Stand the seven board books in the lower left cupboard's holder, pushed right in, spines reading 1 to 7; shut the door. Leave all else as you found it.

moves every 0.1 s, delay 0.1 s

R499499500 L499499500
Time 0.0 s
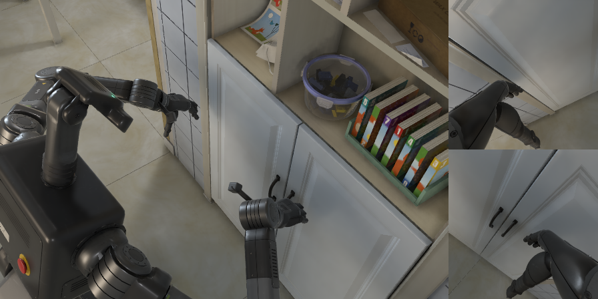C551 R543774405500600500575500566096t515488623i521606624m504606625r487607622l472604602e524747312 L471779497500600500425500434096t515512623i521394624m504394625r487393622l472396602e378744504

R499504500 L499504499e503515496
R500513500e506503499 L500513499e506540491
R500521500499500501500e510508498 L500522499499500501500e511562488
R500520500e512511499 L500521500e513566488
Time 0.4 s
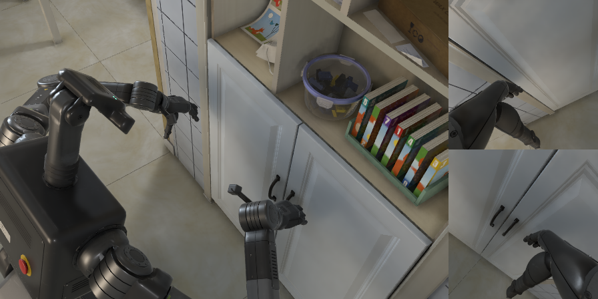C551 R542778405500600500575500566096t515488623i521606624m504606625r487607622l472604602e524747312 L471782496500600500425500434096t515512623i521394624m504394625r487393622l472396602e378750503

R499510500500500500500e509510500 L499511500500500500500e514555487
R499499499501500499500e505502498 L499499500501500499500e512537487
Le507517491
hold
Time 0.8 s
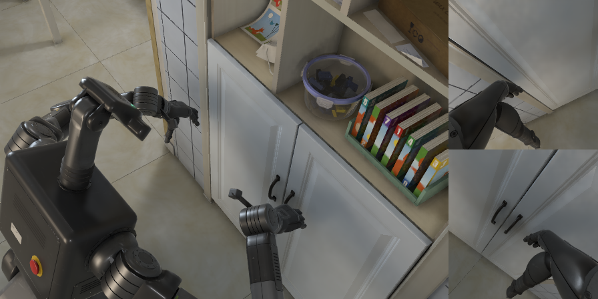C551 R543781405500600500575500566096t515488623i521606624m504606625r487607622l472604602e528750311 L471786497500600499425500434096t515512623i521394624m504394625r487393622l472396602e383772498

R499500499500500500500
hold
R499499500t500501500i500499500m500499500r500499500l500499500 Lt500499500i500501500m500501500r500501500l500501500
R488497500502499507500t500506501i500494501m500493500r500493500l500495503 L502499494503503499500t500494501i500506501m500507500r500507500l500505503
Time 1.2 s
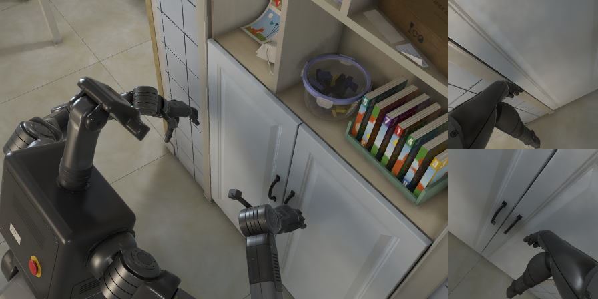C551 R543781405500600500575500566096t515488623i521606624m504606625r487607622l472604602e528750311 L471786497500600500425500434096t515512623i521394624m504394625r487393622l472396602e384773497

R472493500505497517500t500511501i500489501m500488500r500488500l500492504 L507499487507506498500t500489501i500511501m500512500r500512500l500508504
R461488500508497525500t500515501i500486501m500488500r500488500 L511500481509509497500t500485501i500514501m500512500r500512500
R458483499509498528500t500513500i500488500m500488500r500488500l501493503 L512500480509510497500t500487500i500512500m500512500r500512500l501507503
R458478499509499528500t500512500i500489500m500488500r500488500l501493503 L512501480509511497500t500488500i500511500m500512500r500512500l501507503
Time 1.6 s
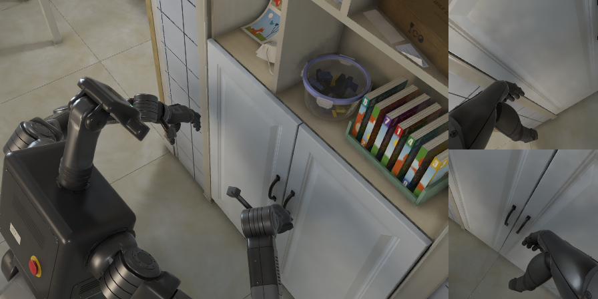C551 R531778405477597507572512568075t515502625i521591626m504593625r488593622l472596606e527748309 L475786492503600508420507441075t515498625i521409626m504407625r488406622l472404606e385774496

R460474499509500528500t500513500i500489500m500488500r500488500l500489502 L511500481510510497500t500488500i500511500m500512500r500512500l500511502
R462471499509502528500t500513500i500489500m500488500r500488500l500486501 L511500481510510497500t500494500i500504500m500506500r500506500
R464468499509504529500t500510500i500488500m500488500r500488500l500488500 L511500480510510497500t500497500i500505500m500505500r500505500l500505500
R468464500509505529500t500509500i500488500m500488500r500488500l500489500 L511501480509510497500t500497500m500504500r500504500l500505500
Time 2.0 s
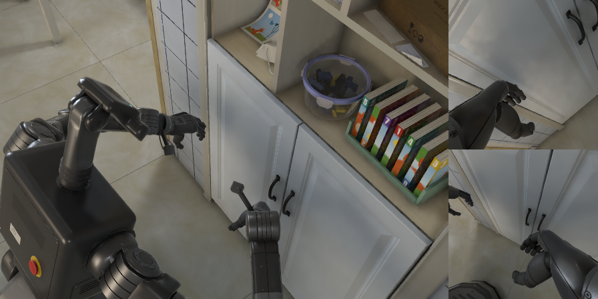C551 R515768405444581518565530570045t515517624i521577626m504578625r488578622l473581609e525745303 L479786485508598520413517454052t515486624i521419626m504419625r488419622l472416609e388776495

R471461500509506528500t500507500i500494500m500495500r500495500l500495500 L512501480509510496500t500496500m500502500r500503500
R475458501509507527500t500502500i500496500m500496500r500496500l500495500 L512501481509510497500t500501500r500501500l500501500
R478457501509507527500m500499500l500496500 L511501481510510497500t500497500i500503500m500501500l500501500
R483456501509508527500t500505499i500495499m500497499 L511500481510510497500t499500500i500501500m500501500
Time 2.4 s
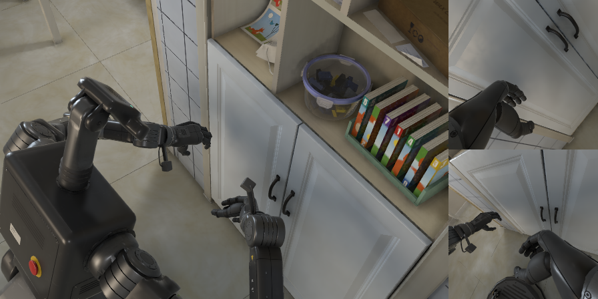C551 R504752406421553532557544569029t515524625i521568626m504569625r488569622l472572609e523740298 L485787478515594531408525469048t515485624i521422626m504422625r488422622l472419609e391778493

R487455501509509527500t500503500i500500499m500499500 L511501481509511497500t500499500l500501500
R491453501509510527500t500506499i500498499m500498500 L511501481509511497500e506501499
R495452501509510527500t500499500i500502500m500500501 L511501481509510497500
R498452501509510526500 L511501481510510496500
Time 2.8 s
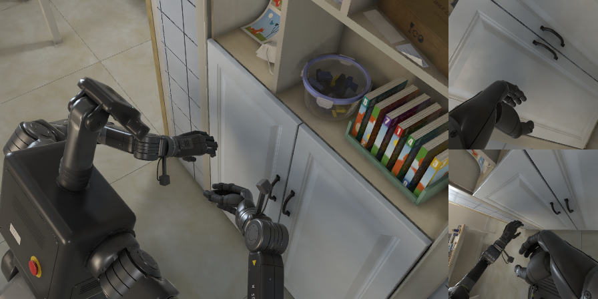C551 R499734407413518546548555569023t515528624i521566625m504567625r488568622l472570609e519733292 L490787471524589540406532486045t515483624i521423626m504423625r488422622l472420609e394779491

R501453500508510526500i500502501e484451484 L511501481509510497500e503504497
R506454500508511526500e482455486 L510501481509510497500e506502497
R511455498509512525500m500500499e483471489 L511501481509510497500
R514457497509512526500 L511502481510510497500
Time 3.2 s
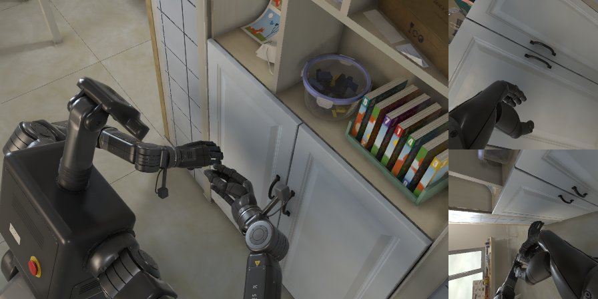C551 R500715408420483558538562569026t515526624i521568626m504567626r488568622l472570609e513716286 L494788464533582547407536503045t515483624i521423626m504423625r488422622l472420609e397780490

R516457495509512526500 L511501482510510497500
R518459494509512526500 L511501482509511497500
R521460493509512526500 L511501482509511497500
R523464492508511526500 L510501482509510497500
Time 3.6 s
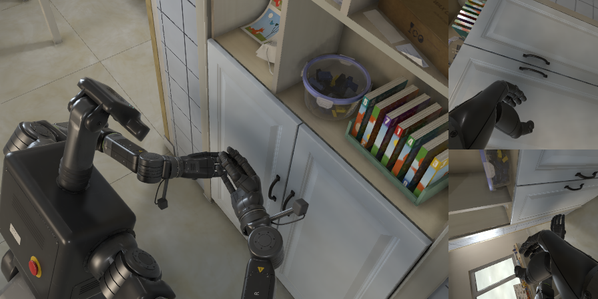C551 R508697406442452566527565571026t515526624i521568626m504567625r488568622l472570609e507711282 L500788457543574552410538520045t515483624i521423626m504423625r488422622l472420609e400780489

R526466490508511526500 L511501482510510496500
R527469488508511526500 L511501482510510496500
R528471487508512526500 L511501482509511497500e509497500
R529474486508511526500 L511501482509510497500e511496501
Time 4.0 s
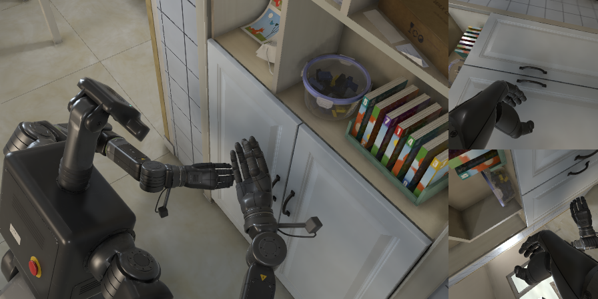C551 R520684402473430566515565575026t515526624i521568626m504567625r488568622l472570609e503711279 L505789450553565555415538537045t515483624i521423626m504423625r488422622l472420609e402781487

R530477486508511526500 L511501482509510497500
R531480485508511526500 L511502482510510497500
R530483484508511526500 L511501483510511497500
R529487483507510526500 L511500483509511497500
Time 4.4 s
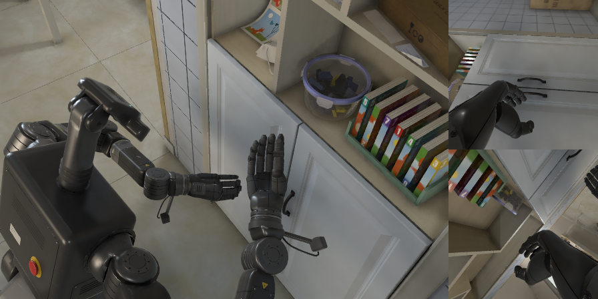C551 R534676396509420560505560580026t515526624i521568626m504567625r488568622l472570609e500713277 L510789443563555555423535553045t515483624i521423626m504423625r488422622l472420609e407780487

R528490484507509527500 L510501482509510497500
R527493484506509527500 L510501482509510497500
R526495485506509527500 L511501482510510497500
R524497485505509527500 L512500483510510497500
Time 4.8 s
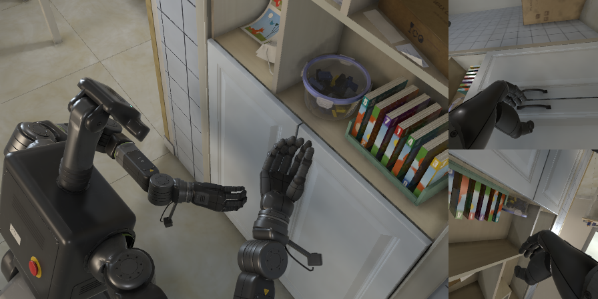C551 R547673390544425550494553584026t515526624i521568626m504567625r488568622l472570609e501721277 L514790436572546552432530567045t515483624i521423626m504423625r488422622l472420609e410779486

R521499487505508527500 L511501483509510497500e513493500
R518501489504508528500 L511501483509511497500
R516502492504507528500 L511501483509511497500
R512502495502507528500 L511502483509510497500
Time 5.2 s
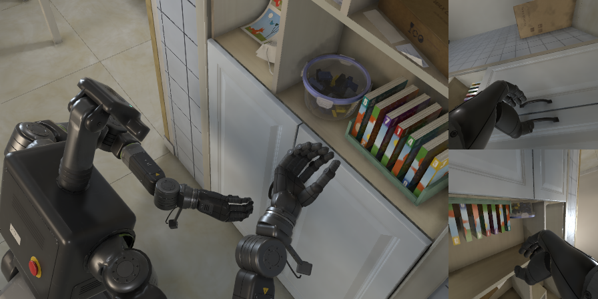C551 R556674385573445540485544588026t515526624i521568626m504567625r488568622l472570609e504723278 L520790429580537547443523579045t515483624i521423626m504423625r488422622l472420609e416777486

R508502497501507528500 L511501483509510497500
R501500499499507528500 L511500483510510497500
R496498500498506528500 L511500484510510497500
R490494501496507528500 L511501484509510497500
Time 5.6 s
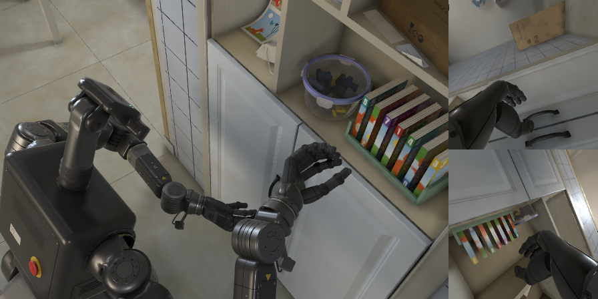C551 R560676383592476532478537590026t515526624i521568626m504567625r488568622l472570609e512721284 L525791422587528540455514588045t515483624i521423626m504423625r488422622l472420609e421775485

R484491501495507528500 L511501484509511497500e516489498
R477488499493508528500 L511500483509511497500e518488498
R472487495492508527500e525466544 L511500484510510497500e518488497
R476490494493507519500e513470530 L508500487507507498500e513492496
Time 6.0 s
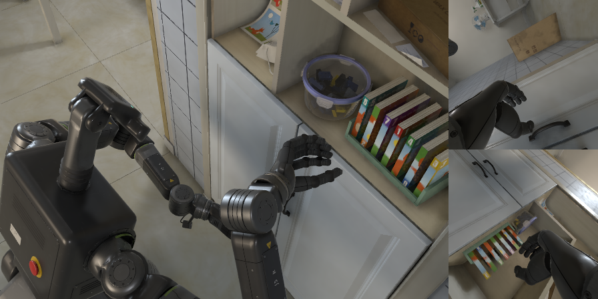C551 R554675383596514524473534590026t515526624i521568626m504567625r488568622l472570609e525715300 L530791416593520530468504595045t515483624i521423626m504423625r488422622l472420609e427771484

R486493496496504509500
hold
hold
hold
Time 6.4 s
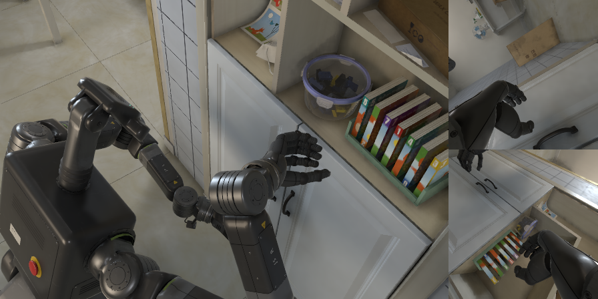C551 R549674381594527519472535589026t515526624i521568626m504567625r488568622l472570609e529707307 L531791413595517527473500596045t515483624i521423626m504423625r488422622l472420609e430769483

hold
hold
R497498500 L498497500
R497497500
hold
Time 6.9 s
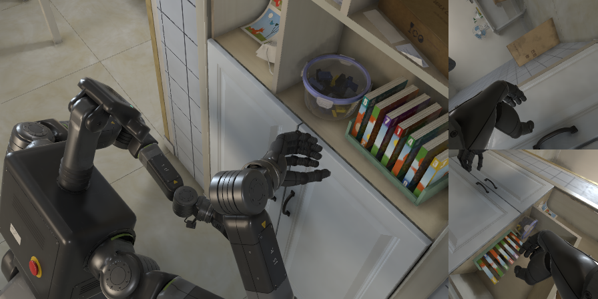C551 R549674381595527519472535589026t515526624i521568626m504567625r488568622l472570609e529707308 L531791413595517527473500596045t515483624i521423626m504423625r488422622l472420609e430769483

hold
hold
B500501501
B497509508
B492523519
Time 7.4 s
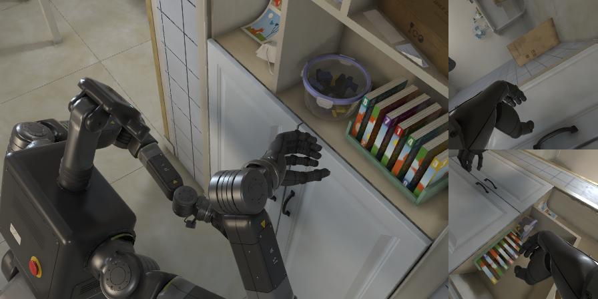C551 R549673381594527519472535589026t515526624i521568626m504567625r488568622l472570609e529707308 L531791413595517527473500596045t515483624i521423626m504423625r488422622l472420609e430769483

L497497502 B488535528
B488539531
B490531525
B495516513
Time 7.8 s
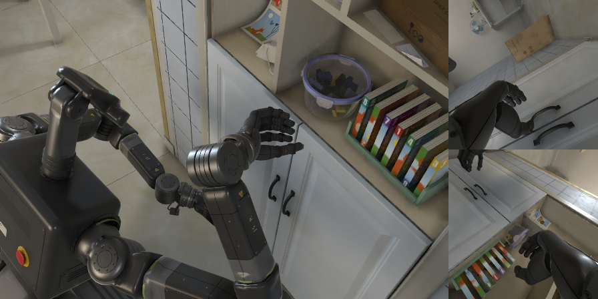C551 R535673399593526525466535587026t515526624i521568626m504567625r488568622l472570609e522707325 L516790430593517534466500594045t515483624i521423626m504423625r488422622l472420609e410769492

hold
hold
hold
hold
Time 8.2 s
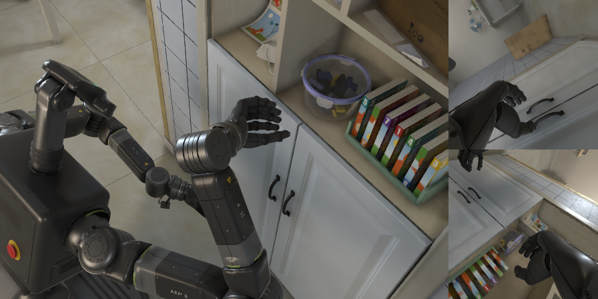C551 R533674403592527527464535587026t515526624i521568626m504567625r488568622l472570609e519707329 L512791434592518535464500593045t515483624i521423626m504423625r488422622l472420609e404769494

hold
hold
hold
Rt500492501i500494500m500494501r500495500l500495500
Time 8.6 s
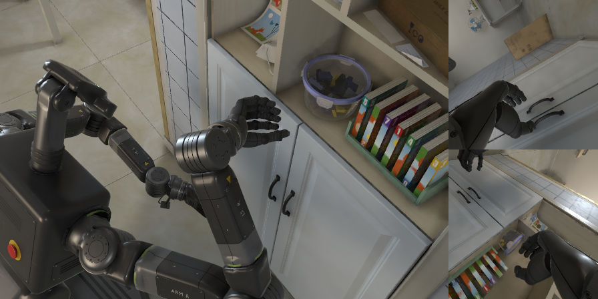C551 R532673404592527527464535586026t515526624i521568626m504567625r488568622l472570609e519707329 L511791434592517536464500593045t515483624i521423626m504423625r488422622l472420609e404769494

R498498500t500492500r499494501l499493501
Rt500494500i500494500m500493500r499494501l499493501
Ri500495500m500494500r500493500l500492500
Rr501493499l501493499
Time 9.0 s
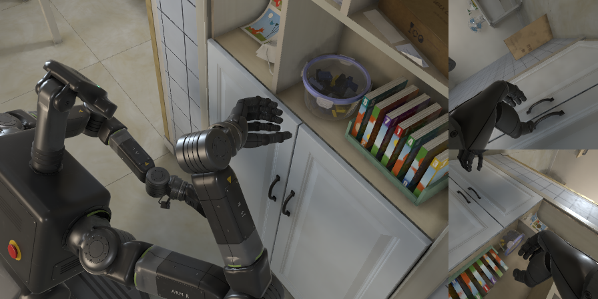C551 R532673404592527527464535587028t515519624i521562626m504561626r487562623l471564610e519707329 L511791434592517536464500593045t515483624i521423626m504423625r488422622l472420609e404769494

Rm500498500
hold
hold
hold
L516503507t500495500i500506500m500505500r500505500l500505500
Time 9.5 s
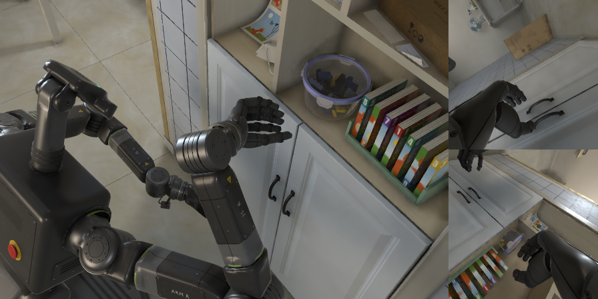C551 R532673404592527527464535587024t515518624i521558626m504557626r488555622l472557609e519707329 L511791434592517536464500593045t515483624i521423626m504423625r488422622l472420609e404769494

L533508513
L545511518t500495500i500506500m500505500r500505500l500505500
L545511517t500496500i500506500m500505500r500505500l500505500
L543510517t500496500i500506500m500505500r500505500l500505500
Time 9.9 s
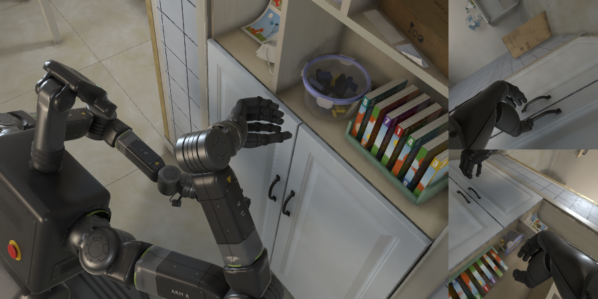C551 R532673404592527527464535587024t515518624i521558626m504557626r488555622l472557609e519707329 L522794438592517536464500593035t515479625i521429626m504428625r488427622l472425609e408770490

L540509516t500496500i500506500m500505500r500505500l500505500
L535507514t500495500i500506500m500505500r500505500l500505500
L528505511t500495500i500506500m500505500r500505500l500505500
L516503506t500495500i500506500m500505500r500505500l500505500
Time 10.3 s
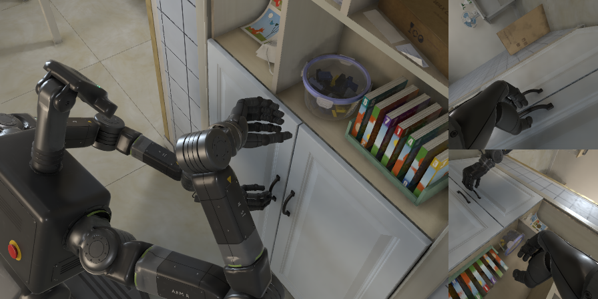C551 R532673404592527527464535587024t515518624i521558626m504557626r488555622l472557609e519707329 L538798444592517536464500593024t515474625i521437626m504434625r488433622l472432609e415772481

L506500503t500495500i500507500m500505500r500505500l500505500
Lt500495500i500507500m500505500r500505500l501505500
Lt500495500i500507500m500505500r500505500l501505500
Lt500495500i500503499m500505500r500505500l500505500
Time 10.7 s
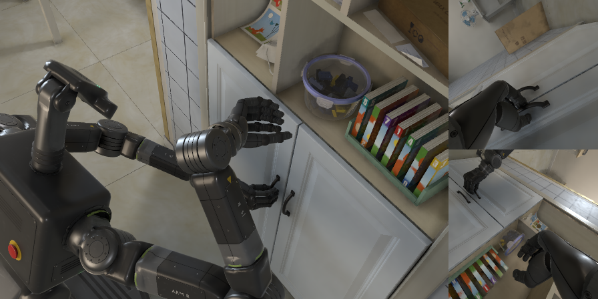C551 R532673404592527527464535587024t515518624i521558626m504557626r488555622l472557609e519707329 L542799446592517536464500593010t515468625i521444626m504440626r488440622l472438609e417773477

Lt500495500m500505500r500505500l500505500
L493498498500501500500t499495500m500506500r500506500l500505500
L483498492500503500500t499494500l500502500
L469499486500504500500t500494498i500505498m500501499r500506500
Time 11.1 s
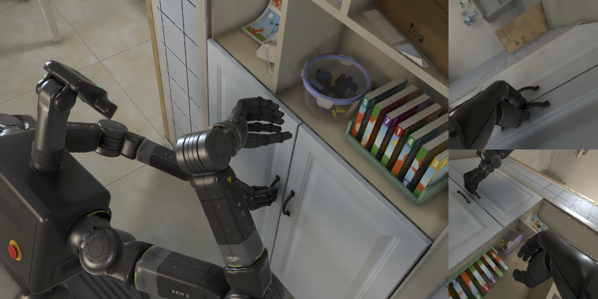C551 R532673404592527527464535587024t515518624i521558626m504557626r488555622l472557609e519707329 L542799446592517535464500593001t515462625i521445626m504447626r488446622l472444610e417773478

L455499480500506500500t502482492i499513495m500503497r500503499l501502499
L445499478500507500500t504472486i498519492m500507495r501506497l501503499
L441499481500508500500t504470484i498520491r501506497e467501528
L440499484499508500500t504474486r501503499l502505499e465501526
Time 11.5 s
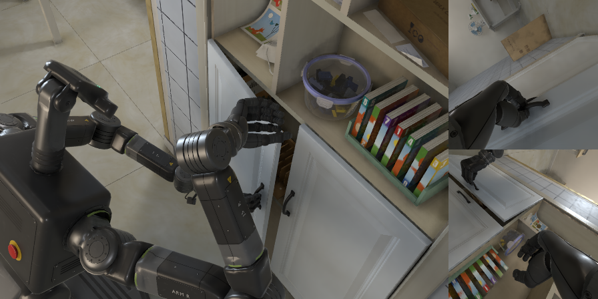C551 R532673404592527527464535587024t515518624i521558626m504557626r488555622l472557609e519707329 L527799438594517528471499596000t515457623i520447625m504450624r487451621l472443610e409773487

L440498489499508500500t504475486i500517492e462501525
L439498492499508500500t504475487e458502523
L438498496500508499500e454502521
L438499499500508499500
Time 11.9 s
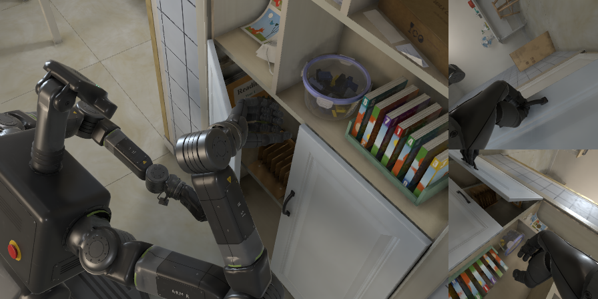C551 R532673404592527527464535587024t515518624i521558626m504557626r488555622l472557609e519707329 L504799433597518518482499598000t515454622i522448625m504451623r489454620l472443610e395773497

L438499503499508500500m501504498
L439499507499508500500t504475487i497516493r500501500
L440498511499508500500
L440499515500508499500
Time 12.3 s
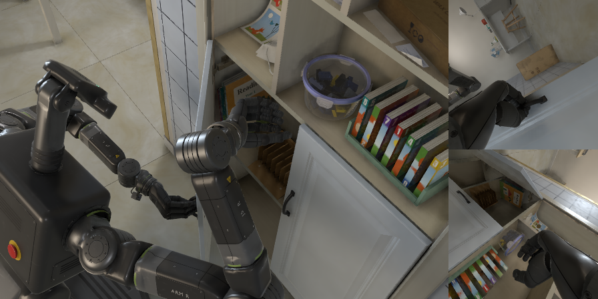C551 R532673404592527527464535587024t515518624i521558626m504557626r488555622l472557609e519707329 L481799433598518508492500600000t515455622i523449625m504451623r488454620l473443610e375772503

L440499519499508499500t504474486
L442499522499508500500
L443499526500508500500t505474486
L446499529500508499500
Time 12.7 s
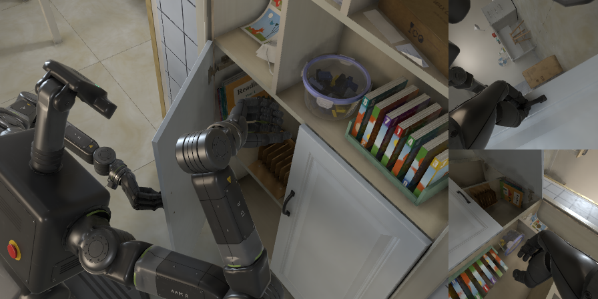C551 R532673404592527527464535587024t515518624i521558626m504557626r488555622l472557609e519707329 L458799439598518497503500600000t515455622i524450625m504451623r489455620l473443610e347771503

L447499532499508499500
L450499535499508499500
L451499539499508500500m500504498l501505498
L454499541499508500500
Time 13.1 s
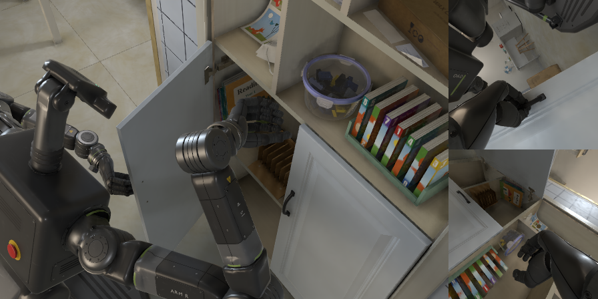C551 R532673404592527527464535587024t515518624i521558626m504557626r488555622l472557609e519707329 L438799451597518486514499599000t515455622i524450625m504452623r489455620l473444610e325762499

L456498544499508500500t506473486i496515493
L466498536499507499500m501503499l500504499
L480498520
Lt504473486i500517492l499503499
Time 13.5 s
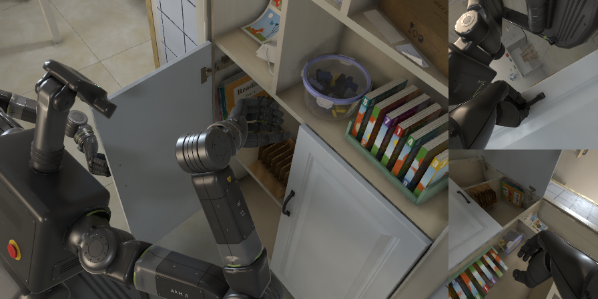C551 R532673404592527527464535586024t515518624i521558626m504557626r488555622l472557609e519707329 L422799467596518476524499597000t515456623i520449625m504453622r489455620l474444609e316750499

Lm500503498
hold
R502499501 Ll499503499
R517501510502499498500
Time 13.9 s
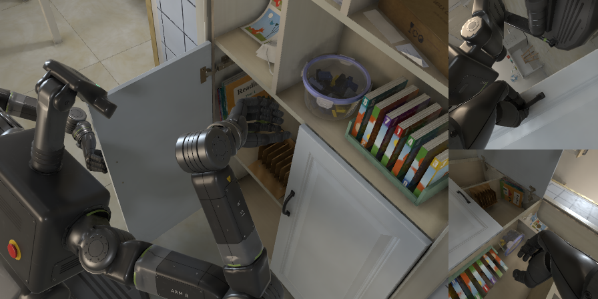C551 R532673404592527527464535587024t515518624i521558626m504557626r488555622l472557609e519707329 L421799469595517475525499597000t514456623i518449625m504453622r489455620l474444609e316749499

R535502520504498496500
R547504525505497495500
R549503526505497495500
R549503526505497495500
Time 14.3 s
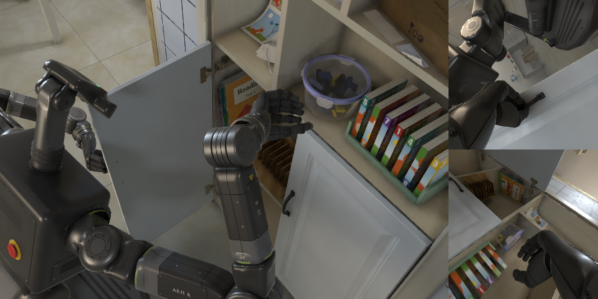C551 R546674412593522531463533587024t515518624i521558626m504557626r488555622l472557609e520711329 L421799469595517475525499597000t514456623i518449625m504453622r489455620l473444609e316749499

R549502527505496495500e505507510
R547503527505496495500e505506511
R544502526505497495500
R537501523
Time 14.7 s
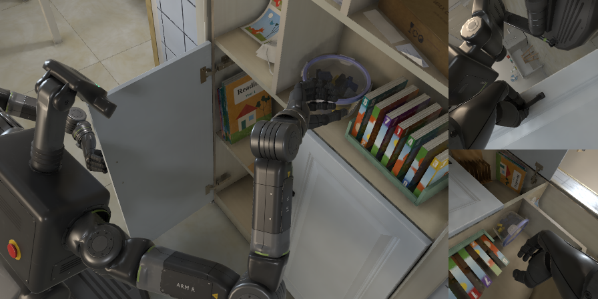C551 R565676423592514536461529587024t515518624i521558626m504557626r488555622l472557609e522714333 L421799469595517475525499597000t514456623i518449625m504453622r489455620l473444609e316749499

R529499519
R517498512
R507498505
R501498501
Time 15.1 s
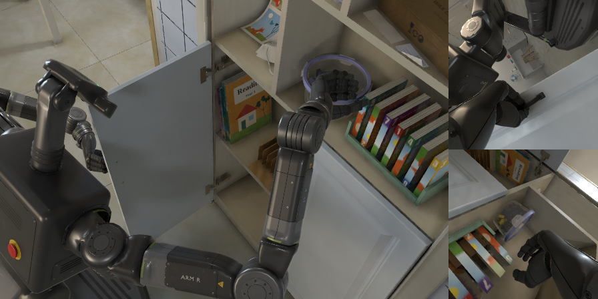C551 R575676430592512537461529587024t515518624i521558626m504557626r488555622l472557609e524714340 L421799469595517475525499597000t514456623i518449625m504453622r489455620l473444609e316749499

hold
hold
R510499506500499500500
R520499513
R526503517
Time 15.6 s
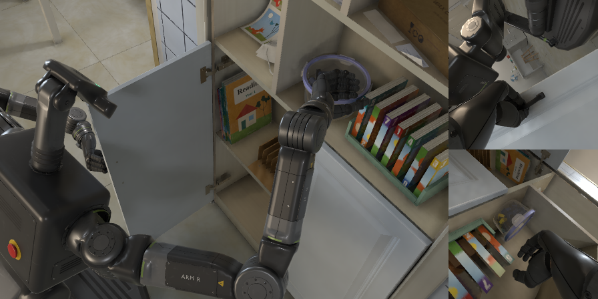C551 R576676430592512538461529587024t515518624i521558626m504557626r488555622l472557609e524714341 L421799469595517475525499597000t514456623i518449625m504453622r489455620l473444609e316749499

R522508515
R515516510
R508522505
R504522502
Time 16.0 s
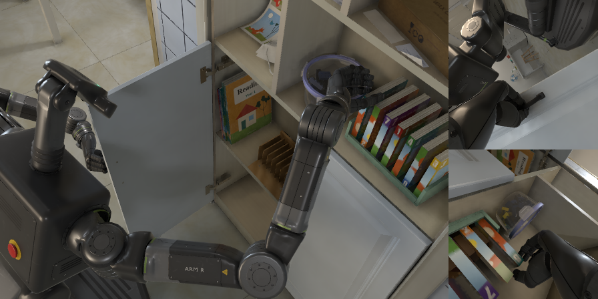C551 R586679437592512538460529587024t515518624i521558626m504557626r488555622l472557609e526715348 L421799469595517475525499597000t514456623i518449625m504453622r489455620l473444609e316749499

R502517500
R500509500
hold
Rt500497501
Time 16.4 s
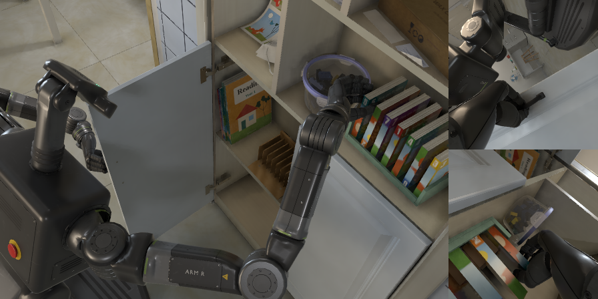C551 R587687438592512538460529587024t515519624i521558626m504557626r488555622l472557609e526718345 L421799469595517475525499597000t514456623i518449625m504453622r489455620l473444609e316749499

R499499499t500499500
hold
Rt501502500i500489496m501488494r501488494
Rt500513500i500488496
Rt498514501i499491496m500488493r502490494
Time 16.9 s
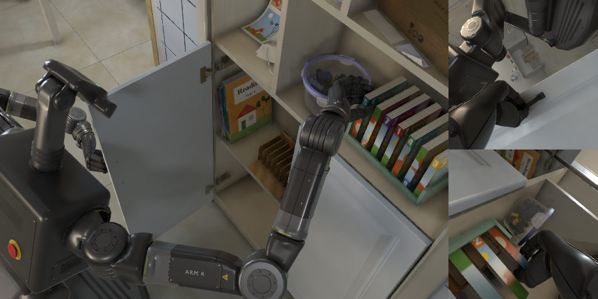C551 R587687438592512538460529587017t515519625i521552624m505550622r488548618l472557609e526719345 L421799469595517475525499597000t514456623i518449625m504453622r489455620l473444609e316749499

Ri499492496m500494495r501495496
Rt497511499i499491495m501492493r501497496
Rt496511498m501490492r500497496
R499498499500500499500m501491494r500496495
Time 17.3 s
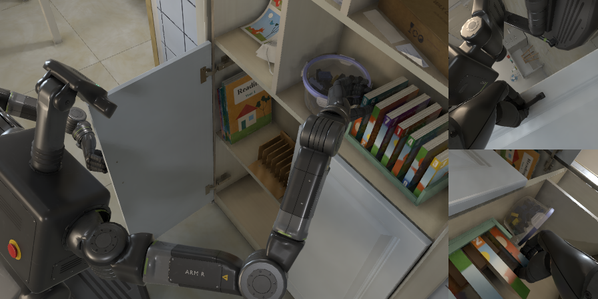C551 R587687438592512538460528587012t514521627i521551623m504547619r490542613l472557609e526719345 L421799469595517475525499597000t514456623i518449625m504453622r489455620l473444609e316749499

Rt495512498
Ri499493497
hold
hold
R499497497500493500500
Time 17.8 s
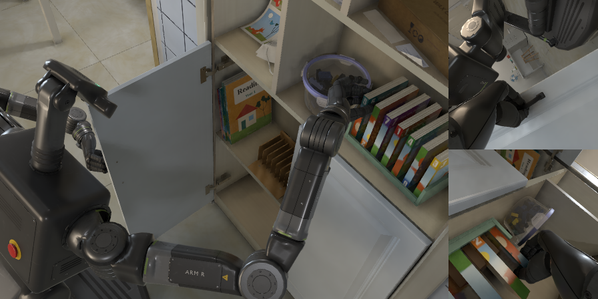C551 R587687438591511539459529587013t513520626i520550623m505546619r490541611l472557609e526719345 L421799469595517475525499597000t514456623i518449625m504453622r489455620l473444609e316749499

R498496497500487500500e500499500
R498491497500489500500e500496502
R498484499e501492508
R498475500500499500500e501488513
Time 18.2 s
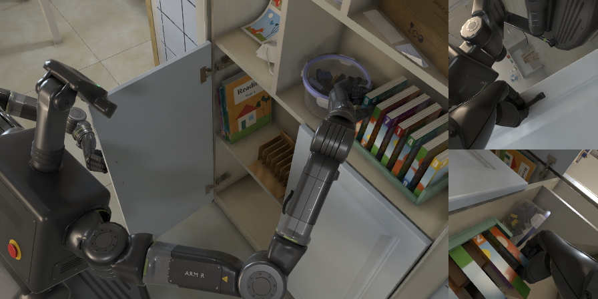C551 R587686437586512549450529581012t513520626i520549622m505545619r490541611l472557609e525718345 L421799469595517475525499597000t514456623i518449625m504453622r489455620l473444609e316749499

R497468501e501484517
R497467500e500482516
R498470500
R499479500
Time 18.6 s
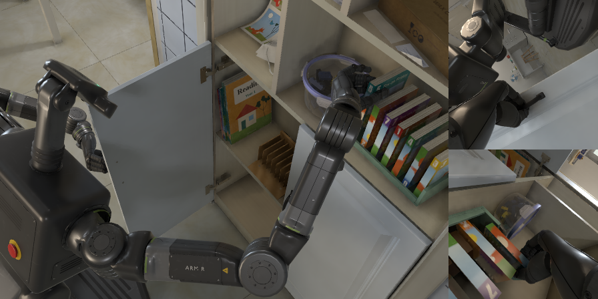C551 R586676438586512550449528581012t513519627i520549622m505545619r490541611l472557609e526713350 L421799469595517475525499597000t514456623i518449625m504453622r489455620l473444609e316749499

R498487500
R498494499
hold
hold
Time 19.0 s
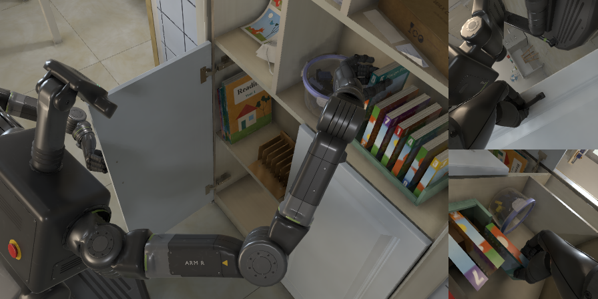C551 R586671438586512550449529581012t513519627i520549622m505545619r490541611l472557609e525709352 L421799469595517475525499597000t514456623i518449625m504453622r489455620l473444609e316749499

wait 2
R499498499
hold
Re502507510
Re503511515
Re503514518
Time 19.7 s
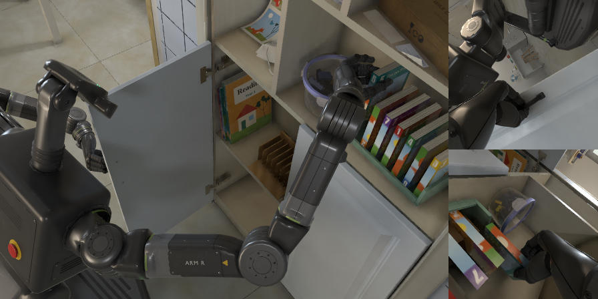C551 R586671438586512550449529581012t513519627i520549622m505545619r490541611l472557609e526710353 L421799469595517475525499597000t514456623i518449625m504453622r489455620l473444609e315749499

Re502513518
Re502511521
R498497499500500499500e501511521
Re500512522
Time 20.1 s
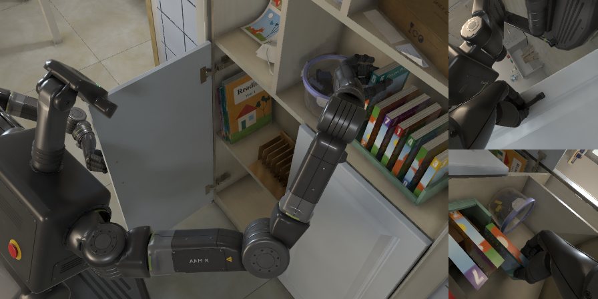C551 R586671438586512550449528581012t512519627i520549622m505545619r490541611l472557609e527715360 L421799469595517475525499597000t514456623i518449625m504453622r489455620l473444609e315749499

R493498496e500513519
R476499485e501517503
R459498473e502518485
R450497466
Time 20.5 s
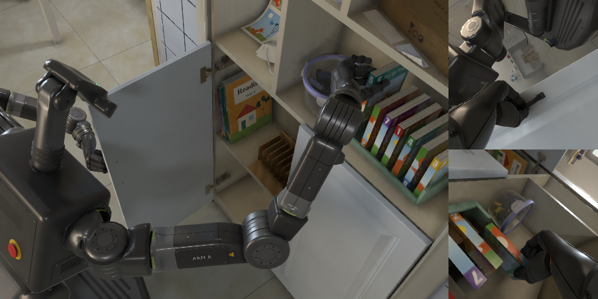C551 R583671436585511551448529581012t512519627i520549622m505545619r490541611l472557609e527720366 L421799469595517475525499597000t514456623i518449625m504453622r489455620l473444609e315749499

R447499466
R447503468500499500500
R447509469500497500500
R449516472500495500500
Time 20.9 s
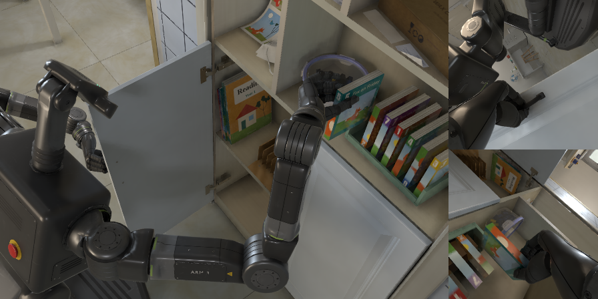C551 R564671423586511550449529581012t512519627i520549622m505545619r490541611l472557609e527726354 L421799469595517475525499597000t514456623i518449625m504453622r489455620l473444609e315749499

R450524474500493501500
R453530476500491501500
R460537478499490501500e487536472
R474545482498488501500e485546483
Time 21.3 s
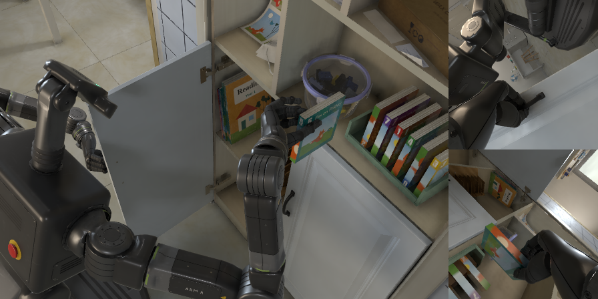C551 R545680413582510557443528577012t512519627i520549622m505545619r490541611l472557609e524735341 L421799469595517475525499597000t514456623i518449625m504453622r489455620l473444609e316749499

R488553485498486502500e482554490
R501557488498484503500e479557497
R506558490498484503500e478555504
R507558493497485502500e477550509
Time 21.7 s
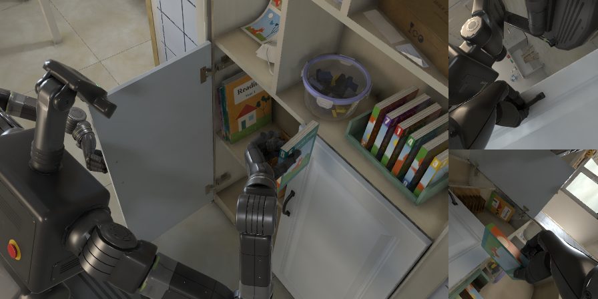C551 R539699408570513570430529565012t512519627i520549622m505545619r490541611l472557609e518754336 L421799469595517475525499597000t514456623i518449625m504453622r489455620l473444609e316749499

R504559497497486502500
R500558503497488502500
R494557509497491502500
R488554516497493501500
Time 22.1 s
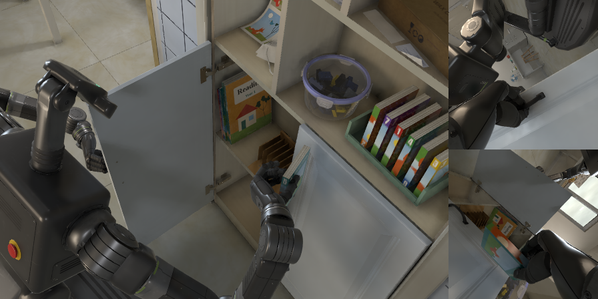C551 R540723407556517581418528550012t512519627i520549622m505545619r490541611l472557609e508773339 L421799469595517475525499597000t514456623i518449625m504453622r489455620l473444609e316749499

R483552522498495501500
R480549526499498501500
R476546529499502501500e463533512
R474543532500506500500e458533514
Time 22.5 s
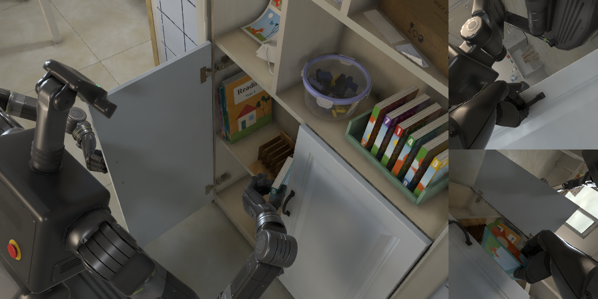C551 R535744415550520584415528544012t512519627i520549622m505545619r490541611l472557609e496786342 L421799469595517475525499597000t514456623i518449625m504453622r489455620l473444609e316749499

R471541535501509499500e452532515
R470538537503512498500e445530516
R468537538503515498500e438528518
R468535540504516497500e438522511
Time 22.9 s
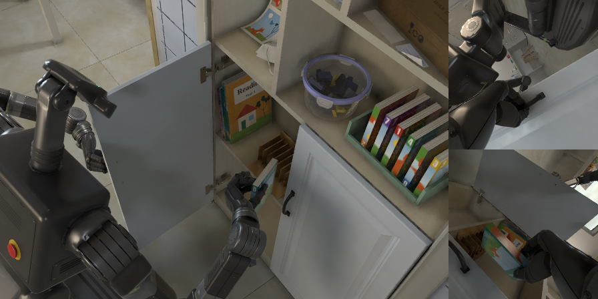C551 R525760428559519579420528553012t512519627i520549622m505545619r490541611l472557609e478798347 L421799469595517475525499597000t514456623i518449625m504453622r489455620l473444609e316749499

R470535540504517497500e445514500
R478538540504517497500e456508494
R489541539504516497500e469504496 L498498497
R506542535504513496500e490501498
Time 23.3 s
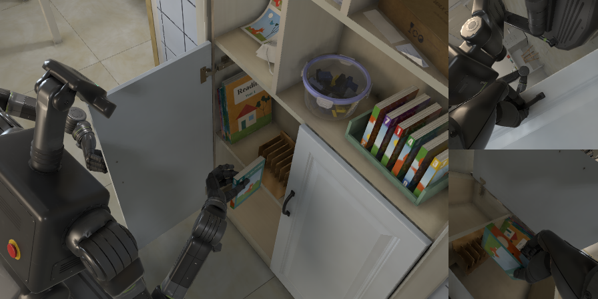C551 R515775443576513564435528571012t512519627i520549622m505545619r490541611l472557609e456805349 L421799469595517475525499597000t514456623i518449625m504453622r489455620l473444609e316749499

R519539530503510496500e509499500
R524529522502507497500e520498501
R520517515e519498505
R513507508
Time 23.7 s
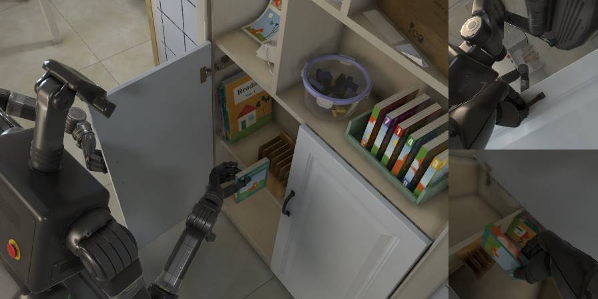C551 R520790455585508552448528581012t512519627i520549622m505545619r490541611l472557609e456805349 L421799469595517475525499597000t514456623i518449625m504453622r489455620l473444609e316749499

R506502503501500500500
hold
hold
R501499499
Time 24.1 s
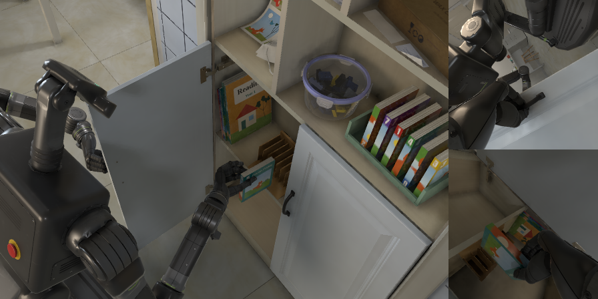C551 R523792457585507551449527582012t512519627i520549622m505545619r490541611l472557609e459805350 L421799469595517475525499597000t514456623i518449625m504453622r489455620l473444609e316749499

hold
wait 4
R500498499
R501498499
hold
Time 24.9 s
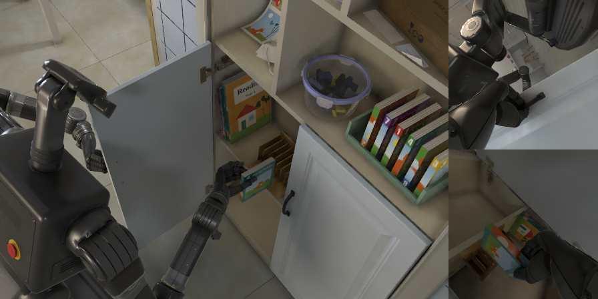C551 R524792457585507551449527582012t512519627i520549622m505545619r490541611l472557609e459804350 L421799469595517475525499597000t514456623i518449625m504453622r489455620l473444609e316749499

hold
hold
R503498501501499499500
R507498503
R510498506501499499500
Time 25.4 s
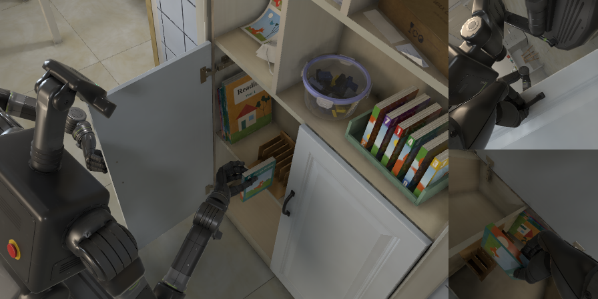C551 R525792458585506552448527581012t512519627i520549622m505545619r490541611l472557609e460804350 L421799469595517475525499597000t514456623i518449625m504453622r489455620l473444609e316749499

R511498506
R511498507
R510499507
R511499507
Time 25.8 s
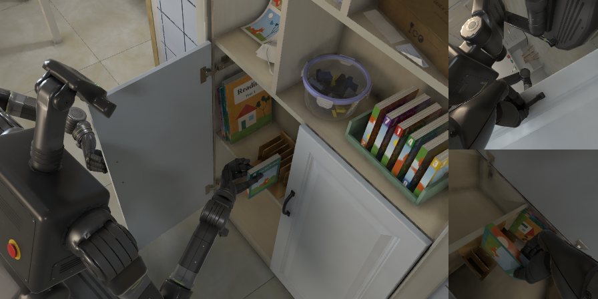C551 R529792461585506552448526581012t512519627i520549622m505545619r490541611l472557609e464803352 L421799469595517475525499597000t514456623i518449625m504453622r489455620l473444609e316749499

R512499508
R515499510
R518499512e515496514
R519500512
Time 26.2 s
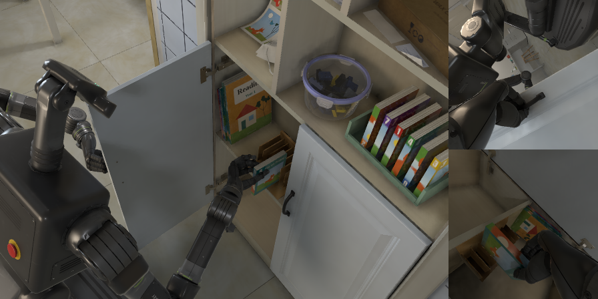C551 R534792465585506552448527581012t512519627i520549622m505545619r490541611l472557609e469802355 L421799469595517475525499597000t514456623i518449625m504453622r489455620l473444609e316749499

R517501511
R510503507
R504503502
hold
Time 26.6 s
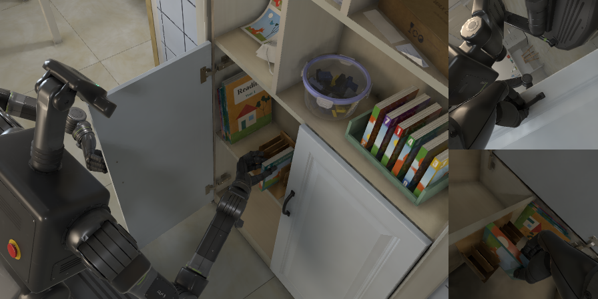C551 R540793469585506552448526581012t512519627i520549622m505545619r490541611l472557609e474801359 L421799469595517475525499597000t514456623i518449625m504453622r489455620l473444609e316749499

hold
hold
Rt500496499i500509503m500509506r501508506
Rt502486498i500512504m500512507r501511507
Rt505486498i499512504m500512507r501511506
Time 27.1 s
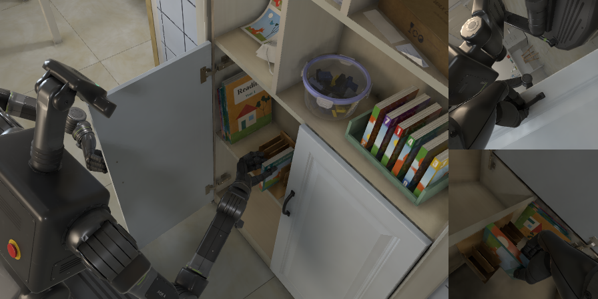C551 R540794469585505553448526581018t512518626i520553624m505549622r491544614l472557609e474801359 L421799469595517475525499597000t514456623i518449625m504453622r489455620l473444609e316749499

Rt503491498i500506501m499509504r500508505
Rt500500499i501499500m499502501r498504503
Rt498507500i501497499m499499499r498502503
Rt499509500r498501502
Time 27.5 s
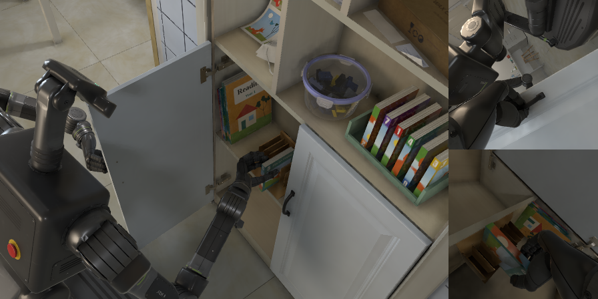C551 R540794469585505553448527581037t515508624i521560626m504559627r490554620l472557609e474801359 L421799469595517475525499597000t514456623i518449625m504453622r489455620l473444609e316749499

Rt500508500
Rt500505500r499500500
Rt500503500
hold
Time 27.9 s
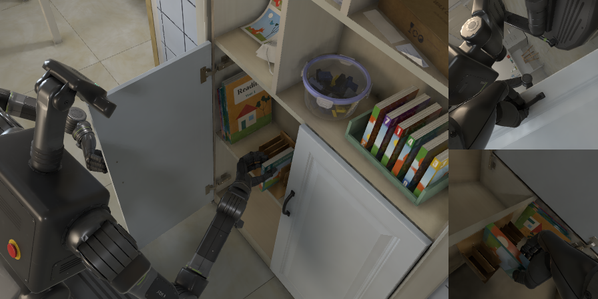C551 R540794469585505553448527581026t515517624i521558625m504558626r488555621l472557609e474801359 L421799469595517475525499597000t514456623i518449625m504453622r489455620l473444609e316749499

hold
R488499491
R477500483
R474504478501504501500
R481508480502508501500
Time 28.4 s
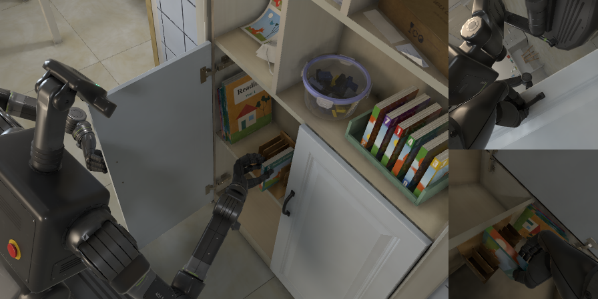C551 R535794466585506553448527581025t515518624i521558625m504557626r488555621l472557609e471802356 L421799469595517475525499597000t514456623i518449625m504453622r489455620l473444609e316749499

R491515483502513502500e456510505
R501519487503517502500e458508514
R509519493503517502500e467505521
R515516500502513501500
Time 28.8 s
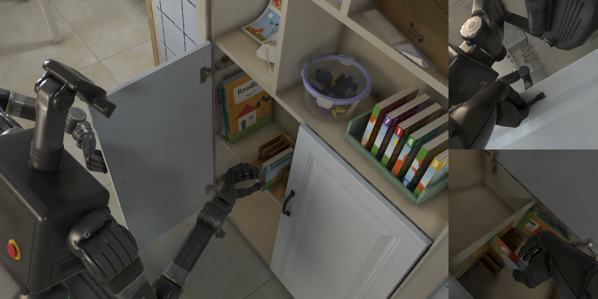C551 R532799459592506539460523589025t515518624i521558625m504557626r488555621l472557609e455806356 L421799469595517475525499597000t514456623i518449625m504453622r489455620l473444609e316749499

R520508508501508501500
R522503513
R520499513m501500500
R516499510
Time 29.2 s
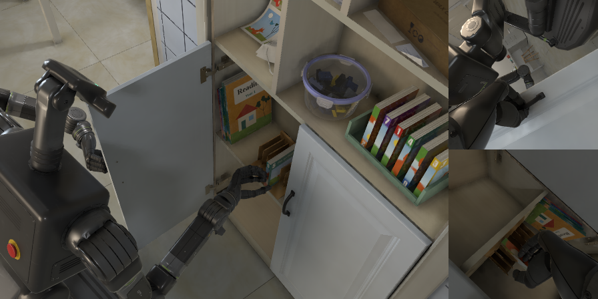C551 R539804461596507528471521594025t515518624i521558625m504557625r488555621l472557609e452806365 L421799469595517475525499597000t514456623i518449625m504453622r489455620l473444609e316749499

R509498506
R504498502m500501500
Ri501502501m499504502
Rm499507503
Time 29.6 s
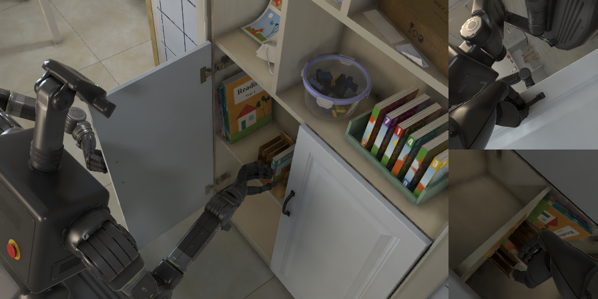C551 R542804464596507528471521593023t515518624i521557625m505555624r488555621l472557609e456805368 L421799469595517475525499597000t514456623i518449625m504453622r489455620l473444609e316749499

Ri501503502m498509504
R493494492m498511504
R477489479500500499500i501505502m498511504e486503477
R467477469501498498500i500502500e486502462
R470463466501496497500i499499499m501496499
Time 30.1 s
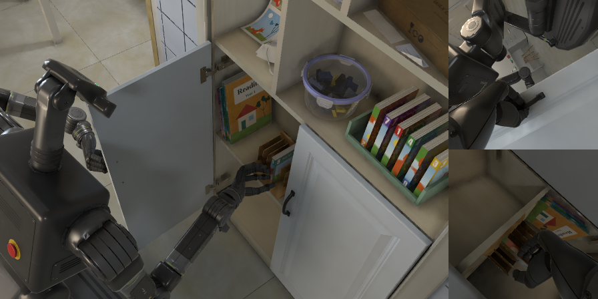C551 R539802461596507528471521593029t515518624i522560627m502564628r488555621l472557609e454806365 L421799469595517475525499597000t514456623i518449625m504453622r489455620l473444609e316749499

R482450468502494496500i499498499m502492498
R493445470502494495500m502493497
R502443471503493495500m501496498
R509442472503493496500e543484468
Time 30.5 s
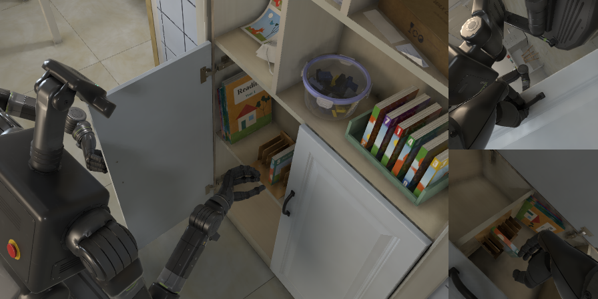C551 R531786449594502534466521592026t515518624i521559626m504559626r488555621l472557609e457804348 L421799469595517475525499597000t514456623i518449625m504453622r489455620l473444609e316749499

R514443472502494496500i500499500
R518444473502494496500
R520445474502495496500
R521444474502495497500e547464472
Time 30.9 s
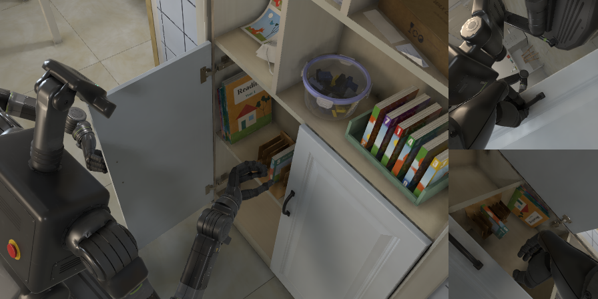C551 R535765439591496542459520589025t515518624i521558626m504557625r488555621l472557609e474797336 L421799469595517475525499597000t514456623i518449625m504453622r489455620l473444609e316749499

R520444475501496497500e542463476
R519443476e539461480
R518443478500499498500e536461484
R517442478e533460488
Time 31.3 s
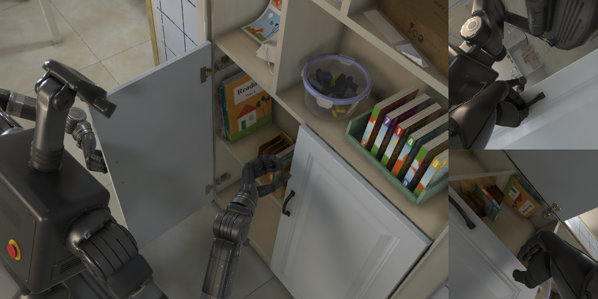C551 R543743429588492547455521587025t515518624i521558626m504557625r488555621l472557609e492782326 L421799469595517475525499597000t514456623i518449625m504453622r489455620l473444609e316749499

R517442479500501499500e531460491
R517441480499502499500e529457493
R518441482499502499500e527454494
R520440484499502499500e525449494
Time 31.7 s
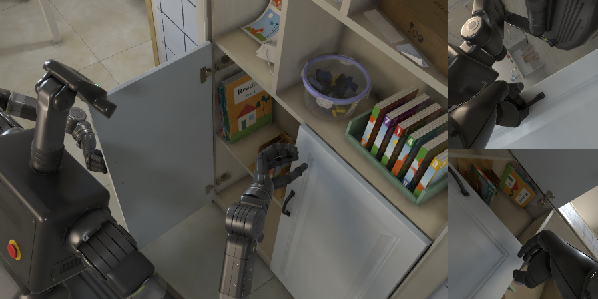C551 R550722422588491547456522587025t515518624i521558626m504557625r488555621l472557609e504766321 L421799469595517475525499597000t514456623i518449625m504453622r489455620l473444609e316749499

R522444489499503499500e522448495
R524447494e519447497
R525452496500503499500e517456505
R525457498500504500500e519476522
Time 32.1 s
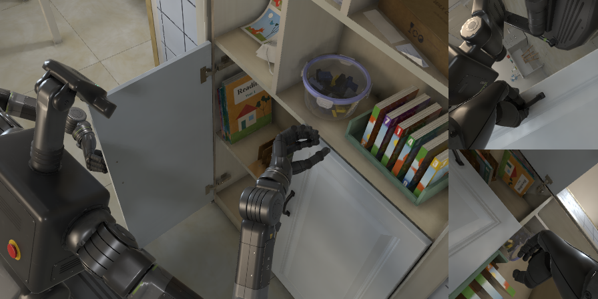C551 R559700417589491544459524588025t515518624i521558626m504557625r488555621l472557609e513746320 L421799469595517475525499597000t514456623i518449625m504453622r489455620l473444609e316749499

R525459501500504500500e523491541
R526460505500503499500e523492548
R528462508500503499500e520487546
R527468510
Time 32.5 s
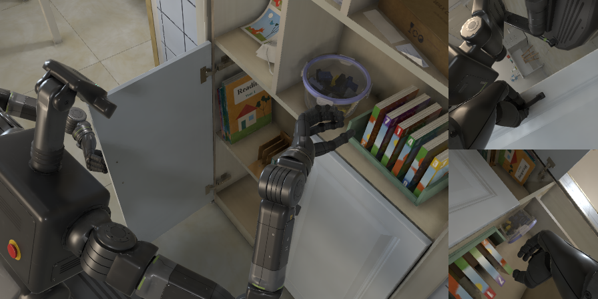C551 R570685418591492540463524590025t515518624i521558626m504557625r488555621l472557609e520739331 L421799469595517475525499597000t514456623i518449625m504453622r489455620l473444609e316749499

R522478512500501499500
R516488510
R510495506
R504498503
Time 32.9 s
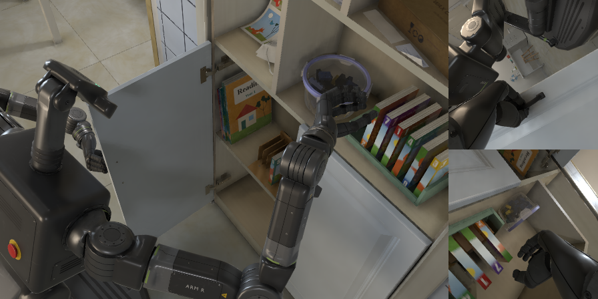C551 R579676422592492538465525590025t515518624i521558626m504557625r488555621l472557609e525734344 L421799469595517475525499597000t514456623i518449625m504453622r489455620l473444609e316749499

hold
R499498499
hold
R499498499
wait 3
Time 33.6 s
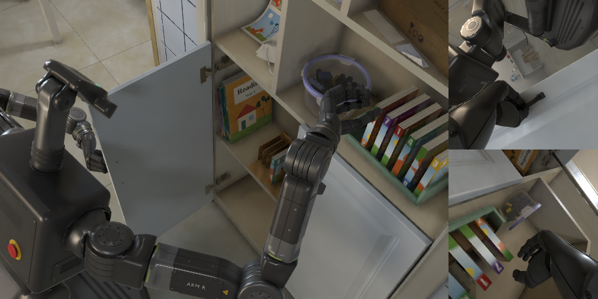C551 R580675423592491538465524590025t515518624i521558626m504557625r488555621l472557609e525734345 L421799469595517475525499597000t514456623i518449625m504453622r489455620l473444609e316749499

hold
R498498499
hold
R498498499
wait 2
R508500506500501500500
R517501513
R522505517
R520508515
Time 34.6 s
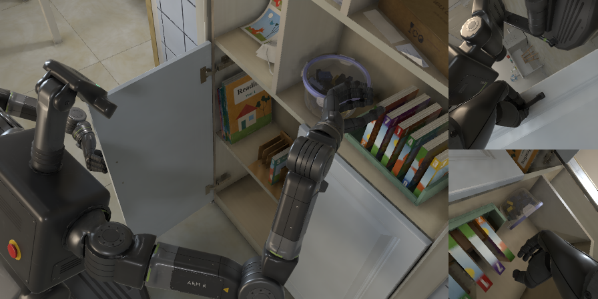C551 R583676425592491537466524591025t515518624i521558626m504557625r488555621l472557609e526733348 L421799469595517475525499597000t514456623i518449625m504453622r489455620l473444609e316749499

R514514509
R508521505
R504525502
R503525502
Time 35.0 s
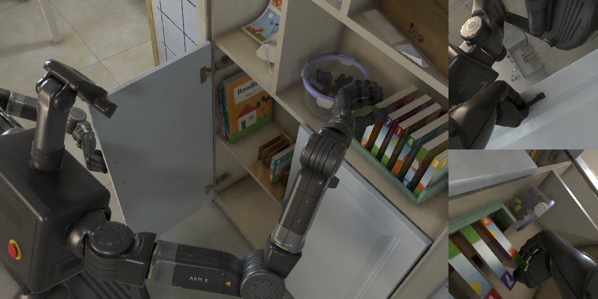C551 R590682430592491537466524591025t515518624i521558626m504557625r488555621l472557609e526735351 L421799469595517475525499597000t514456623i518449625m504453622r489455620l473444609e316749499

R502521501
R501516501
R500508500
hold
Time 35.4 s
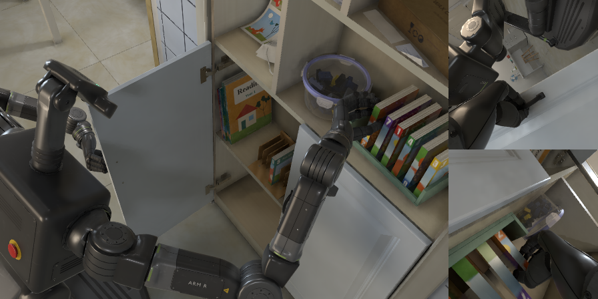C551 R591690431592491537466524591024t515518624i521558626m504557625r488555621l472557609e525741348 L421799469595517475525499597000t514456623i518449625m504453622r489455620l473444609e316749499

R499499499t500500501
hold
hold
Rt500516500i500489496m500488493r501488494
hold
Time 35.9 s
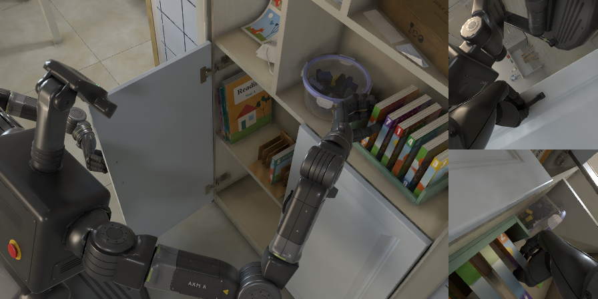C551 R591691431592491537466524591023t515519625i521557626m504557625r488554621l472557609e524741347 L421799469595517475525499597000t514456623i518449625m504453622r489455620l473444609e316749499

Rt500517499i499491496m501488493r501490494
Rt500521496i499488494m501489492r501495495
Rt499525494r501494495
Rt498529492
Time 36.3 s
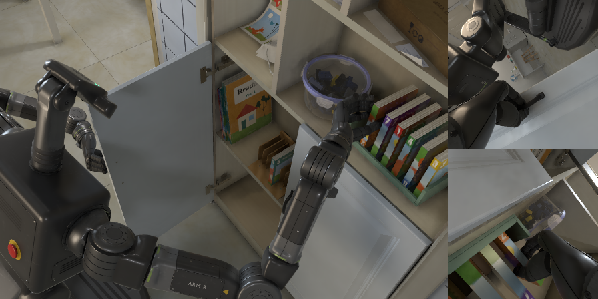C551 R591691431592491537466524591012t515524627i522552624m505549620r489543614l472557609e524741347 L421799469595517475525499597000t514456623i518449625m504453622r489455620l473444609e316749499

Rt497531491r501497498
Rt495532490i498489495m500489492
Rt494532489
hold
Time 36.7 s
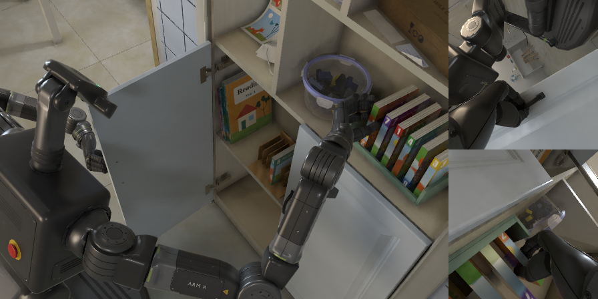C551 R591691431592491538465524591011t514525626i521553624m505549620r489543614l472557609e524741347 L421799469595517475525499597000t514456623i518449625m504453622r489455620l473444609e316749499

hold
R498498499499494500500
R498497499499488500500
R497491499500489500500
R498484499t502516497
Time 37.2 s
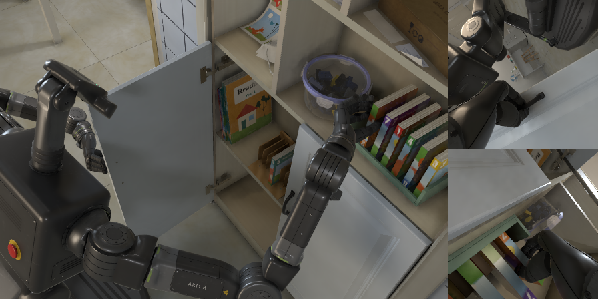C551 R591691431589492545459525587011t513525626i521553624m505549620r489544615l472557609e524740347 L421799469595517475525499597000t514456623i518449625m504453622r489455620l473444609e316749499

R497473500t504523495
R497467500t503525494r501494496
R497466499t500527493
R498470500t498529492
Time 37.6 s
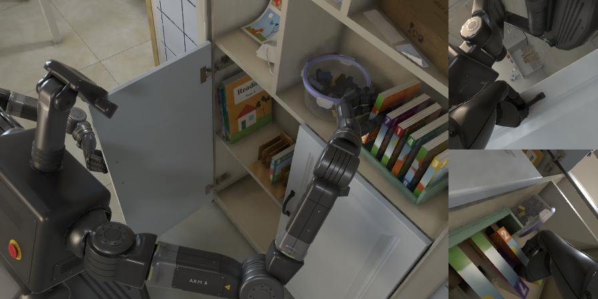C551 R591684431587492548455525586010t516524626i521551623m505548619r489543614l472557609e526736350 L421799469595517475525499597000t514456623i518449625m504453622r489455620l473444609e315749499

R498478500t496531491m500491494
R499487499
R499494499
hold
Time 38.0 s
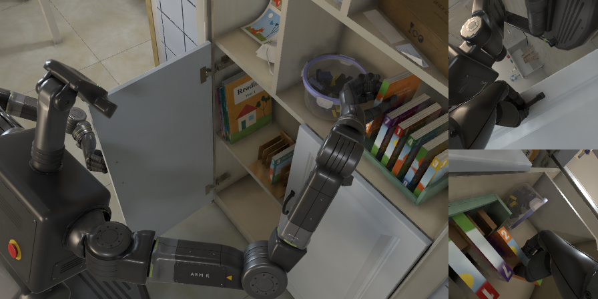C551 R591675431587492548455525586010t516524626i521551623m505548619r490544614l472557609e527730354 L421799469595517475525499597000t514456623i518449625m504453622r489455620l473444609e315749499

Rt498522495
Rt497528492
Rt495530491
Rt493533489e500498496
Rt492534488e499493487
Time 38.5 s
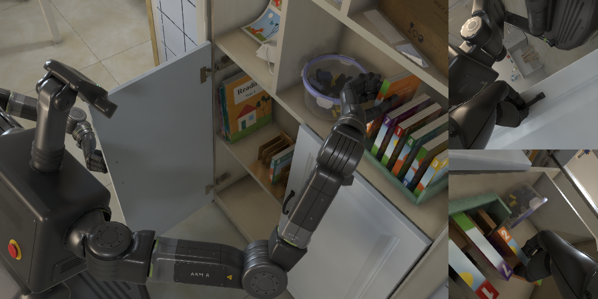C551 R591675431587492549455525586011t516524626i521551623m506548619r490544614l472557609e527730354 L421799469595517475525499597000t514456623i518449625m504453622r489455620l473444609e315749499

R498497499t492535487e498488481
R498497499500499499500e497486480
Re497486482
R499499499e497486483
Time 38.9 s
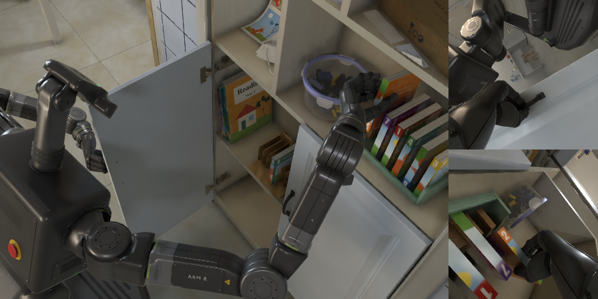C551 R591675431587491549454525585010t515524626i521551623m506549620r490545615l472557609e526726348 L421799469595517475525499597000t514456623i518449625m504453622r489455620l473444609e316749499

Re496485483
Re496485486
Re496486488
Re496488490
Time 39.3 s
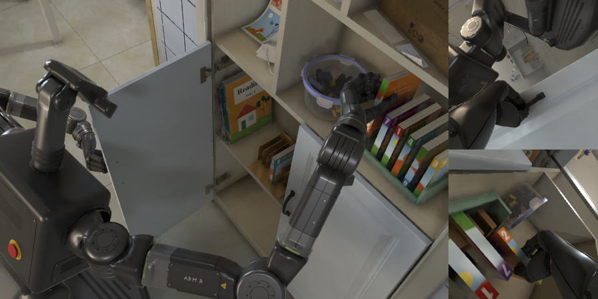C551 R591675431587491549454525585010t515524626i521551623m506549620r490545615l472557609e525720341 L421799469595517475525499597000t514456623i518449625m504453622r489455620l473444609e316749499

Re497487492
R493498495e495490487
R475498484
R457497472
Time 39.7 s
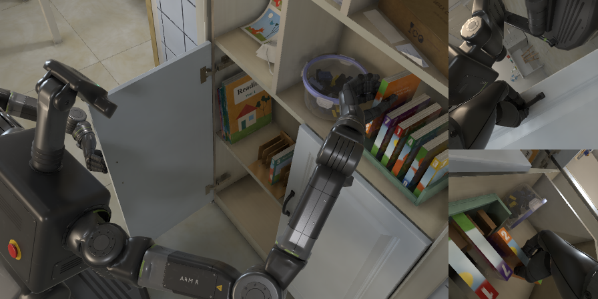C551 R589676430587491549454525585010t515524626i521551623m506549620r490545615l472557609e523715337 L421799469595517475525499597000t514456623i518449625m504453622r489455620l473444609e316749499

R446497466
R445500466
R445504468501498501500
R446509470502497502500
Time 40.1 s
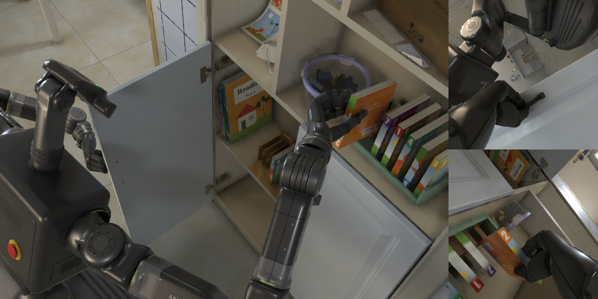C551 R570676418587491549454525585010t515524626i521551623m506549620r490545615l472557609e516718321 L421799469595517475525499597000t514456623i518449625m504453622r489455620l473444609e316749499

R447515472503495503500
R448522475504493504500e464511457
R452529477506492508500e459513459
R459535481508491513500
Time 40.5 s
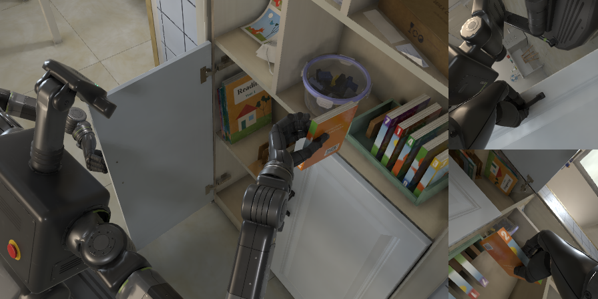C551 R550683408583493555447519583010t515524626i521551623m506549620r490545615l472557609e504722304 L421799469595517475525499597000t514456623i518449625m504453622r489455620l473444609e316749499

R472538486509491519500
R485540491510492523500
R494539495511493525500e482516489
R498538497511494525500e488519494
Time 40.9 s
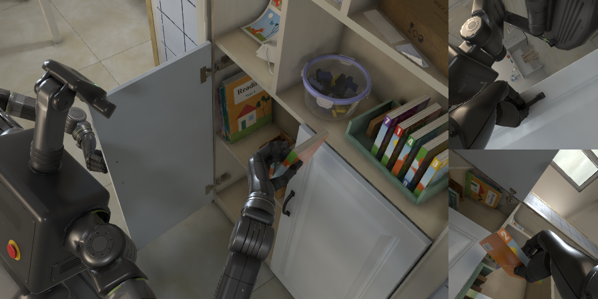C551 R540699403577506563437494578010t514524626i521551623m506549620r490545615l472557609e489727292 L421799469595517475525499597000t514456623i518449625m504453622r489455620l473444609e316749499

R498537499510494525500
R498537500510495525500
R496536502510497525500
R495536505510499526500e494521501
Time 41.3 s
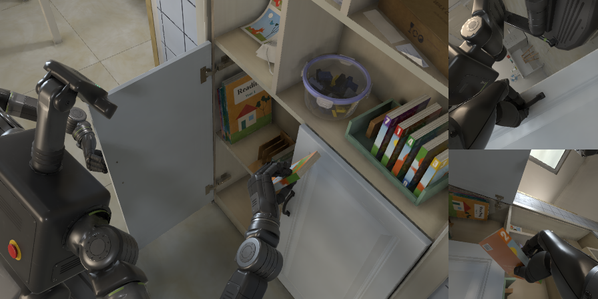C551 R539715403568522570440462570010t514524626i521551623m506549620r490545615l472557609e485734290 L421799469595517475525499597000t514456623i518449625m504453622r489455620l473444609e316750499

R493535508510502525500e495523502
R491534510510504525500e495524503
R490535512510505526500e495520502
R489531514510506525500t501517497e497515502
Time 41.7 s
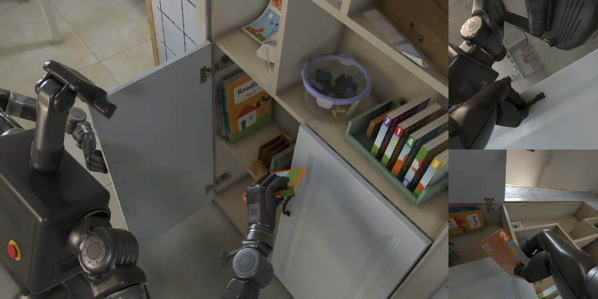C551 R537729407560534572459435564010t514524626i521551623m506549620r490545615l472557609e482743290 L421799469595517475525499597000t514456623i518449625m504453622r489455620l473444609e316750499

R488531515509507525500t502523495
R487531517509508524500t501524495
R486531518509509524500t498527494e510503507
R486529519510509523500t497530492r500496498e518494508
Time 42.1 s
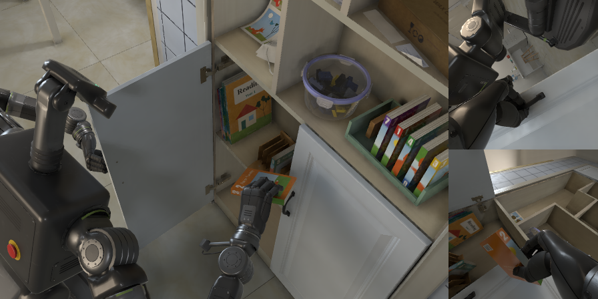C551 R532743413554544572490419557011t515523627i521550623m506547619r490543614l472557609e482748291 L421799469595517475525499597000t514456623i518449625m504453622r489455620l473444609e316749499

R487526518510510521500t496533490e533470511
R487524517511509518500e549449522
R485521518512509517500e564439540
R483521521513510516500e571446563
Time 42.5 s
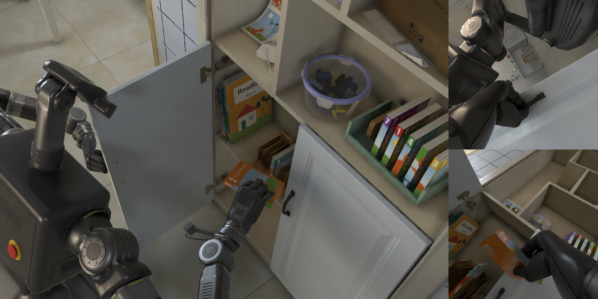C551 R528754420550549571520413545011t515523627i521550623m506548619r491544615l472557609e493739296 L421799469595517475525499597000t514456623i518449625m504453622r489455620l473444609e316750499

R482522524514512517500e571466585
R481524525515514516500e562492599
R479524527516515517500e546520600
R478525528516515517500e527542592
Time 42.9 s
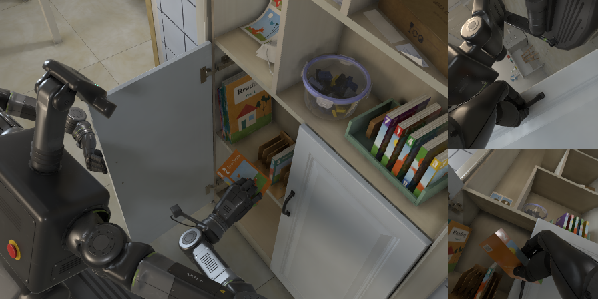C551 R522761428550547573542413527011t515523627i521550623m506548619r491544615l472557609e518724324 L421799469595517475525499597000t514456623i518449625m504453622r489455620l473444609e316749499

R477525529517515517500e511557580
R477524528517516517500e497565567
R478524528517516517500e484570554
R479525528517515516500e471577537
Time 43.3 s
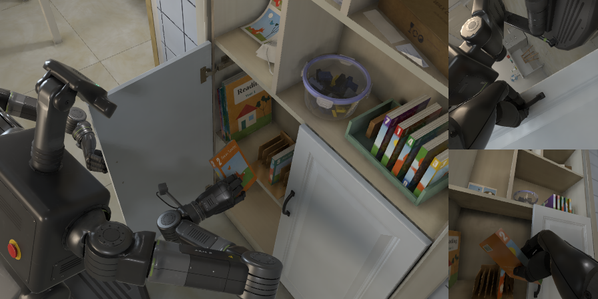C551 R512773440555542572566425494011t515523627i521550623m506548619r491544615l472557609e525744355 L421799469595517475525499597000t514456623i518449625m504453622r489455620l473444609e316749499

R483526527517515515500e460579525
R488529526518515515500e454572520
R495531525520514513500e454558519
R502535525522514511500e454549517
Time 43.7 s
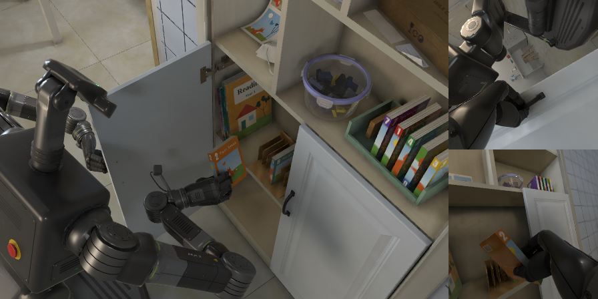C551 R507783451561538570575444464011t515523627i521550623m506548619r491544615l472557609e511773367 L421799469595517475525499597000t514456623i518449625m504453622r489455620l473444609e316749499

R509538524522514509500e451544515
R515540524523513508500e447540514
R518536522520511506500e451531514
R518527518515508504500e463520514
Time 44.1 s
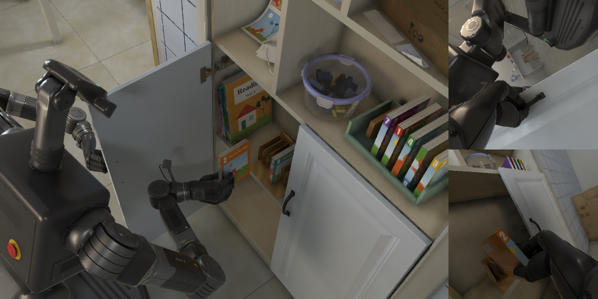C551 R511798461570525567571468437011t515523627i521550623m506548619r491544615l472557609e492790374 L421799469595517475525499597000t514456623i518449625m504453622r489455620l473444609e316749499

R515515513508504502500e478509511
R510506508504501501500
hold
R502498501
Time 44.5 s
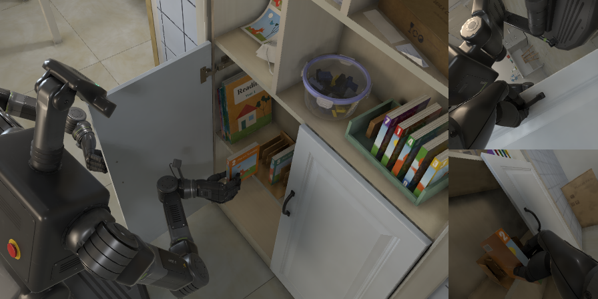C551 R516805466573521565568477430011t515523627i521550623m506548619r491544615l472557609e481796378 L421799469595517475525499597000t514456623i518449625m504453622r489455620l473444609e316749499

hold
hold
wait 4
R501498499
hold
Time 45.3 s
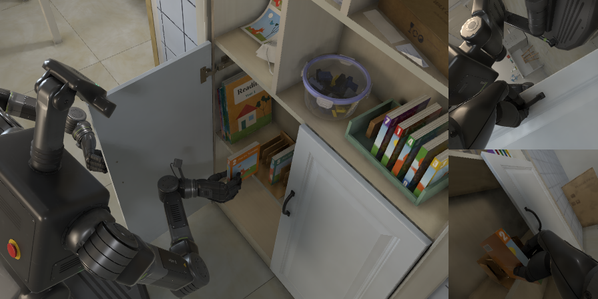C551 R516805466573521565568477431011t515523627i521550623m506548619r491544615l472557609e482796378 L421799469595517475525499597000t514456623i518449625m504453622r489455620l473444609e316749499

hold
hold
R500499499504502500500
R502499500507504500500
R504499502507504500500
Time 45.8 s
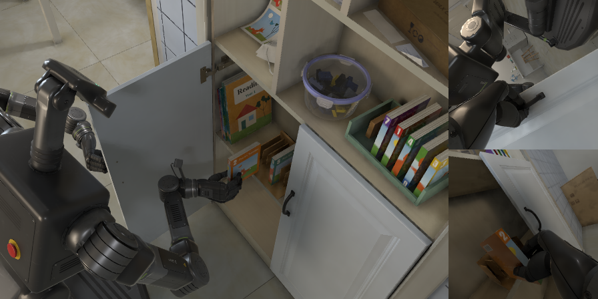C551 R517805466574519565567479429011t515523627i521550623m506548619r491544615l472557609e482796378 L421799469595517475525499597000t514456623i518449625m504453622r489455620l473444609e316749499

R507498504
R508498506
R510498506
R510498507
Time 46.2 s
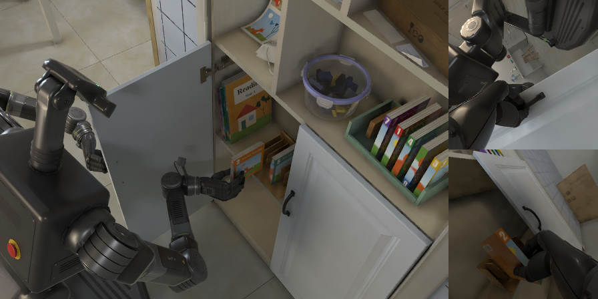C551 R520805468576516563565482426011t515523627i521550623m506548619r491544615l472557609e480795381 L421799469595517475525499597000t514456623i518449625m504453622r489455620l473444609e316749499

R510498506
R511498507
R512499508
R516499511e506494512
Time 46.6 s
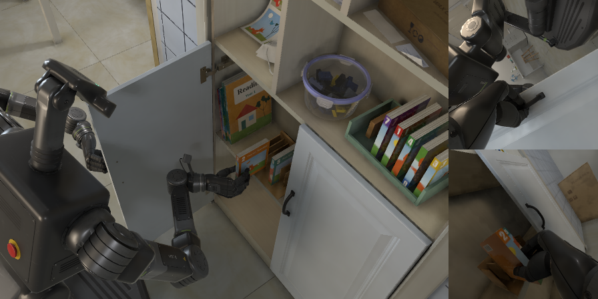C551 R524805471576516563565483426011t515523627i521550623m506548619r491544615l472557609e481794383 L421799469595517475525499597000t514456623i518449625m504453622r489455620l473444609e316749499

R518500512e506493514
R519500512e505492514
R516501511
R510502507
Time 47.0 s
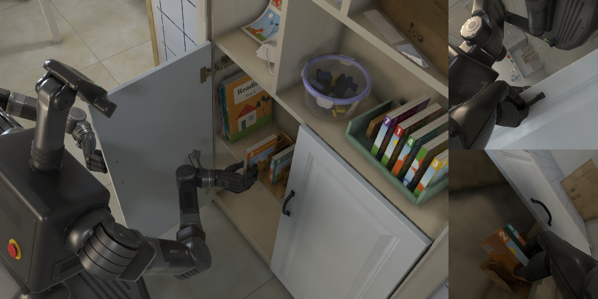C551 R531805476576516563565482426011t515523627i521550623m506548619r491544615l472557609e483792388 L421799469595517475525499597000t514456623i518449625m504453622r489455620l473444609e316749499

R504503502
hold
hold
hold
R500499499t498497499i500507501m501509505r501507505
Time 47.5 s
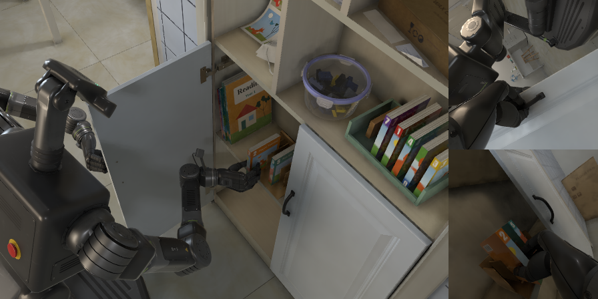C551 R532807477576516563565483426011t515523627i521550623m506548619r491544615l472557609e483791390 L421799469595517475525499597000t514456623i518449625m504453622r489455620l473444609e316749499

Rt499486498m501512506r501510506
Rt501487498i500507501m501512506r502512506
Rt502486498i500506501m500508504r500509504
Rt500495499i500502501m499500501r498503502
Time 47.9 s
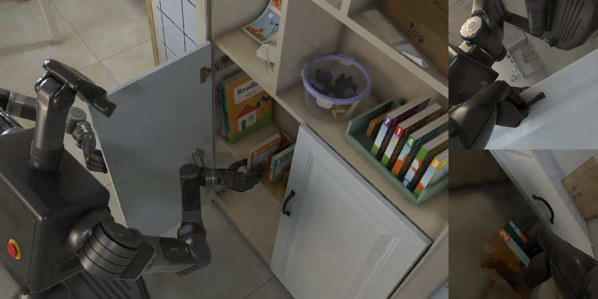C551 R533807477576516563565483426032t515512625i521558624m507560626r492555621l472557609e483791390 L421799469595517475525499597000t514456623i518449625m504453622r489455620l473444609e316749499

Rt500503500i500499501m498497499r498499500
Rt500508501m498496499r498497499
Rt500508500r498498499
Rt500505500r498499500
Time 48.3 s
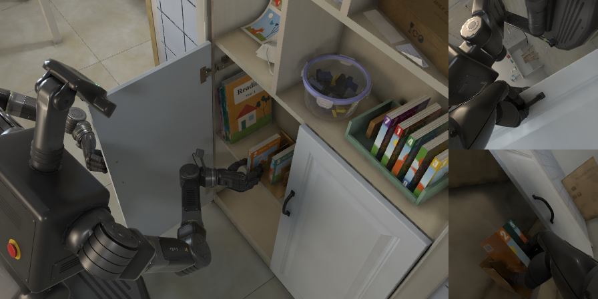C551 R533807477576516563565483426029t515514625i521558625m505558626r490556622l472557609e483791390 L421799469595517475525499597000t514456623i518449625m504453622r489455620l473444609e316749499

hold
Rt500502500
Rt500501500
hold
R494498495
R484498487
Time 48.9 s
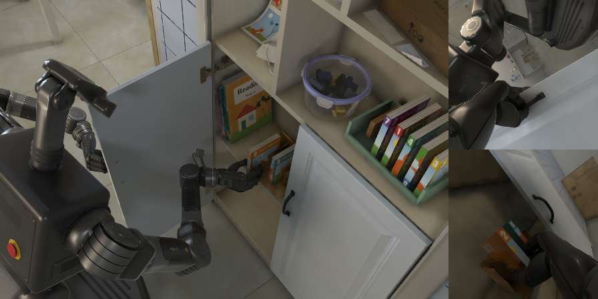C551 R532807477576516563565483426025t515518625i521558625m504557626r488555622l472557609e483791390 L421799469595517475525499597000t514456623i518449625m504453622r489455620l473444609e316749499

R476498483499498501500
R475495484499496504500e501507480
R479492491498493507500
R486489499497491510500
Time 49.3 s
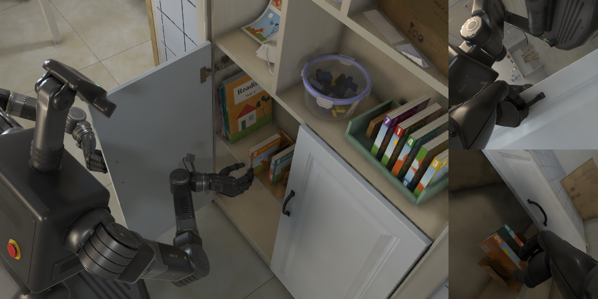C551 R524806472573520566568484429025t515518625i521558625m504557626r488555622l472557609e482794384 L421799469595517475525499597000t514456623i518449625m504453622r489455620l473444609e316749499

R495490506496490510500
R505490512497492509500
R514493515498495506500
R519496516500497503500
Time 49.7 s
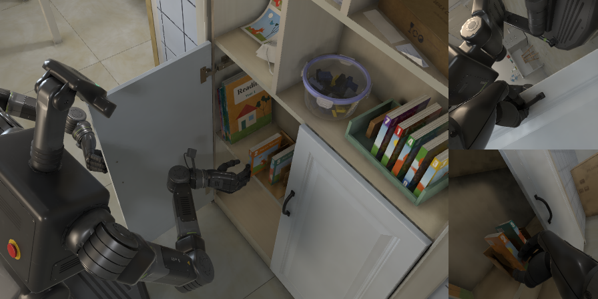C551 R523803475562531572578490438024t515518625i521558625m504557626r488555622l472557609e485793380 L421799469595517475525499597000t514456623i518449625m504453622r489455620l473444609e316749499

R519498514i500501501
R517499511i501502501
R511499507i501502501e505494509
R506498503
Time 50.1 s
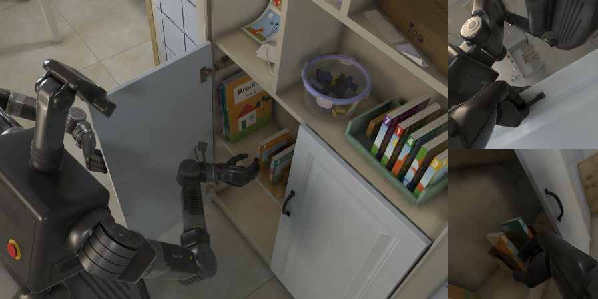C551 R529803480560532573579491439024t515518625i521557625m504557626r488555622l472557609e487791384 L421799469595517475525499597000t514456623i518449625m504453622r489455620l473444609e316749499

Ri501505502
Ri501509502
Ri500511503
R500497501499499499500
R485491486497499497500i500513503
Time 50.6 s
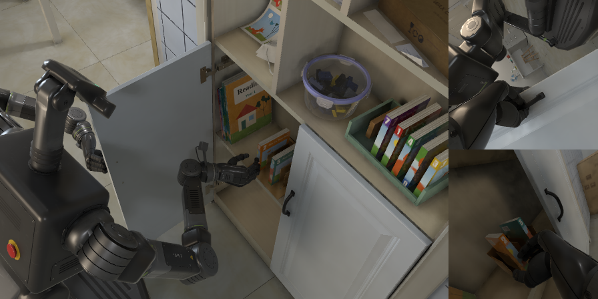C551 R529803480560532573579491439023t515518625i521556625m504557626r488555622l472557609e488791384 L421799469595517475525499597000t514456623i518449625m504453622r489455620l473444609e316749499

R471483470494499494500
R473475460487499490500i501502500e509502471
R487468462481498485500i500493499
R500465466478498481500i500492499
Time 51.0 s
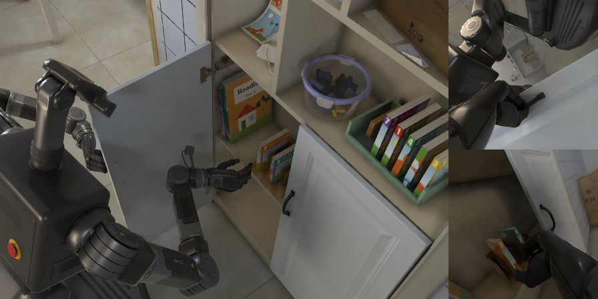C551 R521796470562535570578477442029t515518625i521566627m504557626r488555622l472557609e488792377 L421799469595517475525499597000t514456623i518449625m504453622r489455620l473444609e316749499

R505466469477498480500i500494499e522488474
R508465470477498480500i500497499e519489473
R509465470477498480500
R511463471477497480500
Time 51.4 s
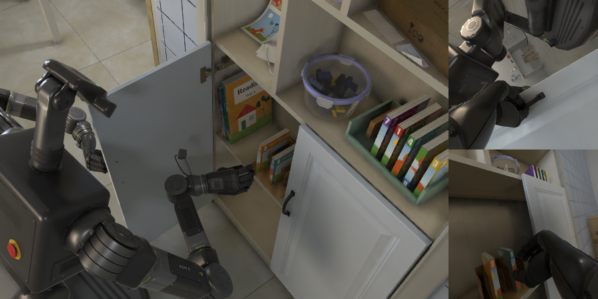C551 R523784458570538561569442457025t515518625i521559626m504557626r488555622l472557609e497788367 L421799469595517475525499597000t514456623i518449625m504453622r489455620l473444609e316749499

R514462471477497480500
R517462472478498480500
R519462473478498480500
R520461473478497480500e524459463
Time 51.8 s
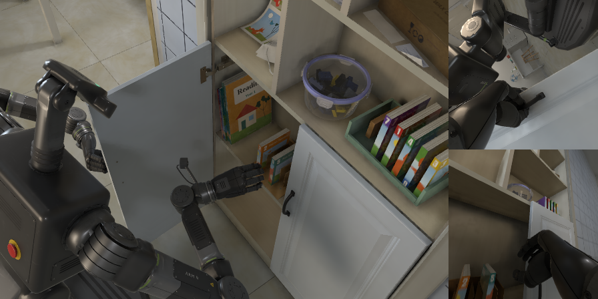C551 R530770447578536551551416482025t515518625i521558626m504557626r488555622l472557609e507778354 L421799469595517475525499597000t514456623i518449625m504453622r489455620l473444609e316749499

R520460473478497480500e522454460
R520460473478497480500e517451458
R520460474477497481500
R519459475477497482500
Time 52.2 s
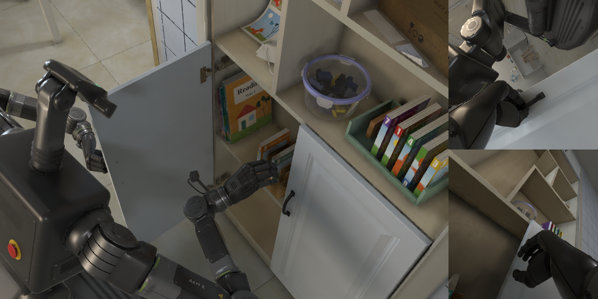C551 R538754436585529545527404511025t515518625i521558626m504557626r488555622l472557609e515761339 L421799469595517475525499597000t514456623i518449625m504453622r489455620l473444609e316749499

R518458475476498483500
R517457477476498483500
R517457478475497484500
R516456479474497485500
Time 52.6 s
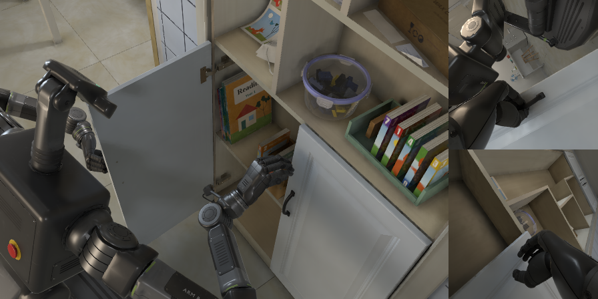C551 R545739427589522539504409542025t515518625i521558626m504557626r488555622l472557609e515742322 L421799469595517475525499597000t514456623i518449625m504453622r489455620l473444609e316749499

R515456479474497486500
R515455480473498486500
R514458481475498487500
R510468486482498490500
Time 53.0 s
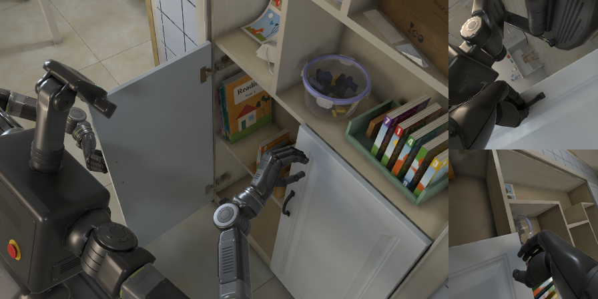C551 R552722420592518534487431571025t515518625i521558626m504557626r488555622l472557609e507724307 L421799469595517475525499597000t514456623i518449625m504453622r489455620l473444609e316749499

R505481492489498494500
R504489494494500497500
R504490493495500498500e494483497
R503490496495499497500e494474497
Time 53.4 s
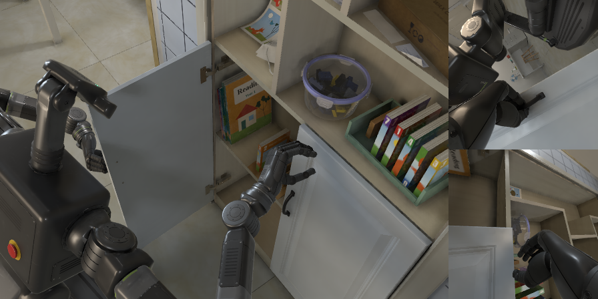C551 R555715416593516533481444580025t515518625i521558626m504557626r488555622l472557609e502719302 L421799469595517475525499597000t514456623i518449625m504453622r489455620l473444609e316750499

R502491499494499497500e496473501
R502490499495499497500e496479501
R502489497495499497500e495482500
R502489496495499497500e494481499
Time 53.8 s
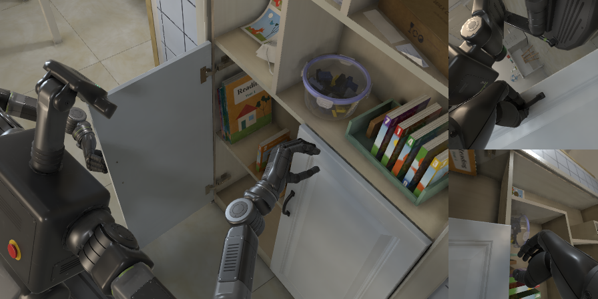C551 R556712415593515533478451584025t515518625i521558626m504557626r488555622l472557609e500709302 L421799469595517475525499597000t514456623i518449625m504453622r489455620l473444609e316750499

R504488495494499497500e492476500
R510478493487498494500e484457504
R517465491479497490500e474439509
R523455492474496488500e472434516
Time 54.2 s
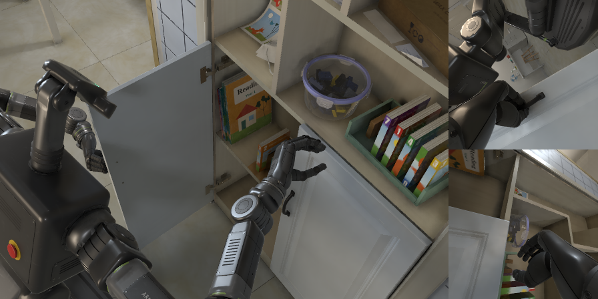C551 R559705413593513533474464589025t515518625i521558626m504557626r488555622l472557609e496699302 L421799469595517475525499597000t514456623i518449625m504453622r489455620l473444609e316750499

R525455494473495489500e481449521
R529455496472494490500e495468521
R531456498473494490500e511488520
R533459500475495491500e525500522
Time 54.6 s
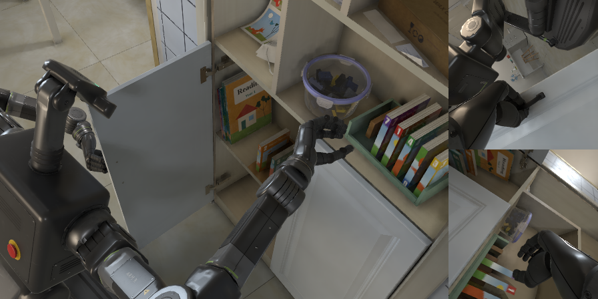C551 R570688412593512535464502593025t515518625i521558626m504557626r488555622l472557609e488678308 L421799469595517475525499597000t514456623i518449625m504453622r489455620l473444609e316749499

R533465503479496492500e529502527
R529476507487497495500e524499528
R522486511e518497525
R512493509e511498516
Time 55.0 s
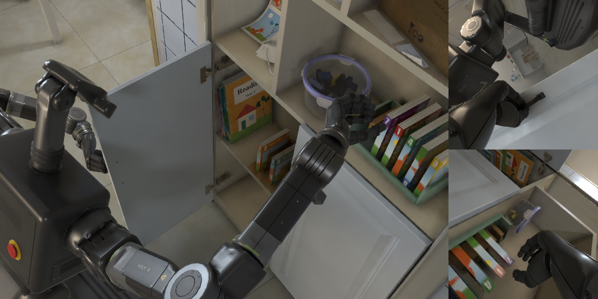C551 R582677414592512537461528588025t515518625i521558626m504557626r488555622l472557609e497677318 L421799469595517475525499597000t514456623i518449625m504453622r489455620l473444609e316749499

R505495504500500499500e506499509
Re503500504
R499498500
hold
hold
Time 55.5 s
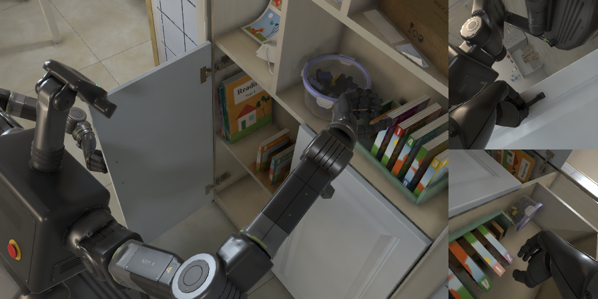C551 R585676416592512537461529588025t515518625i521558626m504557626r488555622l472557609e500677322 L421799469595517475525499597000t514456623i518449625m504453622r489455620l474444609e316749499

hold
hold
R498499499
hold
R498499499
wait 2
R508499506
R518501512
R522507515e520508522
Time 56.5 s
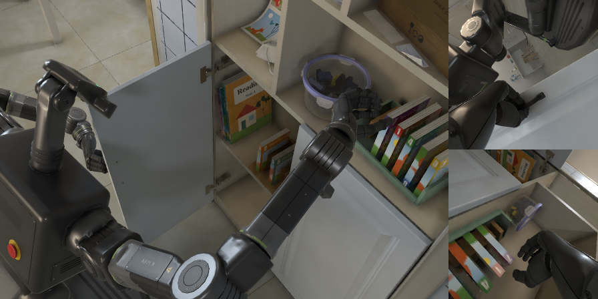C551 R585676417592512537461528588025t515518625i521558626m504557626r488555622l472557609e500677322 L421799469595517475525499597000t514456623i518449625m504453622r489455620l474444609e316749499

R519512512e518511517
R512518507
R507522504
R503526503
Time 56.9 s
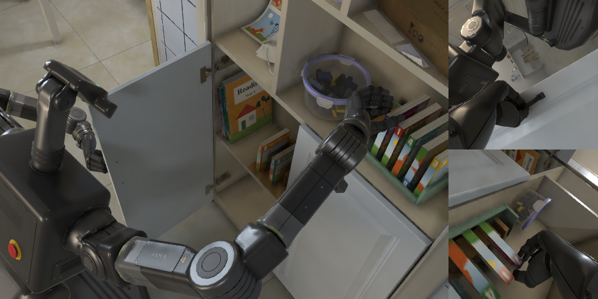C551 R593681422592512537461529588025t515518625i521558626m504557626r488555622l472557609e507680329 L421799469595517475525499597000t514456623i518449625m504453622r489455620l473444609e316749499

R502526502
R501523501
R501517500
R500508500
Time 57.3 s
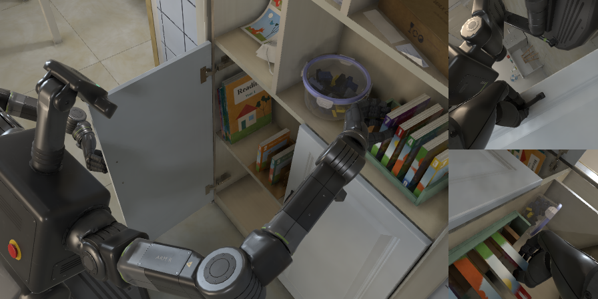C551 R595691423592512537461529588025t515518625i521558626m504557626r488555622l472557609e509685328 L421799469595517475525499597000t514456623i518449625m504453622r489455620l473444609e316749499

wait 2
Rt500498501
Rt500498500
Rt500516500i500488495m500488493r501488494
Rt500515499
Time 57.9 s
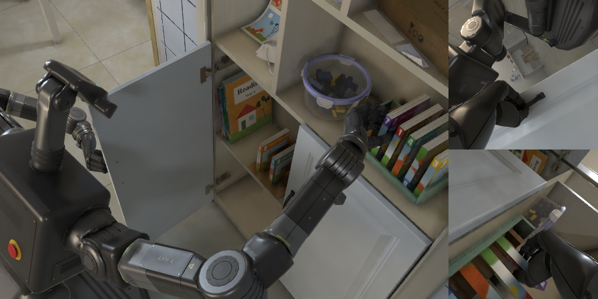C551 R595693423592512537461529588025t515517625i521558626m504557626r488555622l472557609e509686327 L421799469595517475525499597000t514456623i518449625m504453622r489455620l473444609e316749499

Rt498516500i499490496m501488493r501490494
Rt498517498i498488494m501489492r501495496
Rt497518498r501495496
Rt496518497m500489492r501495495
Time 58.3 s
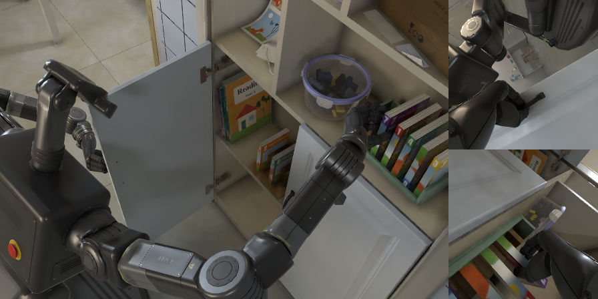C551 R595693423592512537461528588012t514523627i521552623m505548621r489543615l472557609e509686327 L421799469595517475525499597000t514456623i518449625m504453622r489455620l473444609e316749499

Rt495519497i500491496r500495495
R499499500500501500500
Rt494520496
hold
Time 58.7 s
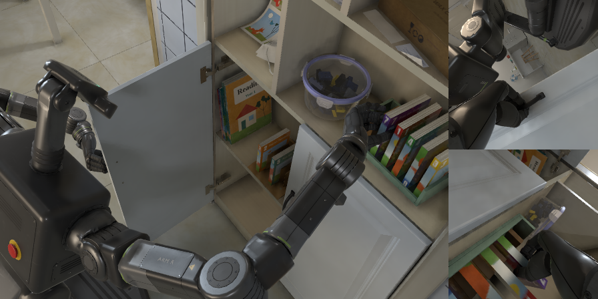C551 R595693423592512538460528588013t514522627i520551623m505548620r491543614l472557609e510686327 L421799469595517475525499597000t514456623i518449625m504453622r489455620l473444609e316749499

hold
R499498499499494500500
R498497498499488500500
R498491498500489500500
R498484498
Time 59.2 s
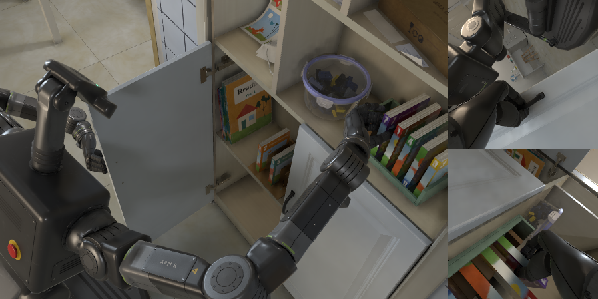C551 R595693423589513545454528584012t513522627i520551622m505547620r490543613l472557609e512691327 L421799469595517475525499597000t514456623i518449625m504453622r489455620l473444609e316749499

R498473500
R497467500
R497466500
R498469500
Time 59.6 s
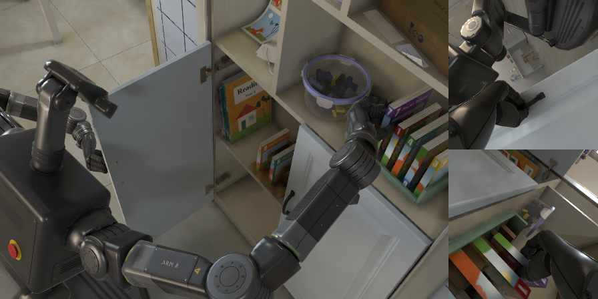C551 R595686424586513549450528582012t512522627i520550622m505547620r491543613l472557609e512690329 L421799469595517475525499597000t514456623i518449625m504453622r489455620l474444609e315749499

R499478500
R499487500
R498494499
R498496499
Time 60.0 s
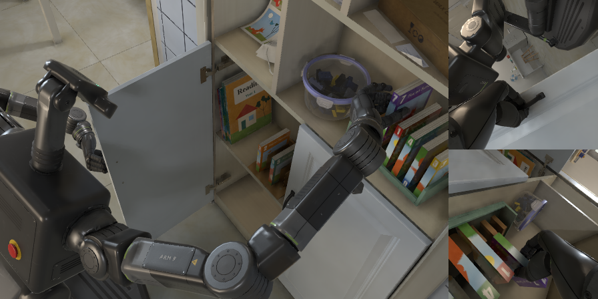C551 R595678424587513548450528582012t512522627i520550622m505547620r491543613l472557609e512686332 L421799469595517475525499597000t514456623i518449625m504453622r489455620l473444609e316749499

hold
R498498499500500499500
hold
hold
R479498487
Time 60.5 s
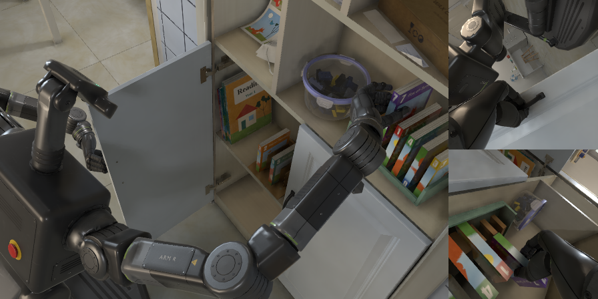C551 R595677424587512548450529582012t512522627i520550622m505547620r491543613l472557609e512686332 L421799469595517475525499597000t514456623i518449625m504453622r489455620l473444609e316749499

R460498475
R446497467
R445498467
R446504469500499500500
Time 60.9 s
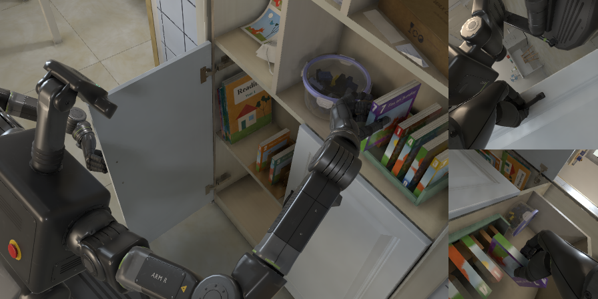C551 R580677414587512548450529582012t512522627i520550622m505547619r491543613l472557609e507689319 L421799469595517475525499597000t514456623i518449625m504453622r489455620l474444609e316749499

R447509470500497500500
R449517472500495501500
R450524475500493501500
R454532480499491501500e523596518
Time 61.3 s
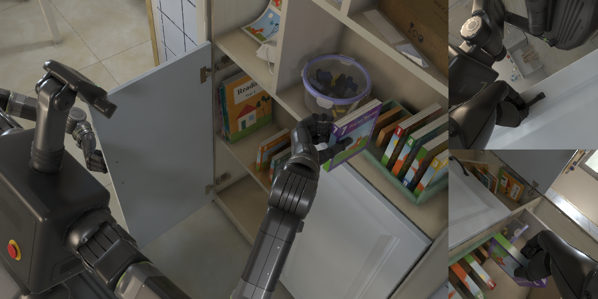C551 R560682403584511552447528580012t512522627i520550622m505547619r491543613l472557609e504708306 L421799469595517475525499597000t514456623i518449625m504453622r489455620l474444609e316749499

R458538485499489501500e519591531
R470546491498487502500
R480553499497485503500
R489558506496483503500
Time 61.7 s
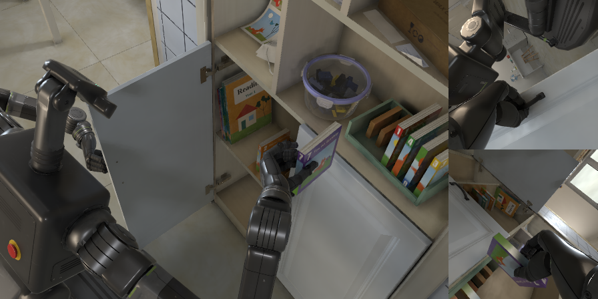C551 R546697399575513565435528570012t512521627i520550622m505547619r491543613l472557609e511743315 L421799469595517475525499597000t514456623i518449625m504453622r489455620l474444609e316749499

R492558510496483503500
R492557513497484503500
R490555516497486503500
R487555519497489503500
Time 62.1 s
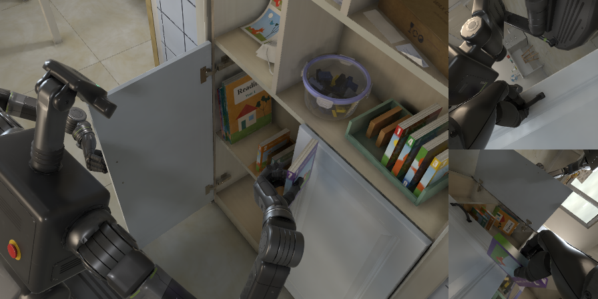C551 R542720404559518579420528553012t512521627i520550622m505547619r491543613l472557609e507762323 L421799469595517475525499597000t514456623i518449625m504453622r489455620l474444609e316749499

R484553522497492503500
R481551524498495502500
R479549526498498501500
R478548526499502501500
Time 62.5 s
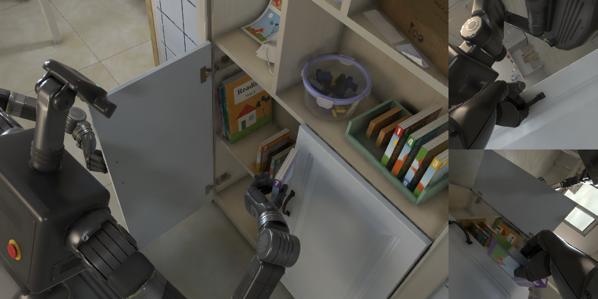C551 R536741413550523584414527544012t512521627i520550622m505547619r491543613l472557609e499775326 L421799469595517475525499597000t514456623i518449625m504453622r489455620l474444609e316749499

R477549527500505500500
R477549528502509500500
R476549529503513499500
R475548529504516498500e444535513
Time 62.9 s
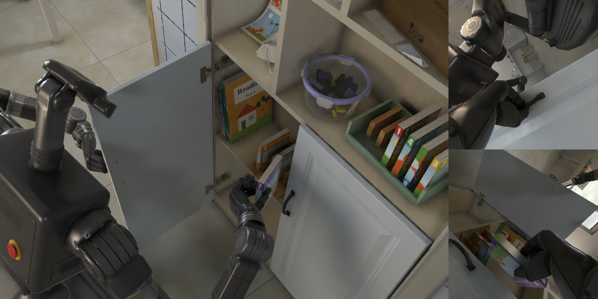C551 R528761424557523579418526551012t512521627i520550622m505547619r491543613l472557609e487787328 L421799469595517475525499597000t514456623i518449625m504453622r489455620l474444609e316749499

R476549529504518497500e436534519
R481549529504518497500e433530526
R489550530504518497500e435524531
R503548529504516497500e458514525
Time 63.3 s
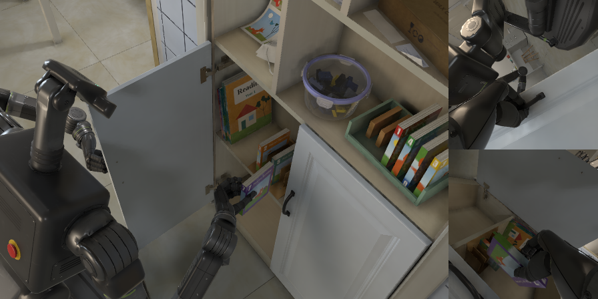C551 R520780435574517565433525570012t512521627i520550622m505547619r491543613l472557609e463800335 L421799469595517475525499597000t514456623i518449625m504453622r489455620l474444609e316749499

R516546528503513497500e482508519
R522535522502508498500
R520521516502504498500
R514509509501502499500
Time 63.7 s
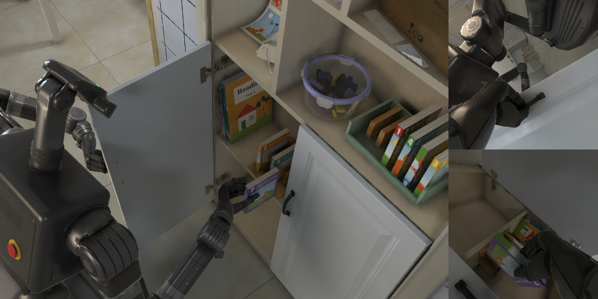C551 R526796445584512553445524580012t512521627i520550622m505547619r491543613l472557609e453804343 L421799469595517475525499597000t514456623i518449625m504453622r489455620l473444609e316749499

R508503504
hold
hold
R500499499
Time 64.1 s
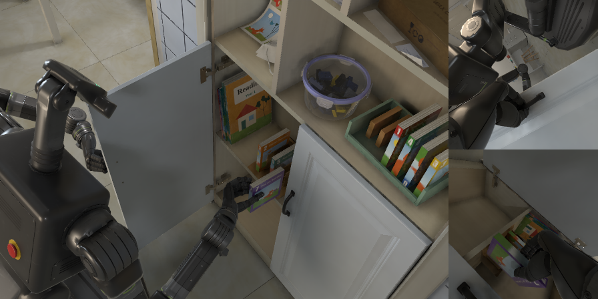C551 R529798447584512552447524581012t512521627i520550622m505547619r491543613l472557609e455804346 L421799469595517475525499597000t514456623i518449625m504453622r489455620l474444609e316749499

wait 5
R501498499
hold
hold
hold
R504499502501500499500
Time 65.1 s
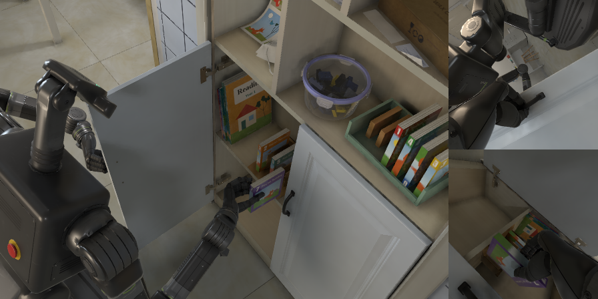C551 R529798447584512552446524581012t512521627i520550622m505547619r491543613l472557609e455804346 L421799469595517475525499597000t514456623i518449625m504453622r489455620l474444609e316749499

R508499505502499499500
R511498508502499499500
R512498508
R511498507e509500511
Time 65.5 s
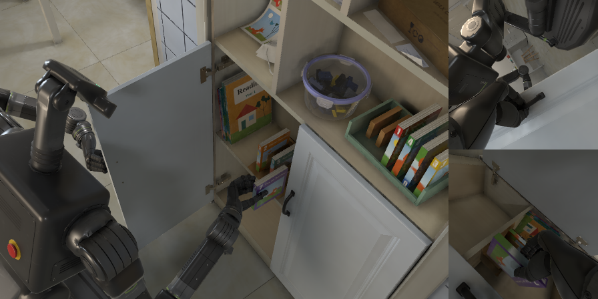C551 R533798449584510553446523581012t512521627i520550622m505547619r491543613l472557609e458804346 L421799469595517475525499597000t514456623i518449625m504453622r489455620l474444609e316749499

R511498507
R510498507
R512499508
R515500510
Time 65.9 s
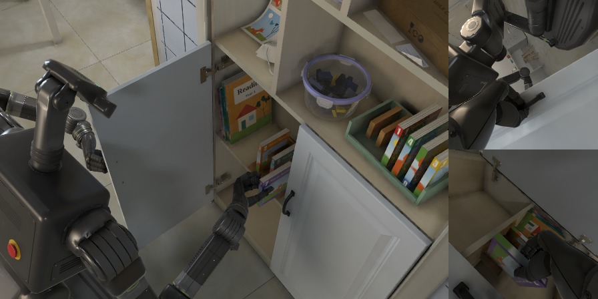C551 R537798452584510553446523581012t512521627i520550622m505547619r491543613l472557609e462804350 L421799469595517475525499597000t514456623i518449625m504453622r489455620l474444609e316749499

R519500512
R519500513
R516501511
R510502507e507498509
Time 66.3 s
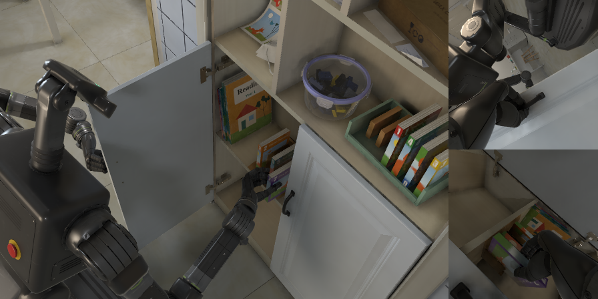C551 R544799457584510553446523581012t512521627i520550622m505547619r491543613l472557609e469803354 L421799469595517475525499597000t514456623i518449625m504453622r489455620l473444609e316749499

R504503502
hold
hold
hold
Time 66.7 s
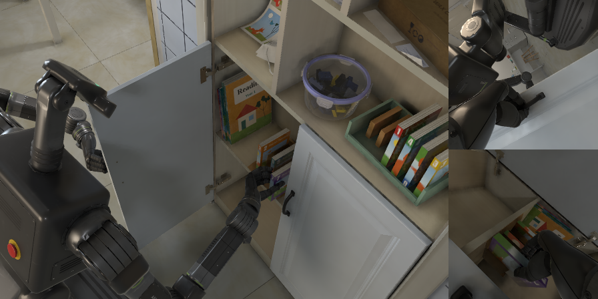C551 R546800459584510553446523581012t512521627i520550622m505547619r491543613l472557609e470802356 L421799469595517475525499597000t514456623i518449625m504453622r489455620l473444609e316749499

Rt501500500i500509503m501509506r501508505
Rt504486498i500512503m501512506r501512506
Rt507487498i499512503m500512506r501512506
Rt504487498i500506502m499508504r500508504
Rt499496498i501499500m499501500r498502503
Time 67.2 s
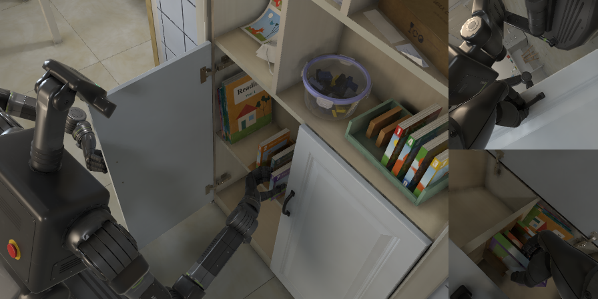C551 R546800459584510553446523581035t517510626i520562626m506559626r492555620l472557609e470802356 L421799469595517475525499597000t514456623i518449625m504453622r489455620l473444609e316749499

Rt497505499i501496499m499498499
R500499499t498508499m499497498r498499500
Rt499508500i500498500r498499500
hold
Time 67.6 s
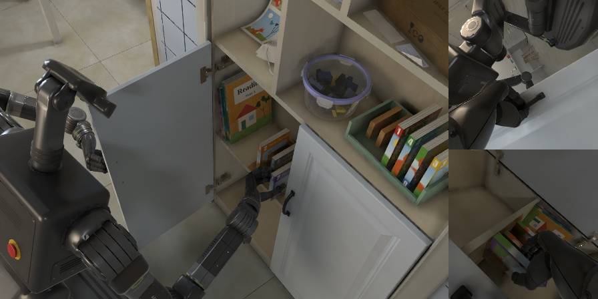C551 R546800459584510553446523581029t515514624i521559625m504558625r489556622l472557609e470802356 L421799469595517475525499597000t514456623i518449625m504453622r489455620l473444609e316749499

Rt500503500
hold
hold
R488499491
R478499484500501500500
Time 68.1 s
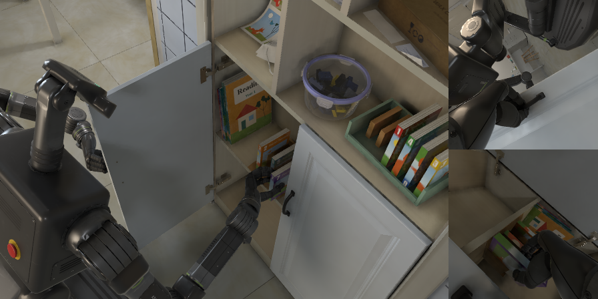C551 R546800459584510553446523581025t515518624i521558625m504558625r488555622l472557609e470802356 L421799469595517475525499597000t514456623i518449625m504453622r489455620l473444609e316749499

R476501479501505500500
R483503481502509500500
R492506485502514499500e463507506
R500507488502517499500e465506515
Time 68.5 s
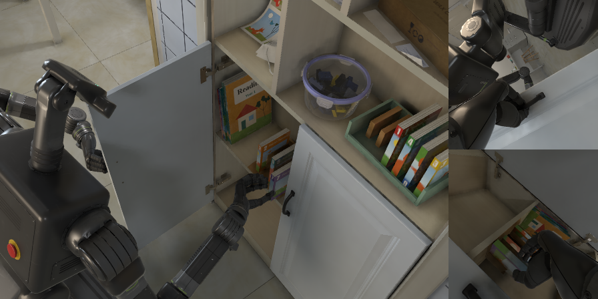C551 R538801451588509547452522585025t515518624i521558625m504557625r488555622l472557609e460804352 L421799469595517475525499597000t514456623i518449625m504453622r489455620l473444609e316749499

R508506495502516499500e476504521
R515505502502513499500e490502523
R520502509e509500519
R522500513500503500500m500500501e523498513
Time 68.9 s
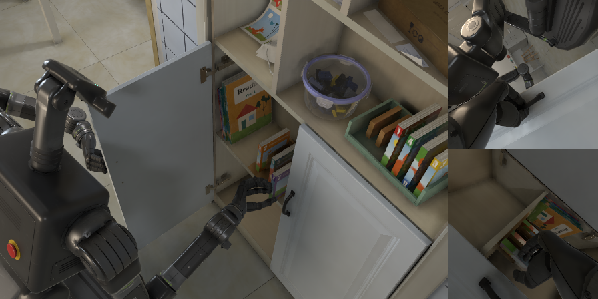C551 R542804450595507529470521593025t515518624i521558625m504557625r488555622l472557609e450806358 L421799469595517475525499597000t514456623i518449625m504453622r489455620l473444609e316749499

R520499513e528497507
R516498510e526496503
R509499505m499500501e516497500
Re507499500
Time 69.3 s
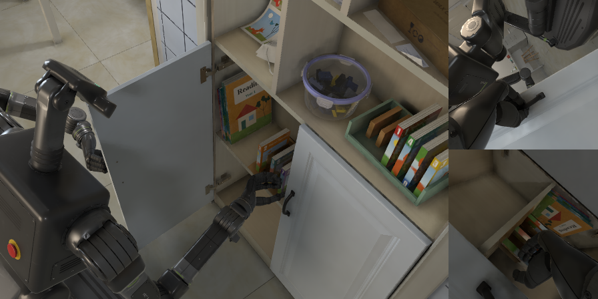C551 R549804454596508528471521593023t515518624i521557625m504555625r488555622l472557609e459805361 L421799469595517475525499597000t514456623i518449625m504453622r489455620l474444609e316749499

R503498500i501502501m499504502r499500500
Ri502504501m499507502
Ri502505502m500510503r499501499
R493495493i502507501m501511503e497500492
R477490480i500508502m502512504r500501500e483502480
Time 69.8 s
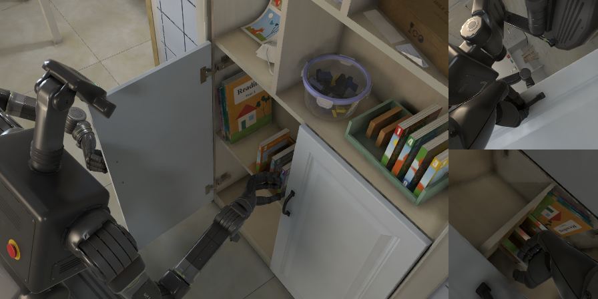C551 R549804454596507528471521593023t515518624i522557625m504555624r487555621l472557609e460805361 L421799469595517475525499597000t514456623i518449625m504453622r489455620l474444609e316749499

R468479470500499499500i499503500m501507502e478501469
R471466467501497499500i499497499m500496499r501500501e487499465
R482453470501495498500i499495499m499492498e505495466
R490447473501494498500m499492498r500499500e519492469
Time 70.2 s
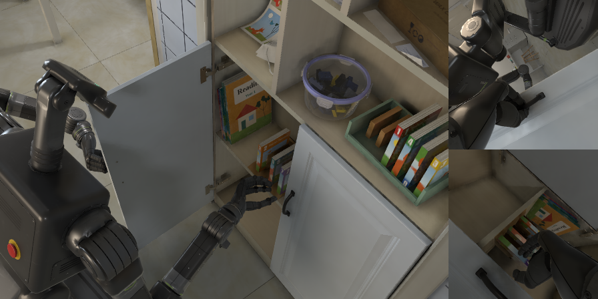C551 R539797446595507530470521593031t515518624i522562626m505565628r487556622l472557609e455805351 L421799469595517475525499597000t514456623i518449625m504453622r489455620l474444609e316749499

R497444476500493498500e530489474
R502442479500493498500i500499500e538486479
R506441482500493498500e544483483
R509442485501494498500e548480487
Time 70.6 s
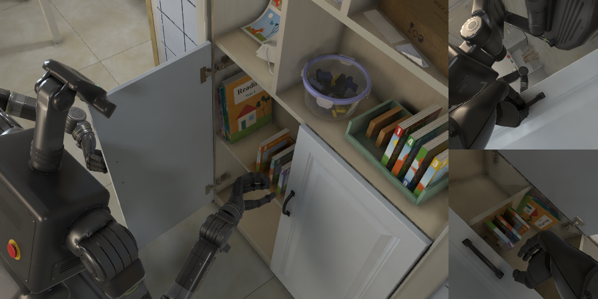C551 R537777437592504538462521590025t515518624i521559626m504557626r487555622l472557609e464801340 L421799469595517475525499597000t514456623i518449625m504453622r489455620l474444609e316749499

R512441485501494498500e550476489
R513442485500495499500e549473491
R515443483499496499500e546469491
R516444480499497499500e543467491
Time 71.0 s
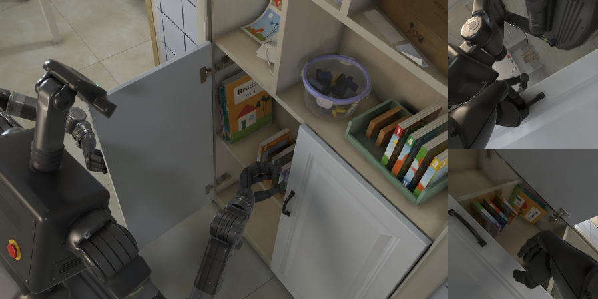C551 R541755431589502545456522587025t515518624i521558626m504557626r487555622l472557609e483792335 L421799469595517475525499597000t514456623i518449625m504453622r489455620l474444609e316749499

R518446477499498500500e540466491
R519447475499500501500e537464491
R520449474499501501500e533462491
R520449473498501501500e529461491
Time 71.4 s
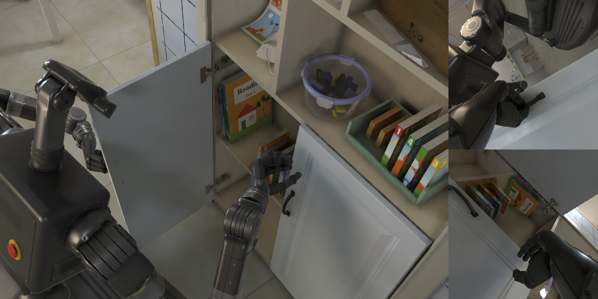C551 R548734423588503548453523585025t515518624i521558626m504557626r487555622l472557609e499779332 L421799469595517475525499597000t514456623i518449625m504453622r489455620l473444609e316749499

R521450473498501501500
R522449474498502501500
R524450477498502501500
R526449480498502501500
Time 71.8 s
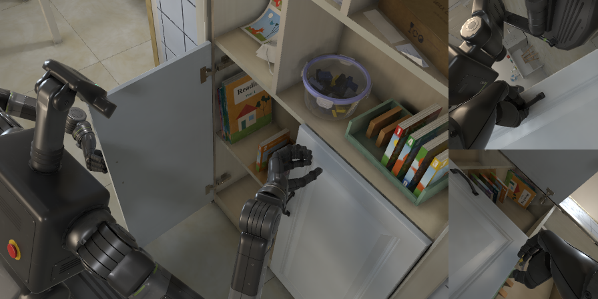C551 R557715413589506546454525585025t515518624i521558626m504557626r487555622l472557609e509763328 L421799469595517475525499597000t514456623i518449625m504453622r489455620l474444609e316749499

R528450484498503501500e518449494
R530451487498504501500e517451501
R531454490498504501500e517457511
R532456493499504501500
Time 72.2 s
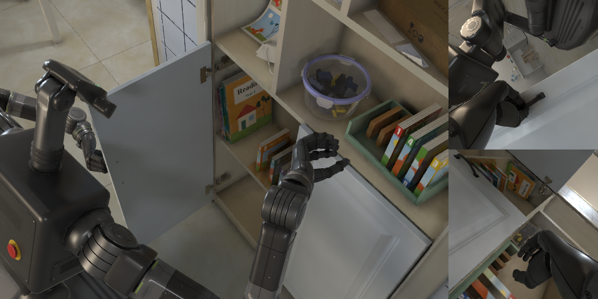C551 R568697407590509543457527586025t515518624i521558626m504557626r487555622l472557609e517744325 L421799469595517475525499597000t514456623i518449625m504453622r489455620l474444609e316749499

R531458496499503501500
R530461500499503500500
R528468504
R524478509
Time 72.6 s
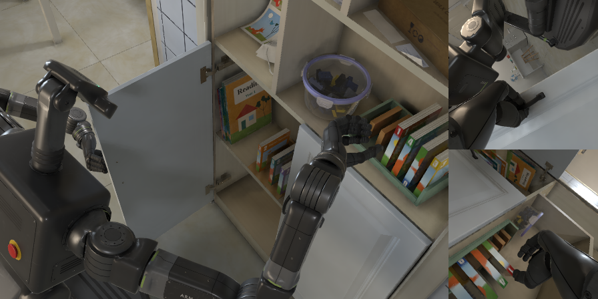C551 R581682405592512538460528587025t515518624i521558626m504557626r487555622l472557609e523731336 L421799469595517475525499597000t514456623i518449625m504453622r489455620l474444609e316749499

R518488511500501499500
R511494509
hold
R501497501
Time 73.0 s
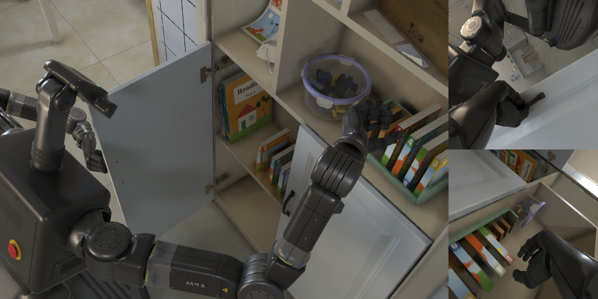C551 R589676409592512537461529588025t515518624i521558626m504557626r487555622l472557609e526725345 L421799469595517475525499597000t514456623i518449625m504453622r489455620l474444609e316749499

hold
hold
hold
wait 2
R498498499
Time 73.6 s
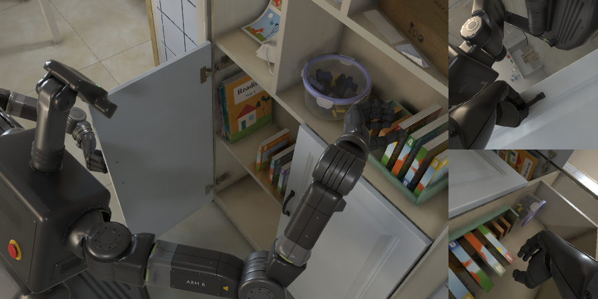C551 R589676409592511537461529588025t515518624i521558626m504557626r487555622l472557609e526725346 L421799469595517475525499597000t514456623i518449625m504453622r489455620l474444609e316749499

R497498499
hold
hold
hold
R509499507
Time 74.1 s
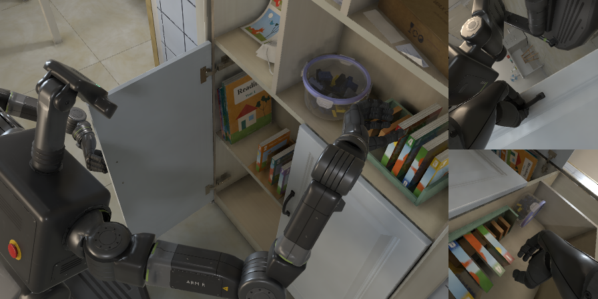C551 R589676409592511537461529588025t515518624i521558626m504557626r487555622l472557609e526725346 L421799469595517475525499597000t514456623i518449625m504453622r489455620l474444609e316749499

R518501514
R521506517
R518510513
R512517507
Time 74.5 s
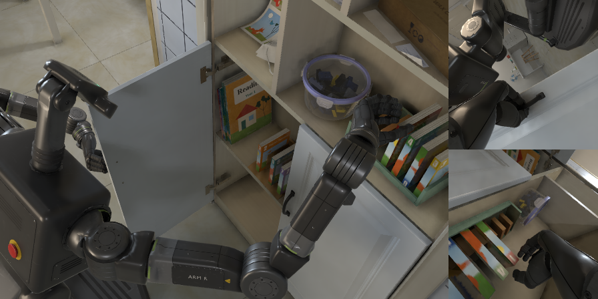C551 R596678414592512537461528588025t515518624i521558626m504557626r487555622l472557609e527724350 L421799469595517475525499597000t514456623i518449625m504453622r489455620l474444609e316749499

R507524504
R503527502
R503526502
R502522501
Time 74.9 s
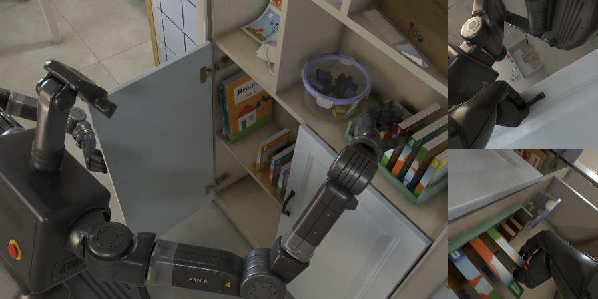C551 R599687416592512537461529588025t515518624i521558626m504557626r487555622l472557609e526729349 L421799469595517475525499597000t514456623i518449625m504453622r489455620l474444609e315749499

R501517501
R500508500
Rt500501501
R499499499t500502501
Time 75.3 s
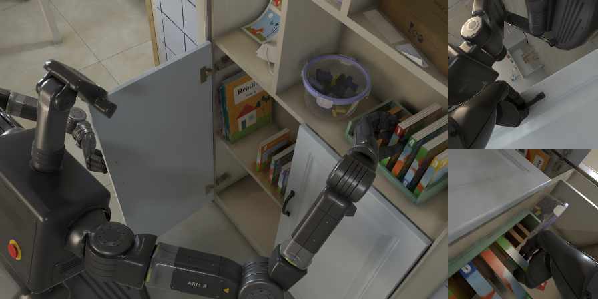C551 R600693417592511537461529588025t515518624i521558626m504557626r487555622l472557609e526734347 L421799469595517475525499597000t514456623i518449625m504453622r489455620l474444609e315749499

hold
Rt500499500
Rt499516499i500488495m501488493r502488494
Rt499516499
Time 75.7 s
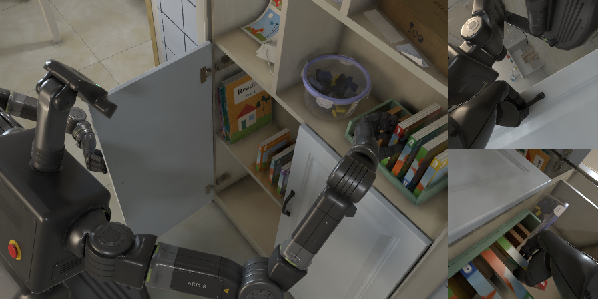C551 R600693417592511537461529588023t515519625i521558625m504557625r487554621l472557609e525734347 L421799469595517475525499597000t514456623i518449625m504453622r489455620l474444609e316749499

Rt498514500i499489495m501488493r502490494
Rt498516499i498488494m500489492r501495495
Rt497519497r501494495
Rt498527494
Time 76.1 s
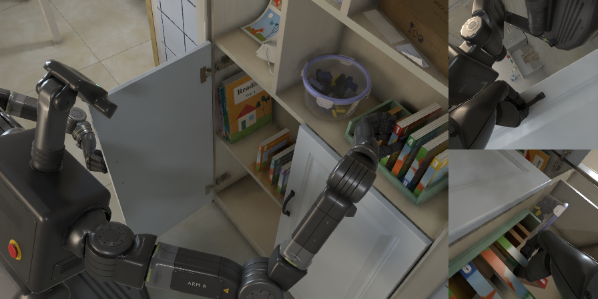C551 R600693416592512537461528588013t514523627i520552623m506549621r490543614l472557609e525734347 L421799469595517475525499597000t514456623i518449625m504453622r489455620l474444609e316749499

Rt498531492
Rt497532491i500490496
Rt496533490m499489493
hold
hold
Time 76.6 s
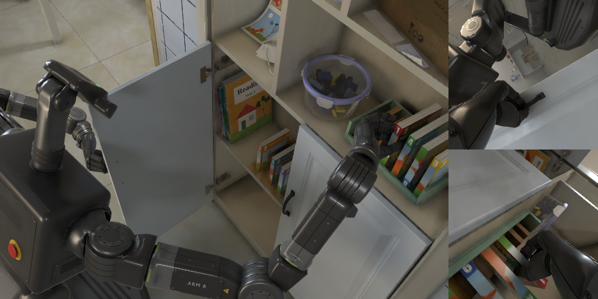C551 R600693416592512538461528587012t514524627i520552623m506549621r491544614l472557609e525734347 L421799469595517475525499597000t514456623i518449625m504453622r489455620l474444609e316749499

R498498499500494500500
R498496499500488500500
R498491499500489500500
R498484500
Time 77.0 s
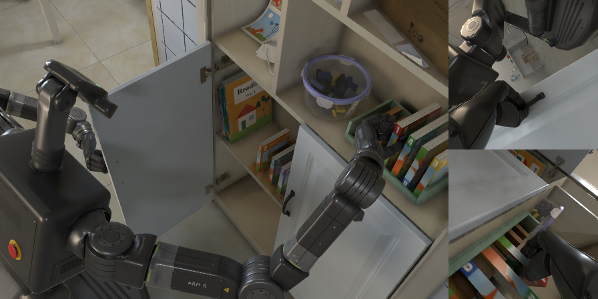C551 R600693416588512547452528583011t513524627i520552623m505549621r491545615l472557609e526733347 L421799469595517475525499597000t514456623i518449625m504453622r489455620l474444609e316749499

R497474500
R496467500
R497465500
R498469500
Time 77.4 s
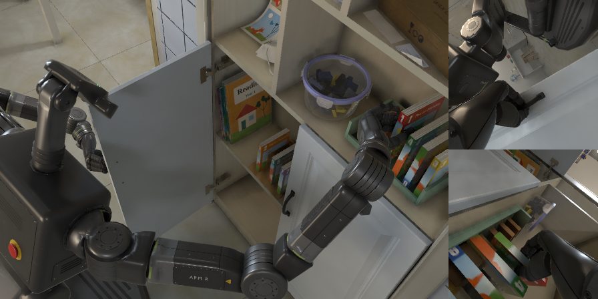C551 R599684417587512548450528582011t513524627i520552623m505549621r491545615l472557609e527727351 L421799469595517475525499597000t514456623i518449625m504453622r489455620l474444609e315749499

R498479500
R498487499
hold
hold
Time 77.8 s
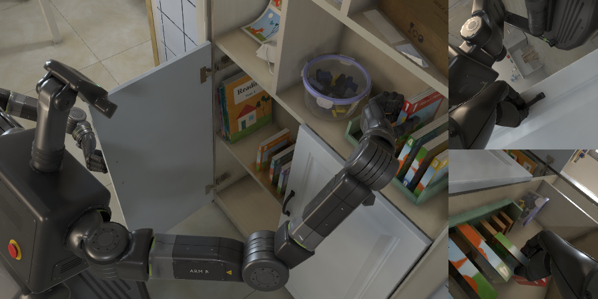C551 R599677417587512548450528582011t513524627i520552623m505549621r491545615l472557609e527721355 L421799469595517475525499597000t514456623i518449625m504453622r489455620l474444609e315749499

hold
R479498487
R459497475
R446497466
R446499467
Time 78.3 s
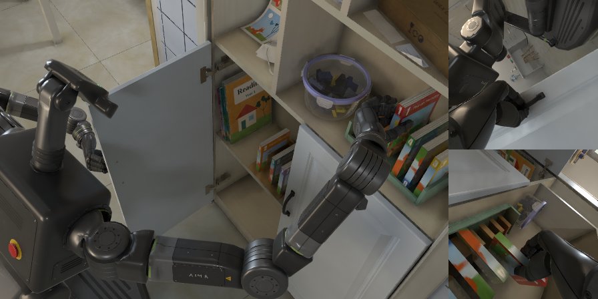C551 R592677413587512548451528582011t513524627i520552623m505549621r491545615l472557609e526724349 L421799469595517475525499597000t514456623i518449625m504453622r489455620l474444609e315749499

R447504468500498500500e486515453
R448509470500497500500
R449515473500495500500e481519457
R452520478500494500500e486529477
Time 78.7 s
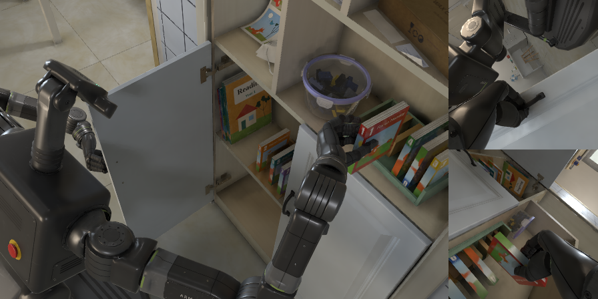C551 R572679400586511549450528582011t513524627i520552623m505549621r491545615l472557609e521730331 L421799469595517475525499597000t514456623i518449625m504453622r489455620l474444609e316749499

R455528483500491501500e491540496
R457535486500489501500e491547505
R464544494499487502500e491551512
R473550504498485502500
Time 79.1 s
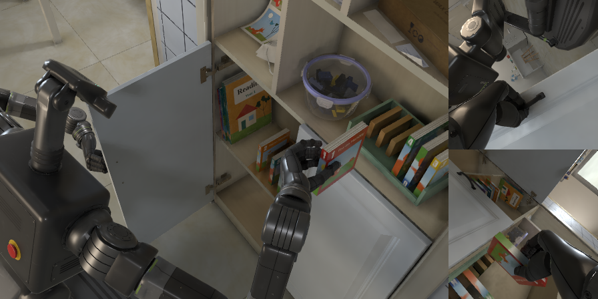C551 R555689394580511558441528576011t513524627i520552623m505549621r491545615l472557609e517744326 L421799469595517475525499597000t514456623i518449625m504453622r489455620l474444609e316749499

R481553514498484503500
R485554519498483503500
R486553521498485503500
R486554522498486502500
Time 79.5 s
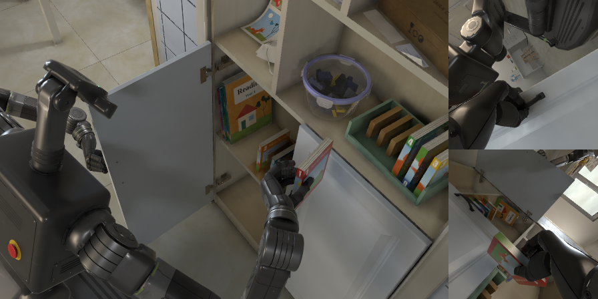C551 R546709398567515573426528562011t513524627i520552623m505549621r491545615l472557609e512763333 L421799469595517475525499597000t514456623i518449625m504453622r489455620l474444609e316749499

R484552523498489502500
R482551524498490502500
R481550526498493502500
R479549527498496502500
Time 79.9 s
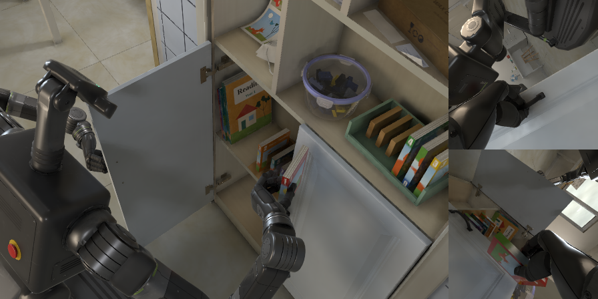C551 R540730407554518582417527548011t513524627i520552623m505549621r491545615l472557609e503778338 L421799469595517475525499597000t514456623i518449625m504453622r489455620l474444609e316749499

R477547530e466532513
R474544531500501501500e464531514
R472540535501504500500e461530515
R470537538501506499500e458528515
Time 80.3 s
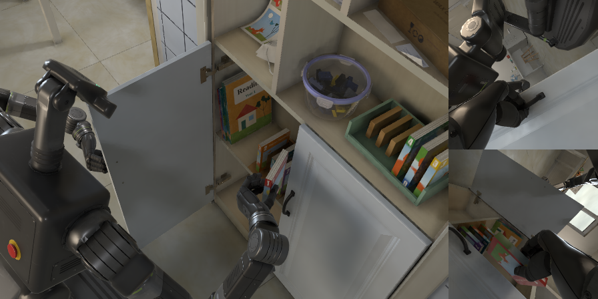C551 R531749419551521584415526545011t513524627i520552623m505549621r491545615l472557609e491790343 L421799469595517475525499597000t514456623i518449625m504453622r489455620l474444609e316749499

R468532541502509499500e455526518
R466530542503510499500e450524521
R465529543503511499500e449521519
R466528543503511498500e457514508
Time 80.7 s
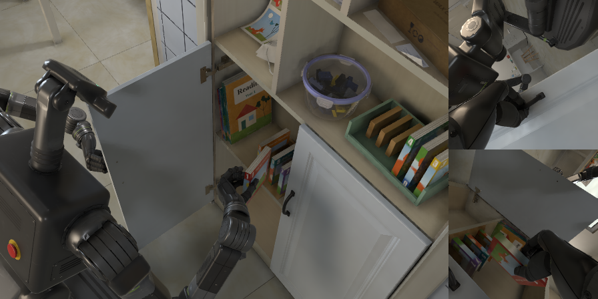C551 R520764435560519578420525555011t513524627i520552623m505549621r491545615l472557609e473800349 L421799469595517475525499597000t514456623i518449625m504453622r489455620l474444609e316749499

R465529544503512498500e466508499
R466529543503511498500e471506498
R467531544504511498500e472505504
R472534543504512498500e472504510
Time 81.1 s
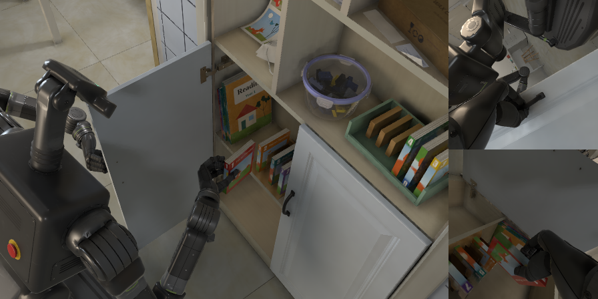C551 R508775451572515568431525568011t513524627i520552623m505549621r491545615l472557609e458805351 L421799469595517475525499597000t514456623i518449625m504453622r489455620l474444609e316749499

R484539540504512497500e479503510
R499544534504512497500e489501510
R511539526503509497500e503500508
R516528518502505498500e515499507
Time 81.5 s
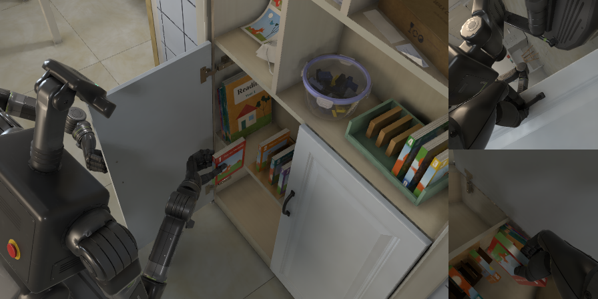C551 R501790467582509556443523579011t513524627i520552623m505549621r491545615l472557609e449806355 L421799469595517475525499597000t514456623i518449625m504453622r489455620l474444609e316749499

R515514511501502498500e519499505
R510507505500501499500e516499502
Re511499500
hold
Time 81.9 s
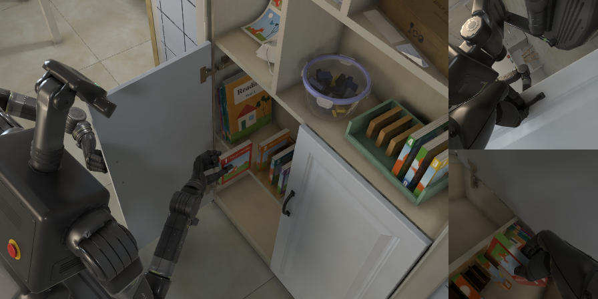C551 R506797472585506552448523582011t513524627i520552623m505549621r491545615l472557609e454806357 L421799469595517475525499597000t514456623i518449625m504453622r489455620l474444609e316749499

R501498499e507499499
Re506499500
hold
hold
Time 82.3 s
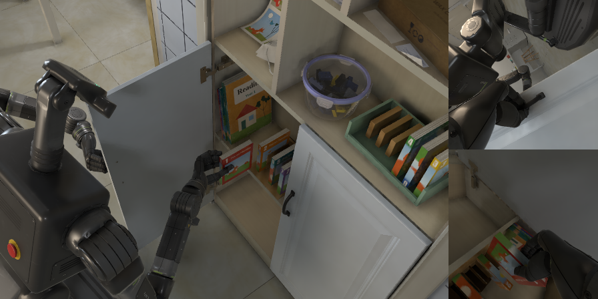C551 R507798472585507552448523582011t513524627i520552623m505549621r491545615l472557609e456805356 L421799469595517475525499597000t514456623i518449625m504453622r489455620l474444609e316749499

hold
hold
R501499499
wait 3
R504498501
R508498504e513498504
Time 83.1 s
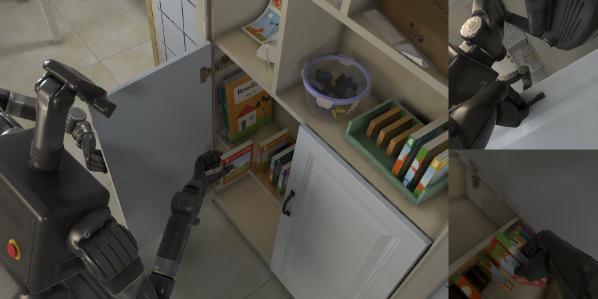C551 R507798472585507552448523582011t513524627i520552623m505549621r491545615l472557609e457805356 L421799469595517475525499597000t514456623i518449625m504453622r489455620l474444609e316749499

R511498507e520496505
R512498508e520496507
R513498508e516497509
R513498508e514497509
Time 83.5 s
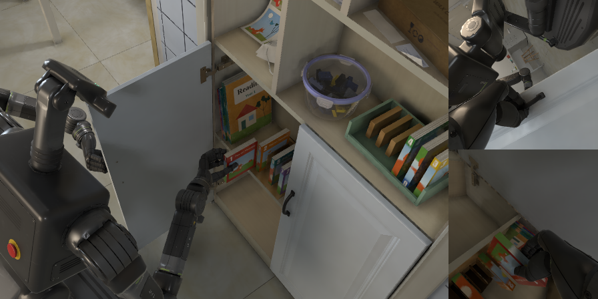C551 R511798475585507552448523582011t513524627i520552623m505549621r491545615l472557609e462804358 L421799469595517475525499597000t514456623i518449625m504453622r489455620l474444609e316749499

R512498507
R511498507
R511499507
R512499508
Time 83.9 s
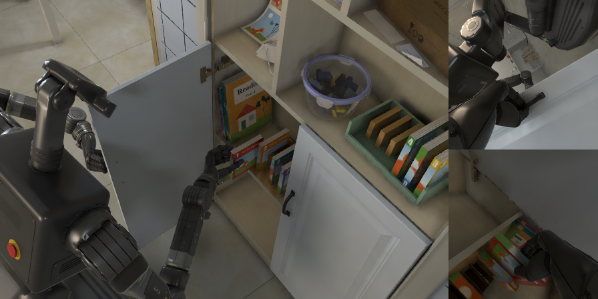C551 R516798478585507552448523582011t513524627i520552623m505549621r491545615l472557609e467803361 L421799469595517475525499597000t514456623i518449625m504453622r489455620l474444609e316749499

R515499510
R518500512
R519501513
R517501511
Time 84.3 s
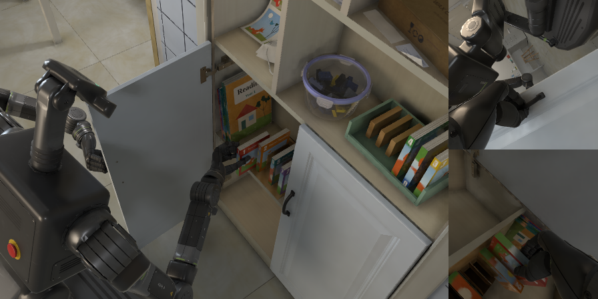C551 R521798482585507552448523582011t513524627i520552623m505549621r491545615l472557609e472802365 L421799469595517475525499597000t514456623i518449625m504453622r489455620l474444609e316749499

R511502507
R504502502
hold
hold
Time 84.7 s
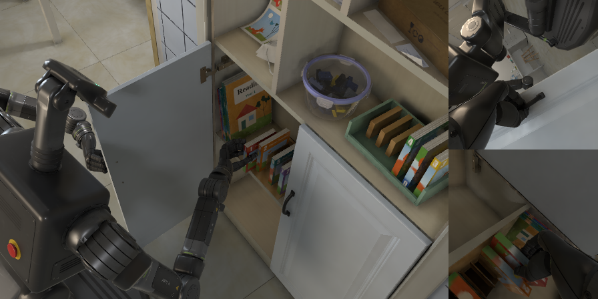C551 R526800486585507552448524582011t513524627i520552623m505549621r491545615l472557609e476800368 L421799469595517475525499597000t514456623i518449625m504453622r489455620l474444609e316749499

hold
R500499499t500495499i500507501m500508504r501507505
Rt502486498m500512506r501511505
Rt504486499i499507501m500513506r501512506
Rt503485498i500505501m500506503r500509504
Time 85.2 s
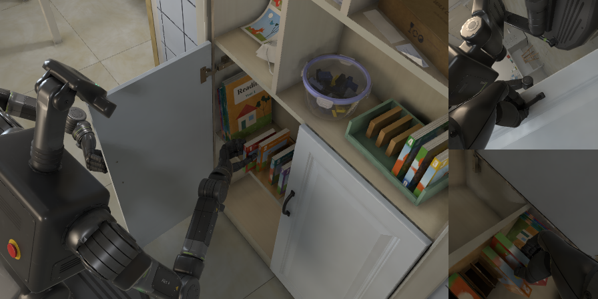C551 R526800486585507552448523582020t514520626i520557624m505555624r492551619l472557609e476800368 L421799469595517475525499597000t514456623i518449625m504453622r489455620l474444609e316749499

Rt499496499i501501501m499498500r498502502
Rt498504499i501499500m499496498r497498500
Rt499508500i501498500m499496498
Rt500507500r498498499
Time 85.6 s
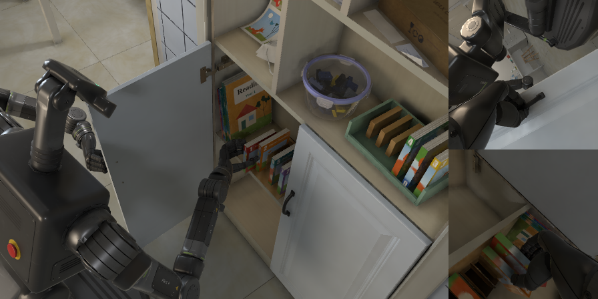C551 R526800486585507552448523582034t515510624i521560625m505559626r490557623l472557609e476800368 L421799469595517475525499597000t514456623i518449625m504453622r489455620l474444609e316749499

Rt500505500
hold
hold
hold
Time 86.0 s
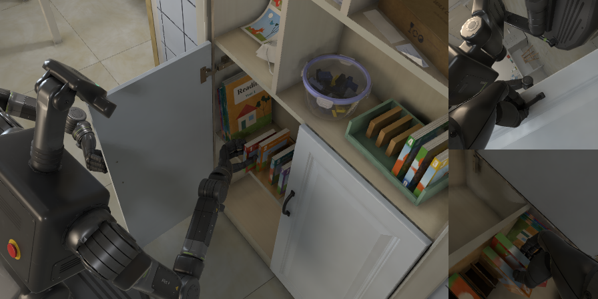C551 R526800486585507552448524582025t515518624i521559625m504557625r488555622l472557609e476800368 L421799469595517475525499597000t514456623i518449625m504453622r489455620l474444609e316749499

R489498491
R479499484500501500500
R476501480500505501500
R482503481501509501500
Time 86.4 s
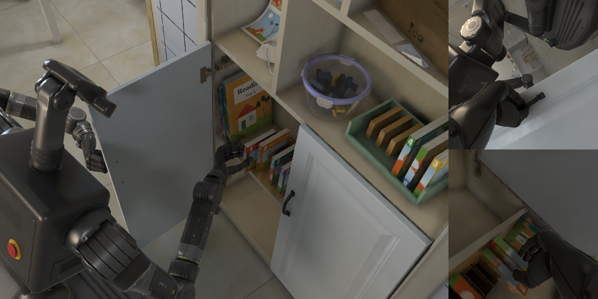C551 R521800482586507551449524583025t515518624i521559625m504557625r488555622l472557609e473801365 L421799469595517475525499597000t514456623i518449625m504453622r489455620l474444609e316749499

R492505484502514501500
R500508488502517500500
R509507496501515500500e462502525
R515505503501511501500e487499523
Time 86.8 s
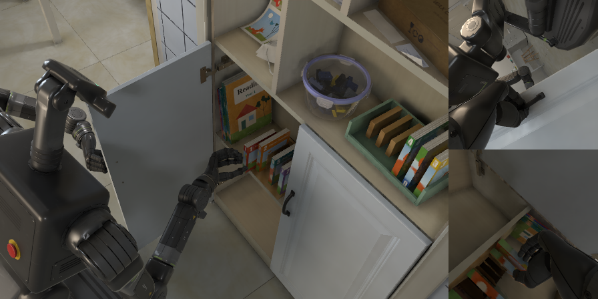C551 R519803476593507535464521591025t515518624i521559625m504557625r488555622l472557609e453806367 L421799469595517475525499597000t514456623i518449625m504453622r489455620l474444609e316749499

R521501510501506500500e511497519
R521500513m500501501e519496517
R519498513500501500500m500502501e520495514
R515498510m500502502e516496512
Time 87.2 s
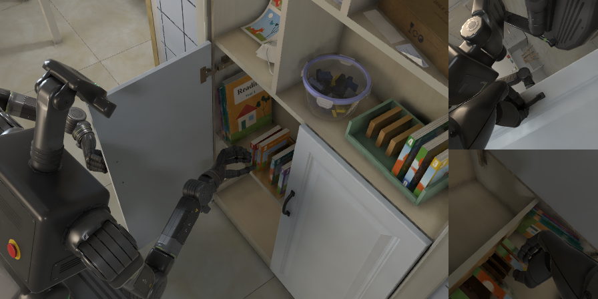C551 R527804480596507528471521593025t515518624i521559625m504557625r488555622l472557609e453805375 L421799469595517475525499597000t514456623i518449625m504453622r489455620l474444609e316749499

R509498505m500502501e509497507
R504499501m499503502
Ri499500501m499506503
Ri499498501m499509504
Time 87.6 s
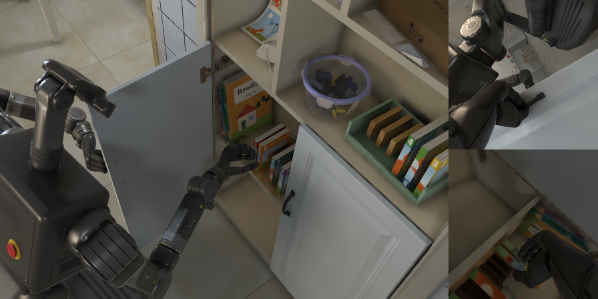C551 R529804482596507528471521593023t515518624i521557625m504554624r488555621l472557609e456804377 L421799469595517475525499597000t514456623i518449625m504453622r489455620l474444609e316749499

Rm499511504
R495495492i500501501m500513504e502502492
R479490478i501504501m500513505e500505473
R473480464500499499500m501509503e512504454
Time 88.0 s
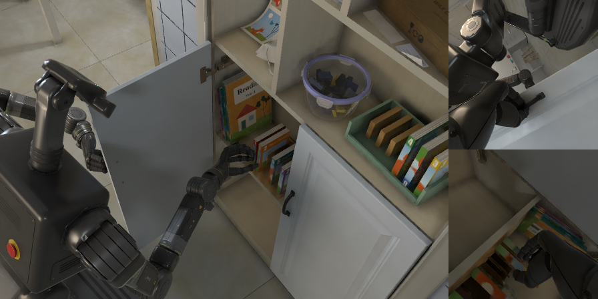C551 R528803480596507528471521594027t515518624i520556626m504563628r488555622l472557609e456804376 L421799469595517475525499597000t514456623i518449625m504453622r489455620l474444609e316749499

R480468456500497499500i500501500m500496499e526498445
R496459454501495498500m500491497e533493449
R505455454501495499500i500499499m500491497e535489453
R511454456500495498500e539484456
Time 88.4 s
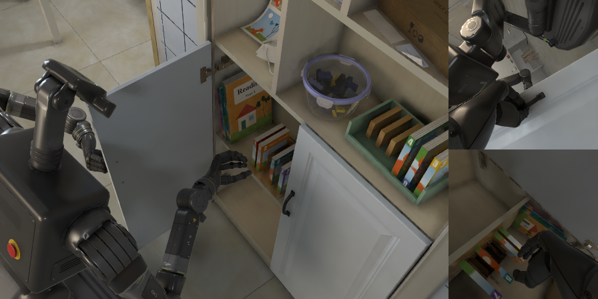C551 R522792464595506532467521592026t515518624i521558626m504561627r488555622l472557609e464804358 L421799469595517475525499597000t514456623i518449625m504453622r489455620l474444609e316749499

R515452458500495498500m500498499e544477457
R520451460500494498500e547470458
R522451462501494499500e547463459
R524451464501495499500
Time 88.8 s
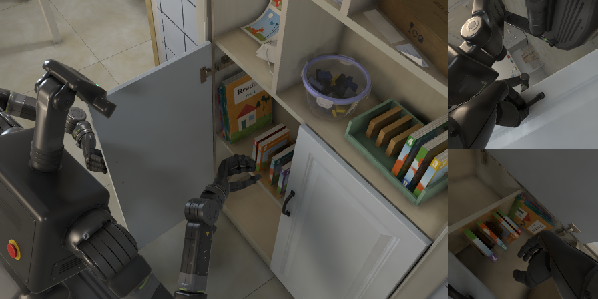C551 R528774449592504539461522590024t515518624i521558625m504557625r488555622l472557609e480796341 L421799469595517475525499597000t514456623i518449625m504453622r489455620l474444609e316749499

R525451466500495498500
R526451467500495498500
R526451467500496499500
R526451466500497500500
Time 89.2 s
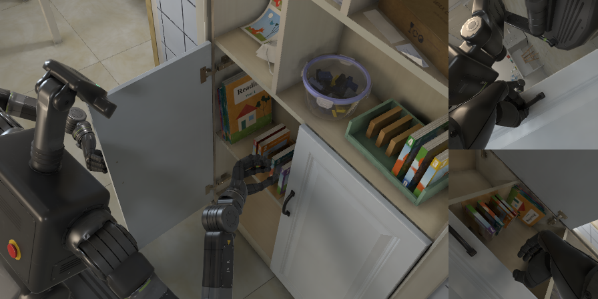C551 R538756436589502545455522587024t515518624i521558625m504557625r488555622l472557609e497777324 L421799469595517475525499597000t514456623i518449625m504453622r489455620l474444609e316749499

R526450466499498500500e514431461
R526450467e506436467
R525450468499500500500e500451476
R524450468498501501500e498470484
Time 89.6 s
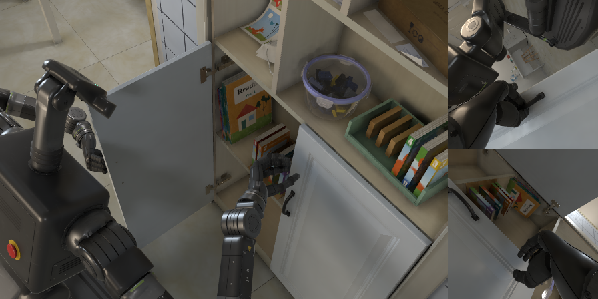C551 R548737424588503548453523585024t515518624i521558625m504557625r488555622l472557609e503750309 L421799469595517475525499597000t514456623i518449625m504453622r489455620l474444609e316749499

R524449468498502501500
R524449468498502501500
R524449468498502501500
R525449471498502501500
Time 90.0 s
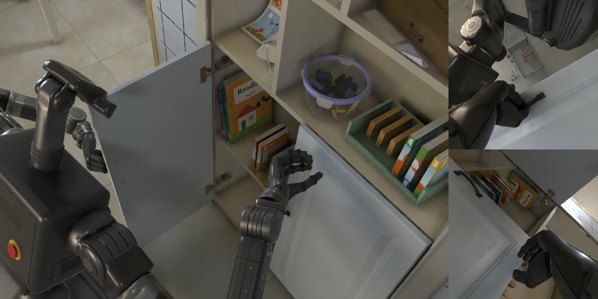C551 R557719412589505546454525585024t515518624i521558625m504557625r488555622l472557609e503742305 L421799469595517475525499597000t514456623i518449625m504453622r489455620l474444609e316749499

R528449474498502501500
R531449478498503501500
R534449482498504501500
R535449486498504501500
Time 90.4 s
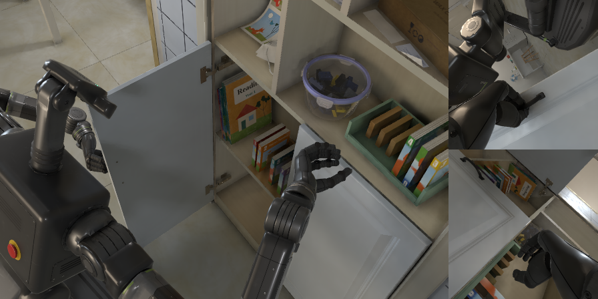C551 R569700402590508544456527586024t515518624i521558625m504557625r488555622l472557609e506732306 L421799469595517475525499597000t514456623i518449625m504453622r489455620l474444609e316749499

R537450489498504501500
R536453493498504501500
R536459497499504501500
R531469503
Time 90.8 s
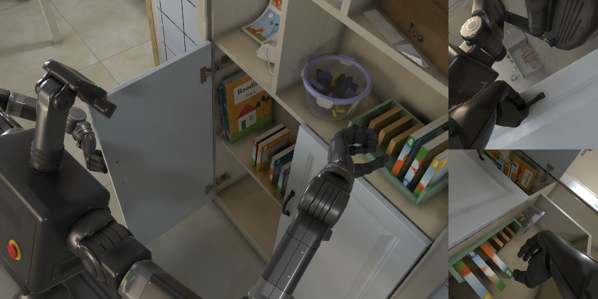C551 R584682399591511539459528587024t515518624i521558625m504557625r488555622l472557609e508710310 L421799469595517475525499597000t514456623i518449625m504453622r489455620l474444609e316749499

R525482509500502500500
R517491510
R509495506
R503497502
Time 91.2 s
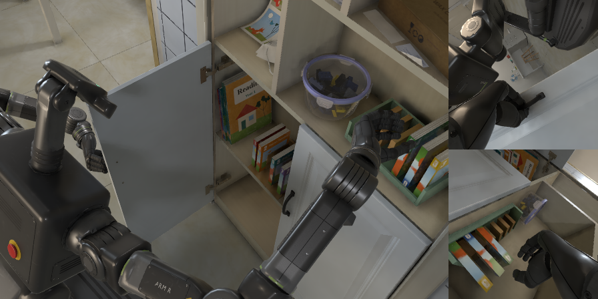C551 R593675402592512537461528588024t515518624i521558625m504557625r488555622l472557609e509697317 L421799469595517475525499597000t514456623i518449625m504453622r489455620l474444609e316749499

hold
hold
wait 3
R497498500
hold
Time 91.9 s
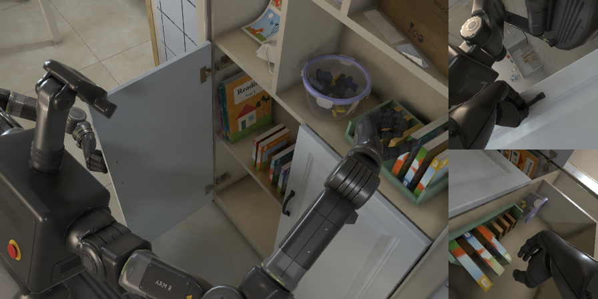C551 R594675402592512537461528588024t515518624i521558625m504557625r488555622l472557609e509696318 L421799469595517475525499597000t514456623i518449625m504453622r489455620l474444609e316749499

hold
hold
R508500506
R518502513500499500500
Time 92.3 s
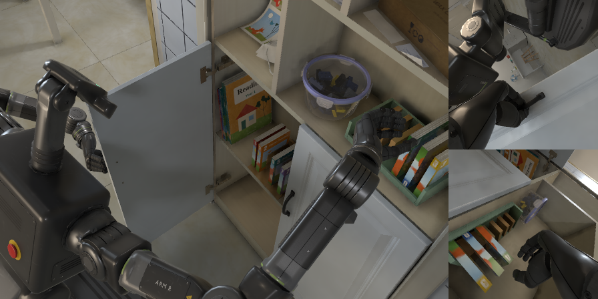C551 R594675402592512537461528588024t515518624i521558625m504557625r488555622l472557609e509696318 L421799469595517475525499597000t514456623i518449625m504453622r489455620l474444609e316749499

R523506517
R519510514
R512517509500500499500
R507523505
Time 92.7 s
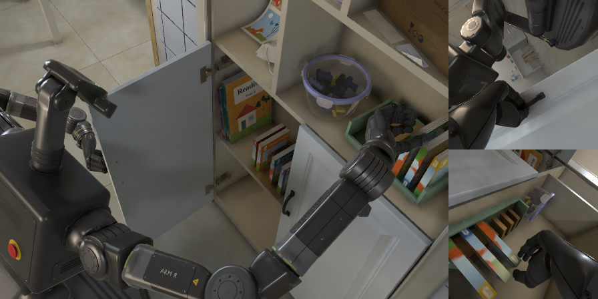C551 R602679408592512538460528587024t515518624i521558625m504557625r488555622l472557609e512693325 L421799469595517475525499597000t514456623i518449625m504453622r489455620l474444609e316749499

R503527503
R503527502
R502522501
R501517501
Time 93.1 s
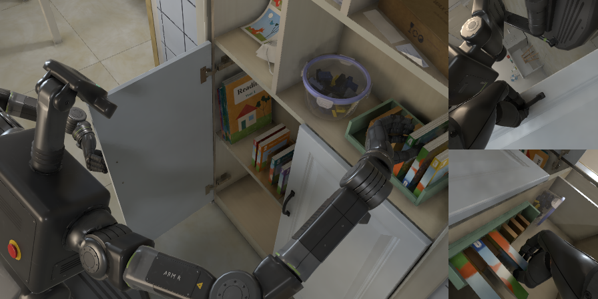C551 R604689410592512537461529587024t515518624i521558625m504557625r488555622l472557609e514697324 L421799469595517475525499597000t514456623i518449625m504453622r489455620l474444609e316749499

R499509500
hold
hold
hold
Rt500514500i499488495m501488493r501488494
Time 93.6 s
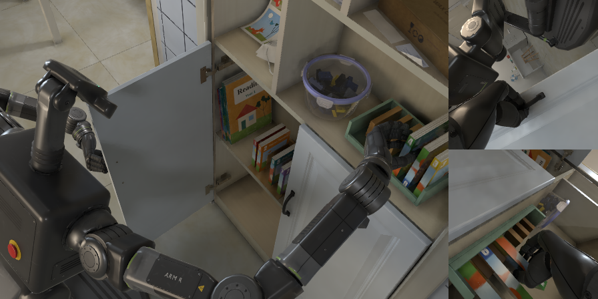C551 R605693410592511538461529587024t515518624i521558625m504557625r488555622l472557609e514700323 L421799469595517475525499597000t514456623i518449625m504453622r489455620l474444609e316749499

Rt499514501i499487495
Rt497510501i500490495m501488493r501490494
Rt496512500i500488494m500490492r501495496
Rt496518498m500489492r501496496
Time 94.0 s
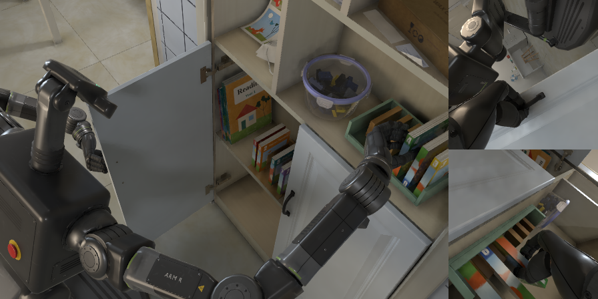C551 R605693410592512538461528587013t514522626i521552623m505548620r489544616l472557609e514700323 L421799469595517475525499597000t514456623i518449625m504453622r489455620l474444609e316749499

Rt496525496
Rt496531493
Rt496532492m501491494
Rt495533491i497488494
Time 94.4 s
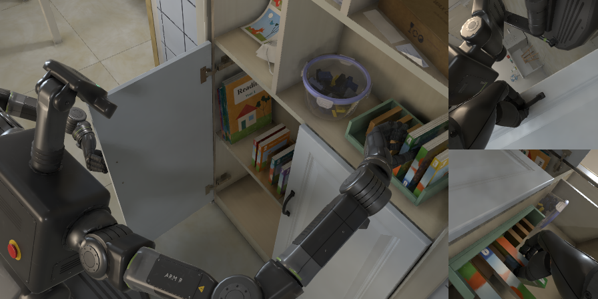C551 R604693410592512539460528587012t514522627i523551623m504547619r490542614l472557609e514700323 L421799469595517475525499597000t514456623i518449625m504453622r489455620l474444609e316749499

hold
hold
hold
R498498500499494500500
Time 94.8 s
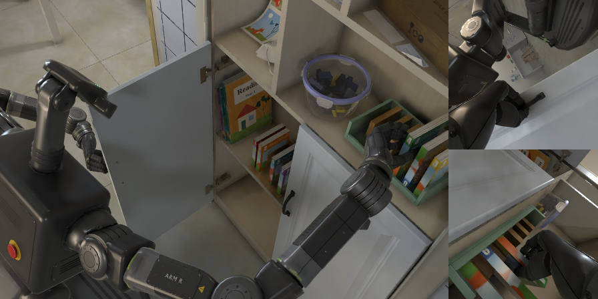C551 R604693410591512539459528587011t513523627i521552623m503548619r489543614l472557609e514700323 L421799469595517475525499597000t514456623i518449625m504453622r489455620l474444609e316749499

R498496499499488500500
R498491500500489500500
R498483500t505523494
R497474501500499499500t507528492
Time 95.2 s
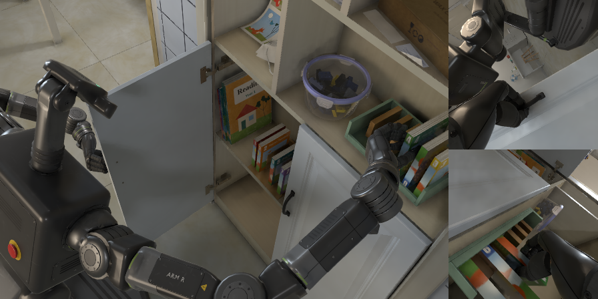C551 R604693410586512549450528582011t512524627i521551623m503548619r489544615l472557609e515701326 L421799469595517475525499597000t514456623i518449625m504453622r489455620l474444609e316749499

R496466501t507532490r500495497
R497466500t503533490
R497468501t499533489
R497477501t495534488
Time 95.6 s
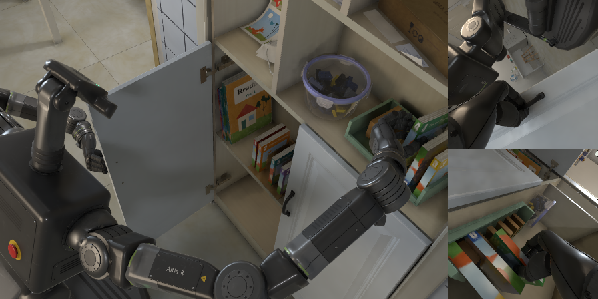C551 R604683410586512550449529581009t518524627i521551622m504547619r488543614l472557609e515696329 L421799469595517475525499597000t514456623i518449625m504453622r489455620l474444609e316749499

R498487500
R498494499
hold
hold
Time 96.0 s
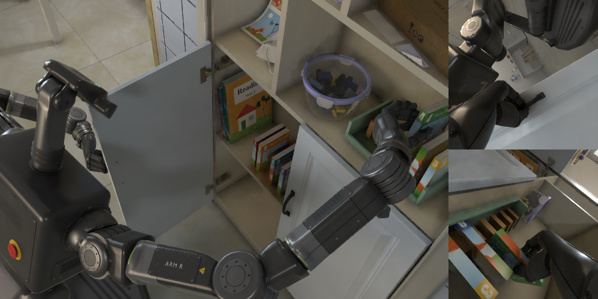C551 R604677410586512549449529581009t517524626i520551622m504547619r488543614l471556609e515693332 L421799469595517475525499597000t514456623i518449625m504453622r489455620l474444609e316749499

R498498500
hold
R488498493
R468498481
R452497471
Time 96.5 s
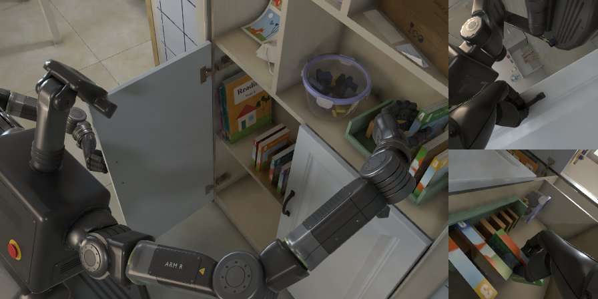C551 R603677410586512549449529581009t517524626i520551622m504547619r488543614l471556609e515693331 L421799469595517475525499597000t514456623i518449625m504453622r489455620l474444609e316749499

R444497467
R444502468500499500500
R444508470500498500500t498517497
R446514471501496500500t496525494
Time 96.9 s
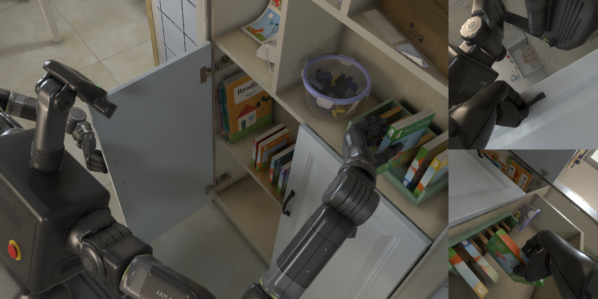C551 R584677398586511550449529581009t517525626i520551622m504547619r488543614l471556609e509705313 L421799469595517475525499597000t514456623i518449625m504453622r489455620l474444609e316749499

R448521474501494500500t493526493
R451529478500491500500t490530492
R455536484500489500500t490533489
R462543494500487500500t490535487
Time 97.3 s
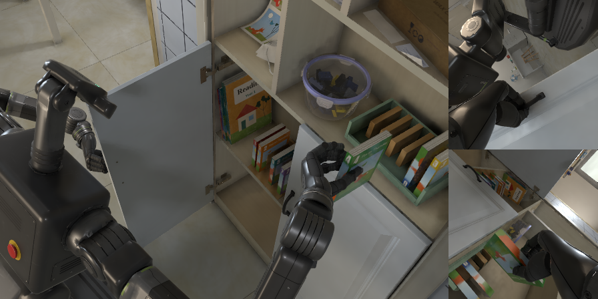C551 R564685388582510556444528578010t516523627i520550622m504546619r488542614l471556609e506728306 L421799469595517475525499597000t514456623i518449625m504453622r489455620l474444609e316749499

R471550505499485501500e489547501
R479553515499483501500e488537501
R484554520499483501500
R485554523499484501500
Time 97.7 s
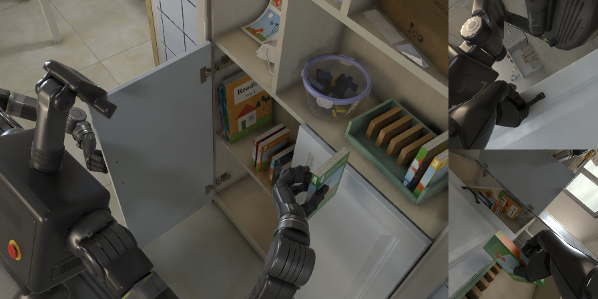C551 R552703390571511570430528566010t515524626i520550622m504547619r488543614l471557609e502747307 L421799469595517475525499597000t514456623i518449625m504453622r489455620l474444609e316749499

R484553525499485501500
R482551527499488501500
R479550529499490501500e488521502
R477548530500493500500e487520501
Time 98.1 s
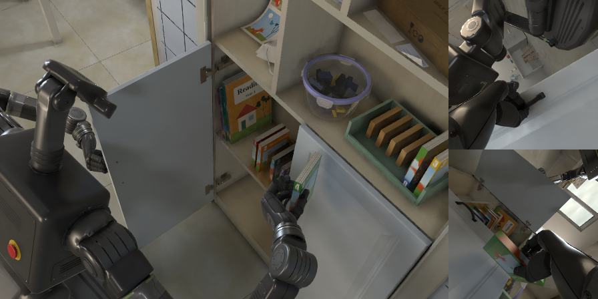C551 R545724400556512582419528551010t515524626i520550622m504547619r488543614l471557609e498759309 L421799469595517475525499597000t514456623i518449625m504453622r489455620l474444609e316749499

R475546531500495500500
R474545533
R473543534501500500500
R472541535502503499500
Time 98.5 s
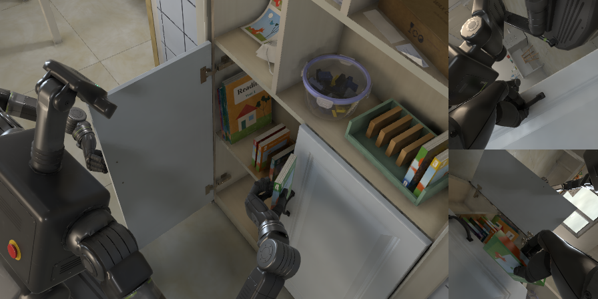C551 R536744413550513586415527545010t515524626i520550622m504547619r488543614l471557609e493766309 L421799469595517475525499597000t514456623i518449625m504453622r489455620l474444609e316749499

R470541537502506498500
R470539537503510498500
R469538537504512497500
R468536537504513497500e477536523
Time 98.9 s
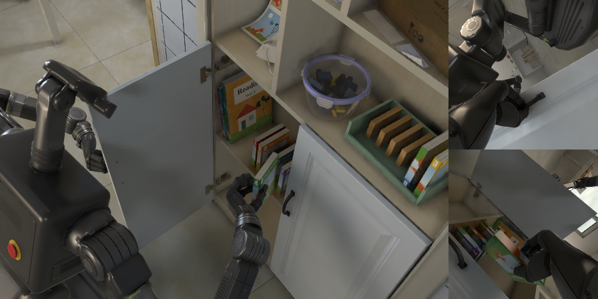C551 R526760427556510582419528552010t515524626i520550622m504547619r488543614l471557609e488774311 L421799469595517475525499597000t514456623i518449625m504453622r489455620l474444609e316749499

R467535539505514497500e461554540
R469536540505515497500e442562553
R473539541505516497500e428557559
R483542539505515496500e430541555
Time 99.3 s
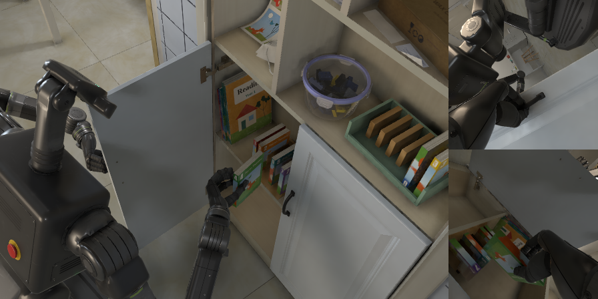C551 R514775441571503571431527568010t514524626i520550622m504547619r488543614l471557609e473792324 L421799469595517475525499597000t514456623i518449625m504453622r489455620l474444609e316749499

R497547535504514496500e445525545
R510544528503512496500e472512532
R517532521502508497500e498505521
R516518513
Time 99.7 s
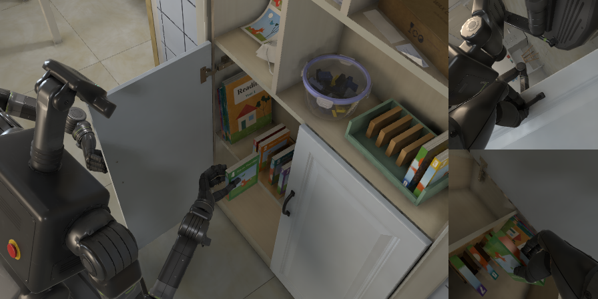C551 R512791455583495556447526581010t514524626i520550622m504547619r488543614l471557609e452804342 L421799469595517475525499597000t514456623i518449625m504453622r489455620l474444609e316749499

R512509507
R506503502500501500500
hold
hold
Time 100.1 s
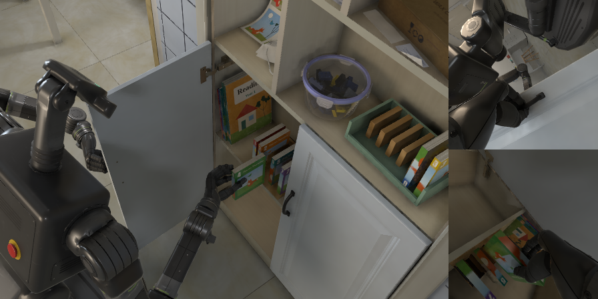C551 R517797459584494553450525583010t514524626i520550622m504547619r488543614l471557609e455804345 L421799469595517475525499597000t514456623i518449625m504453622r489455620l474444609e316749499

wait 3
R501499499
hold
hold
R500498499
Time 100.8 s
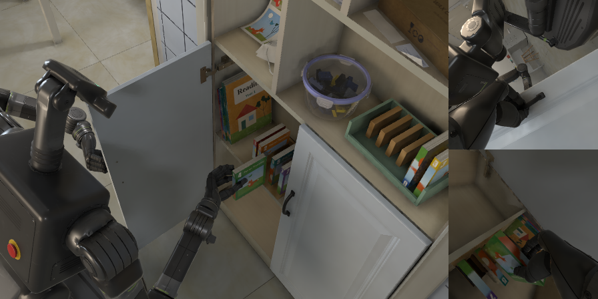C551 R517797459585494553450526583010t514524626i520550622m504547619r488543614l471557609e455804346 L421799469595517475525499597000t514456623i518449625m504453622r489455620l474444609e316749499

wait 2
R504498502503500502500
R508498505505500503500
R512499508505500503500
R513498508
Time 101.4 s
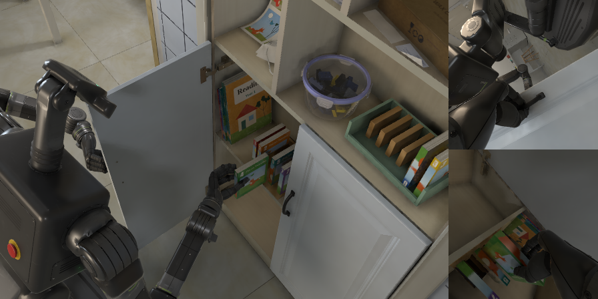C551 R519797460585494553450521584010t514524626i520550622m504547619r488543614l471557609e456804346 L421799469595517475525499597000t514456623i518449625m504453622r489455620l474444609e316749499

R513498508
R512497508
R511499508
R511498507
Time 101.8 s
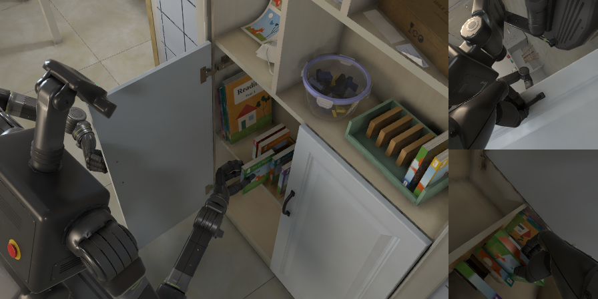C551 R524797464585494553449519584010t514524626i520550622m504547619r487543614l471557609e461804349 L421799469595517475525499597000t514456623i518449625m504453622r489455620l474444609e316749499

R512499507
R513499508
R515500510
R517500512
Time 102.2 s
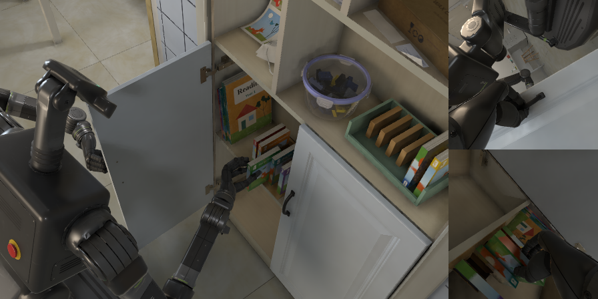C551 R529797467585494552449519584010t514524626i520550622m504547619r488543614l471557609e466803352 L421799469595517475525499597000t514456623i518449625m504453622r489455620l474444609e316749499

R518500512
R517500511
R511502507
R504503502
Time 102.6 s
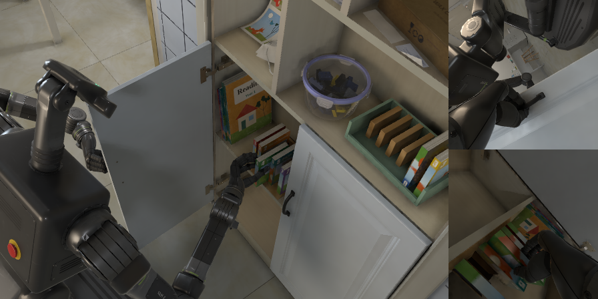C551 R536798472585494553449519584010t514524626i520550622m504547619r487543614l471557609e473801357 L421799469595517475525499597000t514456623i518449625m504453622r489455620l474444609e316749499

hold
hold
hold
Rt499497499i500509502m498509505r497506505
Rt500486498i500511503m497512506r496510506
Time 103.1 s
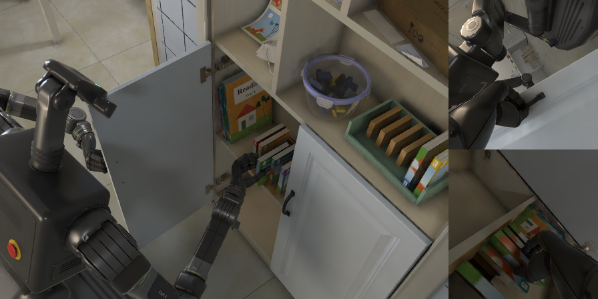C551 R536799472585494553449519584010t514524626i520550622m504547619r488543614l471557609e475801357 L421799469595517475525499597000t514456623i518449625m504453622r489455620l474444609e316749499

Rt502485498i499513504m498512506r495511506
R500499500t502486499i500508503m499507504r497510504
Rt500496499i501499500m502500501r501504502
Rt499504500i501495499r503499500
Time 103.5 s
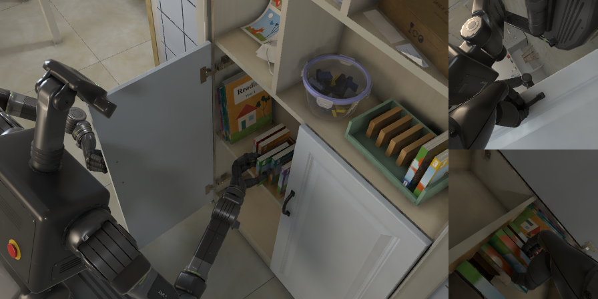C551 R536799472585494553449520584037t515510624i520564626m501560626r482555621l471557609e475801357 L421799469595517475525499597000t514456623i518449625m504453622r489455620l474444609e316749499

Rt500508500m502497499r503498500
Rt500507500r503498500
Rt500505500i500499500
hold
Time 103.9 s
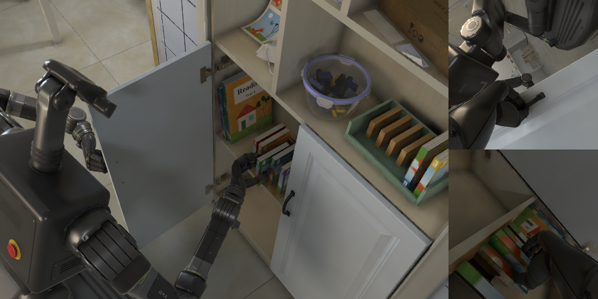C551 R536799473585494553449520584028t515515624i521559625m503557625r486555622l472557609e475801357 L421799469595517475525499597000t514456623i518449625m504453622r489455620l474444609e316749499

hold
Rt500501500
hold
R494499494
R483499486e480506490
R476500481500502501500
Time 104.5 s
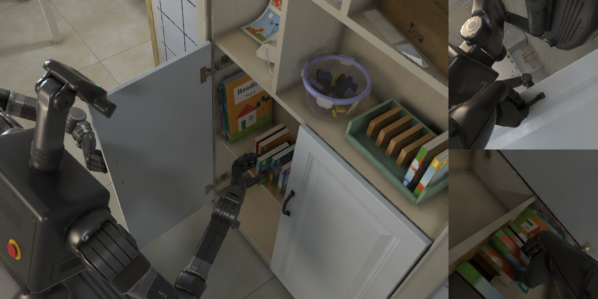C551 R536799473585494553449520584025t515518624i521558625m504557625r487554622l472557609e474801357 L421799469595517475525499597000t514456623i518449625m504453622r489455620l474444609e316749499

R478501481499506502500
R487504483497511504500
R496506486496515506500
R504507491496516507500
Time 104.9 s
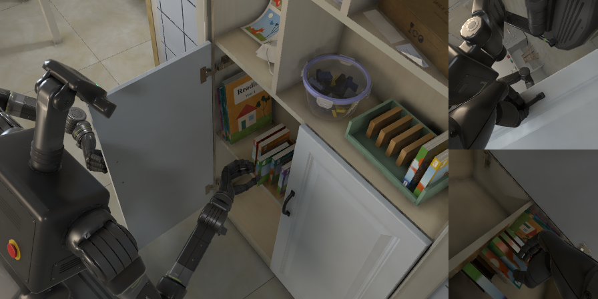C551 R528800465588497547454520587025t515518624i521558625m504557625r487554622l472557609e458805356 L421799469595517475525499597000t514456623i518449625m504453622r489455620l474444609e316749499

R511507497497515506500e466500539
R517505504498511504500e491498531
R521502511e514498521
R522499514m501501500e526498513
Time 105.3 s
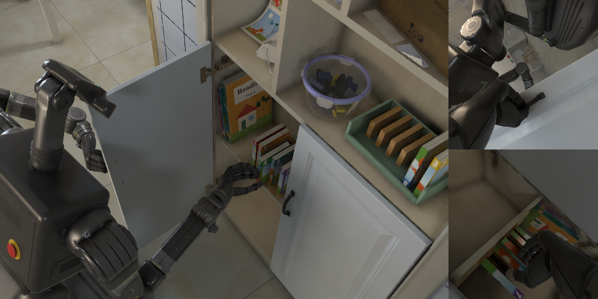C551 R532804463595506529470521593024t515518624i521558625m504557625r487554622l472557609e444806369 L421799469595517475525499597000t514456623i518449625m504453622r489455620l474444609e316749499

R519498513e529497507
R513498509m501501501e522497503
Re512498501
Rm500504503r500501500
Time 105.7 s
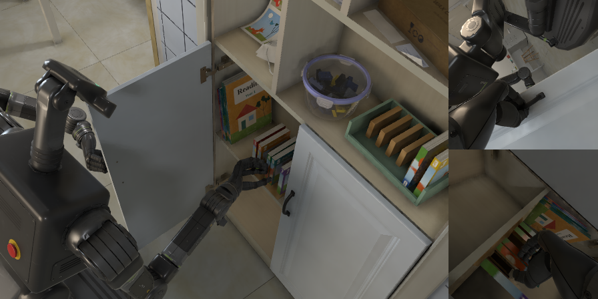C551 R539804468596507528471521593023t515518624i521557625m505555624r487554622l472557609e453805372 L421799469595517475525499597000t514456623i518449625m504453622r489455620l474444609e316749499

Ri500504501m499506503
Ri501506502m498508504
R500497497i501507502m497510504
R486492486i501507502m497512504
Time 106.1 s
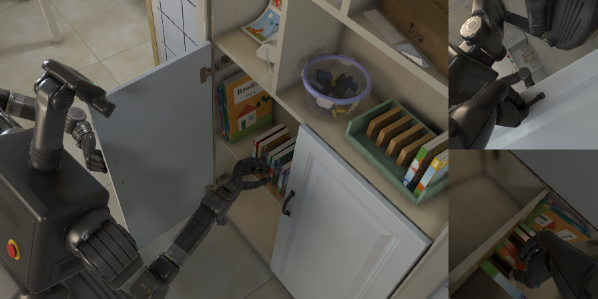C551 R539804468596507528471521593023t515518624i521557625m504555625r487555622l472557609e454805372 L421799469595517475525499597000t514456623i518449625m504453622r489455620l474444609e316749499

R471484474i501506502m498511504e483504472
R467471467501497498500i500499500m500501500e497503455
R476457467502495496500i499495499m502493498e521498448
R489449469502494496500m502492497e538492451
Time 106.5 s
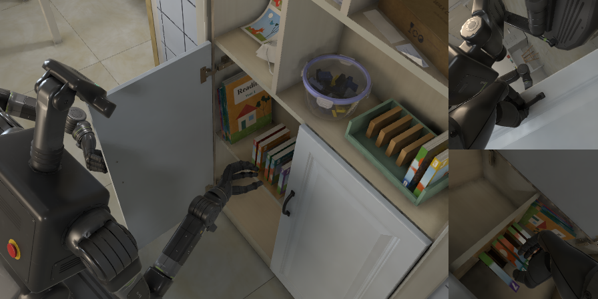C551 R529797459595505530469521593031t515518624i522563627m502565628r487555622l472557609e450806362 L421799469595517475525499597000t514456623i518449625m504453622r489455620l474444609e316749499

R497446470502494496500m502494498e543488458
R505446470502494496500e545484463
R512446470502494495500i500499499e547479464
R518447470502494496500e549473465
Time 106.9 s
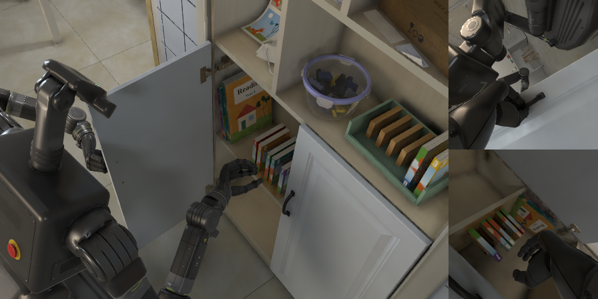C551 R529777448593499538463520591025t515518624i521559626m504557626r487555622l472557609e465802345 L421799469595517475525499597000t514456623i518449625m504453622r489455620l474444609e316749499

R522449469502494496500e549467463
R524451469502495497500e546461462
R525451469502495497500e542455461
R525451468501496497500
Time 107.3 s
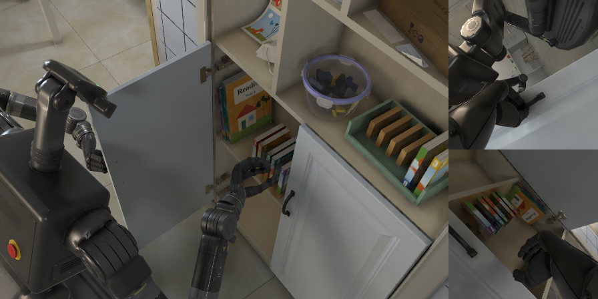C551 R537757437589494545457520588024t515518624i521558625m504557626r487555622l472557609e484790330 L421799469595517475525499597000t514456623i518449625m504453622r489455620l474444609e316749499

R525452467
R525452467501499498500
R525453467e514449468
R525454466500500499500e508454472
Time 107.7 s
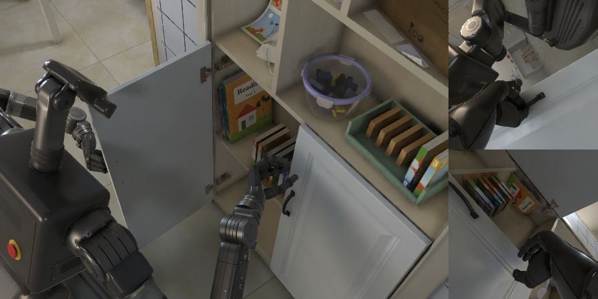C551 R547739424587491548455520587024t515518624i521558625m504557626r487555622l472557609e496769315 L421799469595517475525499597000t514456623i518449625m504453622r489455620l474444609e316749499

R525455466499501499500
R526455466
R526454466500502499500
R526454467500502499500
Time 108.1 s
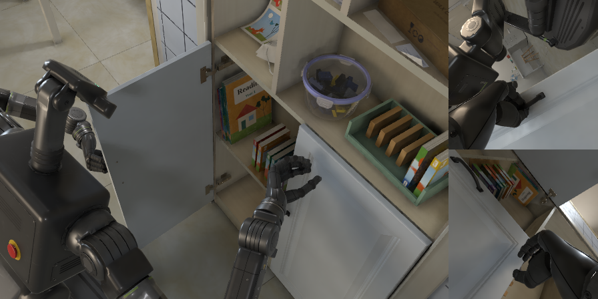C551 R557722412588491547455522587024t515518624i521558625m504557626r487555622l472557609e498753305 L421799469595517475525499597000t514456623i518449625m504453622r489455620l474444609e316749499

R527454468499502500500
R530452471499503500500
R532452475
R534452480500503499500
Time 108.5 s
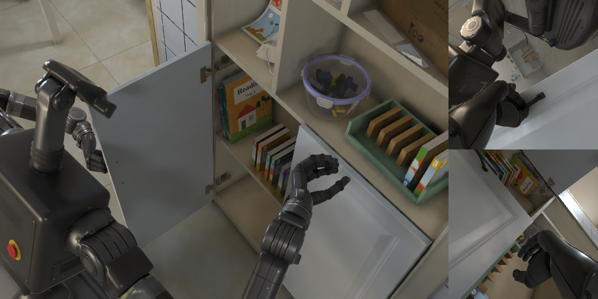C551 R569704400589491545458523588024t515518624i521558625m504557626r487555622l472557609e501746305 L421799469595517475525499597000t514456623i518449625m504453622r489455620l474444609e316749499

R536453483499504499500
R538453486499505499500
R538454488499505500500
R537459493500504500500
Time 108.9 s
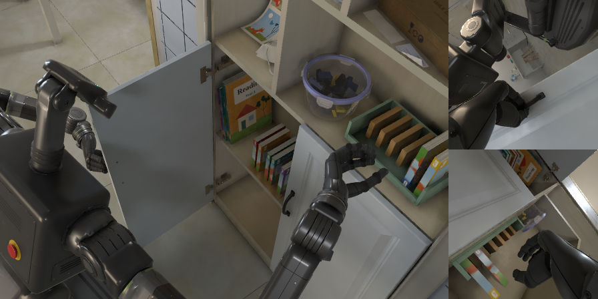C551 R583687394591491541462524589024t515518624i521558625m504557626r487555622l472557609e506729306 L421799469595517475525499597000t514456623i518449625m504453622r489455620l474444609e316749499

R534466498500503499500
R528478505
R521487509
R512494508
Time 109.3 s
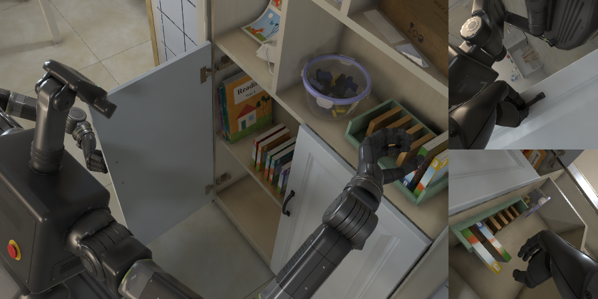C551 R596676394592491538465524590024t515518624i521558625m504557626r487555622l472557609e508709310 L421799469595517475525499597000t514456623i518449625m504453622r489455620l474444609e316749499

R505497504
R500497501
hold
hold
hold
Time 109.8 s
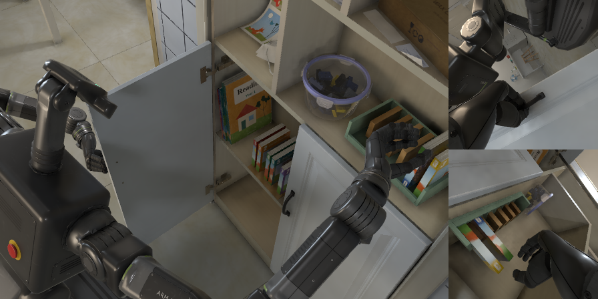C551 R599675396592491538465524590024t515518624i521558625m504557626r487555622l472557609e509705313 L421799469595517475525499597000t514456623i518449625m504453622r489455620l474444609e316749499

hold
hold
R498498500
R497498500
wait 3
R508500507500501500500
R517503514
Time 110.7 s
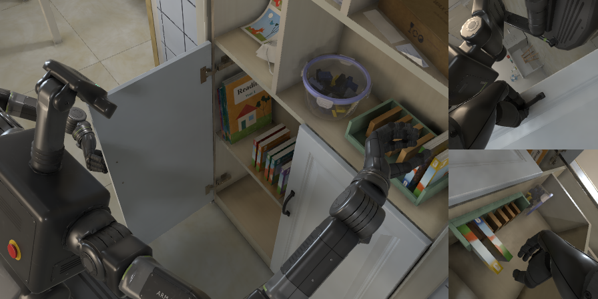C551 R599675396592491538465524590024t515518624i521558625m504557626r487555622l472557609e509705313 L421799469595517475525499597000t514456623i518449625m504453622r489455620l474444609e316749499

R521508517
R519512513
R512518508
R506524504
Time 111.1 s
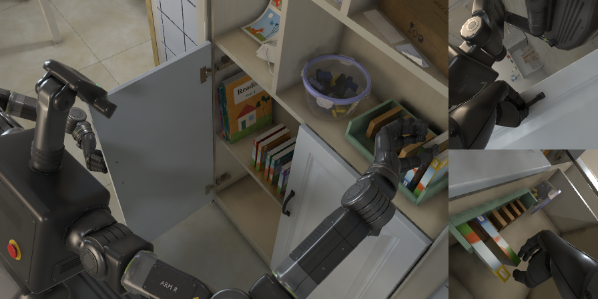C551 R606678401592491537466524591024t515518624i521558625m504557626r487555622l472557609e512701319 L421799469595517475525499597000t514456623i518449625m504453622r489455620l474444609e316749499

R503527502500500500500
R503527502
R502522502
R500517502
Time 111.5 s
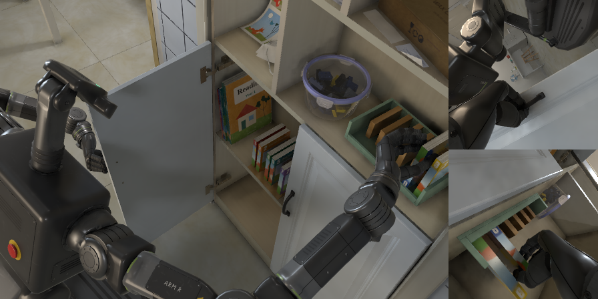C551 R609689403592491537466524591024t515518624i521558625m504557626r487555622l472557609e513705319 L421799469595517475525499597000t514456623i518449625m504453622r489455620l474444609e316749499

R499509500
hold
hold
hold
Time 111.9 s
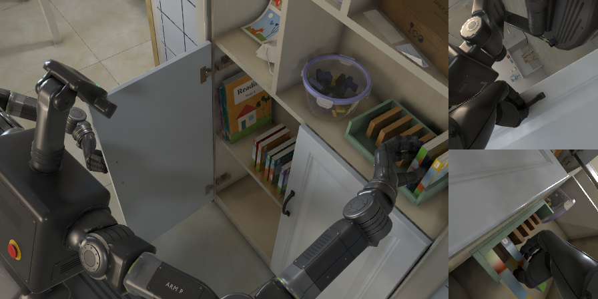C551 R610694403592491537466524591024t515518624i521558625m504557626r487555622l472557609e513708318 L421799469595517475525499597000t514456623i518449625m504453622r489455620l474444609e316749499

Rt501501500i500487495m500488493r502488494
Rt500514500
Rt497513501i499489495m501488493r501491494
Rt496512500i499490494m501493494r500496496
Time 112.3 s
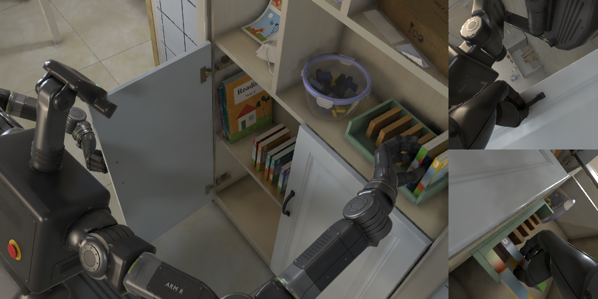C551 R610694403592491537466524591013t515521625i521551622m504547620r489544616l472557609e513708318 L421799469595517475525499597000t514456623i518449625m504453622r489455620l474444609e316749499

Rt495511499i499488494m500491493r500497496
Rt495511498m501489492r501497496
R499498499t494513498m501490492r501497496
Rt493514498m500490492r500497496
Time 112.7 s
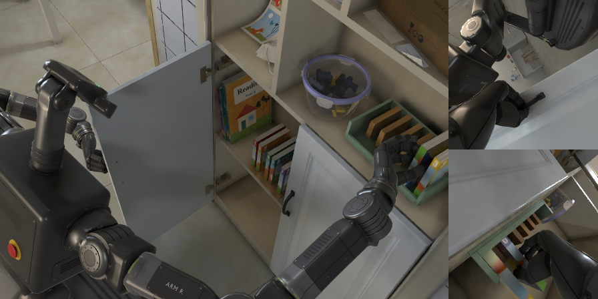C551 R609694404592491538465524591013t514519626i524549622m505545618r490540611l472557609e513708318 L421799469595517475525499597000t514456623i518449625m504453622r489455620l474444609e316749499

Rm500490492r500497496
hold
hold
R499498497499494500500t498515498r501497495
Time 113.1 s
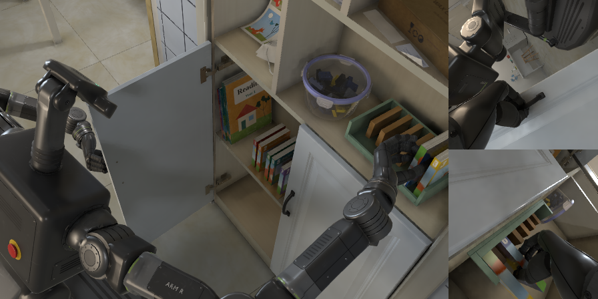C551 R609694404592491538465524590013t513518627i524548622m505545618r490539609l472557609e514708319 L421799469595517475525499597000t514456623i518449625m504453622r489455620l474444609e316749499

R499496496499488500500t497515498r501496495
R499491497500489500500t496516498r501495494e506502510
R498483499500495499500t495516498r502494493e505500509
R498474500t494517498i497492496m500494495r501493492e505497510
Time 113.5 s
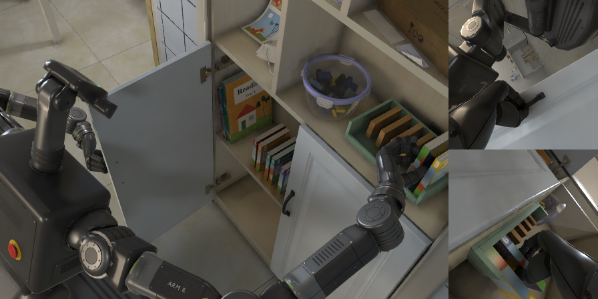C551 R609692403587492549454524586013t513517627i524547621m505543616r490538606l472557609e515709320 L421799469595517475525499597000t514456623i518449625m504453622r489455620l474444609e316749499

R498467500t493518497i497493496m500495495r500493492e505492512
R498467501
R497469500
R498478500t500518498r501497495
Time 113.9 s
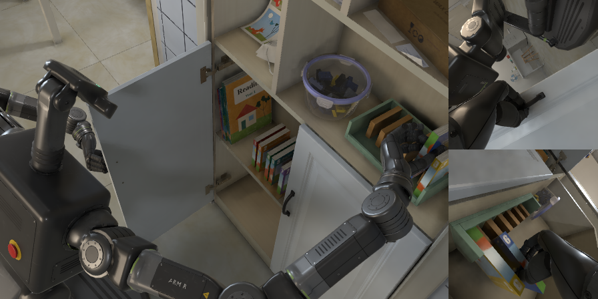C551 R609682403587491549454524585013t511516627i523546621m505542615r490537604l472557609e516706324 L421799469595517475525499597000t514456623i518449625m504453622r489455620l474444609e316749499

R498487500m500496496
R498494500r502496494
Rt498518498m500495495r502494492
Ri498494497r502493492
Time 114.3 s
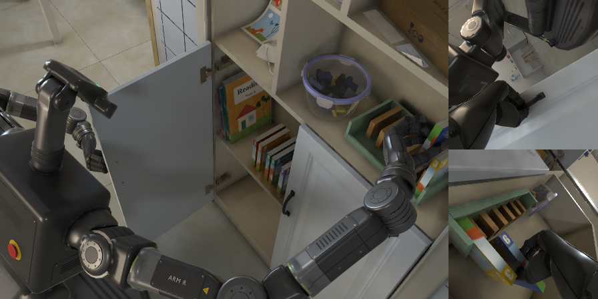C551 R609677404587491549454525586013t512516627i523546621m505542615r490538602l472557609e517704326 L421799469595517475525499597000t514456623i518449625m504453622r489455620l474444609e316749499

Rt496518498r500493493
hold
R488498494
R469498482
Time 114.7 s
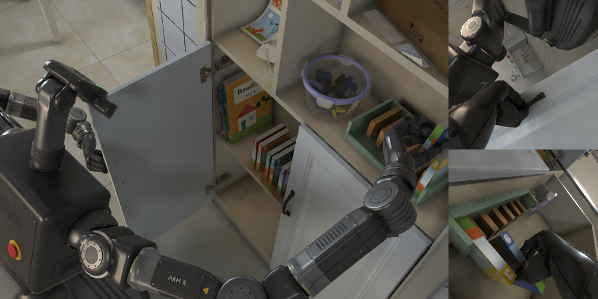C551 R609677404587491549454525586013t513515627i523546621m505541613r490537601l472557609e516704326 L421799469595517475525499597000t514456623i518449625m504453622r489455620l474444609e316749499

R452497472
R444497467
R444500469500499500500
R445505471501498501500
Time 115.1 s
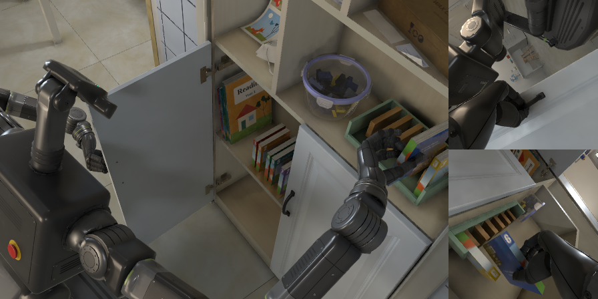C551 R592677393587491549455524586013t513515627i523546621m505541613r490536601l472557609e510713312 L421799469595517475525499597000t514456623i518449625m504454622r489455620l474444609e316749499

R445511472502496502500
R446518474503494503500
R448525478505492506500
R451532484506491510500e477548489
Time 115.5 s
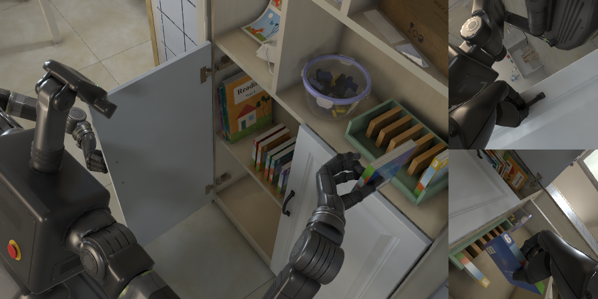C551 R571683383585492553450520584013t513515627i523546621m505541613r490536601l472557609e504731304 L421799469595517475525499597000t514456623i518449625m504453622r489455620l474444609e316749499

R459535493508491515500e477540491
R468537502510491520500e478533493
R477537509511492523500e482527496
R483536513510493524500e484522497
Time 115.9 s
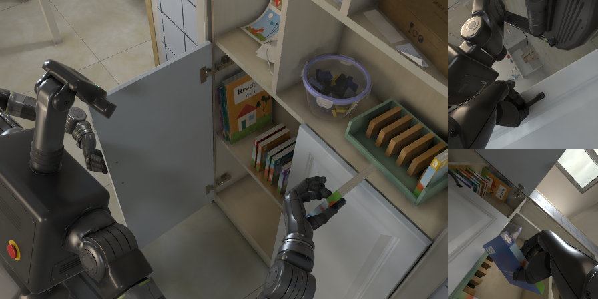C551 R557697381579502561439498579013t513515627i523545621m505541613r490536601l472557609e495748300 L421799469595517475525499597000t514456623i518449625m504453622r489455620l474444609e316749499

R485536514510493525500e485520498
R486535515511494525500e485519499
R486535516511495525500e484519499
R484535519511497525500e483518498
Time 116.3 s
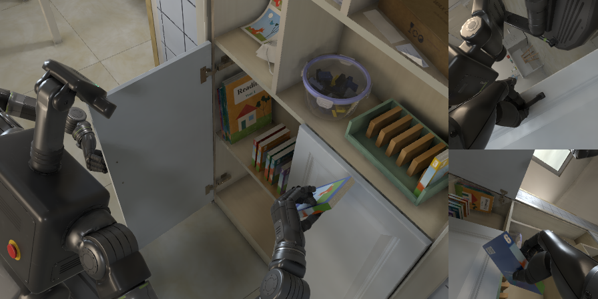C551 R551713387570518569438467571013t512515627i523545620m505541613r490536601l472557609e489756299 L421799469595517475525499597000t514456623i518449625m504454622r489455620l474444609e316749499

R483534521511499524500e482516497
R481534524511501524500
R480533526511504525500
R479531527510506525500
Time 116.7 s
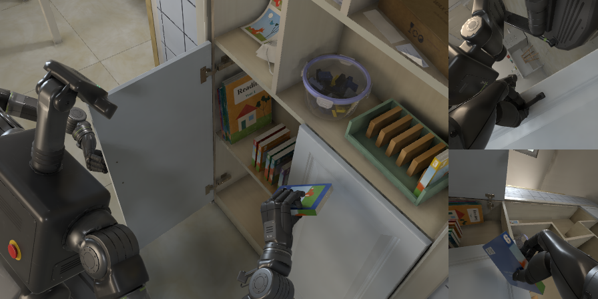C551 R544727396562530573454438564014t512515627i523545620m505541613r490536601l472557609e482763298 L421799469595517475525499597000t514456623i518449625m504453622r489455620l474444609e316750499

R479531528509507524500
R478531529509507524500
R479530529510508524500
R480529527511508523500e520460493
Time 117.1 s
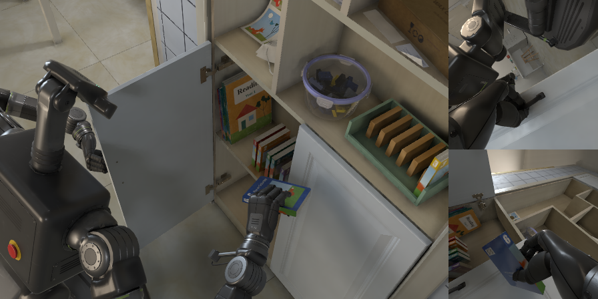C551 R537740407556541572484420558014t512514627i522545620m505541613r490536601l472557609e477759294 L421799469595517475525499597000t514456623i518449625m504453622r489455620l474444609e316749499

R481529525513509522500e525474503
R483529522514511522500e526493512
R485526519515512520500
R487525515515512519500e521517521
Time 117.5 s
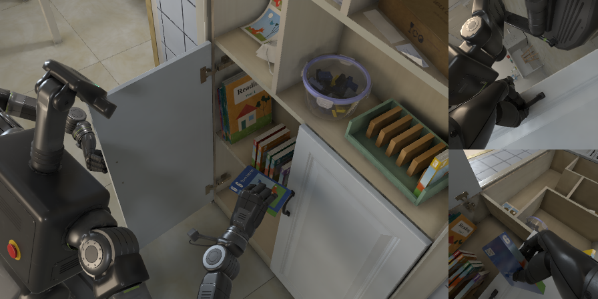C551 R529752417552545572516411544014t512514627i522545620m505541613r490536601l472557609e485749293 L421799469595517475525499597000t514456623i518449625m504453622r489455620l474444609e316749499

R489523512515512517500e506539524
R489523512516513517500e490560527
R488523513516513517500e476570532
R487523514517513517500e467570536
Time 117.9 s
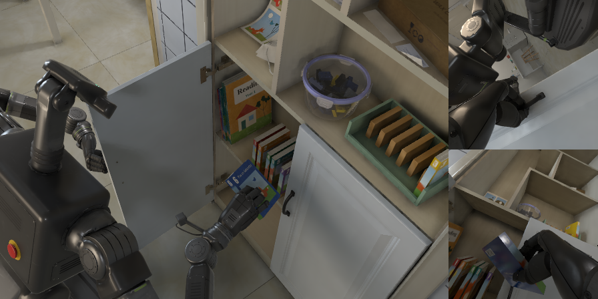C551 R526762422555542572542412520014t512514627i522544620m505541613r490536601l472557609e488762302 L421799469595517475525499597000t514456623i518449625m504453622r489455620l474444609e316749499

R488523513517513517500
R489523512517513516500
R490523512518513515500
R492524512518514515500
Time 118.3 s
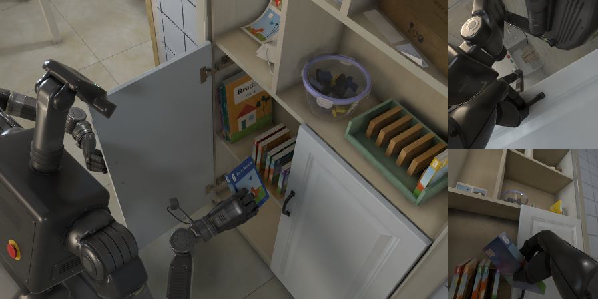C551 R521771428558538572562422491014t512514627i522544620m505541613r490536601l472557609e474787316 L421799469595517475525499597000t514456623i518449625m504453622r489455620l474444609e316749499

R494525513519514515500
R496527514520514514500
R499530515521513513500
R502534516522513511500e475515542
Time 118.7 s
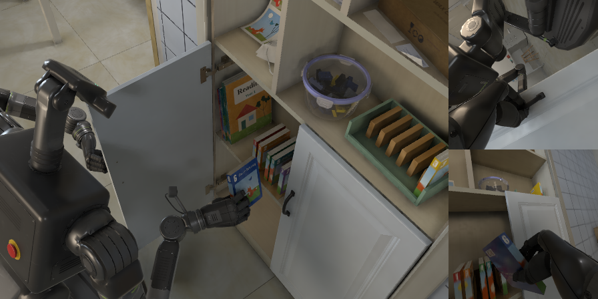C551 R520781433565532569571441461014t512514627i522544620m505541613r490536601l472557609e457800333 L421799469595517475525499597000t514456623i518449625m504453622r489455620l474444609e316749499

R506536518522513509500e495510539
R510539519523512508500e516506537
R514535518521511506500e527502534
R516527516515508504500e528499528
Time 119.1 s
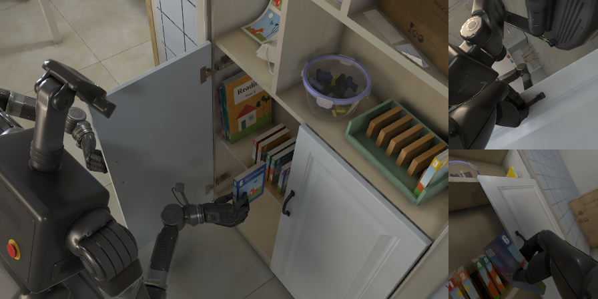C551 R523796440573520566568466435014t512514627i522544620m505541613r490536601l472557609e454805348 L421799469595517475525499597000t514456623i518449625m504453622r489455620l474444609e316749499

R514515512508504502500e522498520
R509508507e512498511
R504502502501501501500e504499505
R501499500501500501500
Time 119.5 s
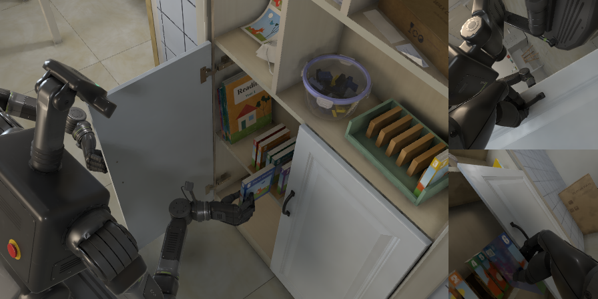C551 R528802445576515563565474428014t512514627i522544620m505541613r490536601l472557609e462804356 L421799469595517475525499597000t514456623i518449625m504453622r489455620l474444609e316749499

hold
R500499499
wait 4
R501498499
R502498499
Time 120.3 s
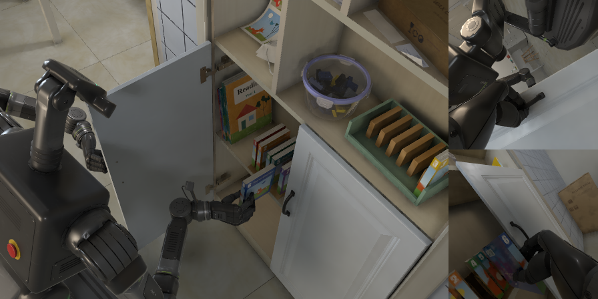C551 R528802445576516563565475428014t512514627i522544620m505541613r490536601l472557609e462804356 L421799469595517475525499597000t514456623i518449625m504454622r489455620l474444609e316749499

hold
hold
hold
R501499498501502496500
R502499499502504494500
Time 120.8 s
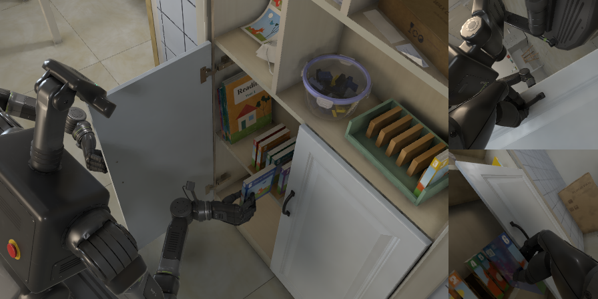C551 R528802445576516563565475428014t512514627i522544620m505541613r490536601l472557609e462804356 L421799469595517475525499597000t514456623i518449625m504454622r489455620l474444609e316749499

R504499502502503495500
R506498504
R509498505500500499500
R512498507
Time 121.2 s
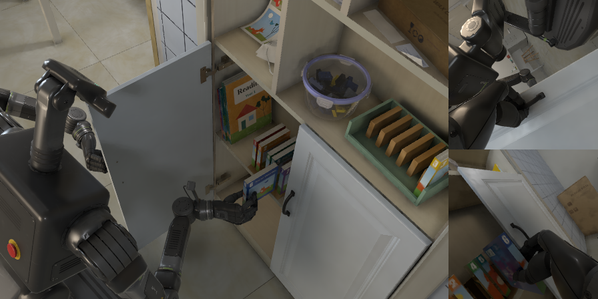C551 R530802446579510561561472426014t512514627i522544620m505541613r490536601l472557609e463804359 L421799469595517475525499597000t514456623i518449625m504454622r489455620l474444609e316749499

R513498508
R512499508
R511498507
R511499507
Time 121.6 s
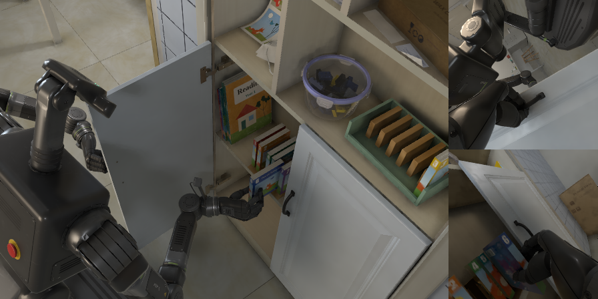C551 R535802449579510561561472426014t512514627i522544620m505541613r490536601l472557609e465804363 L421799469595517475525499597000t514456623i518449625m504454622r489455620l474444609e316749499

R512498507
R512499508
R515499510
R518500513
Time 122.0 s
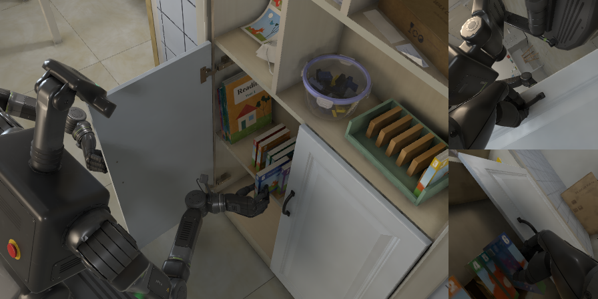C551 R540802452579510561561472426014t512514627i522544620m505541613r490536601l472557609e468803367 L421799469595517475525499597000t514456623i518449625m504454622r489455620l474444609e316749499

R519501513e514494518
R517501511
R510502506
R504502502
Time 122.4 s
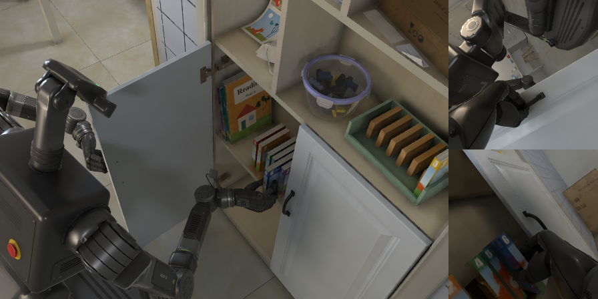C551 R547803457579510561561472426014t512514627i522544620m505541613r490536601l472557609e472801373 L421799469595517475525499597000t514456623i518449625m504454622r489455620l474444609e316749499

R500502499
hold
hold
Rt499500499i503509504m500506506r499506506
Rt502487497i503512505m500511507r499509508
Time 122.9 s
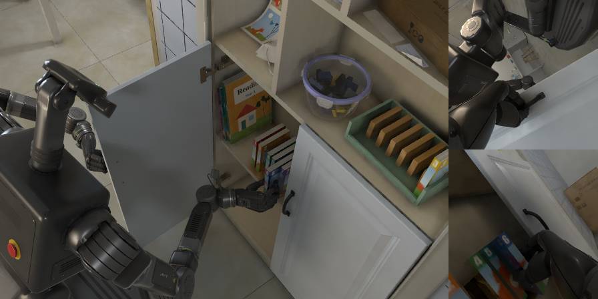C551 R547804458579510561561472426014t512514627i522544620m505541613r490536601l472557609e472801374 L421799469595517475525499597000t514456623i518449625m504454622r489455620l474444609e316749499

Rt504487498i503513505m500511508r499509508
Rt504492498i501510503m500511506r499509507
Rt500498499i501511503m500505504r500504504
Ri501511503m500502503r500502503
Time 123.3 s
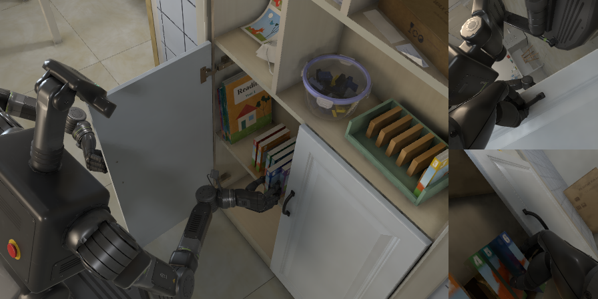C551 R547804458579510561561472426036t515503625i525555625m505553622r489547610l472557609e472801373 L421799469595517475525499597000t514456623i518449625m504454622r489455620l474444609e316749499

Rt498499500i502510503r500500503
Ri503507502r500501503
Rt499499500i504505502r500502503
Ri503502501r500503503
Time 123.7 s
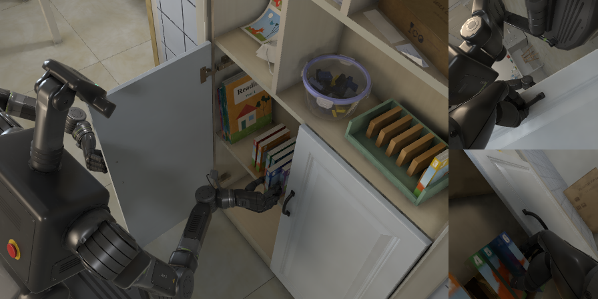C551 R546804457579510561561472426039t513503624i525558626m505555625r489549615l472557609e472801373 L421799469595517475525499597000t514456623i518449625m504454622r489455620l474444609e316749499

Ri502499500r499503503
Ri500498499r499503503
Ri499500499r499502503
R497498498i498502500r500502502
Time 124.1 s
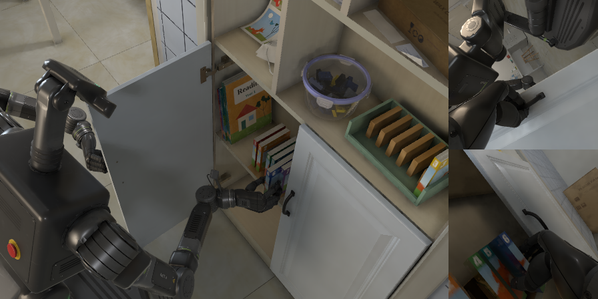C551 R547804457579510561561472426038t513502624i526554625m505555625r488553619l472557609e472801373 L421799469595517475525499597000t514456623i518449625m504454622r489455620l474444609e316749499

R486499490i498503500
R476499483500499502500t500501500i498502500
R473498484499497506500t501507500i498501500m499501500r500500501e488507475
R478496491499494510500t501511500e496503477
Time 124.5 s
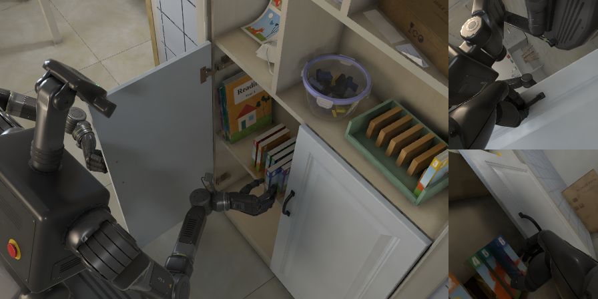C551 R541804454578512561562473426038t513503624i523557625m505555625r488555621l472557609e469802370 L421799469595517475525499597000t514456623i518449625m504454622r489455620l474444609e316749499

R484496499499491514500t502512500i498501500m499501500e500501482
R491496505499490516500t501509500e501500488
R498495510499490515500
R505496514499492512500t500503500m500501500
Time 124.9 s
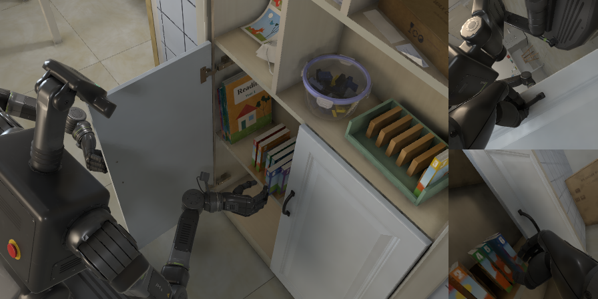C551 R535804454567526569574485434026t515516624i521558625m504556625r488555622l472557609e468803362 L421799469595517475525499597000t514456623i518449625m504454622r489455620l474444609e316749499

R515497516500495507500
R521498516t500501500i500499501
R521498514i500497500
R515498510i500497500
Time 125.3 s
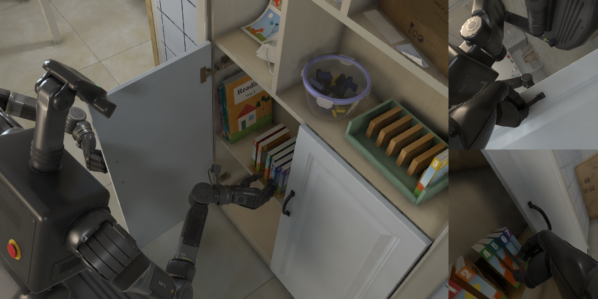C551 R540803461560532573579491439024t515518624i521557625m504557625r488555622l472557609e472802365 L421799469595517475525499597000t514456623i518449625m504454622r489455620l474444609e316749499

R508498506i500499500
R503498502i500504502
Ri500510503
Ri501513503
Ri501513503
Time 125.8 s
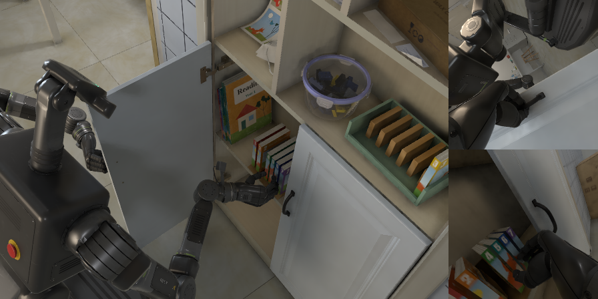C551 R543803462560532573579491439022t515518624i520552624m504557625r488555622l472557609e473801368 L421799469595517475525499597000t514456623i518449625m504454622r489455620l474444609e316749499

R489493490498500498500i502513503
R471485476495499496500i502513503e491504475
R465476469488499491500i502507502e493503468
R473470472482498486500i500496499e502499472
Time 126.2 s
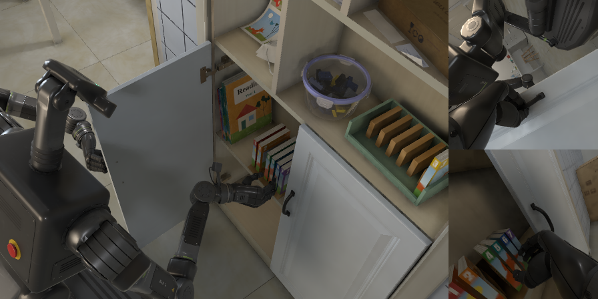C551 R539801459561533572579487440028t515518624i522565627m504557625r488555622l472557609e472802365 L421799469595517475525499597000t514456623i518449625m504453622r489455620l474444609e316749499

R486466479478498482500i499493499e511496480
R492466483477498480500i498493498e517493483
R496465485477498480500
R499465485477497480500
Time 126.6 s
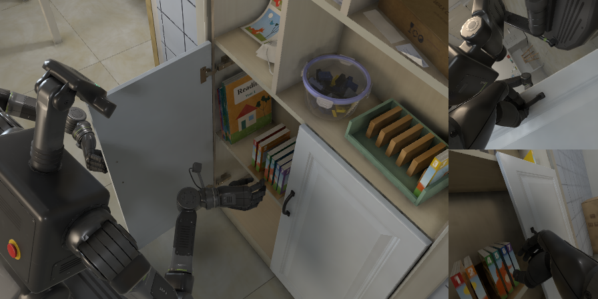C551 R531790450566538564574456449025t515518624i521560626m504557625r488555622l472557609e474801355 L421799469595517475525499597000t514456623i518449625m504454622r489455620l474444609e316749499

R502464484477497481500
R504463484478498480500
R507462484478498480500
R510461483478497480500
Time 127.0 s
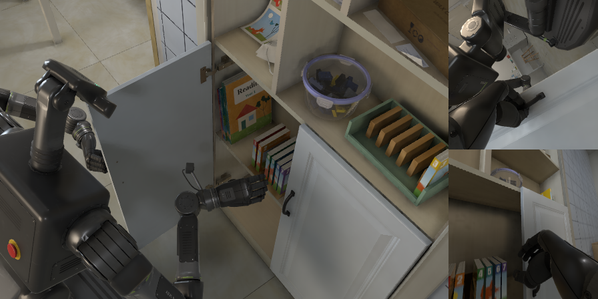C551 R532776444574538555560426470025t515518624i521559625m504557625r488555622l472557609e483796348 L421799469595517475525499597000t514456623i518449625m504454622r489455620l474444609e316749499

R513460482478497480500e534469471
R514460481478497480500e535463469
R515460480477497480500
R516459479477497481500
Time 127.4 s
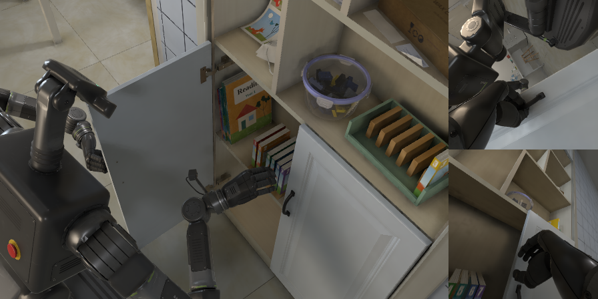C551 R537761437582532547538407497025t515518624i521559625m504557625r488555622l472557609e495785337 L421799469595517475525499597000t514456623i518449625m504454622r489455620l474444609e316749499

R518459477477497481500
R519459475477497482500
R522458471475498483500
R523458468475498484500
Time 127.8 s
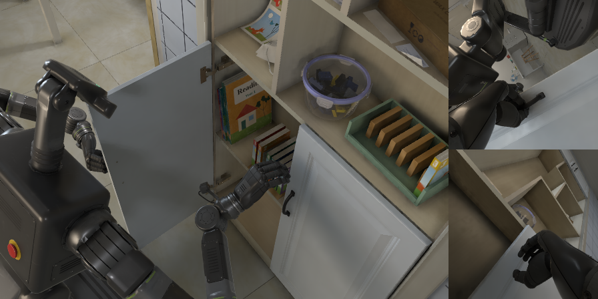C551 R544746428588524542513405528025t515518624i521559625m504557625r488555622l472557609e506763322 L421799469595517475525499597000t514456623i518449625m504454622r489455620l474444609e316749499

R523459468476498486500
R522461470477498488500
R522463470478498489500e477388485
R524461467477498488500
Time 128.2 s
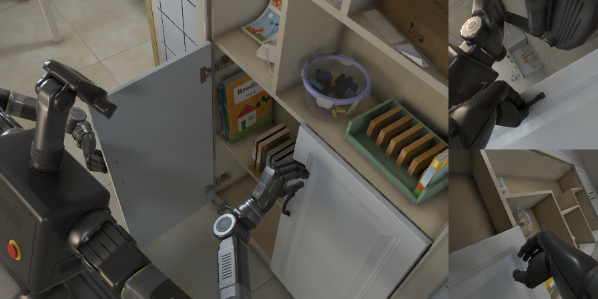C551 R553731417591520537494418557025t515518624i521559625m504557625r488555622l472557609e507721307 L421799469595517475525499597000t514456623i518449625m504454622r489455620l474444609e316749499

R527458463475499487500
R529455462474499486500
R528457465475498487500
R524465472479498490500
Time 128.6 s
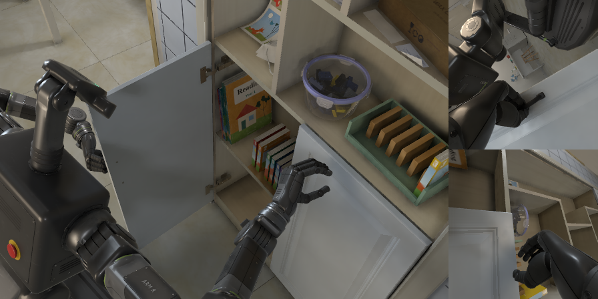C551 R563715404593516534481443580025t515518624i521559625m504557625r488555622l472557609e491688304 L421799469595517475525499597000t514456623i518449625m504454622r489455620l474444609e316749499

R519474480484498493500
R515479486487498494500e495509492
R514480488488498494500e500516490
R517477486487499494500e499500500
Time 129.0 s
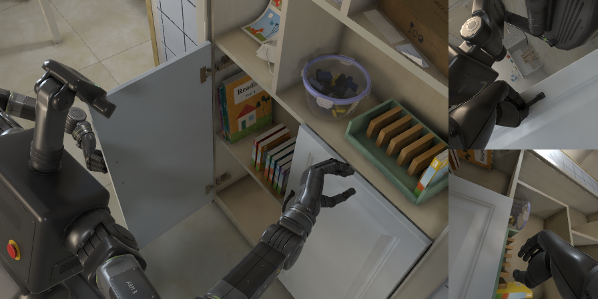C551 R572704395593513533473466590025t515518624i521559625m504557625r488555622l472557609e484685300 L421799469595517475525499597000t514456623i518449625m504454622r489455620l474444609e316749499

R520474485486499494500e495469517
R521473487484498494500e492449534
R522471489483496493500e494446544
R529466488479495492500e501455551
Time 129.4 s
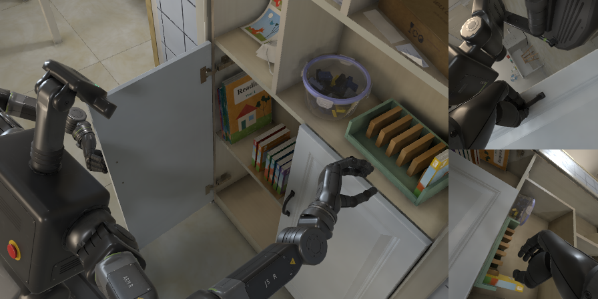C551 R580695390594511532469486594025t515518624i521559625m504557625r488555622l472557609e482676305 L421799469595517475525499597000t514456623i518449625m504454622r489455620l474444609e316749499

R536459487475494491500e511467551
R539460490475494492500e522484545
R537466495480496494500e529498535
R530478502489498496500e529507524
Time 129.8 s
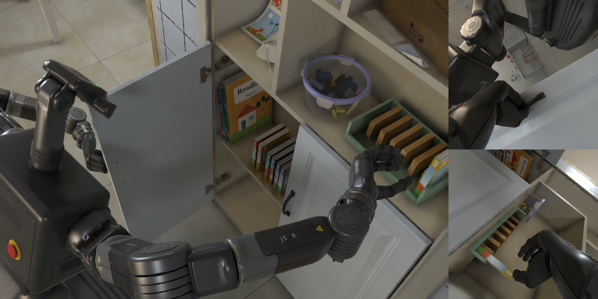C551 R593681386592512536462518591025t515518624i521559625m504557625r488555622l472557609e485663323 L421799469595517475525499597000t514456623i518449625m504454622r489455620l474444609e316749499

R521488507e523509515
R511494506e515508507
R505495503e508506501
Re505505498
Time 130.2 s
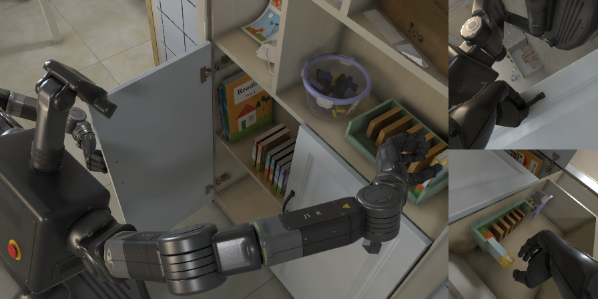C551 R602676388592513537461528588025t515518624i521559625m504557625r488555622l472557609e494665331 L421799469595517475525499597000t514456623i518449625m504454622r489455620l474444609e316749499

hold
hold
hold
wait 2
R498499500
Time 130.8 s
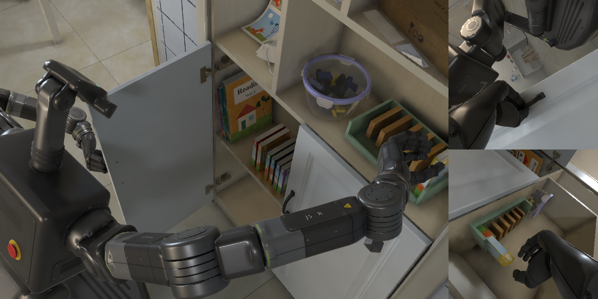C551 R603676388592512537461528588025t515518624i521559625m504557625r488555622l472557609e494667330 L421799469595517475525499597000t514456623i518449625m504454622r489455620l474444609e316749499

hold
hold
R498498499
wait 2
R505499505
R515499512
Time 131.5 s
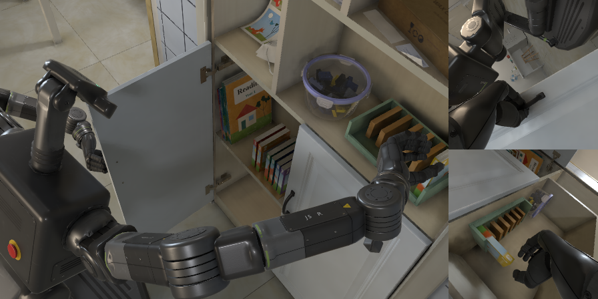C551 R603676388592512537461528588025t515518624i521559625m504557625r488555622l472557609e494666329 L421799469595517475525499597000t514456623i518449625m504454622r489455620l474444609e316749499

R522504516499499500500
R522508515
R515515510
R508521506
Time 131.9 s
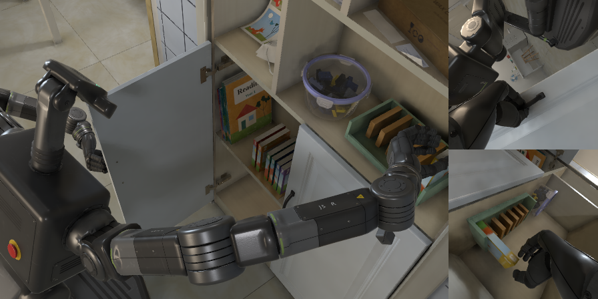C551 R610678394592513537460529587025t515518624i521559625m504557625r488555622l472557609e502670337 L421799469595517475525499597000t514456623i518449625m504454622r489455620l474444609e316749499

R504526503
R503528502
R502525502
R501519502
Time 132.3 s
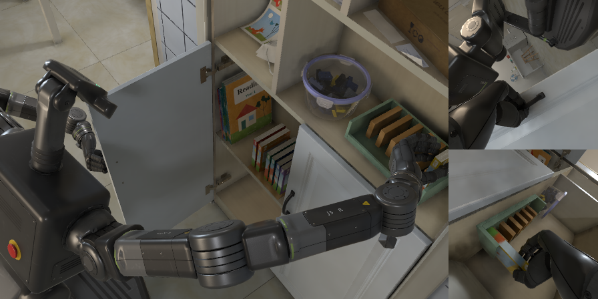C551 R613687396592512537461529587025t515518624i521559625m504557625r488555622l472557609e505674336 L421799469595517475525499597000t514456623i518449625m504454622r489455620l474444609e316749499

R500511501
hold
hold
hold
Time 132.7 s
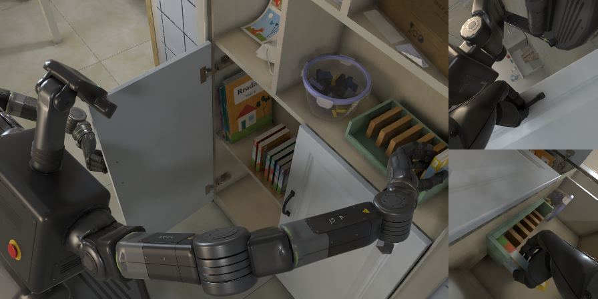C551 R614693396592512537461529587025t515518624i521559625m504557625r488555622l472557609e506676335 L421799469595517475525499597000t514456623i518449625m504454622r489455620l474444609e316749499

hold
Rt500504500i500497500m500497500r500496497
Rt499514501i500487495m501488493r501488494
Rm501488493r501489494
Rt500514500i500490495m501490493r501492494
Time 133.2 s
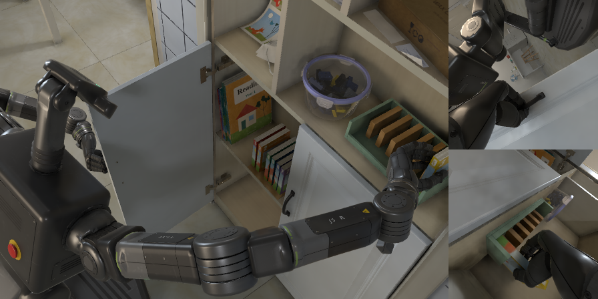C551 R614693396592512537461529587016t515522625i521554624m504552623r488549619l472557609e506676335 L421799469595517475525499597000t514456623i518449625m504454622r489455620l474444609e316749499

Rt499519498i499488494m501489492r501496496
Rt499524496r501495495
Rt498529493r501494494
Rt497532491i498488494m501490493r501492493
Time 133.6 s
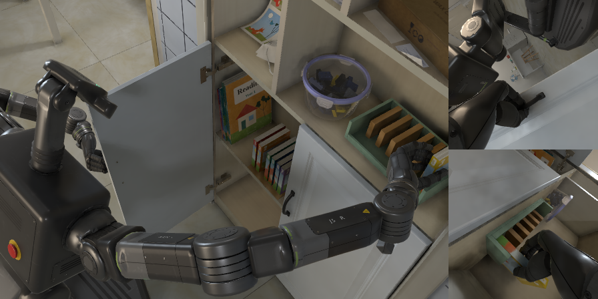C551 R614693396592512538460529587012t514523627i522552623m504548619r489543614l472557609e506676335 L421799469595517475525499597000t514456623i518449625m504454622r489455620l474444609e316749499

Rt497533490
Rt496533489
hold
hold
hold
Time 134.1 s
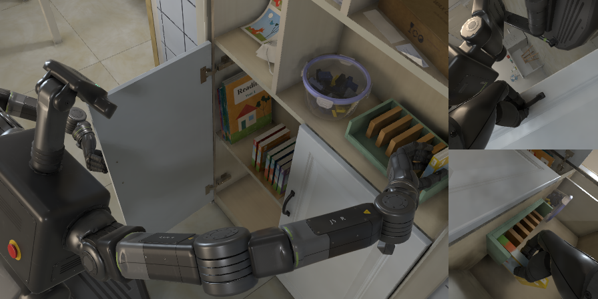C551 R614693396592512538460529587011t514524626i520551623m505548619r489542612l472557609e506676335 L421799469595517475525499597000t514456623i518449625m504454622r489455620l474444609e316749499

R498498499500494500500
R497496499500488500500
R498491499500489499500
R497484500
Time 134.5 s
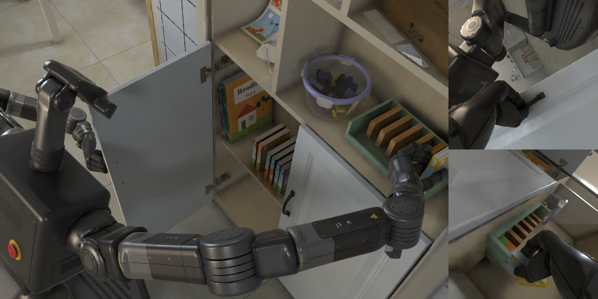C551 R614693396587513547451529583011t514524626i520551623m505548619r489542612l472557609e508678336 L421799469595517475525499597000t514456623i518449625m504454622r489455620l474444609e316749499

R497473500
R496466501
R497465501
R497470501
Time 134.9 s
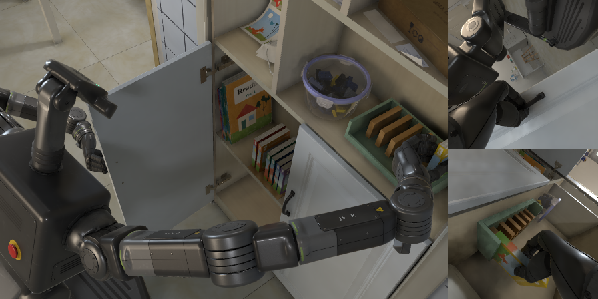C551 R613684396586512549450529581011t514524626i520551622m505548619r489543613l472557609e509678339 L421799469595517475525499597000t514456623i518449625m504454622r489455620l474444609e315749499

R498478500
R498486500501500500500
hold
hold
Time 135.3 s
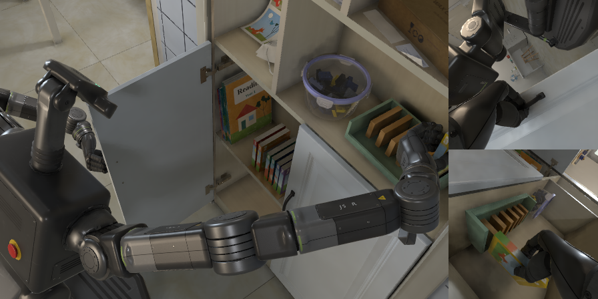C551 R613677397586512549450529582011t514524626i520551622m505548619r489542612l472557609e510677344 L421799469595517475525499597000t514456623i518449625m504454622r489455620l474444609e315749499

hold
hold
Re503505498
Re504508494
Re505510493
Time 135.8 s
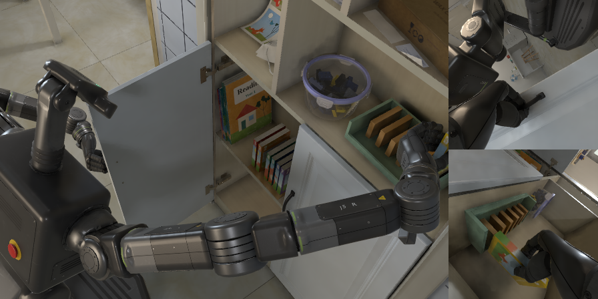C551 R613677397586512549450529582011t514524626i520551622m505548619r489542612l472557609e511678343 L421799469595517475525499597000t514456623i518449625m504454622r489455620l474444609e316749499

Re505510494
Re505510495
Re505510496
R495498497e504509491
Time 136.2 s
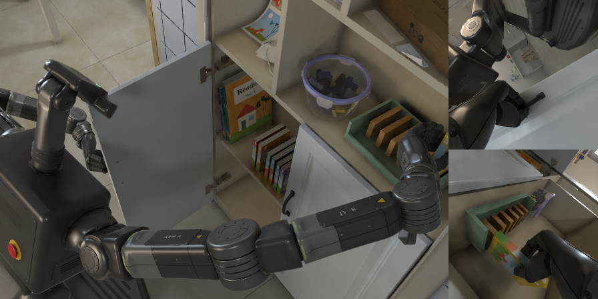C551 R613677397586512549450529582011t514524626i520551622m505548619r489542612l472557609e512681340 L421799469595517475525499597000t514456623i518449625m504454622r489455620l474444609e316749499

R482497489e491502471
R467496478e477498451
R455496471
R451498469
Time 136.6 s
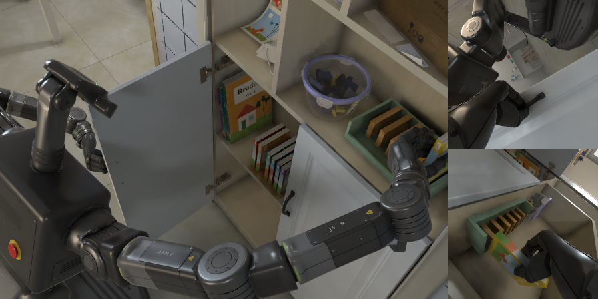C551 R606677391587512549450529582011t514524626i520551622m505548619r489542612l472557609e508682329 L421799469595517475525499597000t514456623i518449625m504454622r489455620l474444609e315749499

R451501470500499500500
R451504471500498500500
R453509473500497500500
R454515476500495500500
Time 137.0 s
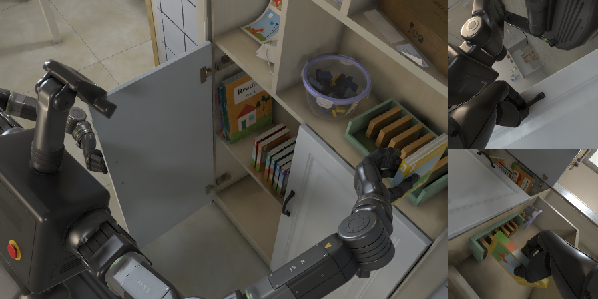C551 R588678380586511550449529581011t514524626i520551622m505548619r489542612l472557609e496687308 L421799469595517475525499597000t514456623i518449625m504454622r489455620l474444609e316749499

R455522478500494500500
R456530482500492500500
R457537487500490501500
R465544497500489501500
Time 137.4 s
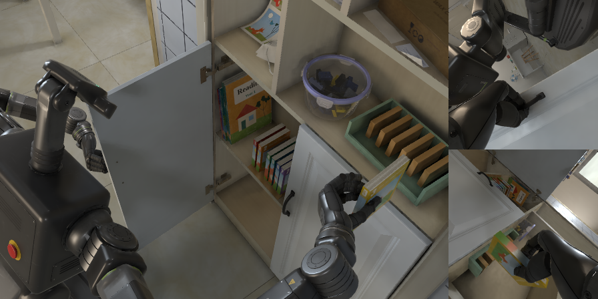C551 R571688373581510557442528577011t514524626i520551622m505548619r489542612l472557609e484697294 L421799469595517475525499597000t514456623i518449625m504454622r489455620l474444609e316749499

R473549508500488501500
R481552516500488500500
R484552520500488500500
R484550524500489500500
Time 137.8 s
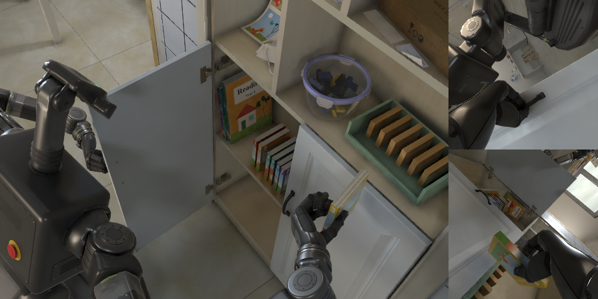C551 R561708377571511569431528567011t514524626i520551622m505548619r489542612l472557609e479706288 L421799469595517475525499597000t514456623i518449625m504454622r489455620l474444609e316750499

R481548527500490500500
R478545531500492500500
R475541533501494500500
R472537537
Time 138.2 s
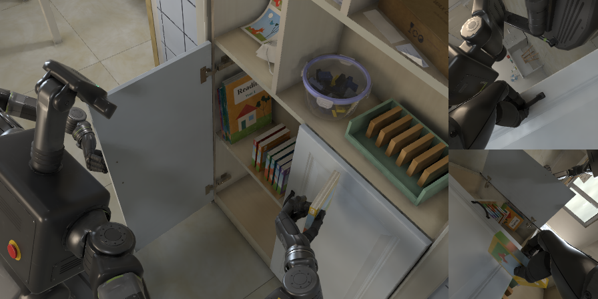C551 R554727389562510578423528558011t514524626i520551622m505548619r489542612l472557609e482711289 L421799469595517475525499597000t514456623i518449625m504454622r489455620l474444609e316749499

R470534539501498500500
R469532540500498500500
R469532540500498500500
R468531541
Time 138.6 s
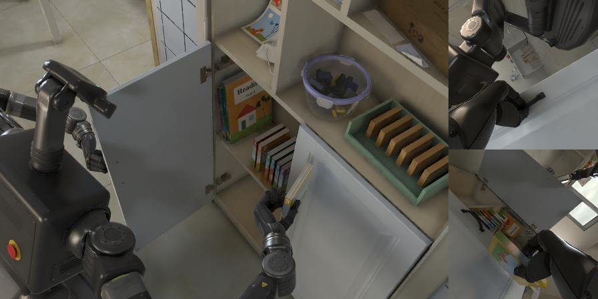C551 R543740404560510579422527556011t514524626i520551622m505548619r489542612l472557609e487714291 L421799469595517475525499597000t514456623i518449625m504454622r489455620l474444609e316749499

R467532541501500500500
R467532540501502500500
R469530538500503500500
R477521528500503499500
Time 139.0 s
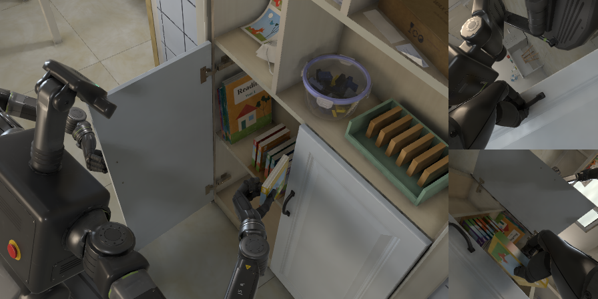C551 R531753420561509579422526557011t514524626i520551622m505548619r489542612l472557609e496719296 L421799469595517475525499597000t514456623i518449625m504454622r489455620l474444609e316749499

R486512517500503499500
R492507509
R492506508500502500500
R492507508
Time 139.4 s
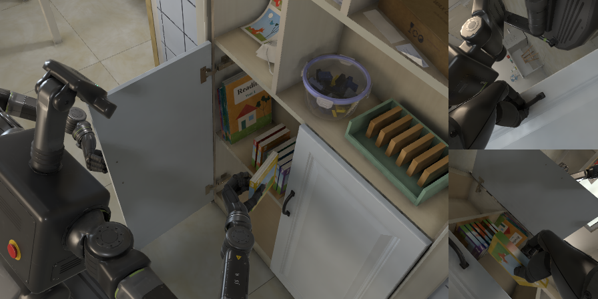C551 R525759427564509576424527560011t514524626i520551622m505548619r489542612l472557609e502724302 L421799469595517475525499597000t514456623i518449625m504454622r489455620l474444609e316749499

R492506508501502500500
R493506508501502500500
R493506508501502500500
R492506508500502500500
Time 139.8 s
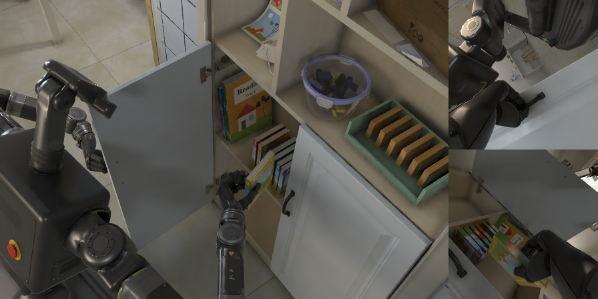C551 R523762430566509575426527562011t514524626i520551622m505548619r489542612l472557609e505727304 L421799469595517475525499597000t514456623i518449625m504454622r489455620l474444609e316749499

R488512515500504499500e523488527
R480520526501506499500e540476556
R472527536501508499500e548482581
R469531540501509499500e543503592
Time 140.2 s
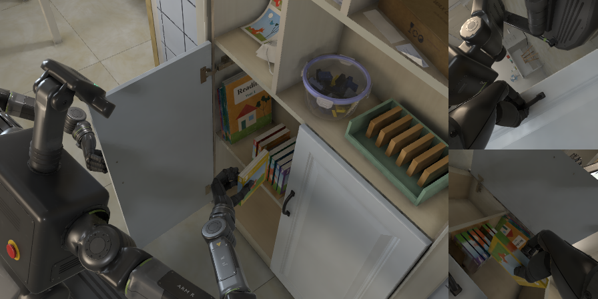C551 R518768437570509571430527566011t514524626i520551622m505548619r489542612l472557609e513723315 L421799469595517475525499597000t514456623i518449625m504454622r489455620l474444609e316749498

R469535541501510500500e530530589
R473536540501511500500e518543585
R485540537500512500500e506545575
R501545533500512500500e498541561
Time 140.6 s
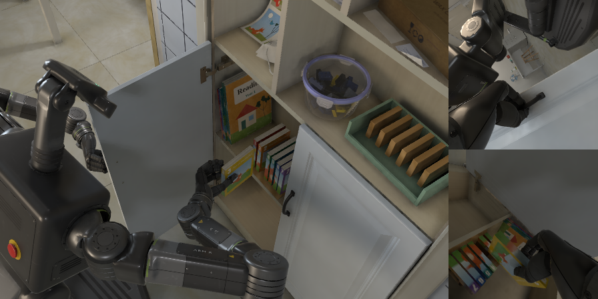C551 R508782453579508560440526575011t514524626i520551622m505548619r489542612l472557609e526729349 L421799469595517475525499597000t514456623i518449625m504454622r489455620l474444609e316749499

R514539527501510500500e494530542
R518528519500506500500
R516514512500503500500
R510506506
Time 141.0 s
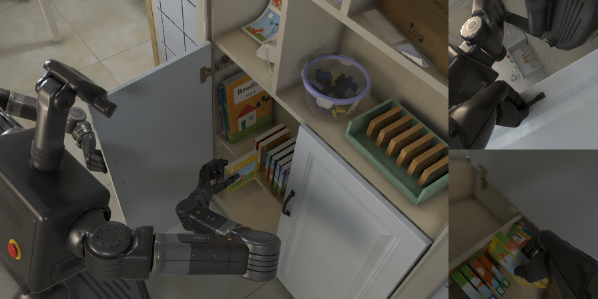C551 R512796463586508551449526582011t514524626i520551622m505548619r489542612l472557609e525741367 L421799469595517475525499597000t514456623i518449625m504454622r489455620l474444609e315749499

R504502502
hold
hold
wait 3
R501498499
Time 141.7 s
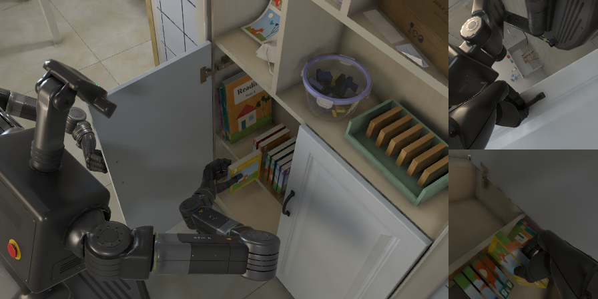C551 R514798464586509551449526582011t514524626i520551622m505548619r489542612l472557609e525742368 L421799469595517475525499597000t514456623i518449625m504454622r489455620l474444609e316749499

hold
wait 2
R504499502
R509499505
R512498508
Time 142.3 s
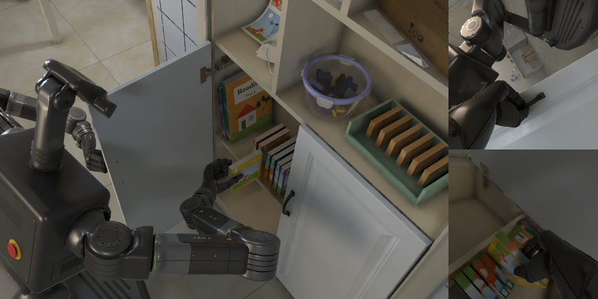C551 R515798464586509551449526582011t514524626i520551622m505548619r489542612l472557609e525742368 L421799469595517475525499597000t514456623i518449625m504454622r489455620l474444609e316749499

R512498508
R512498509
R513498508e500497506
R512498508e500496507
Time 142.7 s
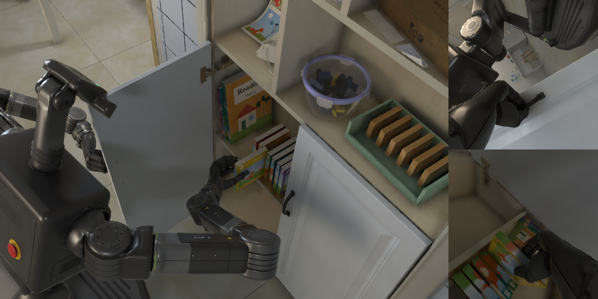C551 R519798467586509550449526582011t514524626i520551622m505548619r489542612l472557609e525742368 L421799469595517475525499597000t514456623i518449625m504454622r489455620l474444609e316749499

R511498507
R511499507
R512499508
R515499510
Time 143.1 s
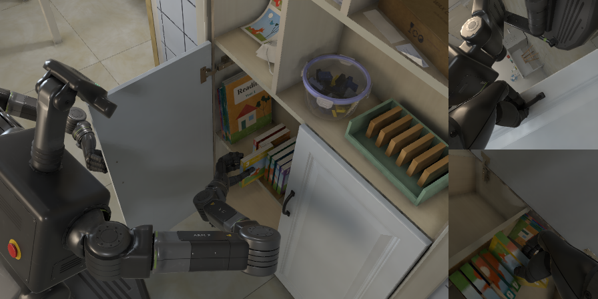C551 R524798471586509551449526582011t514524626i520551622m505548619r489542612l472557609e525740370 L421799469595517475525499597000t514456623i518449625m504454622r489455620l474444609e315749499

R518500512
R519500513
R516501511e498500510
R510502507
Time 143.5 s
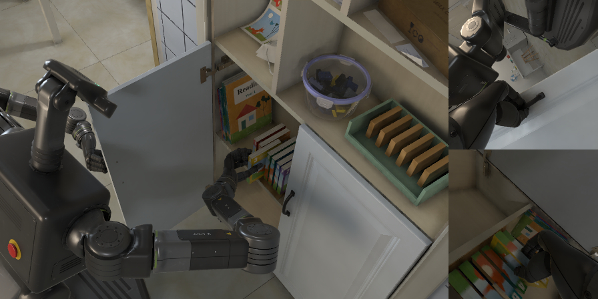C551 R531798475586509550449526582011t514524626i520551622m505548619r489542612l472557609e525740372 L421799469595517475525499597000t514456623i518449625m504454622r489455620l474444609e315749499

R504502502
Rt502518497
R501501500t503526494
Rt502527493
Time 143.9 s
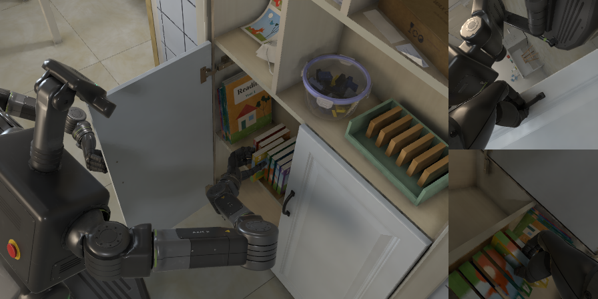C551 R533800477586509550449526582011t514523626i520551622m505547619r489542612l472557609e524740374 L421799469595517475525499597000t514456623i518449625m504454622r489455620l474444609e316749499

Rt500530492
Rt499532490
Rt493495497i499511503m500512506r499509506
Rt494490497i499512503r498511507
Rt495487497i499513503m500512506r498511506
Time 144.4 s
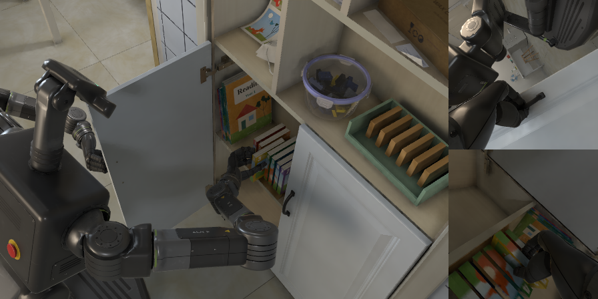C551 R533800477586508550449526582012t514523626i520552623m505548620r489543613l472557609e524741374 L421799469595517475525499597000t514456623i518449625m504454622r489455620l474444609e316749499

Rt502488499i499513503m499509504r499507504
Rt504492500i500511503m499507504r500501502
Ri502508502m499504503
Rt502497501i503504502m500502503r500498501
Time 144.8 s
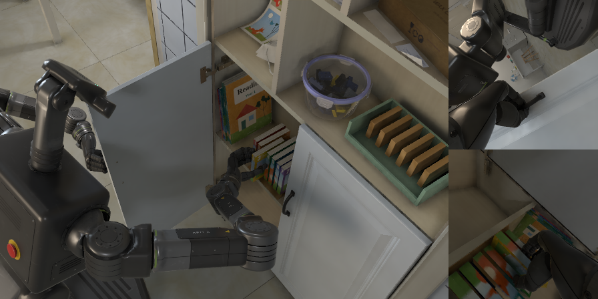C551 R533800477586508551449526582035t512509623i519562625m504557624r487554620l472557609e524741374 L421799469595517475525499597000t514456623i518449625m504454622r489455620l474444609e316749499

Rt501498500i503500501m500500502
Ri501496500m500500502
Ri500496500
Rm501503501
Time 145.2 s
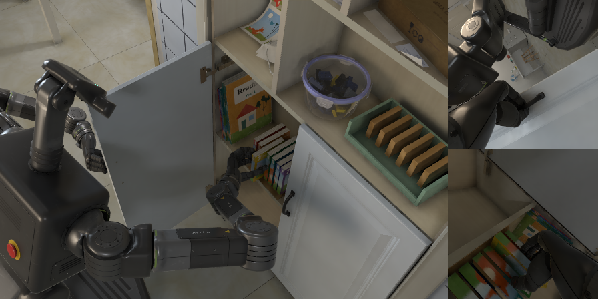C551 R532800477586509551449526582036t514506624i521561626m504554625r487552621l472557609e524741374 L421799469595517475525499597000t514456623i518449625m504454622r489455620l474444609e316749499

Ri500499500m501506501
Rm501507500
R502497498m500507500
R492497492m499506500
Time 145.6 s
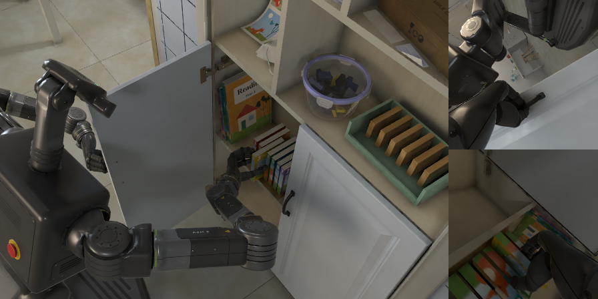C551 R532800477586509551449526582036t514506624i521558626m505556624r487552621l472557609e524741374 L421799469595517475525499597000t514456623i518449625m504454622r489455620l474444609e316749499

R482498484501502499500i500499500m498501501
R475501479501504500500t500501500m499497501r500501500e500507496
R479503479502507500500t500506501m500496501e498509500
R489506483502512500500t501509501r500502500
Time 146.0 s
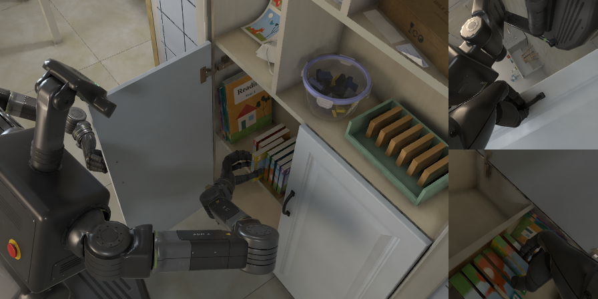C551 R527800473587508549451525583038t514506624i521558626m504560625r487552621l472557609e525742372 L421799469595517475525499597000t514456623i518449625m504454622r489455620l474444609e316749499

R499508487503516500500t501508501
R509507495503515501500t501506500
R515505502502512501500t500504500
R520502509501507500500t500503500
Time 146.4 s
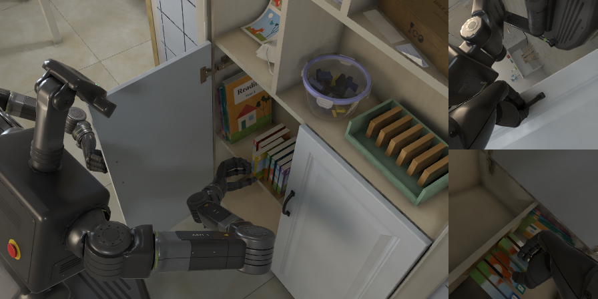C551 R526803467594507533466522591027t515515625i521557626m504557626r487554621l472557609e523747374 L421799469595517475525499597000t514456623i518449625m504454622r489455620l474444609e316749499

R521500513
R519499513e500497508
R515498511m500501500e500496508
R509499505
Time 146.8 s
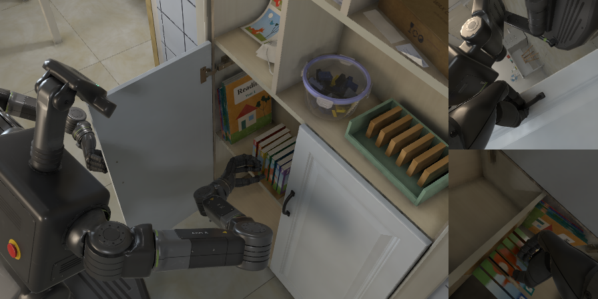C551 R534804471596507527472522593024t515518625i521557626m504557625r487554621l472557609e522748377 L421799469595517475525499597000t514456623i518449625m504454622r489455620l474444609e316749499

R504498501m499501500
Rm499504502
Rm499506502
Rm500508503
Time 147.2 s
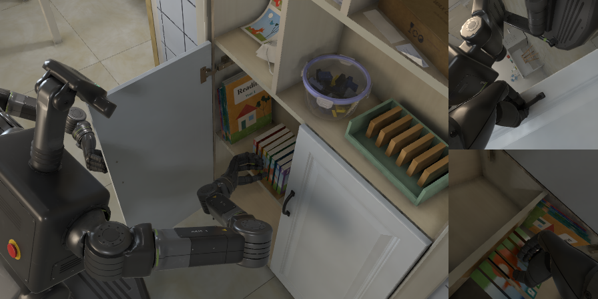C551 R535804473596507528471522593023t515518625i521556625m504555624r487554621l472557609e522748378 L421799469595517475525499597000t514456623i518449625m504454622r489455620l474444609e316749499

R495497494m500510504
R479497482m501509504
R466494471500499500500m501506503e502502486
R462488465499497500500m500496499e505496480
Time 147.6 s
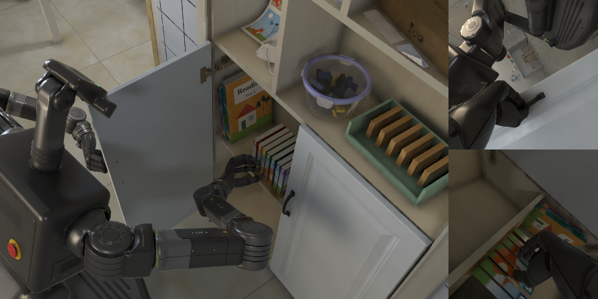C551 R531804469596507528471522593028t515518625i521557626m504564628r487554621l472557609e522748377 L421799469595517475525499597000t514456623i518449625m504454622r489455620l474444609e316749499

R471476464498494500500m500494498e508485472
R481466464497490500500m500494498e510474460
R489459465497488500500e510466452
R493457466496488500500m500498499
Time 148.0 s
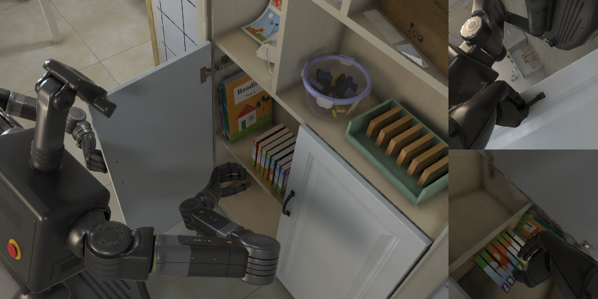C551 R521795456593509537462524589025t515518625i521557626m504558626r487554621l472557609e525743366 L421799469595517475525499597000t514456623i518449625m504454622r489455620l474444609e316749499

R494466474497490500500
R497478485
R498491494499498500500
R500497498
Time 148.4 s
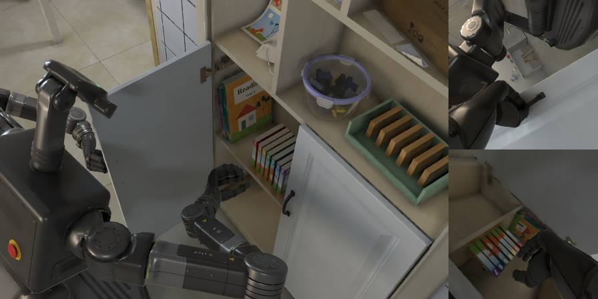C551 R519784448588510547452527584024t515518625i521557626m504557625r487554621l472557609e526733349 L421799469595517475525499597000t514456623i518449625m504454622r489455620l474444609e316749499

hold
hold
R505489479
R511480459e485491438 L500498494
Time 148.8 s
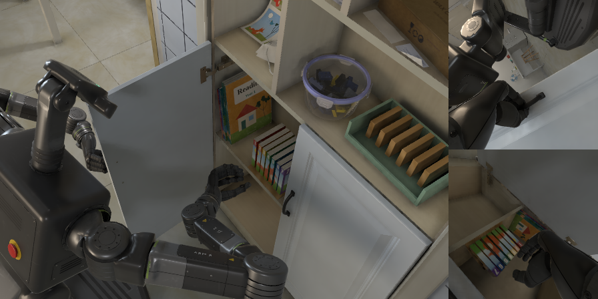C551 R519784447588511547452528583024t515518625i521557626m504557625r487554621l472557609e526732349 L421799469595517475525499597000t514456623i518449625m504454622r489455620l474444609e316749499

R517475445 L513499479499497500500
R519476445 L528499463499494500500
R522479447 L539499454499492500500e520530500
R526481449 L542499455499492500500
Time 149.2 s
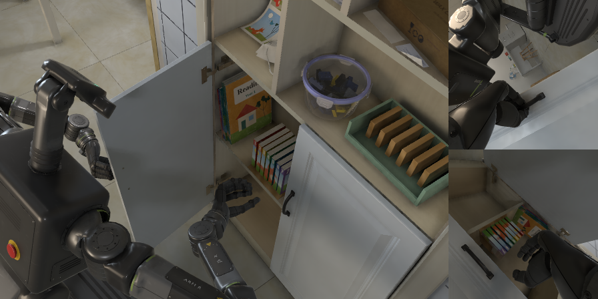C551 R525775427588511546452528584024t515518625i521557626m504557625r487554621l472557609e517728322 L428799461596517480520499598000t514456623i518449625m504453622r489455620l473443609e317753498

R530484450 L545499458499492500500
R533485450 L548498461499492500500l500503499
R534487451 L551498465499492500500
R532488455 L553498468499493500500
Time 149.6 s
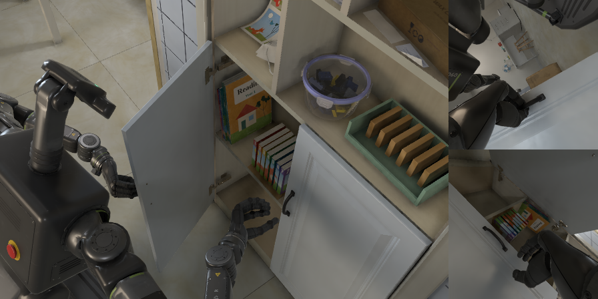C551 R537769408588510547452528584024t515518625i521557626m504557625r487554621l472557609e496726297 L446799446598518491509499600000t514456623i518449625m504453622r489455620l473443610e329766499

R521492469 L556498471499493499500l501503499
R509496486 L558498475500492499500i501516493
L558498480500492499500
L560498484500492500500
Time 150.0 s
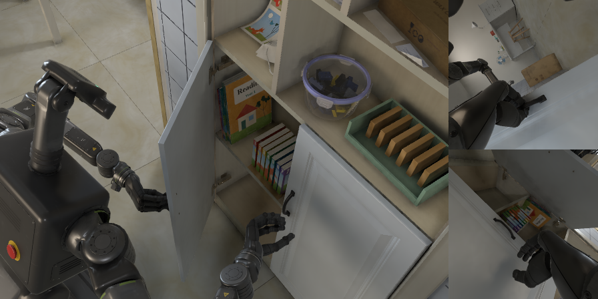C551 R544767398588511547452527584024t515518625i521557626m504557625r487554621l472557609e484728288 L467799436598517502498500600000t514455623i520449625m504453622r489455620l473443610e354772503

L560499488499493500500
L560499492500493500500
L561499496500492499500
L562499500500492499500l501503499
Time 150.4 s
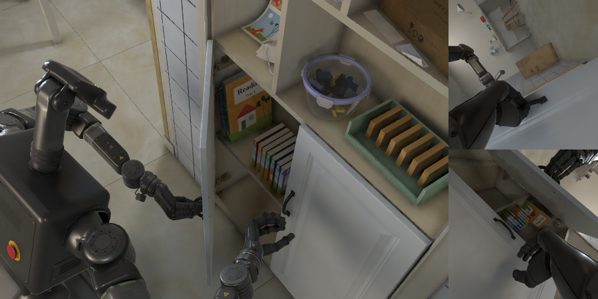C551 R544767398588511546453527584024t515518625i521557626m504557625r487554621l472557609e484728289 L490799432598518512488500599000t515455622i522449625m504453622r489455620l473443609e381772502

L562499504500492499500
L561499508500493500500i498517492l502503499
L560498513500492500500
L558498516500492500500l501502499
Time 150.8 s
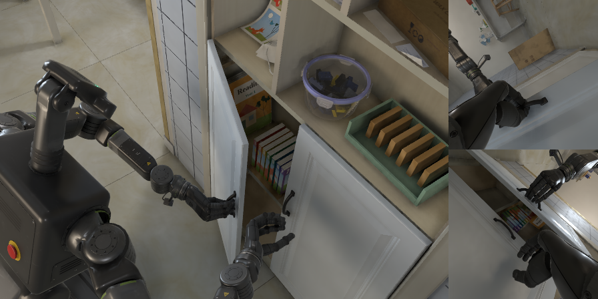C551 R544767398588511546453527584024t515518625i521557626m504557625r487554621l472557609e484728289 L514799434596518522478500597000t514455622i520448625m504453622r489456619l474443609e400772494

L553498518500493499500l501501499
L545498518499494499500i500519491r499498501
L535498516499495500500r499497502
L529498515500496500500l501500500
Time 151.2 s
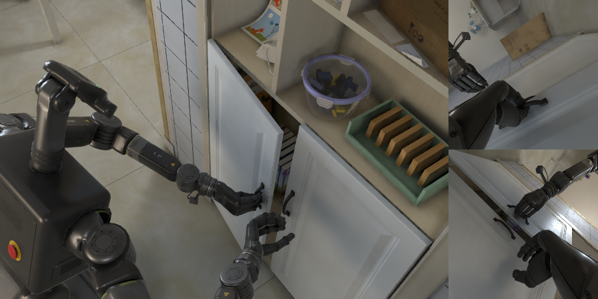C551 R544767398588510546453527584024t515518625i521557626m504557625r487554621l472557609e484728289 L534799441593517531468500595000t515454622i521447626m504453622r489456619l474443609e412772484

L525498514500496500500i498520491
R499498500 L522498513500497500500
L514498509500498500500i498520490l499500500
Li498521490
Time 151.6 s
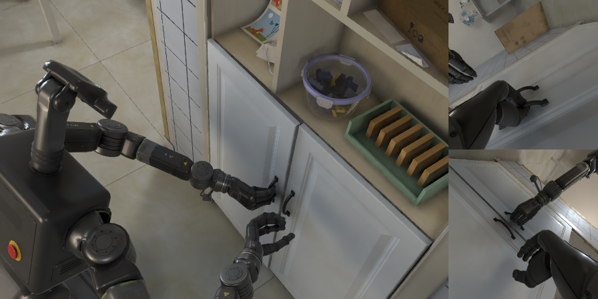C551 R544767398588510546453527584024t515518625i521557626m504557625r487554621l472557609e484728289 L543799447592517536463500593000t515454622i521447626m504453622r488456619l474442609e418772477

hold
Lt504478489i499519491m500502500r499496502
Lt504477488i498520491l500501500
Lt504475487i499521490m500503499
Li499521490r500498502l501501500
R499498502 Lm501503499l501502499
hold
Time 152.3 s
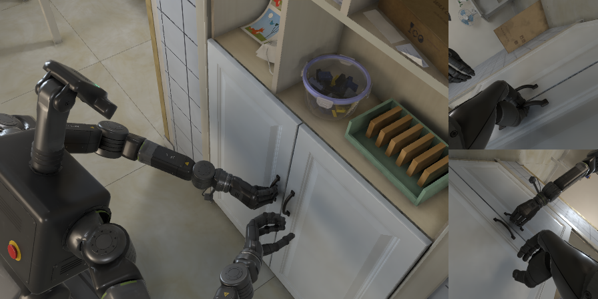C551 R544767398588510546453527584024t515518625i521557626m504557625r487554621l472557609e484728288 L544799447592517537463500593000t514454622i520447626m504453622r488455619l473442609e418773476

Li498521490r499497502
R498498500 Li497522489l501500500
hold
Li498521490
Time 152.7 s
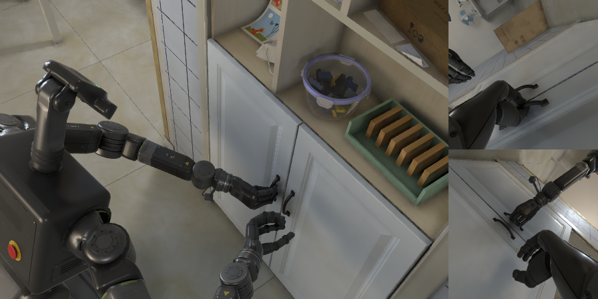C551 R544767399588510547452527584024t515518625i521557626m504557625r487554621l472557609e484727289 L544799447592517537463499593000t515454622i521447626m505454622r488455619l473442609e418773476

Lt502487494i499511495m500501499r500499501
Lt499500500i499500500m500501500r500501500l500501500
Lt500501500i499499500m500499500r500499500l500499500
Lt500501500i499499500m500498500r500498500l500498500
Lt500502500i499499499m500497500r500497500
Lt499503500i499498499m500497500r500496500l500497500
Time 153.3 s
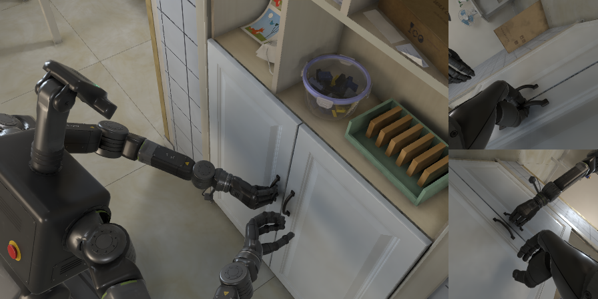C551 R544767399588510546453527584024t515518625i521557626m504557625r487554621l472557609e484727289 L544799447592517536463500593000t516455622i521445626m505453622r488455619l473441609e418773476

Lt499511501i500492499m500492501r499484502l500492500
Lt499519502i500488500m500487502r499479502l500491500
Lt499526502i500484500m500483502r500480502l499485500
Lt499531502i500486500m500482502r500483501l500487500
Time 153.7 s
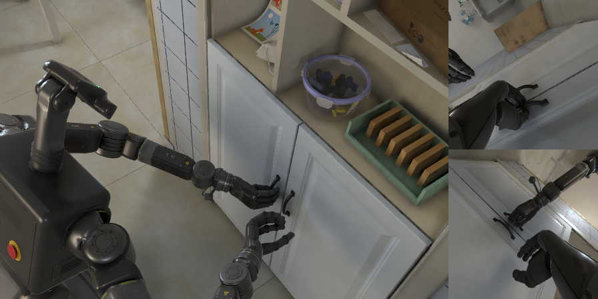C551 R544767398588510546453527584024t515518625i521557626m504557625r487554621l472557609e484727289 L544799447592517536463500593005t516461622i521437625m504444623r488440620l473434609e419772476

Lt499531501m500485502l500490500
Lt499529501m500490501r500494500l500496500
Lt499527500
Lt499524500r500499500
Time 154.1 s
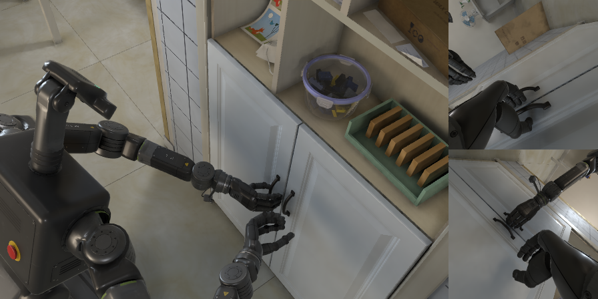C551 R544766398588510546453527584024t515518625i521557626m504557625r487554621l472557609e484727289 L543799445592517536464500593040t516479622i521423625m504424625r488423621l472420609e419772476

L498498507t499523500
L492497505
L485495501t498518500
L479494496t498511500
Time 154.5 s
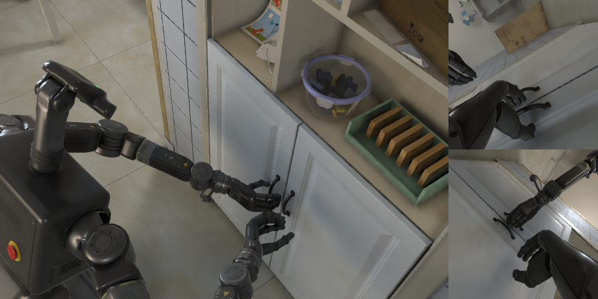C551 R544767398588510546453527584024t515518625i521557626m504557625r487554621l472557609e485727289 L542799445591517537463500593055t516493623i521423625m504423625r488422621l472420609e418772477

L471493488t499494501e489492522
L463492485t500483501e486492524
L458491483t501483501e484493523
L455491482t501489500e482495520
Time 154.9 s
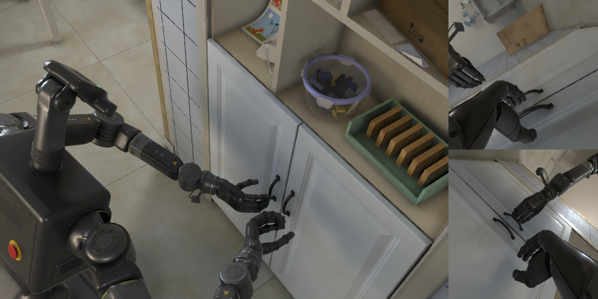C551 R544767399588510547452527584024t515518625i521557626m504557625r487554621l472557609e484727289 L532797443591517537463500593057t514495624i521423625m504423625r488422621l472420609e413769486

L464492486e486497514
L480495492t500498500e493499507
hold
hold
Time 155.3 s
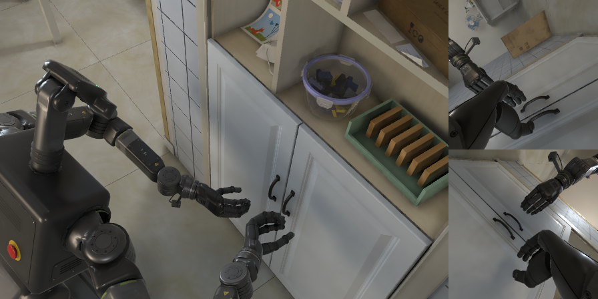C551 R544766399588510546453527584024t515518625i521557626m504557625r487554621l472557609e484727289 L519794437592517536463500593047t515484624i521423625m504423625r488422621l472420609e408768492

hold
hold
hold
hold
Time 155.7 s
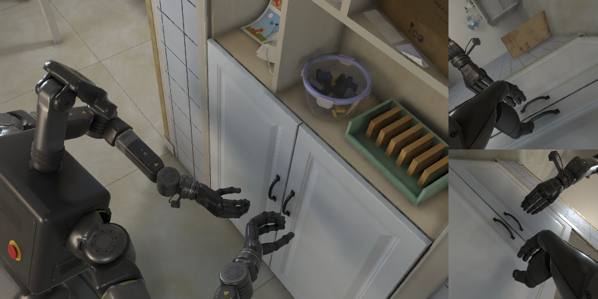C551 R544767399588510547453527584024t515518625i521557626m504557625r487554621l472557609e484727289 L519794437592517536463500593046t515484624i521423625m504423625r488422621l472420609e408768492

hold
hold
hold
hold
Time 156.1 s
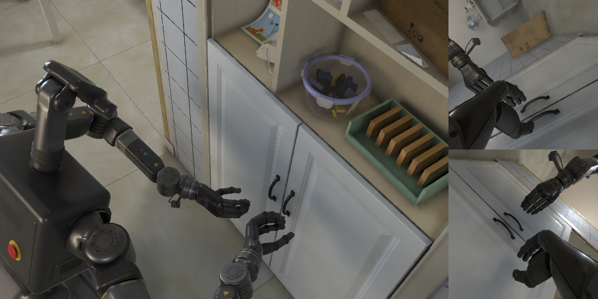C551 R544767399588510546453527584024t515518625i521557626m504557625r487554621l472557609e484727289 L519794437592517536463500593046t515484624i521423625m504423625r488422621l472420609e408768492

done
